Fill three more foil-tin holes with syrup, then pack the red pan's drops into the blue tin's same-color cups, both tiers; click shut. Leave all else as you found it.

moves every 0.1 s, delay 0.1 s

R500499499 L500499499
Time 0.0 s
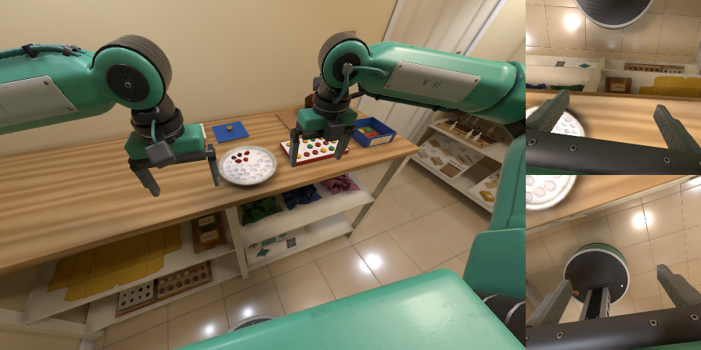C545 R530576335500600500597500524110e620534319 L458574311500600500403500477110e369530286 E487545

R500497499 L500497499
R500491499e499492501 L499491499e500493500
R499482498e499483501 L499482498e499484500
R499475498e498477501 L500475498e500478500
R499474498e498478501 L500474498e501479500
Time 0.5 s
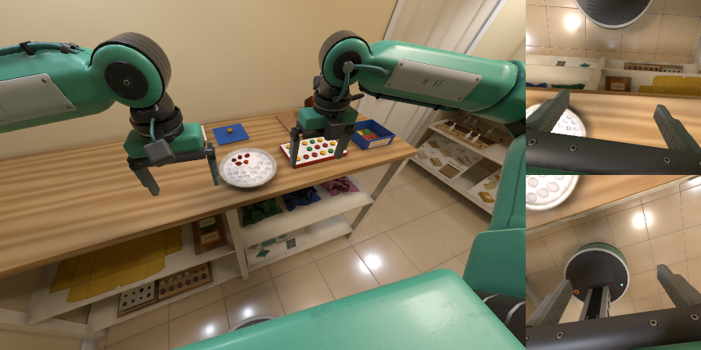C545 R530576335500600500597500524110e620535319 L458573311500600500403500477110e369531286 E487545

R500477499e498481501 L500478499e500481500
R500480499e499482502 L499480500e500482501
R500479499e499480501 L499479499e500481501
R500479499e499480501 L500479498e500481501
R499479498e499480501 L500480498e500481501
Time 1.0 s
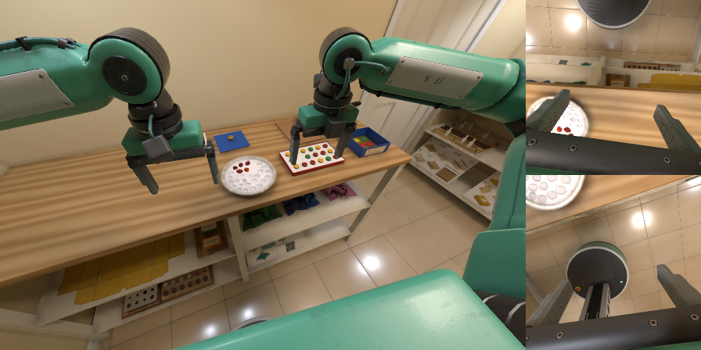C545 R530574335500600500597500524110e620534319 L458572311500600500403500477110e369530286 E487545

R499483498e499481501 L500483499e500482501
R500489499e500486501 L499489499e499488501
R500496499 Le499497501
hold
hold
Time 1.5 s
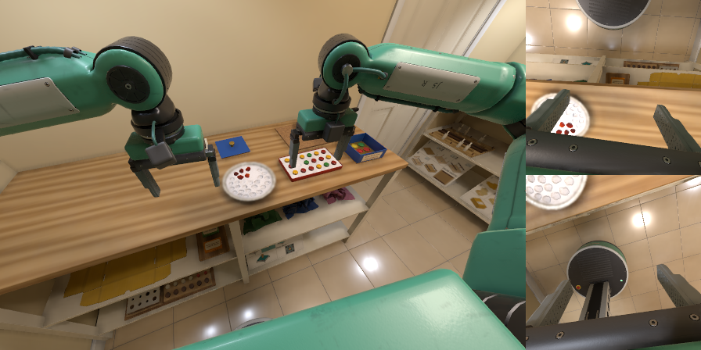C545 R530577335500600499597500524110e620534319 L458574311500600500403500477110e369530286 E487545

hold
L500499498
B500499500
B501495501
B502491502
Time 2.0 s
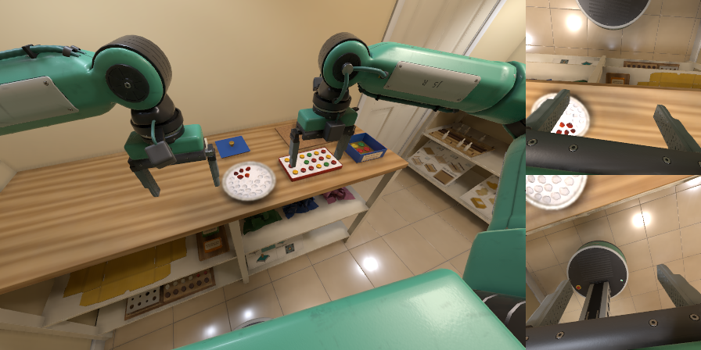C545 R530576335500600500597500524110e620534319 L458574311500600500403500477110e369530286 E487545

B502486503
B503481503
B504476504
B505471505
B505467506
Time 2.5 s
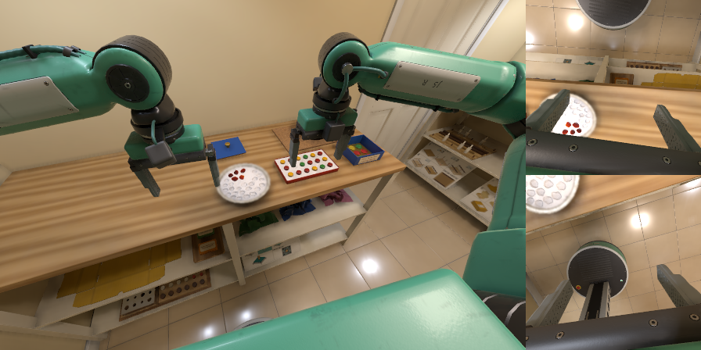C545 R530576335500600500597500524110e619534318 L459574311501600500403501477110e368530286 E487545

B506463507
B507459507
B508455508
B509451509
B509447509
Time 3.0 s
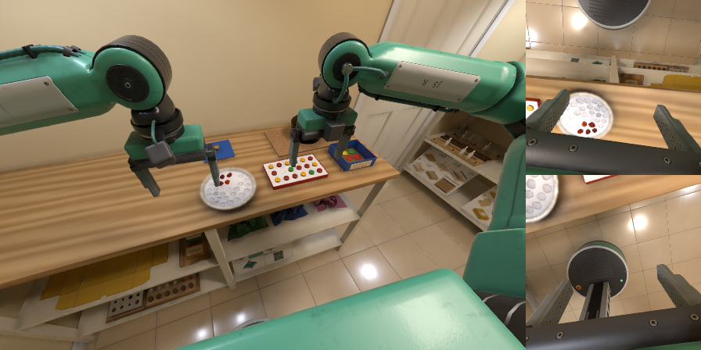C545 R530576335500600500597500524110e620534319 L458574311501600500403501477110e369530286 E487545

B509443510
B510441511
B511438511
B511435511
B512432512
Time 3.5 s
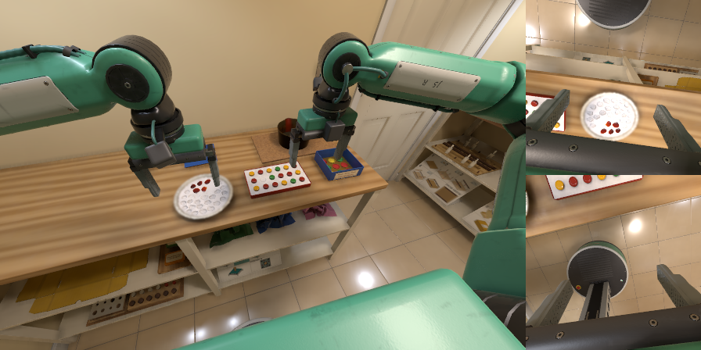C545 R530576335500600500597500524110e620534319 L459574311501600500403501477110e369530286 E487545

B512430513
B513428513
B513427513
B513426513
B513424513
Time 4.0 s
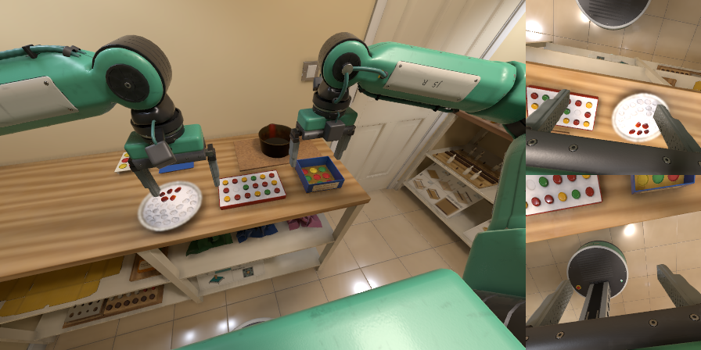C545 R530576335500600500597500524110e617534317 L458574311500600500403500477110e366530285 E487545

B513424513
B513424514
B513424514
B514424514
B514424513
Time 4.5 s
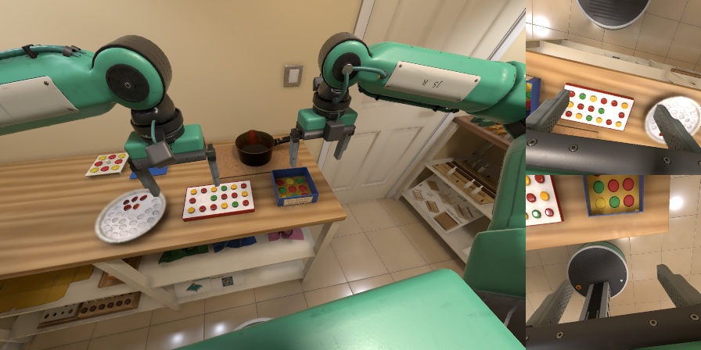C545 R530576335500600500597500524110e617534317 L458574311500600500403500477110e366530285 E487545

B513424513
B512427513
B513428513
B512430512
B512431512
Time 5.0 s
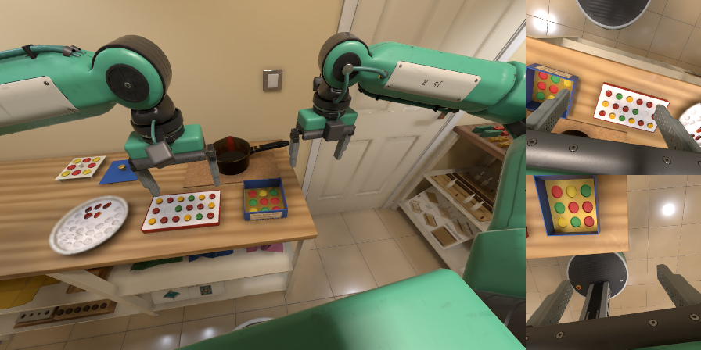C545 R530576335500600500597500524110e617534317 L458573311500600500403500477110e365530285 E487545

B511434512
B511437512
B511439511
B510442510
B509446510
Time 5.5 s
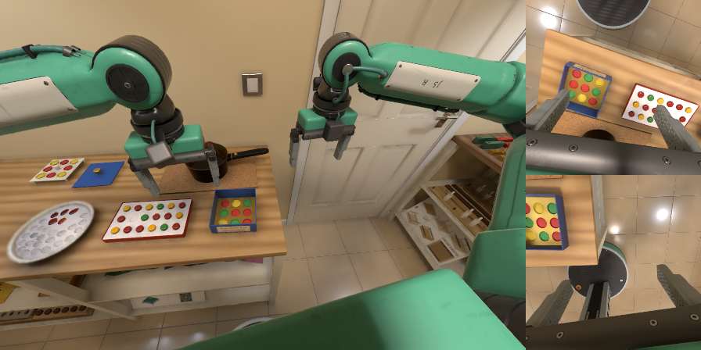C545 R530576335500600500597500524110e617534317 L458574311500600500403500477110e366530285 E487545

B509450509
B508453508
B507457507
B507461507
B506465506
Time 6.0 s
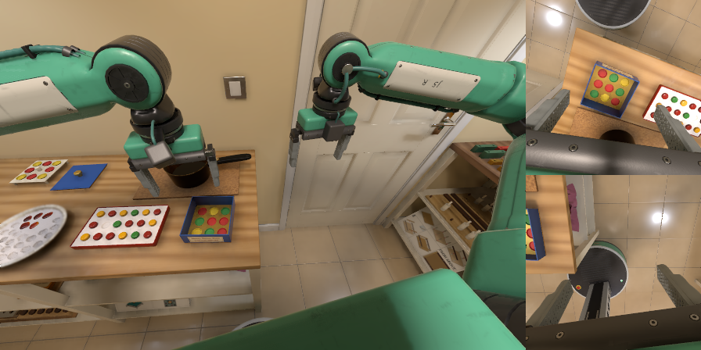C545 R530576335500600499597500524110e619534319 L458573311500600500403500477110e368530286 E487545

B505470506
B504475505
B504479504
B503484503
B502488502
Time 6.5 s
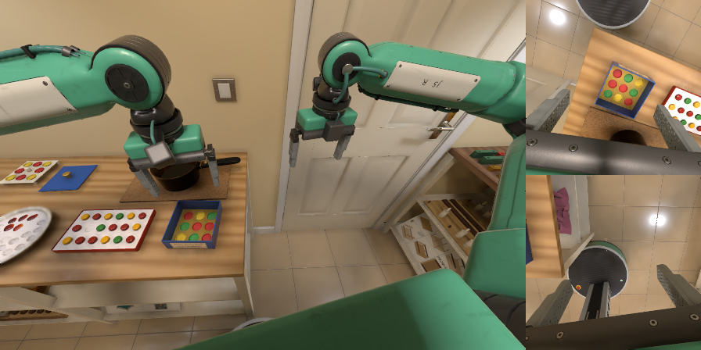C545 R529576335500600499597500524110e619534318 L458574311500600500403500477110e368530286 E487545

B501493501
hold
hold
hold
hold
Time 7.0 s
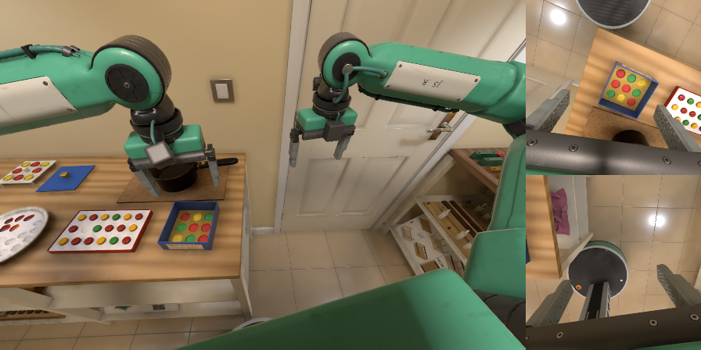C545 R530576335500600500597500524110e620534319 L458574311500600500403500477110e369530286 E487545

hold
hold
E512498
E536494
E570489
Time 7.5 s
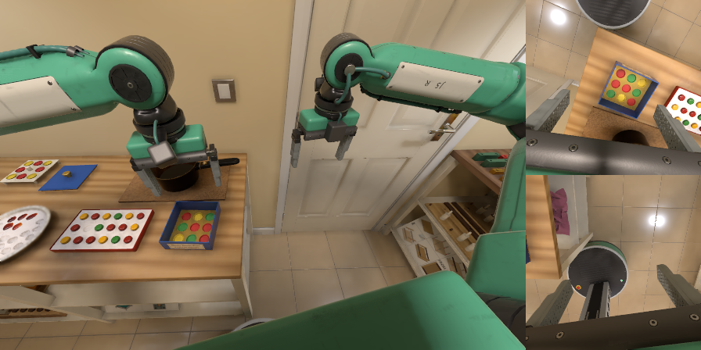C544 R532576334500600499598500522110e622534316 L460574312500600500402500479110e370530289 E488545

E603484
E629479
E646477
E650476
E642477
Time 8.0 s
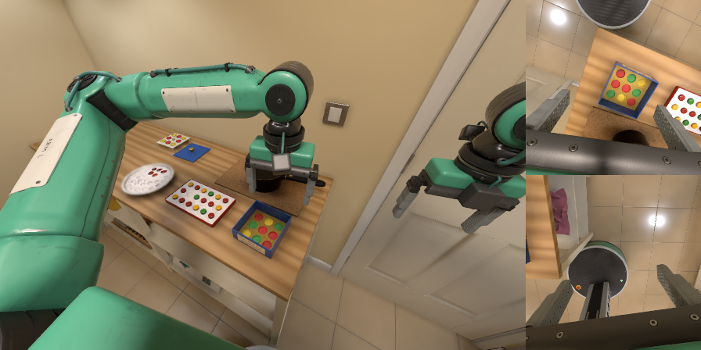C538 R591579288500600500590500456110e650537217 L521576315500600500410500545110e437533353 E526538

E622480
E592485
E556491
hold
hold
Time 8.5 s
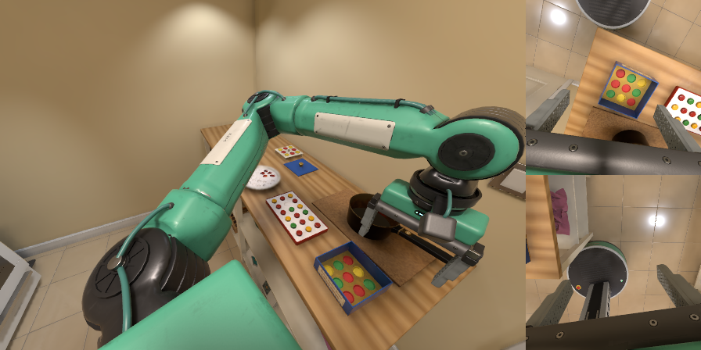C534 R609581237500600500560500420110e630538148 L559578294500600500440500580110e501535366 E553534

hold
hold
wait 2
L503501503501504501460
L509504508503508501460
L519509516506516503460
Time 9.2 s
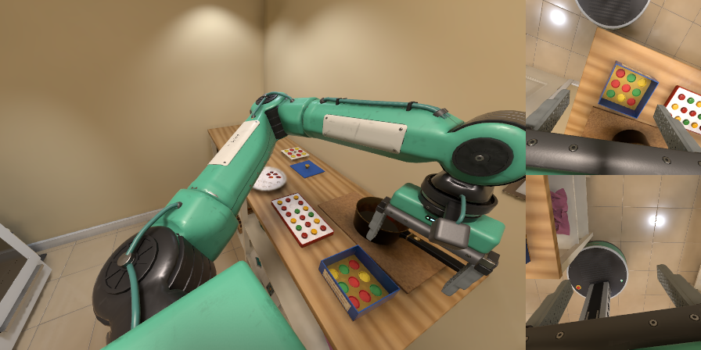C534 R609581236500600500559500419110e629538147 L561579294499600501444499583096e504535366 E554534

L527512522508522505475e518504492
L532515526509527507500e519494488
L534516527510529508500e519484484
L535517528510529509500e521486483
L535517528509529510500e524493482
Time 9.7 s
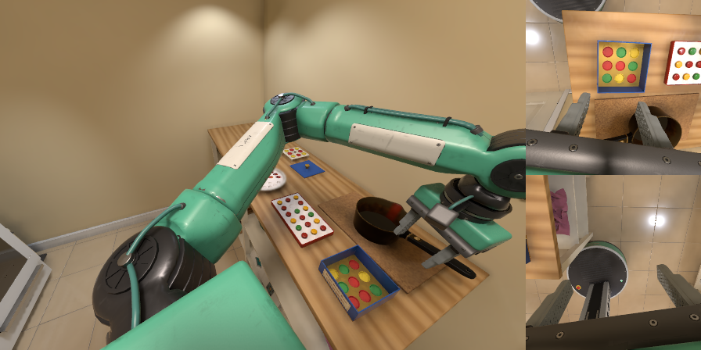C534 R609581236500600500559500419110e629538146 L575585305492599515481483597060e511533361 E554534

L535518529509529511500e525490479
L535519529508528512500e526495479
L534519528508528513500e528505480
L534521528507528515500e530512479
L534521527507527516500
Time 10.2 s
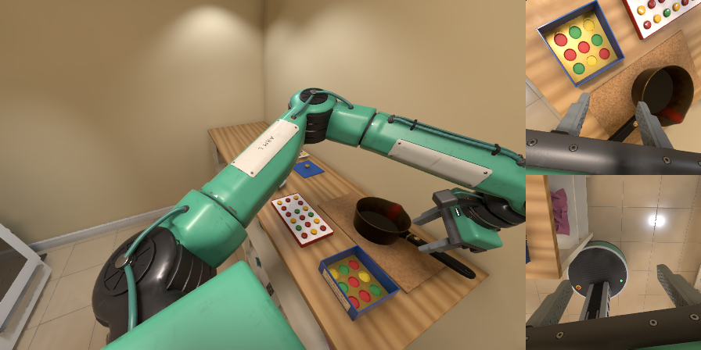C534 R609581236500600500559500419110e629538147 L594596320485592536536471589060e524531351 E554534

L533521527507526517500
L532523526506526518500
L532524526505525519500
L530524525505523519500e530521469
L527522523505521518500
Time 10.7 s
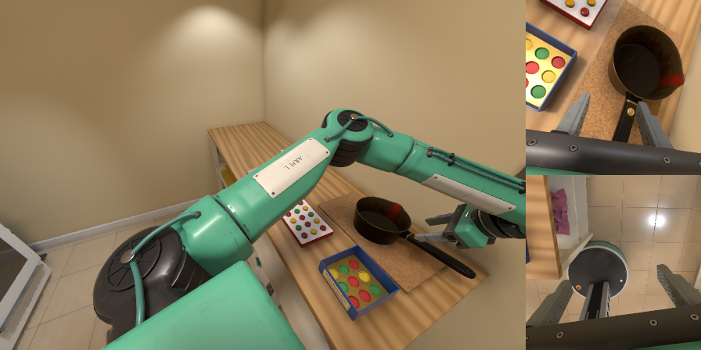C534 R609581236500600500559500419110e628538147 L612608334477581554579483559060e540540339 E554534

L519516516503516514500
L511510510502510508500
L504504505501505503500
hold
hold
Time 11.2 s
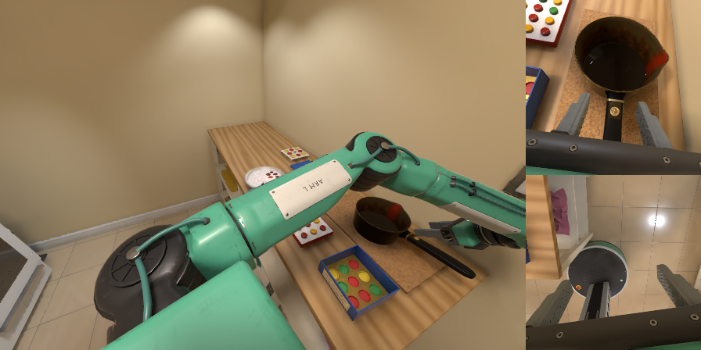C534 R609581236500600500559500419110e628538147 L621616341474572564593500537060e548547329 E554534

hold
hold
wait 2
L497499501
hold
hold
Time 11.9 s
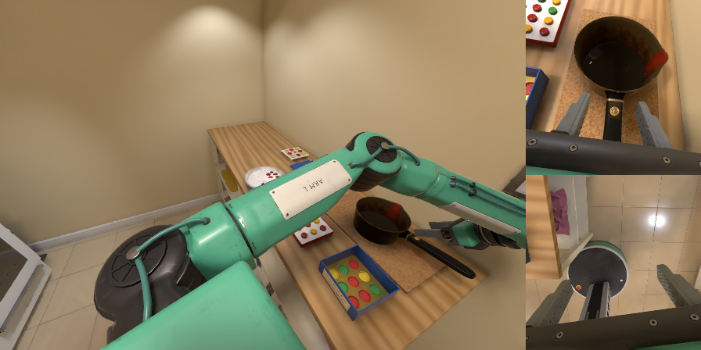C534 R609581236500600500559500419110e628538147 L621616341475573564593500537060e548547329 E554534

hold
L499502499500499500500
L501507499
L503515500501498500500
L504522500501497501500
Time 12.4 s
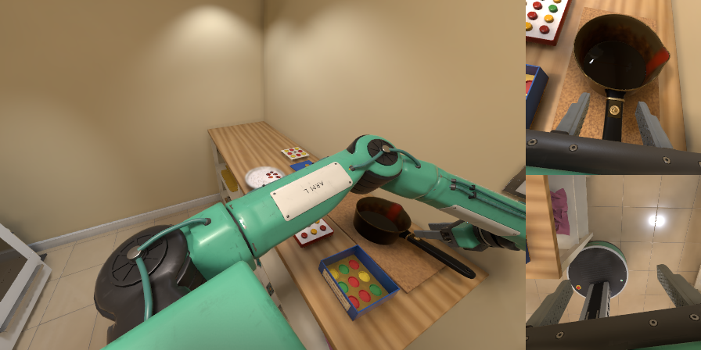C534 R609581236500600500559500419110e628538147 L622619341473572564592500539060e549550328 E554534

L504524499
L502522500500499500500
L500519500500499499500
L498516501
L498513500e504509493
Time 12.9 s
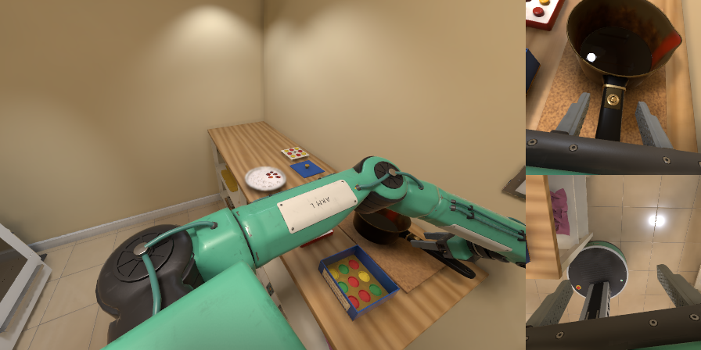C534 R609581236500600500559500419110e628538147 L624631341471572563591500541060e552560324 E554534

L499509500
L499504500
hold
hold
L498499500500500500460
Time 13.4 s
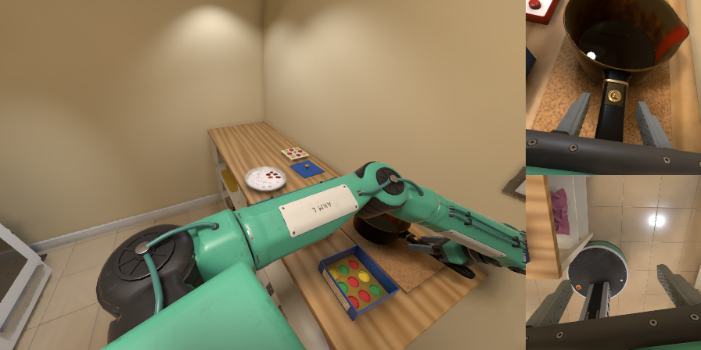C534 R609581236500600500559500419110e628539147 L624634341471572563591500541060e552561323 E554534

L498499500500500500460
L498499500500500500460
L498499500500500500470
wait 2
L498494500
L498488500
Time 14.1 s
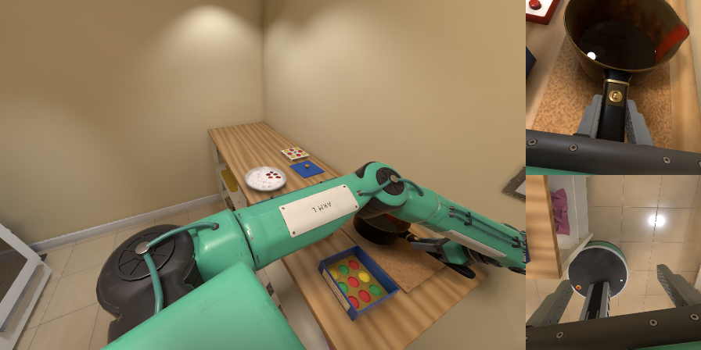C534 R609581236500600500559500419110e628538147 L623633341471572563591500541030e552561323 E554534

L497477500
L495468502
L488460506503501502500
L481462509504503503500
L472470515504503503500e483475521
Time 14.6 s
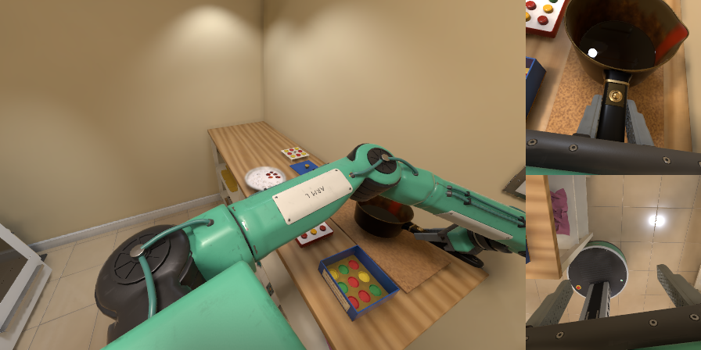C534 R609581236500600500559500419110e628538146 L621621342472574561592501540030e549553328 E554534

L464480520503504504500e480478525
L459489523503504505500e476482527
L457493524503504505500e474485527
L456496524503504505500e473488526
L456496524504504505500e471490525
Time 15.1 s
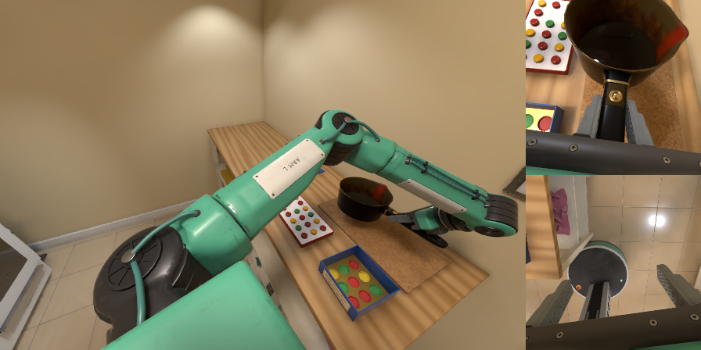C534 R609581236500600500559500419110e628538146 L600614354474572564595506531030e531539347 E554534

L456497524504504505500e472491522
L456496524504504505500e471491521
L457496523503504505500e470493520
L457496523503504505500e469492518
L457497523503504504500e469493516
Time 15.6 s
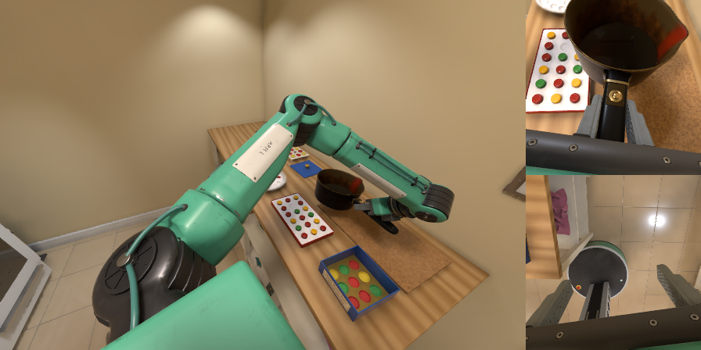C534 R609581236500600500559500419110e628538146 L578614367476570567597512522030e512534360 E554534

L457496523504504504500e468493515
L457496523504504505500e467495514
L457496523503504505500e467495512
L457497523503504505500e465496511
L457496523504504504500e460504513
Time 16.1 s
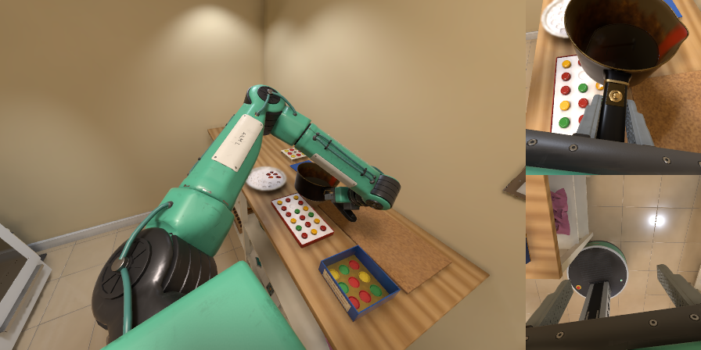C534 R609581236500600500559500419110e629539146 L558615378478568570597518514030e495532367 E554534

L458496522504504504500e457512514
L458496522503505505500e454517513
L459496521503505505500e454517510
L460497521504505505500e454519507
L461496520504506505500e454523504
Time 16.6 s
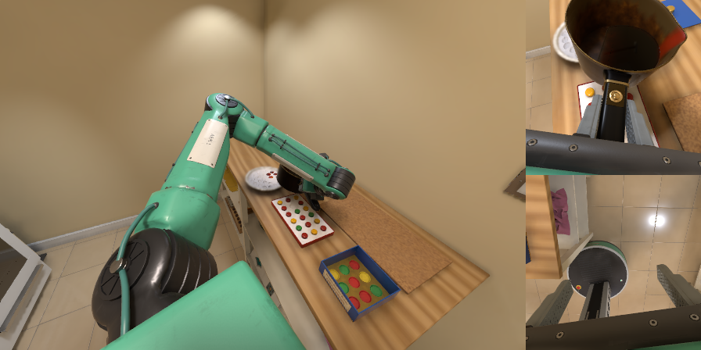C534 R609581236500600500559500419110e629538146 L537614391480566572597525504030e468537374 E554534

L462496520504506505500e451526502
L462496520503506505500e452524498
L462497520503507506500e454524494
L463496519504508506500e453525491
L464495519504507506500e457522489
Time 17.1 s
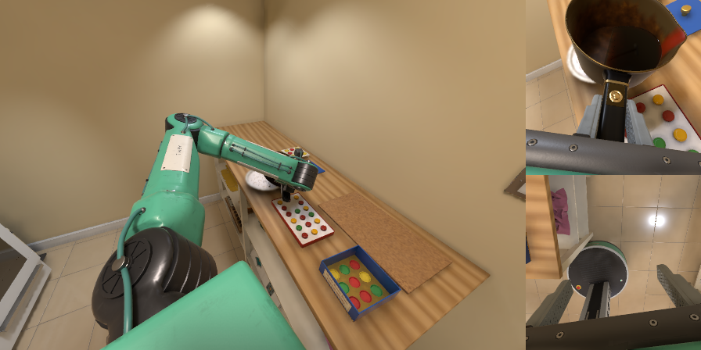C534 R609580236500600500559500419110e629538146 L517614402485564575594534490030e439550374 E554534

L465495518504507507500e458517486
L466496518504508507500e460517484
L467495518504509506500
L466494518505509506500
L466496517505509506500
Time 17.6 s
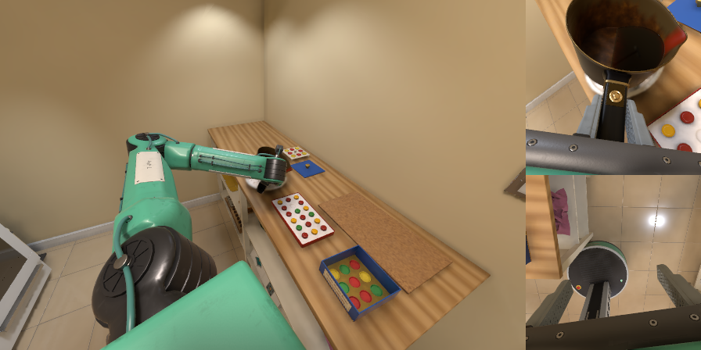C534 R609580236500600500559500419110e629538146 L499614413491562578586545475030e415561365 E554534

L467496516504509506500
L467495517504508506500
L467495517505508506500
L467495517505508506500
L467495517504509506500
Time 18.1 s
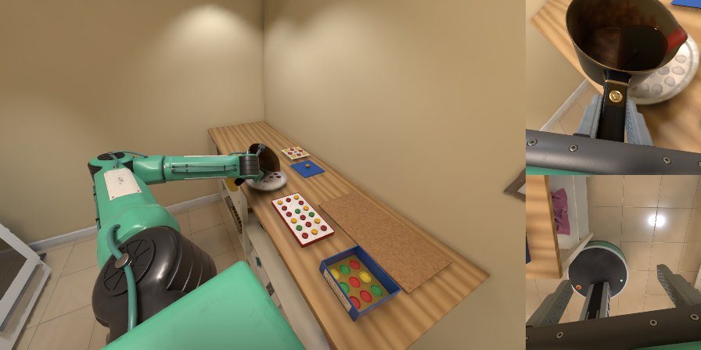C534 R610580236500600499559500419110e629538146 L480614424498560580572556460030e393570348 E554534

L469495516504508505500
L472495514505507505500
L480495509505505503500
L487495505504503501500
L494495501e498503496
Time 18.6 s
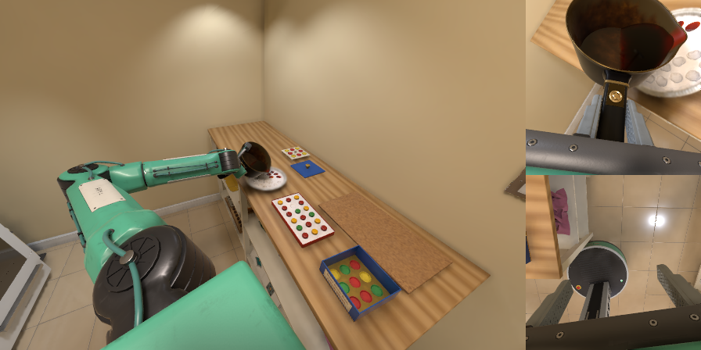C534 R610580236500600499559500419110e630538146 L468614431503559581561563452030e386572340 E554534

L498495499504500499500e500505498
L500495498505500498500
L500495498505500497500
hold
hold
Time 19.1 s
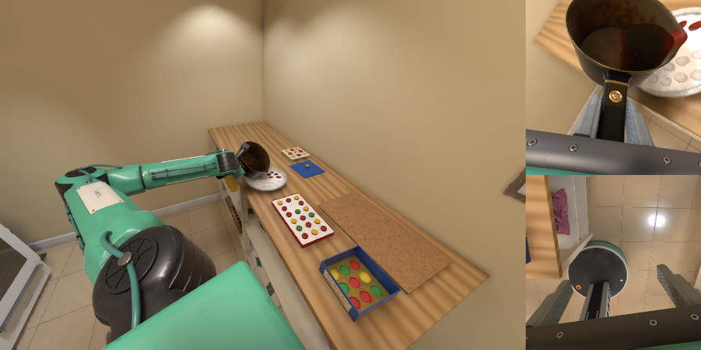C534 R610581236500600499559500419110e630539146 L467614432503557582562563453030e385573339 E554534

hold
L500495498504500499500
L501495498505500498500
L502496498505501497500
L503496499506502497500
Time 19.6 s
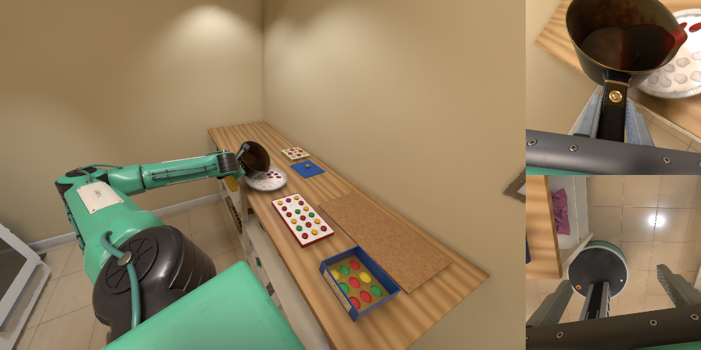C534 R610581236500600499559500419110e630539146 L468614432505556583562564454030e385574338 E554534

L505497500506503496500
L505497500507503496500
L504497499506502497500
L502496498
L501495498503501498500
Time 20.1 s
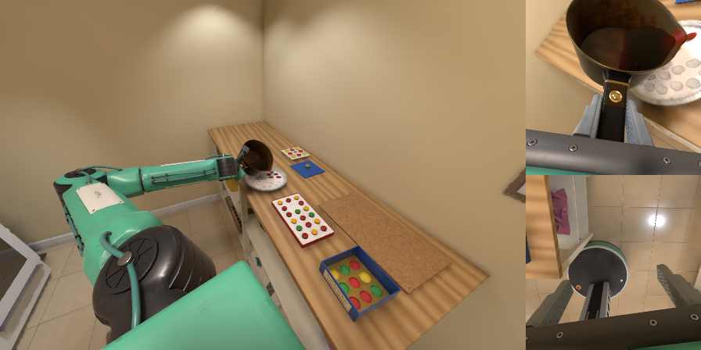C534 R610581236500600499559500419110e630539146 L470615432510552585562564454030e385574338 E554534

L500495498
hold
L499495498504499498500
hold
hold
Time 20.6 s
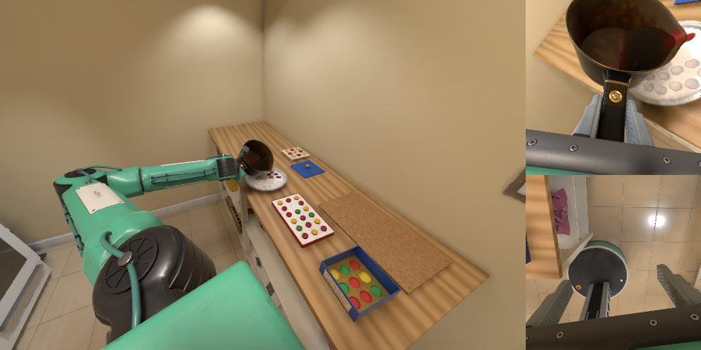C534 R610581236500600499559500419110e630539146 L470615432510551585562564454030e385574338 E554534

L501499497504500500500
L502502497506500501500
L503503497506500502500
L503501497506501503500
L502499496505500503500
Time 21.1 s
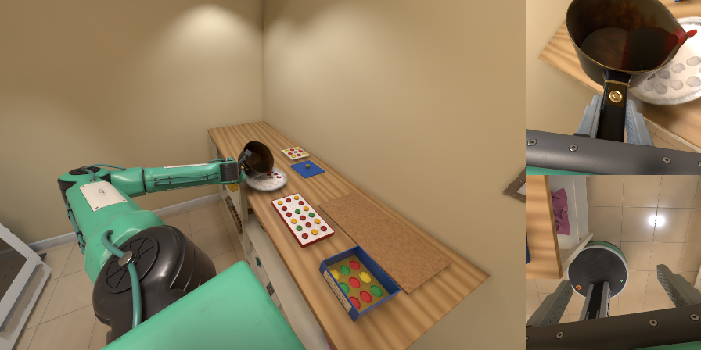C534 R610581236500600499559500419110e630539146 L471617432508549587559568457030e386573339 E554534

L501497496505500501500
L501496497505500500500
L500496498505500500500
L500495498
hold
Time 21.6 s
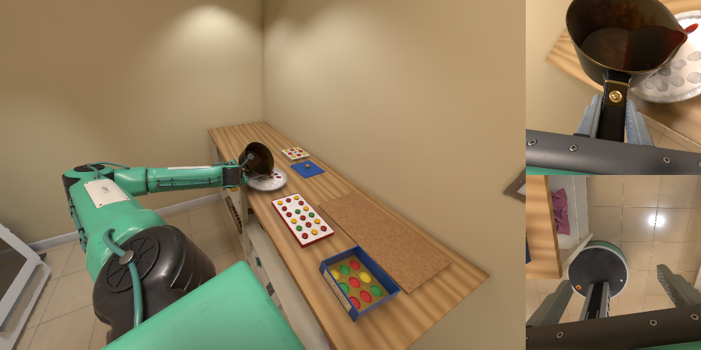C534 R610581236500600499559500419110e630539146 L472618431506546589556572459030e387572341 E554534

hold
hold
L500495498
L501494497
L501493497
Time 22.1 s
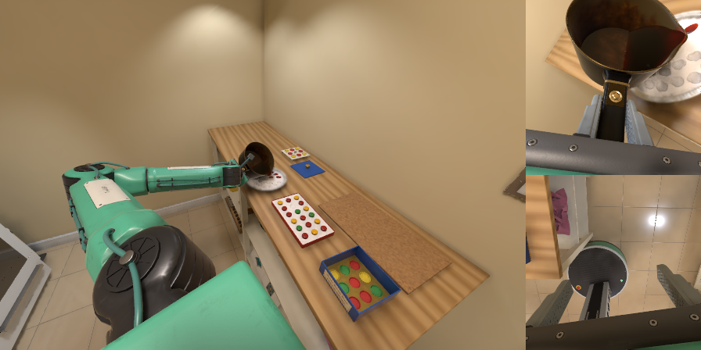C534 R610581236500600499559500419110e630539146 L472618431506546588556572459030e387572341 E554534

hold
hold
hold
hold
L500495498
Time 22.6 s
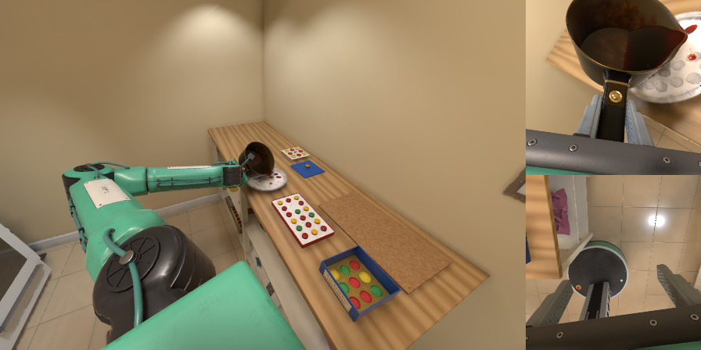C534 R610581236500600499559500419110e630539146 L472618431506546588556572459030e387572341 E554534

hold
hold
hold
hold
hold
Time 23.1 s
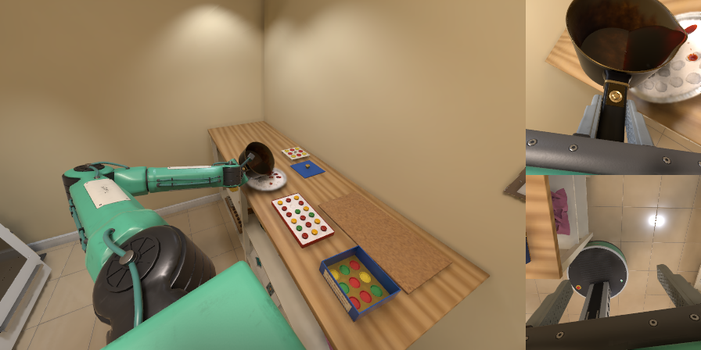C534 R610581236500600499559500419110e630539146 L472618431506546588556572459030e387572341 E554534

hold
hold
hold
hold
hold
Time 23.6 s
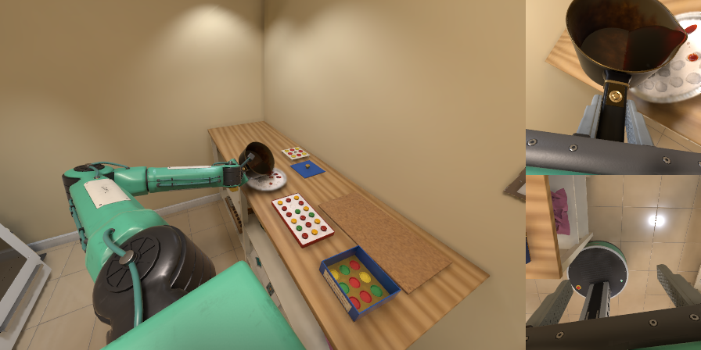C534 R610581236500600499559500419110e630539146 L472618431506546588556572459030e387572341 E554534

hold
hold
hold
L500495498504500499500
hold
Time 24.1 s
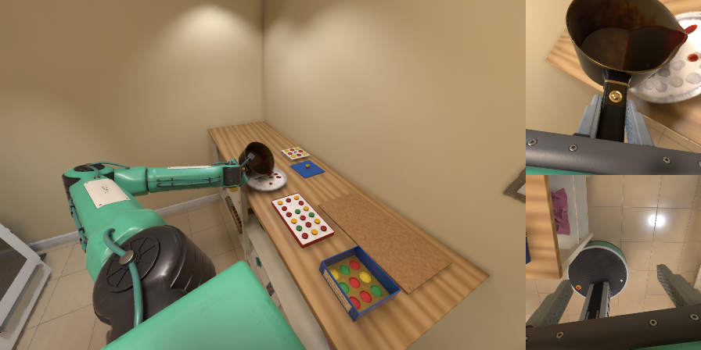C534 R610581236500600499559500419110e630539146 L472618431506546589556572459030e387572341 E554534

hold
hold
hold
hold
hold
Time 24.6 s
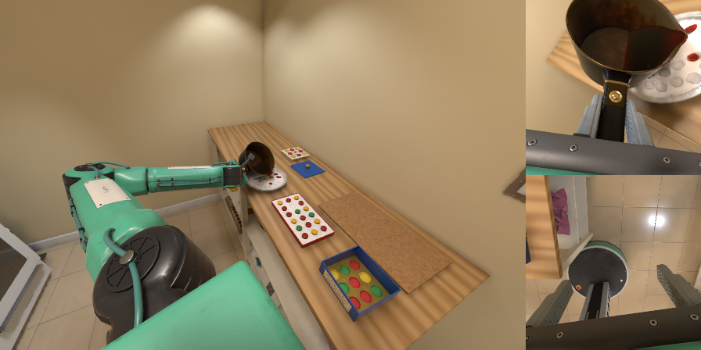C534 R610581236500600499559500419110e630539146 L472618431506546589555572459030e387572341 E554534

hold
hold
hold
hold
hold
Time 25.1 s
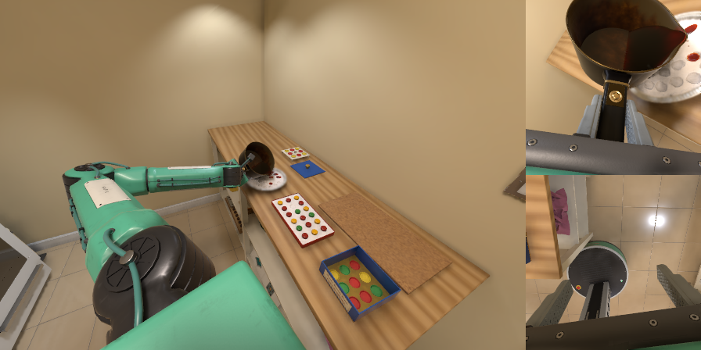C534 R610581236500600499559500419110e630539146 L472618431506546589555572459030e387572341 E554534

hold
hold
hold
hold
hold
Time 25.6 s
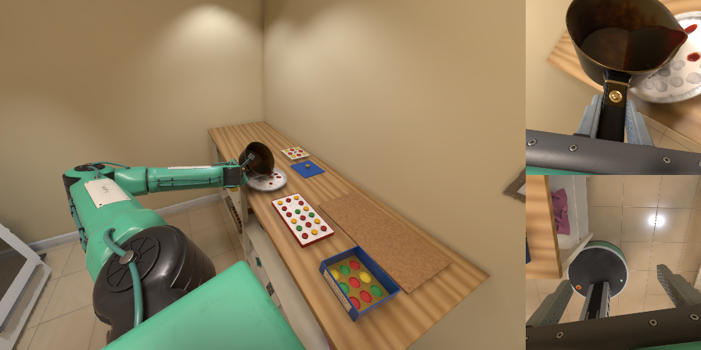C534 R610581236500600499559500419110e630539146 L472618431506546589555572459030e387572341 E554534

hold
hold
hold
hold
hold
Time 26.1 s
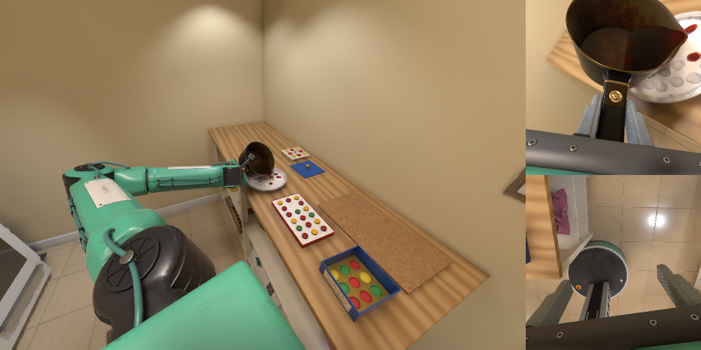C534 R610581236500600499559500419110e630539146 L472618431506546589555572459030e387572341 E554534

hold
hold
hold
hold
hold
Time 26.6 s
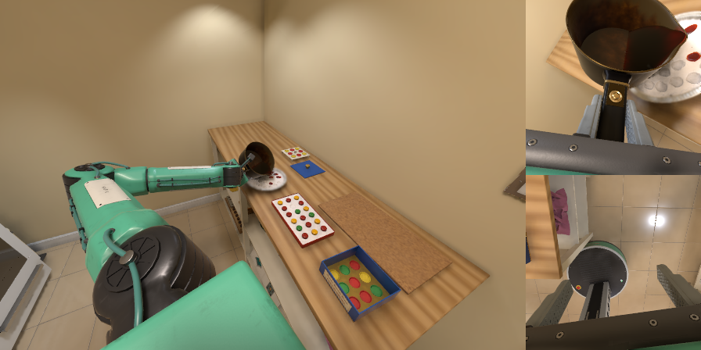C534 R610581236500600499559500419110e630539146 L472618431506546589555572459030e387572341 E554534

hold
hold
hold
hold
hold
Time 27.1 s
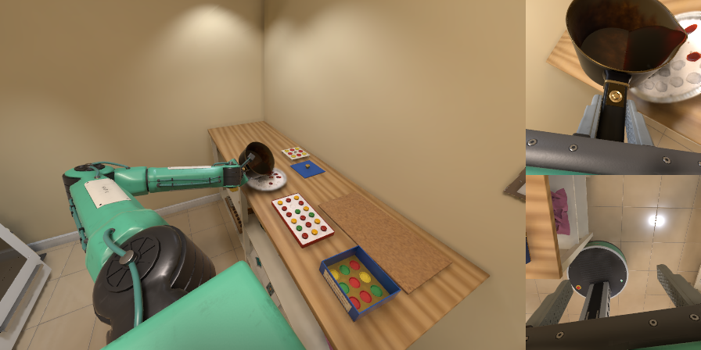C534 R610581236500600499559500419110e630539146 L472618431506546589555572459030e387572341 E554534

hold
hold
hold
hold
hold
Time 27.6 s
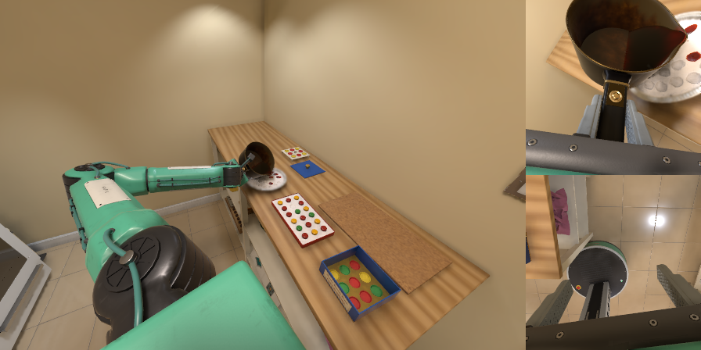C534 R610581236500600499559500419110e630539146 L472618431506546589555572459030e387572341 E554534

hold
hold
hold
hold
hold
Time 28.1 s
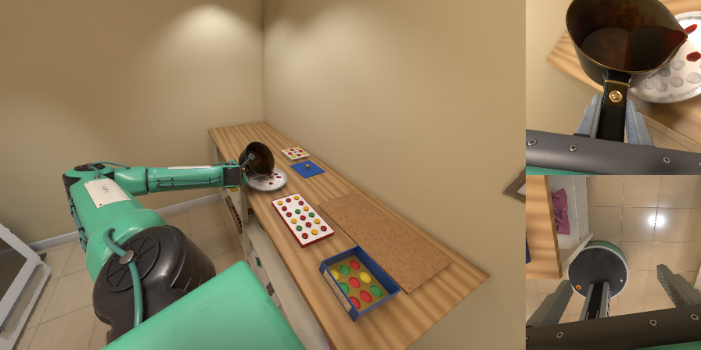C534 R610581236500600499559500419110e630539146 L472618431506546589555572459030e387572341 E554534

hold
hold
hold
hold
hold
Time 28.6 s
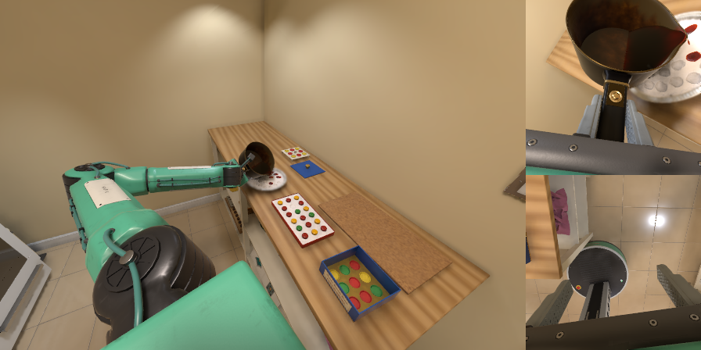C534 R610581236500600499559500419110e630539146 L472618431506546589555572459030e387572341 E554534

hold
hold
hold
hold
hold
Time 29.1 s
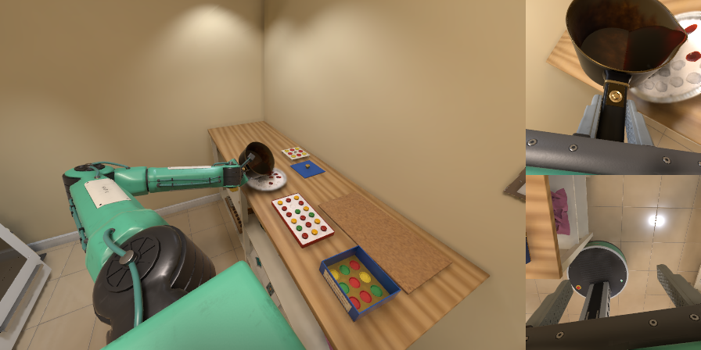C534 R610581236500600499559500419110e630539146 L472618431506546589555572459030e387572341 E554534

hold
hold
hold
L498494500501500495500
L497494501499500491500
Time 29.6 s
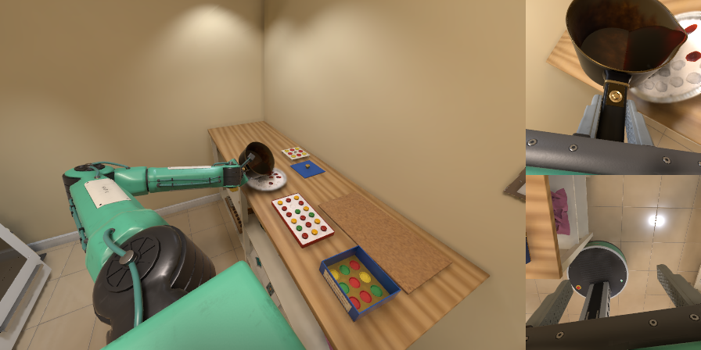C534 R610581236500600499559500419110e630539146 L472618431506546588556572459030e387572341 E554534

L496493501498500491500
L496493500499500492500
hold
L499495499504499497500
hold
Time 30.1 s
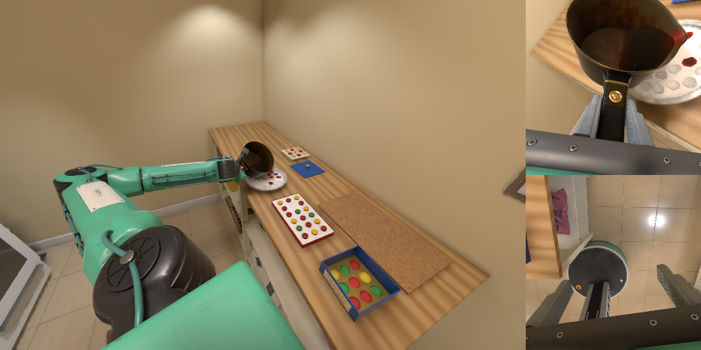C534 R610581236500600499559500419110e630539146 L471617432511552585563563454030e385573338 E554534

hold
hold
hold
hold
hold
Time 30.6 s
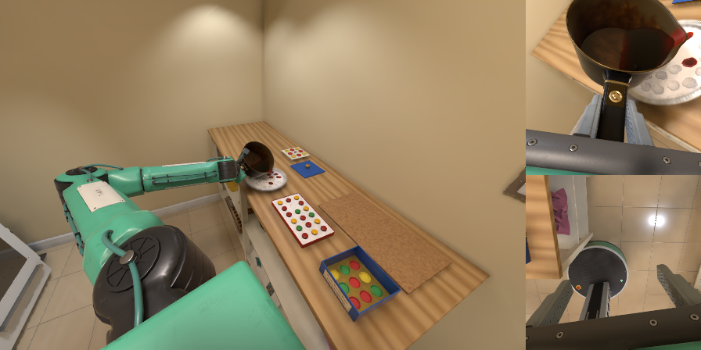C534 R610581236500600499559500419110e630539146 L471617432511551585563563454030e385573338 E554534

hold
hold
hold
hold
hold
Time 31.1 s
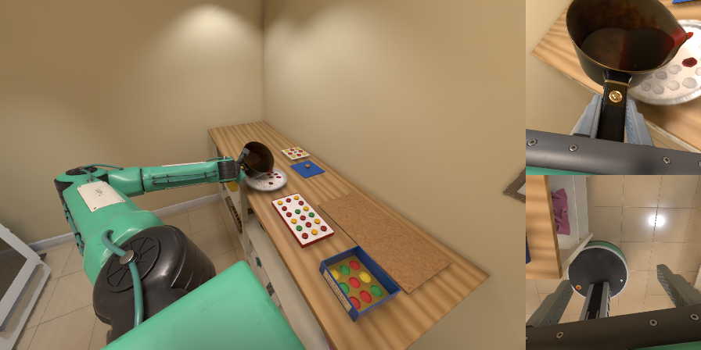C534 R610581236500600499559500419110e630539146 L471617432511551585563563454030e385573338 E554534

L492496499504500500500
L486496500506500502500
L483497501507499504500
L486497500507499504500
L492497499506500503500e499501498
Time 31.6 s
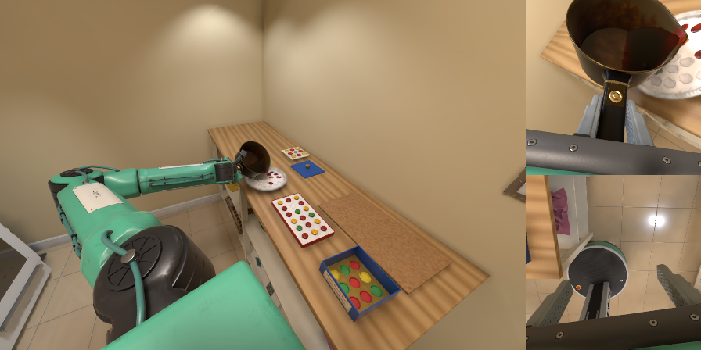C534 R610581236500600499559500419110e630539146 L466618433508548587559568457030e384573336 E554534

L498496497506500502500e502503501
L502495497e502502502
L501495497504501500500e502501501
Le501502501
L499495498504500499500
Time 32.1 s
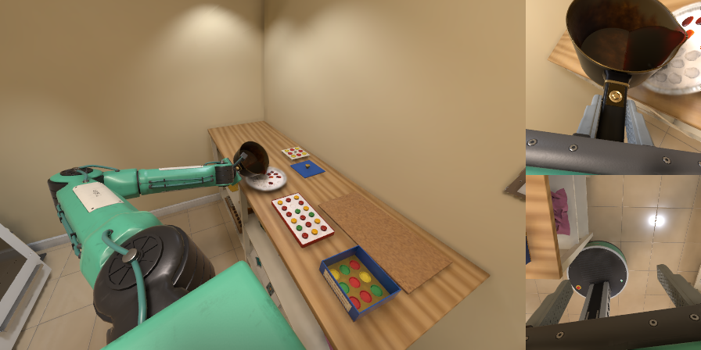C534 R610581236500600499559500419110e629539146 L465618433506546589555573459030e383572336 E554534

hold
hold
hold
hold
hold
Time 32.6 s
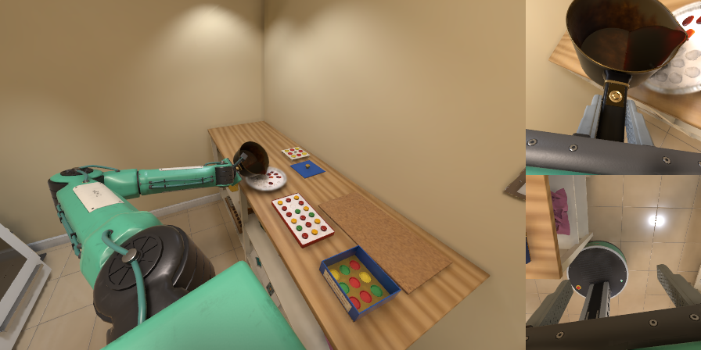C534 R610581236500600499559500419110e630539146 L465618433506546589555573459030e383572336 E554534

hold
hold
hold
hold
hold
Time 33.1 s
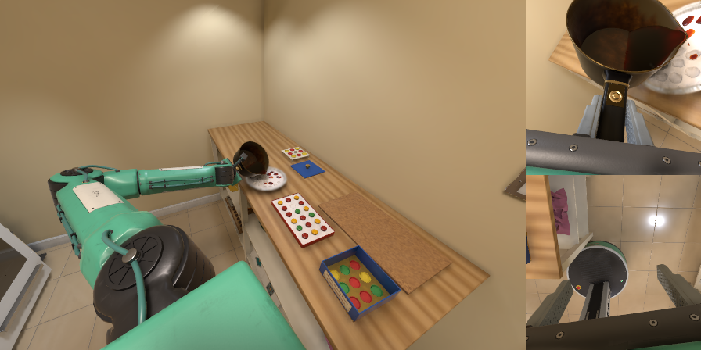C534 R610581236500600499559500419110e630539146 L465618433506546589555573459030e383572336 E554534

hold
hold
hold
hold
hold
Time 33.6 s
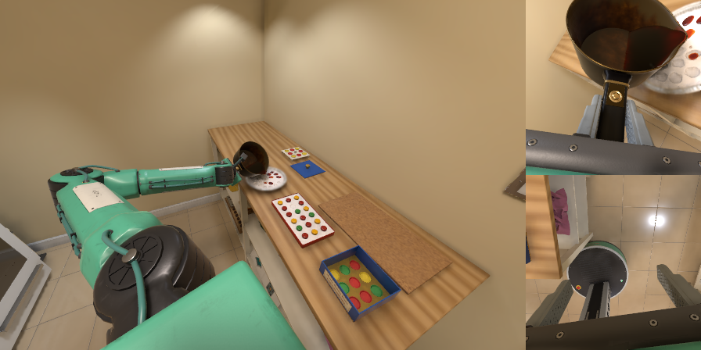C534 R610581236500600499559500419110e630539146 L465618433506546589555573459030e383572336 E554534

hold
hold
hold
hold
hold
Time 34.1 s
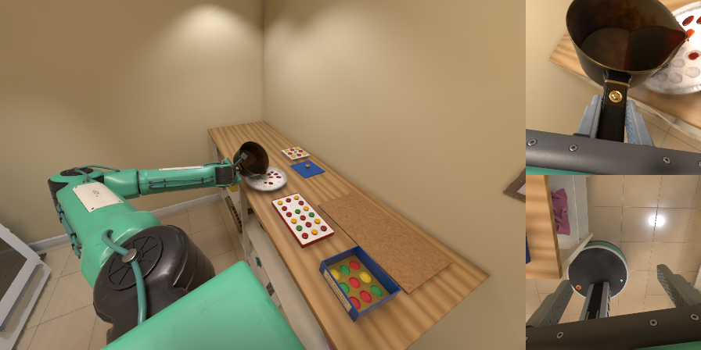C534 R610581236500600499559500419110e630539146 L465618433506546589555573459030e383572336 E554534

hold
hold
hold
hold
hold
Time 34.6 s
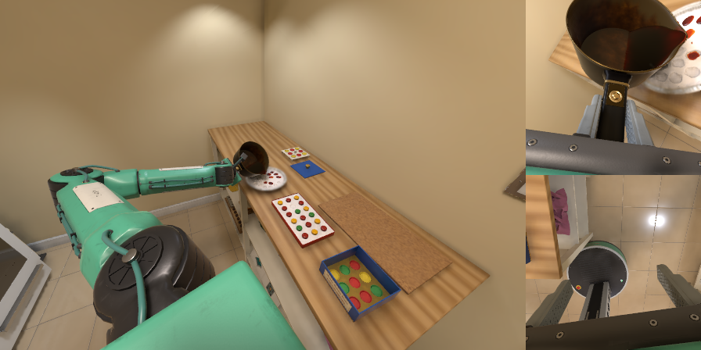C534 R610581236500600499559500419110e630539146 L465618433506546589555573459030e383572336 E554534

hold
hold
hold
hold
hold
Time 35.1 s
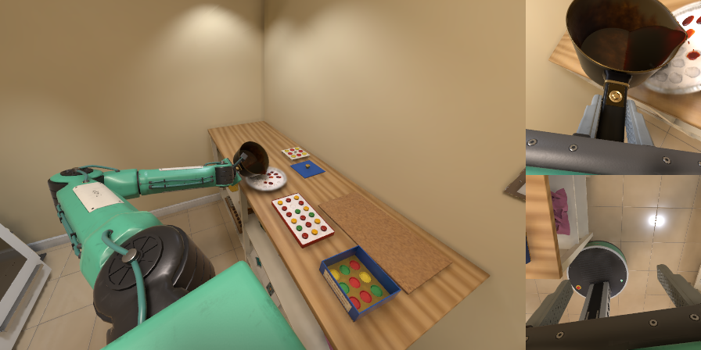C534 R610581236500600499559500419110e630539146 L465618433506546589555573459030e383572336 E554534

hold
hold
hold
hold
hold
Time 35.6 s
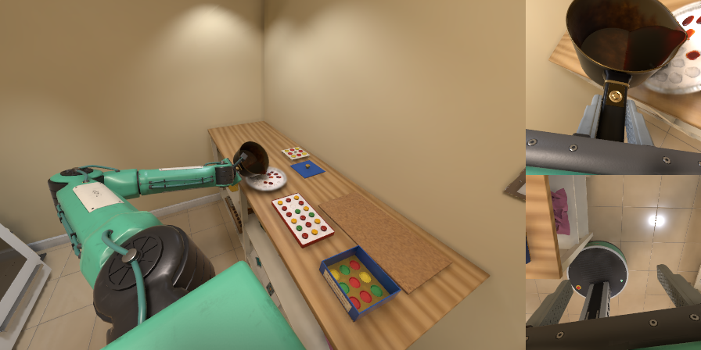C534 R610581236500600499559500419110e630539146 L465618433506546589555573459030e383572336 E554534

hold
hold
hold
hold
hold
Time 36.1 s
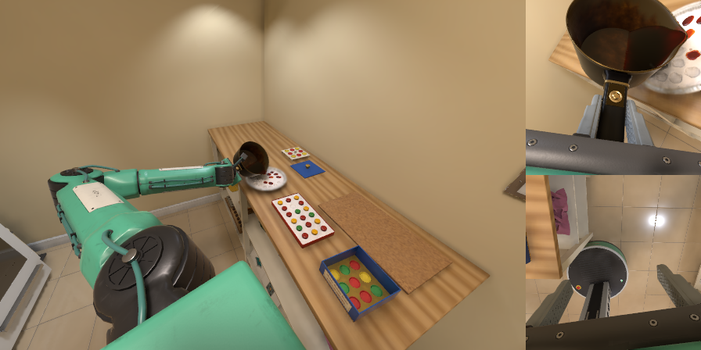C534 R610581236500600499559500419110e630539146 L465618433506546589555573459030e383572336 E554534

hold
hold
hold
hold
hold
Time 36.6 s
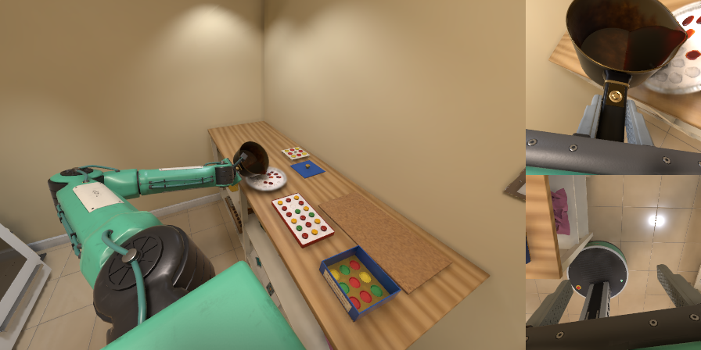C534 R610581236500600499559500419110e630539146 L465618433506546589555573459030e383572336 E554534

hold
hold
hold
hold
hold
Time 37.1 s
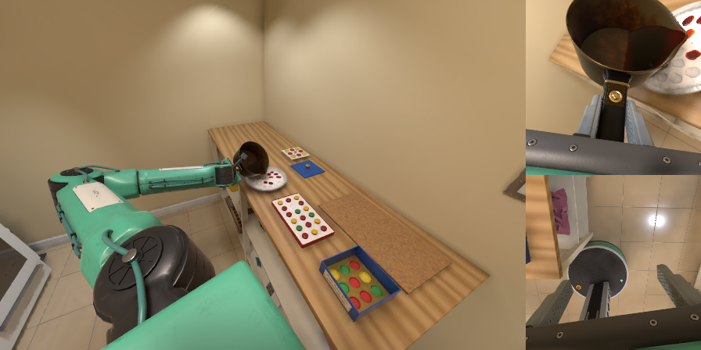C534 R610581236500600499559500419110e630539146 L465618433506546589555573459030e383572336 E554534

hold
hold
hold
hold
hold
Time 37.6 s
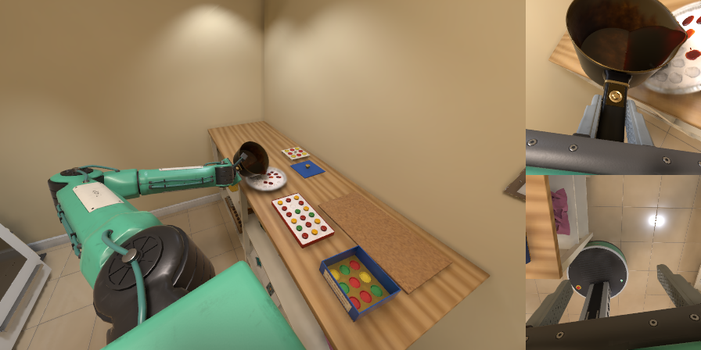C534 R610581236500600499559500419110e630539146 L465618433506546589555573459030e383572336 E554534

hold
hold
hold
hold
hold
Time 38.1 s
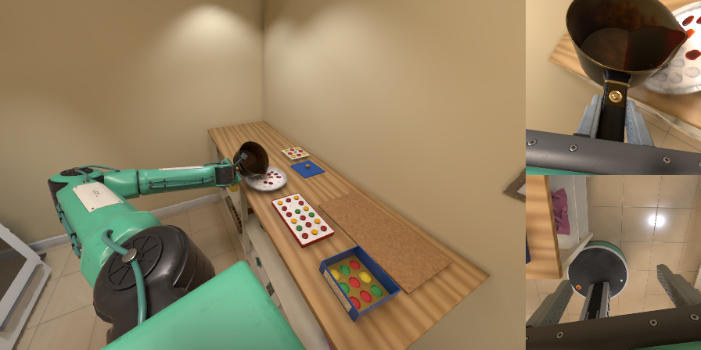C534 R610581236500600499559500419110e630539146 L465618433506546589555573459030e383572336 E554534

hold
hold
hold
hold
hold
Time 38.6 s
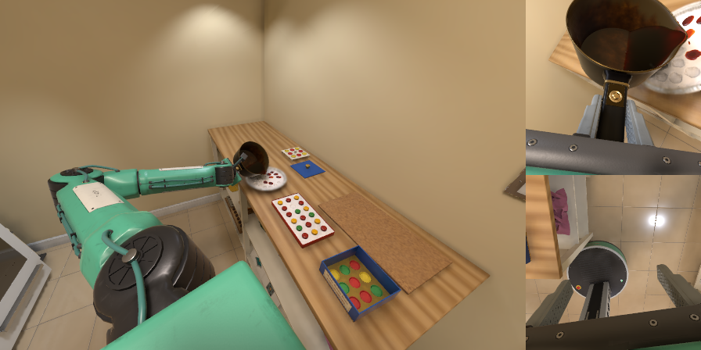C534 R610581236500600499559500419110e630539146 L465618433506546589555573459030e383572336 E554534

hold
hold
hold
hold
hold
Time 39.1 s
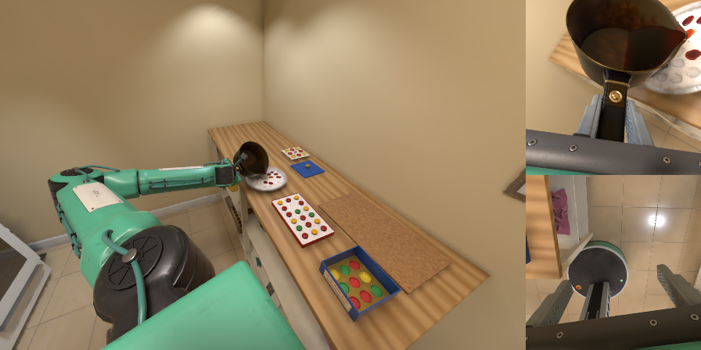C534 R610581236500600499559500419110e630539146 L465618433506546589555573459030e383572336 E554534

hold
hold
hold
hold
hold
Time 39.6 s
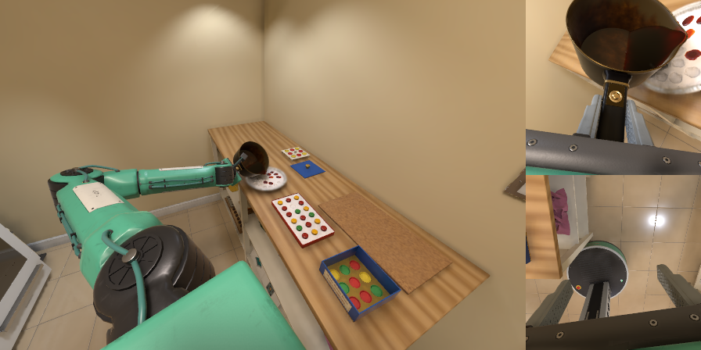C534 R610581236500600499559500419110e630539146 L465618433506546589555573459030e383572336 E554534

hold
hold
hold
L498495499501500495500e499504497
L497494500499500492500e497503495
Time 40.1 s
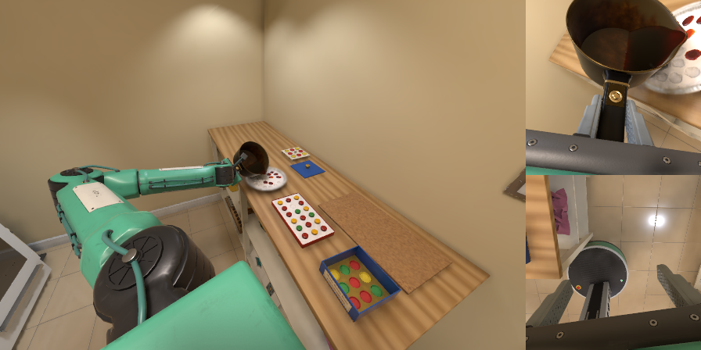C534 R610581236500600499559500419110e630539146 L465618433507547588556571458030e383572336 E554534

L495493501499499491500e497505494
L496494501500499492500e498503496
L498494500501500495500e500503498
Le500504500
hold
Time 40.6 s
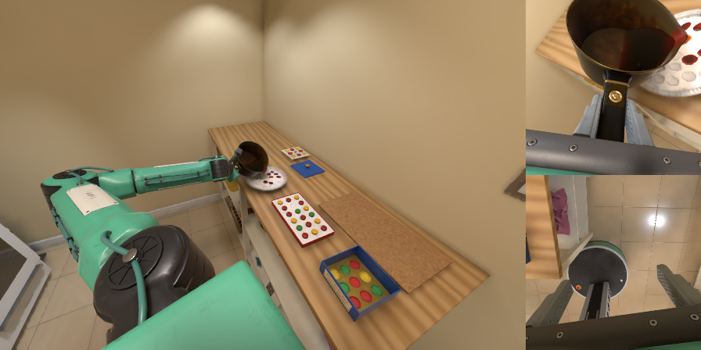C534 R610581236500600499559500419110e630539146 L463617434510552585562564454030e382573334 E554534

hold
hold
hold
L496494494504500499500
L492493489505500500500e495504490
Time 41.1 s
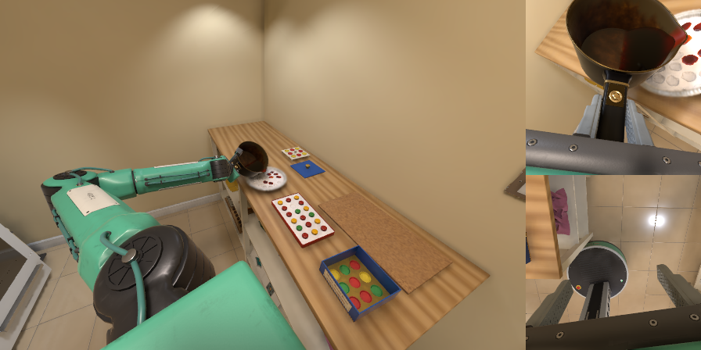C534 R610581236500600499559500419110e629539146 L463617433510551585561564454030e381573333 E554534

L487492483506500501500e492504485
L486492481506500502500
L489493485506500503500
L495493491506500503500e499493497
L499495496506500502500e502493502
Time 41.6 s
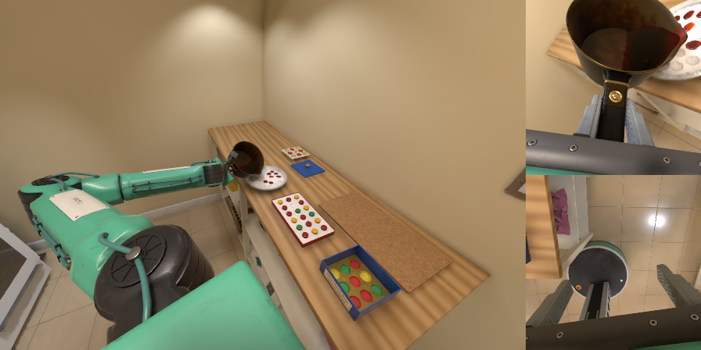C534 R610580236500600500559500419110e630538146 L458615427507547588558570458030e378572327 E554534

L501497497505500501500e502496503
L501497497504500500500e501503501
L501495497504500500500e501503501
Le501504500
hold
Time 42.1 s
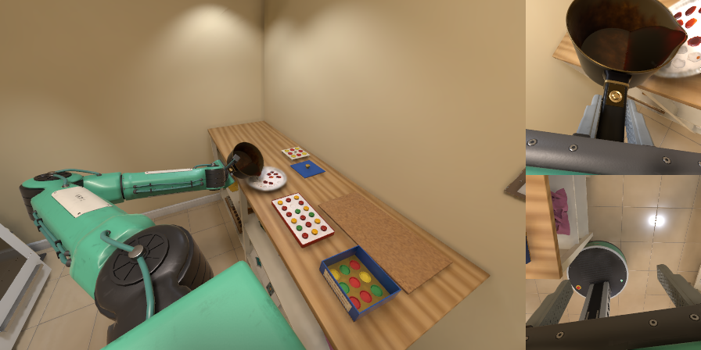C534 R610581236500600499559500419110e630539146 L458616426505545589555574460030e378570328 E554534

hold
hold
hold
hold
hold
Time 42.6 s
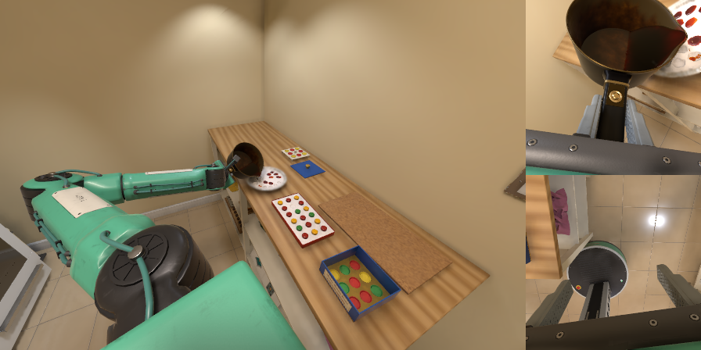C534 R610581236500600499559500419110e630539146 L458616426505545589554574460030e378571328 E554534

hold
hold
hold
hold
hold
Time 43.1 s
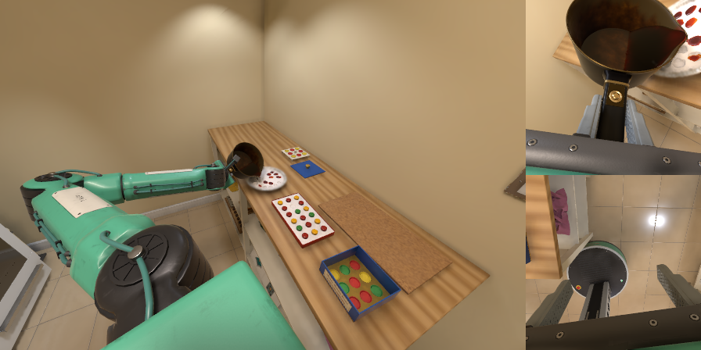C534 R610581236500600499559500419110e630539146 L458616426505545589555574460030e378571328 E554534

hold
hold
hold
hold
hold
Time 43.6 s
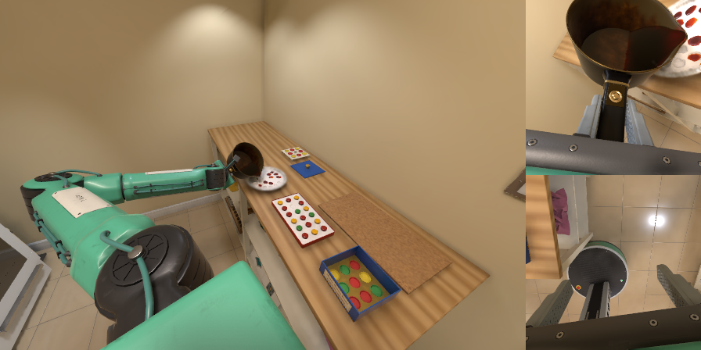C534 R610581236500600499559500419110e630539146 L458616426505545589555574460030e378571328 E554534

hold
hold
hold
hold
hold
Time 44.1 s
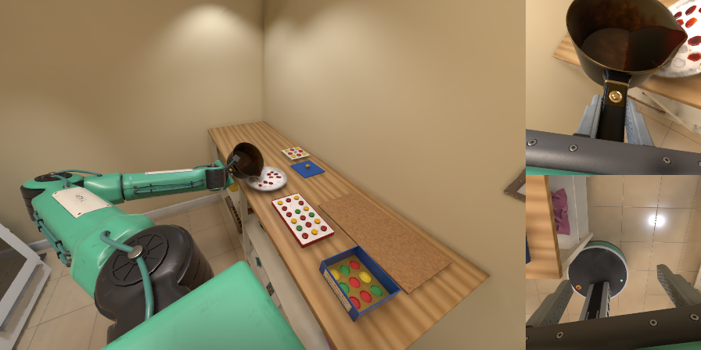C534 R610581236500600499559500419110e630539146 L458616426505545589555574460030e378571328 E554534

hold
hold
L498494499501500495500
L496494500499500492500e497501494
L495494501499500491500e497503493
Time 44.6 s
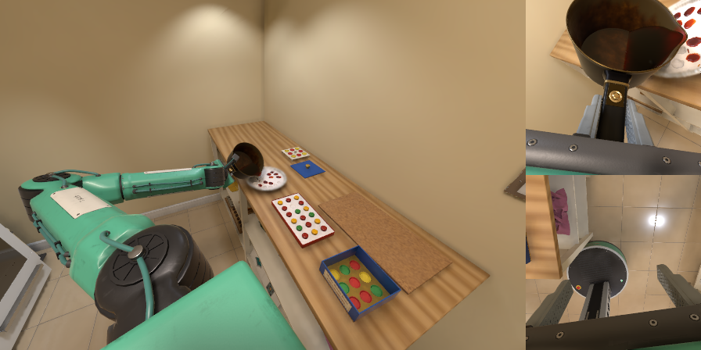C534 R610581236500600499559500419110e630539146 L457616426507548587558569457030e377570327 E554534

L497494501500500492500e498503495
L498494500501500495500e500504497
Le500505500
hold
hold
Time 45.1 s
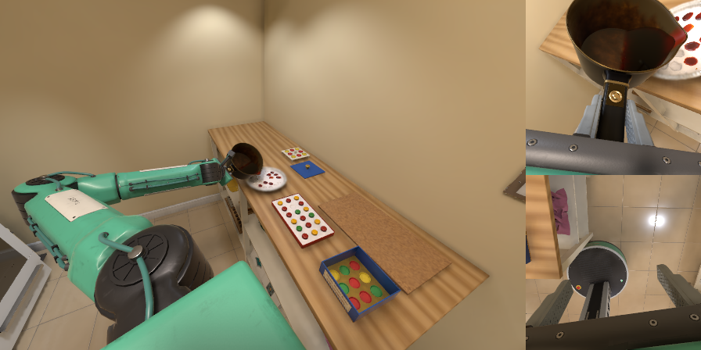C534 R610581236500600499559500419110e630539146 L456617427510551585561565454030e377571326 E554534

hold
hold
hold
hold
hold
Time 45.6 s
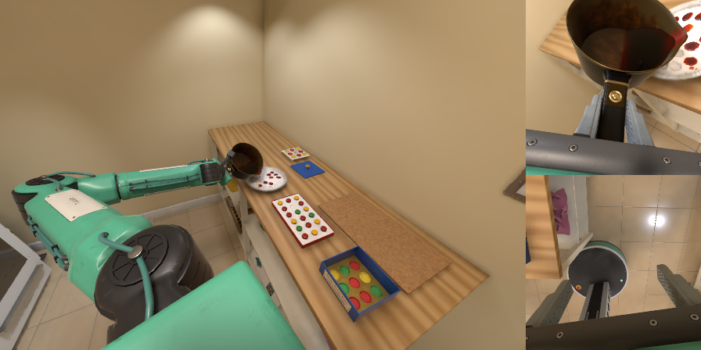C534 R610581236500600499559500419110e630539146 L456616427510551585561565454030e377571326 E554534

hold
hold
hold
L501495498505500499500
L502495497506500501500e502504502
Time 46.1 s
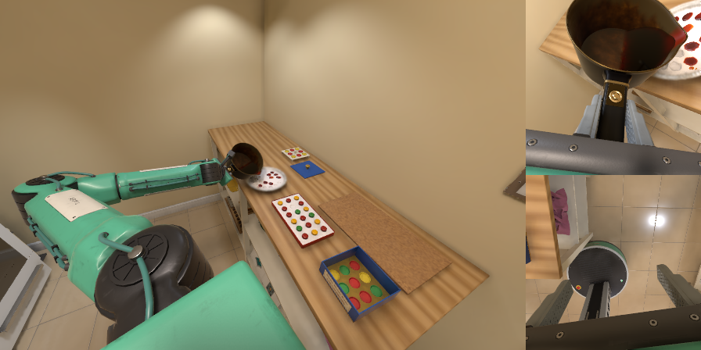C534 R610581236500600499559500419110e630539146 L456616427510551585561565454030e377571326 E554534

L502495497506500503500e503502504
L502495497506500503500e503502504
L502495497506500502500e503503503
L502496496506501501500e503504502
L501495497505501501500e503503502
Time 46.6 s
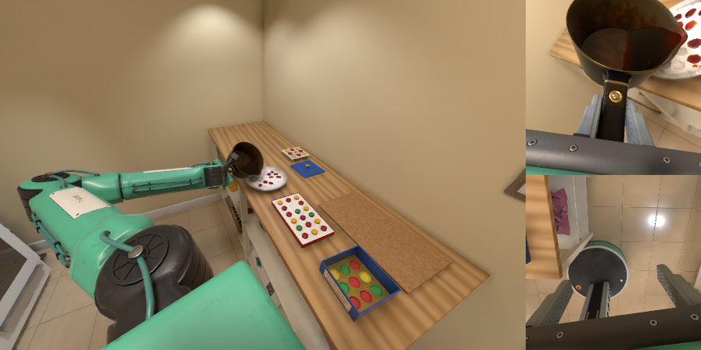C534 R610581236500600499559500419110e630539146 L458616426506546589556572459030e378570328 E554534

L501496497504500501500e501504501
L500495498504500500500e502504501
Le501503501
hold
hold
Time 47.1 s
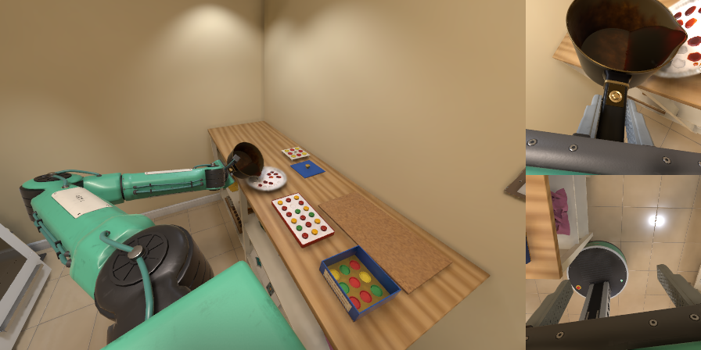C534 R610581236500600499559500419110e630539146 L458616426505545589554574459030e378571328 E554534

L500495498
hold
hold
hold
hold
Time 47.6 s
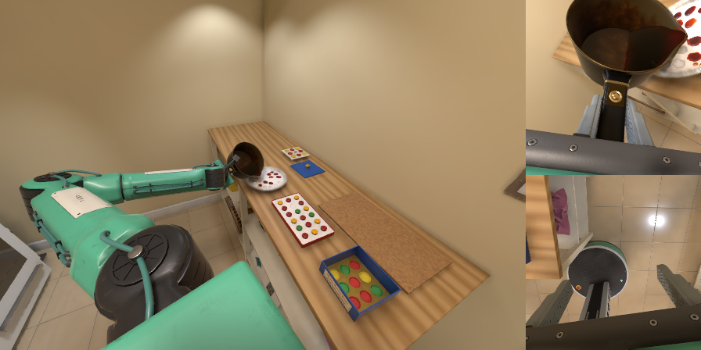C534 R610581236500600499559500419110e630539146 L458616426505545589554573459030e378571328 E554534

hold
hold
hold
hold
hold
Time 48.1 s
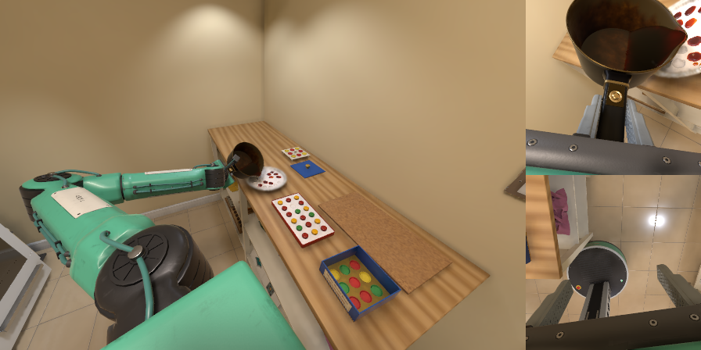C534 R610581236500600499559500419110e630539146 L458616426505545589554573459030e378571328 E554534

L498494500501500495500
L497494501499500491500
L496494501498499491500e498503495
L496494500499499492500e500502497
Le499502497
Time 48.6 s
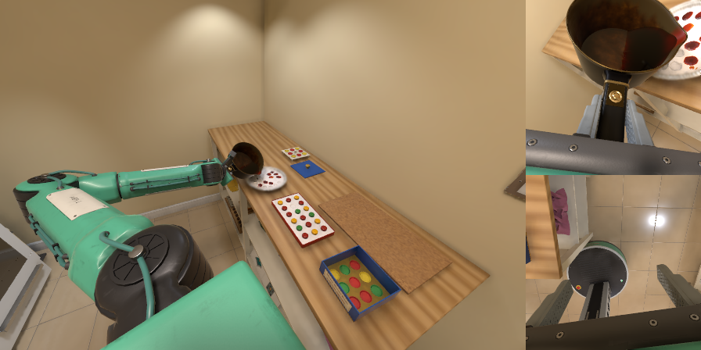C534 R610581236500600499559500419110e630539146 L457616427509551585561565454030e377570326 E554534

Le500504499
Le501505500
Le501504500
Le501505500
Le501505500
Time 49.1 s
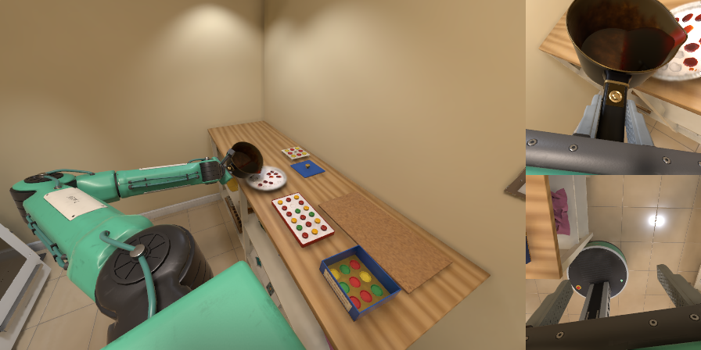C534 R610580236500600499559500419110e630538146 L457615427510551585562564454030e377569326 E554534

Le501505500
Le501505500
Le501505500
Le501505500
Le501505500
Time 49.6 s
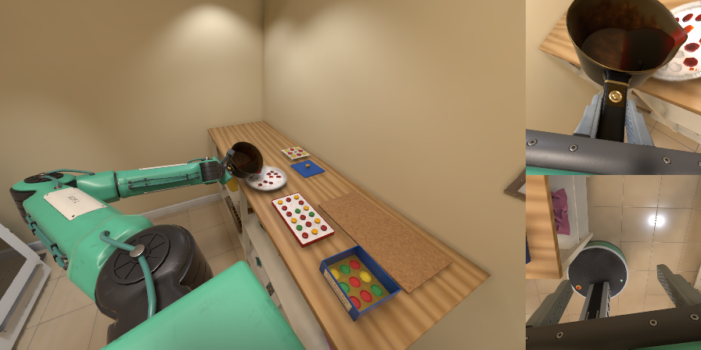C534 R610580236500600499559500419110e630538146 L456615427510551585562564454030e377569326 E554534

Le501505500
Le501505500
Le501505500
Le501505500
Le501505500
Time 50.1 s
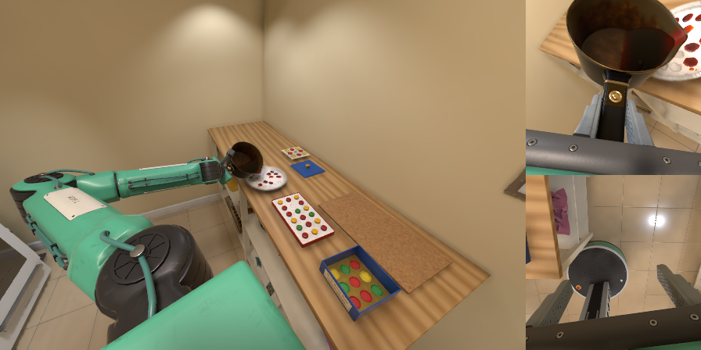C534 R610580236500600499559500419110e630538146 L457615427510551585562564454030e377569326 E554534

Le501505500
Le501505500
Le501505500
L502495497503499497500e502504501
L506495495503498497500e503506503
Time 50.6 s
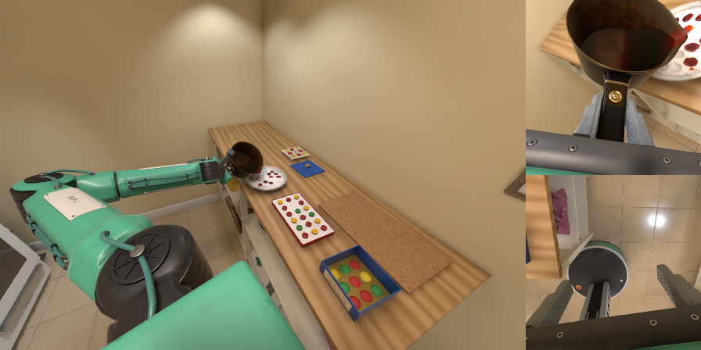C534 R610580236500600499559500419110e630538146 L457615427510551585562564454030e377569326 E554534

L515494491502497495500e507506509
L523494486501495494500e512506516
L532493482501492492500e517505524
L537494480501491491500e522501530
L540494478501491491500e527498534
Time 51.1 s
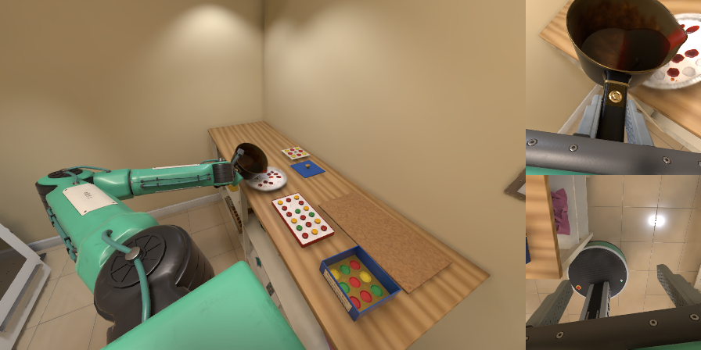C534 R610580236500600499559500419110e630538146 L469615420502554584573557462030e384571337 E554534

L540494478501491491500e531495536
L540493478501490490500e536491538
L540494478501490490500e538489537
L540494478501490491500
L539494478501491491500
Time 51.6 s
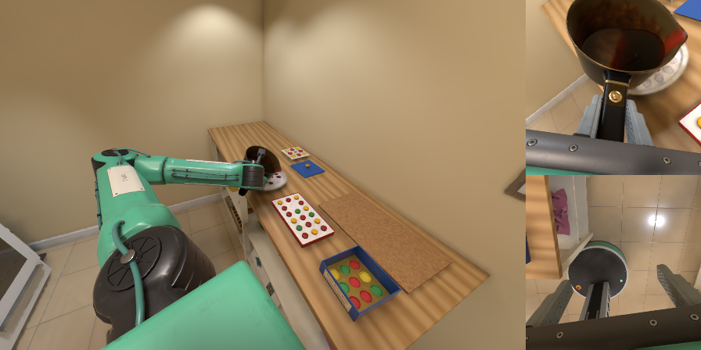C534 R610581236500600499559500419110e629538146 L490614409492558581587543477030e402566357 E554534

L540495478501491492500
L540494478501491492500
L541495477501491492500
L541496477502492493500e557485523
L541496478502492493500e557486520
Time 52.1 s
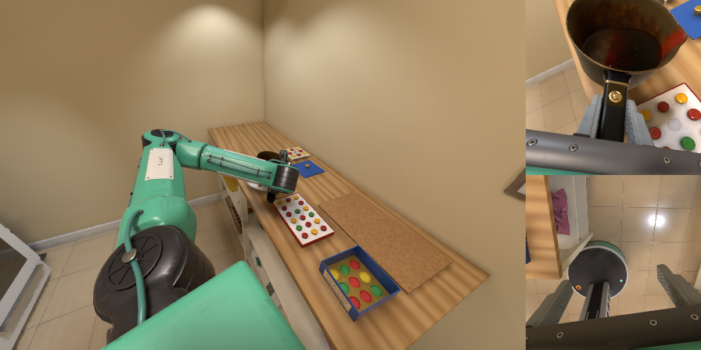C534 R609581236500600499559500419110e629538146 L509614399486563577594532492030e423560369 E554534

L541495478502493494500e558488515
L540497477502493494500
L541497477503494495500
L542496478502495495500
L542498478502495495500
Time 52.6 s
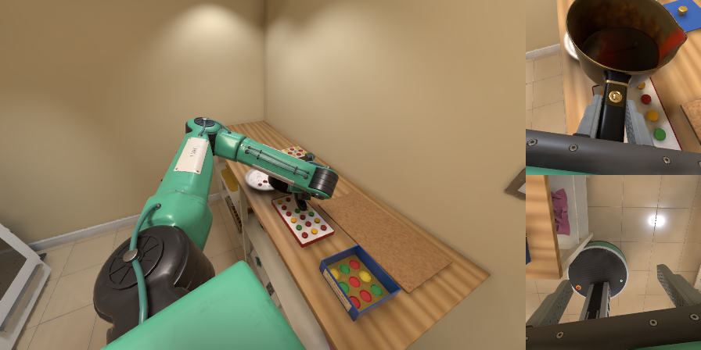C534 R609580236500600500559500419110e629538146 L533614387481567572598521506030e457553377 E554534

L542499478503495496500e555495500
L542499477503496497500e560489495
L542501477500496498500e557479491
L541499477500496498500e555484488
L541497478502496497500e553491486
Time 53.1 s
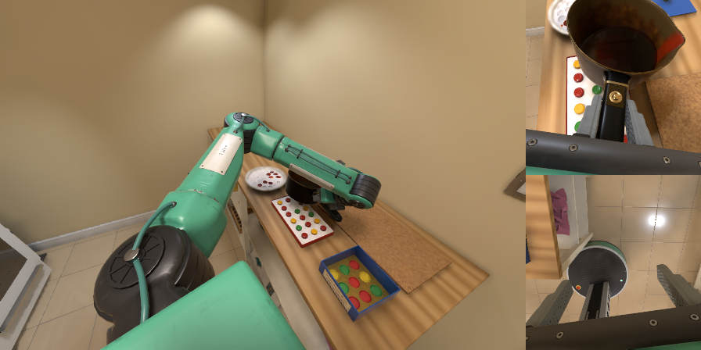C534 R609581236500600499559500419110e629538146 L552617376478572566598517514030e479550376 E554534

L542498478503496497500e554488482
L541499478503496497500e552491480
L542498478503496497500e548500480
L541499477503496497500e546505479
L541500477503496497500e547498474
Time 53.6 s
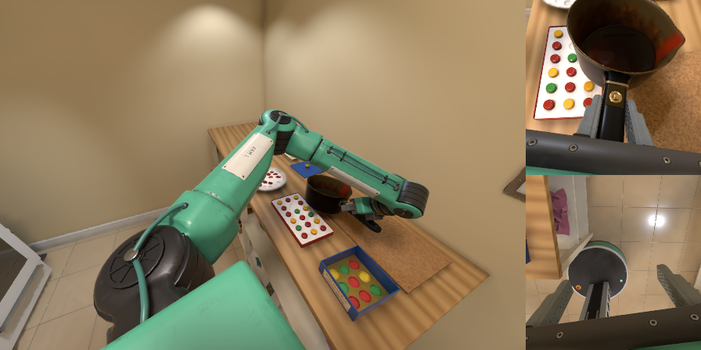C534 R609581236500600500559500419110e628538146 L575618365476574563597512523030e504546368 E554534

L541500478503496497500e546495471
L541498478503496497500e543501471
L541499478503496497500e540508471
L541500478503496497500e539511469
L541500479502496497500e539510466
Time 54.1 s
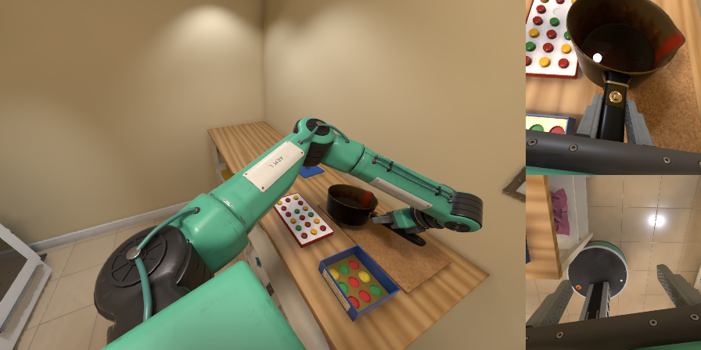C534 R609581236500600500559500419110e628538146 L597620353475577559595506532030e525548355 E554534

L541499478502496498500
L540500479503496498500
L540501479503496497500
L533508483503497497500
L523517488503498499500
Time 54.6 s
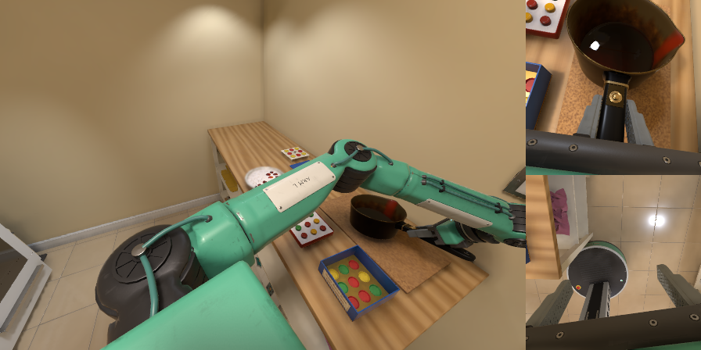C534 R609581236500600500559500419110e628538146 L619622342475579555592501540030e543555337 E554534

L510521495
L503521498501500500500
L499515502
L498509502
L497504501
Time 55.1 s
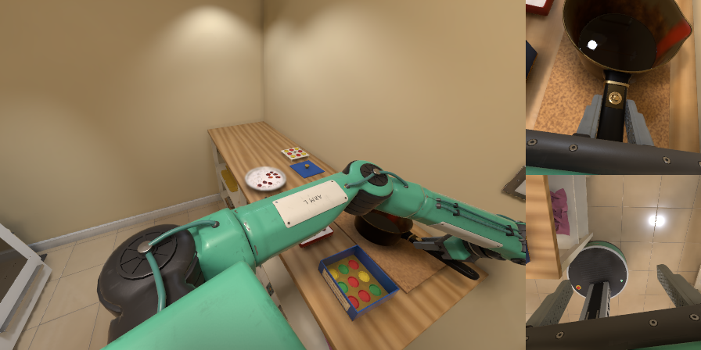C534 R609581236500600500559500419110e628538147 L624632340475578557591499541030e549563328 E554534

hold
hold
hold
hold
L497503500499500500530
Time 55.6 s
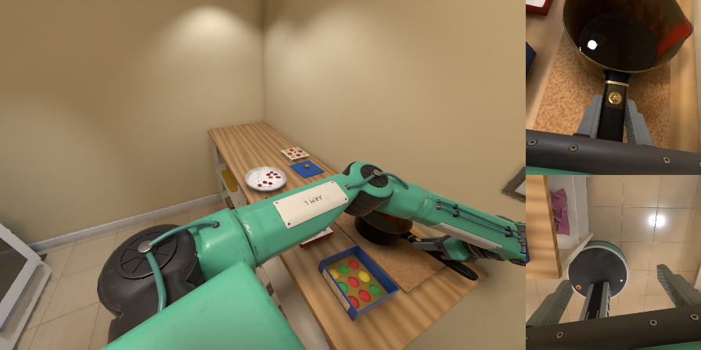C534 R609581236500600500559500419110e629539147 L624633340475578557591500541030e550564328 E554534

hold
hold
hold
hold
hold
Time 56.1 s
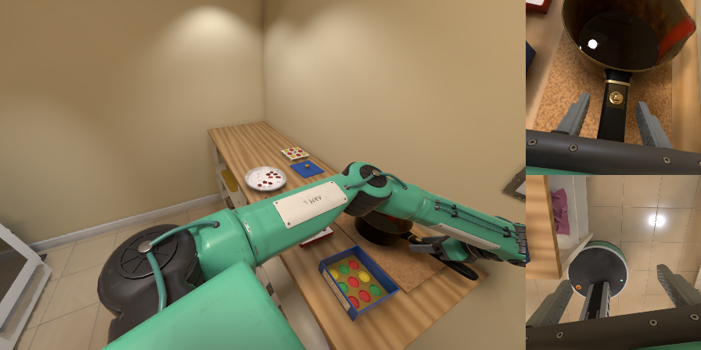C534 R609581236500600500559500419110e628538147 L624634340474578557591500541060e549564328 E554534

hold
hold
hold
L498500501e503501496
L497501501e504500496
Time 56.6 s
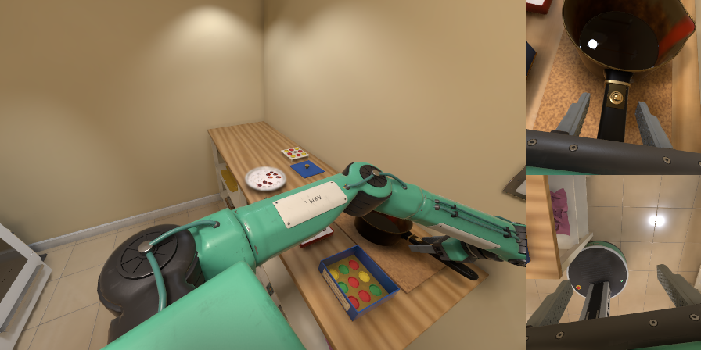C534 R609581236500600500559500419110e628538147 L624634340474578557591500541060e549564328 E554534

hold
L498499500500500500500
hold
hold
L498493500
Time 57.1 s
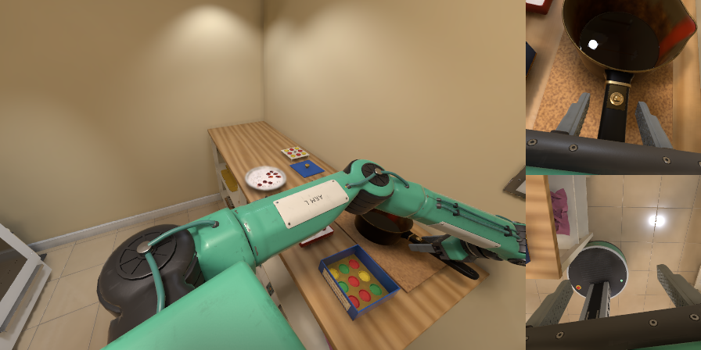C534 R609580236500600500559500419110e628538147 L624633340474578557591500541060e550563328 E554534

L498485500
L498473501
L497463500
L493457501
L486458501e491474511
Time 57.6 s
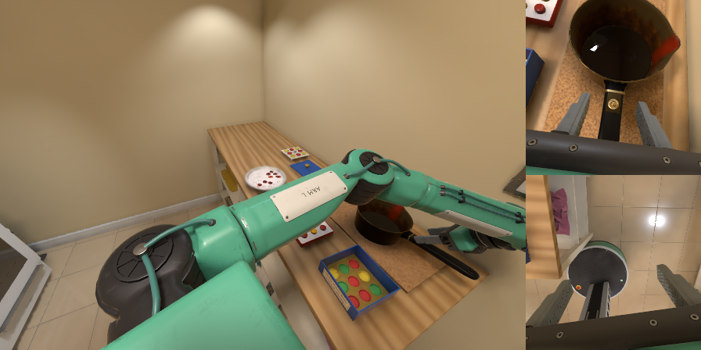C534 R609580236500600500559500419110e628538147 L623619340474578557591500541060e547554331 E554534

L471467503e481472523
L456480506e472469531
L445491508e466474535
L443496507e465474531
L443499506e466476526
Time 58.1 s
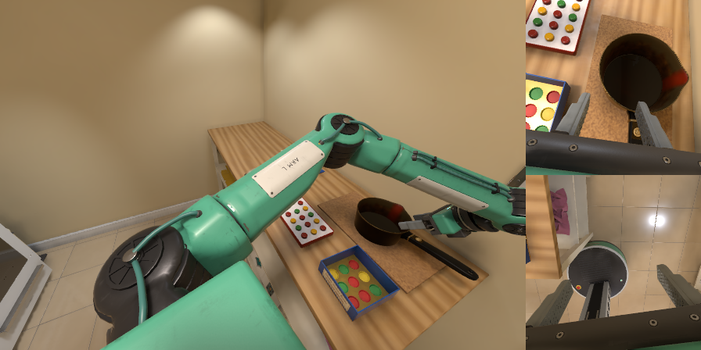C534 R609581236500600500559500419110e629538147 L604609343475578557591500541060e536542343 E554534

L443499506e464480525
L442500507
L441499507
L442499507
L443499507
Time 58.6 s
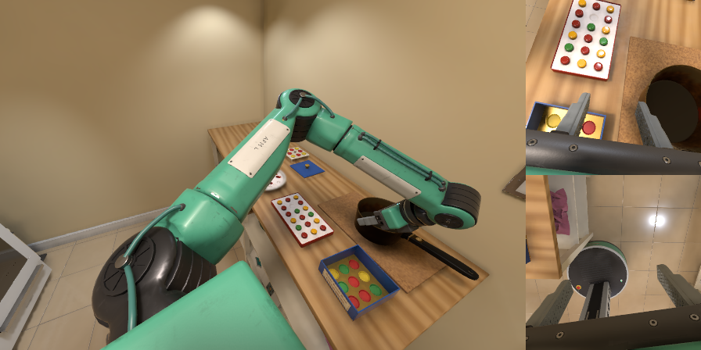C534 R609581236500600500559500419110e629538146 L575609346475578557591499541060e515532358 E554534

L443499507e459495519
L443499507e457495517
L442500506
L443500506500500501500
L448499506
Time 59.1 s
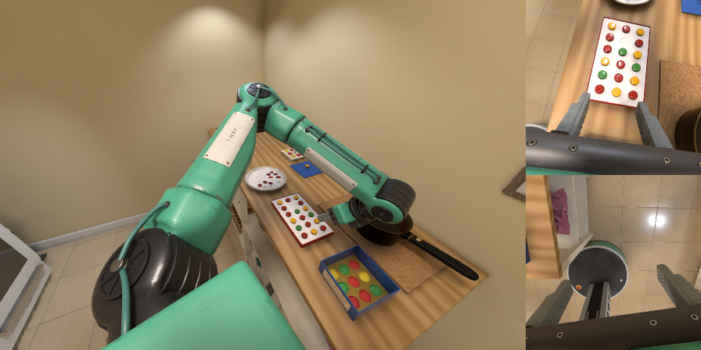C534 R609581236500600500559500419110e629539146 L546608350475578557591500541060e492530369 E554534

L454499505
L466500504
L479500502
L490500500
hold
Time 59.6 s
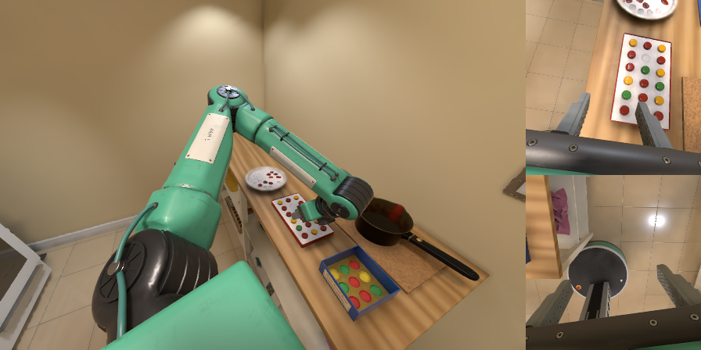C534 R609581236500600500559500419110e629539146 L528608352475578557591500541060e472532373 E554534

hold
hold
hold
hold
hold
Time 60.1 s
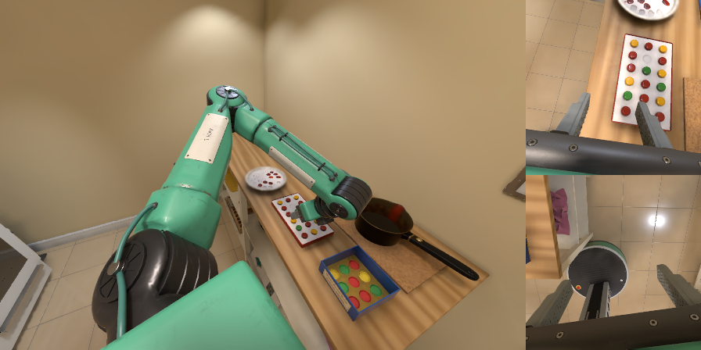C534 R609581236500600500559500419110e629539146 L528608352474578557591500541060e472532373 E554534

hold
hold
B500501500
B501504500
B502509500
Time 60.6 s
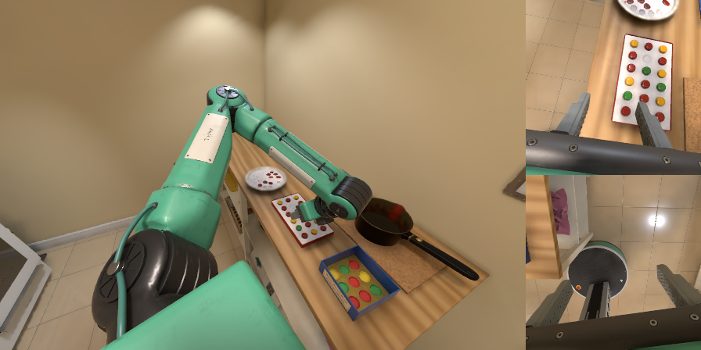C534 R609581236500600500559500419110e629539147 L528608352474578557591500541060e472532374 E554534

B502514500
B503519500
B504523499
B505528499
B506533500
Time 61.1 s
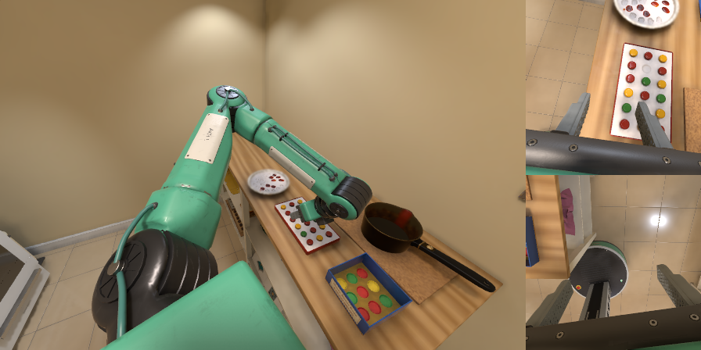C534 R609581236500600500559500419110e630539146 L528608352474578557591500541060e472532372 E554534

B507537500
B507541499
B508545499
B509550500
B509553500
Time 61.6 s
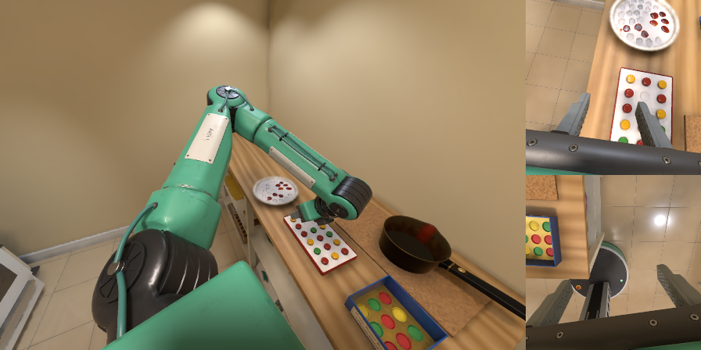C534 R609581236500600500559500419110e629539147 L528608352474578557591500541060e472532374 E554534

B509556499
B510560499
B511562499
B512565499
B512568499
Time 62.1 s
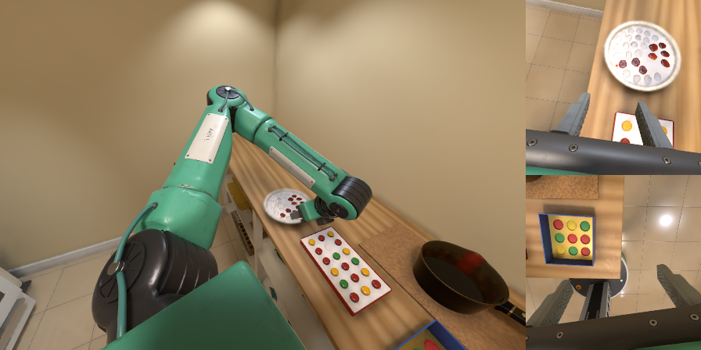C534 R609581236500600500559500419110e631539144 L528608352474578557591500541060e473532370 E554534

B512571499
B512571499
B513573499
B513574499
B513575499
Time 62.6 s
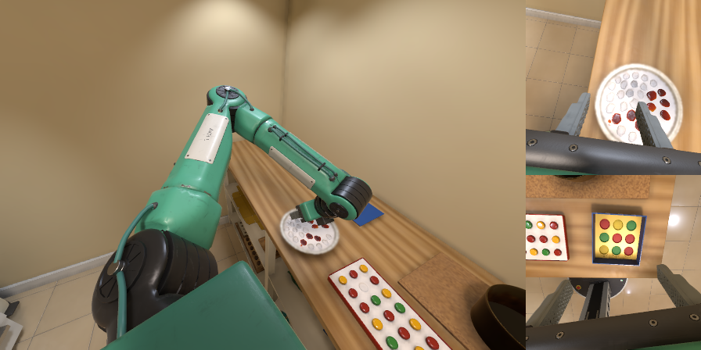C534 R609581236500600500559500419110e629539147 L528608352474578557591500541060e472532373 E554534

B513575500
L499499499 B514576499
B514577499
B513576499
B513576499
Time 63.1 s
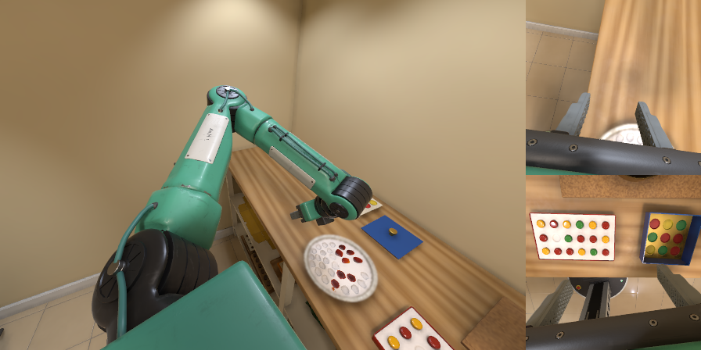C534 R609581236500600500559500419110e631539143 L528608352474578557591500541060e474532369 E554534

B513574499
B513573499
B513572499
B512570499
B511567500
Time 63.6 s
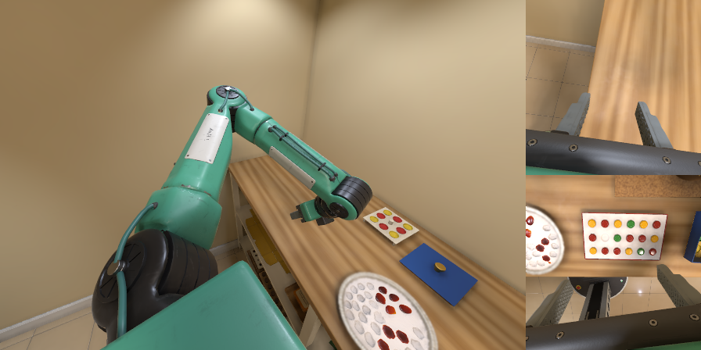C534 R609581236500600500559500419110e631539143 L528608352474578557591500541060e474532370 E554534

B511565499
B511562499
B511560499
B510556500
B509553499
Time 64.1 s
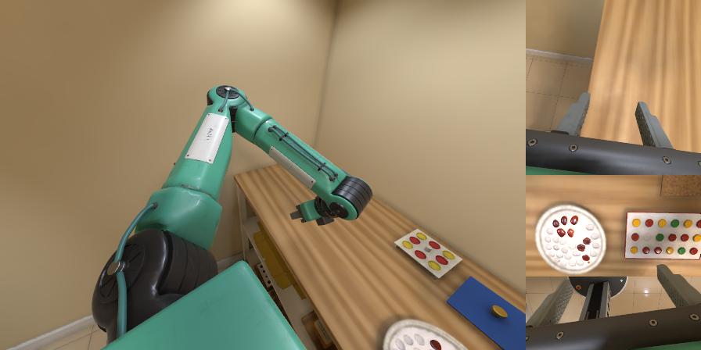C534 R609581236500600500559500419110e630538143 L528608352474578557591500541060e474532370 E554534

B509549499
B508545499
B507541500
B506537500
B506533500
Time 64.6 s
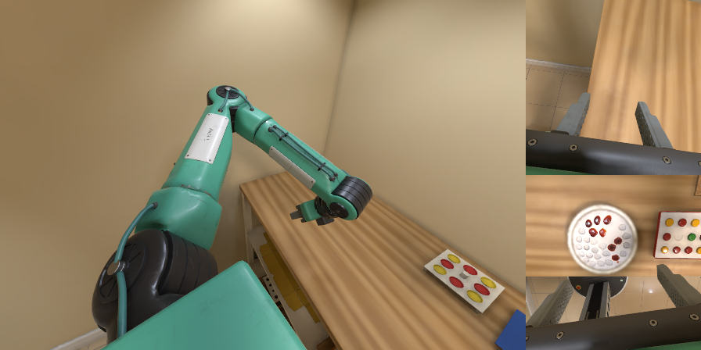C534 R609581236500600499559500419110e629538146 L528608352474578557591500541060e472532373 E554534

B505529499
B504524500
B503519500
B503513500
B502509499
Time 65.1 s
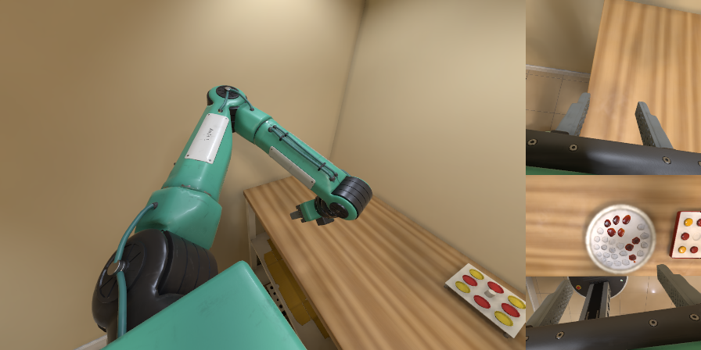C534 R609581236500600499559500419110e630538145 L528608352474578557591500541060e473532372 E554534

hold
hold
hold
hold
hold
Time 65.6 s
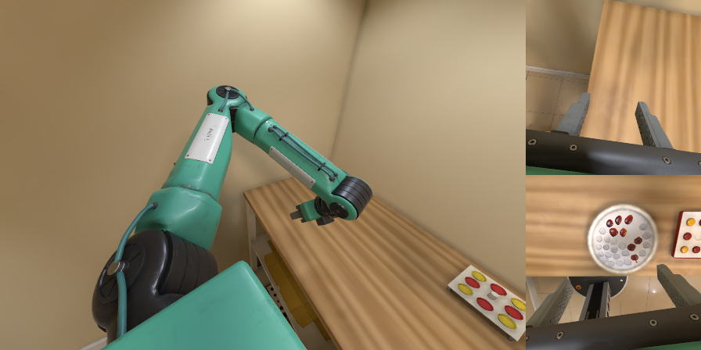C534 R609581236500600500559500419110e629539147 L528608352474578557591500541060e472532373 E554534

hold
E497500
E484501
E462502
E434503
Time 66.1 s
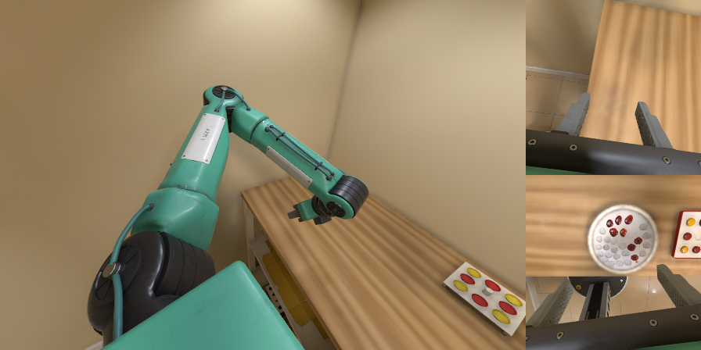C534 R609581242500600500564500423110e633538154 L521608353471578555589500546060e464532372 E551534

E406503
E381504
E359505
E342506
E329507
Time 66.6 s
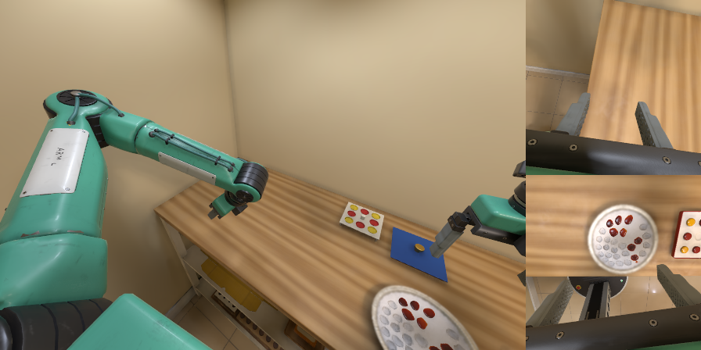C535 R584580297500600499594500466110e650538234 L452608348447578533553500585060e394532334 E520535

E323507
E321507
E326506
E337506
E354505
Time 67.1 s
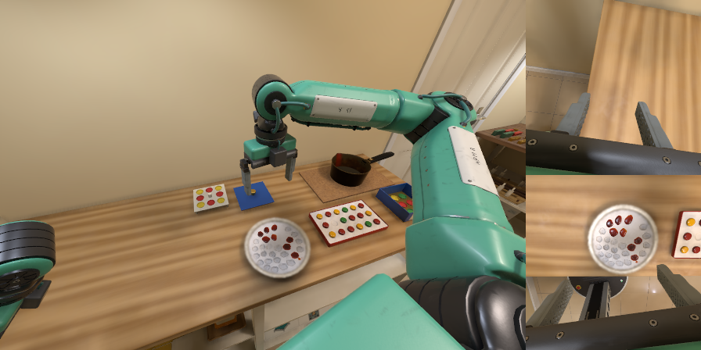C537 R491579338500600500583500555110e582537354 L372607263442578477463500593060e348531208 E467537

E374505
E398504
E426503
E455501
hold
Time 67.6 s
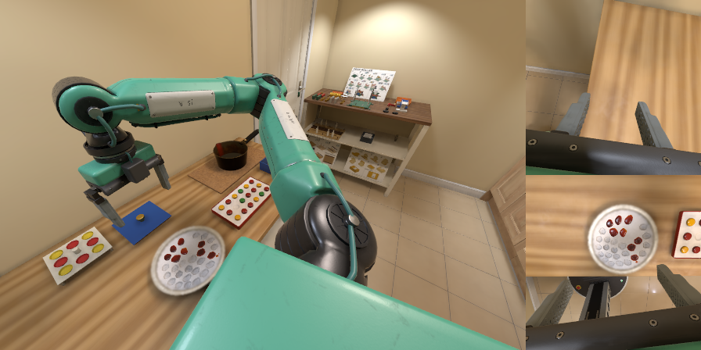C538 R429579316501600500538500593110e495537380 L373606187465578448418500557060e384530128 E433539

hold
hold
hold
hold
hold
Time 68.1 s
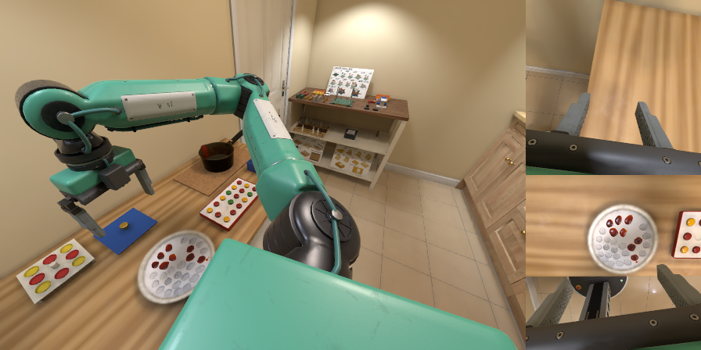C538 R425579313501600500533500594110e488537379 L375606180468578447415500552060e389530122 E430539

R505501506500503500460
R510504515500507500460
R518508529500514500460
R524512541500520500460
R529516550500523500462
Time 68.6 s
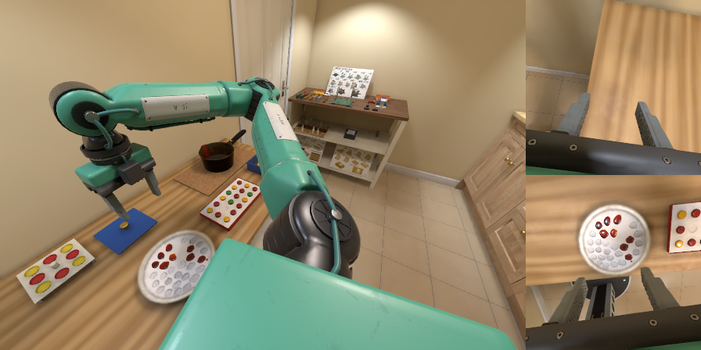C538 R431582324501600500550500586049e501542384 L375606180468578447415500552060e389530122 E430539

R530517552500525500500e559523508
R531518552501526500500e558521503
R530519552501526500500e556521499
R530521552501525500500
R530521551500525500500
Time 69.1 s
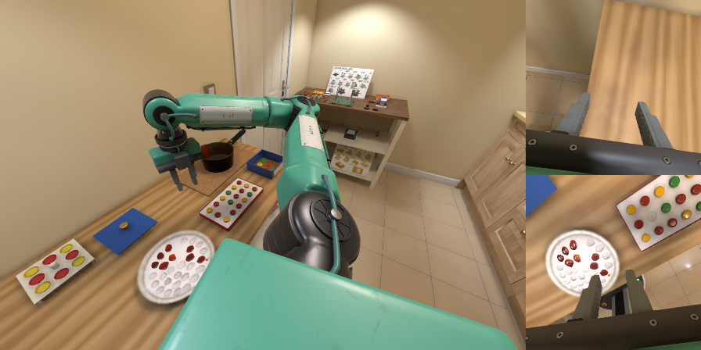C538 R445592349500600500581500558032e526552385 L375606180468578447415500552060e388530122 E430539

R529523550500525500500
R529524550501526500500
R528526550501526500500
R528527548501526500500
R527529547501525500500e525510488
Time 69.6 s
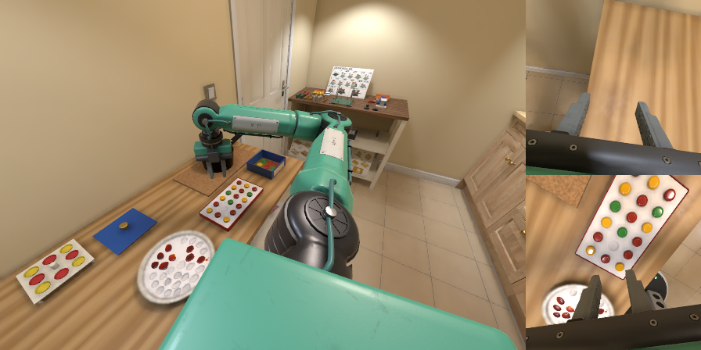C538 R461607378500600499599500510032e554563378 L374606180468578447415500552060e388530122 E430539

R526531546501525500500e521509490
R525535545500525500500e518506491
R524538543500526500500e514502493
R521538538501524500500e507501496
R518537532501522500500e504500498
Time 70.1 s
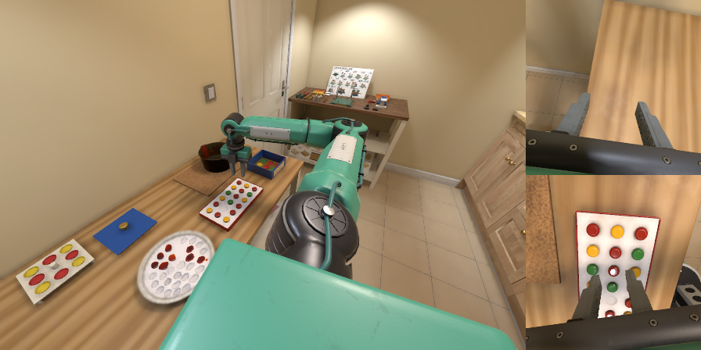C538 R474626402500600499594500465032e562566373 L374606180468578447415500552060e388530122 E430539

R513529522501517500500
R507519512501510500500
R502508504501504501500
hold
R500498499
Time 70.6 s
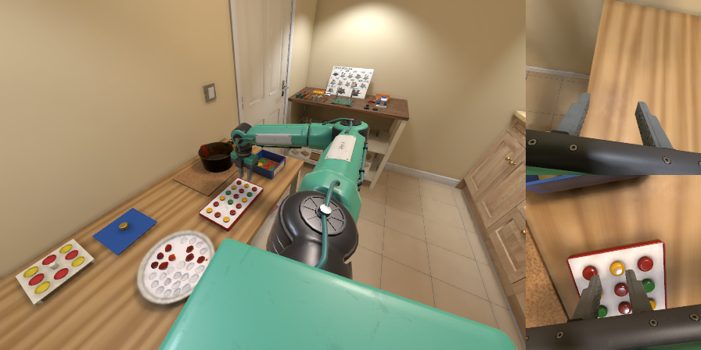C538 R478635408500600500586500449032e563565373 L374606180468578447415500552060e388530122 E430539

R500498499500500500500
hold
R500502498
R501505496
R502510495
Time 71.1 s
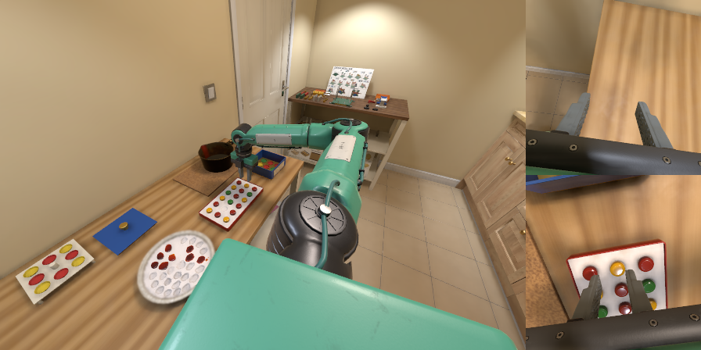C538 R478637408500600500586500449032e563565373 L374606180468578447415500552060e388530122 E430539

R502514495
R502515496
R501513498
R501510499
R501507499
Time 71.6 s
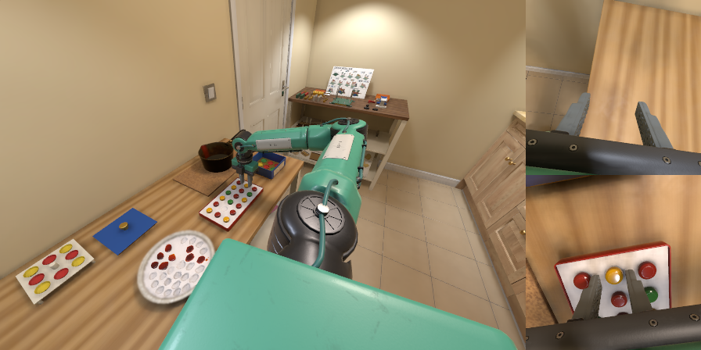C538 R478644407500600500586500449032e562564374 L374606180468578447415500552060e388530122 E430539

R501504498
hold
hold
R500498499501499500484
hold
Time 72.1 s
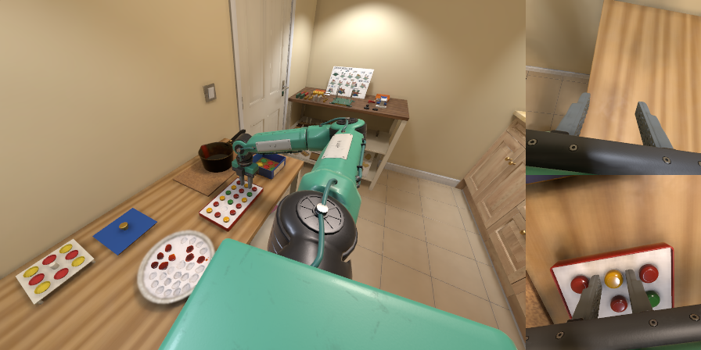C538 R478645407500600500586500450029e562564374 L374606180468578447415500552060e388530122 E430539

R501498499500500500500
hold
hold
R500499499500500500493
hold
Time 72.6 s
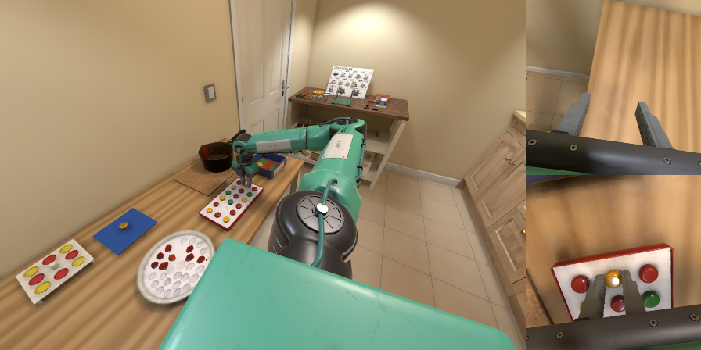C538 R478645407500600500586500450022e562564374 L374606180468578447415500552060e388530122 E430539

R500499499500500500504
hold
hold
hold
hold
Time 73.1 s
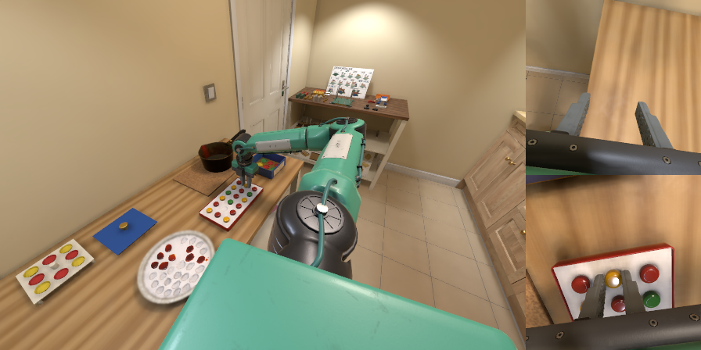C538 R478645407500600500586500450022e561564374 L374606180468578447415500552060e388530122 E430539

hold
R501498498
R501497498
R501497498
hold
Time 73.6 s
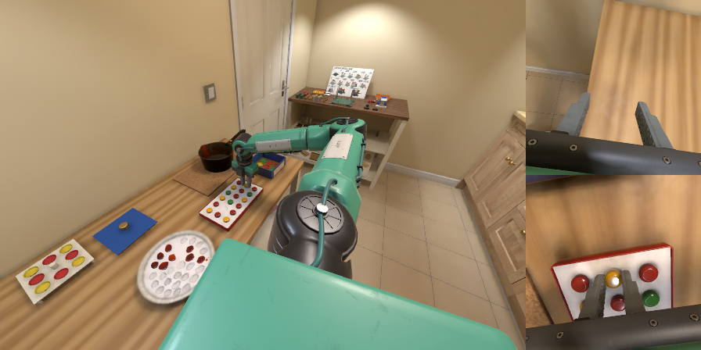C538 R478645407500600500586500450022e562564374 L374606180468578447415500552060e388530122 E430539

hold
R501492499e501504499
R501483499
R503471504
R505464512
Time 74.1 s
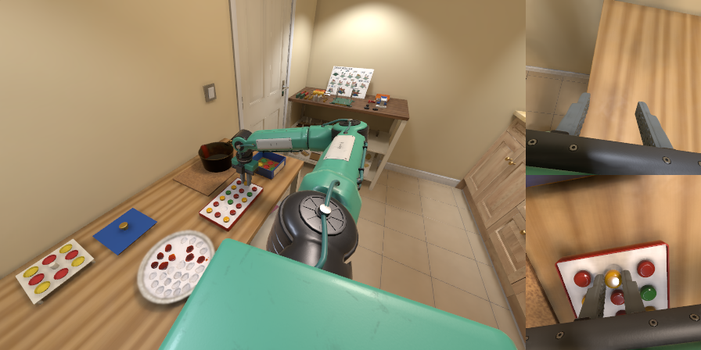C538 R479639407500600500586500450022e563565373 L374606180468578447415500552060e388530122 E430539

R509471527
R513486540500501500500
R515496548e488501506
R515499550501501500500
R515499549501502500500
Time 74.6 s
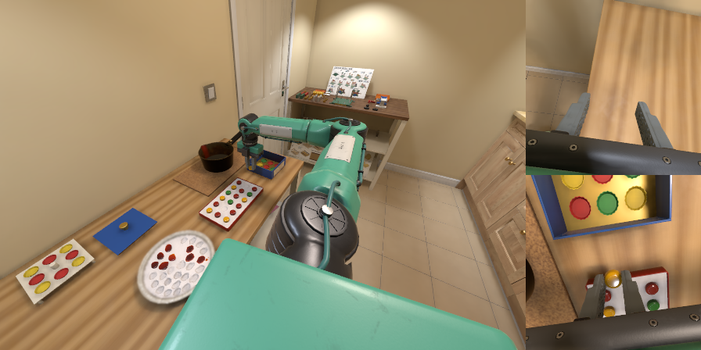C538 R484631426500600499586500449022e562565374 L374606180468578447415500552060e388530122 E430539

R515500548
R515500547501501500500
R514500544
R510499532
R507499520
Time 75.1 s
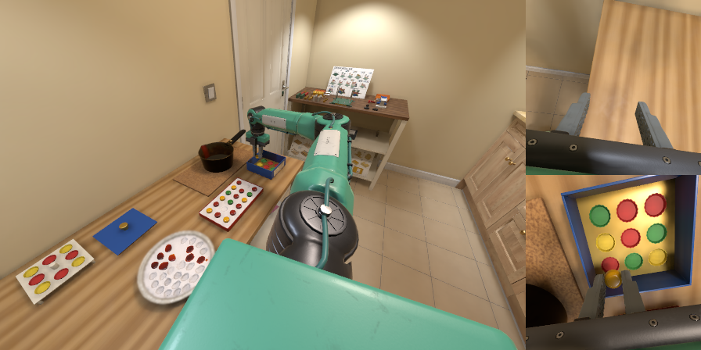C538 R492632452500600499585500447022e549562379 L374606180468578447415501552060e388530122 E430539

R504499509
hold
hold
R500498499500501500500
hold
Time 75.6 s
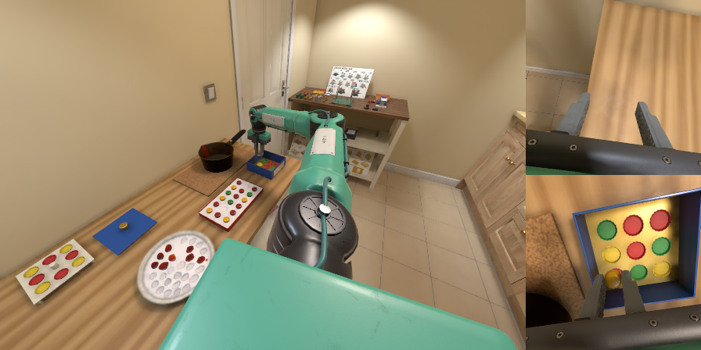C538 R493632454500600500585500447022e547562380 L374606180468578447415500552060e388530122 E430539

hold
R503501502500499500500
R505506505
R504518504
R501528501
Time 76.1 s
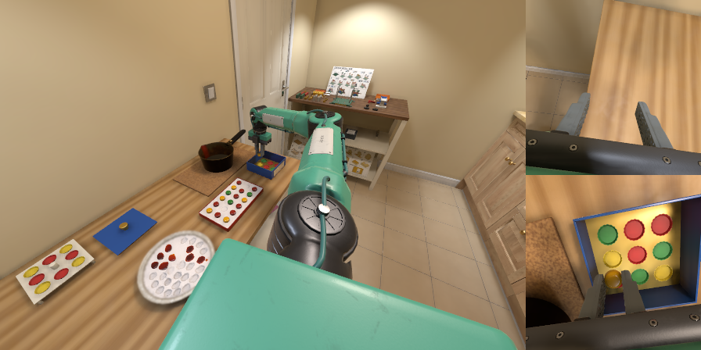C538 R494634456500600500585500447022e546562381 L374606180468578447415500552060e388530122 E430539

R501529500501500500500
R500524499
R500517499
R501511499
R501505498
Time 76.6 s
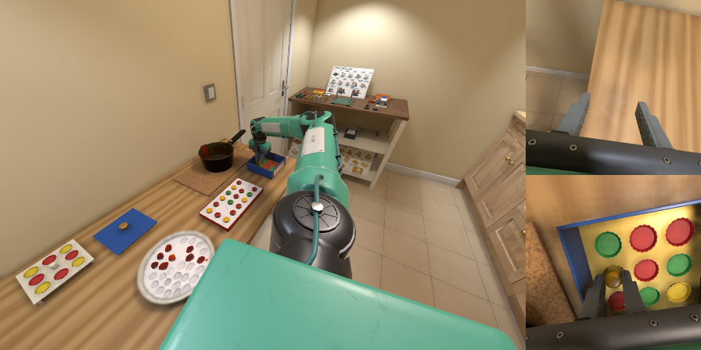C538 R494648456500600500585500447022e541562382 L374606180468578447415500552060e388530122 E430539

R500500498500500501510
R500498499500500501508
R501498499500500500500
hold
hold
hold
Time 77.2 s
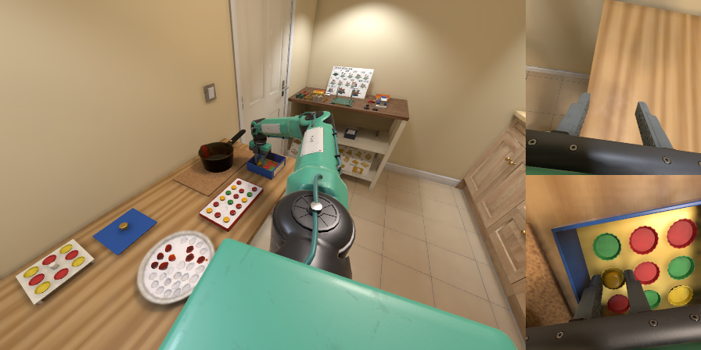C538 R494649456500600500585500447030e541562382 L374606180468578447415500552060e388530122 E430539

R500489498
R500478498
R501463498
R500454495
R491462480500499500500
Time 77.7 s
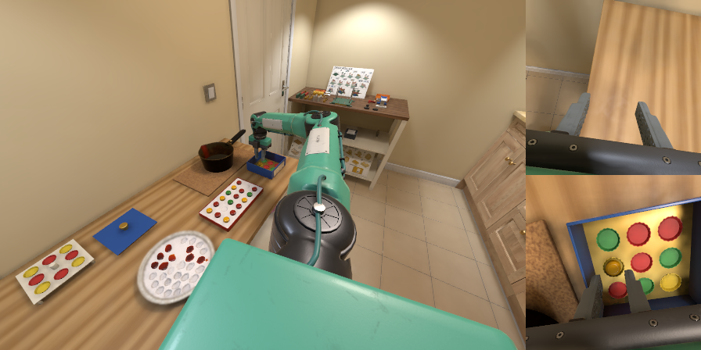C538 R493635456500600500585500447030e546562380 L374606180468578447415500552060e388530122 E430539

R482477464e517504493
R476491454500499499500e516505493
R473500450500498500503e511504495
R471505448e507502497
R472508448499499500500e504502498
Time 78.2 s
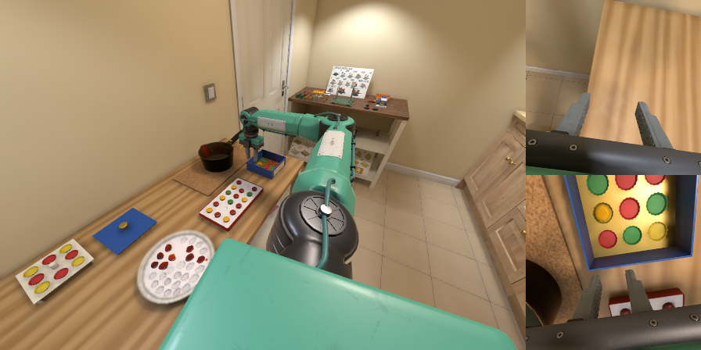C538 R481631434500600501586501449033e555564377 L374606180468578447415500552060e388530122 E430539

R473510449
R474512452
R480510463
R488508475
R495504487
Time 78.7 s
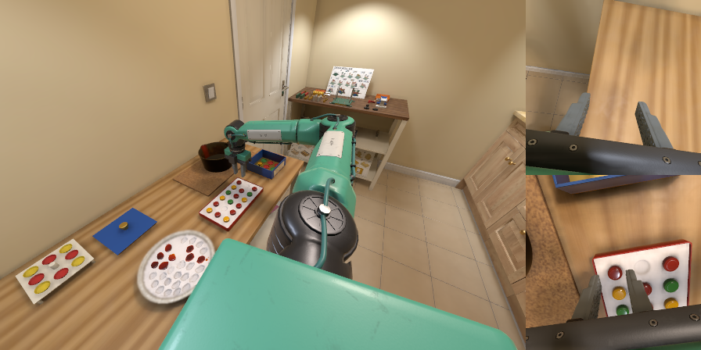C538 R470636413500600500586500450033e554563378 L374606180468578447415501552060e388530122 E430539

hold
hold
hold
R500503499
R500508500
R501514500
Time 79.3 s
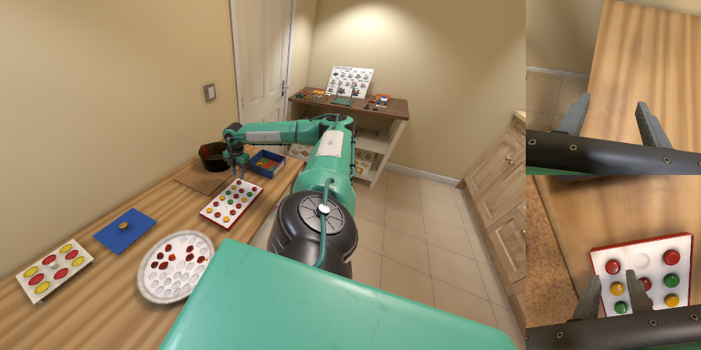C538 R469637412500600500586500450033e554563378 L374606180468578447415500552060e388530122 E430539

R501517500
R501515499
R500510499
R500504498
hold
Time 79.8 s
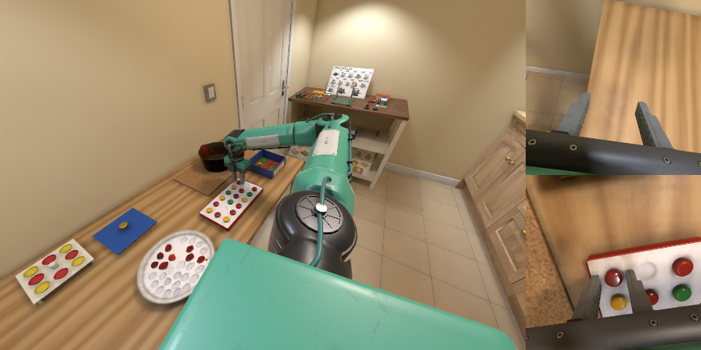C538 R469645413500600500587500450033e552563378 L374606180468578447415500552060e388530122 E430539

hold
R501499499501500500483
hold
hold
hold
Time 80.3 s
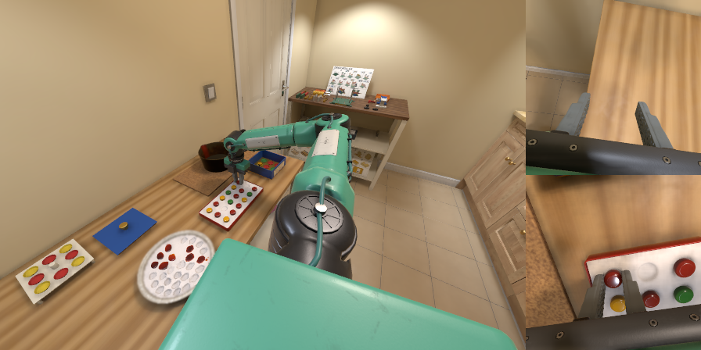C538 R469645412500600500587500450023e552563378 L374606180468578447415500552060e388530122 E430539

hold
R500498499500500500492
hold
hold
R501499499
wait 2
R501491499
R501482499
R505470503
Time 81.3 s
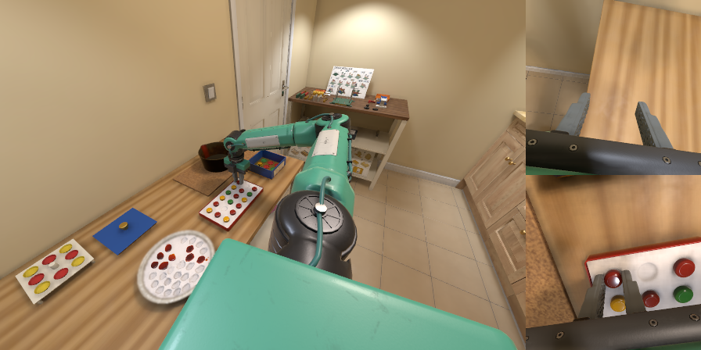C538 R469644412500600500587500450022e552563378 L374606180468578447415501552060e388530122 E430539

R510464509
R520472522e509504495
R529486533e507506496
R534496539500501500500
R535499540500501500500
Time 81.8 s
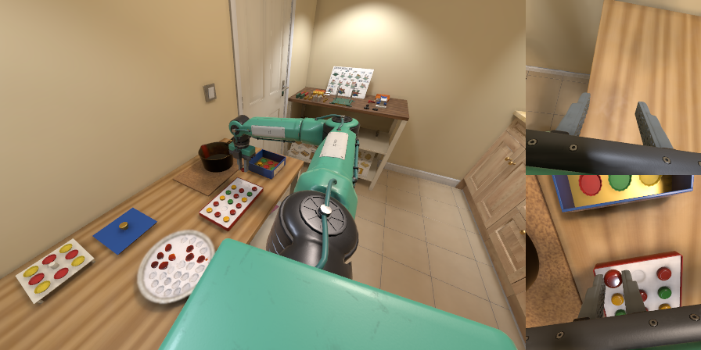C538 R476631422500600500587500450022e557564376 L374606180468578447415500552060e388530122 E430539

R534500539
R534499539501501500500
R534499539
R533500539
R532500538
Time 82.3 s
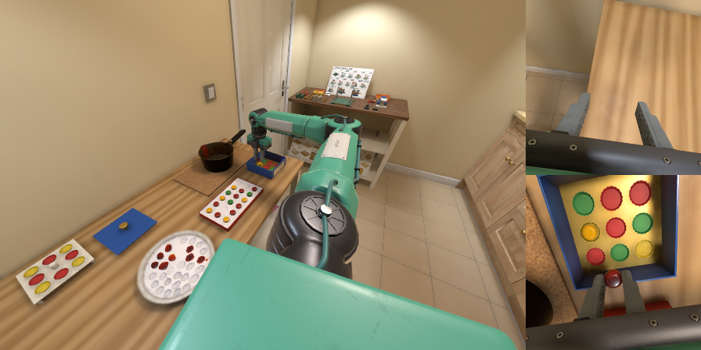C538 R494632443500600500586500448022e558564376 L374606180468578447415500552060e388530122 E430539

R530499534501501500500
R523499526
R514499516
R507498507
R503498501500500500500
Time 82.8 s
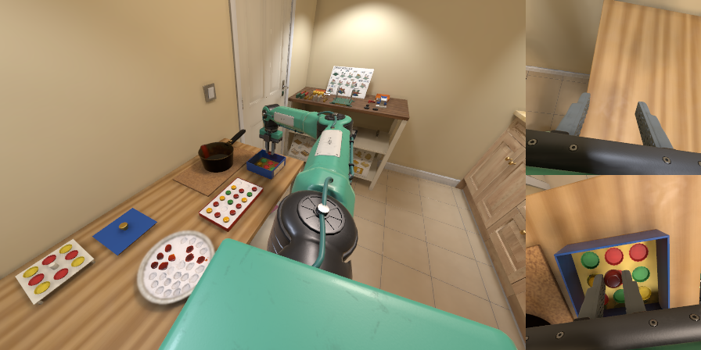C538 R508632460500600500585500448022e552563378 L374606180468578447415500552060e388530122 E430539

hold
hold
R500504499
R500510499
R501519499
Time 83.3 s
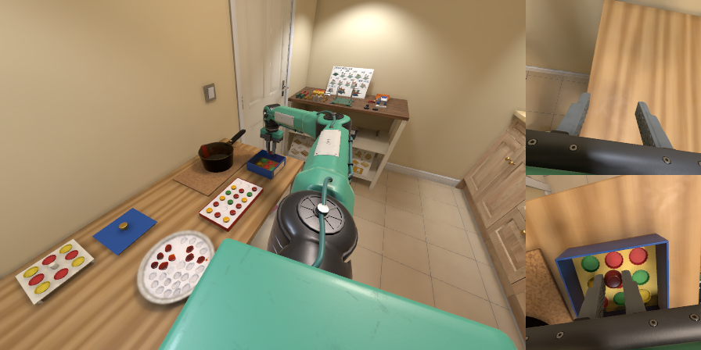C538 R508633460500600500585500448022e551563378 L374606180468578447415500552060e388530122 E430539

R501526498
R501527498501501500500
R500522499
R500516499
R501510499
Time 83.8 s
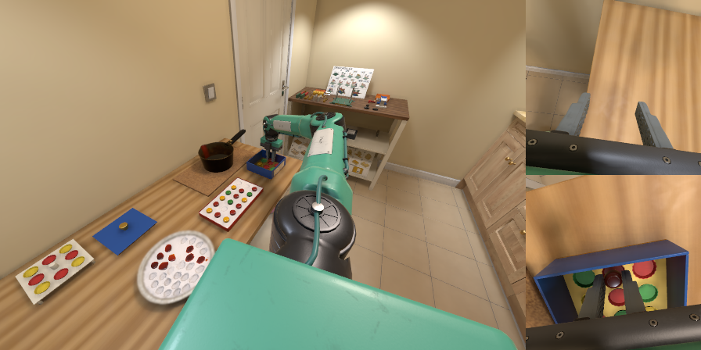C538 R508646460500600500585500447022e548562380 L374606180468578447415500552060e388530122 E430539

hold
R501500498500500500510
R500499498500500500507
hold
R500498499
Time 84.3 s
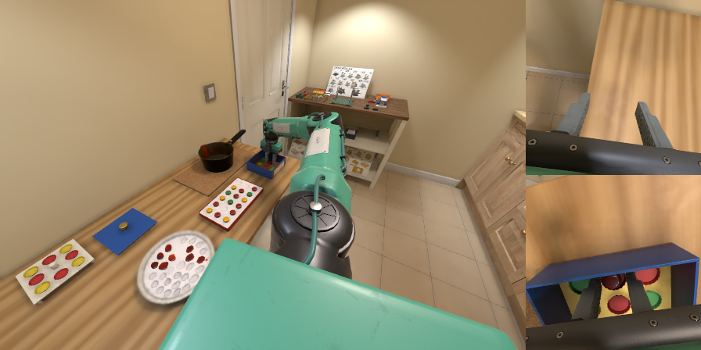C538 R509649460500600500585500447033e547563380 L374606180468578447415500552060e388530122 E430539

hold
hold
hold
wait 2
R501490498
R501479498
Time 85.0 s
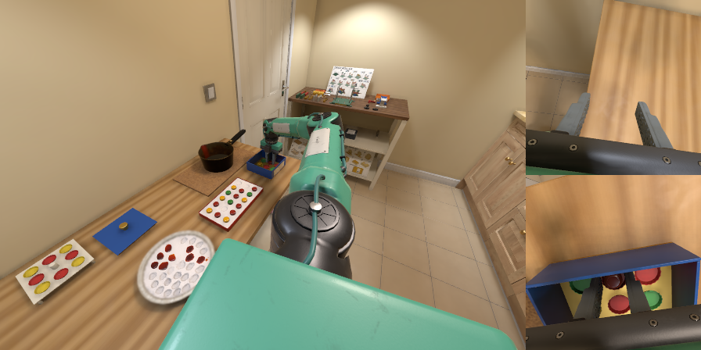C538 R508649460500600500585500447029e547563380 L374606180468578447415500552060e388530122 E430539

R501464498500500500500
R500454495
R494460480
R488475463500499500500
R484489451e529506485
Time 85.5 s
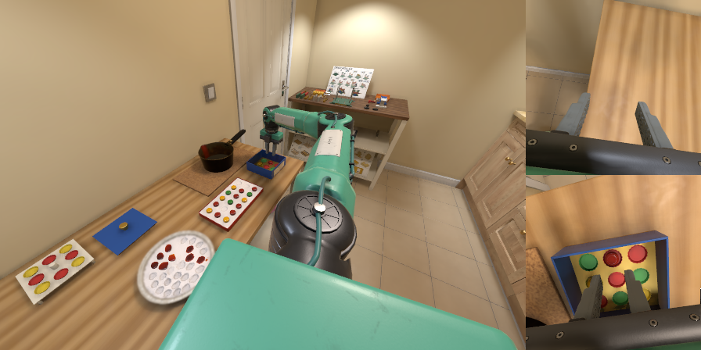C538 R507632457500600500585500447029e555562377 L374606180468578447415500552060e388530122 E430539

R483498446500499500503
R481503444499499500500
R481504443499499500500
R481505444499499500500e515502490
R482506444499499500500e510504493
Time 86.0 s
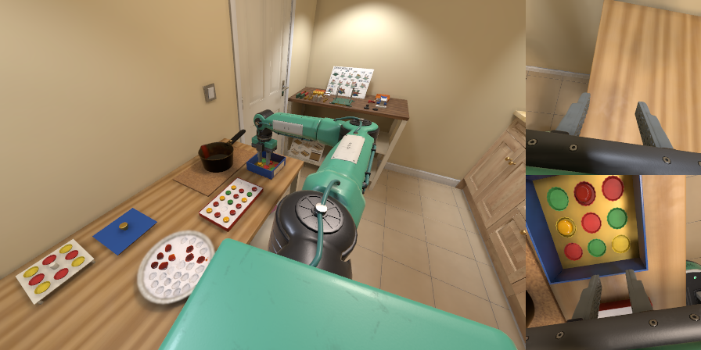C538 R497631427500600501586501449032e570564369 L374606180468578447415501552060e388530122 E430539

R481509446499499500500
R482511449
R487510461
R492508474
R497504486
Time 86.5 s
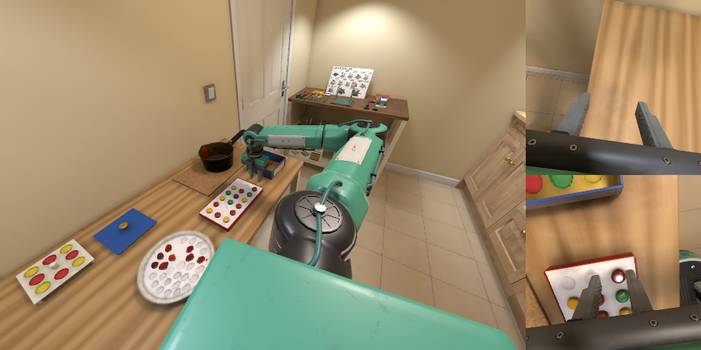C538 R488636404500600500586500450032e573564367 L374607180468578447415501552060e388530122 E430539

hold
hold
hold
R500504499
R500509498
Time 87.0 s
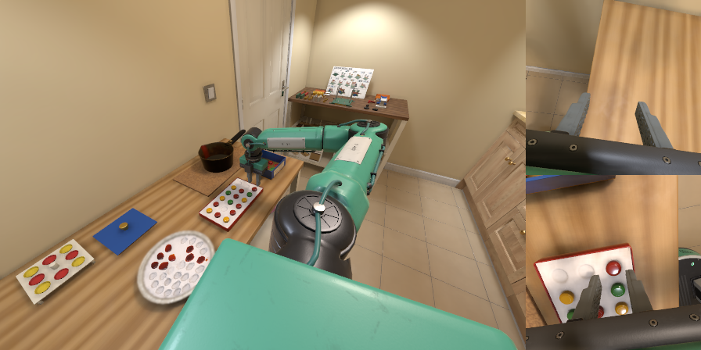C538 R488637401500600500586500450032e573564367 L374606180468578447415500552060e388530122 E430539

R501514498e497501502
R501517499e495503503
R500515499500499500500
R500510498
R501504498
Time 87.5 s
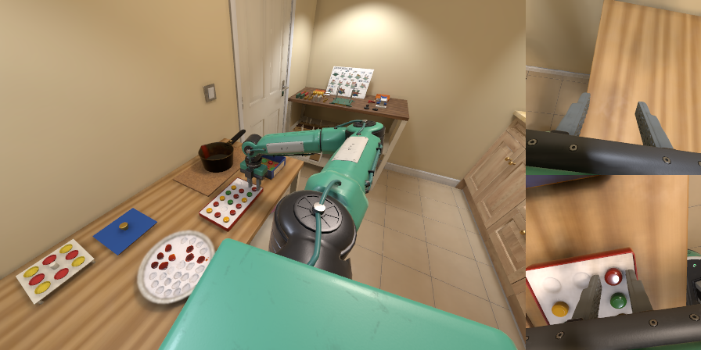C538 R488644401500600499587500450032e571564368 L374606180468578447415500552060e388530122 E430539

R501501499
hold
hold
R500498499501500500484
hold
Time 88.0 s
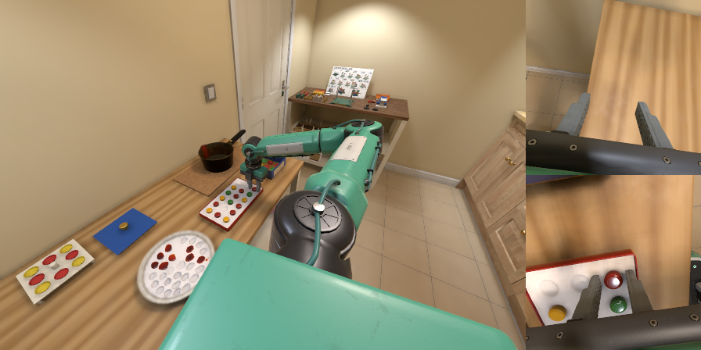C538 R488646401500600500587500450024e571564368 L374606180468578447415500552060e388530122 E430539

hold
R501499499
hold
R501499499500500500492
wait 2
R501492498
R501483499
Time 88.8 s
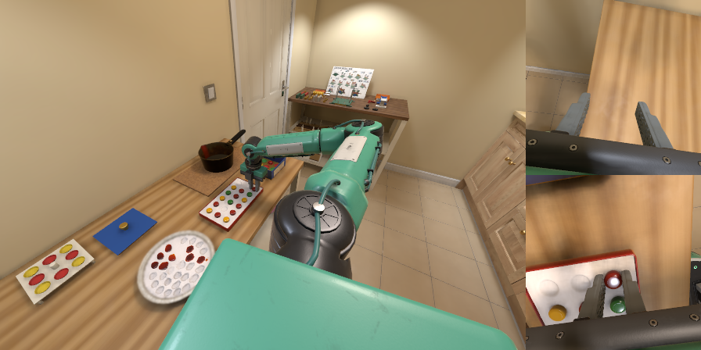C538 R488645401500600500587500450022e571564368 L374606180468578447415500552060e388530122 E430539

R503471504
R508464511e505504496
R516472524499501500500
R522487537
R526496544500501500500
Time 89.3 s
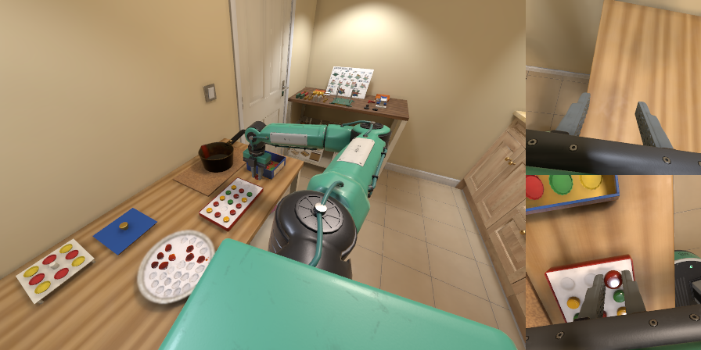C538 R492632409500600500586500450022e574564366 L374606181468578447415500552060e388530122 E430539

R526499544e497501502
R526499544501501500500e493503505
R526499544e490502507
R526500544501501500500e488498509
R525500543e486499509
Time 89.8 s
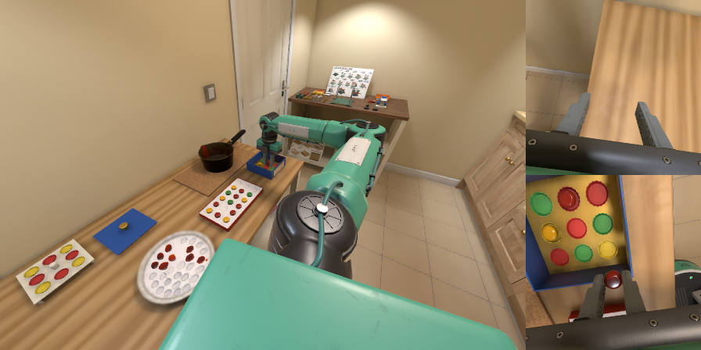C538 R506632433500600499586500448022e571565368 L374607180468578447415500552060e388531122 E430539

R525500542e483500511
R523499539501501500500e481498512
R518500529
R511499518
R506499508
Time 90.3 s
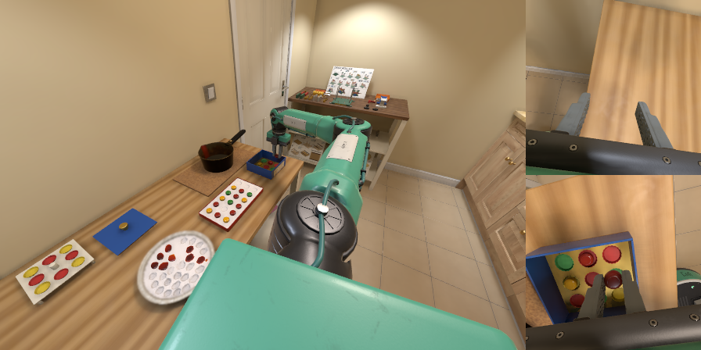C538 R517633452500600499585500447022e564564372 L374607180468578447415501552060e388530122 E430539

hold
hold
hold
R501503499
R500509499
R500519499
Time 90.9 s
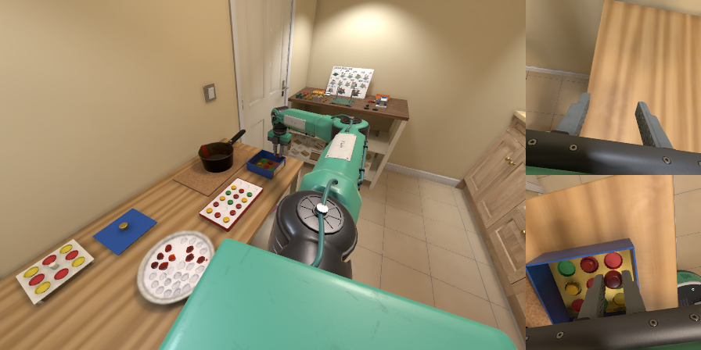C538 R518634454500600500585500447022e562564374 L374606180468578447415500552060e388530122 E430539

R500526499
R500526500
R500521500
R500515499
R501509498
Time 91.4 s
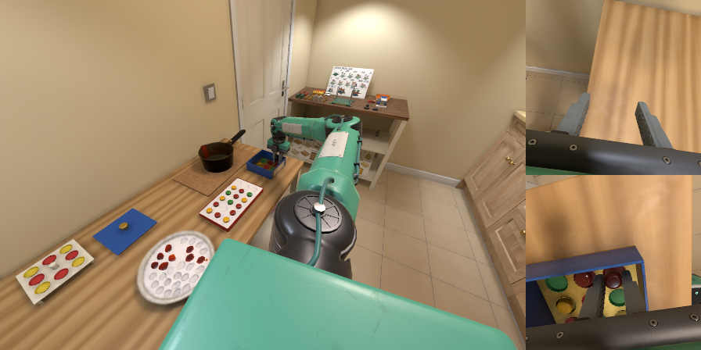C538 R517647454500600500585500447022e558563375 L374606180468578447415501552060e388530122 E430539

R501504498
R500500499500500500510
R500498499500500500507
hold
hold
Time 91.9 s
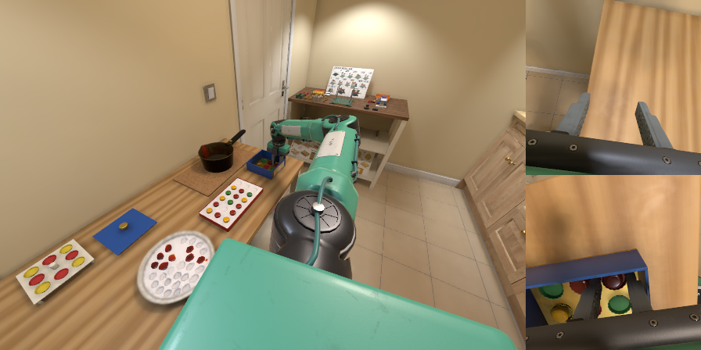C538 R517649454500600500585500447029e557563376 L374606180468578447415500552060e388530122 E430539

hold
hold
R500491499
R501480499
R501465498e510504494
R499455495
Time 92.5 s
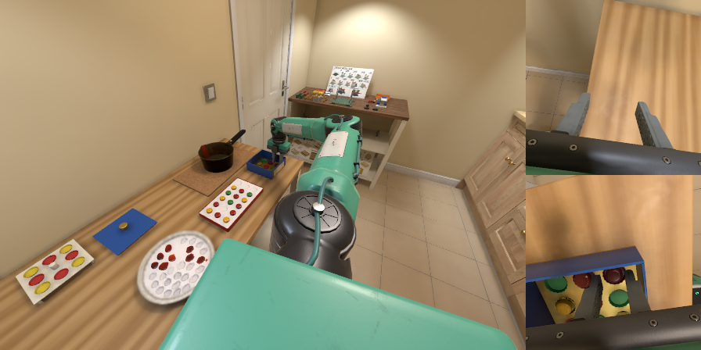C538 R518644454500600500585500447029e559563375 L374606180468578447415501552060e388530122 E430539

R490460484
R480474471
R471488461500499500500
R467497457500499500503
R466502455499499500500e506501496
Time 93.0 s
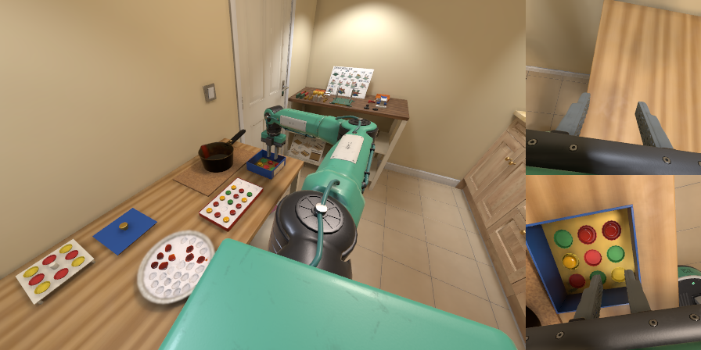C538 R508629442500600501585500448029e567564371 L374606180468578447415500552060e388530122 E430539

R466503454499499500500e504503497
R466502455e500501500
R465502454500499500500e495500503
R465504454e492500505
R465506455499499500500e491498506
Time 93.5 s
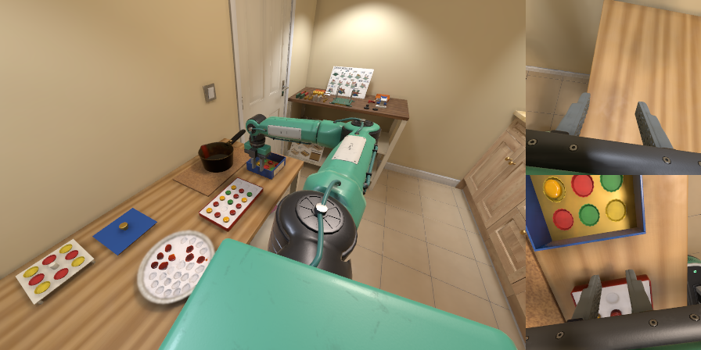C538 R488631416500600501586500449032e568564370 L374606180468578447415500552060e388530122 E430539

R467508457499499500500e487498508
R470509460
R477508469
R486506479
R493502489
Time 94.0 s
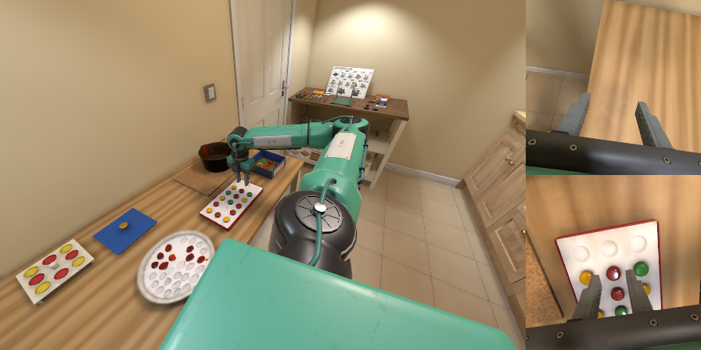C538 R474636399500600500587500450032e562563374 L374606180468578447415501552060e388530122 E430539

R499500496
R501499499
hold
R500499499
R500503499
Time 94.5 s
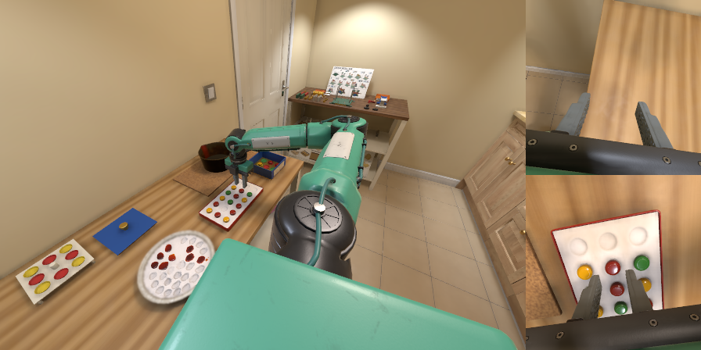C538 R473636398500600500586500450032e561563374 L374606180468578447415500552060e388530122 E430539

R501508499
R501514499
R500518500
R500515500
R500510499
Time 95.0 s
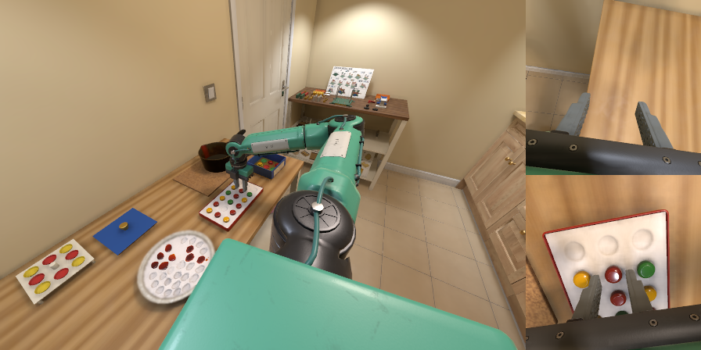C538 R473644398500600499587499450032e559562375 L374606180468578447415500552060e388530122 E430539

R501504498501500501500
R501501498
hold
hold
R500499499500500500484
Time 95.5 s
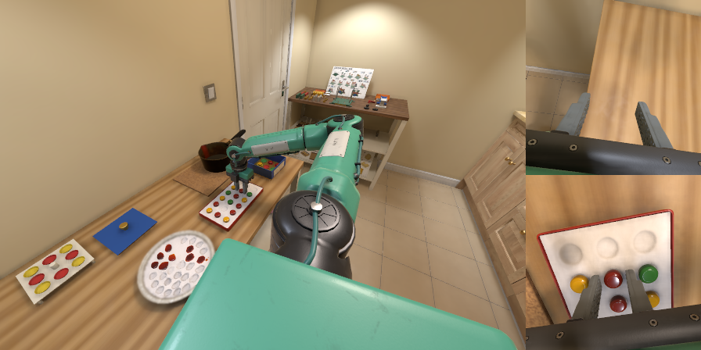C538 R473645398500600500587501450032e559562375 L374606180468578447415500552060e388530122 E430539

hold
R501498499
hold
hold
R500499499500500500492
hold
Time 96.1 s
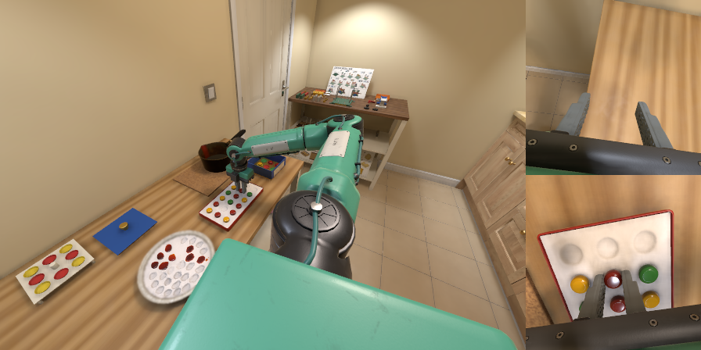C538 R473645398500600500587500450022e560562375 L374606180468578447415500552060e388530122 E430539

hold
hold
R501492499
R502483499
R504471504e506504496
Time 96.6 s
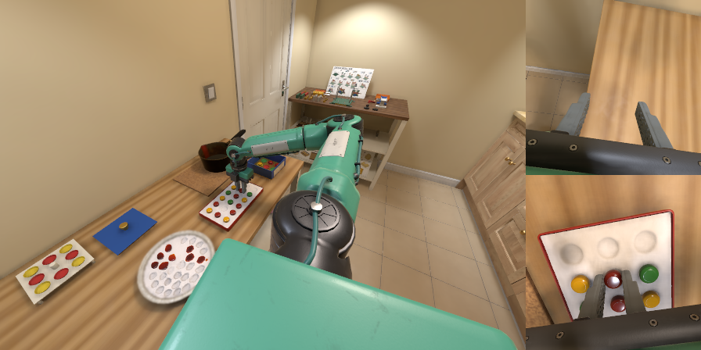C538 R473644398500600500587500450022e560562374 L374606180468578447415501552060e388530122 E430539

R508465511
R515472524
R522486536500501500500
R525496543
R526499544e499503500
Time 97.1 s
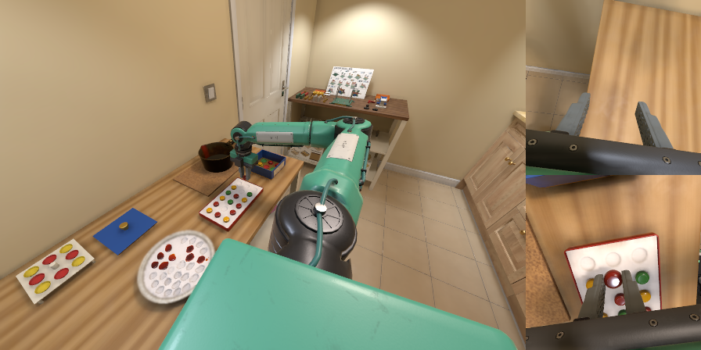C538 R480632411499600500586500449022e564563372 L374606180468578447415500552060e388530122 E430539

R526499544
R526499544501501500500
R526500543
R525500543501501500500
R524500542
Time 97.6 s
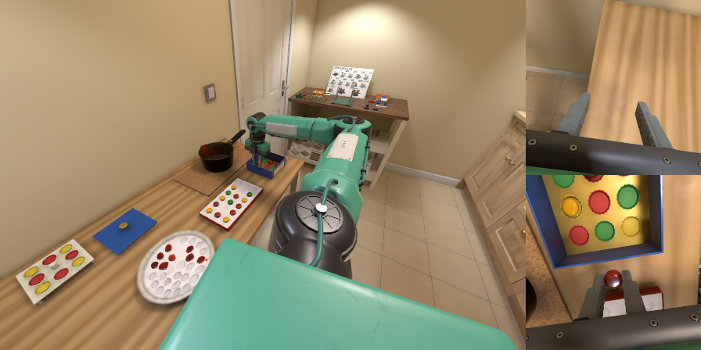C538 R494632434500600500586500448022e562563373 L374606180468578447415500552060e388530122 E430539

R523499539
R517499529
R511499518
R505499507
R502498501500501500500
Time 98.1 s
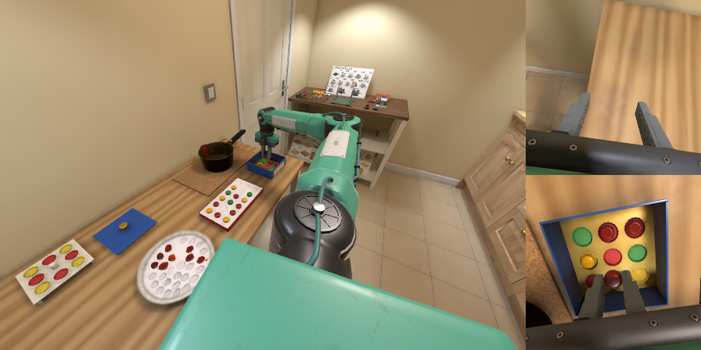C538 R503633450500600500585500448022e557562376 L374606180468578447415500552060e388530122 E430539

hold
R500498498500500500500
R500499498
R501504499
R501510499
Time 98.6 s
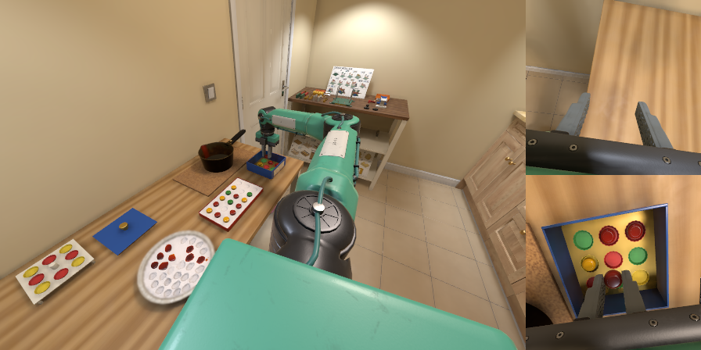C538 R503633450500600500585500448022e557562376 L374606180468578447415500552060e388530122 E430539

R500518499
R500525499
R500526499
R500521499
R500515499
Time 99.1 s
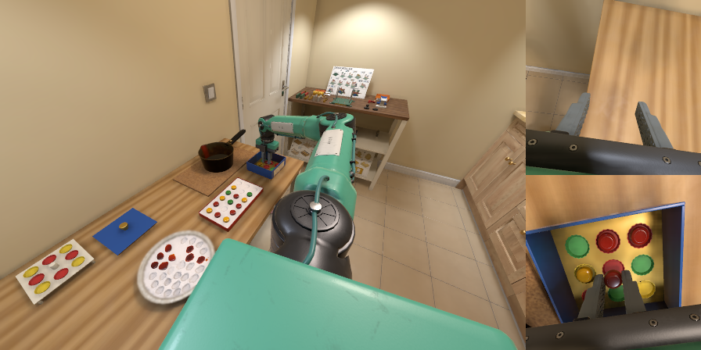C538 R503645450500600500585500448022e553562378 L374606180468578447415500552060e388530122 E430539

R501510499
R501504499
R500500499500500500510
R500498498500500500507
hold
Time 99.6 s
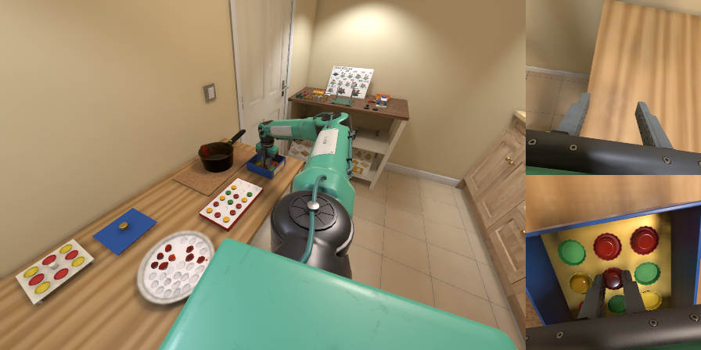C538 R503649451500600500585500448026e552562378 L374606180468578447415500552060e388530122 E430539

R501498499
hold
hold
hold
R500490499e502502499
R501480498e505504496
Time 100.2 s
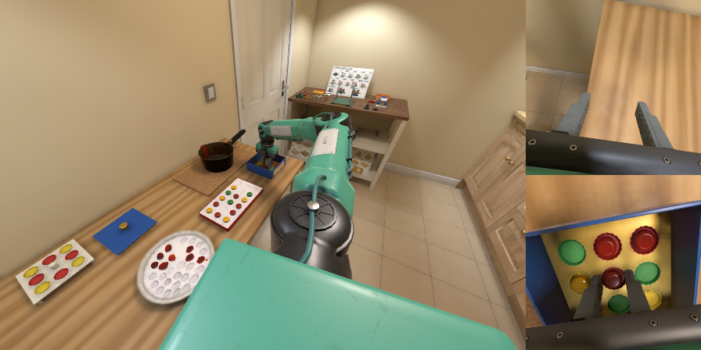C538 R503648451500600500585500448029e553562378 L374606180468578447415500552060e388530122 E430539

R501464498
R499455495
R489461483
R477475470
R469489461500499499500
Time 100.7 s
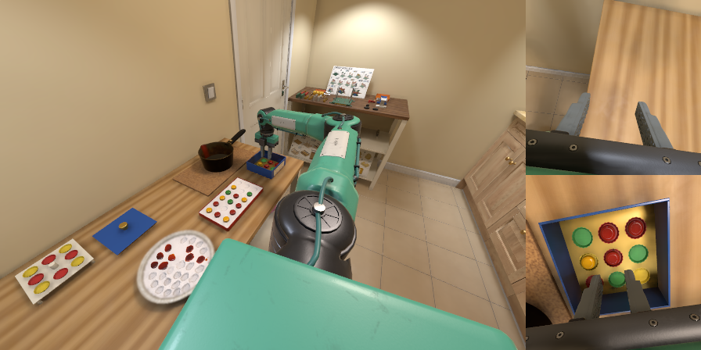C538 R499631446500600500585500448029e559562375 L374606180468578447415500552060e388530122 E430539

R466499456500499499503e502502498
R465502455500499500500e499503500
R464503455e496501502
R464504455499499501500e491499504
R464506455499498500500
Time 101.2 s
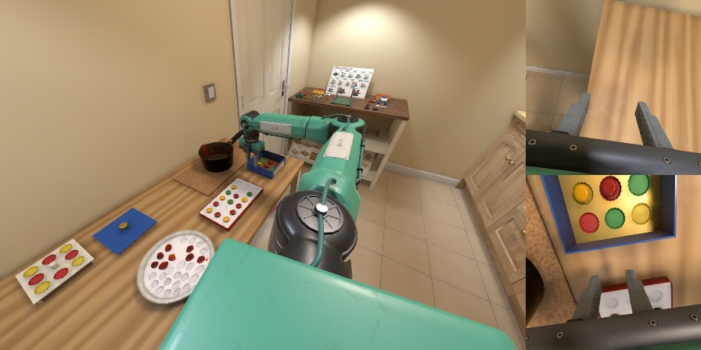C538 R481631424500600501586500449032e559563375 L374606180468578447415500552060e388530122 E430539

R465507457
R468510459
R476509469
R485506479
R493502490
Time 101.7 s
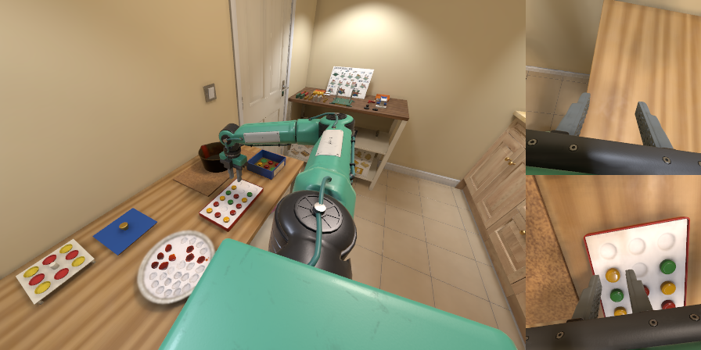C538 R466636406500600500587500450032e553562378 L374607180468578447415501552060e388530122 E430539

hold
hold
hold
R501503499
R501508499
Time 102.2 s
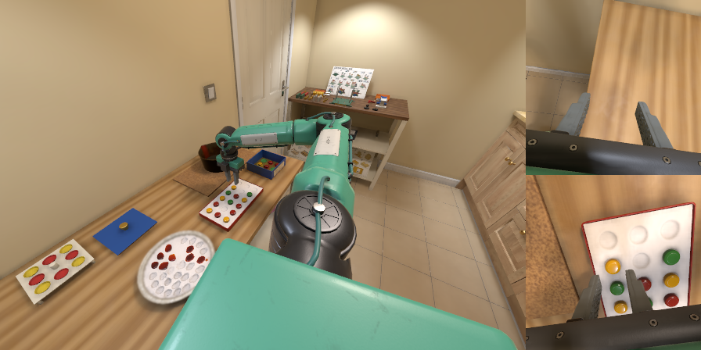C538 R464637403500600500587500450032e552562379 L374606180468578447415500552060e388530122 E430539

R501514500501501500500
R501517500
R501515499
R501510499
R500505499
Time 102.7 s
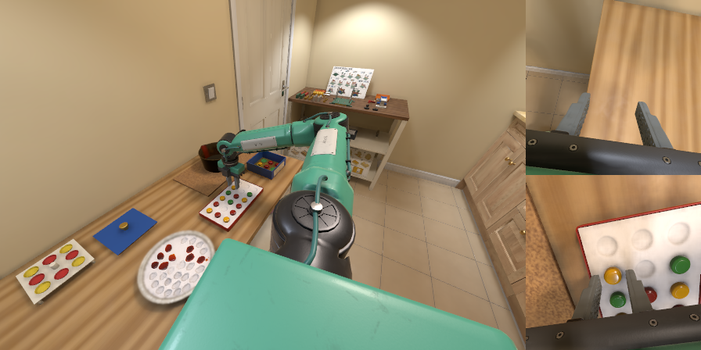C538 R464644404500600500586500449032e550562379 L374606180468578447415500552060e388530122 E430539

hold
hold
R500498499500500500484
hold
hold
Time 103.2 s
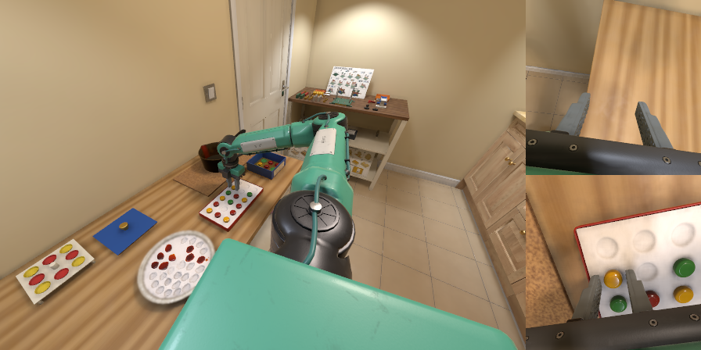C538 R464646404500600500586500449031e550562379 L374606180468578447415500552060e388530122 E430539

hold
hold
R501498499500500500493
hold
R501499499
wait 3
R501491498
R502482499
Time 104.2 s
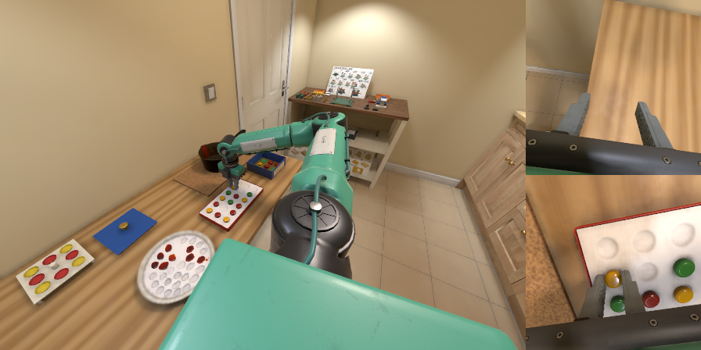C538 R464646404500600500586500449022e550562379 L374606180468578447415500552060e388530122 E430539

R507470503
R515464509
R528473519e521504490
R539487527500501500500e522505489
R543497531e523505488
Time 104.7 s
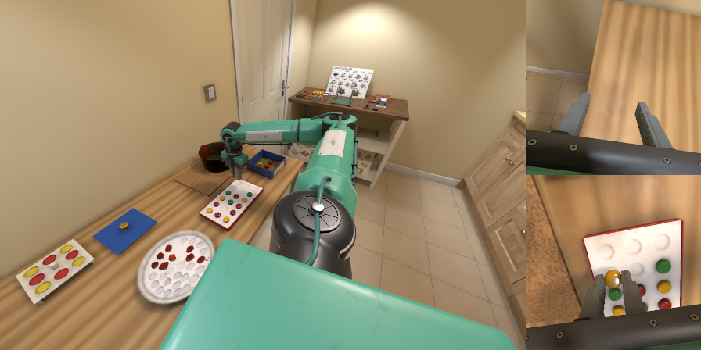C538 R470632408500600500586500449022e557562377 L374606180468578447415500552060e388530122 E430539

R544500532e520503489
R544501532500501500500e517503490
R543499531e512502493
R542499530e511501493
R540500528501501500500e508501495
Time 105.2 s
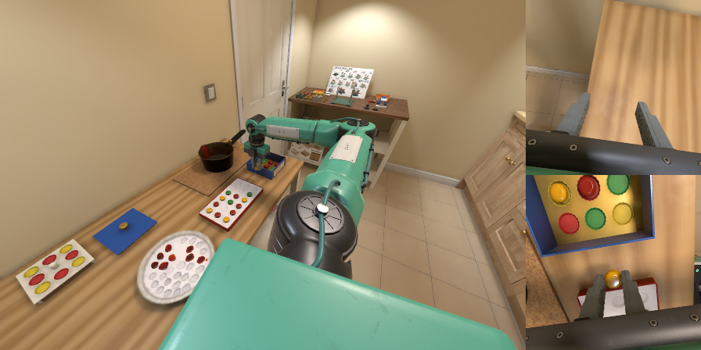C538 R495632427500600499585500448022e568564370 L374606180468578447415500552060e388530122 E430539

R530500521
R519499513
R509498506
R504498501
hold
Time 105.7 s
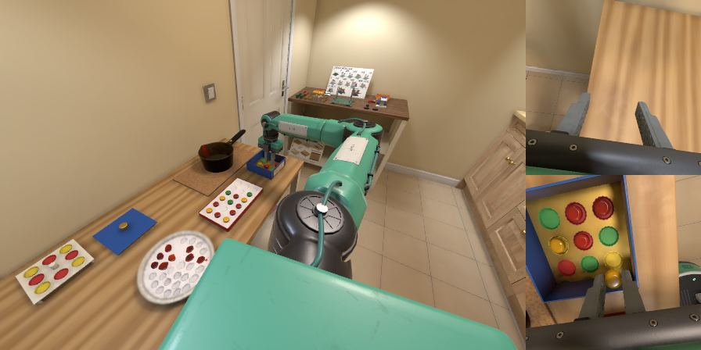C538 R506633436499600500585501447022e570564369 L374606180468578447415500552060e388530122 E430539

hold
R500504499
R500510499
R499519499
R499526498
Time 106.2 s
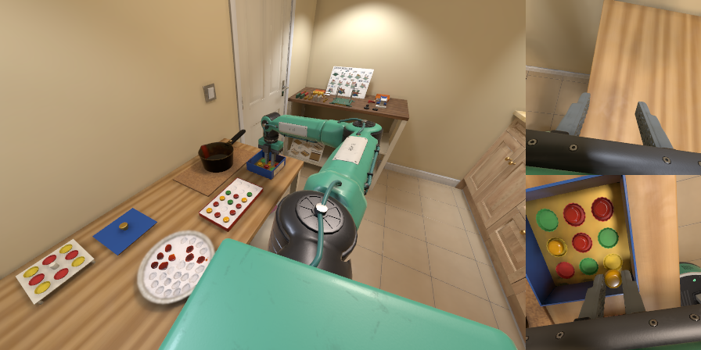C538 R506636436500600500585500447022e569564369 L374606180468578447415500552060e388530122 E430539

R499526498500500500500
R500521499e493502504
R500515499e494503504
R500510499
hold
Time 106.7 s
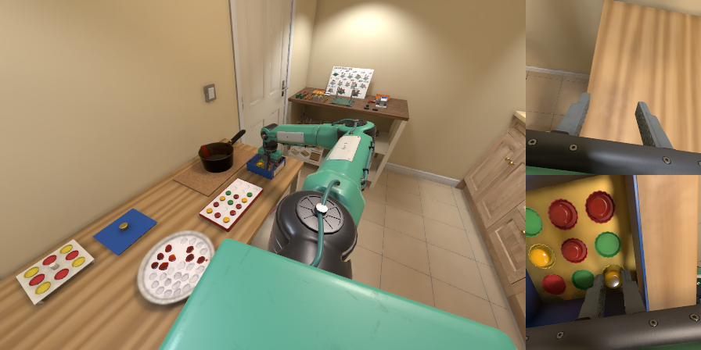C538 R506647436500600500585500447022e567565371 L374607180468578447415500552060e388530122 E430539

R501500499500500500510
R501499499500500500508
hold
hold
R500498498
hold
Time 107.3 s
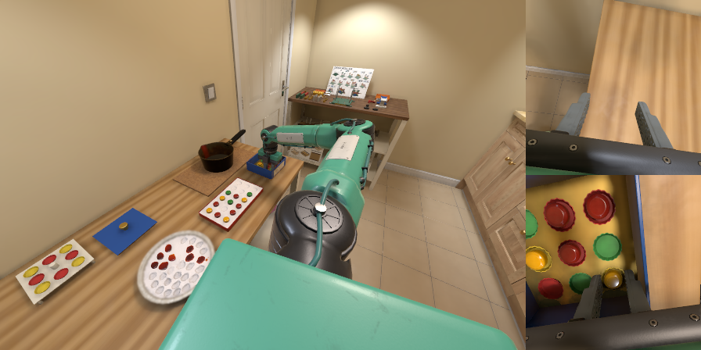C538 R506649436500600500585500447030e566564371 L374606180468578447415500552060e388530122 E430539

hold
hold
R501490499
R501480499
R501465498
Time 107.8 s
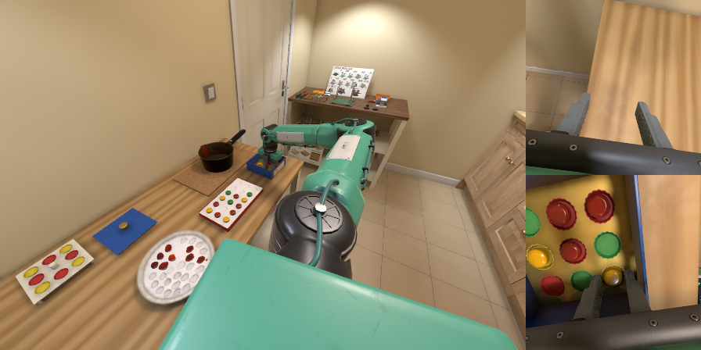C538 R506646436500600500585500447030e567564371 L374606180468578447415501552060e388530122 E430539

R499455495e508501495
R492461482e509502494
R483475466500499499500e507503495
R477490455e507501495
R474500451500498500503e504501497
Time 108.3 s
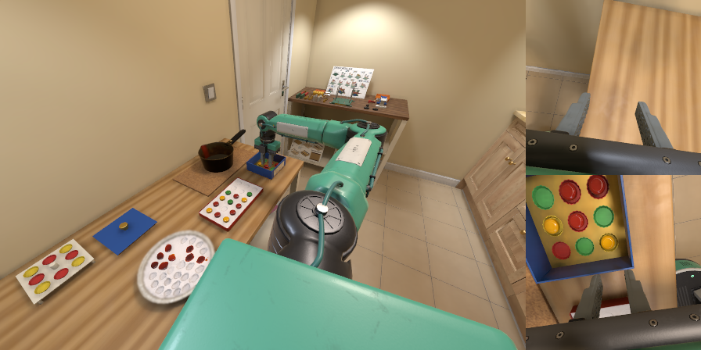C538 R501630426500600500585500448030e572565367 L374606180468578447415500552060e388531122 E430539

R474506449e503499498
R474507449e498500501
R475510451e494499504
R475511454e491499506
R482509465
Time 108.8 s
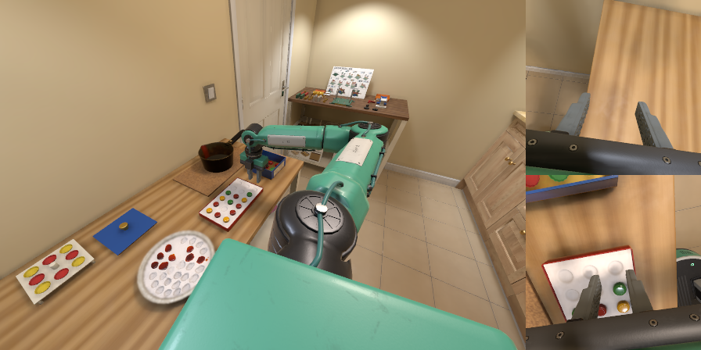C538 R487634401500600501586500449033e573565367 L374606180468578447415500552060e388530122 E430539

R489506476
R495503488
hold
R500499499500499500500
R501499499
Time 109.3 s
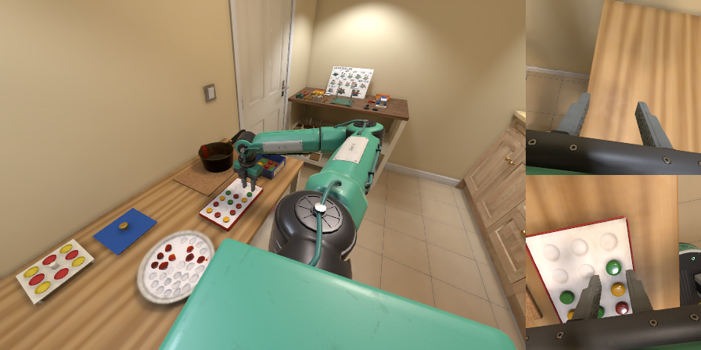C538 R483636393500600500586500449033e571564368 L374606180468578447415500552060e388530122 E430539

hold
R501499499
R501503499
R501508499
R500514499
R501518498
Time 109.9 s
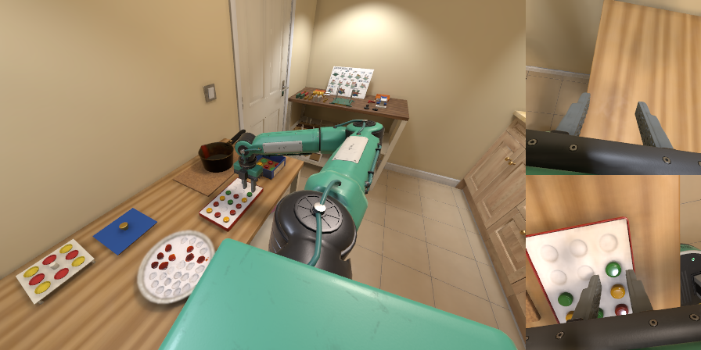C538 R483638393500600500586500450033e570564368 L374606180468578447415500552060e388530122 E430539

R501515498
R501510499
R500504499
hold
hold
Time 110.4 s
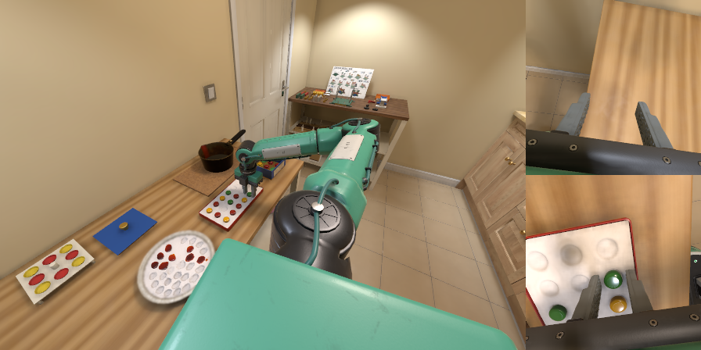C538 R483645393500600500586500450033e569563370 L374606180468578447415500552060e388530122 E430539

R501499499500500500483
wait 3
R501499499500500500492
hold
hold
R500491499
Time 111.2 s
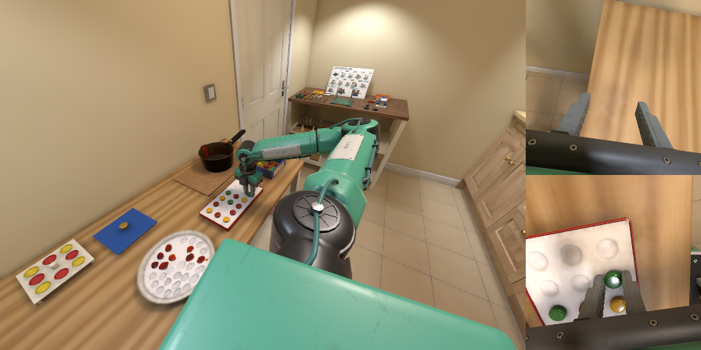C538 R483645393500600500586500450022e569563370 L374606180468578447415500552060e388530122 E430539

R501482500e505503497
R502470505e506505496
R504464513e505503497
R508473529e500501500
R511487543500500500500e494500504
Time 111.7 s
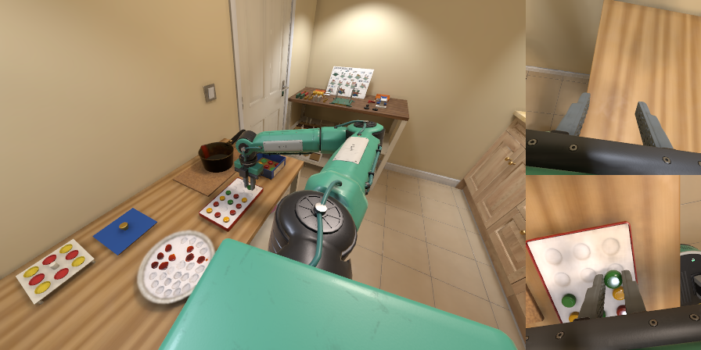C538 R484633397500600500586500450022e571564368 L374606181468578447415500552060e388530122 E430539

R511496551e491500506
R512499551500501500500e488499508
R512500551e486497509
R512499551e483498510
R512499551501501500500
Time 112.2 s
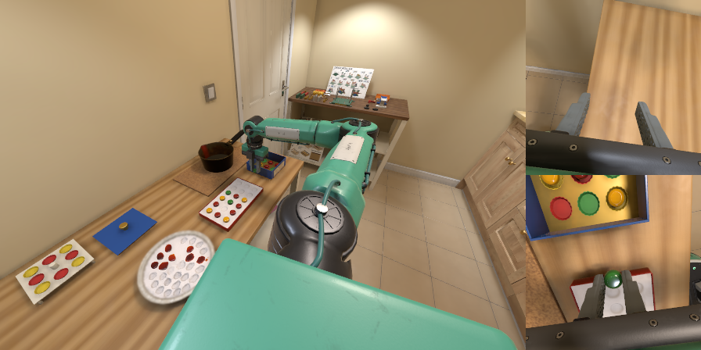C538 R489632421500600499586499449022e566564371 L374606180468578447415501552060e388530122 E430539

R512500551
R512500551
R512499551
R511499549501501500500
R510500546
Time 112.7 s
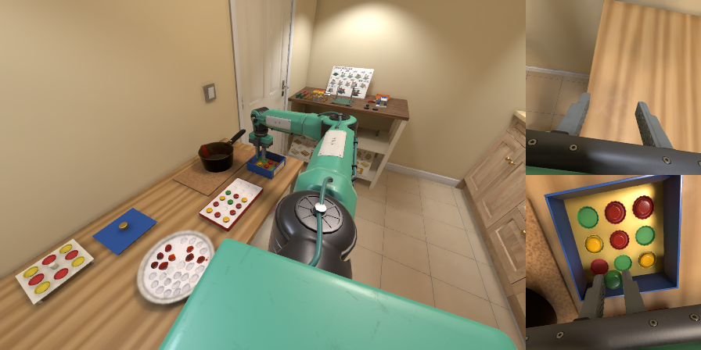C538 R496632451500600498585499448022e549562379 L374606180468578447415500552060e388530122 E430539

R508500535
R505499522502500500500
R503498510
hold
hold
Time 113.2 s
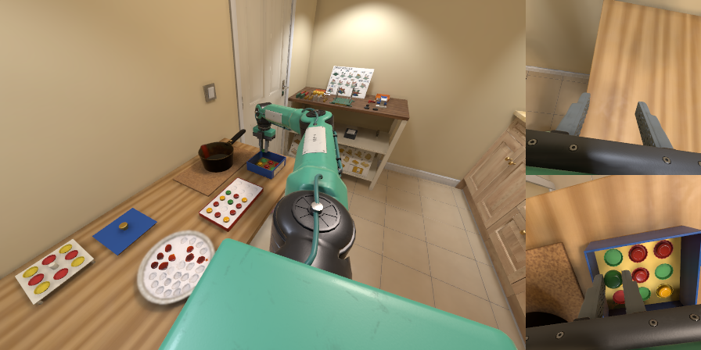C538 R499632465500600500585500447022e540561382 L374606180468578447415501552060e388530121 E430539

hold
R502504500
R503510501
R503519500
R502526499
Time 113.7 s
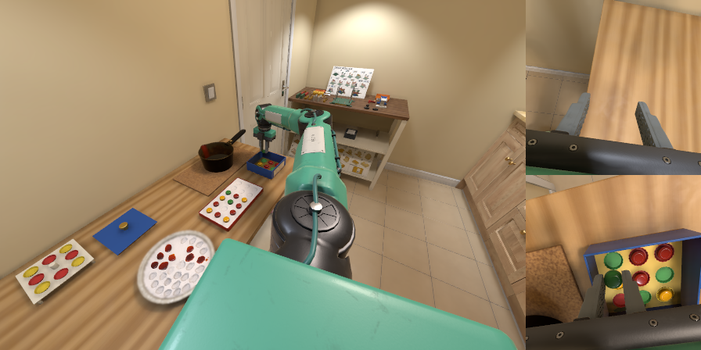C538 R500636466500600500585500447022e538562383 L374606180468578447415500552060e388530122 E430539

R500526499
R500522499
R500515499
R500510498
R500504498
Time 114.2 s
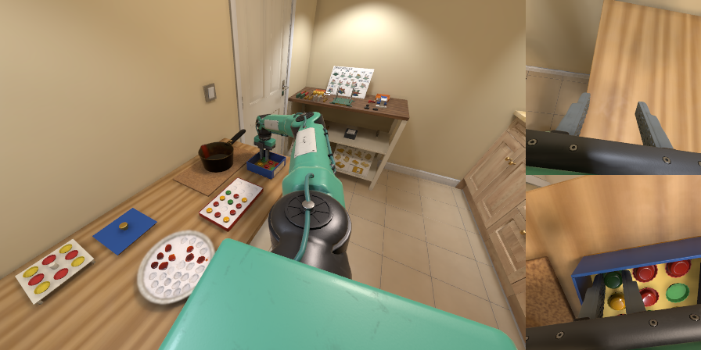C538 R500647466500600500585500447022e535564383 L374606180468578447415501552060e388530121 E430539

R501500499500500500510
R501499499500500500507
hold
hold
hold
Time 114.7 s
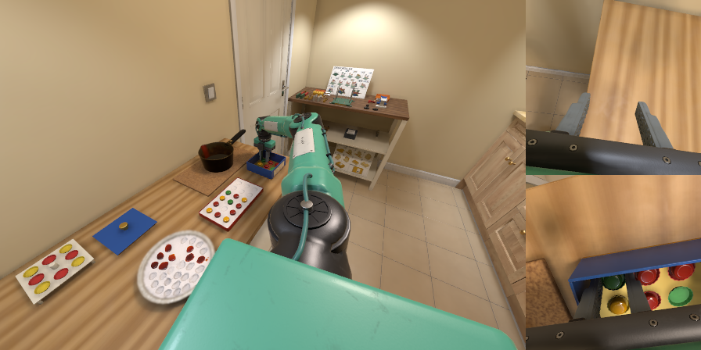C538 R500649466500600500585500447029e534564384 L374606180468578447415500552060e388530122 E430539

hold
R501491498
R501480498
R501465498
R499455495
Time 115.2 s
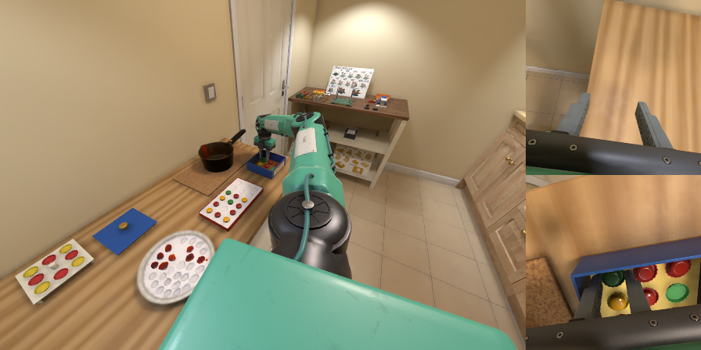C538 R500644465500600500585500447029e537563383 L374606180468578447415501552060e388530121 E430539

R495459482
R488472467
R483486456
R480496450500499500503e528505489 Le499500502
R479501447
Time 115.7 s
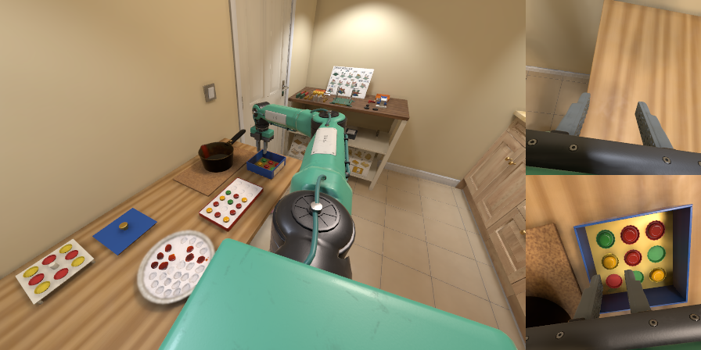C538 R495629454500600500585500447029e550561379 L374606180468578447415500552060e388530122 E430539

R478502446499499500500
R480503446
R479502446499499500500
R479502446e508504495
R479502447
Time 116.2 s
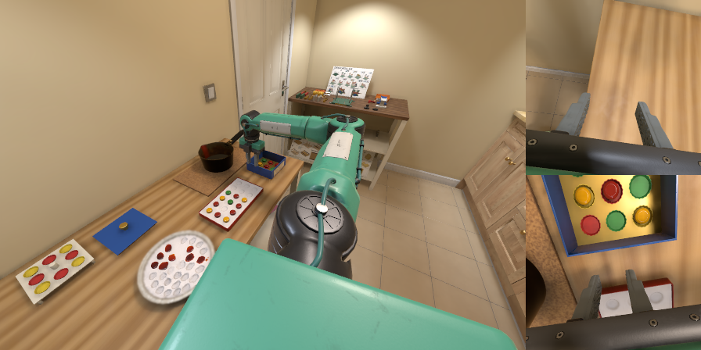C538 R484630427500600501586500449032e560563375 L374606180468578447415501552060e388530122 E430539

R478504447499499500500
R479507447
R480509448
R482510452
R486509463
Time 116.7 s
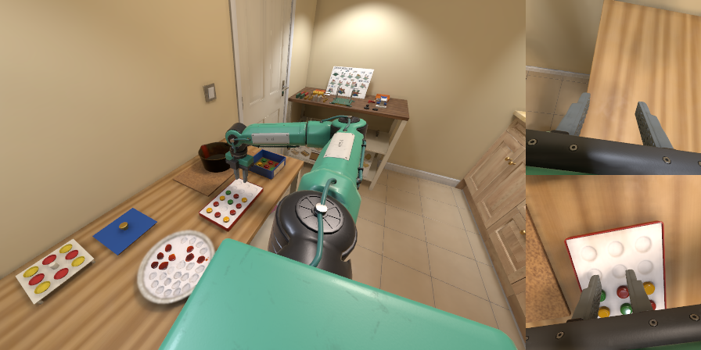C538 R473633400500600500586500450032e561563374 L374606180468578447415501552060e388530122 E430539

R491506476
R496503488
hold
hold
hold
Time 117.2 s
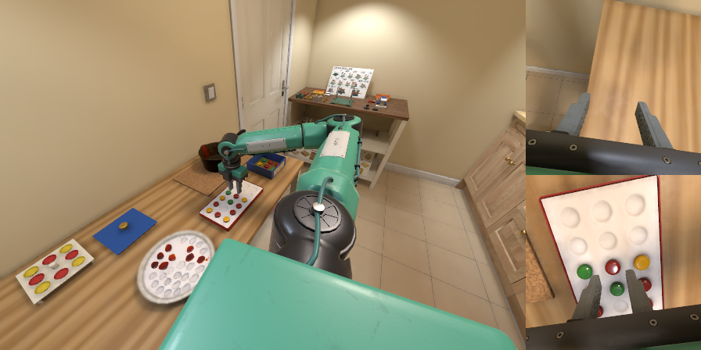C538 R468636389500600500587500450032e558562376 L374606180468578447415500552060e388530122 E430539

R500503499
R500508500
R501514500
R501517500501500501500
R501515499
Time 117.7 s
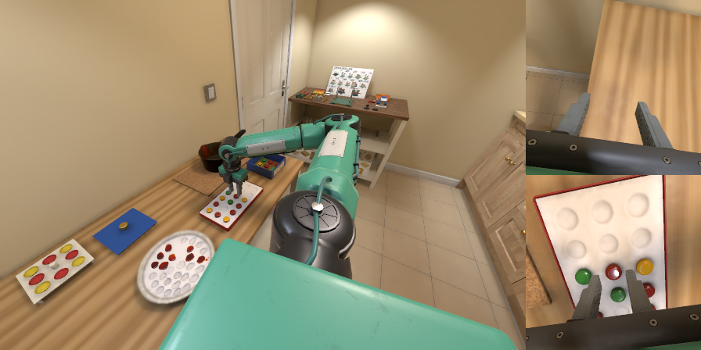C538 R468641390500600499587500450032e558562376 L374606180468578447415500552060e388530122 E430539

R501510499
R500505499
hold
hold
R501498499500500500484
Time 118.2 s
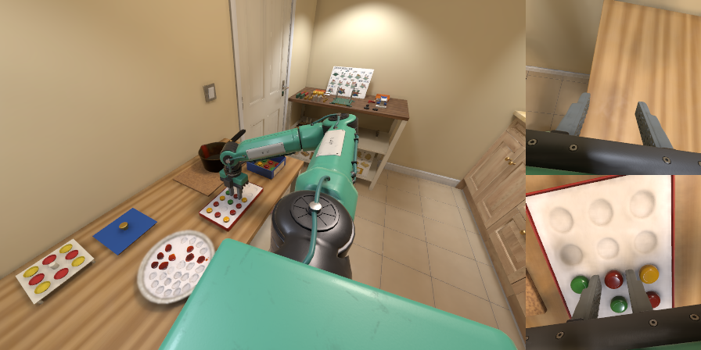C538 R468645390499600500587500450032e556562377 L374606180468578447415500552060e388530122 E430539

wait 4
R501499499500500500492
hold
hold
R500492499e501503498
R501483500e504504498
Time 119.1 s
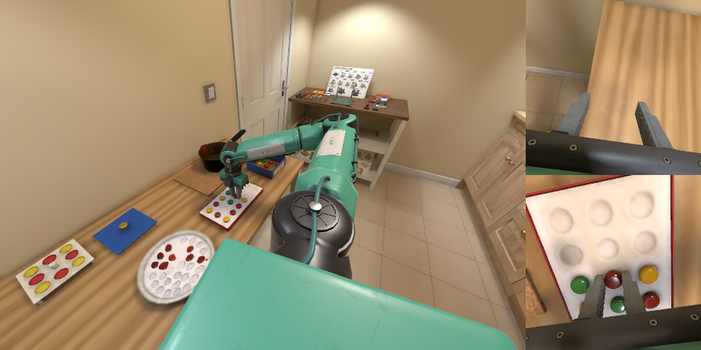C538 R468645390500600500587500450022e557562376 L374606180468578447415500552060e388530122 E430539

R503470504e507503497
R506464511
R511472526
R515486540
R517496548500501500500
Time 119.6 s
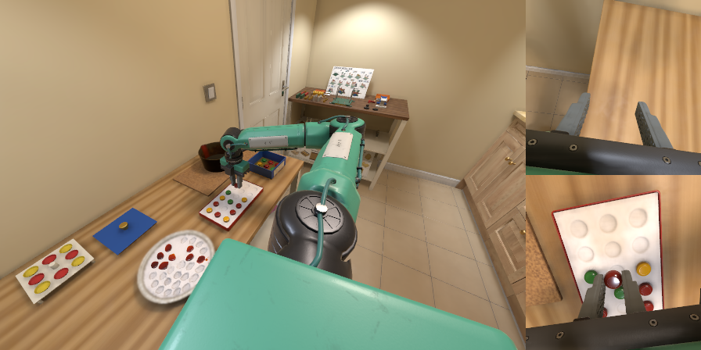C538 R471632396499600500587501450022e561563375 L374606181468578447415500552060e388530122 E430539

R517499549
R518500548e494502502
R518499548501501500500e492502504
R518499549e489500505
R518500548
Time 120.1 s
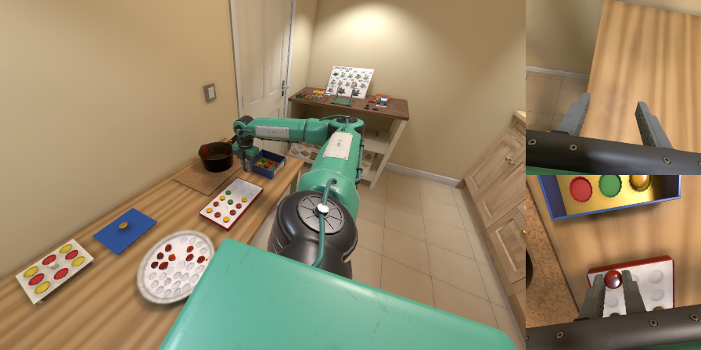C538 R479632422499600499586500449022e559563375 L374606180468578447415500552060e388530122 E430539

R516499546501501500500
R515499543
R511499532
R508499520
R504498509
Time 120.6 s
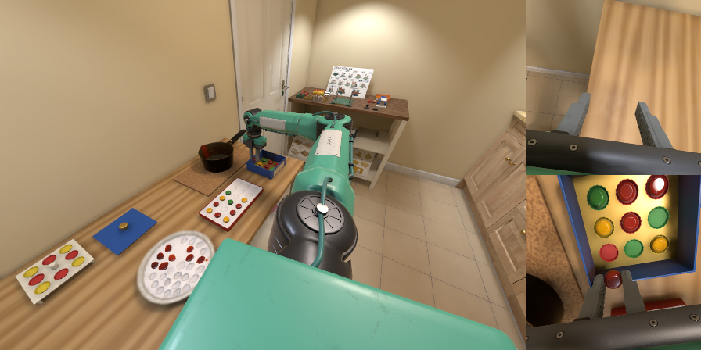C538 R488633446500600500585500448022e551562379 L374606180468578447415501552060e388530122 E430539

hold
hold
hold
R501504499
R501510499
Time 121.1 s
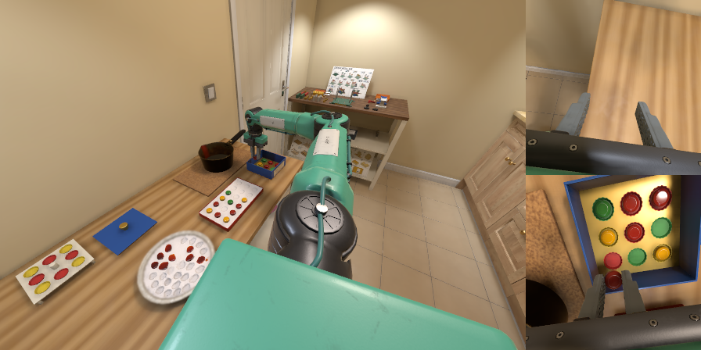C538 R488633447500600500585500448022e550562379 L374606180468578447415500552060e388530122 E430539

R500519500
R500525500
R500525500500501501500
R501521500
R501515499
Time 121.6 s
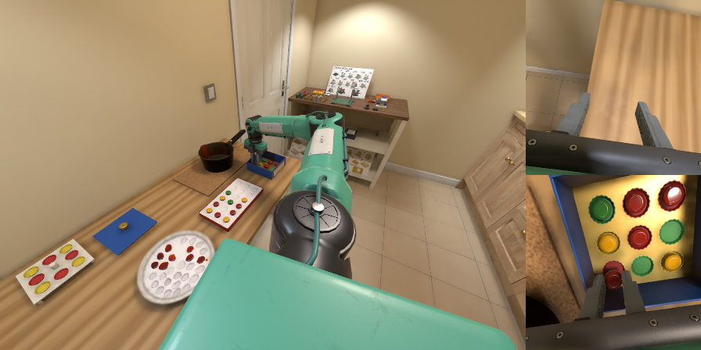C538 R488644448499600500585500447022e547562380 L374606180468578447415501552060e388530122 E430539

R500510499
hold
R500500499500500500510
R501500499500500500507
hold
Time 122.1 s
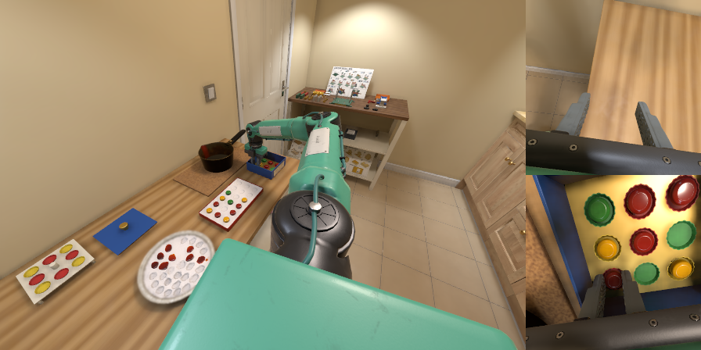C538 R488648448499600500585500447031e545562381 L374606180468578447415500552060e388530122 E430539

hold
hold
hold
hold
hold
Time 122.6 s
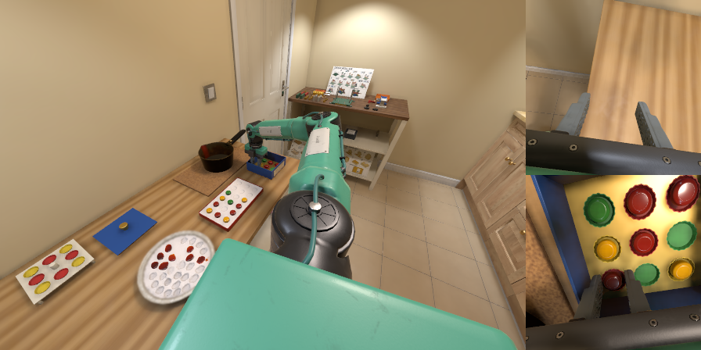C538 R488648448499600500585500447029e546562381 L374606180468578447415500552060e388530122 E430539

R500491499
R500480498
R501464498
R500454495
R492461482
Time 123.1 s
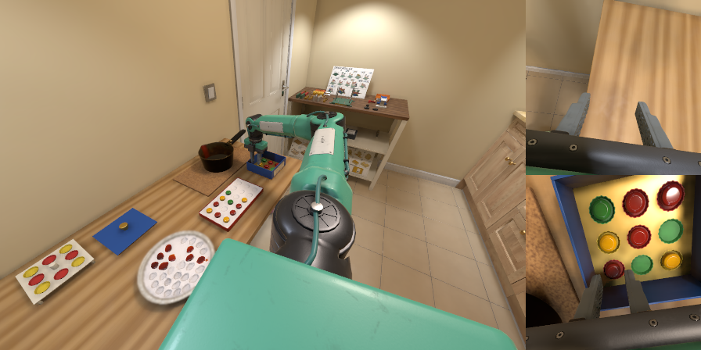C538 R488638448499600500585501447029e548562380 L374606180468578447415501552060e388530122 E430539

R483475466500499499500e511503495
R476489455e509504495
R473498451500499500503e506503496
R473502450499499500500e503501498
R473504449499499500500
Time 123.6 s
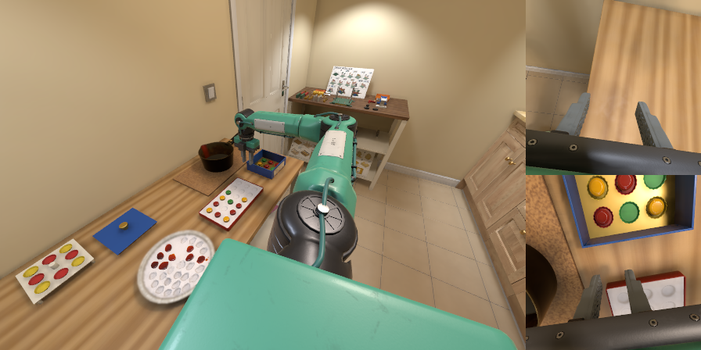C538 R478630429500600500585501448032e555563377 L374606180468578447415500552060e388530122 E430539

R473505449
R472507449500499500500
R473509450
R476511454
R482510465
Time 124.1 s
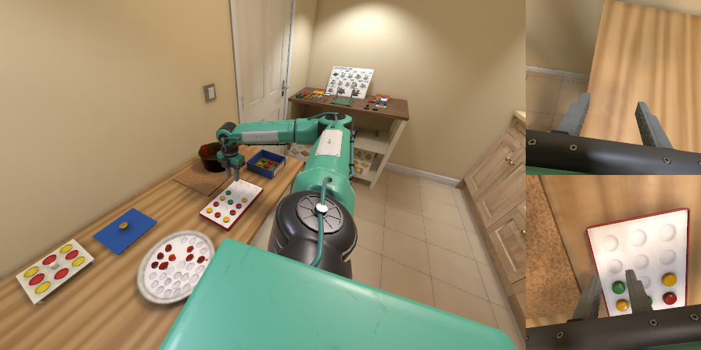C538 R462634401500600500586500449032e551562379 L374606180468578447415501552060e388530122 E430539

R488507477
R495503489
R499500496
hold
hold
R500503499500499500500
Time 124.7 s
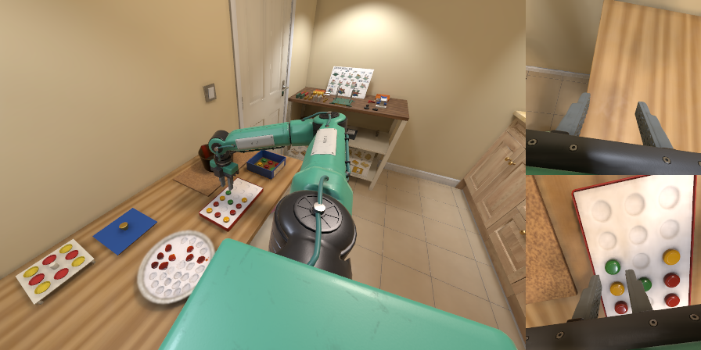C538 R459637395500600500586500449032e549562380 L374606180468578447415500552060e388530122 E430539

R500508499
R501514500
R501517500
R501515500
R501510499
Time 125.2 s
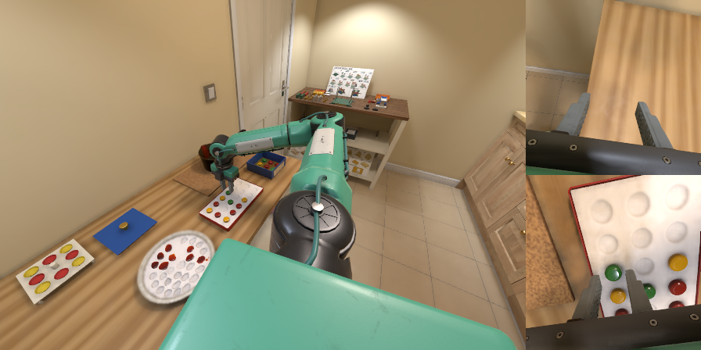C538 R459642395500600500587500450032e548562380 L374606180468578447415500552060e388530122 E430539

R500504499
hold
hold
R501498498500499500484
hold
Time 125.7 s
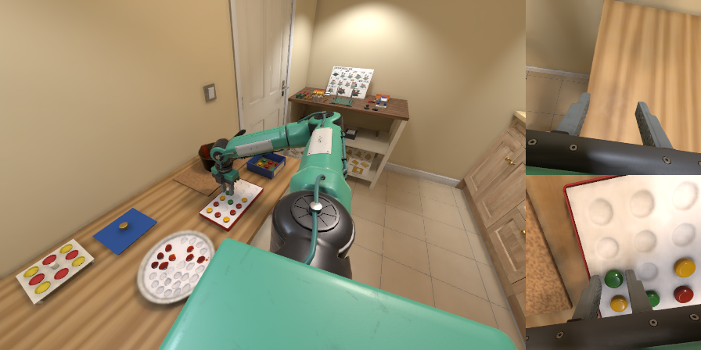C538 R459645395500600500587500450024e547562380 L374606180468578447415500552060e388530122 E430539

R500499499500500500500
R500499499
hold
R501499499500500500492
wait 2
R501492499
R501483499
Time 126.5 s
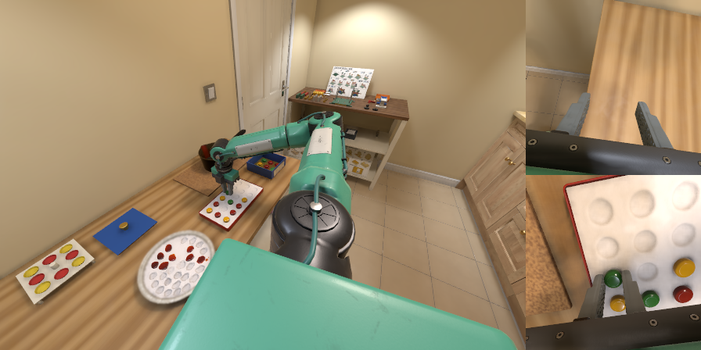C538 R459645395500600499587500450022e547562380 L374606180468578447415500552060e388530122 E430539

R505470502
R511463508
R523471519e520503491
R533485529500501500500e522506489
R539495535e522505490
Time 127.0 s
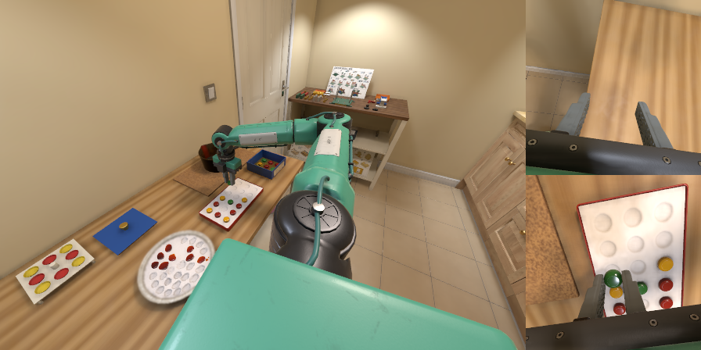C538 R463632400500600500587500450022e553562378 L375606180468578447415500552060e388530122 E430539

R539499536e520503490
R539501535e517503491
R539499535e514504492
R539499535501501500500
R539500535
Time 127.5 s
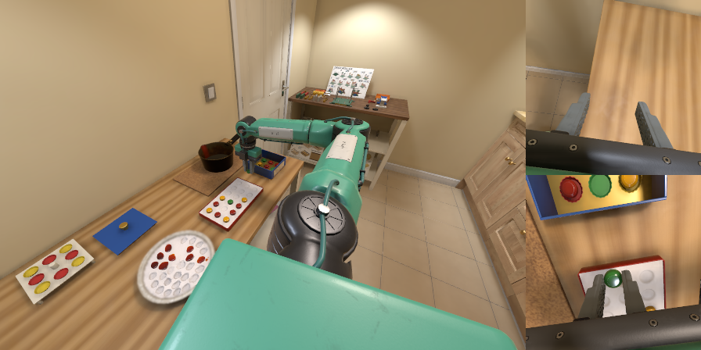C538 R483631418500600499586500450022e564565373 L374606180468578447415500552060e388530122 E430539

R539500534
R539499534500501500500
R537499533e501502499
R534499531e498503501
R526499523
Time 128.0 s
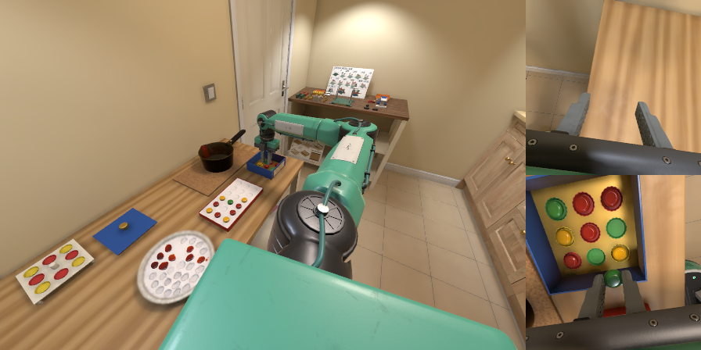C538 R503632437499600499586500448022e567565370 L374606180468578447415500552060e388530122 E430539

R517499514
R508499506
hold
hold
R501503499
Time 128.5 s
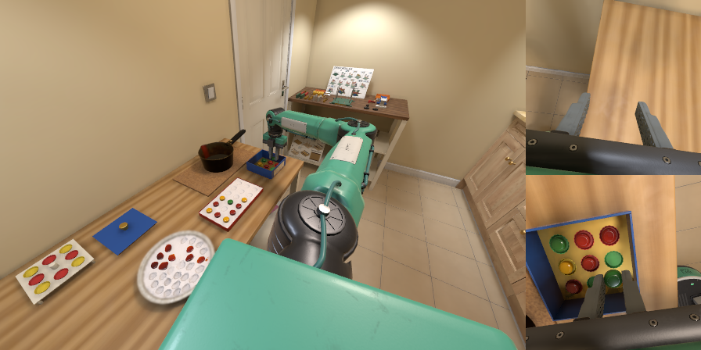C538 R511632445500600499586500448022e567565371 L374606180468578447415500552060e388530122 E430539

R501510499501501500500
R501520499
R500526499
R500526499
R500523499
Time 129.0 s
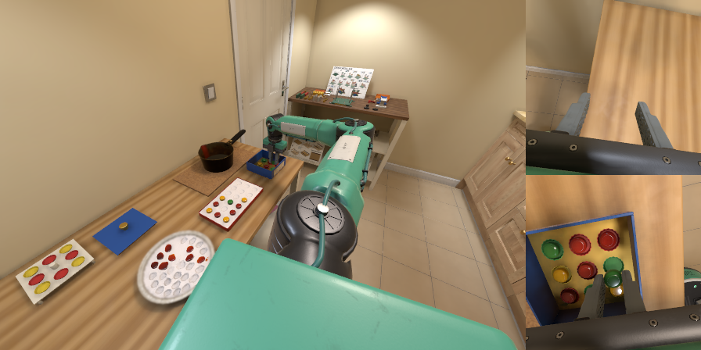C538 R512640445500600500585500447022e565565372 L374606180468578447415500552060e388530122 E430539

R501516499
R501510499
hold
R500500498500500500510
R500499498500501500507
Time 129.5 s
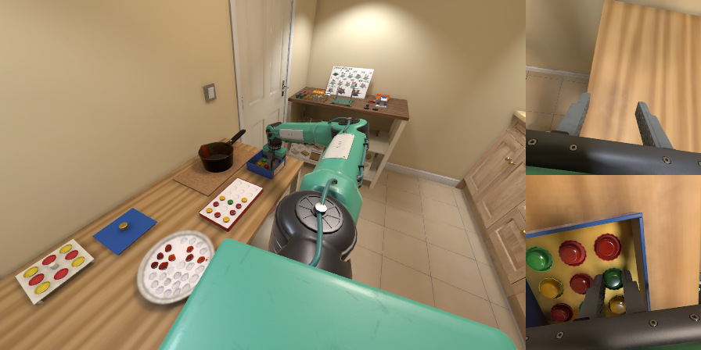C538 R512649445500600500585500447022e563564373 L374606180468578447415500552060e388530122 E430539

Re500503499
hold
R501498499
hold
hold
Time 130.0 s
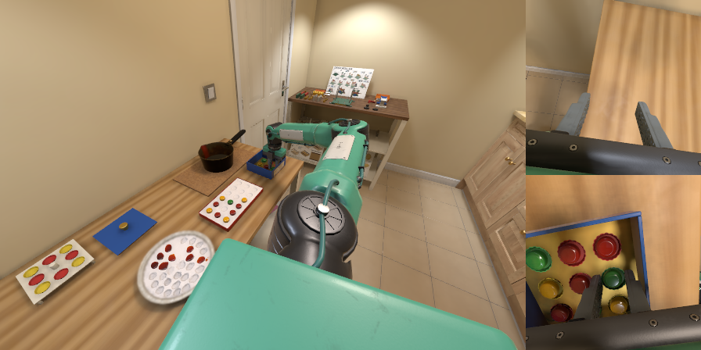C538 R512649445500600500585500447029e563565373 L374606180468578447415500552060e388530122 E430539

R500491499
R501481499
R501467499
R500457496
R491460485500499500500e509503494
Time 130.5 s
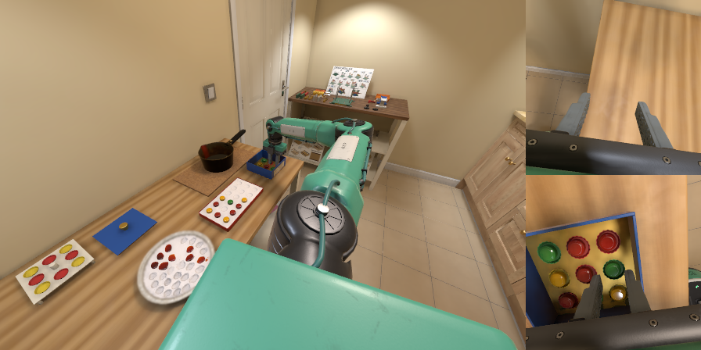C538 R511637445500600500585500447029e566565371 L374606180468578447415501552060e388530122 E430539

R481472472
R473486463
R469497458500499499503
R468501456e500501500
R468501455e500502500
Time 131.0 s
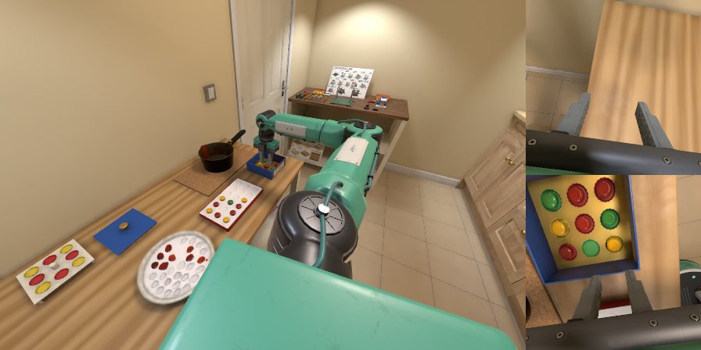C538 R498630427501600501585500448032e570565369 L374607180468578447415501552060e388530122 E430539

R468501455e497501502
R467502455e493497505
R467502455500499500500e489498507
R467502455e488498508
R467502456e483499510
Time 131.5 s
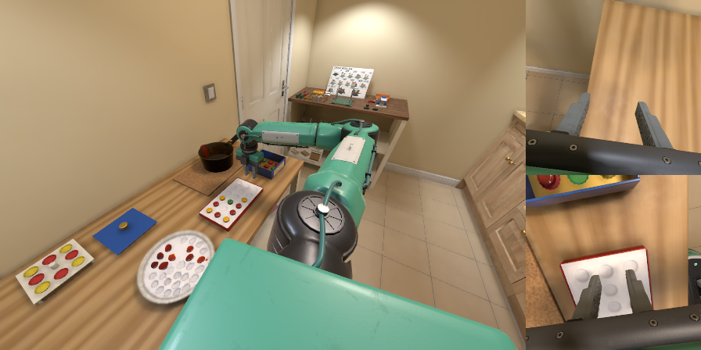C538 R482631406501600501586500449032e568565370 L374606180468578447415500552060e388530122 E430539

R468505456499499500500
R469507458
R472509461
R479508470
R487505480
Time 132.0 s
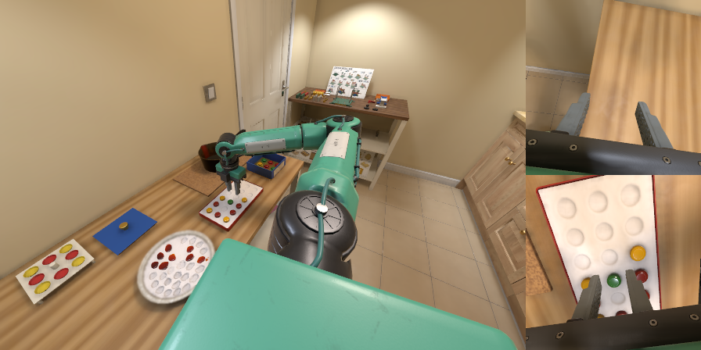C538 R465636383501600500586500450032e556563377 L374606180468578447415501552060e388530122 E430539

R494502490
hold
hold
hold
hold
R501503499
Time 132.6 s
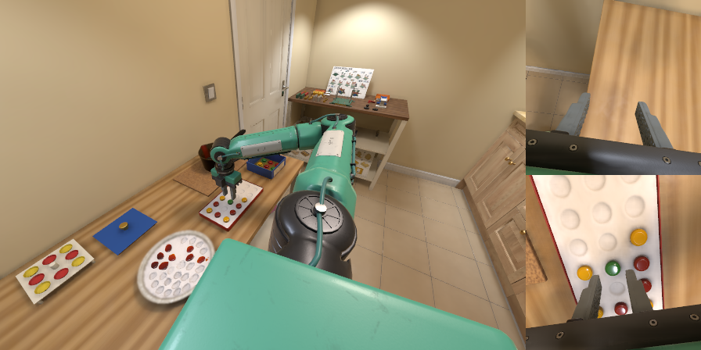C538 R463636381500600500586500450032e554563377 L374606180468578447415500552060e388530122 E430539

R501508499
R500514499500500501500
R500517499
R501516499
R500510499
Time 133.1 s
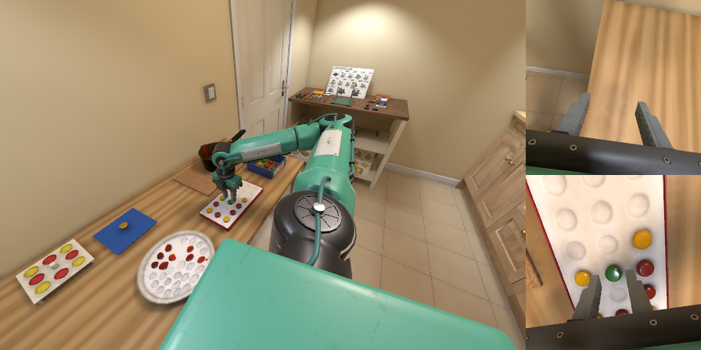C538 R463643381500600500586500449032e553562378 L374606180468578447415500552060e388530122 E430539

R500504499
hold
hold
R501499499501500500484
hold
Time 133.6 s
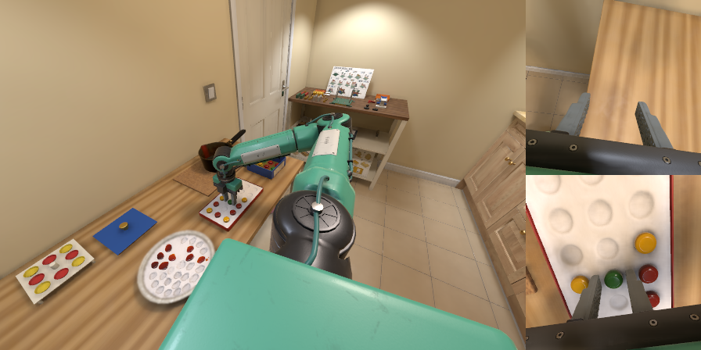C538 R463645381500600500586500449032e553562378 L374606180468578447415500552060e388530122 E430539

hold
hold
R500499498500500500491
hold
hold
R501499499
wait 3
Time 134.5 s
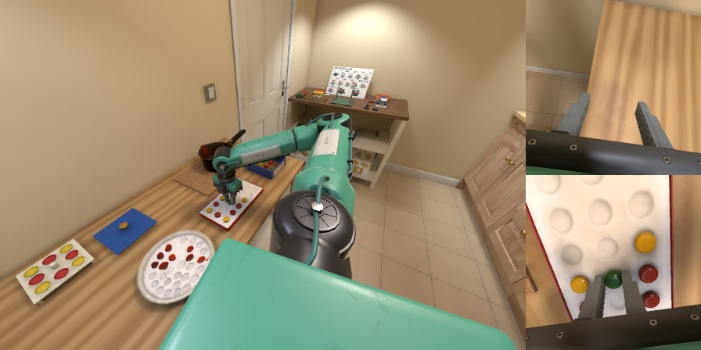C538 R463645381500600501586501449022e552562378 L374606180468578447415500552060e388530122 E430539

R501491499
R502481501
R506469508
R512464517
R519473531e517505491
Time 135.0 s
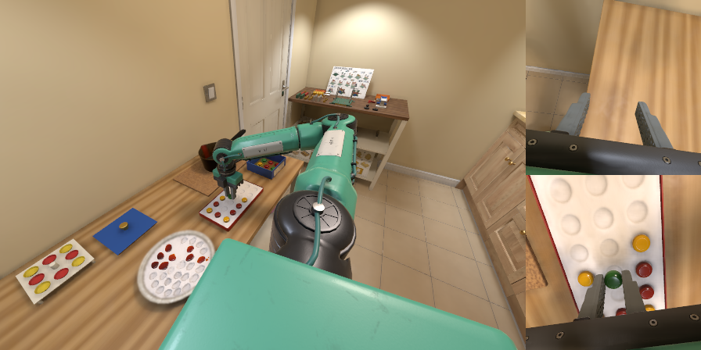C538 R465636383499600501586501449022e555562377 L374606180468578447415501552060e388530122 E430539

R525489543e515506492
R528498549499501500500e513505493
R529500550
R529500548
R528499548
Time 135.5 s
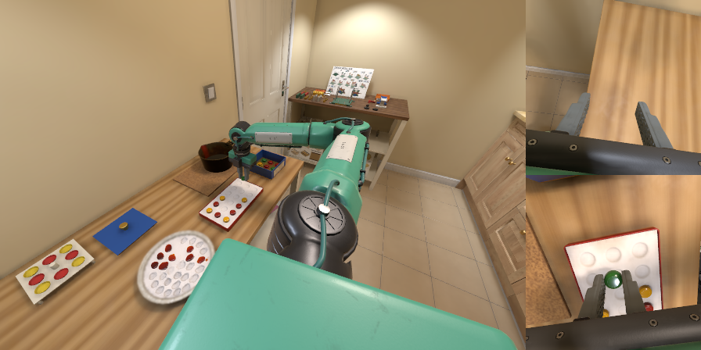C538 R479632409500600499586500449022e564564372 L374606180468578447415501552060e388530122 E430539

R528499549501501500500
R528500548e497503501
R528500548501501500500
R526499544
R520499534
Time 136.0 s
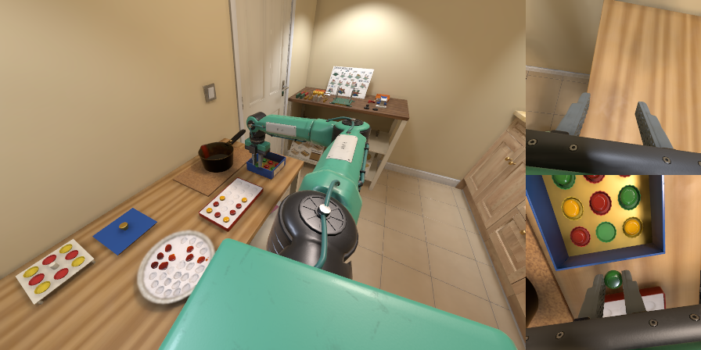C538 R494633435499600499585500448022e562564373 L374606180468578447415500552060e388530122 E430539

R512499521
R506498510
R502498502
hold
hold
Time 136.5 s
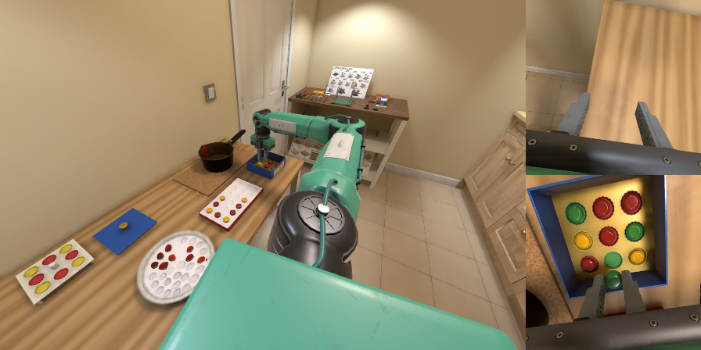C538 R497633441500600500585500448022e561564374 L374606180468578447415500552060e388530122 E430539

R500504499
R500510499
R500519499500501500500
R500526499
R500526499
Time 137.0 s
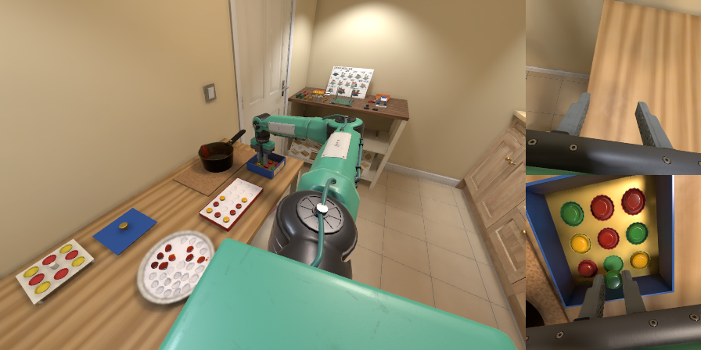C538 R497639441500600500585500447022e559563375 L374606180468578447415500552060e388530122 E430539

R501521499
R501515499
R501509498
R500504498
R500501499500500500510
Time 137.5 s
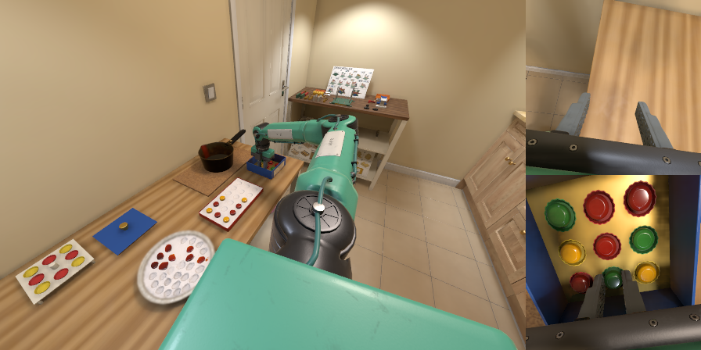C538 R497648441500600500585500447022e557563376 L374606180468578447415500552060e388530122 E430539

R500499499500500500507
hold
hold
R501498499
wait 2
R501490499
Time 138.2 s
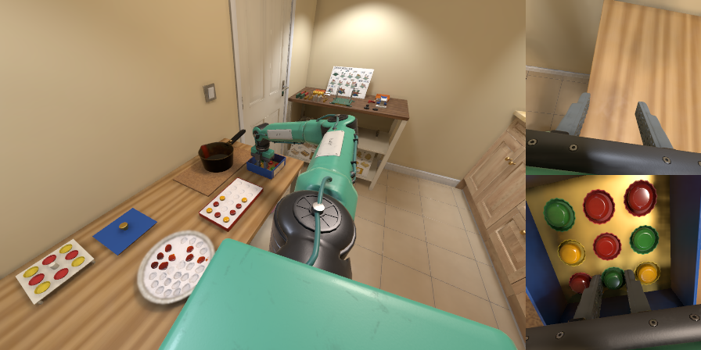C538 R497649441500600500585500447029e556563376 L374606180468578447415500552060e388530122 E430539

R501480499
R501464498e508505495
R498455495
R486460486
R472474475
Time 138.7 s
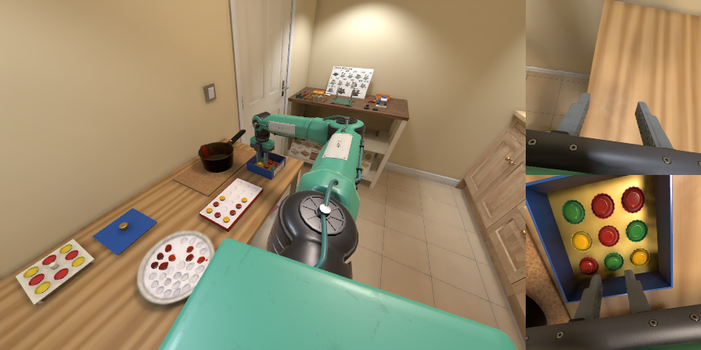C538 R494632440500600500585500447029e560564374 L374606180468578447415500552060e388530122 E430539

R460486468
R456495465500499500513
R457500463
R457500463
R456499463
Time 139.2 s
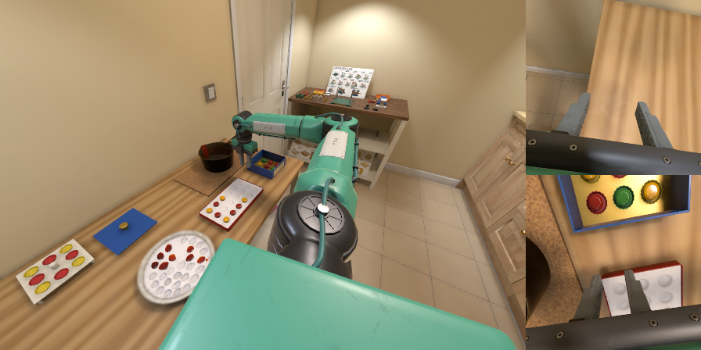C538 R475629424500600500585500447029e556563377 L374606180468578447415501552060e388530122 E430539

R456499464
R455499463
R456500463500499500500
R456500463
R456499463
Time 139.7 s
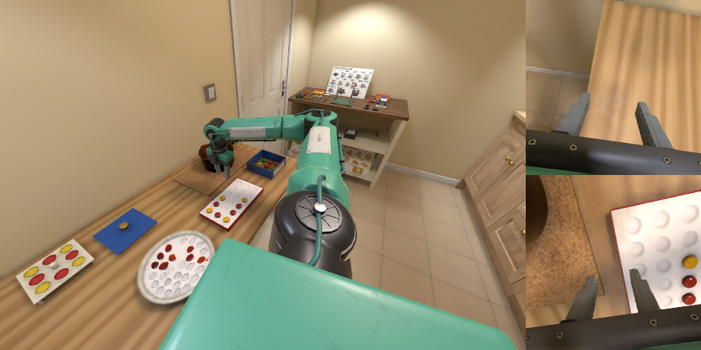C538 R451630405500600500585500448042e543561382 L374606180468578447415501552060e388530122 E430539

R456499463e460494508 Le500500501
R456499463
R456498464
R457500463500499500500
R456500463
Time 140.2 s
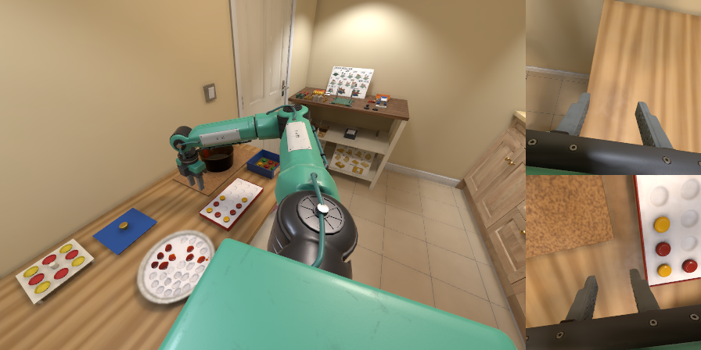C538 R428630386500600500586500448042e522558386 L375606180468578447415501552060e389530122 E430539

R456499463
R456499464e451496496
R457499463e450495493
R457500463e449496490
R456500463500499500500e449498487
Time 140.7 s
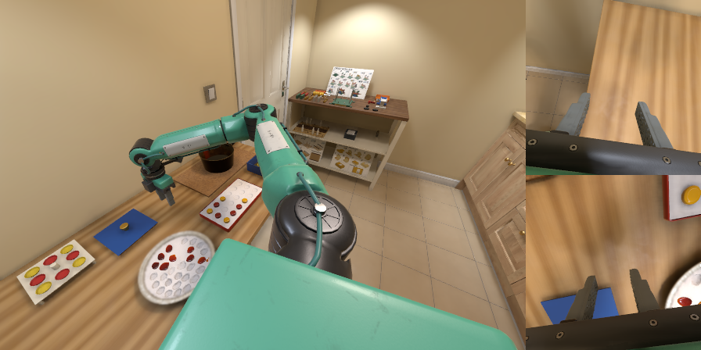C538 R404631367500600500586500449042e497557384 L375607180468578447415501552060e388530122 E430538

R456498464
R456499463
R457500464
R457500463
R457499464500499501500
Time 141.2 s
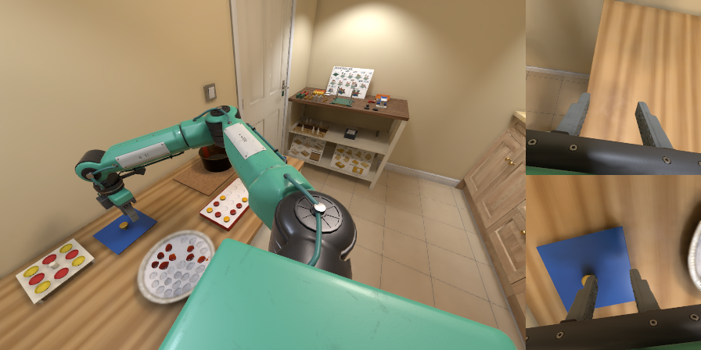C538 R381631349501600500586500449042e471556376 L375606180468578447415500552060e389530122 E430539

R457499463
R457500464
R457500464e454503462
R457500464e457503459
R457500464
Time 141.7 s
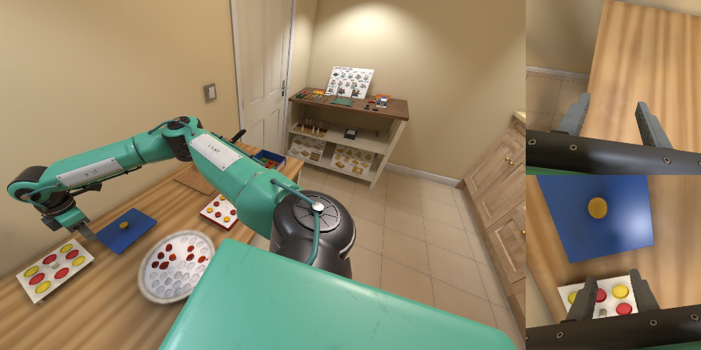C538 R358631330500600500587500450042e447558360 L375606180468578447415500552060e389530122 E430539

R458501465
R461501468
R471501475
R482500484
R493500494
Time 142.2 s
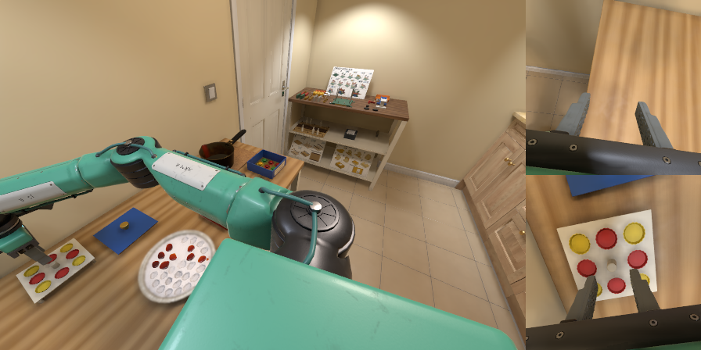C538 R337632313500600501587500450042e428562335 L375606180468578447415500552060e390530122 E430539

R499499499499499501500
hold
R502499501500500500500
hold
hold
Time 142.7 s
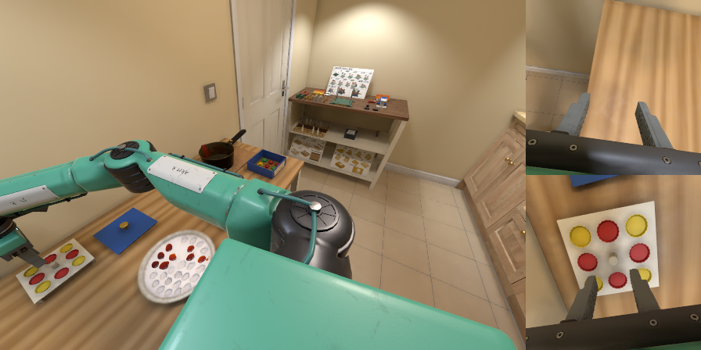C538 R336632313500600500587500451042e427562333 L375606180468578447415500552060e389530122 E430539

R502502502
R503507503
R505514505
R506519506
R505520505
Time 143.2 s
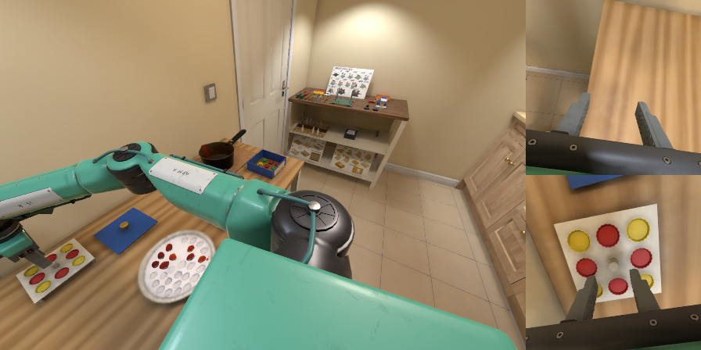C538 R338638314500600500587500451042e428565335 L375606180468578447415500552060e389530122 E430539

R503518502
R502513500
R501509500
hold
hold
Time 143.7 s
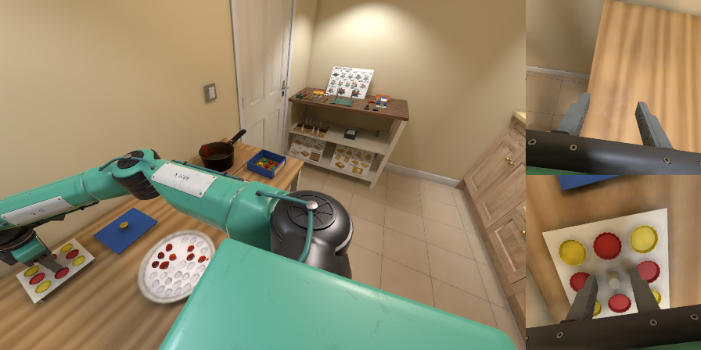C538 R338645315500600500587500451042e428568334 L375606180468578447415500552060e389530122 E430539

hold
R502499500500500500466
hold
hold
hold
hold
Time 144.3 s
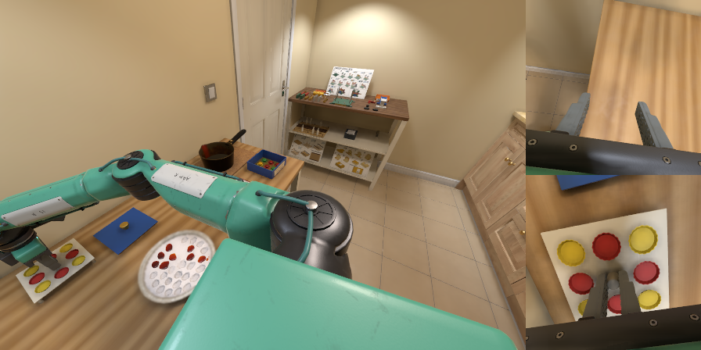C538 R338645315500600500587500451015e427569334 L375606180468578447415500552060e389530122 E430539

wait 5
R503499502
hold
hold
hold
R501492500
R502484500
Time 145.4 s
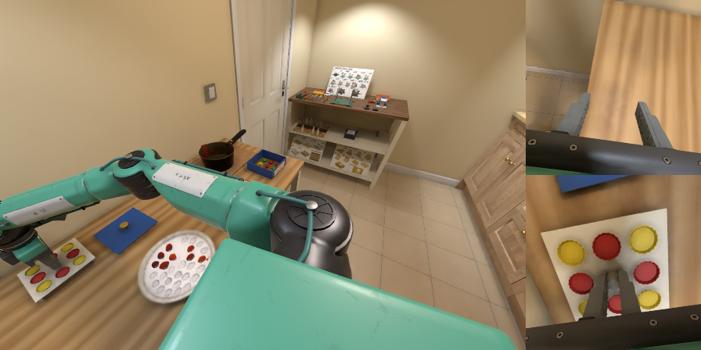C538 R338645315500600500587500451015e428568335 L375606180468578447415500552060e389530122 E430539

R503470501
R506460504
R516459512
R527466521
R535479528
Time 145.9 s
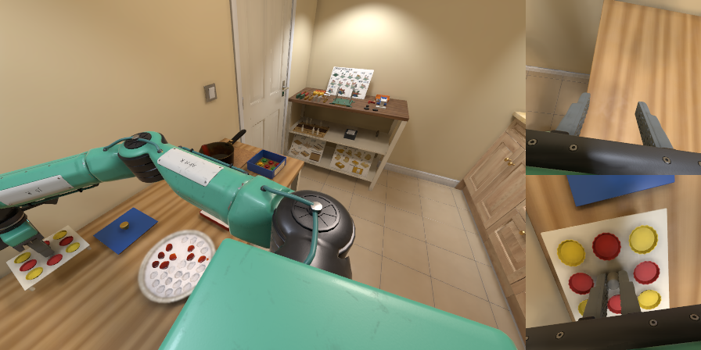C538 R343628319500600501587501451015e431560341 L375606180468578447415500552060e390530122 E430539

R539489532
R541495534e535492537
R541495533
R541495532
R541495532
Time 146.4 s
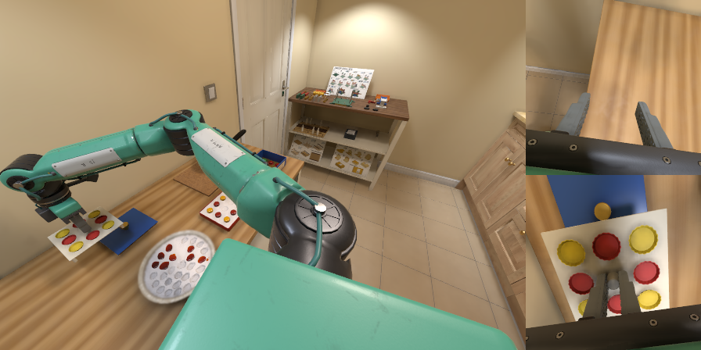C538 R362623335500600500587500451015e449554361 L375606180468578447415500552060e389530122 E430539

R541496533500501500500
R541496533
R541495533
R540495532
R540495533e538496516
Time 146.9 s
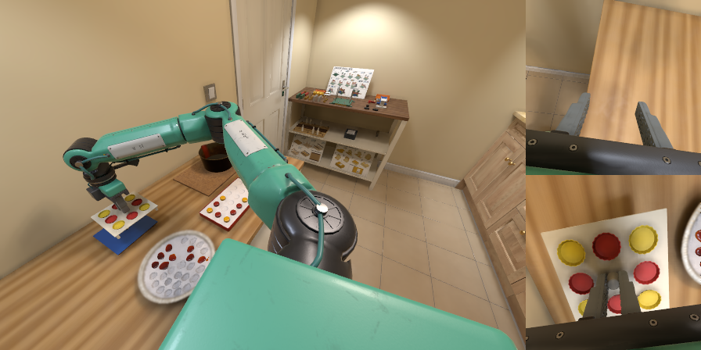C538 R383621352499600500587500450015e471553375 L375606180468578447415500552060e389530122 E430539

R540495532e538497514
R541494532
R541495532500501499500
R541495532
R540495532
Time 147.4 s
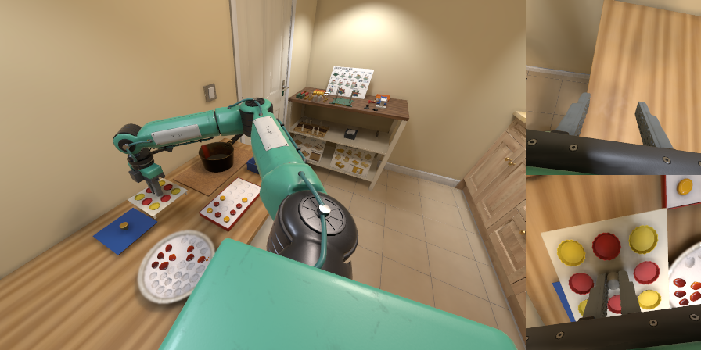C538 R404619369500600500586500449015e494553383 L375606180468578447415500552060e389530122 E430539

R540495532
R540495531
R540494531501501500500
R540494531
R540495532
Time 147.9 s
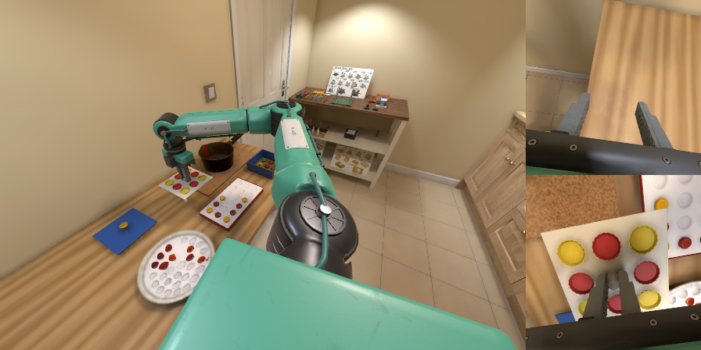C538 R427617388500600500586500449015e520556386 L375606180468578447415500552060e389530122 E430539

R541495532
R541495531
R540495531
R540497531500501500500
R540498531
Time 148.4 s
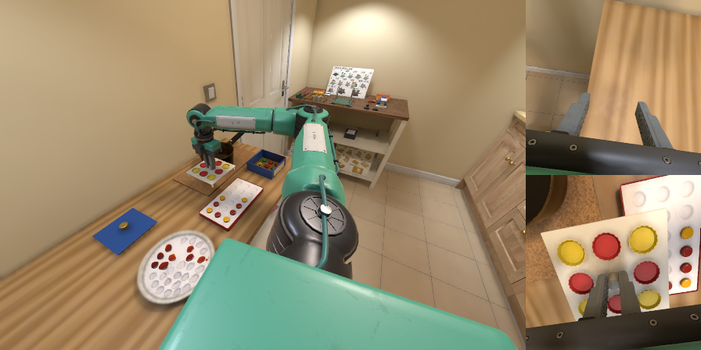C538 R445615403500600500586500449015e535559384 L375606180468578447415500552060e388530122 E430539

R541498531
R541498532
R540498531
R540498531
R540499531e516507494 Le499501501
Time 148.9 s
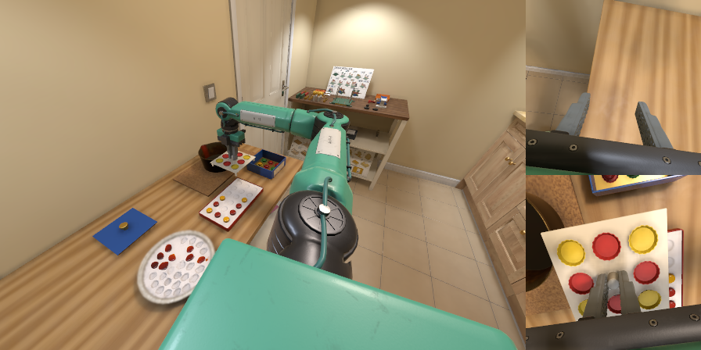C538 R466615421500600500585500448015e549561379 L374606180468578447415500552060e388530122 E430539

R541499531500501500500
R539501531
R540506530
R538511529
R537517528
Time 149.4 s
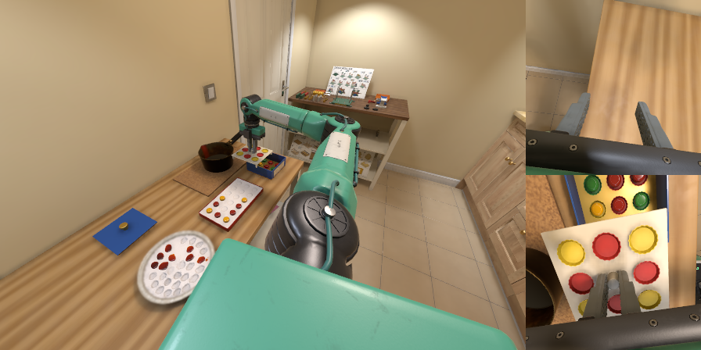C538 R487617438500600499585500447015e556564376 L374606180468578447415500552060e388530122 E430539

R534520526
R530520524501501500500
R523515518
R514509510
R507503503
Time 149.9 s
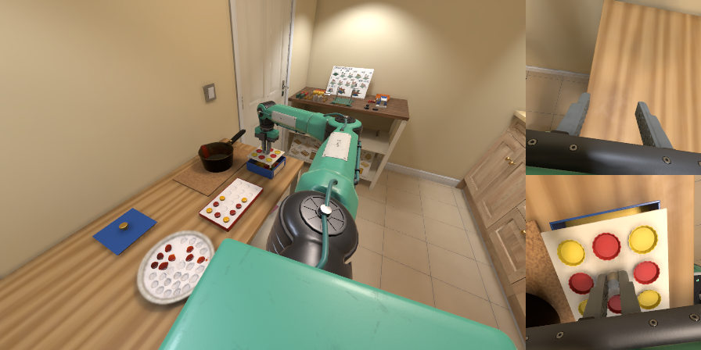C538 R502627450500600500584500446015e558564375 L374606180468578447415500552060e388530122 E430539

hold
R501498499
hold
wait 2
R499498498
R499498497
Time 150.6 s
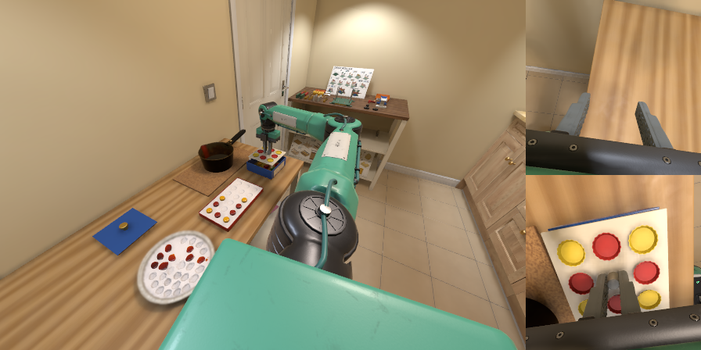C538 R503628451500600500585500447015e558564376 L374606180468578447415500552060e388530122 E430539

Re499505499
hold
hold
hold
R500502498
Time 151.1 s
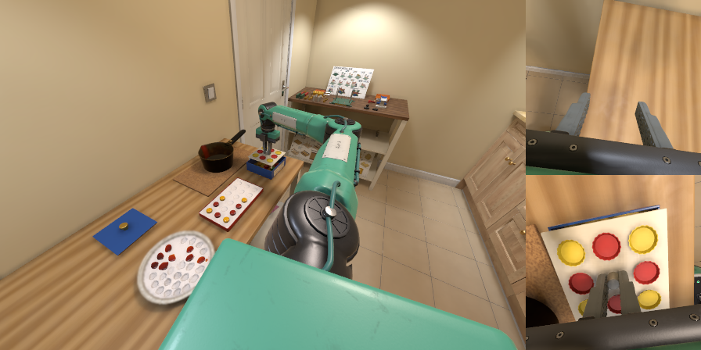C538 R503628451500600500585500447015e558565375 L374606180468578447415500552060e388530122 E430539

R499507498
R500512499
R500515499
R500516499
R500516499
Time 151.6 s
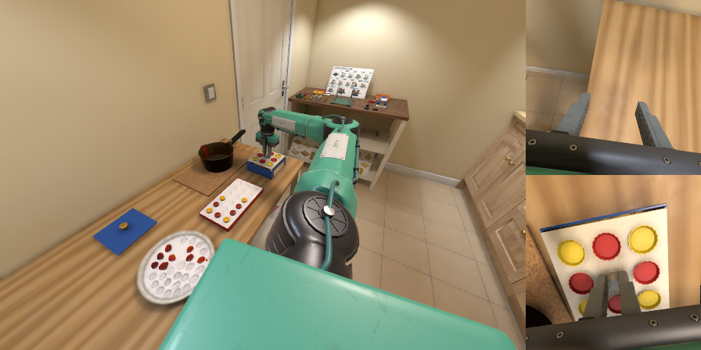C538 R503634450500600500585500447015e557565376 L374606180468578447415500552060e388530122 E430539

R500517499
R501518499
R501513499
R501508499
hold
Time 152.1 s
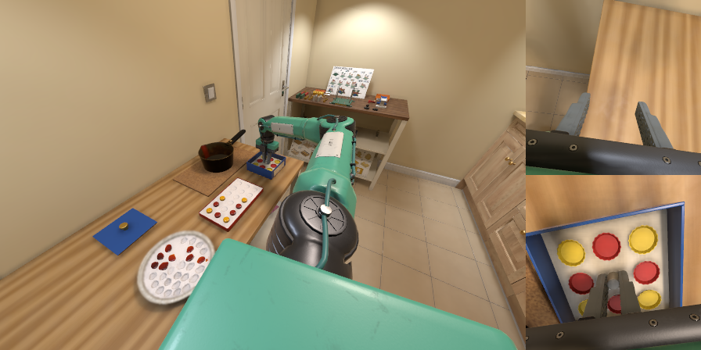C538 R503643451500600500585500447015e555564377 L374606180468578447415500552060e388530122 E430539

R500500498500500500515
hold
hold
hold
hold
R501498499
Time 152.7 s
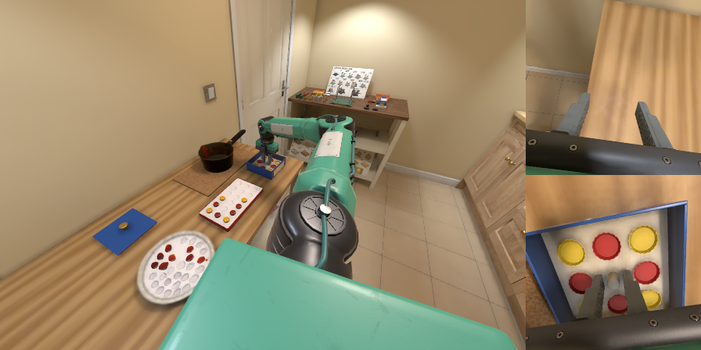C538 R503644451500600500585500447030e554564377 L374606180468578447415500552060e388530122 E430539

hold
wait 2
R500491498
R500482498
R500469496
R499461490
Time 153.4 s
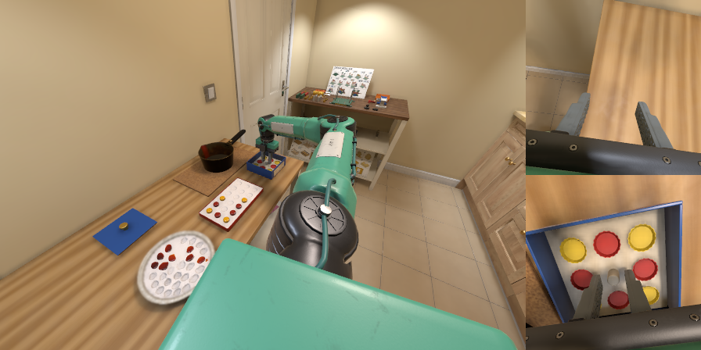C538 R503641450500600500585500447030e556564377 L374606180468578447415501552060e388530122 E430539

R493471474500499500500
R486486459e520506489
R483497451500499500500e519508489
R481501449500499500503e515506491
R481502448e511503493
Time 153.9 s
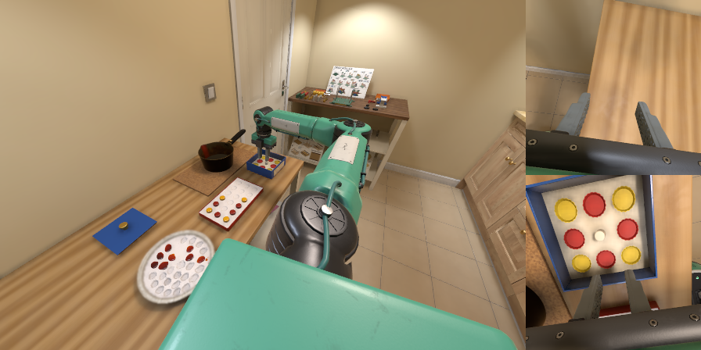C538 R497629436500600501585500448030e565566372 L374606180468578447415501552060e388530122 E430539

R482503448499499500500e509503494
R482503448499499500500
R482503448499499500500
R481505448499499500500
R481507449e498502501
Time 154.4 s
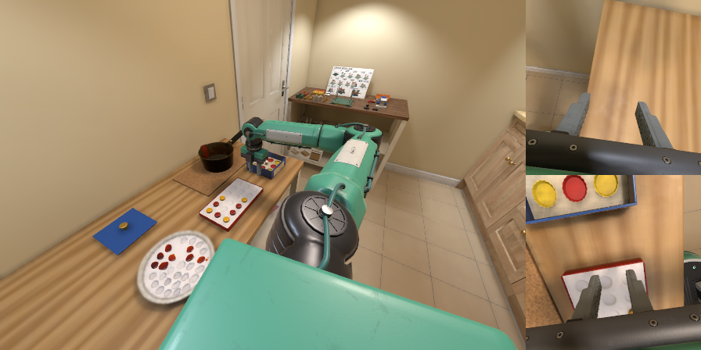C538 R487631410500600501586500449033e570567368 L374606180468578447415501552060e388530122 E430539

R482509451499499500500
R484510456
R488509466
R493506477
R497502488500500500500
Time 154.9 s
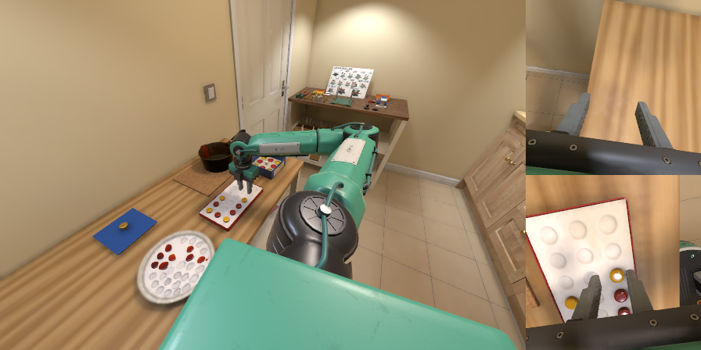C538 R478636386500600500587500450033e569566370 L374606181468578447415500552060e388530122 E430539

hold
hold
hold
hold
R501504499
R501509499
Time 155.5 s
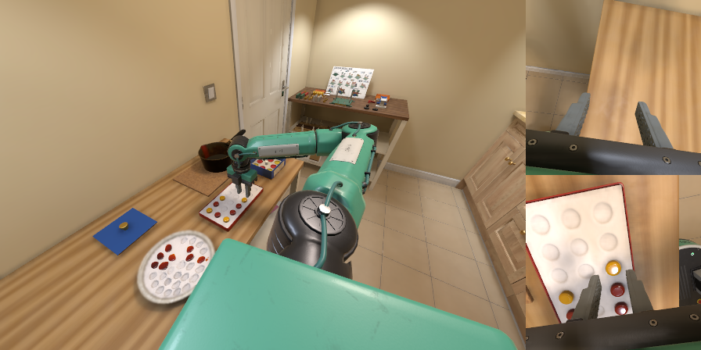C538 R478637384500600500587500450033e568566370 L374606180468578447415500552060e388530122 E430539

R500515499
R500517499500500501500e496502502
R501515499
R501510499
R501505498
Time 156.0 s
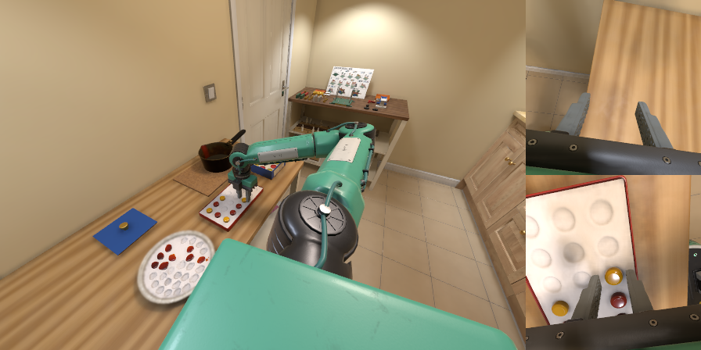C538 R478645384500600500587500450033e567566371 L374606180468578447415500552060e388530122 E430539

hold
hold
R500499499500500500483
hold
R501499499
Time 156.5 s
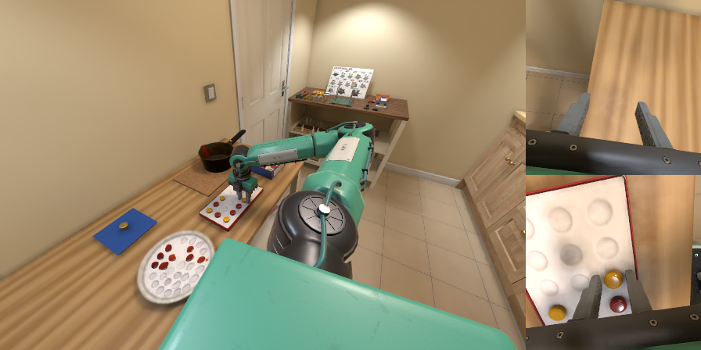C538 R478646384500600500587500450023e567566371 L374606180468578447415500552060e388530122 E430539

hold
R501499499501500500493
hold
R501499499500500500500
hold
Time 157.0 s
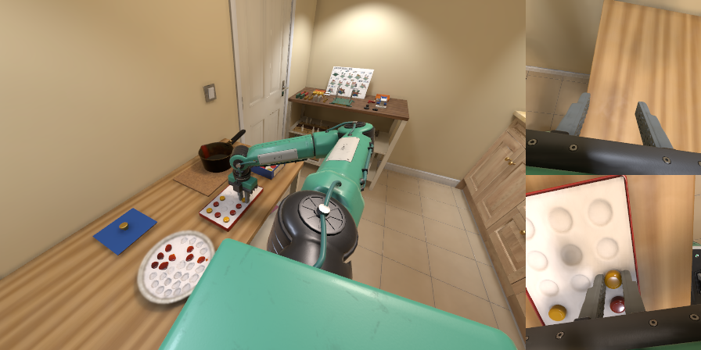C538 R478646384500600500587500450021e567566371 L374606180468578447415500552060e388530122 E430539

hold
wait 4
R501492499
R501483500
R502471505
R505464513
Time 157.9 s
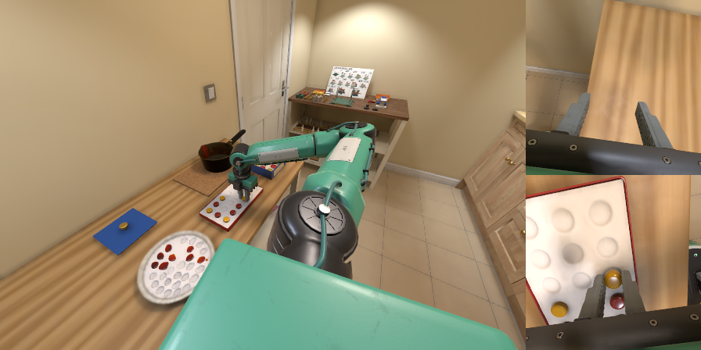C538 R478641384500600500587500450021e568566370 L374606180468578447415501552060e388530122 E430539

R509472528e505503497
R512486542e499505500
R514496549500501500500
R514499551
R514500550
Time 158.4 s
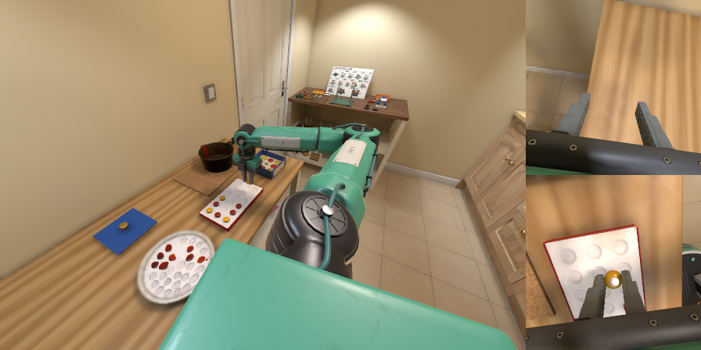C538 R482632401500600499586500450021e569567369 L374606180468578447415500552060e388530122 E430539

R514499550501501500500e489499507
R514499550e487500508
R514499550
R514499550
R514499550
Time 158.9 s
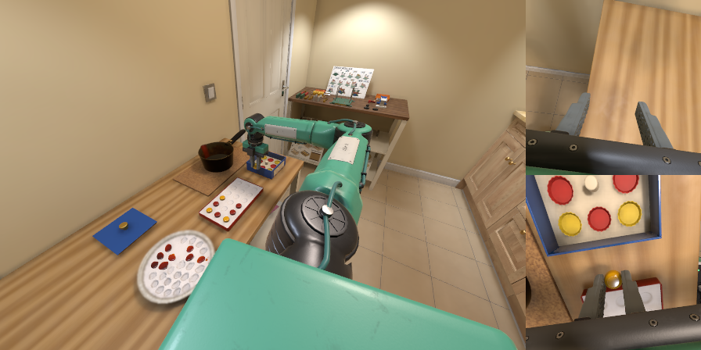C538 R489632428500600499586500448021e564566373 L374606180468578447415500552060e388530122 E430539

R513499550501501500500
R513499550
R513499548
R512499544501500500500
R509499533
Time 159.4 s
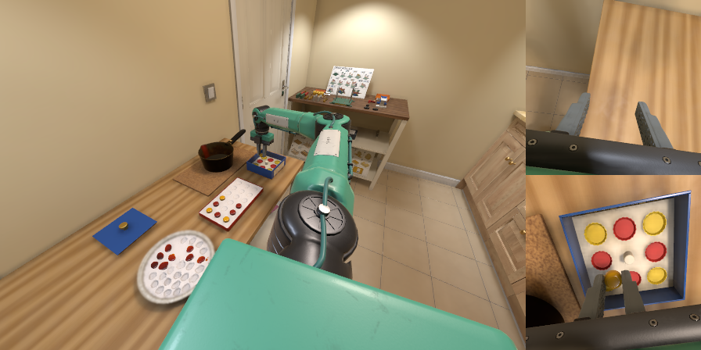C538 R497632455500600499585500448021e549562379 L374606180468578447415500552060e388530122 E430539

R506499521
R503499510
R501498502501500500500
hold
hold
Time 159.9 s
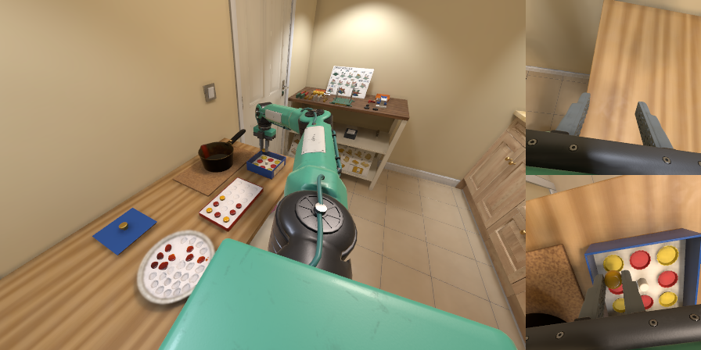C538 R499632465500600500585500448021e539561382 L374606180468578447415500552060e388530121 E430539

R501503499
R501507499
R501512499500501500500
R501516500
R501517500
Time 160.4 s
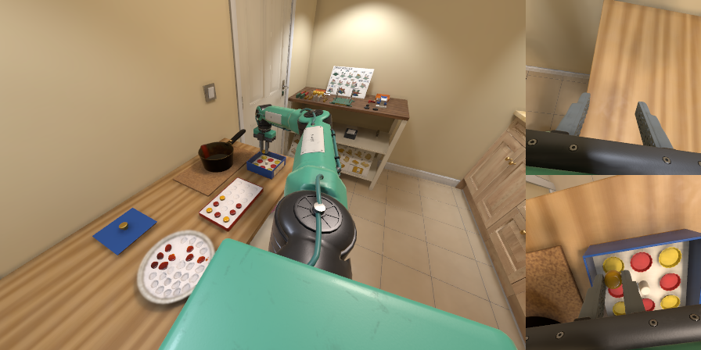C538 R500637465500600500585500447021e538562383 L374606180468578447415500552060e388530122 E430539

R501514499501500500500
R501510499
R501506498
R500502498
R501500498500500500510
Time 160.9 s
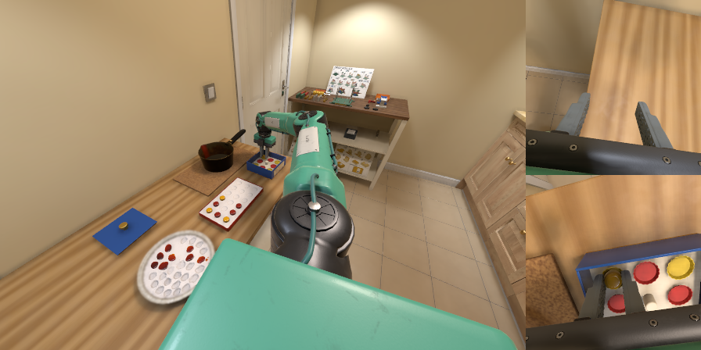C538 R500643466500600500585500447021e536563383 L374606180468578447415500552060e388530121 E430539

R501499499500500500508
hold
hold
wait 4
R501498498
hold
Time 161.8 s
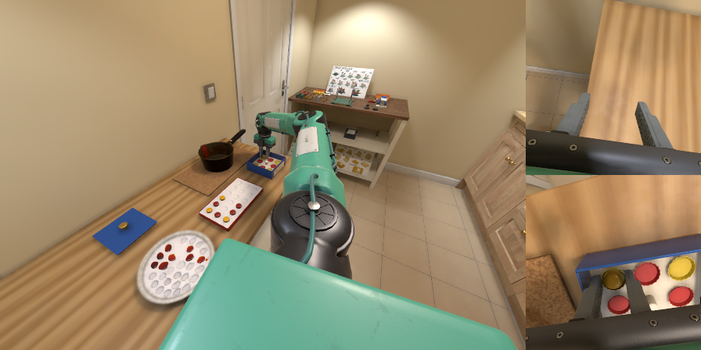C538 R500644466500600500585500447029e536563383 L374606180468578447415500552060e388530122 E430539

R500498498
R500498498
hold
R501496499
R501489499
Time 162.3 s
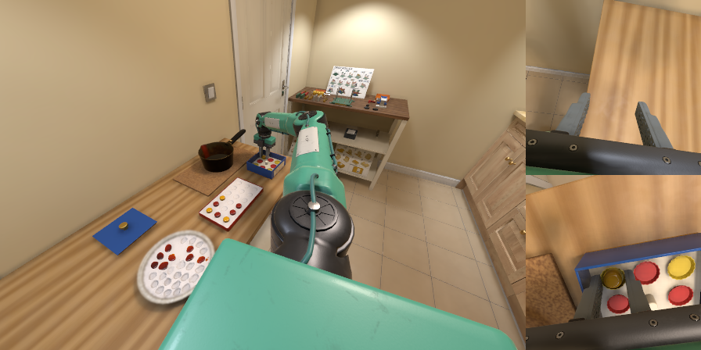C538 R500643466500600500585500447029e536563383 L374606180468578447415500552060e388530122 E430539

R501480497
R498467493
R494460485
R485471471
R476488457500499500503
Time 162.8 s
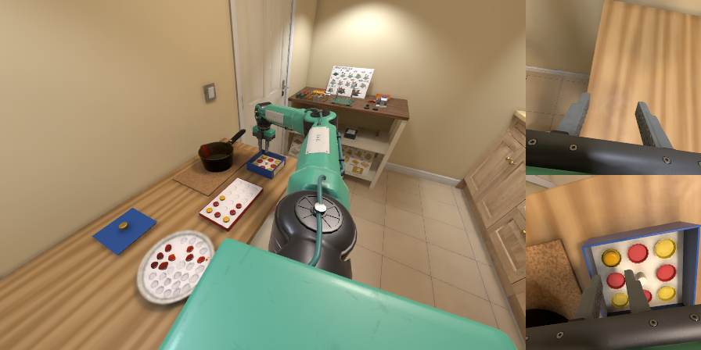C538 R498630462500600501585501447029e543561381 L374606180468578447415500552060e388530121 E430539

R472499450e521506492 Le499499502
R472502448
R470502448499499500500
R471502448
R471501448
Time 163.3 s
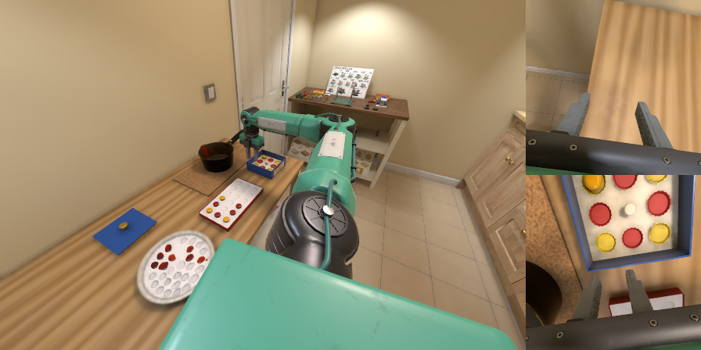C538 R483630436500600501585501448032e554564377 L374606180468578447415501552060e388530122 E430539

R471502447
R471502448499499500500
R470502448e492500502
R470504448e489501504
R471505449
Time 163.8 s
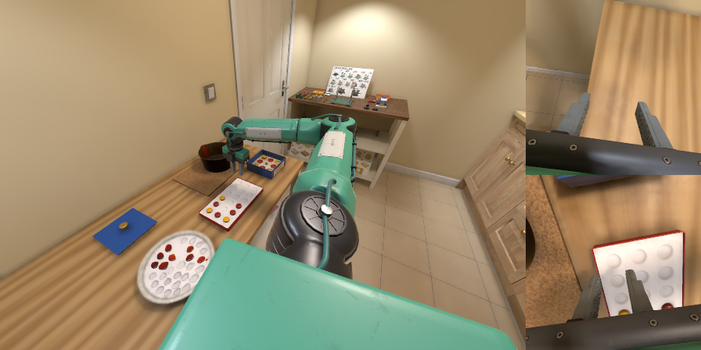C538 R467631410500600501586500449032e555564377 L374606180468578447415500552060e388530122 E430539

R473508450500499500500
R474511453
R480510464
R488507477
R495503488
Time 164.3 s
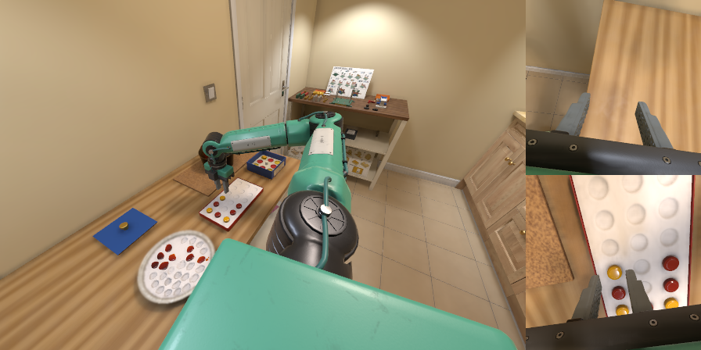C538 R455636388500600501586500450032e546562381 L374606180468578447415501552060e389530122 E430539

hold
hold
hold
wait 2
R500499499
R500499500
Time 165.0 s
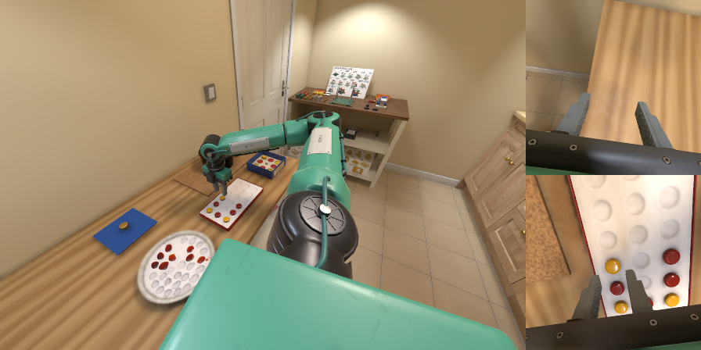C538 R454636386500600500586500450032e545562381 L374606180468578447415500552060e388530122 E430539

hold
hold
hold
R501503499
R501509499
R501515499
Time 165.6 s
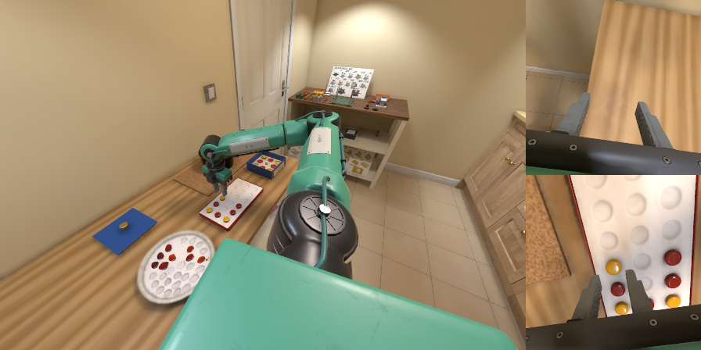C538 R454638386500600500586500450032e544562381 L374606180468578447415500552060e388530122 E430539

R501517499
R501515499
R501510499
R501504499
hold
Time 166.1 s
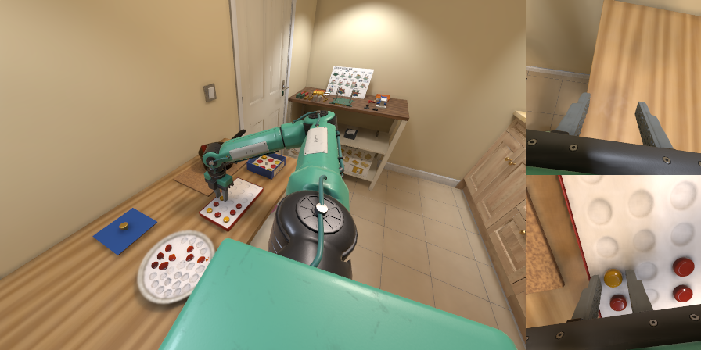C538 R454645386500600500586500450032e543562382 L374606180468578447415500552060e388530122 E430539

R501499499
R501499499500500500484
hold
hold
hold
R500499499500500500492
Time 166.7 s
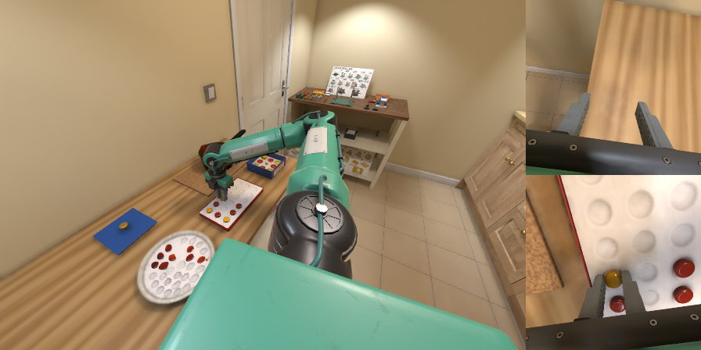C538 R454645386500600500586500450022e543562382 L374606180468578447415500552060e388530122 E430539

hold
R500499499500500500504
hold
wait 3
R501490498
R502480500
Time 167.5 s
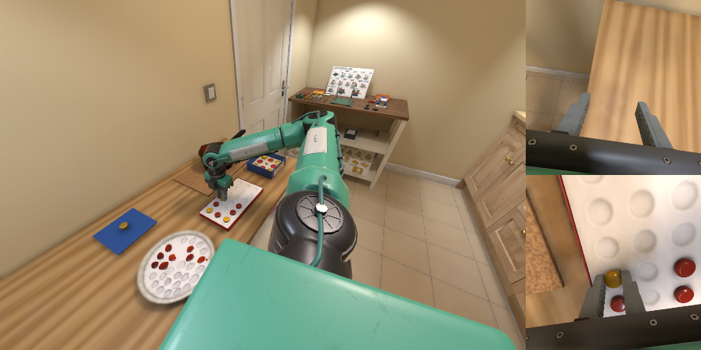C538 R454645387500600500586500450022e542562382 L374606180468578447415500552060e388530122 E430539

R508469506
R516463513
R527473525
R535488535500501500500e525508488
R540498540
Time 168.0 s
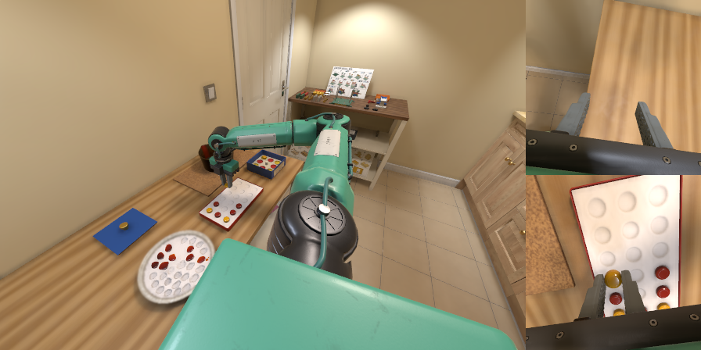C538 R464631397500600500586500449022e554564378 L374606180468578447415500552060e388530122 E430539

R540500541
R540500541
R540500540500501500500e516505491
R540499540e512505493
R540499540e510503494
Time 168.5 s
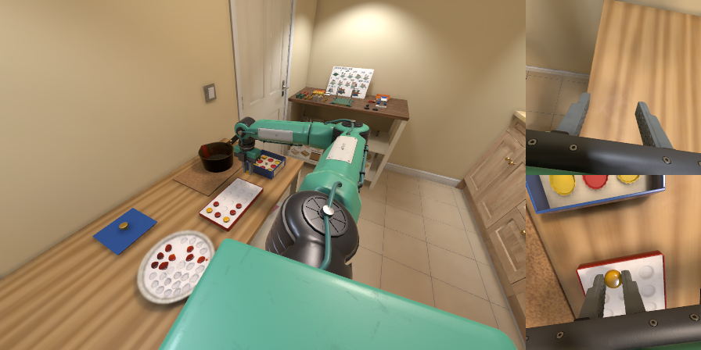C538 R483632417499600499586500448022e563566373 L374606180468578447415500552060e388530122 E430539

R540499540e505502497
R540500539e503502498
R540499540501501500500
R540500540
R538500539
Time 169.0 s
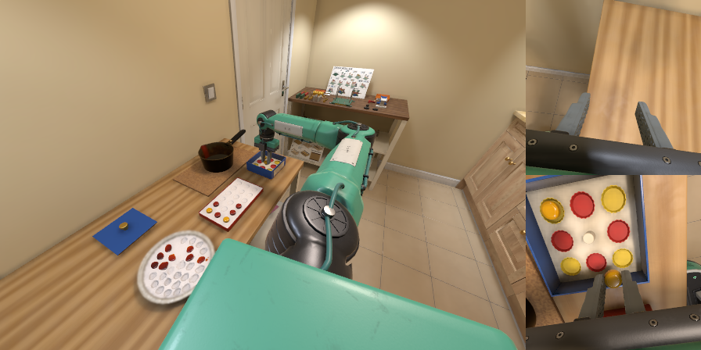C538 R505632441499600499585500448022e566567371 L374606180468578447415500552060e388530122 E430539

R536499537e489499507
R527498528e489501507
R517498518501501500500
R508499507
R503498501
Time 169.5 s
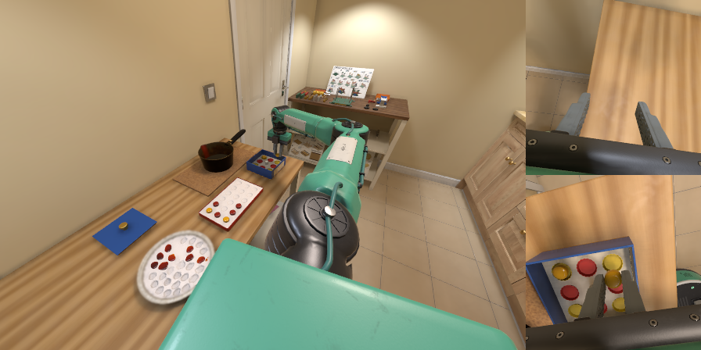C538 R518632454500600499585500447022e563567373 L374606180468578447415500552060e388530122 E430539

hold
hold
R500503499
R499507499
R499513499
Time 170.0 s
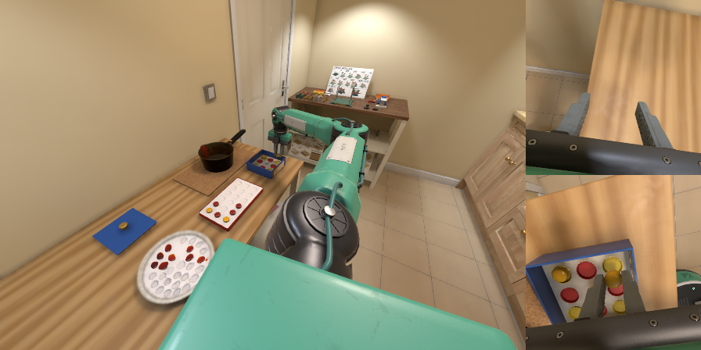C538 R518634454500600500585500447022e562566373 L374606180468578447415500552060e388530122 E430539

R499517499
R499517499
R500515499
R500511499500499500500
R500506499
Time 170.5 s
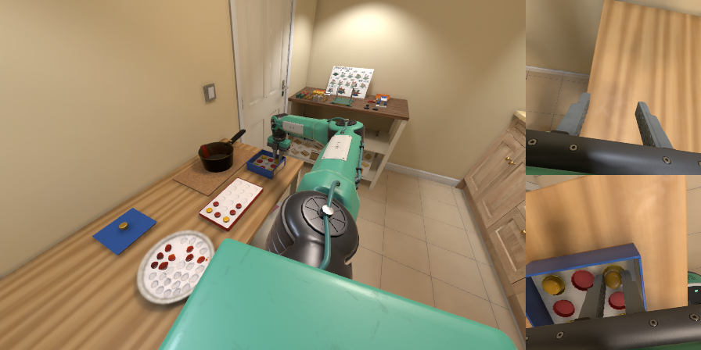C538 R517642454500600500585500447022e561566374 L374606180468578447415500552060e388530122 E430539

R500502499
R501500499501500500510
R501499499501500500507
hold
hold
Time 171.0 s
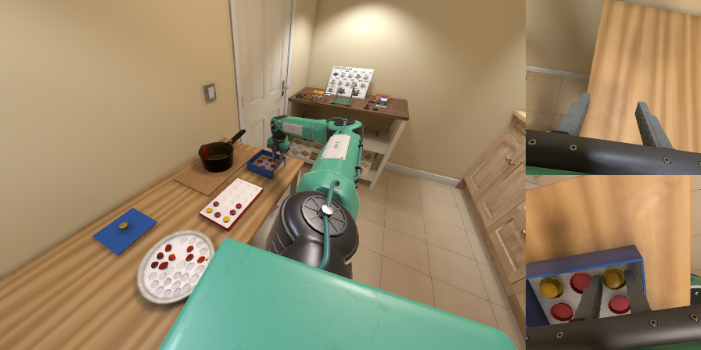C538 R517644454500600500585500448029e560566375 L374606180468578447415500552060e388530122 E430539

hold
hold
R500491498
R500480498
R498467494
R495459486e512504493
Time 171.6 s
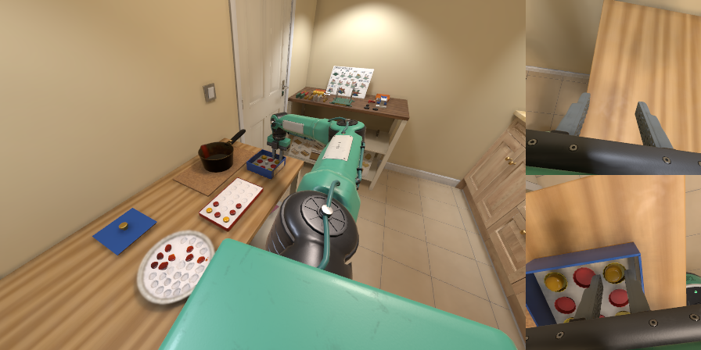C538 R517638454500600500585500448029e561566374 L374606180468578447415501552060e388530122 E430539

R486471471e515506492
R477488457e517505490
R474499450499499499500e515506490
R472501449499499499503e512505491
R471502449e511502492
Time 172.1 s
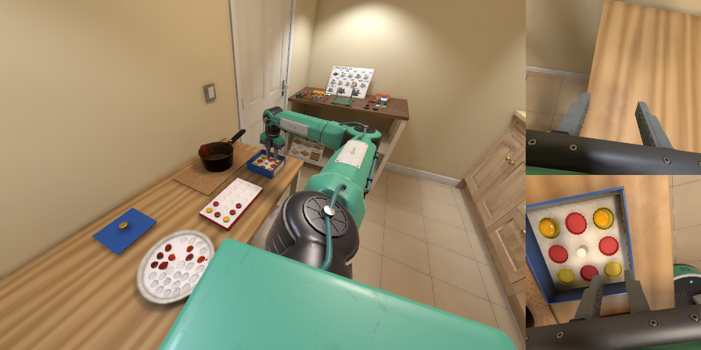C538 R507629436501600500586500448029e570568369 L374606180468578447415500552060e388530122 E430539

R472502449e507501495
R473502448e504501497
R471501448499499501500e501500499
R471503447e499499501
R471503448500499500500e495498504
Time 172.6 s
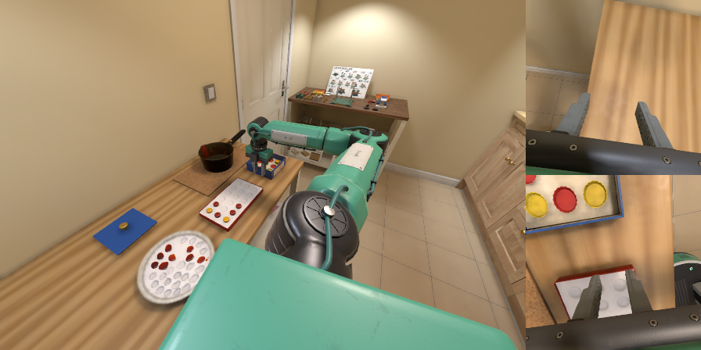C538 R492631410500600500586500449032e574569366 L374606180468578447415500552060e388530122 E430539

R472504449e490498507
R472505449e487498509
R473508450
R475510453
R481509465
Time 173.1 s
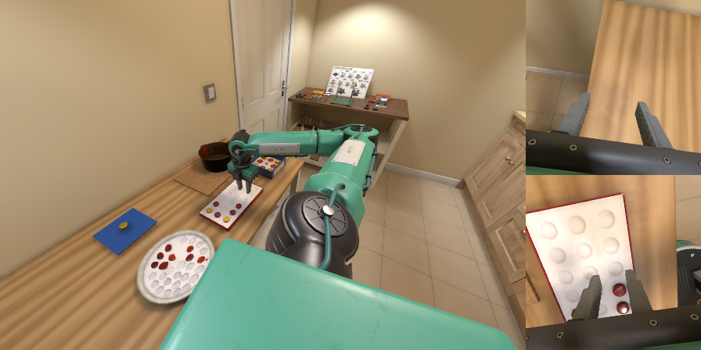C538 R477634384500600501586500449032e569568369 L374606181468578447415500552060e388530122 E430539

R487507477
R494503488
hold
hold
R501499499
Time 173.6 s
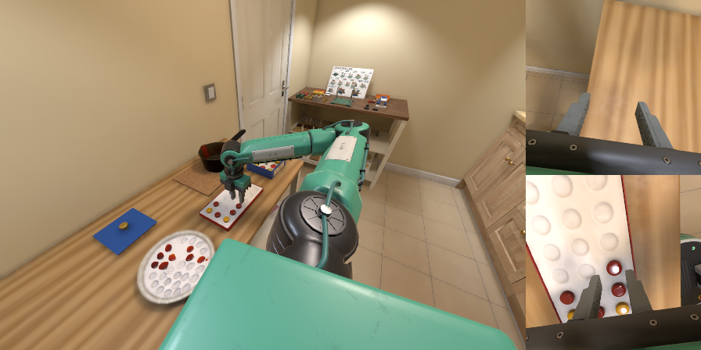C538 R472636376500600500586500449032e564566372 L374606180468578447415500552060e388530122 E430539

R501500499
R501504499
R501508499
R501514499500499500500
R501517499
R501516499
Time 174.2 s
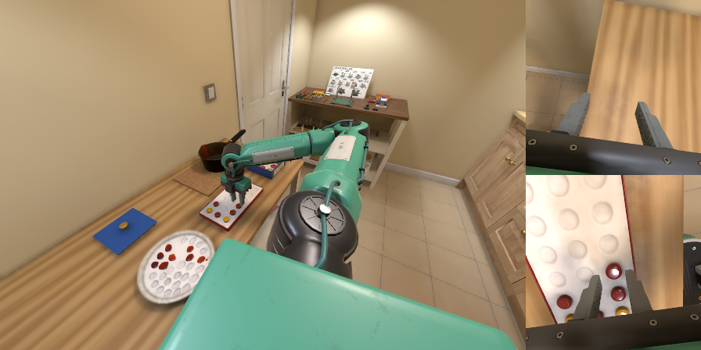C538 R472641375500600500587500450032e563565373 L374606180468578447415500552060e388530122 E430539

R501511499
hold
hold
R501499499
R501499499500500501484
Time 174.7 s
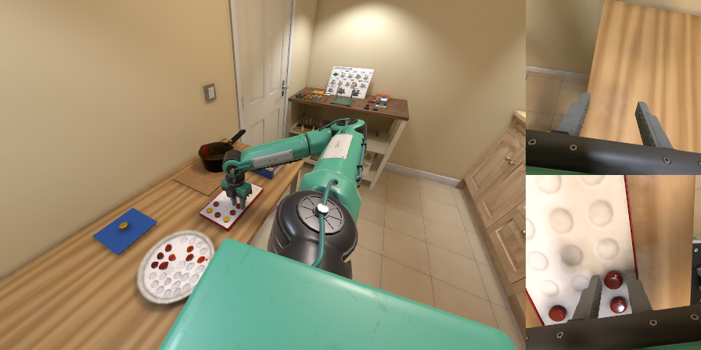C538 R473645375500600500587500450032e562565374 L374606180468578447415500552060e388530122 E430539

hold
hold
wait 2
R500499499500500500492
hold
hold
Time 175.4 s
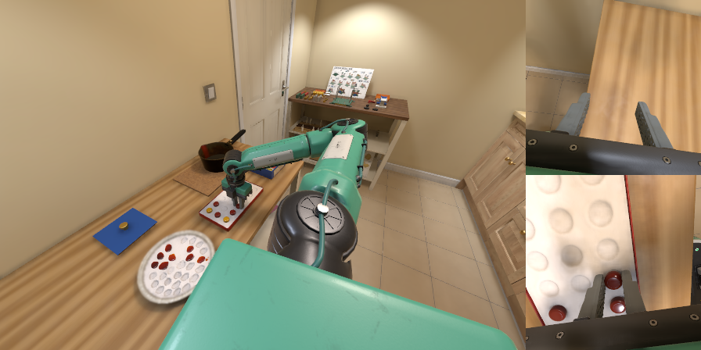C538 R473645375499600500587500450022e563565373 L374606180468578447415500552060e388530122 E430539

hold
R501491498e501503499
R502481500e504505497
R505469507e507504495
R509464517e511505493
R515474532e510504493
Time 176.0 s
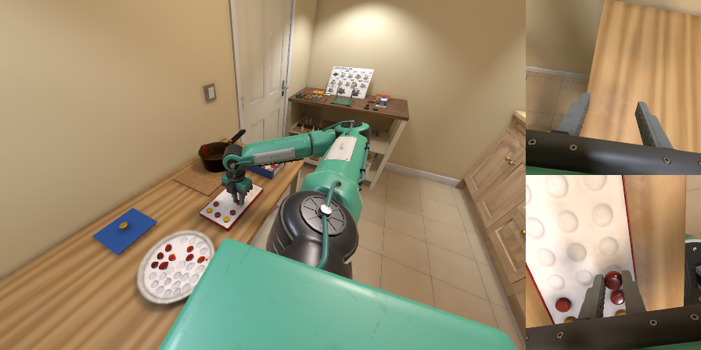C538 R473638377499600500587500450022e565566372 L374606180468578447415500552060e388530122 E430539

R520488544500501500500e508503494
R523497551e507503495
R523500552e504503497
R523499551e501502499
R522499550e497499502
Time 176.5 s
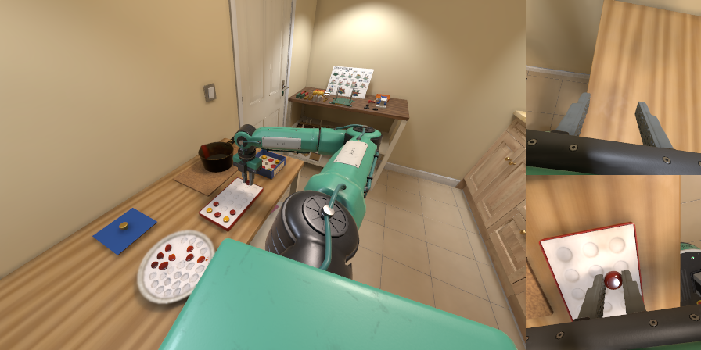C538 R484632402499600499586500449022e570569368 L374606180468578447415500552060e388530122 E430539

R522499550501501500500e496498503
R522499551e491499506
R522499551
R522500551
R522500551501501500500
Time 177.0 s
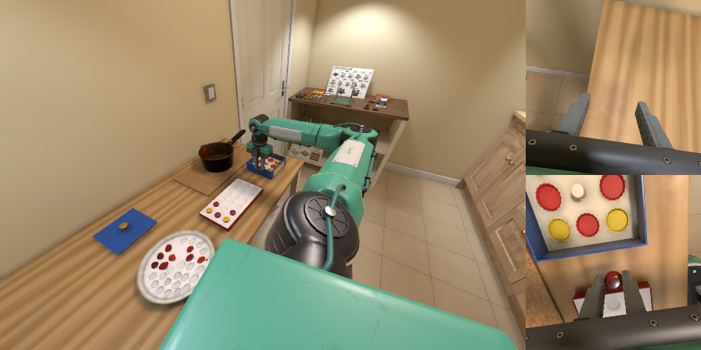C538 R496633430500600499586500449022e566567371 L374606180468578447415500552060e388530122 E430539

R522499550
R521499549e475496513
R520499546
R515498536
R510498522
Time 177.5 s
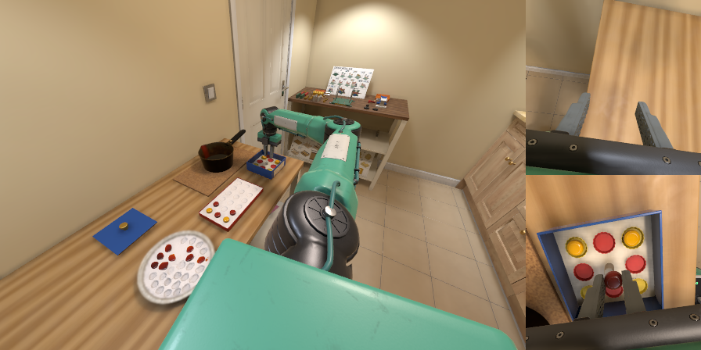C538 R506633453499600499585500448022e556565376 L374606180468578447415500552060e388530122 E430539

R505498510
hold
hold
R500499499
hold
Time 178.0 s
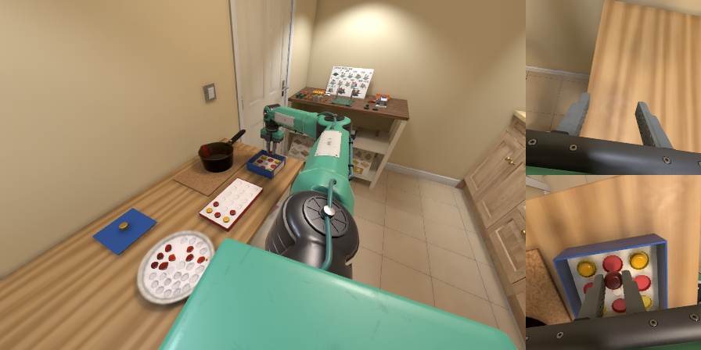C538 R509633460500600500585500448022e552564378 L374606180468578447415500552060e388530122 E430539

R500502499
R500506499
R500512499500501500500
R500517499
R500517500501501501500
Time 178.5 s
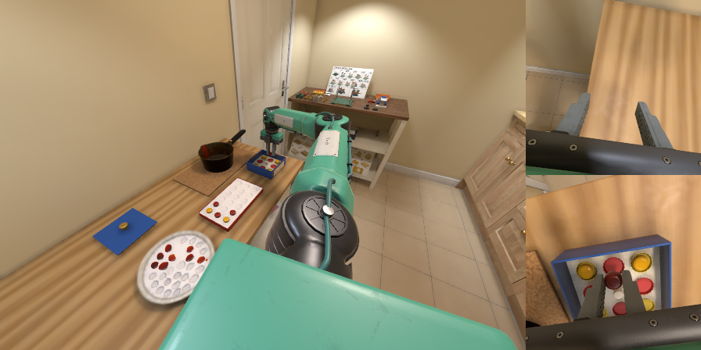C538 R508636460500600499585500448022e551563379 L374606180468578447415500552060e388530122 E430539

R501514499
R501510498
R500507498500500500500
hold
R500500499500500500510
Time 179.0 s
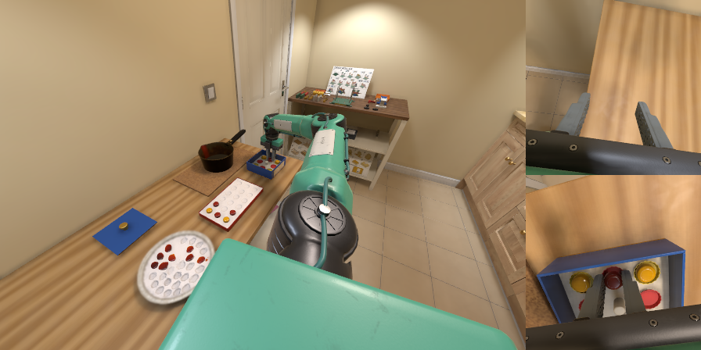C538 R508644460500600500585500447022e549563380 L374606180468578447415500552060e388530122 E430539

R501499499500500500507
hold
hold
hold
hold
R501491499
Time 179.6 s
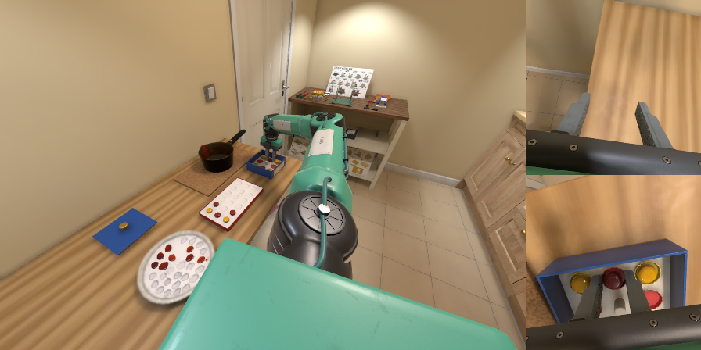C538 R508644460500600500585500447029e548563380 L374606180468578447415500552060e388530122 E430539

R500480498
R498466494
R493459488
R484470474e516505493
R473487461500499500500e516506493
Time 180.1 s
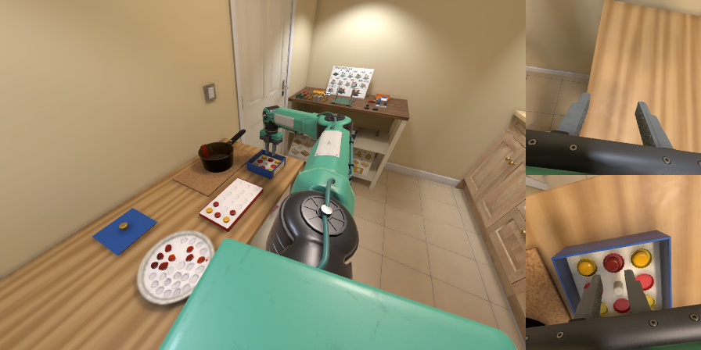C538 R507632458500600500585500447029e553563378 L374606180468578447415501552060e388530122 E430539

R467498454e514505493
R467501452500499500503e510504495
R466502452e507503496
R467502452499500500500e502500499
R466501452e498499501
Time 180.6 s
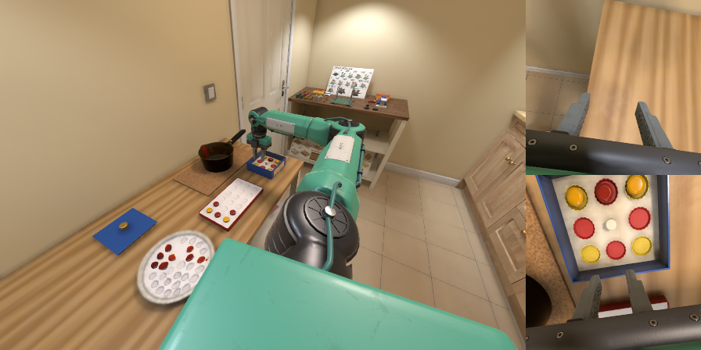C538 R489630434500600501585501448032e561566374 L374606180468578447415500552060e388530122 E430539

R466501452499499500500e494499503
R466501452e491497505
R466501452e488496506
R466502452e484496508
R466502452500499500500e481495509
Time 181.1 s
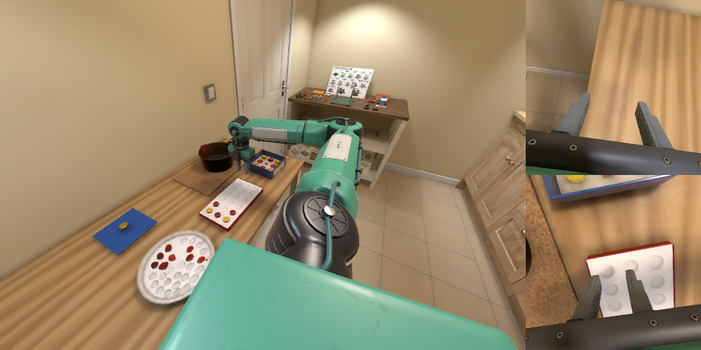C538 R471631409500600501586501448032e557565376 L374606180468578447415501552060e388530122 E430539

R467503452
R467504453
R468507455
R470510458
R478509468
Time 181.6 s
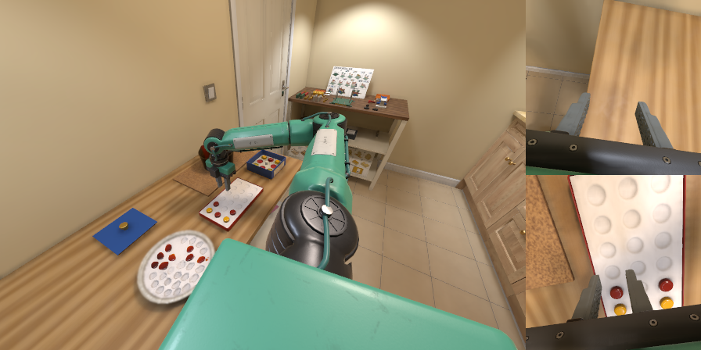C538 R454634385500600501586500449032e544561381 L374606180468578447415500552060e388530122 E430539

R486506479
R494503489
hold
hold
hold
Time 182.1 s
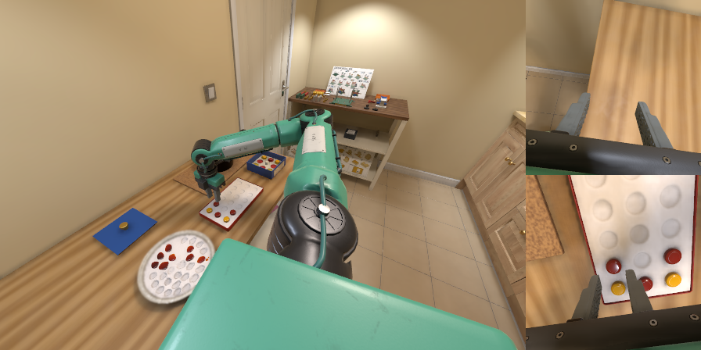C538 R448637378500600500586500449032e539561383 L375606180468578447415500552060e388530122 E430539

R501503500
R501508500500499500500
R502514500
R502517500
R501515499
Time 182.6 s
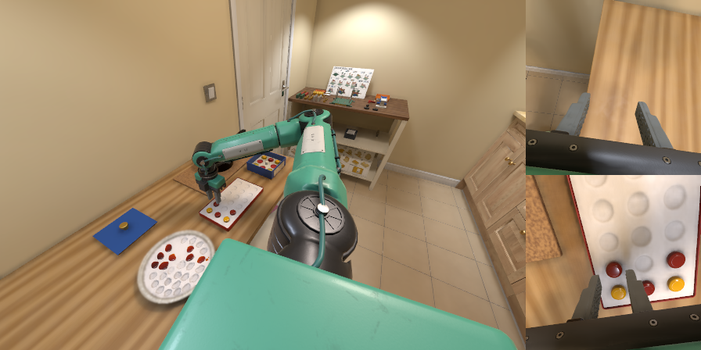C538 R449640378500600500587500450032e539561383 L374606180468578447415500552060e388530122 E430539

R500510499
R501504499
hold
hold
R500499499500500500484
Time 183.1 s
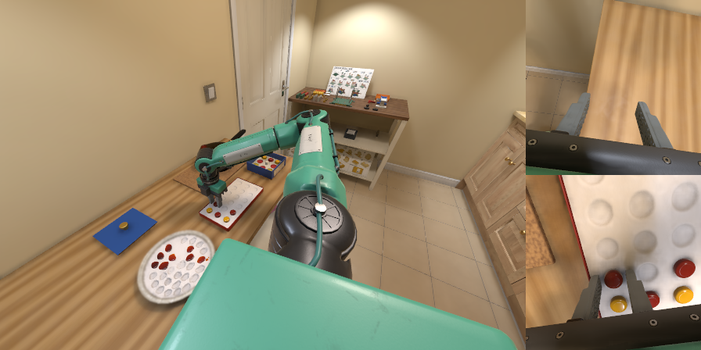C538 R449645378500600500587500450032e538561383 L375606180468578447415500552060e388530122 E430539

R500499499
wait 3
R501499499500500500491
hold
hold
R500491499
R501481500
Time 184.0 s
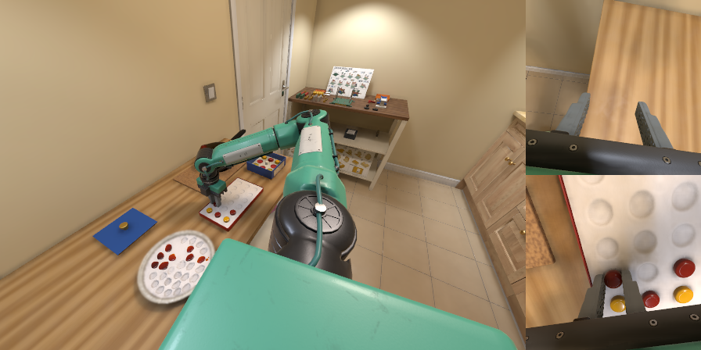C538 R449645378500600500587500450022e538561383 L375606180468578447415500552060e388530122 E430539

R505469506
R512464515
R519473529
R526488541
R528497547500501500500
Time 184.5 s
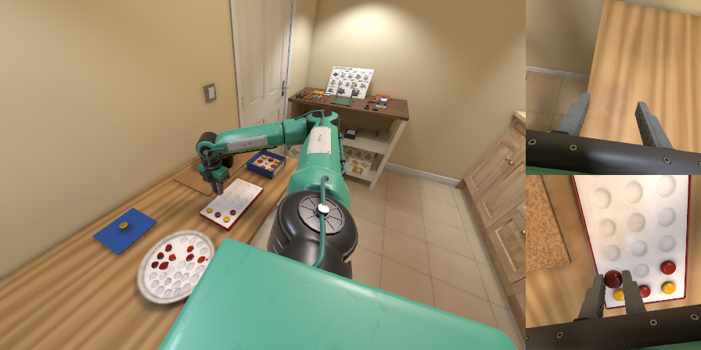C538 R453632385500600500587500450022e545562381 L375606180468578447415500552060e388530122 E430539

R529500548e517506494 Le499501501
R529500547e513506495
R528499547e509505496
R529500547500501500500
R529499547
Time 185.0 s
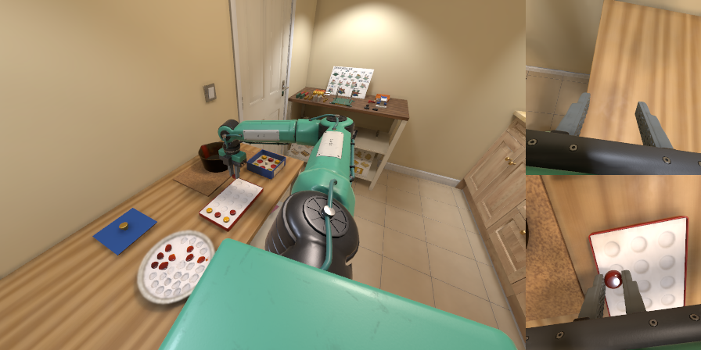C538 R467632410500600499586500449022e554564378 L374606180468578447415500552060e388530122 E430539

R528499547
R528499546
R528500546501501500500
R528499547
R527499546
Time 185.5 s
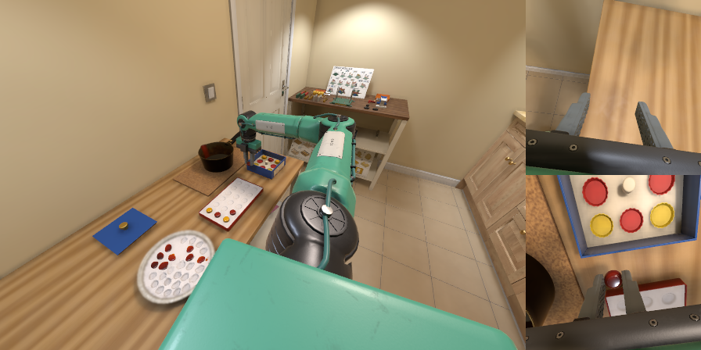C538 R482632436499600499585500448022e554563378 L374606180468578447415500552060e388530122 E430539

R525499542
R519499532
R512499521
R506499509
R502498502
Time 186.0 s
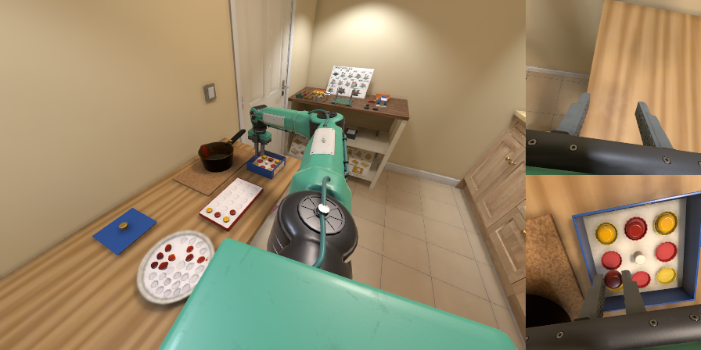C538 R494632456500600499585500448022e546562380 L374606180468578447415500552060e388530121 E430539

hold
hold
R500504498500501500500
R500511498
R500518499
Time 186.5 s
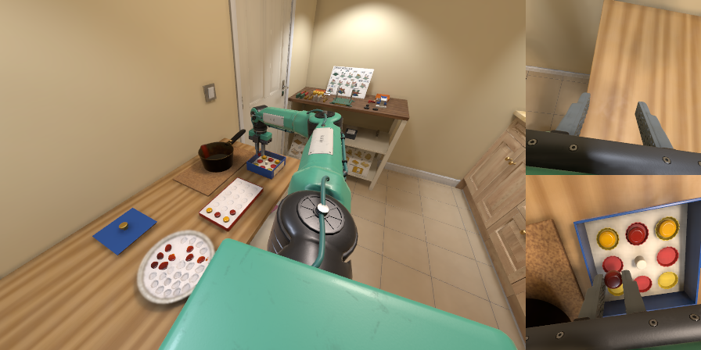C538 R494635456500600499585500447022e545562381 L374606180468578447415500552060e388530122 E430539

R499521499501501500500
R500518499
R500511499
R501504499
R500500498500500500510
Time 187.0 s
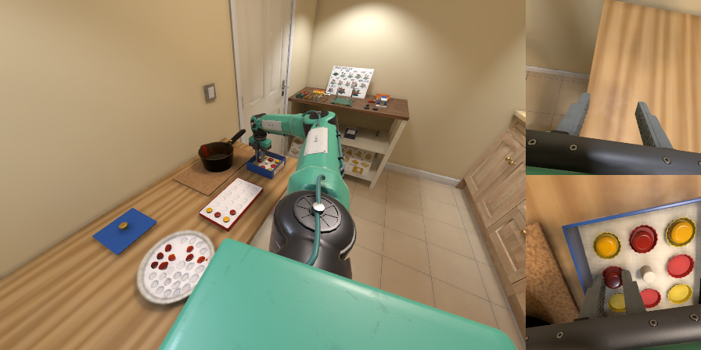C538 R494643456500600500584500446022e543562381 L374606180468578447415500552060e388530122 E430539

R501499498500500500507
hold
hold
R500498499
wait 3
R501491498
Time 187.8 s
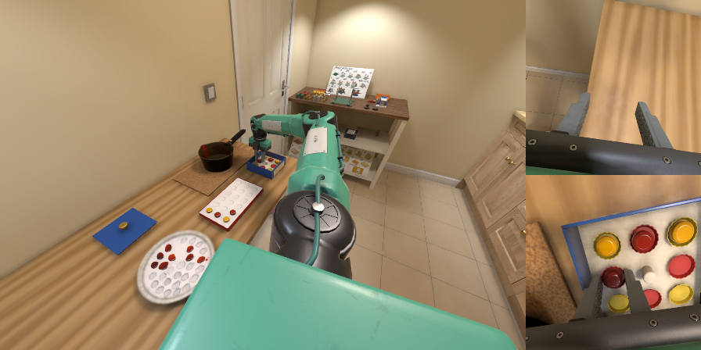C538 R494643456500600500584500446029e543562381 L374606180468578447415500552060e388530122 E430539

R501482498
R500468496
R499461490
R494470474
R489486458500499500500
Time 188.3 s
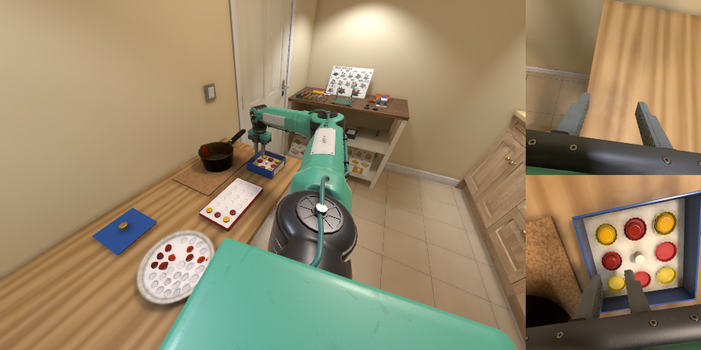C538 R492629452500600500584500446029e550562379 L374606180468578447415500552060e388530122 E430539

R487496449
R486500448499499500503
R485501447e517504491
R485502447e513506493
R485502447e511504494
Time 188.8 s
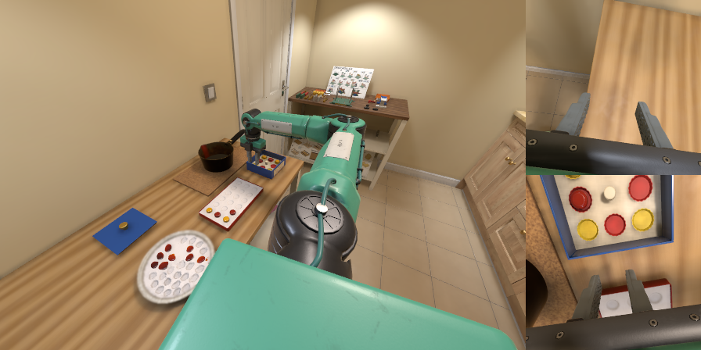C538 R485629428500600500585500447032e560563375 L374606180468578447415501552060e388530122 E430539

R486502447500499500500e509500495
R486502447e505500497
R485502447499499500500e503501498
R485502447e500501500
R485502447e496499502
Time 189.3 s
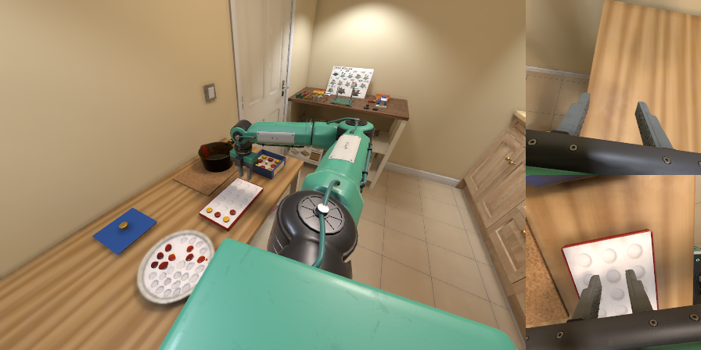C538 R477630401500600501586500449032e565565372 L374606180468578447415500552060e388530122 E430539

R486504448e495499503
R485506448500499500500e490497506
R486508450e487498507
R487510454
R490509466
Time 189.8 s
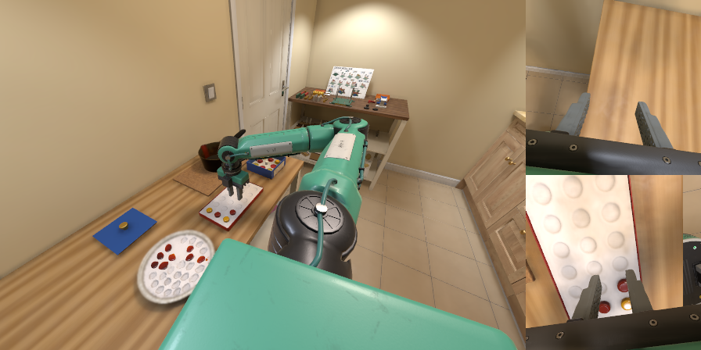C538 R470634375500600501586500449032e562564374 L374606181468578447415500552060e388530122 E430539

R495506478
R498502489
R500500495
hold
hold
R500503500
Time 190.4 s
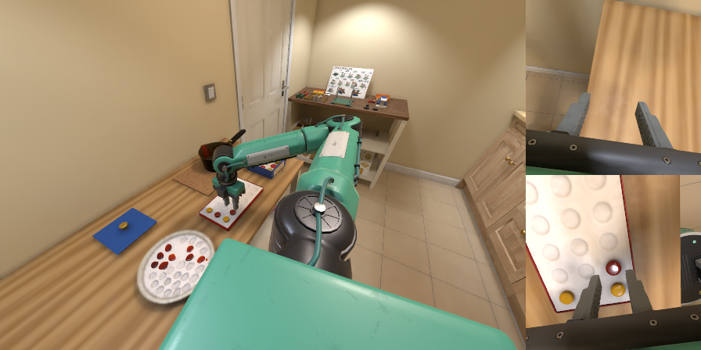C538 R467636367500600500586500449032e558563376 L374606180468578447415500552060e388530122 E430539

R500509500
R501515499500499500500
R501517499
R501515499
R501511499500500500500
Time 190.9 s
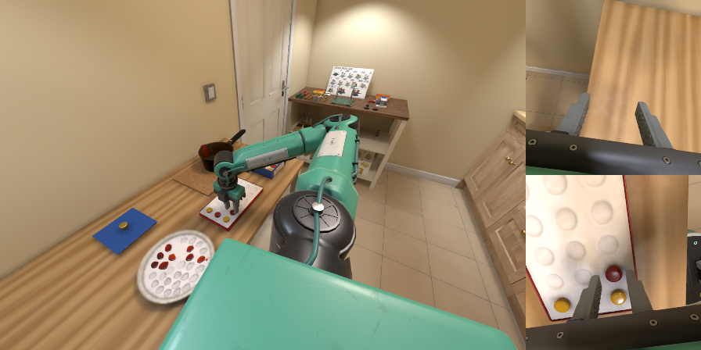C538 R467643367500600500587500450032e556562377 L374606180468578447415500552060e388530122 E430539

R501505499
hold
hold
R501499499500500500484
hold
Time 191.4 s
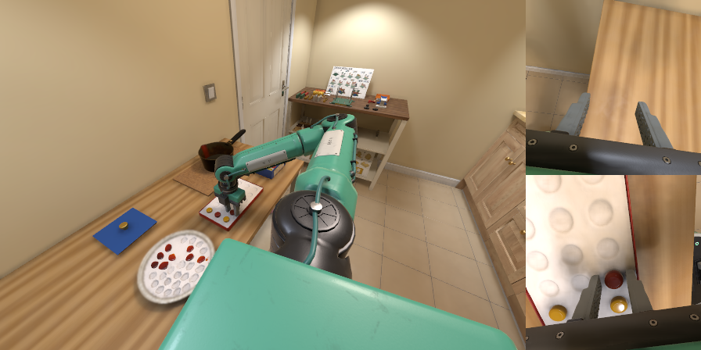C538 R468645367500600500587500450029e556562377 L374606180468578447415500552060e388530122 E430539

hold
hold
R501499499500500500492
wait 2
R500491499
R501481500
R505469506
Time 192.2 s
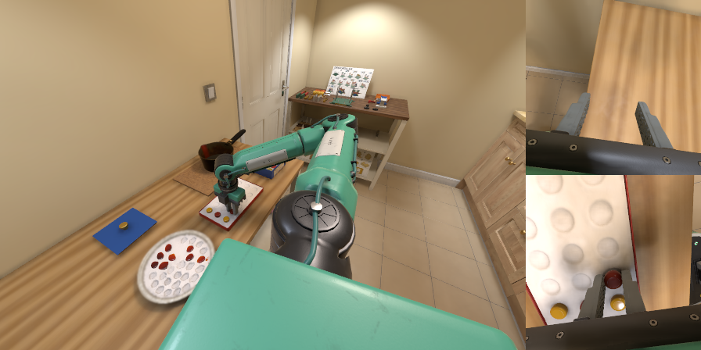C538 R468643367500600499587500450022e556562377 L374606180468578447415501552060e388530122 E430539

R510463515e517504491
R518472528e523506488
R525487540e522506487
R528497547500501500500e519503488
R528500549e515502490
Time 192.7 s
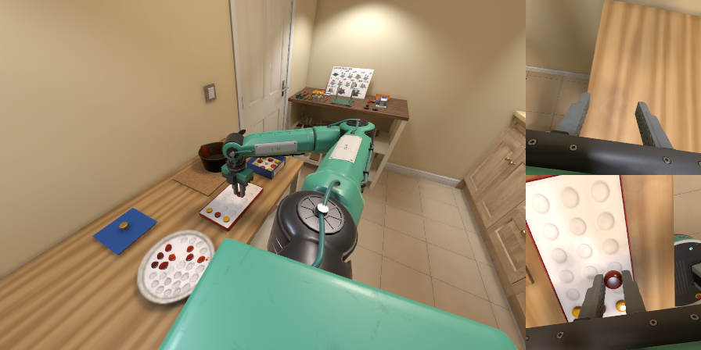C538 R476631381500600499587500450022e566565371 L374606180468578447415500552060e388530122 E430539

R529500548e513502491
R529499547501501500500e510502493
R528499547e505502496
R528500547
R528500547501501500500
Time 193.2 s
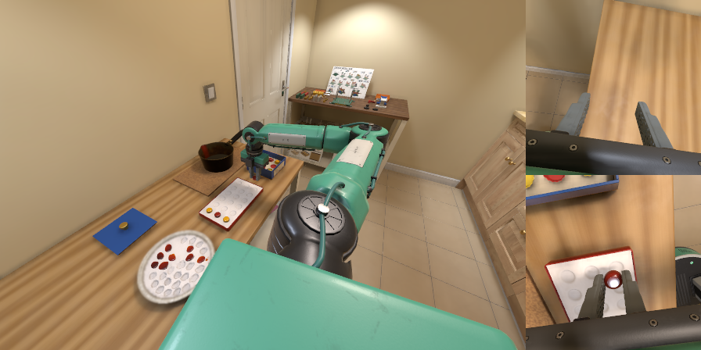C538 R490632407500600499586500449022e573566366 L374606180468578447415500552060e388530122 E430539

R528499547
R527499547e493501505
R527499547e489502508
R527499546500501500500e488501508
R525499542e486498510
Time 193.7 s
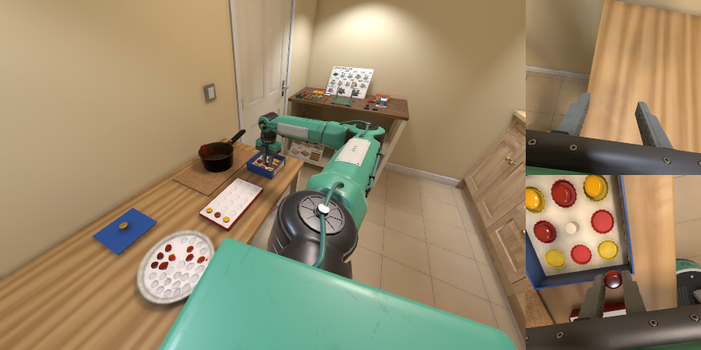C538 R506632435500600499585500447022e570566368 L374606180468578447415500552060e388530122 E430539

R519499532e488497508
R512499521e490498506
R505498510e494500503
hold
hold
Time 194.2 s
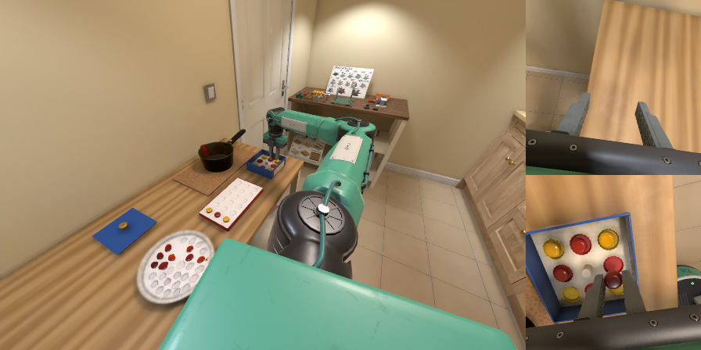C538 R512632445500600499585500447022e566565371 L374606180468578447415500552060e388530122 E430539

hold
hold
R501502498
R501506498
R500513498501501500500
R499517498
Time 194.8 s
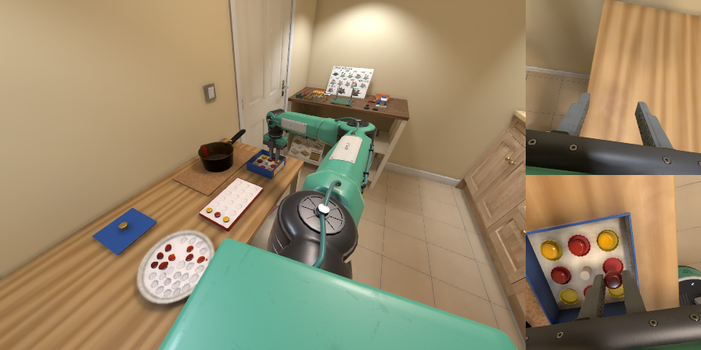C538 R512634445500600499585500447022e566565371 L374606180468578447415500552060e388530122 E430539

R499518498
R500515499
R501510499
R501506499
R501503499
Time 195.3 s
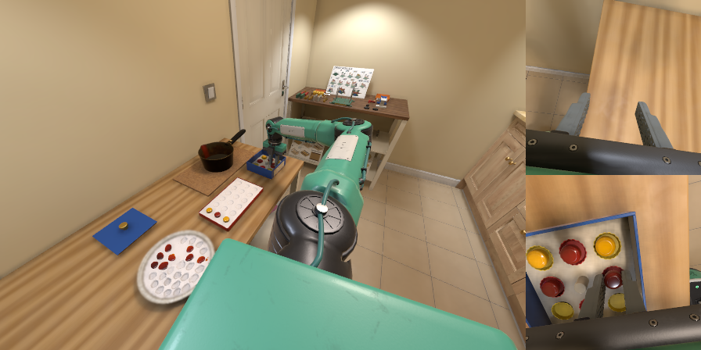C538 R512643445500600500584500447022e565564372 L374606180468578447415500552060e388530122 E430539

R500500499500500500510
R500499498500500500507
hold
hold
hold
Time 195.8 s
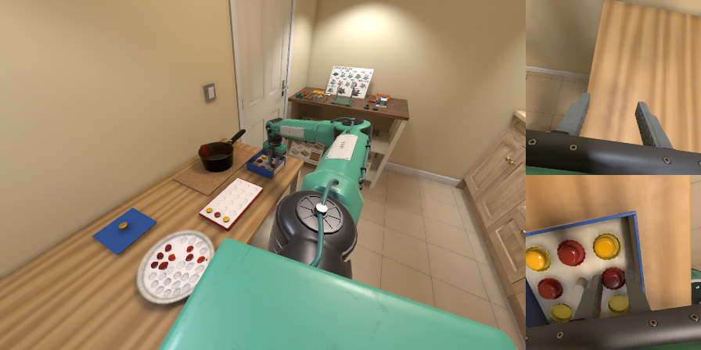C538 R512644445500600500585500447029e565564372 L374606180468578447415500552060e388530122 E430539

hold
R501490499
R500480498
R498467494e507504495
R494460488
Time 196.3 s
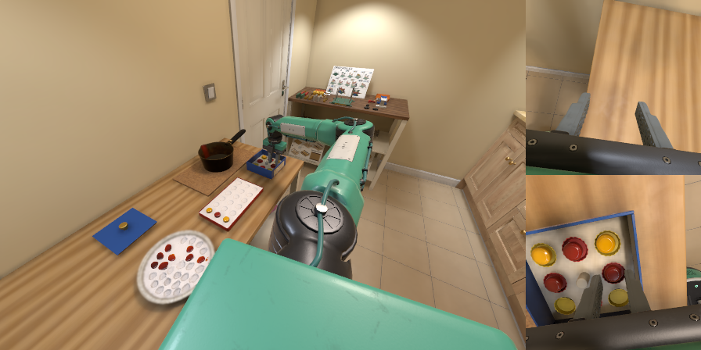C538 R511638444500600500584500447029e566564371 L374606180468578447415501552060e388530122 E430539

R483471475
R474489462500499500500
R468498455
R468501453500499500503e503501498
R467501452e500502500
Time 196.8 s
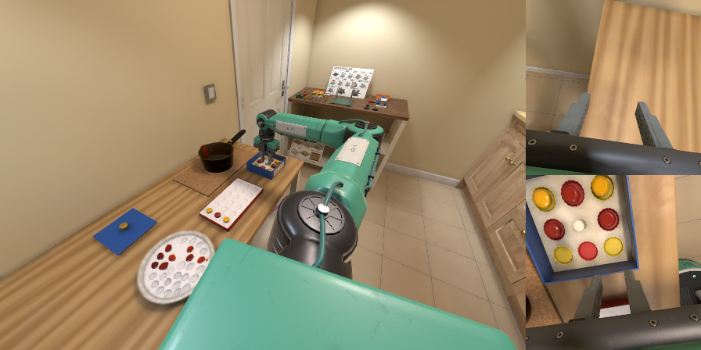C538 R498630426500600501585501447032e571565368 L374606180468578447415501552060e388530122 E430539

R467501453e497501502
R467501453499499500500e493498505
R467502453e490497507
R467502453e488498508
R467501453500499500500e484499510
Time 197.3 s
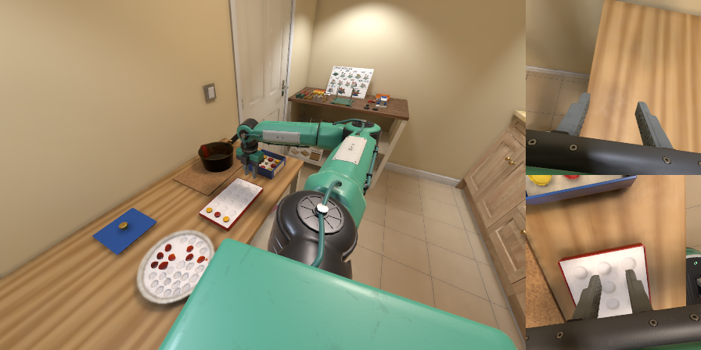C538 R480630402500600501586500448032e568564370 L374606180468578447415501552060e388530122 E430539

R467501453
R467502453
R467503453
R467504454499499500500
R469507455
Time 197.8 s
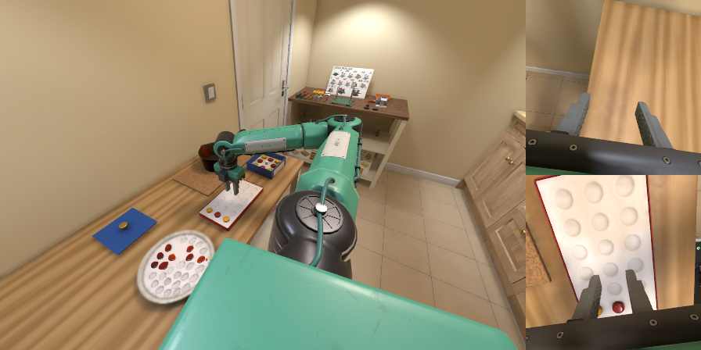C538 R465632380500600501586500449032e558563376 L374606180468578447415500552060e388530122 E430539

R471509458
R479508468
R487506480
R494502490
R499500496
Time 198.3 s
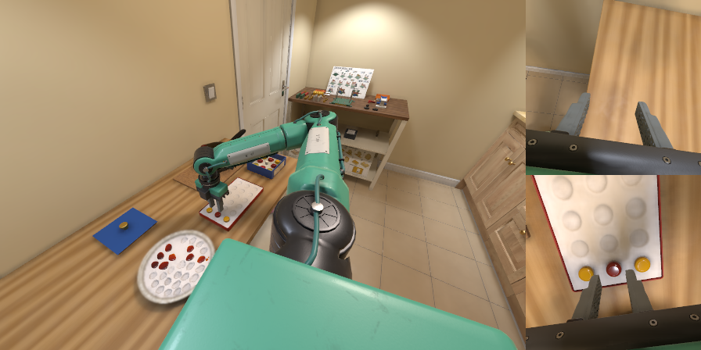C538 R453636364500600500586500450032e543562382 L375606180468578447415501552060e389530122 E430539

hold
R501499499
R500500499
R501503499
R501508500
R501514500
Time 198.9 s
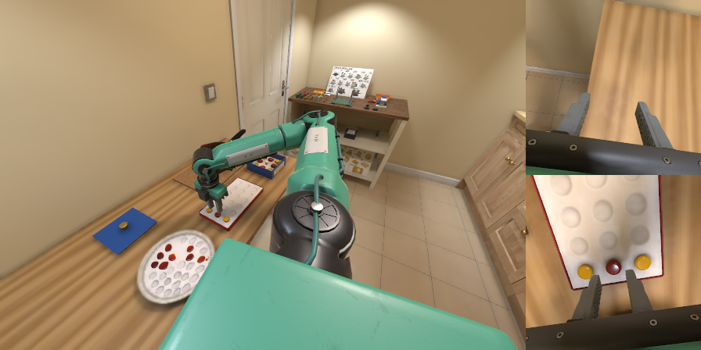C538 R453637364500600500586500450032e542562382 L374606180468578447415500552060e388530122 E430539

R501518500
R501516499
R501511499
R501505499
hold
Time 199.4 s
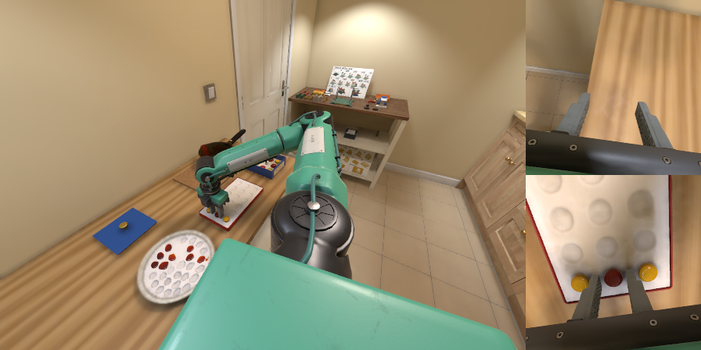C538 R453645364500600500587500450032e540562382 L374606180468578447415500552060e388530122 E430539

hold
R500499499500500500484
hold
hold
R501498499
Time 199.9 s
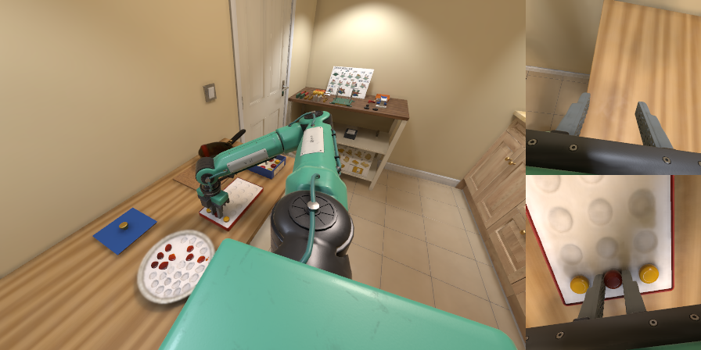C538 R453645364500600500586500450023e540562383 L374606180468578447415500552060e388530122 E430539

hold
R501499499501500501492
hold
R501499499500500500500
hold
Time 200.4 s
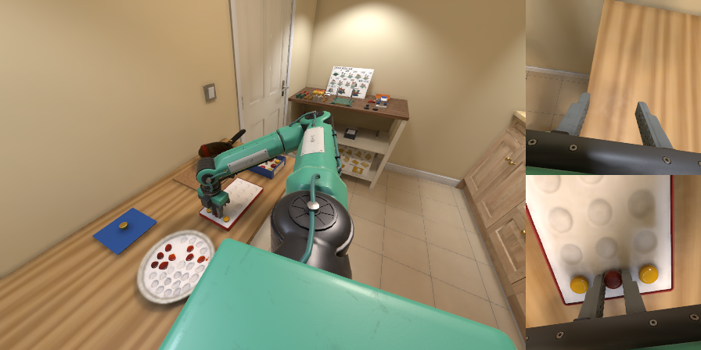C538 R453645364500600500587500450022e540562382 L374606180468578447415500552060e388530122 E430539

hold
R501491499
R501482500
R505470506
R511464515
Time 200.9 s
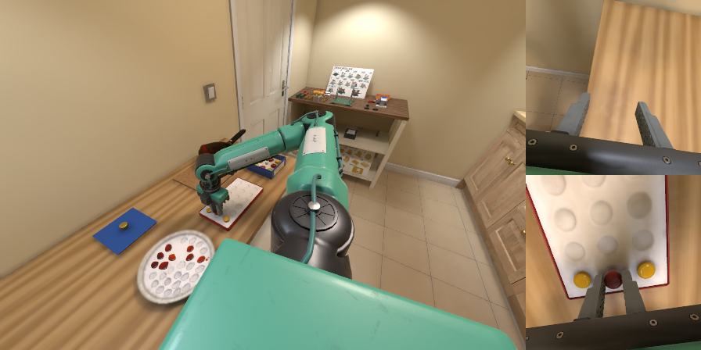C538 R454638365500600500587500450022e543562382 L375606180468578447415501552060e389530122 E430539

R519473529
R525488540e527504490 Le499501501
R528497546500501500500
R527499547
R529500548
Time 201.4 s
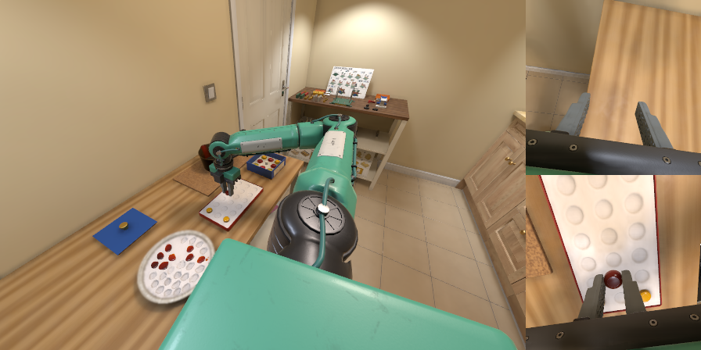C538 R464632383499600500586500449022e555563377 L374606180468578447415500552060e388530122 E430539

R528500547
R528499547501501500500
R528499547e508503495
R528499547500501500500e505504497
R527499547e500502500
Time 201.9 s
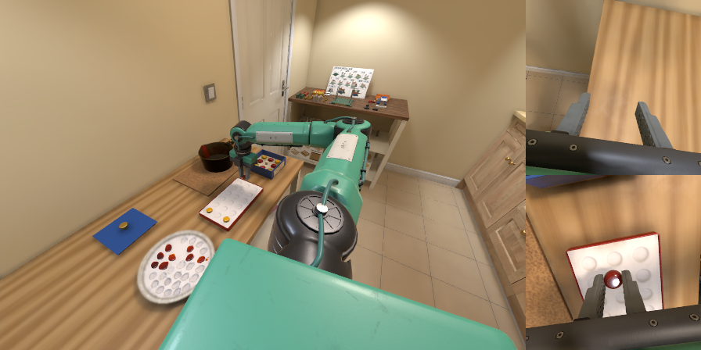C538 R479632409499600500586500448022e564564373 L374606180468578447415500552060e388531122 E430539

R528500547e498501501
R528499546501501500500
R527499544
R524499541
R518499531
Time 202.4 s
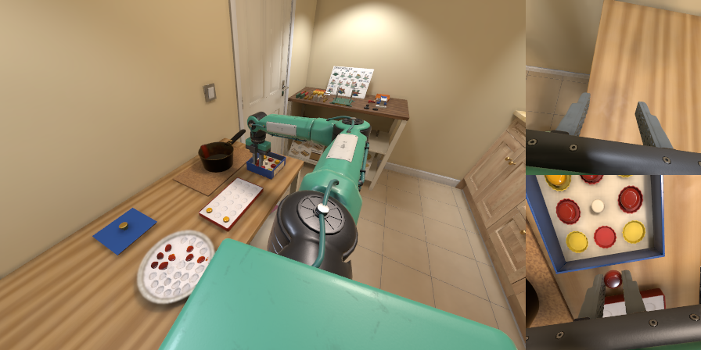C538 R494632436499600499585500447022e562564373 L374606180468578447415500552060e388531122 E430539

R512499520
R506498509
R502498502
hold
hold
R500502499
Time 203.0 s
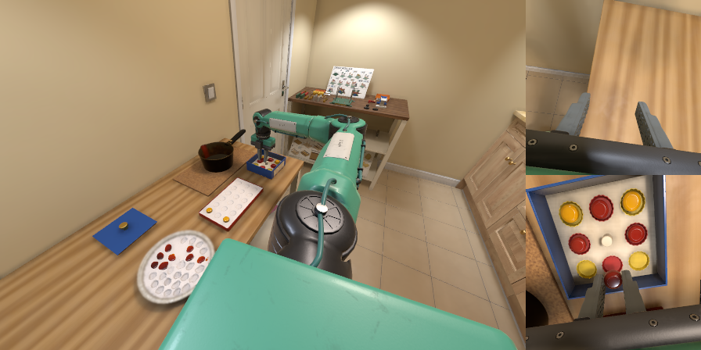C538 R497632441500600500585500447022e561563374 L374606180468578447415500552060e388531122 E430539

R500506499500501500500
R499512499
R499517499
R500517499
R501514499
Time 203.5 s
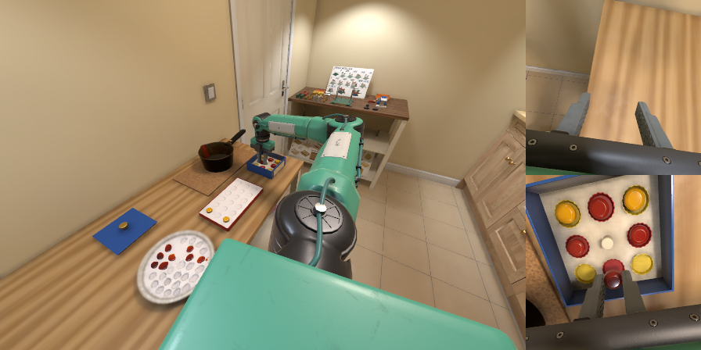C538 R497639442500600500585500447022e559563375 L374606180468578447415500552060e388531122 E430539

R500510498
R500506498
R500503499
R501500499500500500510
R501499499500500500507
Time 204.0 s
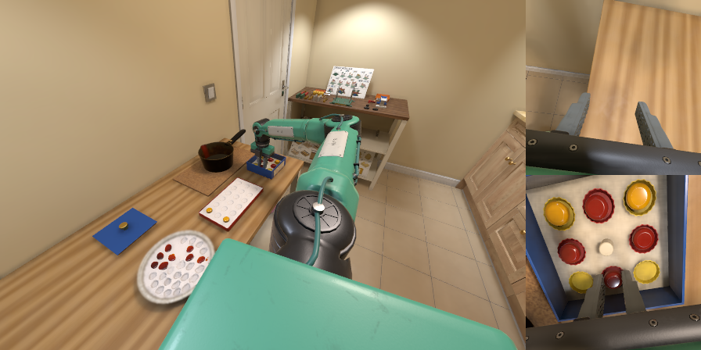C538 R497643441500600500585500447022e558563376 L374606180468578447415500552060e388531122 E430539

R501498499
R500498499
hold
hold
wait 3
R501490499e502503498
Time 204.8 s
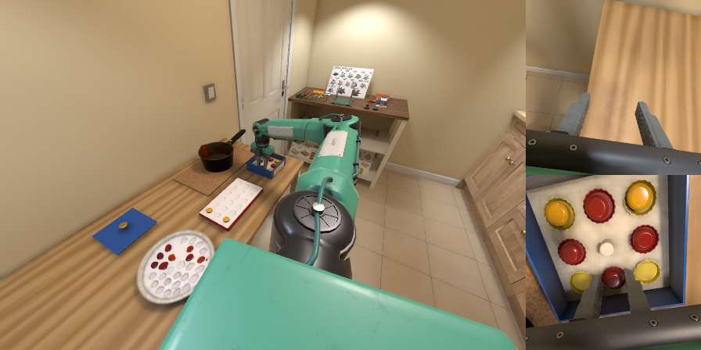C538 R497643441500600500585500447029e558563376 L374606180468578447415500552060e388531122 E430539

R500480498e503505498
R498467494
R493460487
R483471473
R472488460
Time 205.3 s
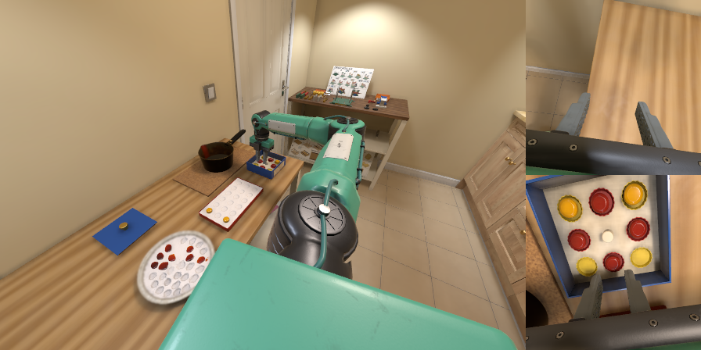C538 R494630438500600500585500447029e561564374 L374606180468578447415500552060e388531122 E430539

R468499454500499499500
R467501454500499500503
R466502453500499500500e493502503
R466502452
R466501453499499500500
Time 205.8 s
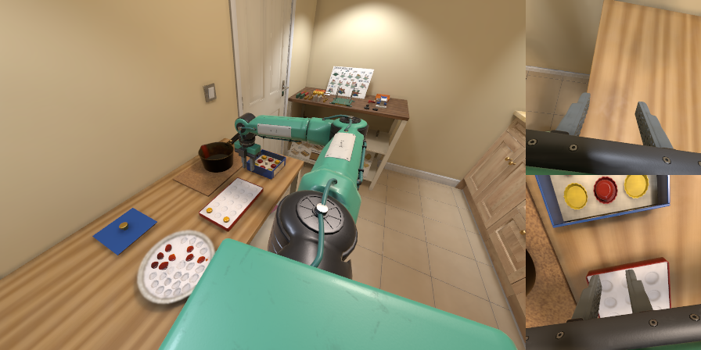C538 R479630417500600501585500448032e561564374 L374606180468578447415501552060e388531122 E430539

R467501453499499500500
R467501453
R466502453500499500500
R466503453
R467504453
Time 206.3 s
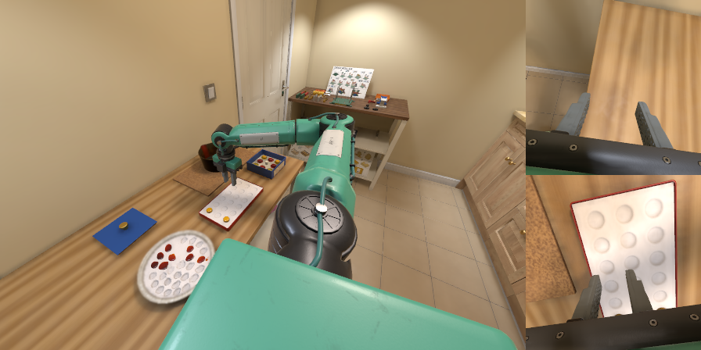C538 R461631393500600501586500449032e552562379 L374606180468578447415500552060e388530122 E430539

R468507455
R470510458
R478509468
R486506479
R494502490
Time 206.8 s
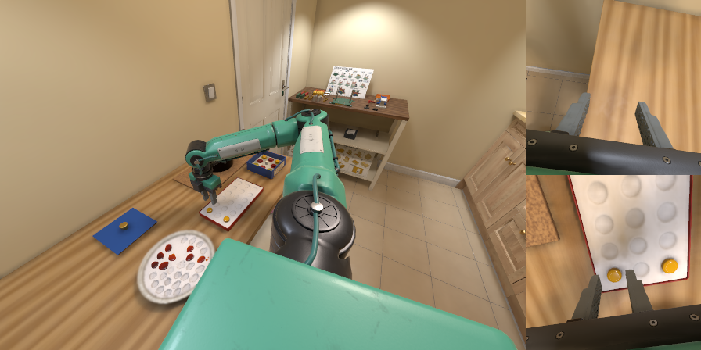C538 R445635372501600500586500449032e536561384 L375606180468578447415501552060e389530122 E430539

R499500496
hold
hold
R501503499500499500500
R501509500e497497501 Le499501501
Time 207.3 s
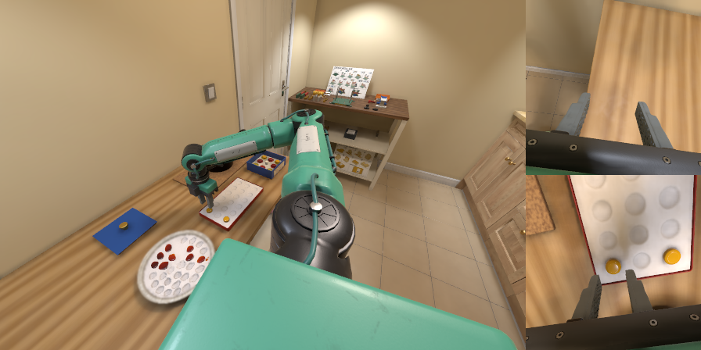C538 R443636369500600500586500449032e533561384 L375606180468578447415500552060e388530122 E430539

R502515500
R501517500500499501500
R502516499
R501510500
R500504499
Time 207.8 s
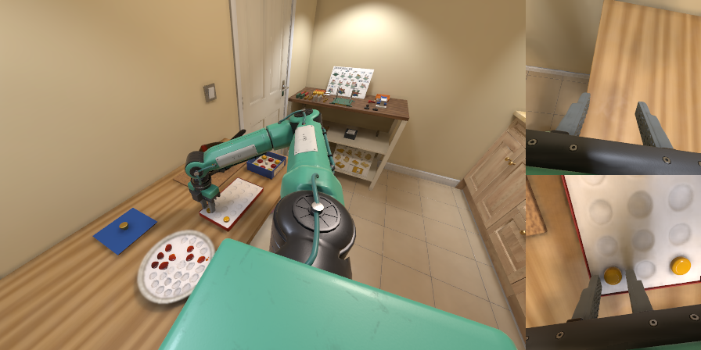C538 R444644369500600500587500451032e532562384 L375606180468578447415500552060e388531122 E430539

hold
R500499499
R501499499500500500484
hold
hold
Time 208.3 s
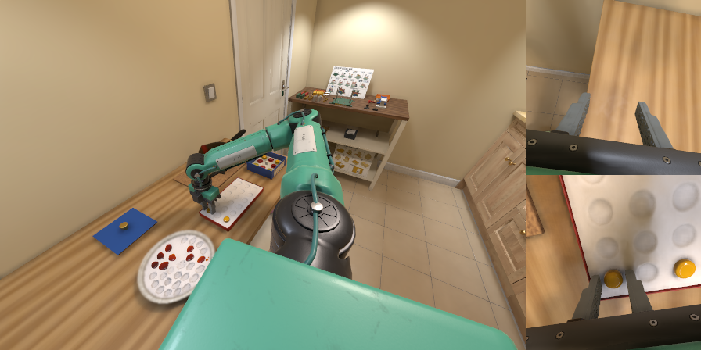C538 R444645369500600500587500451022e532562384 L375606180468578447415500552060e388531122 E430539

hold
R500499499500500500492
hold
R501499499501500500504
hold
hold
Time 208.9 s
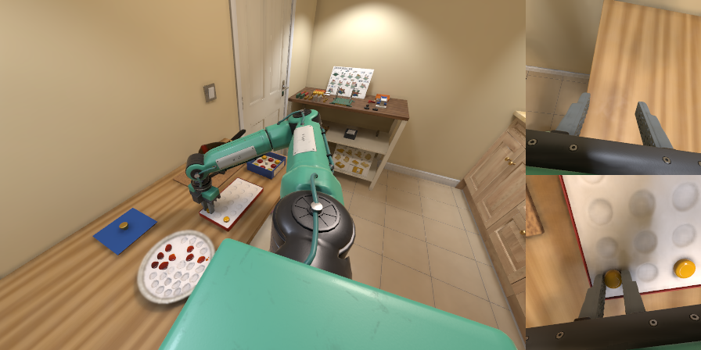C538 R444645369500600500587500451022e531562384 L375606180468578447415500552060e388531122 E430539

hold
hold
R500491499
R501481500
R505469506
R511463515
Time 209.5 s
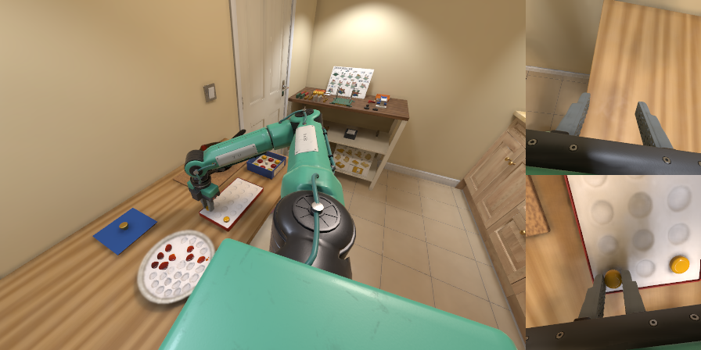C538 R444640370500600500587500451022e533561384 L375606180468578447415501552060e388531122 E430539

R518473529499501500500
R525488540
R528497547500501500500
R528499548
R529500547
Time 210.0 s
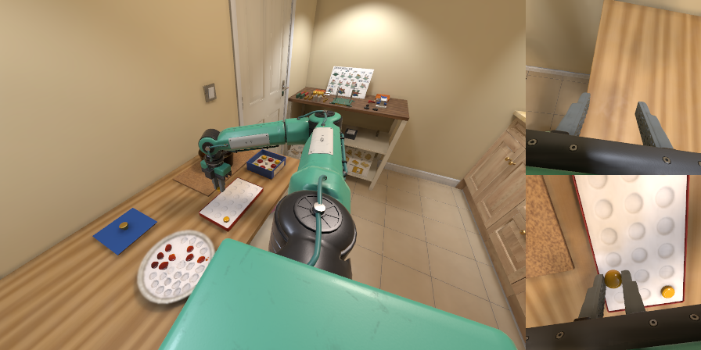C538 R455631389500600499586500450022e545561381 L374606180468578447415500552060e388531122 E430539

R529500547
R528499547501501500500e512503494
R528499547e508504495
R527499546500501500500e505503497
R528499547e502501498
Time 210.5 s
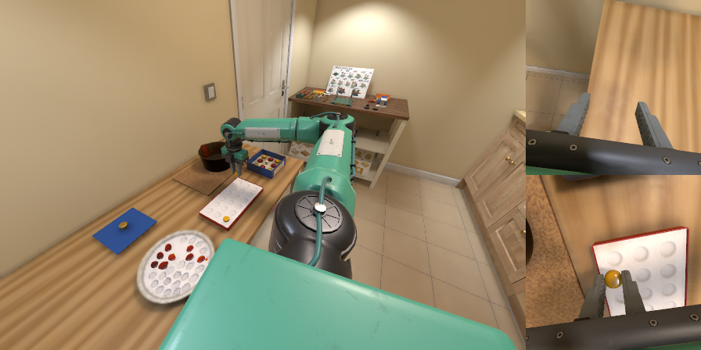C538 R469631414500600500586500449022e554562378 L374606180468578447415500552060e388531122 E430539

R528500547
R528499546501501500500
R527499545
R525499542
R519499531
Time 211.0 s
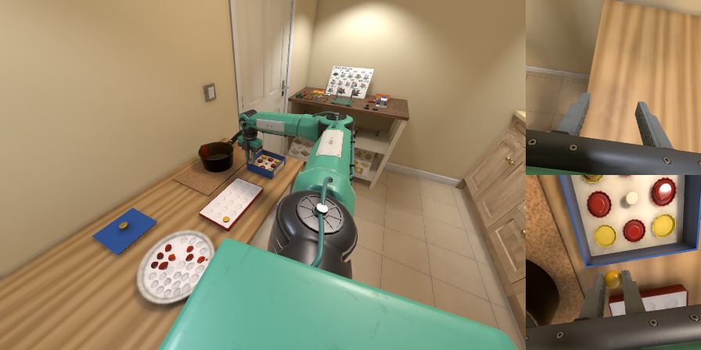C538 R484632439500600499585500448022e553562378 L374606180468578447415500552060e388531122 E430539

R512499520
R506499509
R502498502
hold
hold
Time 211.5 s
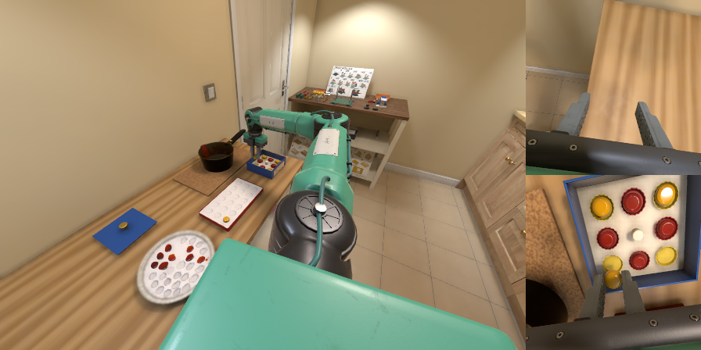C538 R488632447500600500585500448022e550562379 L374606180468578447415500552060e388531121 E430539

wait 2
R500502499
R500506499
R500512499500501500500
R500517499
R500517499
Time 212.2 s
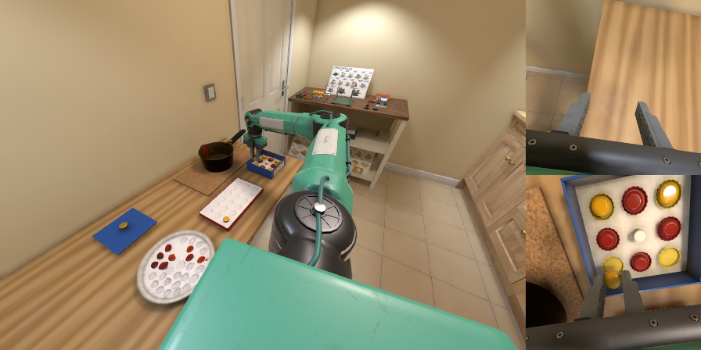C538 R488636447500600500585500447022e549562380 L374606180468578447415500552060e388531122 E430539

R500513499
R501510499
R501506499
R501502499
R500500498500500500510
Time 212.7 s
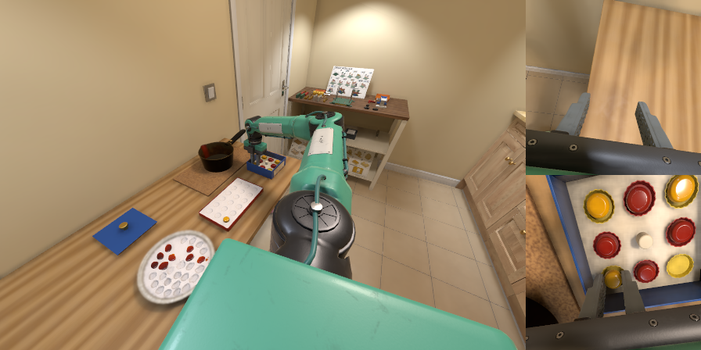C538 R488643447500600500585500447022e547562380 L374606180468578447415500552060e388531121 E430539

R500499498500500500508
hold
R501498499
hold
hold
hold
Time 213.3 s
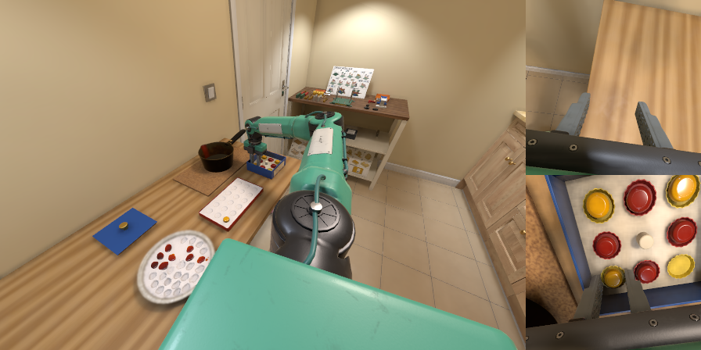C538 R488643447500600500585500447030e547562380 L374606180468578447415500552060e388531121 E430539

R501490499
R500479498
R499466492
R498460484
R493471467e519504491
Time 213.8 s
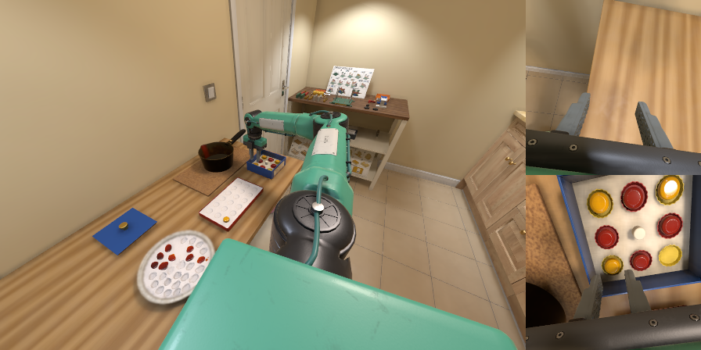C538 R487633445500600500585500447030e550562379 L374606180468578447415501552060e388531121 E430539

R487489452500499500503e519506490
R484499444e519505491
R484501443e514502493
R485503442e511503494
R485502442499499500500
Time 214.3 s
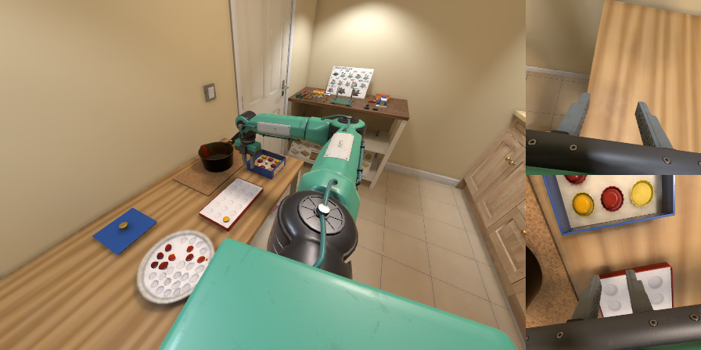C538 R480629420500600501585500447033e560564375 L374606180468578447415501552060e388531122 E430539

R484502442
R485503442
R484502442500499500500
R484502442e493501503
R484504442
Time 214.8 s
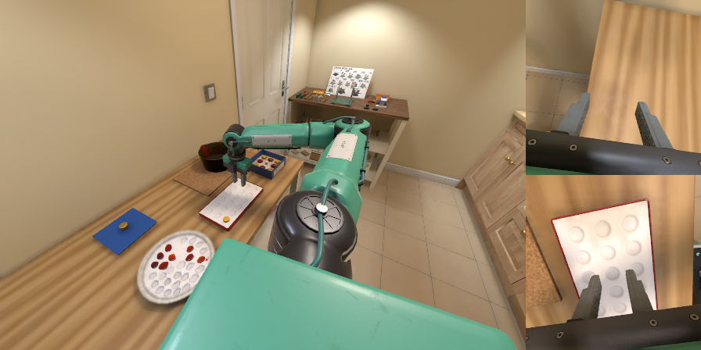C538 R472630391500600501586501449033e563564373 L374606180468578447415501552060e388531122 E430539

R484506443499499500500
R485509444
R485511448
R489510460
R494507474
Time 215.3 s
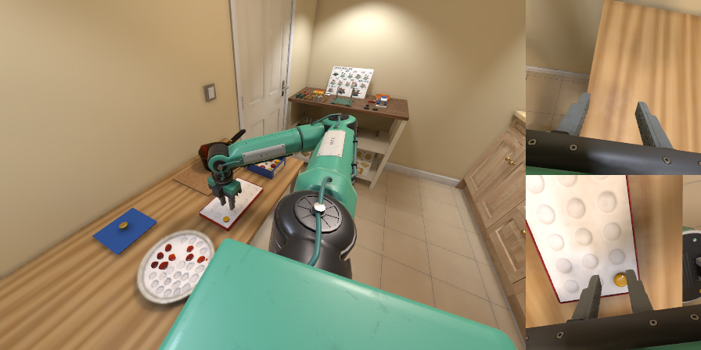C538 R464634363500600500586500450033e555562377 L374606181468578447415500552060e388531122 E430539

R498504487
hold
hold
hold
R501503499
R501509499
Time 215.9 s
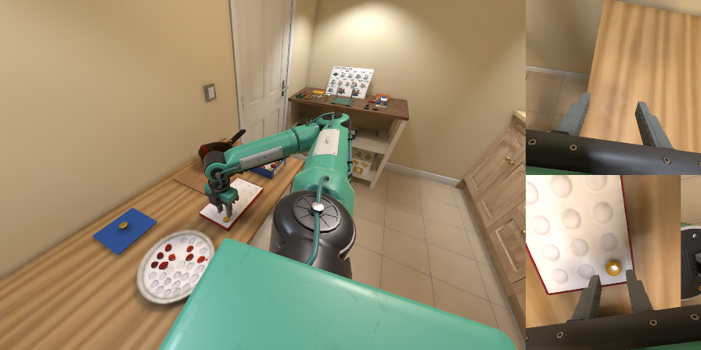C538 R462636358500600500586500450033e552562379 L374606180468578447415500552060e388531122 E430539

R501515499
R500517499
R500515499
R501511499
R501505499
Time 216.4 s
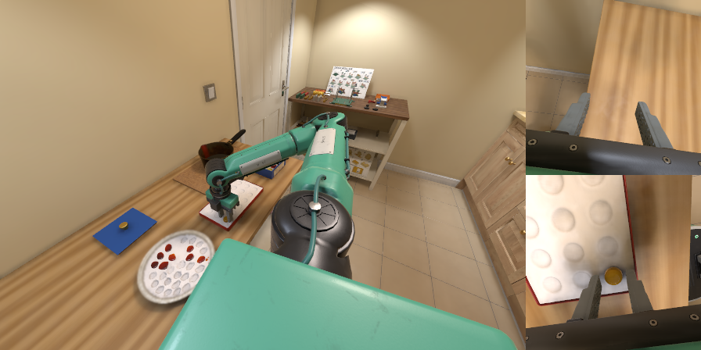C538 R463644358500600500586500450033e549562379 L374606180468578447415500552060e388531122 E430539

hold
hold
R500499499501500500483
hold
hold
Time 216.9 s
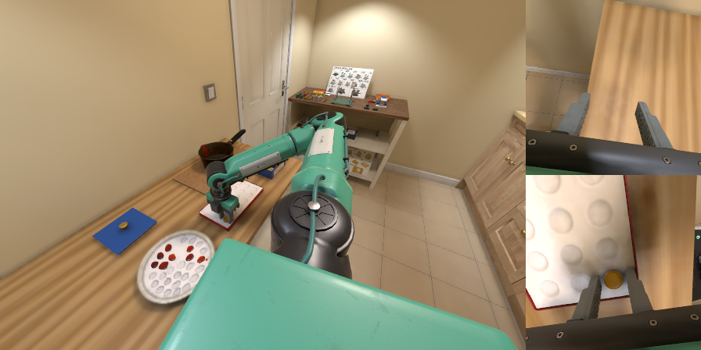C538 R463645358500600500586500450033e549562380 L374606180468578447415500552060e388531122 E430539

R501499499
hold
hold
hold
R501499499500500500493
R501499499500500500504
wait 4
R500491499
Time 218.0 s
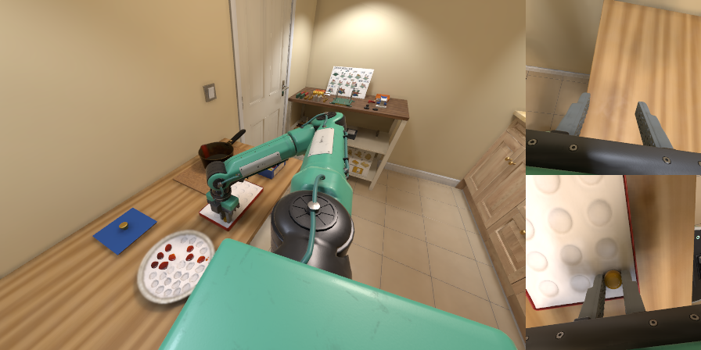C538 R463645358500600500586500450022e549562380 L374606180468578447415500552060e388531122 E430539

R501481501
R505469506
R510463514e520503491
R518472528e526505487
R524487540e528505486
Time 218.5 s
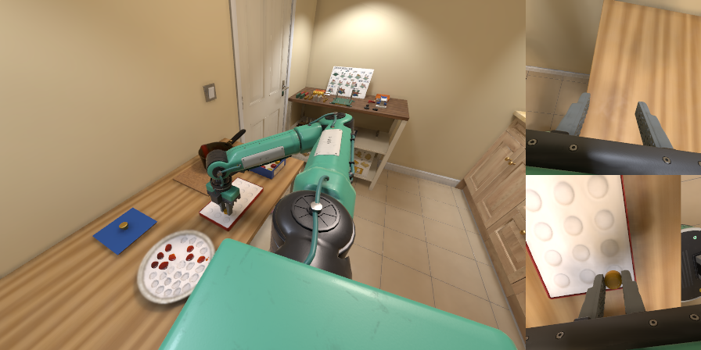C538 R464634361500600500586501450022e555562377 L374606180468578447415500552060e388531122 E430539

R528497547499501500500e527503485
R528500548e524505486
R528499548e519504488
R528499547501501500500e515502490
R528499547e512501492
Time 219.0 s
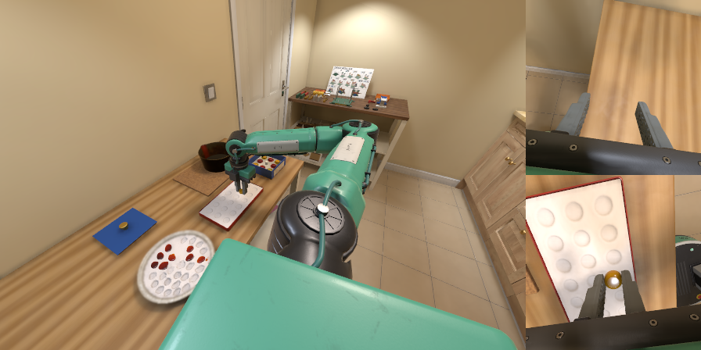C538 R479631388499600499586500449022e570565368 L374606180468578447415500552060e388531122 E430539

R528500547e506503495
R528500547e504502497
R527499547501501500500e501501499
R527499547e499499501
R527498546e496499503
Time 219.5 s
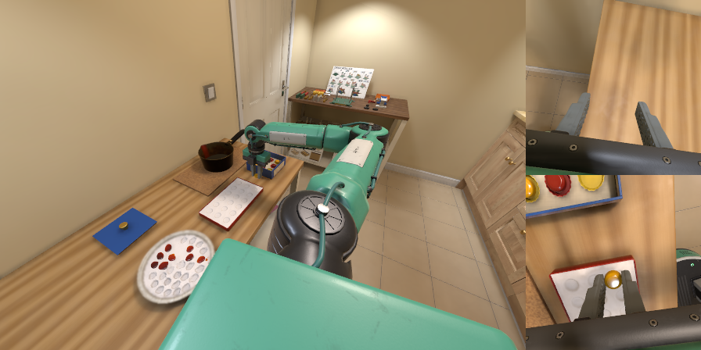C538 R492632411500600499585500448022e573566366 L374606180468578447415500552060e388531122 E430539

R527499545e493500505
R524499542501501500500e490499507
R518499532e492498506
R512499520e493499505
R506499509
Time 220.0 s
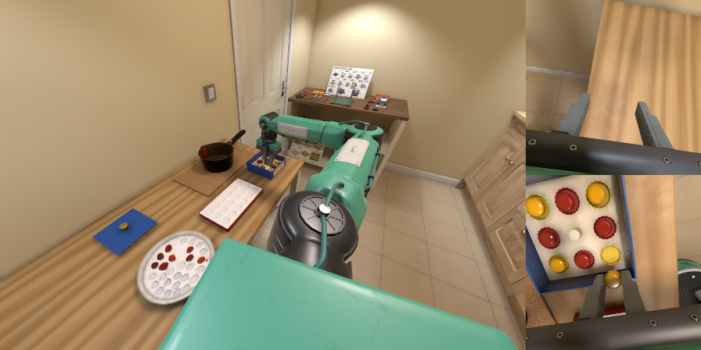C538 R504632433500600500585500447022e570565368 L374606180467578447415500552060e388531122 E430538

hold
hold
hold
R500502498
R500506498
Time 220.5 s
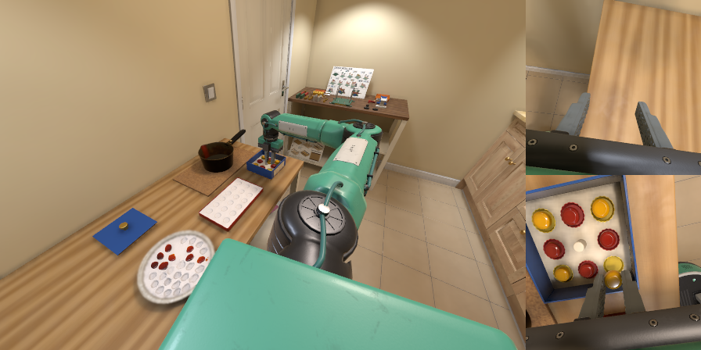C538 R506632436500600500585500447022e570565369 L374606180468578447415500552060e388531122 E430539

R500513498
R500517499
R500517499500500500500
R500515499
R500511498
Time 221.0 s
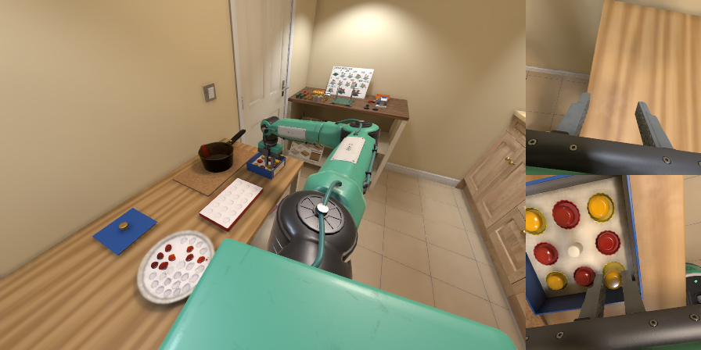C538 R506640436500600500585500447022e568565370 L374606180468578447415500552060e388531122 E430539

R500507498
hold
R501499499500500500510
R501499499500500500508
hold
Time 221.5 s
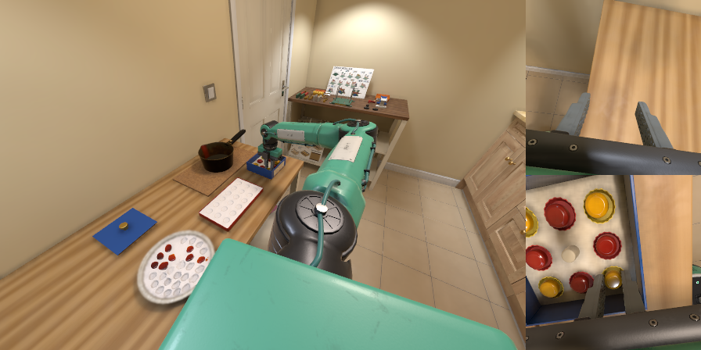C538 R506643436500600500585500447032e568565370 L374606180468578447415500552060e388531122 E430539

hold
hold
hold
R501490499
R500480498e503502498
R496466495e503505498
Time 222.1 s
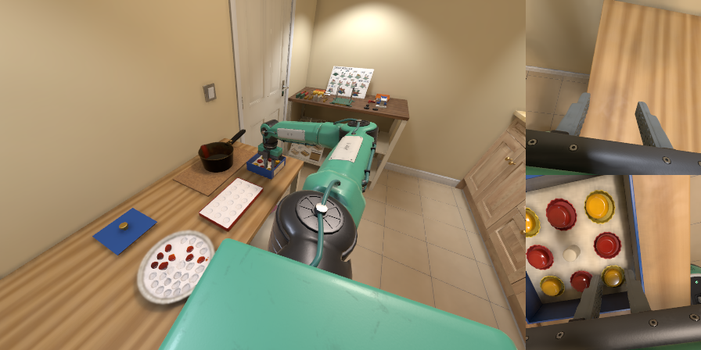C538 R506640436500600500585500447030e568565369 L374606180468578447415500552060e388531122 E430539

R490459491
R475470483500499500500
R460489474
R452498470
R452500469500499500525
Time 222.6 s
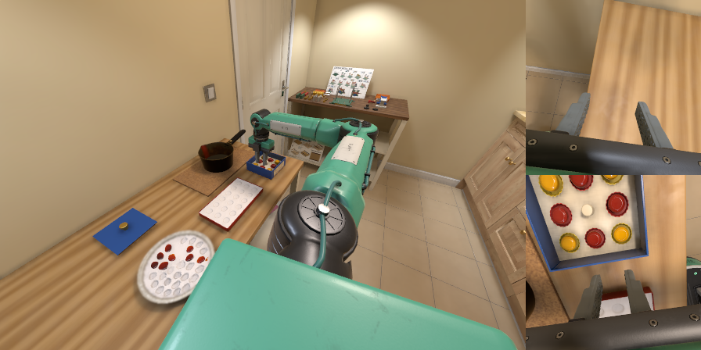C538 R493629428500600500585500448030e567565371 L374606180468578447415500552060e388531122 E430539

R452500469
R452500468499499500500
R452499468499499500500
R452499469
R452500469500499501500
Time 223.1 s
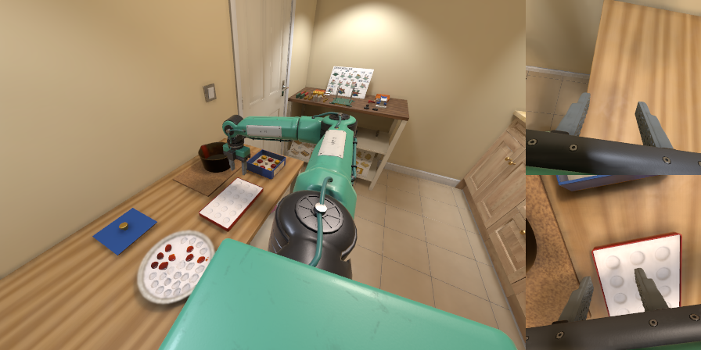C538 R465629410501600499586499449055e551562379 L374606180468578447415500552060e388531122 E430539

R452500469
R453499469500498500500
R453499469
R452500468e455494509 Le500500501
R452500468
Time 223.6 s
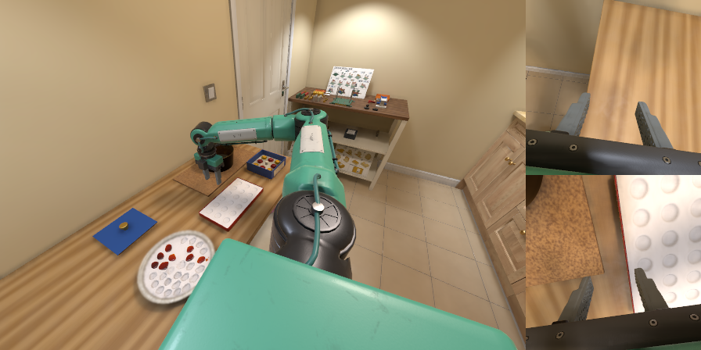C538 R442630396501600499587499451055e535561384 L374606180468578447415500552060e388531122 E430539

R452498469501499501500
R453500469
R453500469500499500500
R452499469
R452500468500499501500
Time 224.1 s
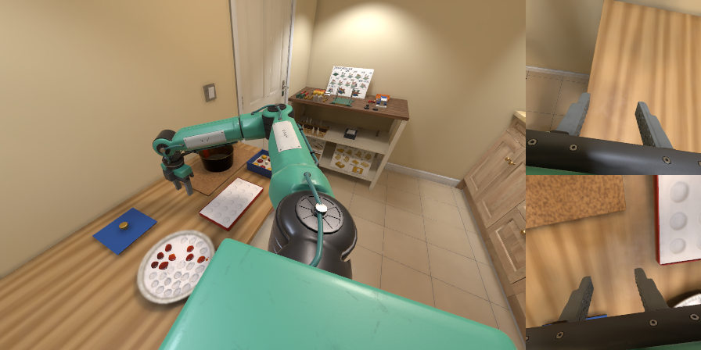C538 R416630380501600500588499452055e510558386 L375606180468578447415500552060e389530122 E430539

R452500468500498501500e447496491
R452499468
R452498469
R453500469
R454502469500499500500
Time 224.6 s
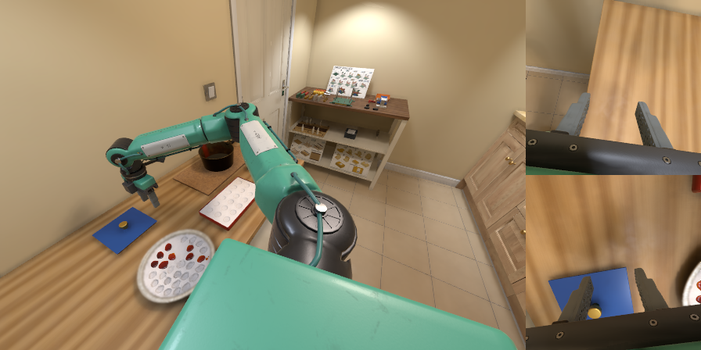C538 R388630363500600500588500453055e478556379 L375605180468578447415500552060e389530122 E430539

R455503470
R458503472
R468503478500500501500
R479502485
R491500494
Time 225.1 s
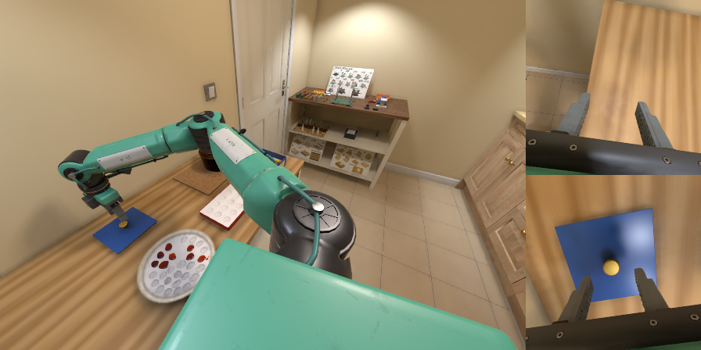C538 R370632351501600500589499454055e461558370 L375605180468578447415501552060e390530122 E430539

hold
hold
hold
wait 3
R502500500
hold
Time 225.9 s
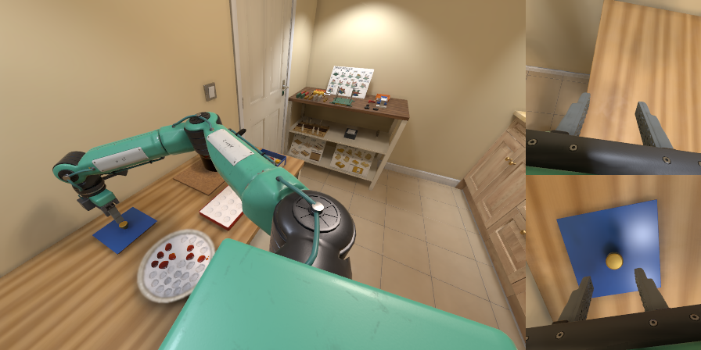C538 R368632350500600500589500454055e458558368 L375605180468578447415500552060e389530122 E430539

hold
hold
R501503500
R502509501
R504518502
R504524502
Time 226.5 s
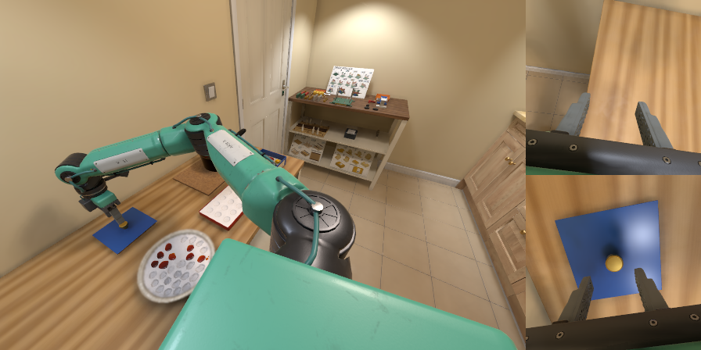C538 R369634350500600500589500454055e458559369 L375605180468578447415500552060e389530122 E430539

R503525502e496510497
R503521501
R502515500
R501511499
R501505499
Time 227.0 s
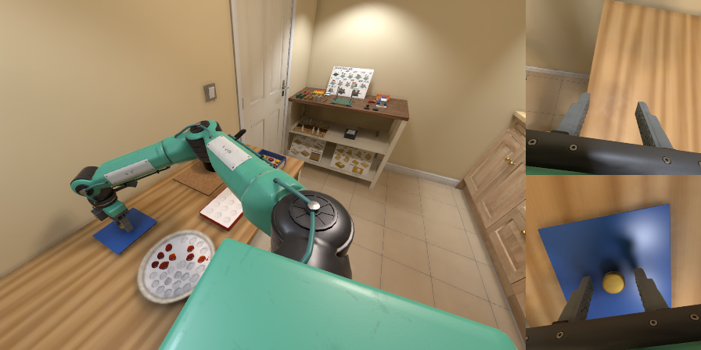C538 R370647351500600500589500454055e458565368 L375606180468578447415500552060e389530122 E430539

hold
hold
R501499500500500500462
hold
hold
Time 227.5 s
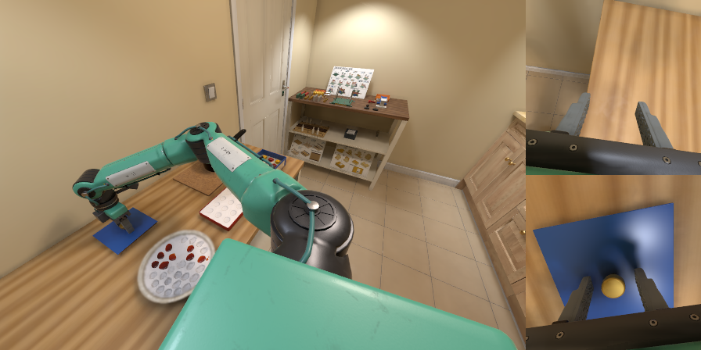C538 R370648351500600500589500454049e458565368 L375606180468578447415500552060e389530122 E430539

hold
hold
hold
R501492499
R501484499
R502471500
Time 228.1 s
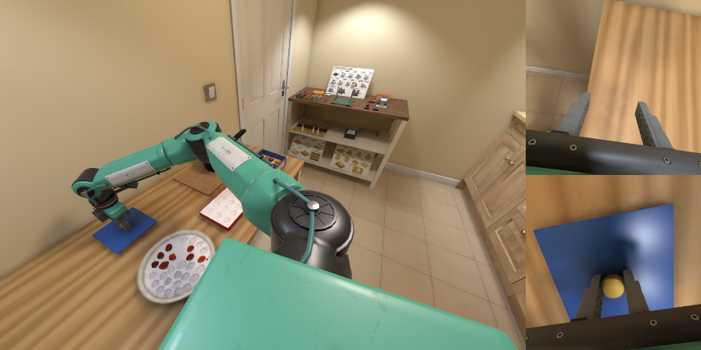C538 R370645351500600500589500454027e458564368 L375606180468578447415501552060e389530122 E430539

R506461503
R515459510
R525465517
R534476525
R539486528500501500500
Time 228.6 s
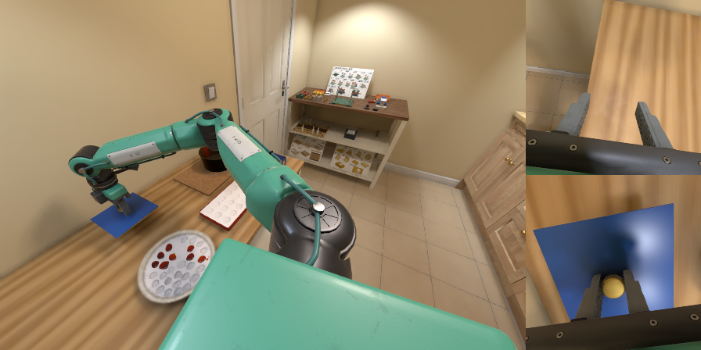C538 R379628358500600500589500454027e470556375 L375606180468578447415500552060e389530122 E430539

R541493530e539495517
R541493530
R541493529
R541493529500501500500
R541492529
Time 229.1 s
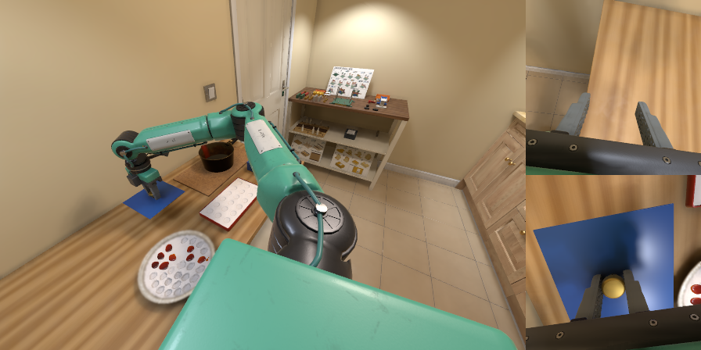C538 R398626372500600500588500453027e488555382 L375606180468578447415501552060e389530122 E430539

R541492529
R541493529500501499500
R541493529
R540493529
R540492529500501500500
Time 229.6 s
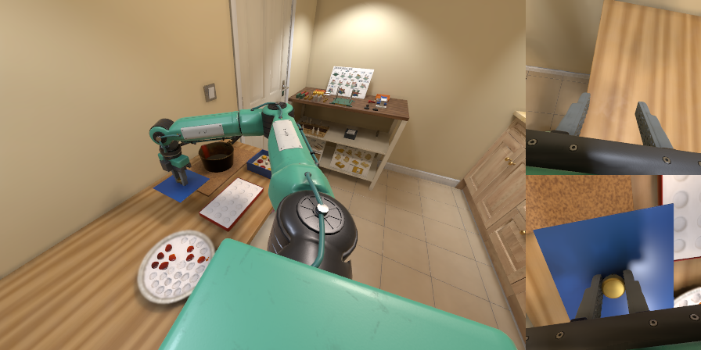C538 R419622388500600500588500452027e510557386 L375606180468578447415500552060e389530122 E430539

R541492529
R541493528
R541494528
R541495528501501500500
R541496529
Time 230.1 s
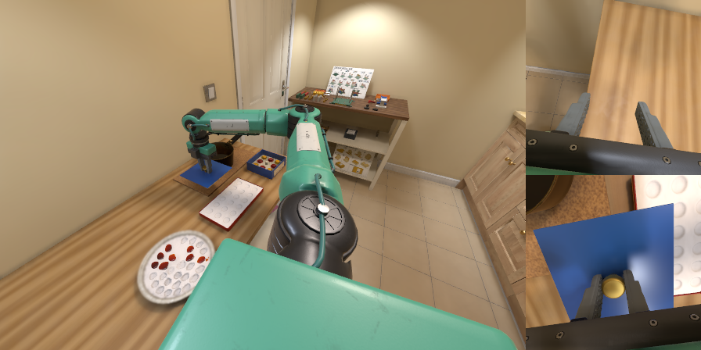C538 R442619405500600500587500451027e533559384 L375606180468578447415500552060e388530122 E430539

R541498529500501500500
R541499529
R541499529
R541498528501501500500
R541498528e520505492
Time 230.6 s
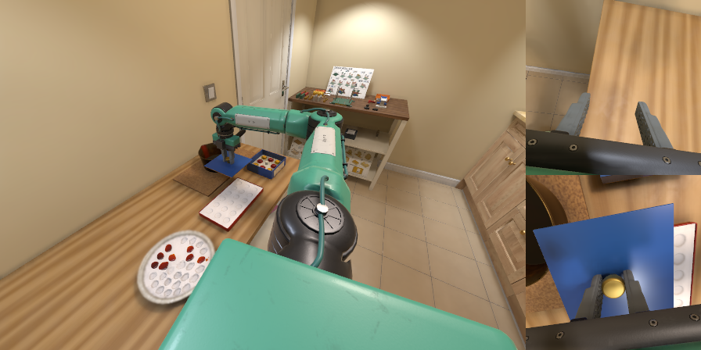C538 R461619419499600499587500450027e545561381 L374606180468578447415500552060e388531122 E430539

R542498529500501500500e517506492
R541499529e514505493
R540502528e511504494
R540505527501501499500
R539511527
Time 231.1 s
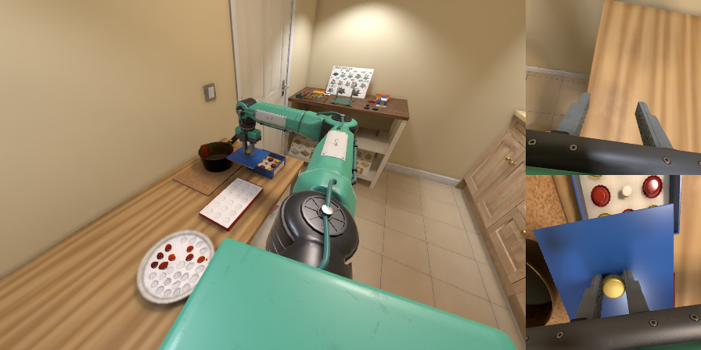C538 R485620437500600499586500449027e556564376 L374606180468578447415500552060e388530122 E430539

R537517526500501500500
R534520524
R531520521501501500500
R523514516
R514508509
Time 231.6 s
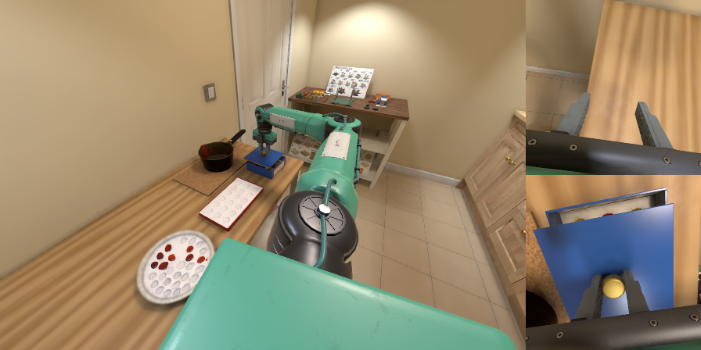C538 R501630449500600500585500447027e558563375 L374606180468578447415500552060e388530121 E430539

R506503503
hold
R501498499
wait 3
R500497498
hold
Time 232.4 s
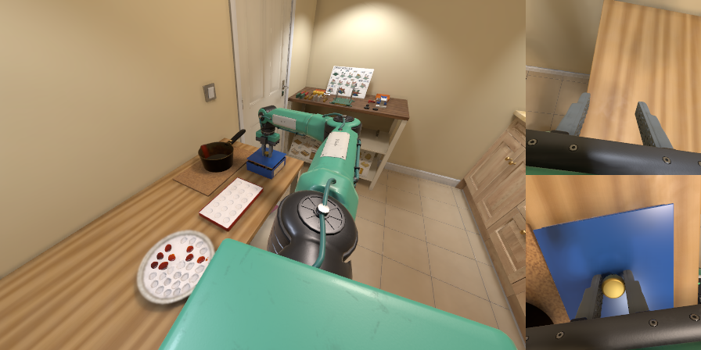C538 R503632450500600500585500447027e558563376 L374606180468578447415500552060e388530122 E430539

R500498498
hold
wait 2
R500501499
R500505500
R500507500
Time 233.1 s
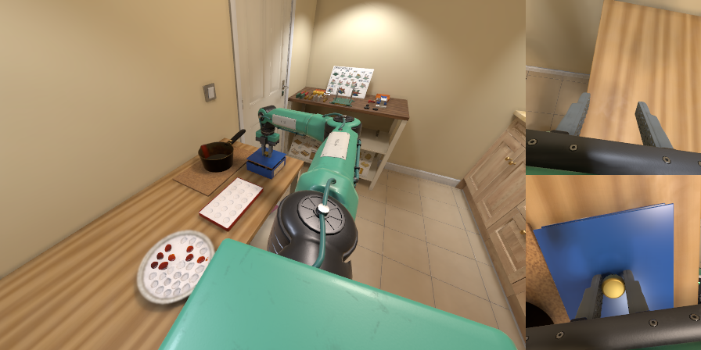C538 R503632450500600500585500447027e558563376 L374606180468578447415500552060e388530122 E430539

R500507499
R501505498
R501503498
R500501499
hold
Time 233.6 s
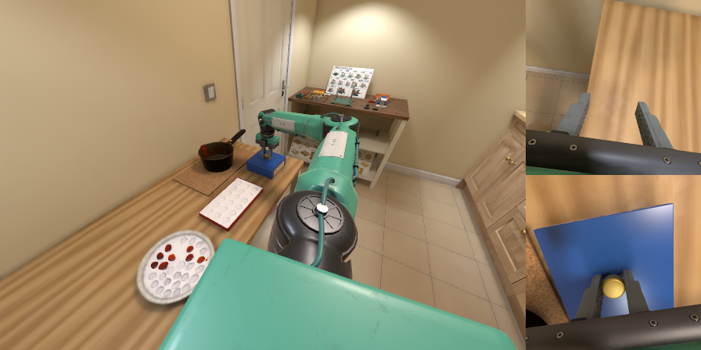C538 R503636450500600500585500447027e557563376 L374606180468578447415500552060e388530121 E430539

hold
hold
R501503499
R501506499
R501509499
R501511499
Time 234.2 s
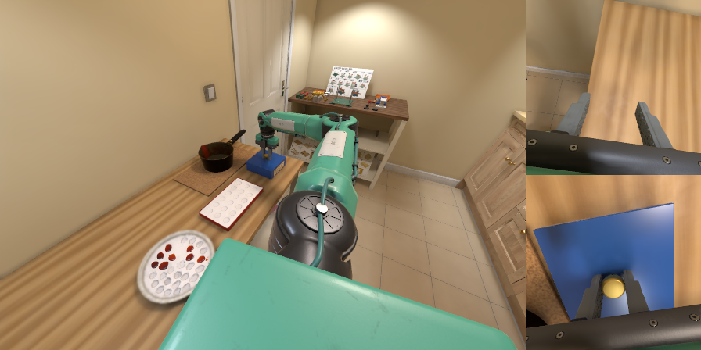C538 R502636451500600500585500447027e556563377 L374606181468578447415500552060e388531122 E430539

R501511498
hold
R501506498
R501501498
R501498498
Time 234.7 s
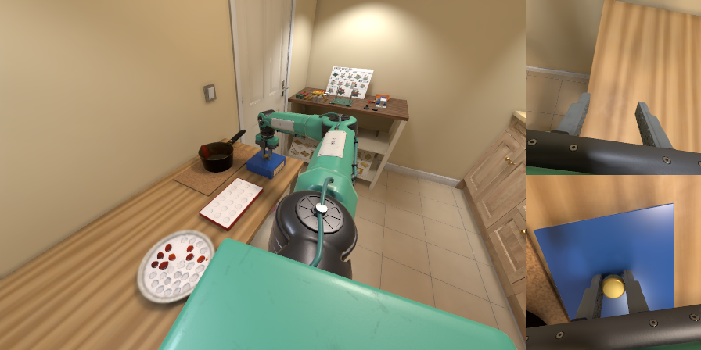C538 R502636451500600500585500447027e556563377 L374606181468578447415500552060e388531123 E430539

R501495498
R501493498
R500492498e499503499
R500493498
hold
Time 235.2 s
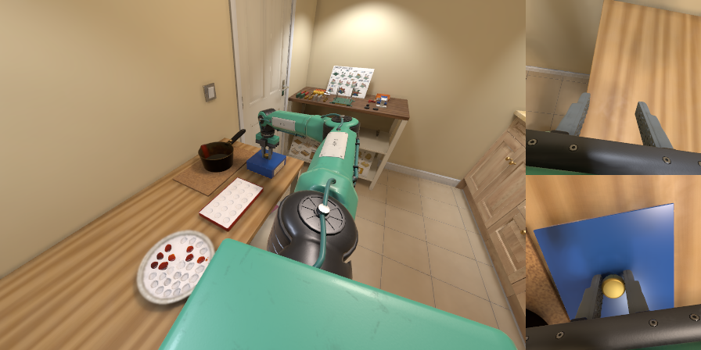C538 R503635450500600500585500447027e557564376 L374606180468578447415500552060e388530121 E430539

hold
hold
hold
hold
R500498498
R500500499
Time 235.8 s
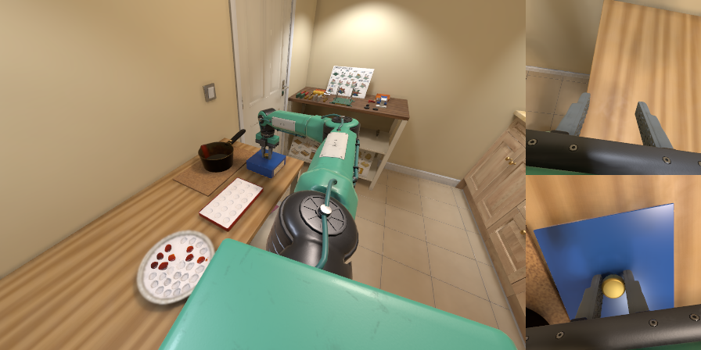C538 R503635450500600500585500447027e557564376 L374606180468578447415500552060e388530121 E430539

R501501499
R501500499
R501499498
R501499498500500500529
hold
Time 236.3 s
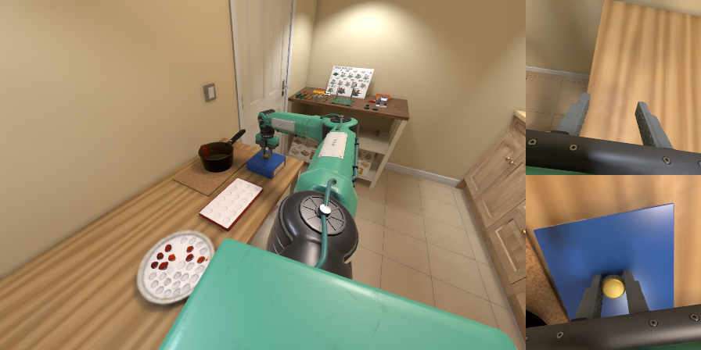C538 R503636451500600500585500447027e556564376 L374606180468578447415500552060e388531121 E430539

hold
hold
R501498499
R501493499
R501484499
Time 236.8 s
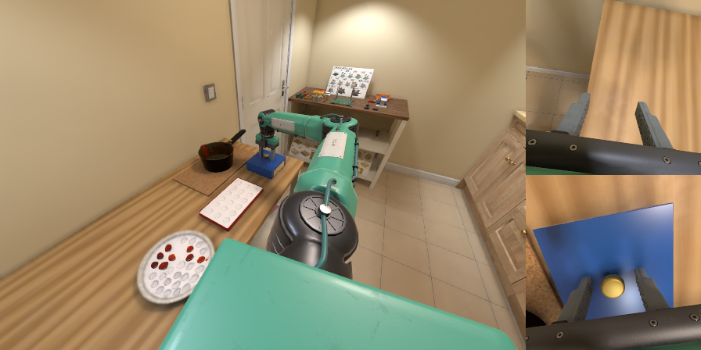C538 R503635451500600500585500447056e557564376 L374606180468578447415500552060e388530122 E430539

R501470498
R503459496
R513454491
R523455486e520506489
R531462482e524509486
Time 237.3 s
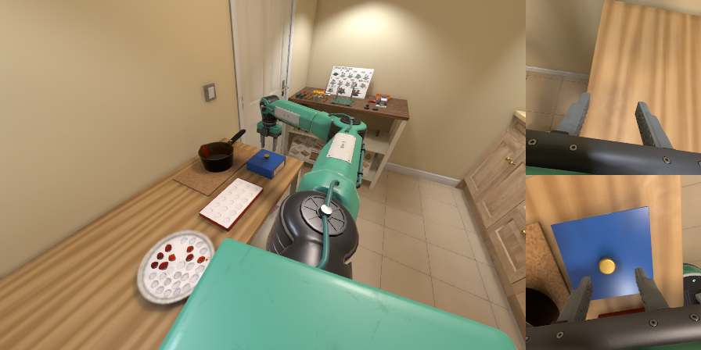C538 R507615448500600500585500447056e563565373 L374606180468578447415501552060e388530122 E430539

R532470481e523507486
R525480485e517504489
R515488490e509502494
R507494495e503501498
Re500500500
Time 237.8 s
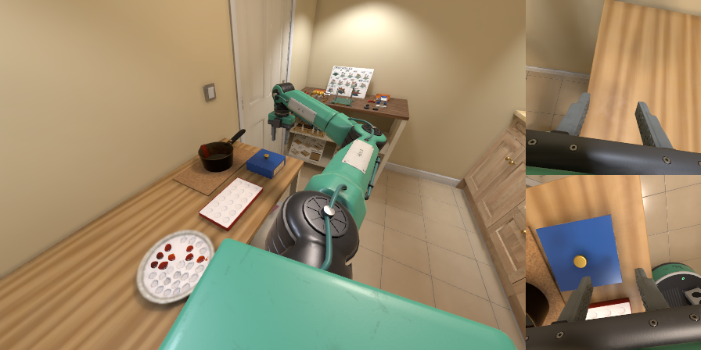C538 R517606442500600500585500447056e571567368 L374606180468578447415500552060e388530122 E430539

hold
hold
hold
hold
hold
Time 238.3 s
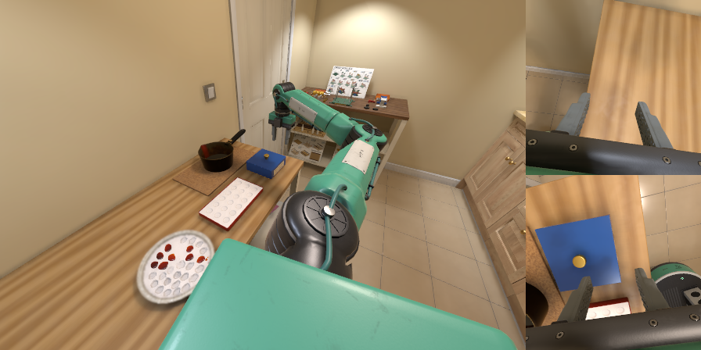C538 R518606442500600500585500447056e571567368 L374606180468578447415500552060e388530122 E430539

hold
hold
hold
hold
hold
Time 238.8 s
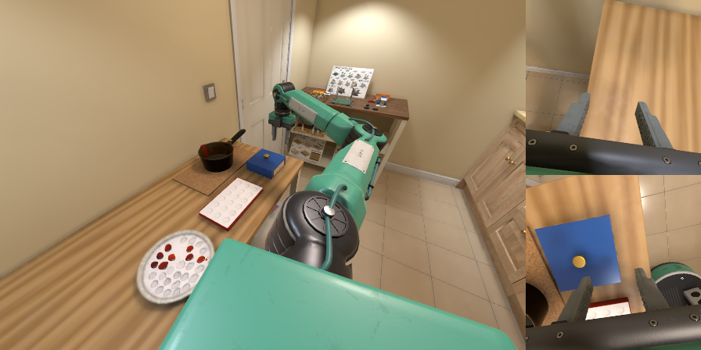C538 R518606442500600500585500447056e571567367 L374606180468578447415500552060e388530122 E430539

done
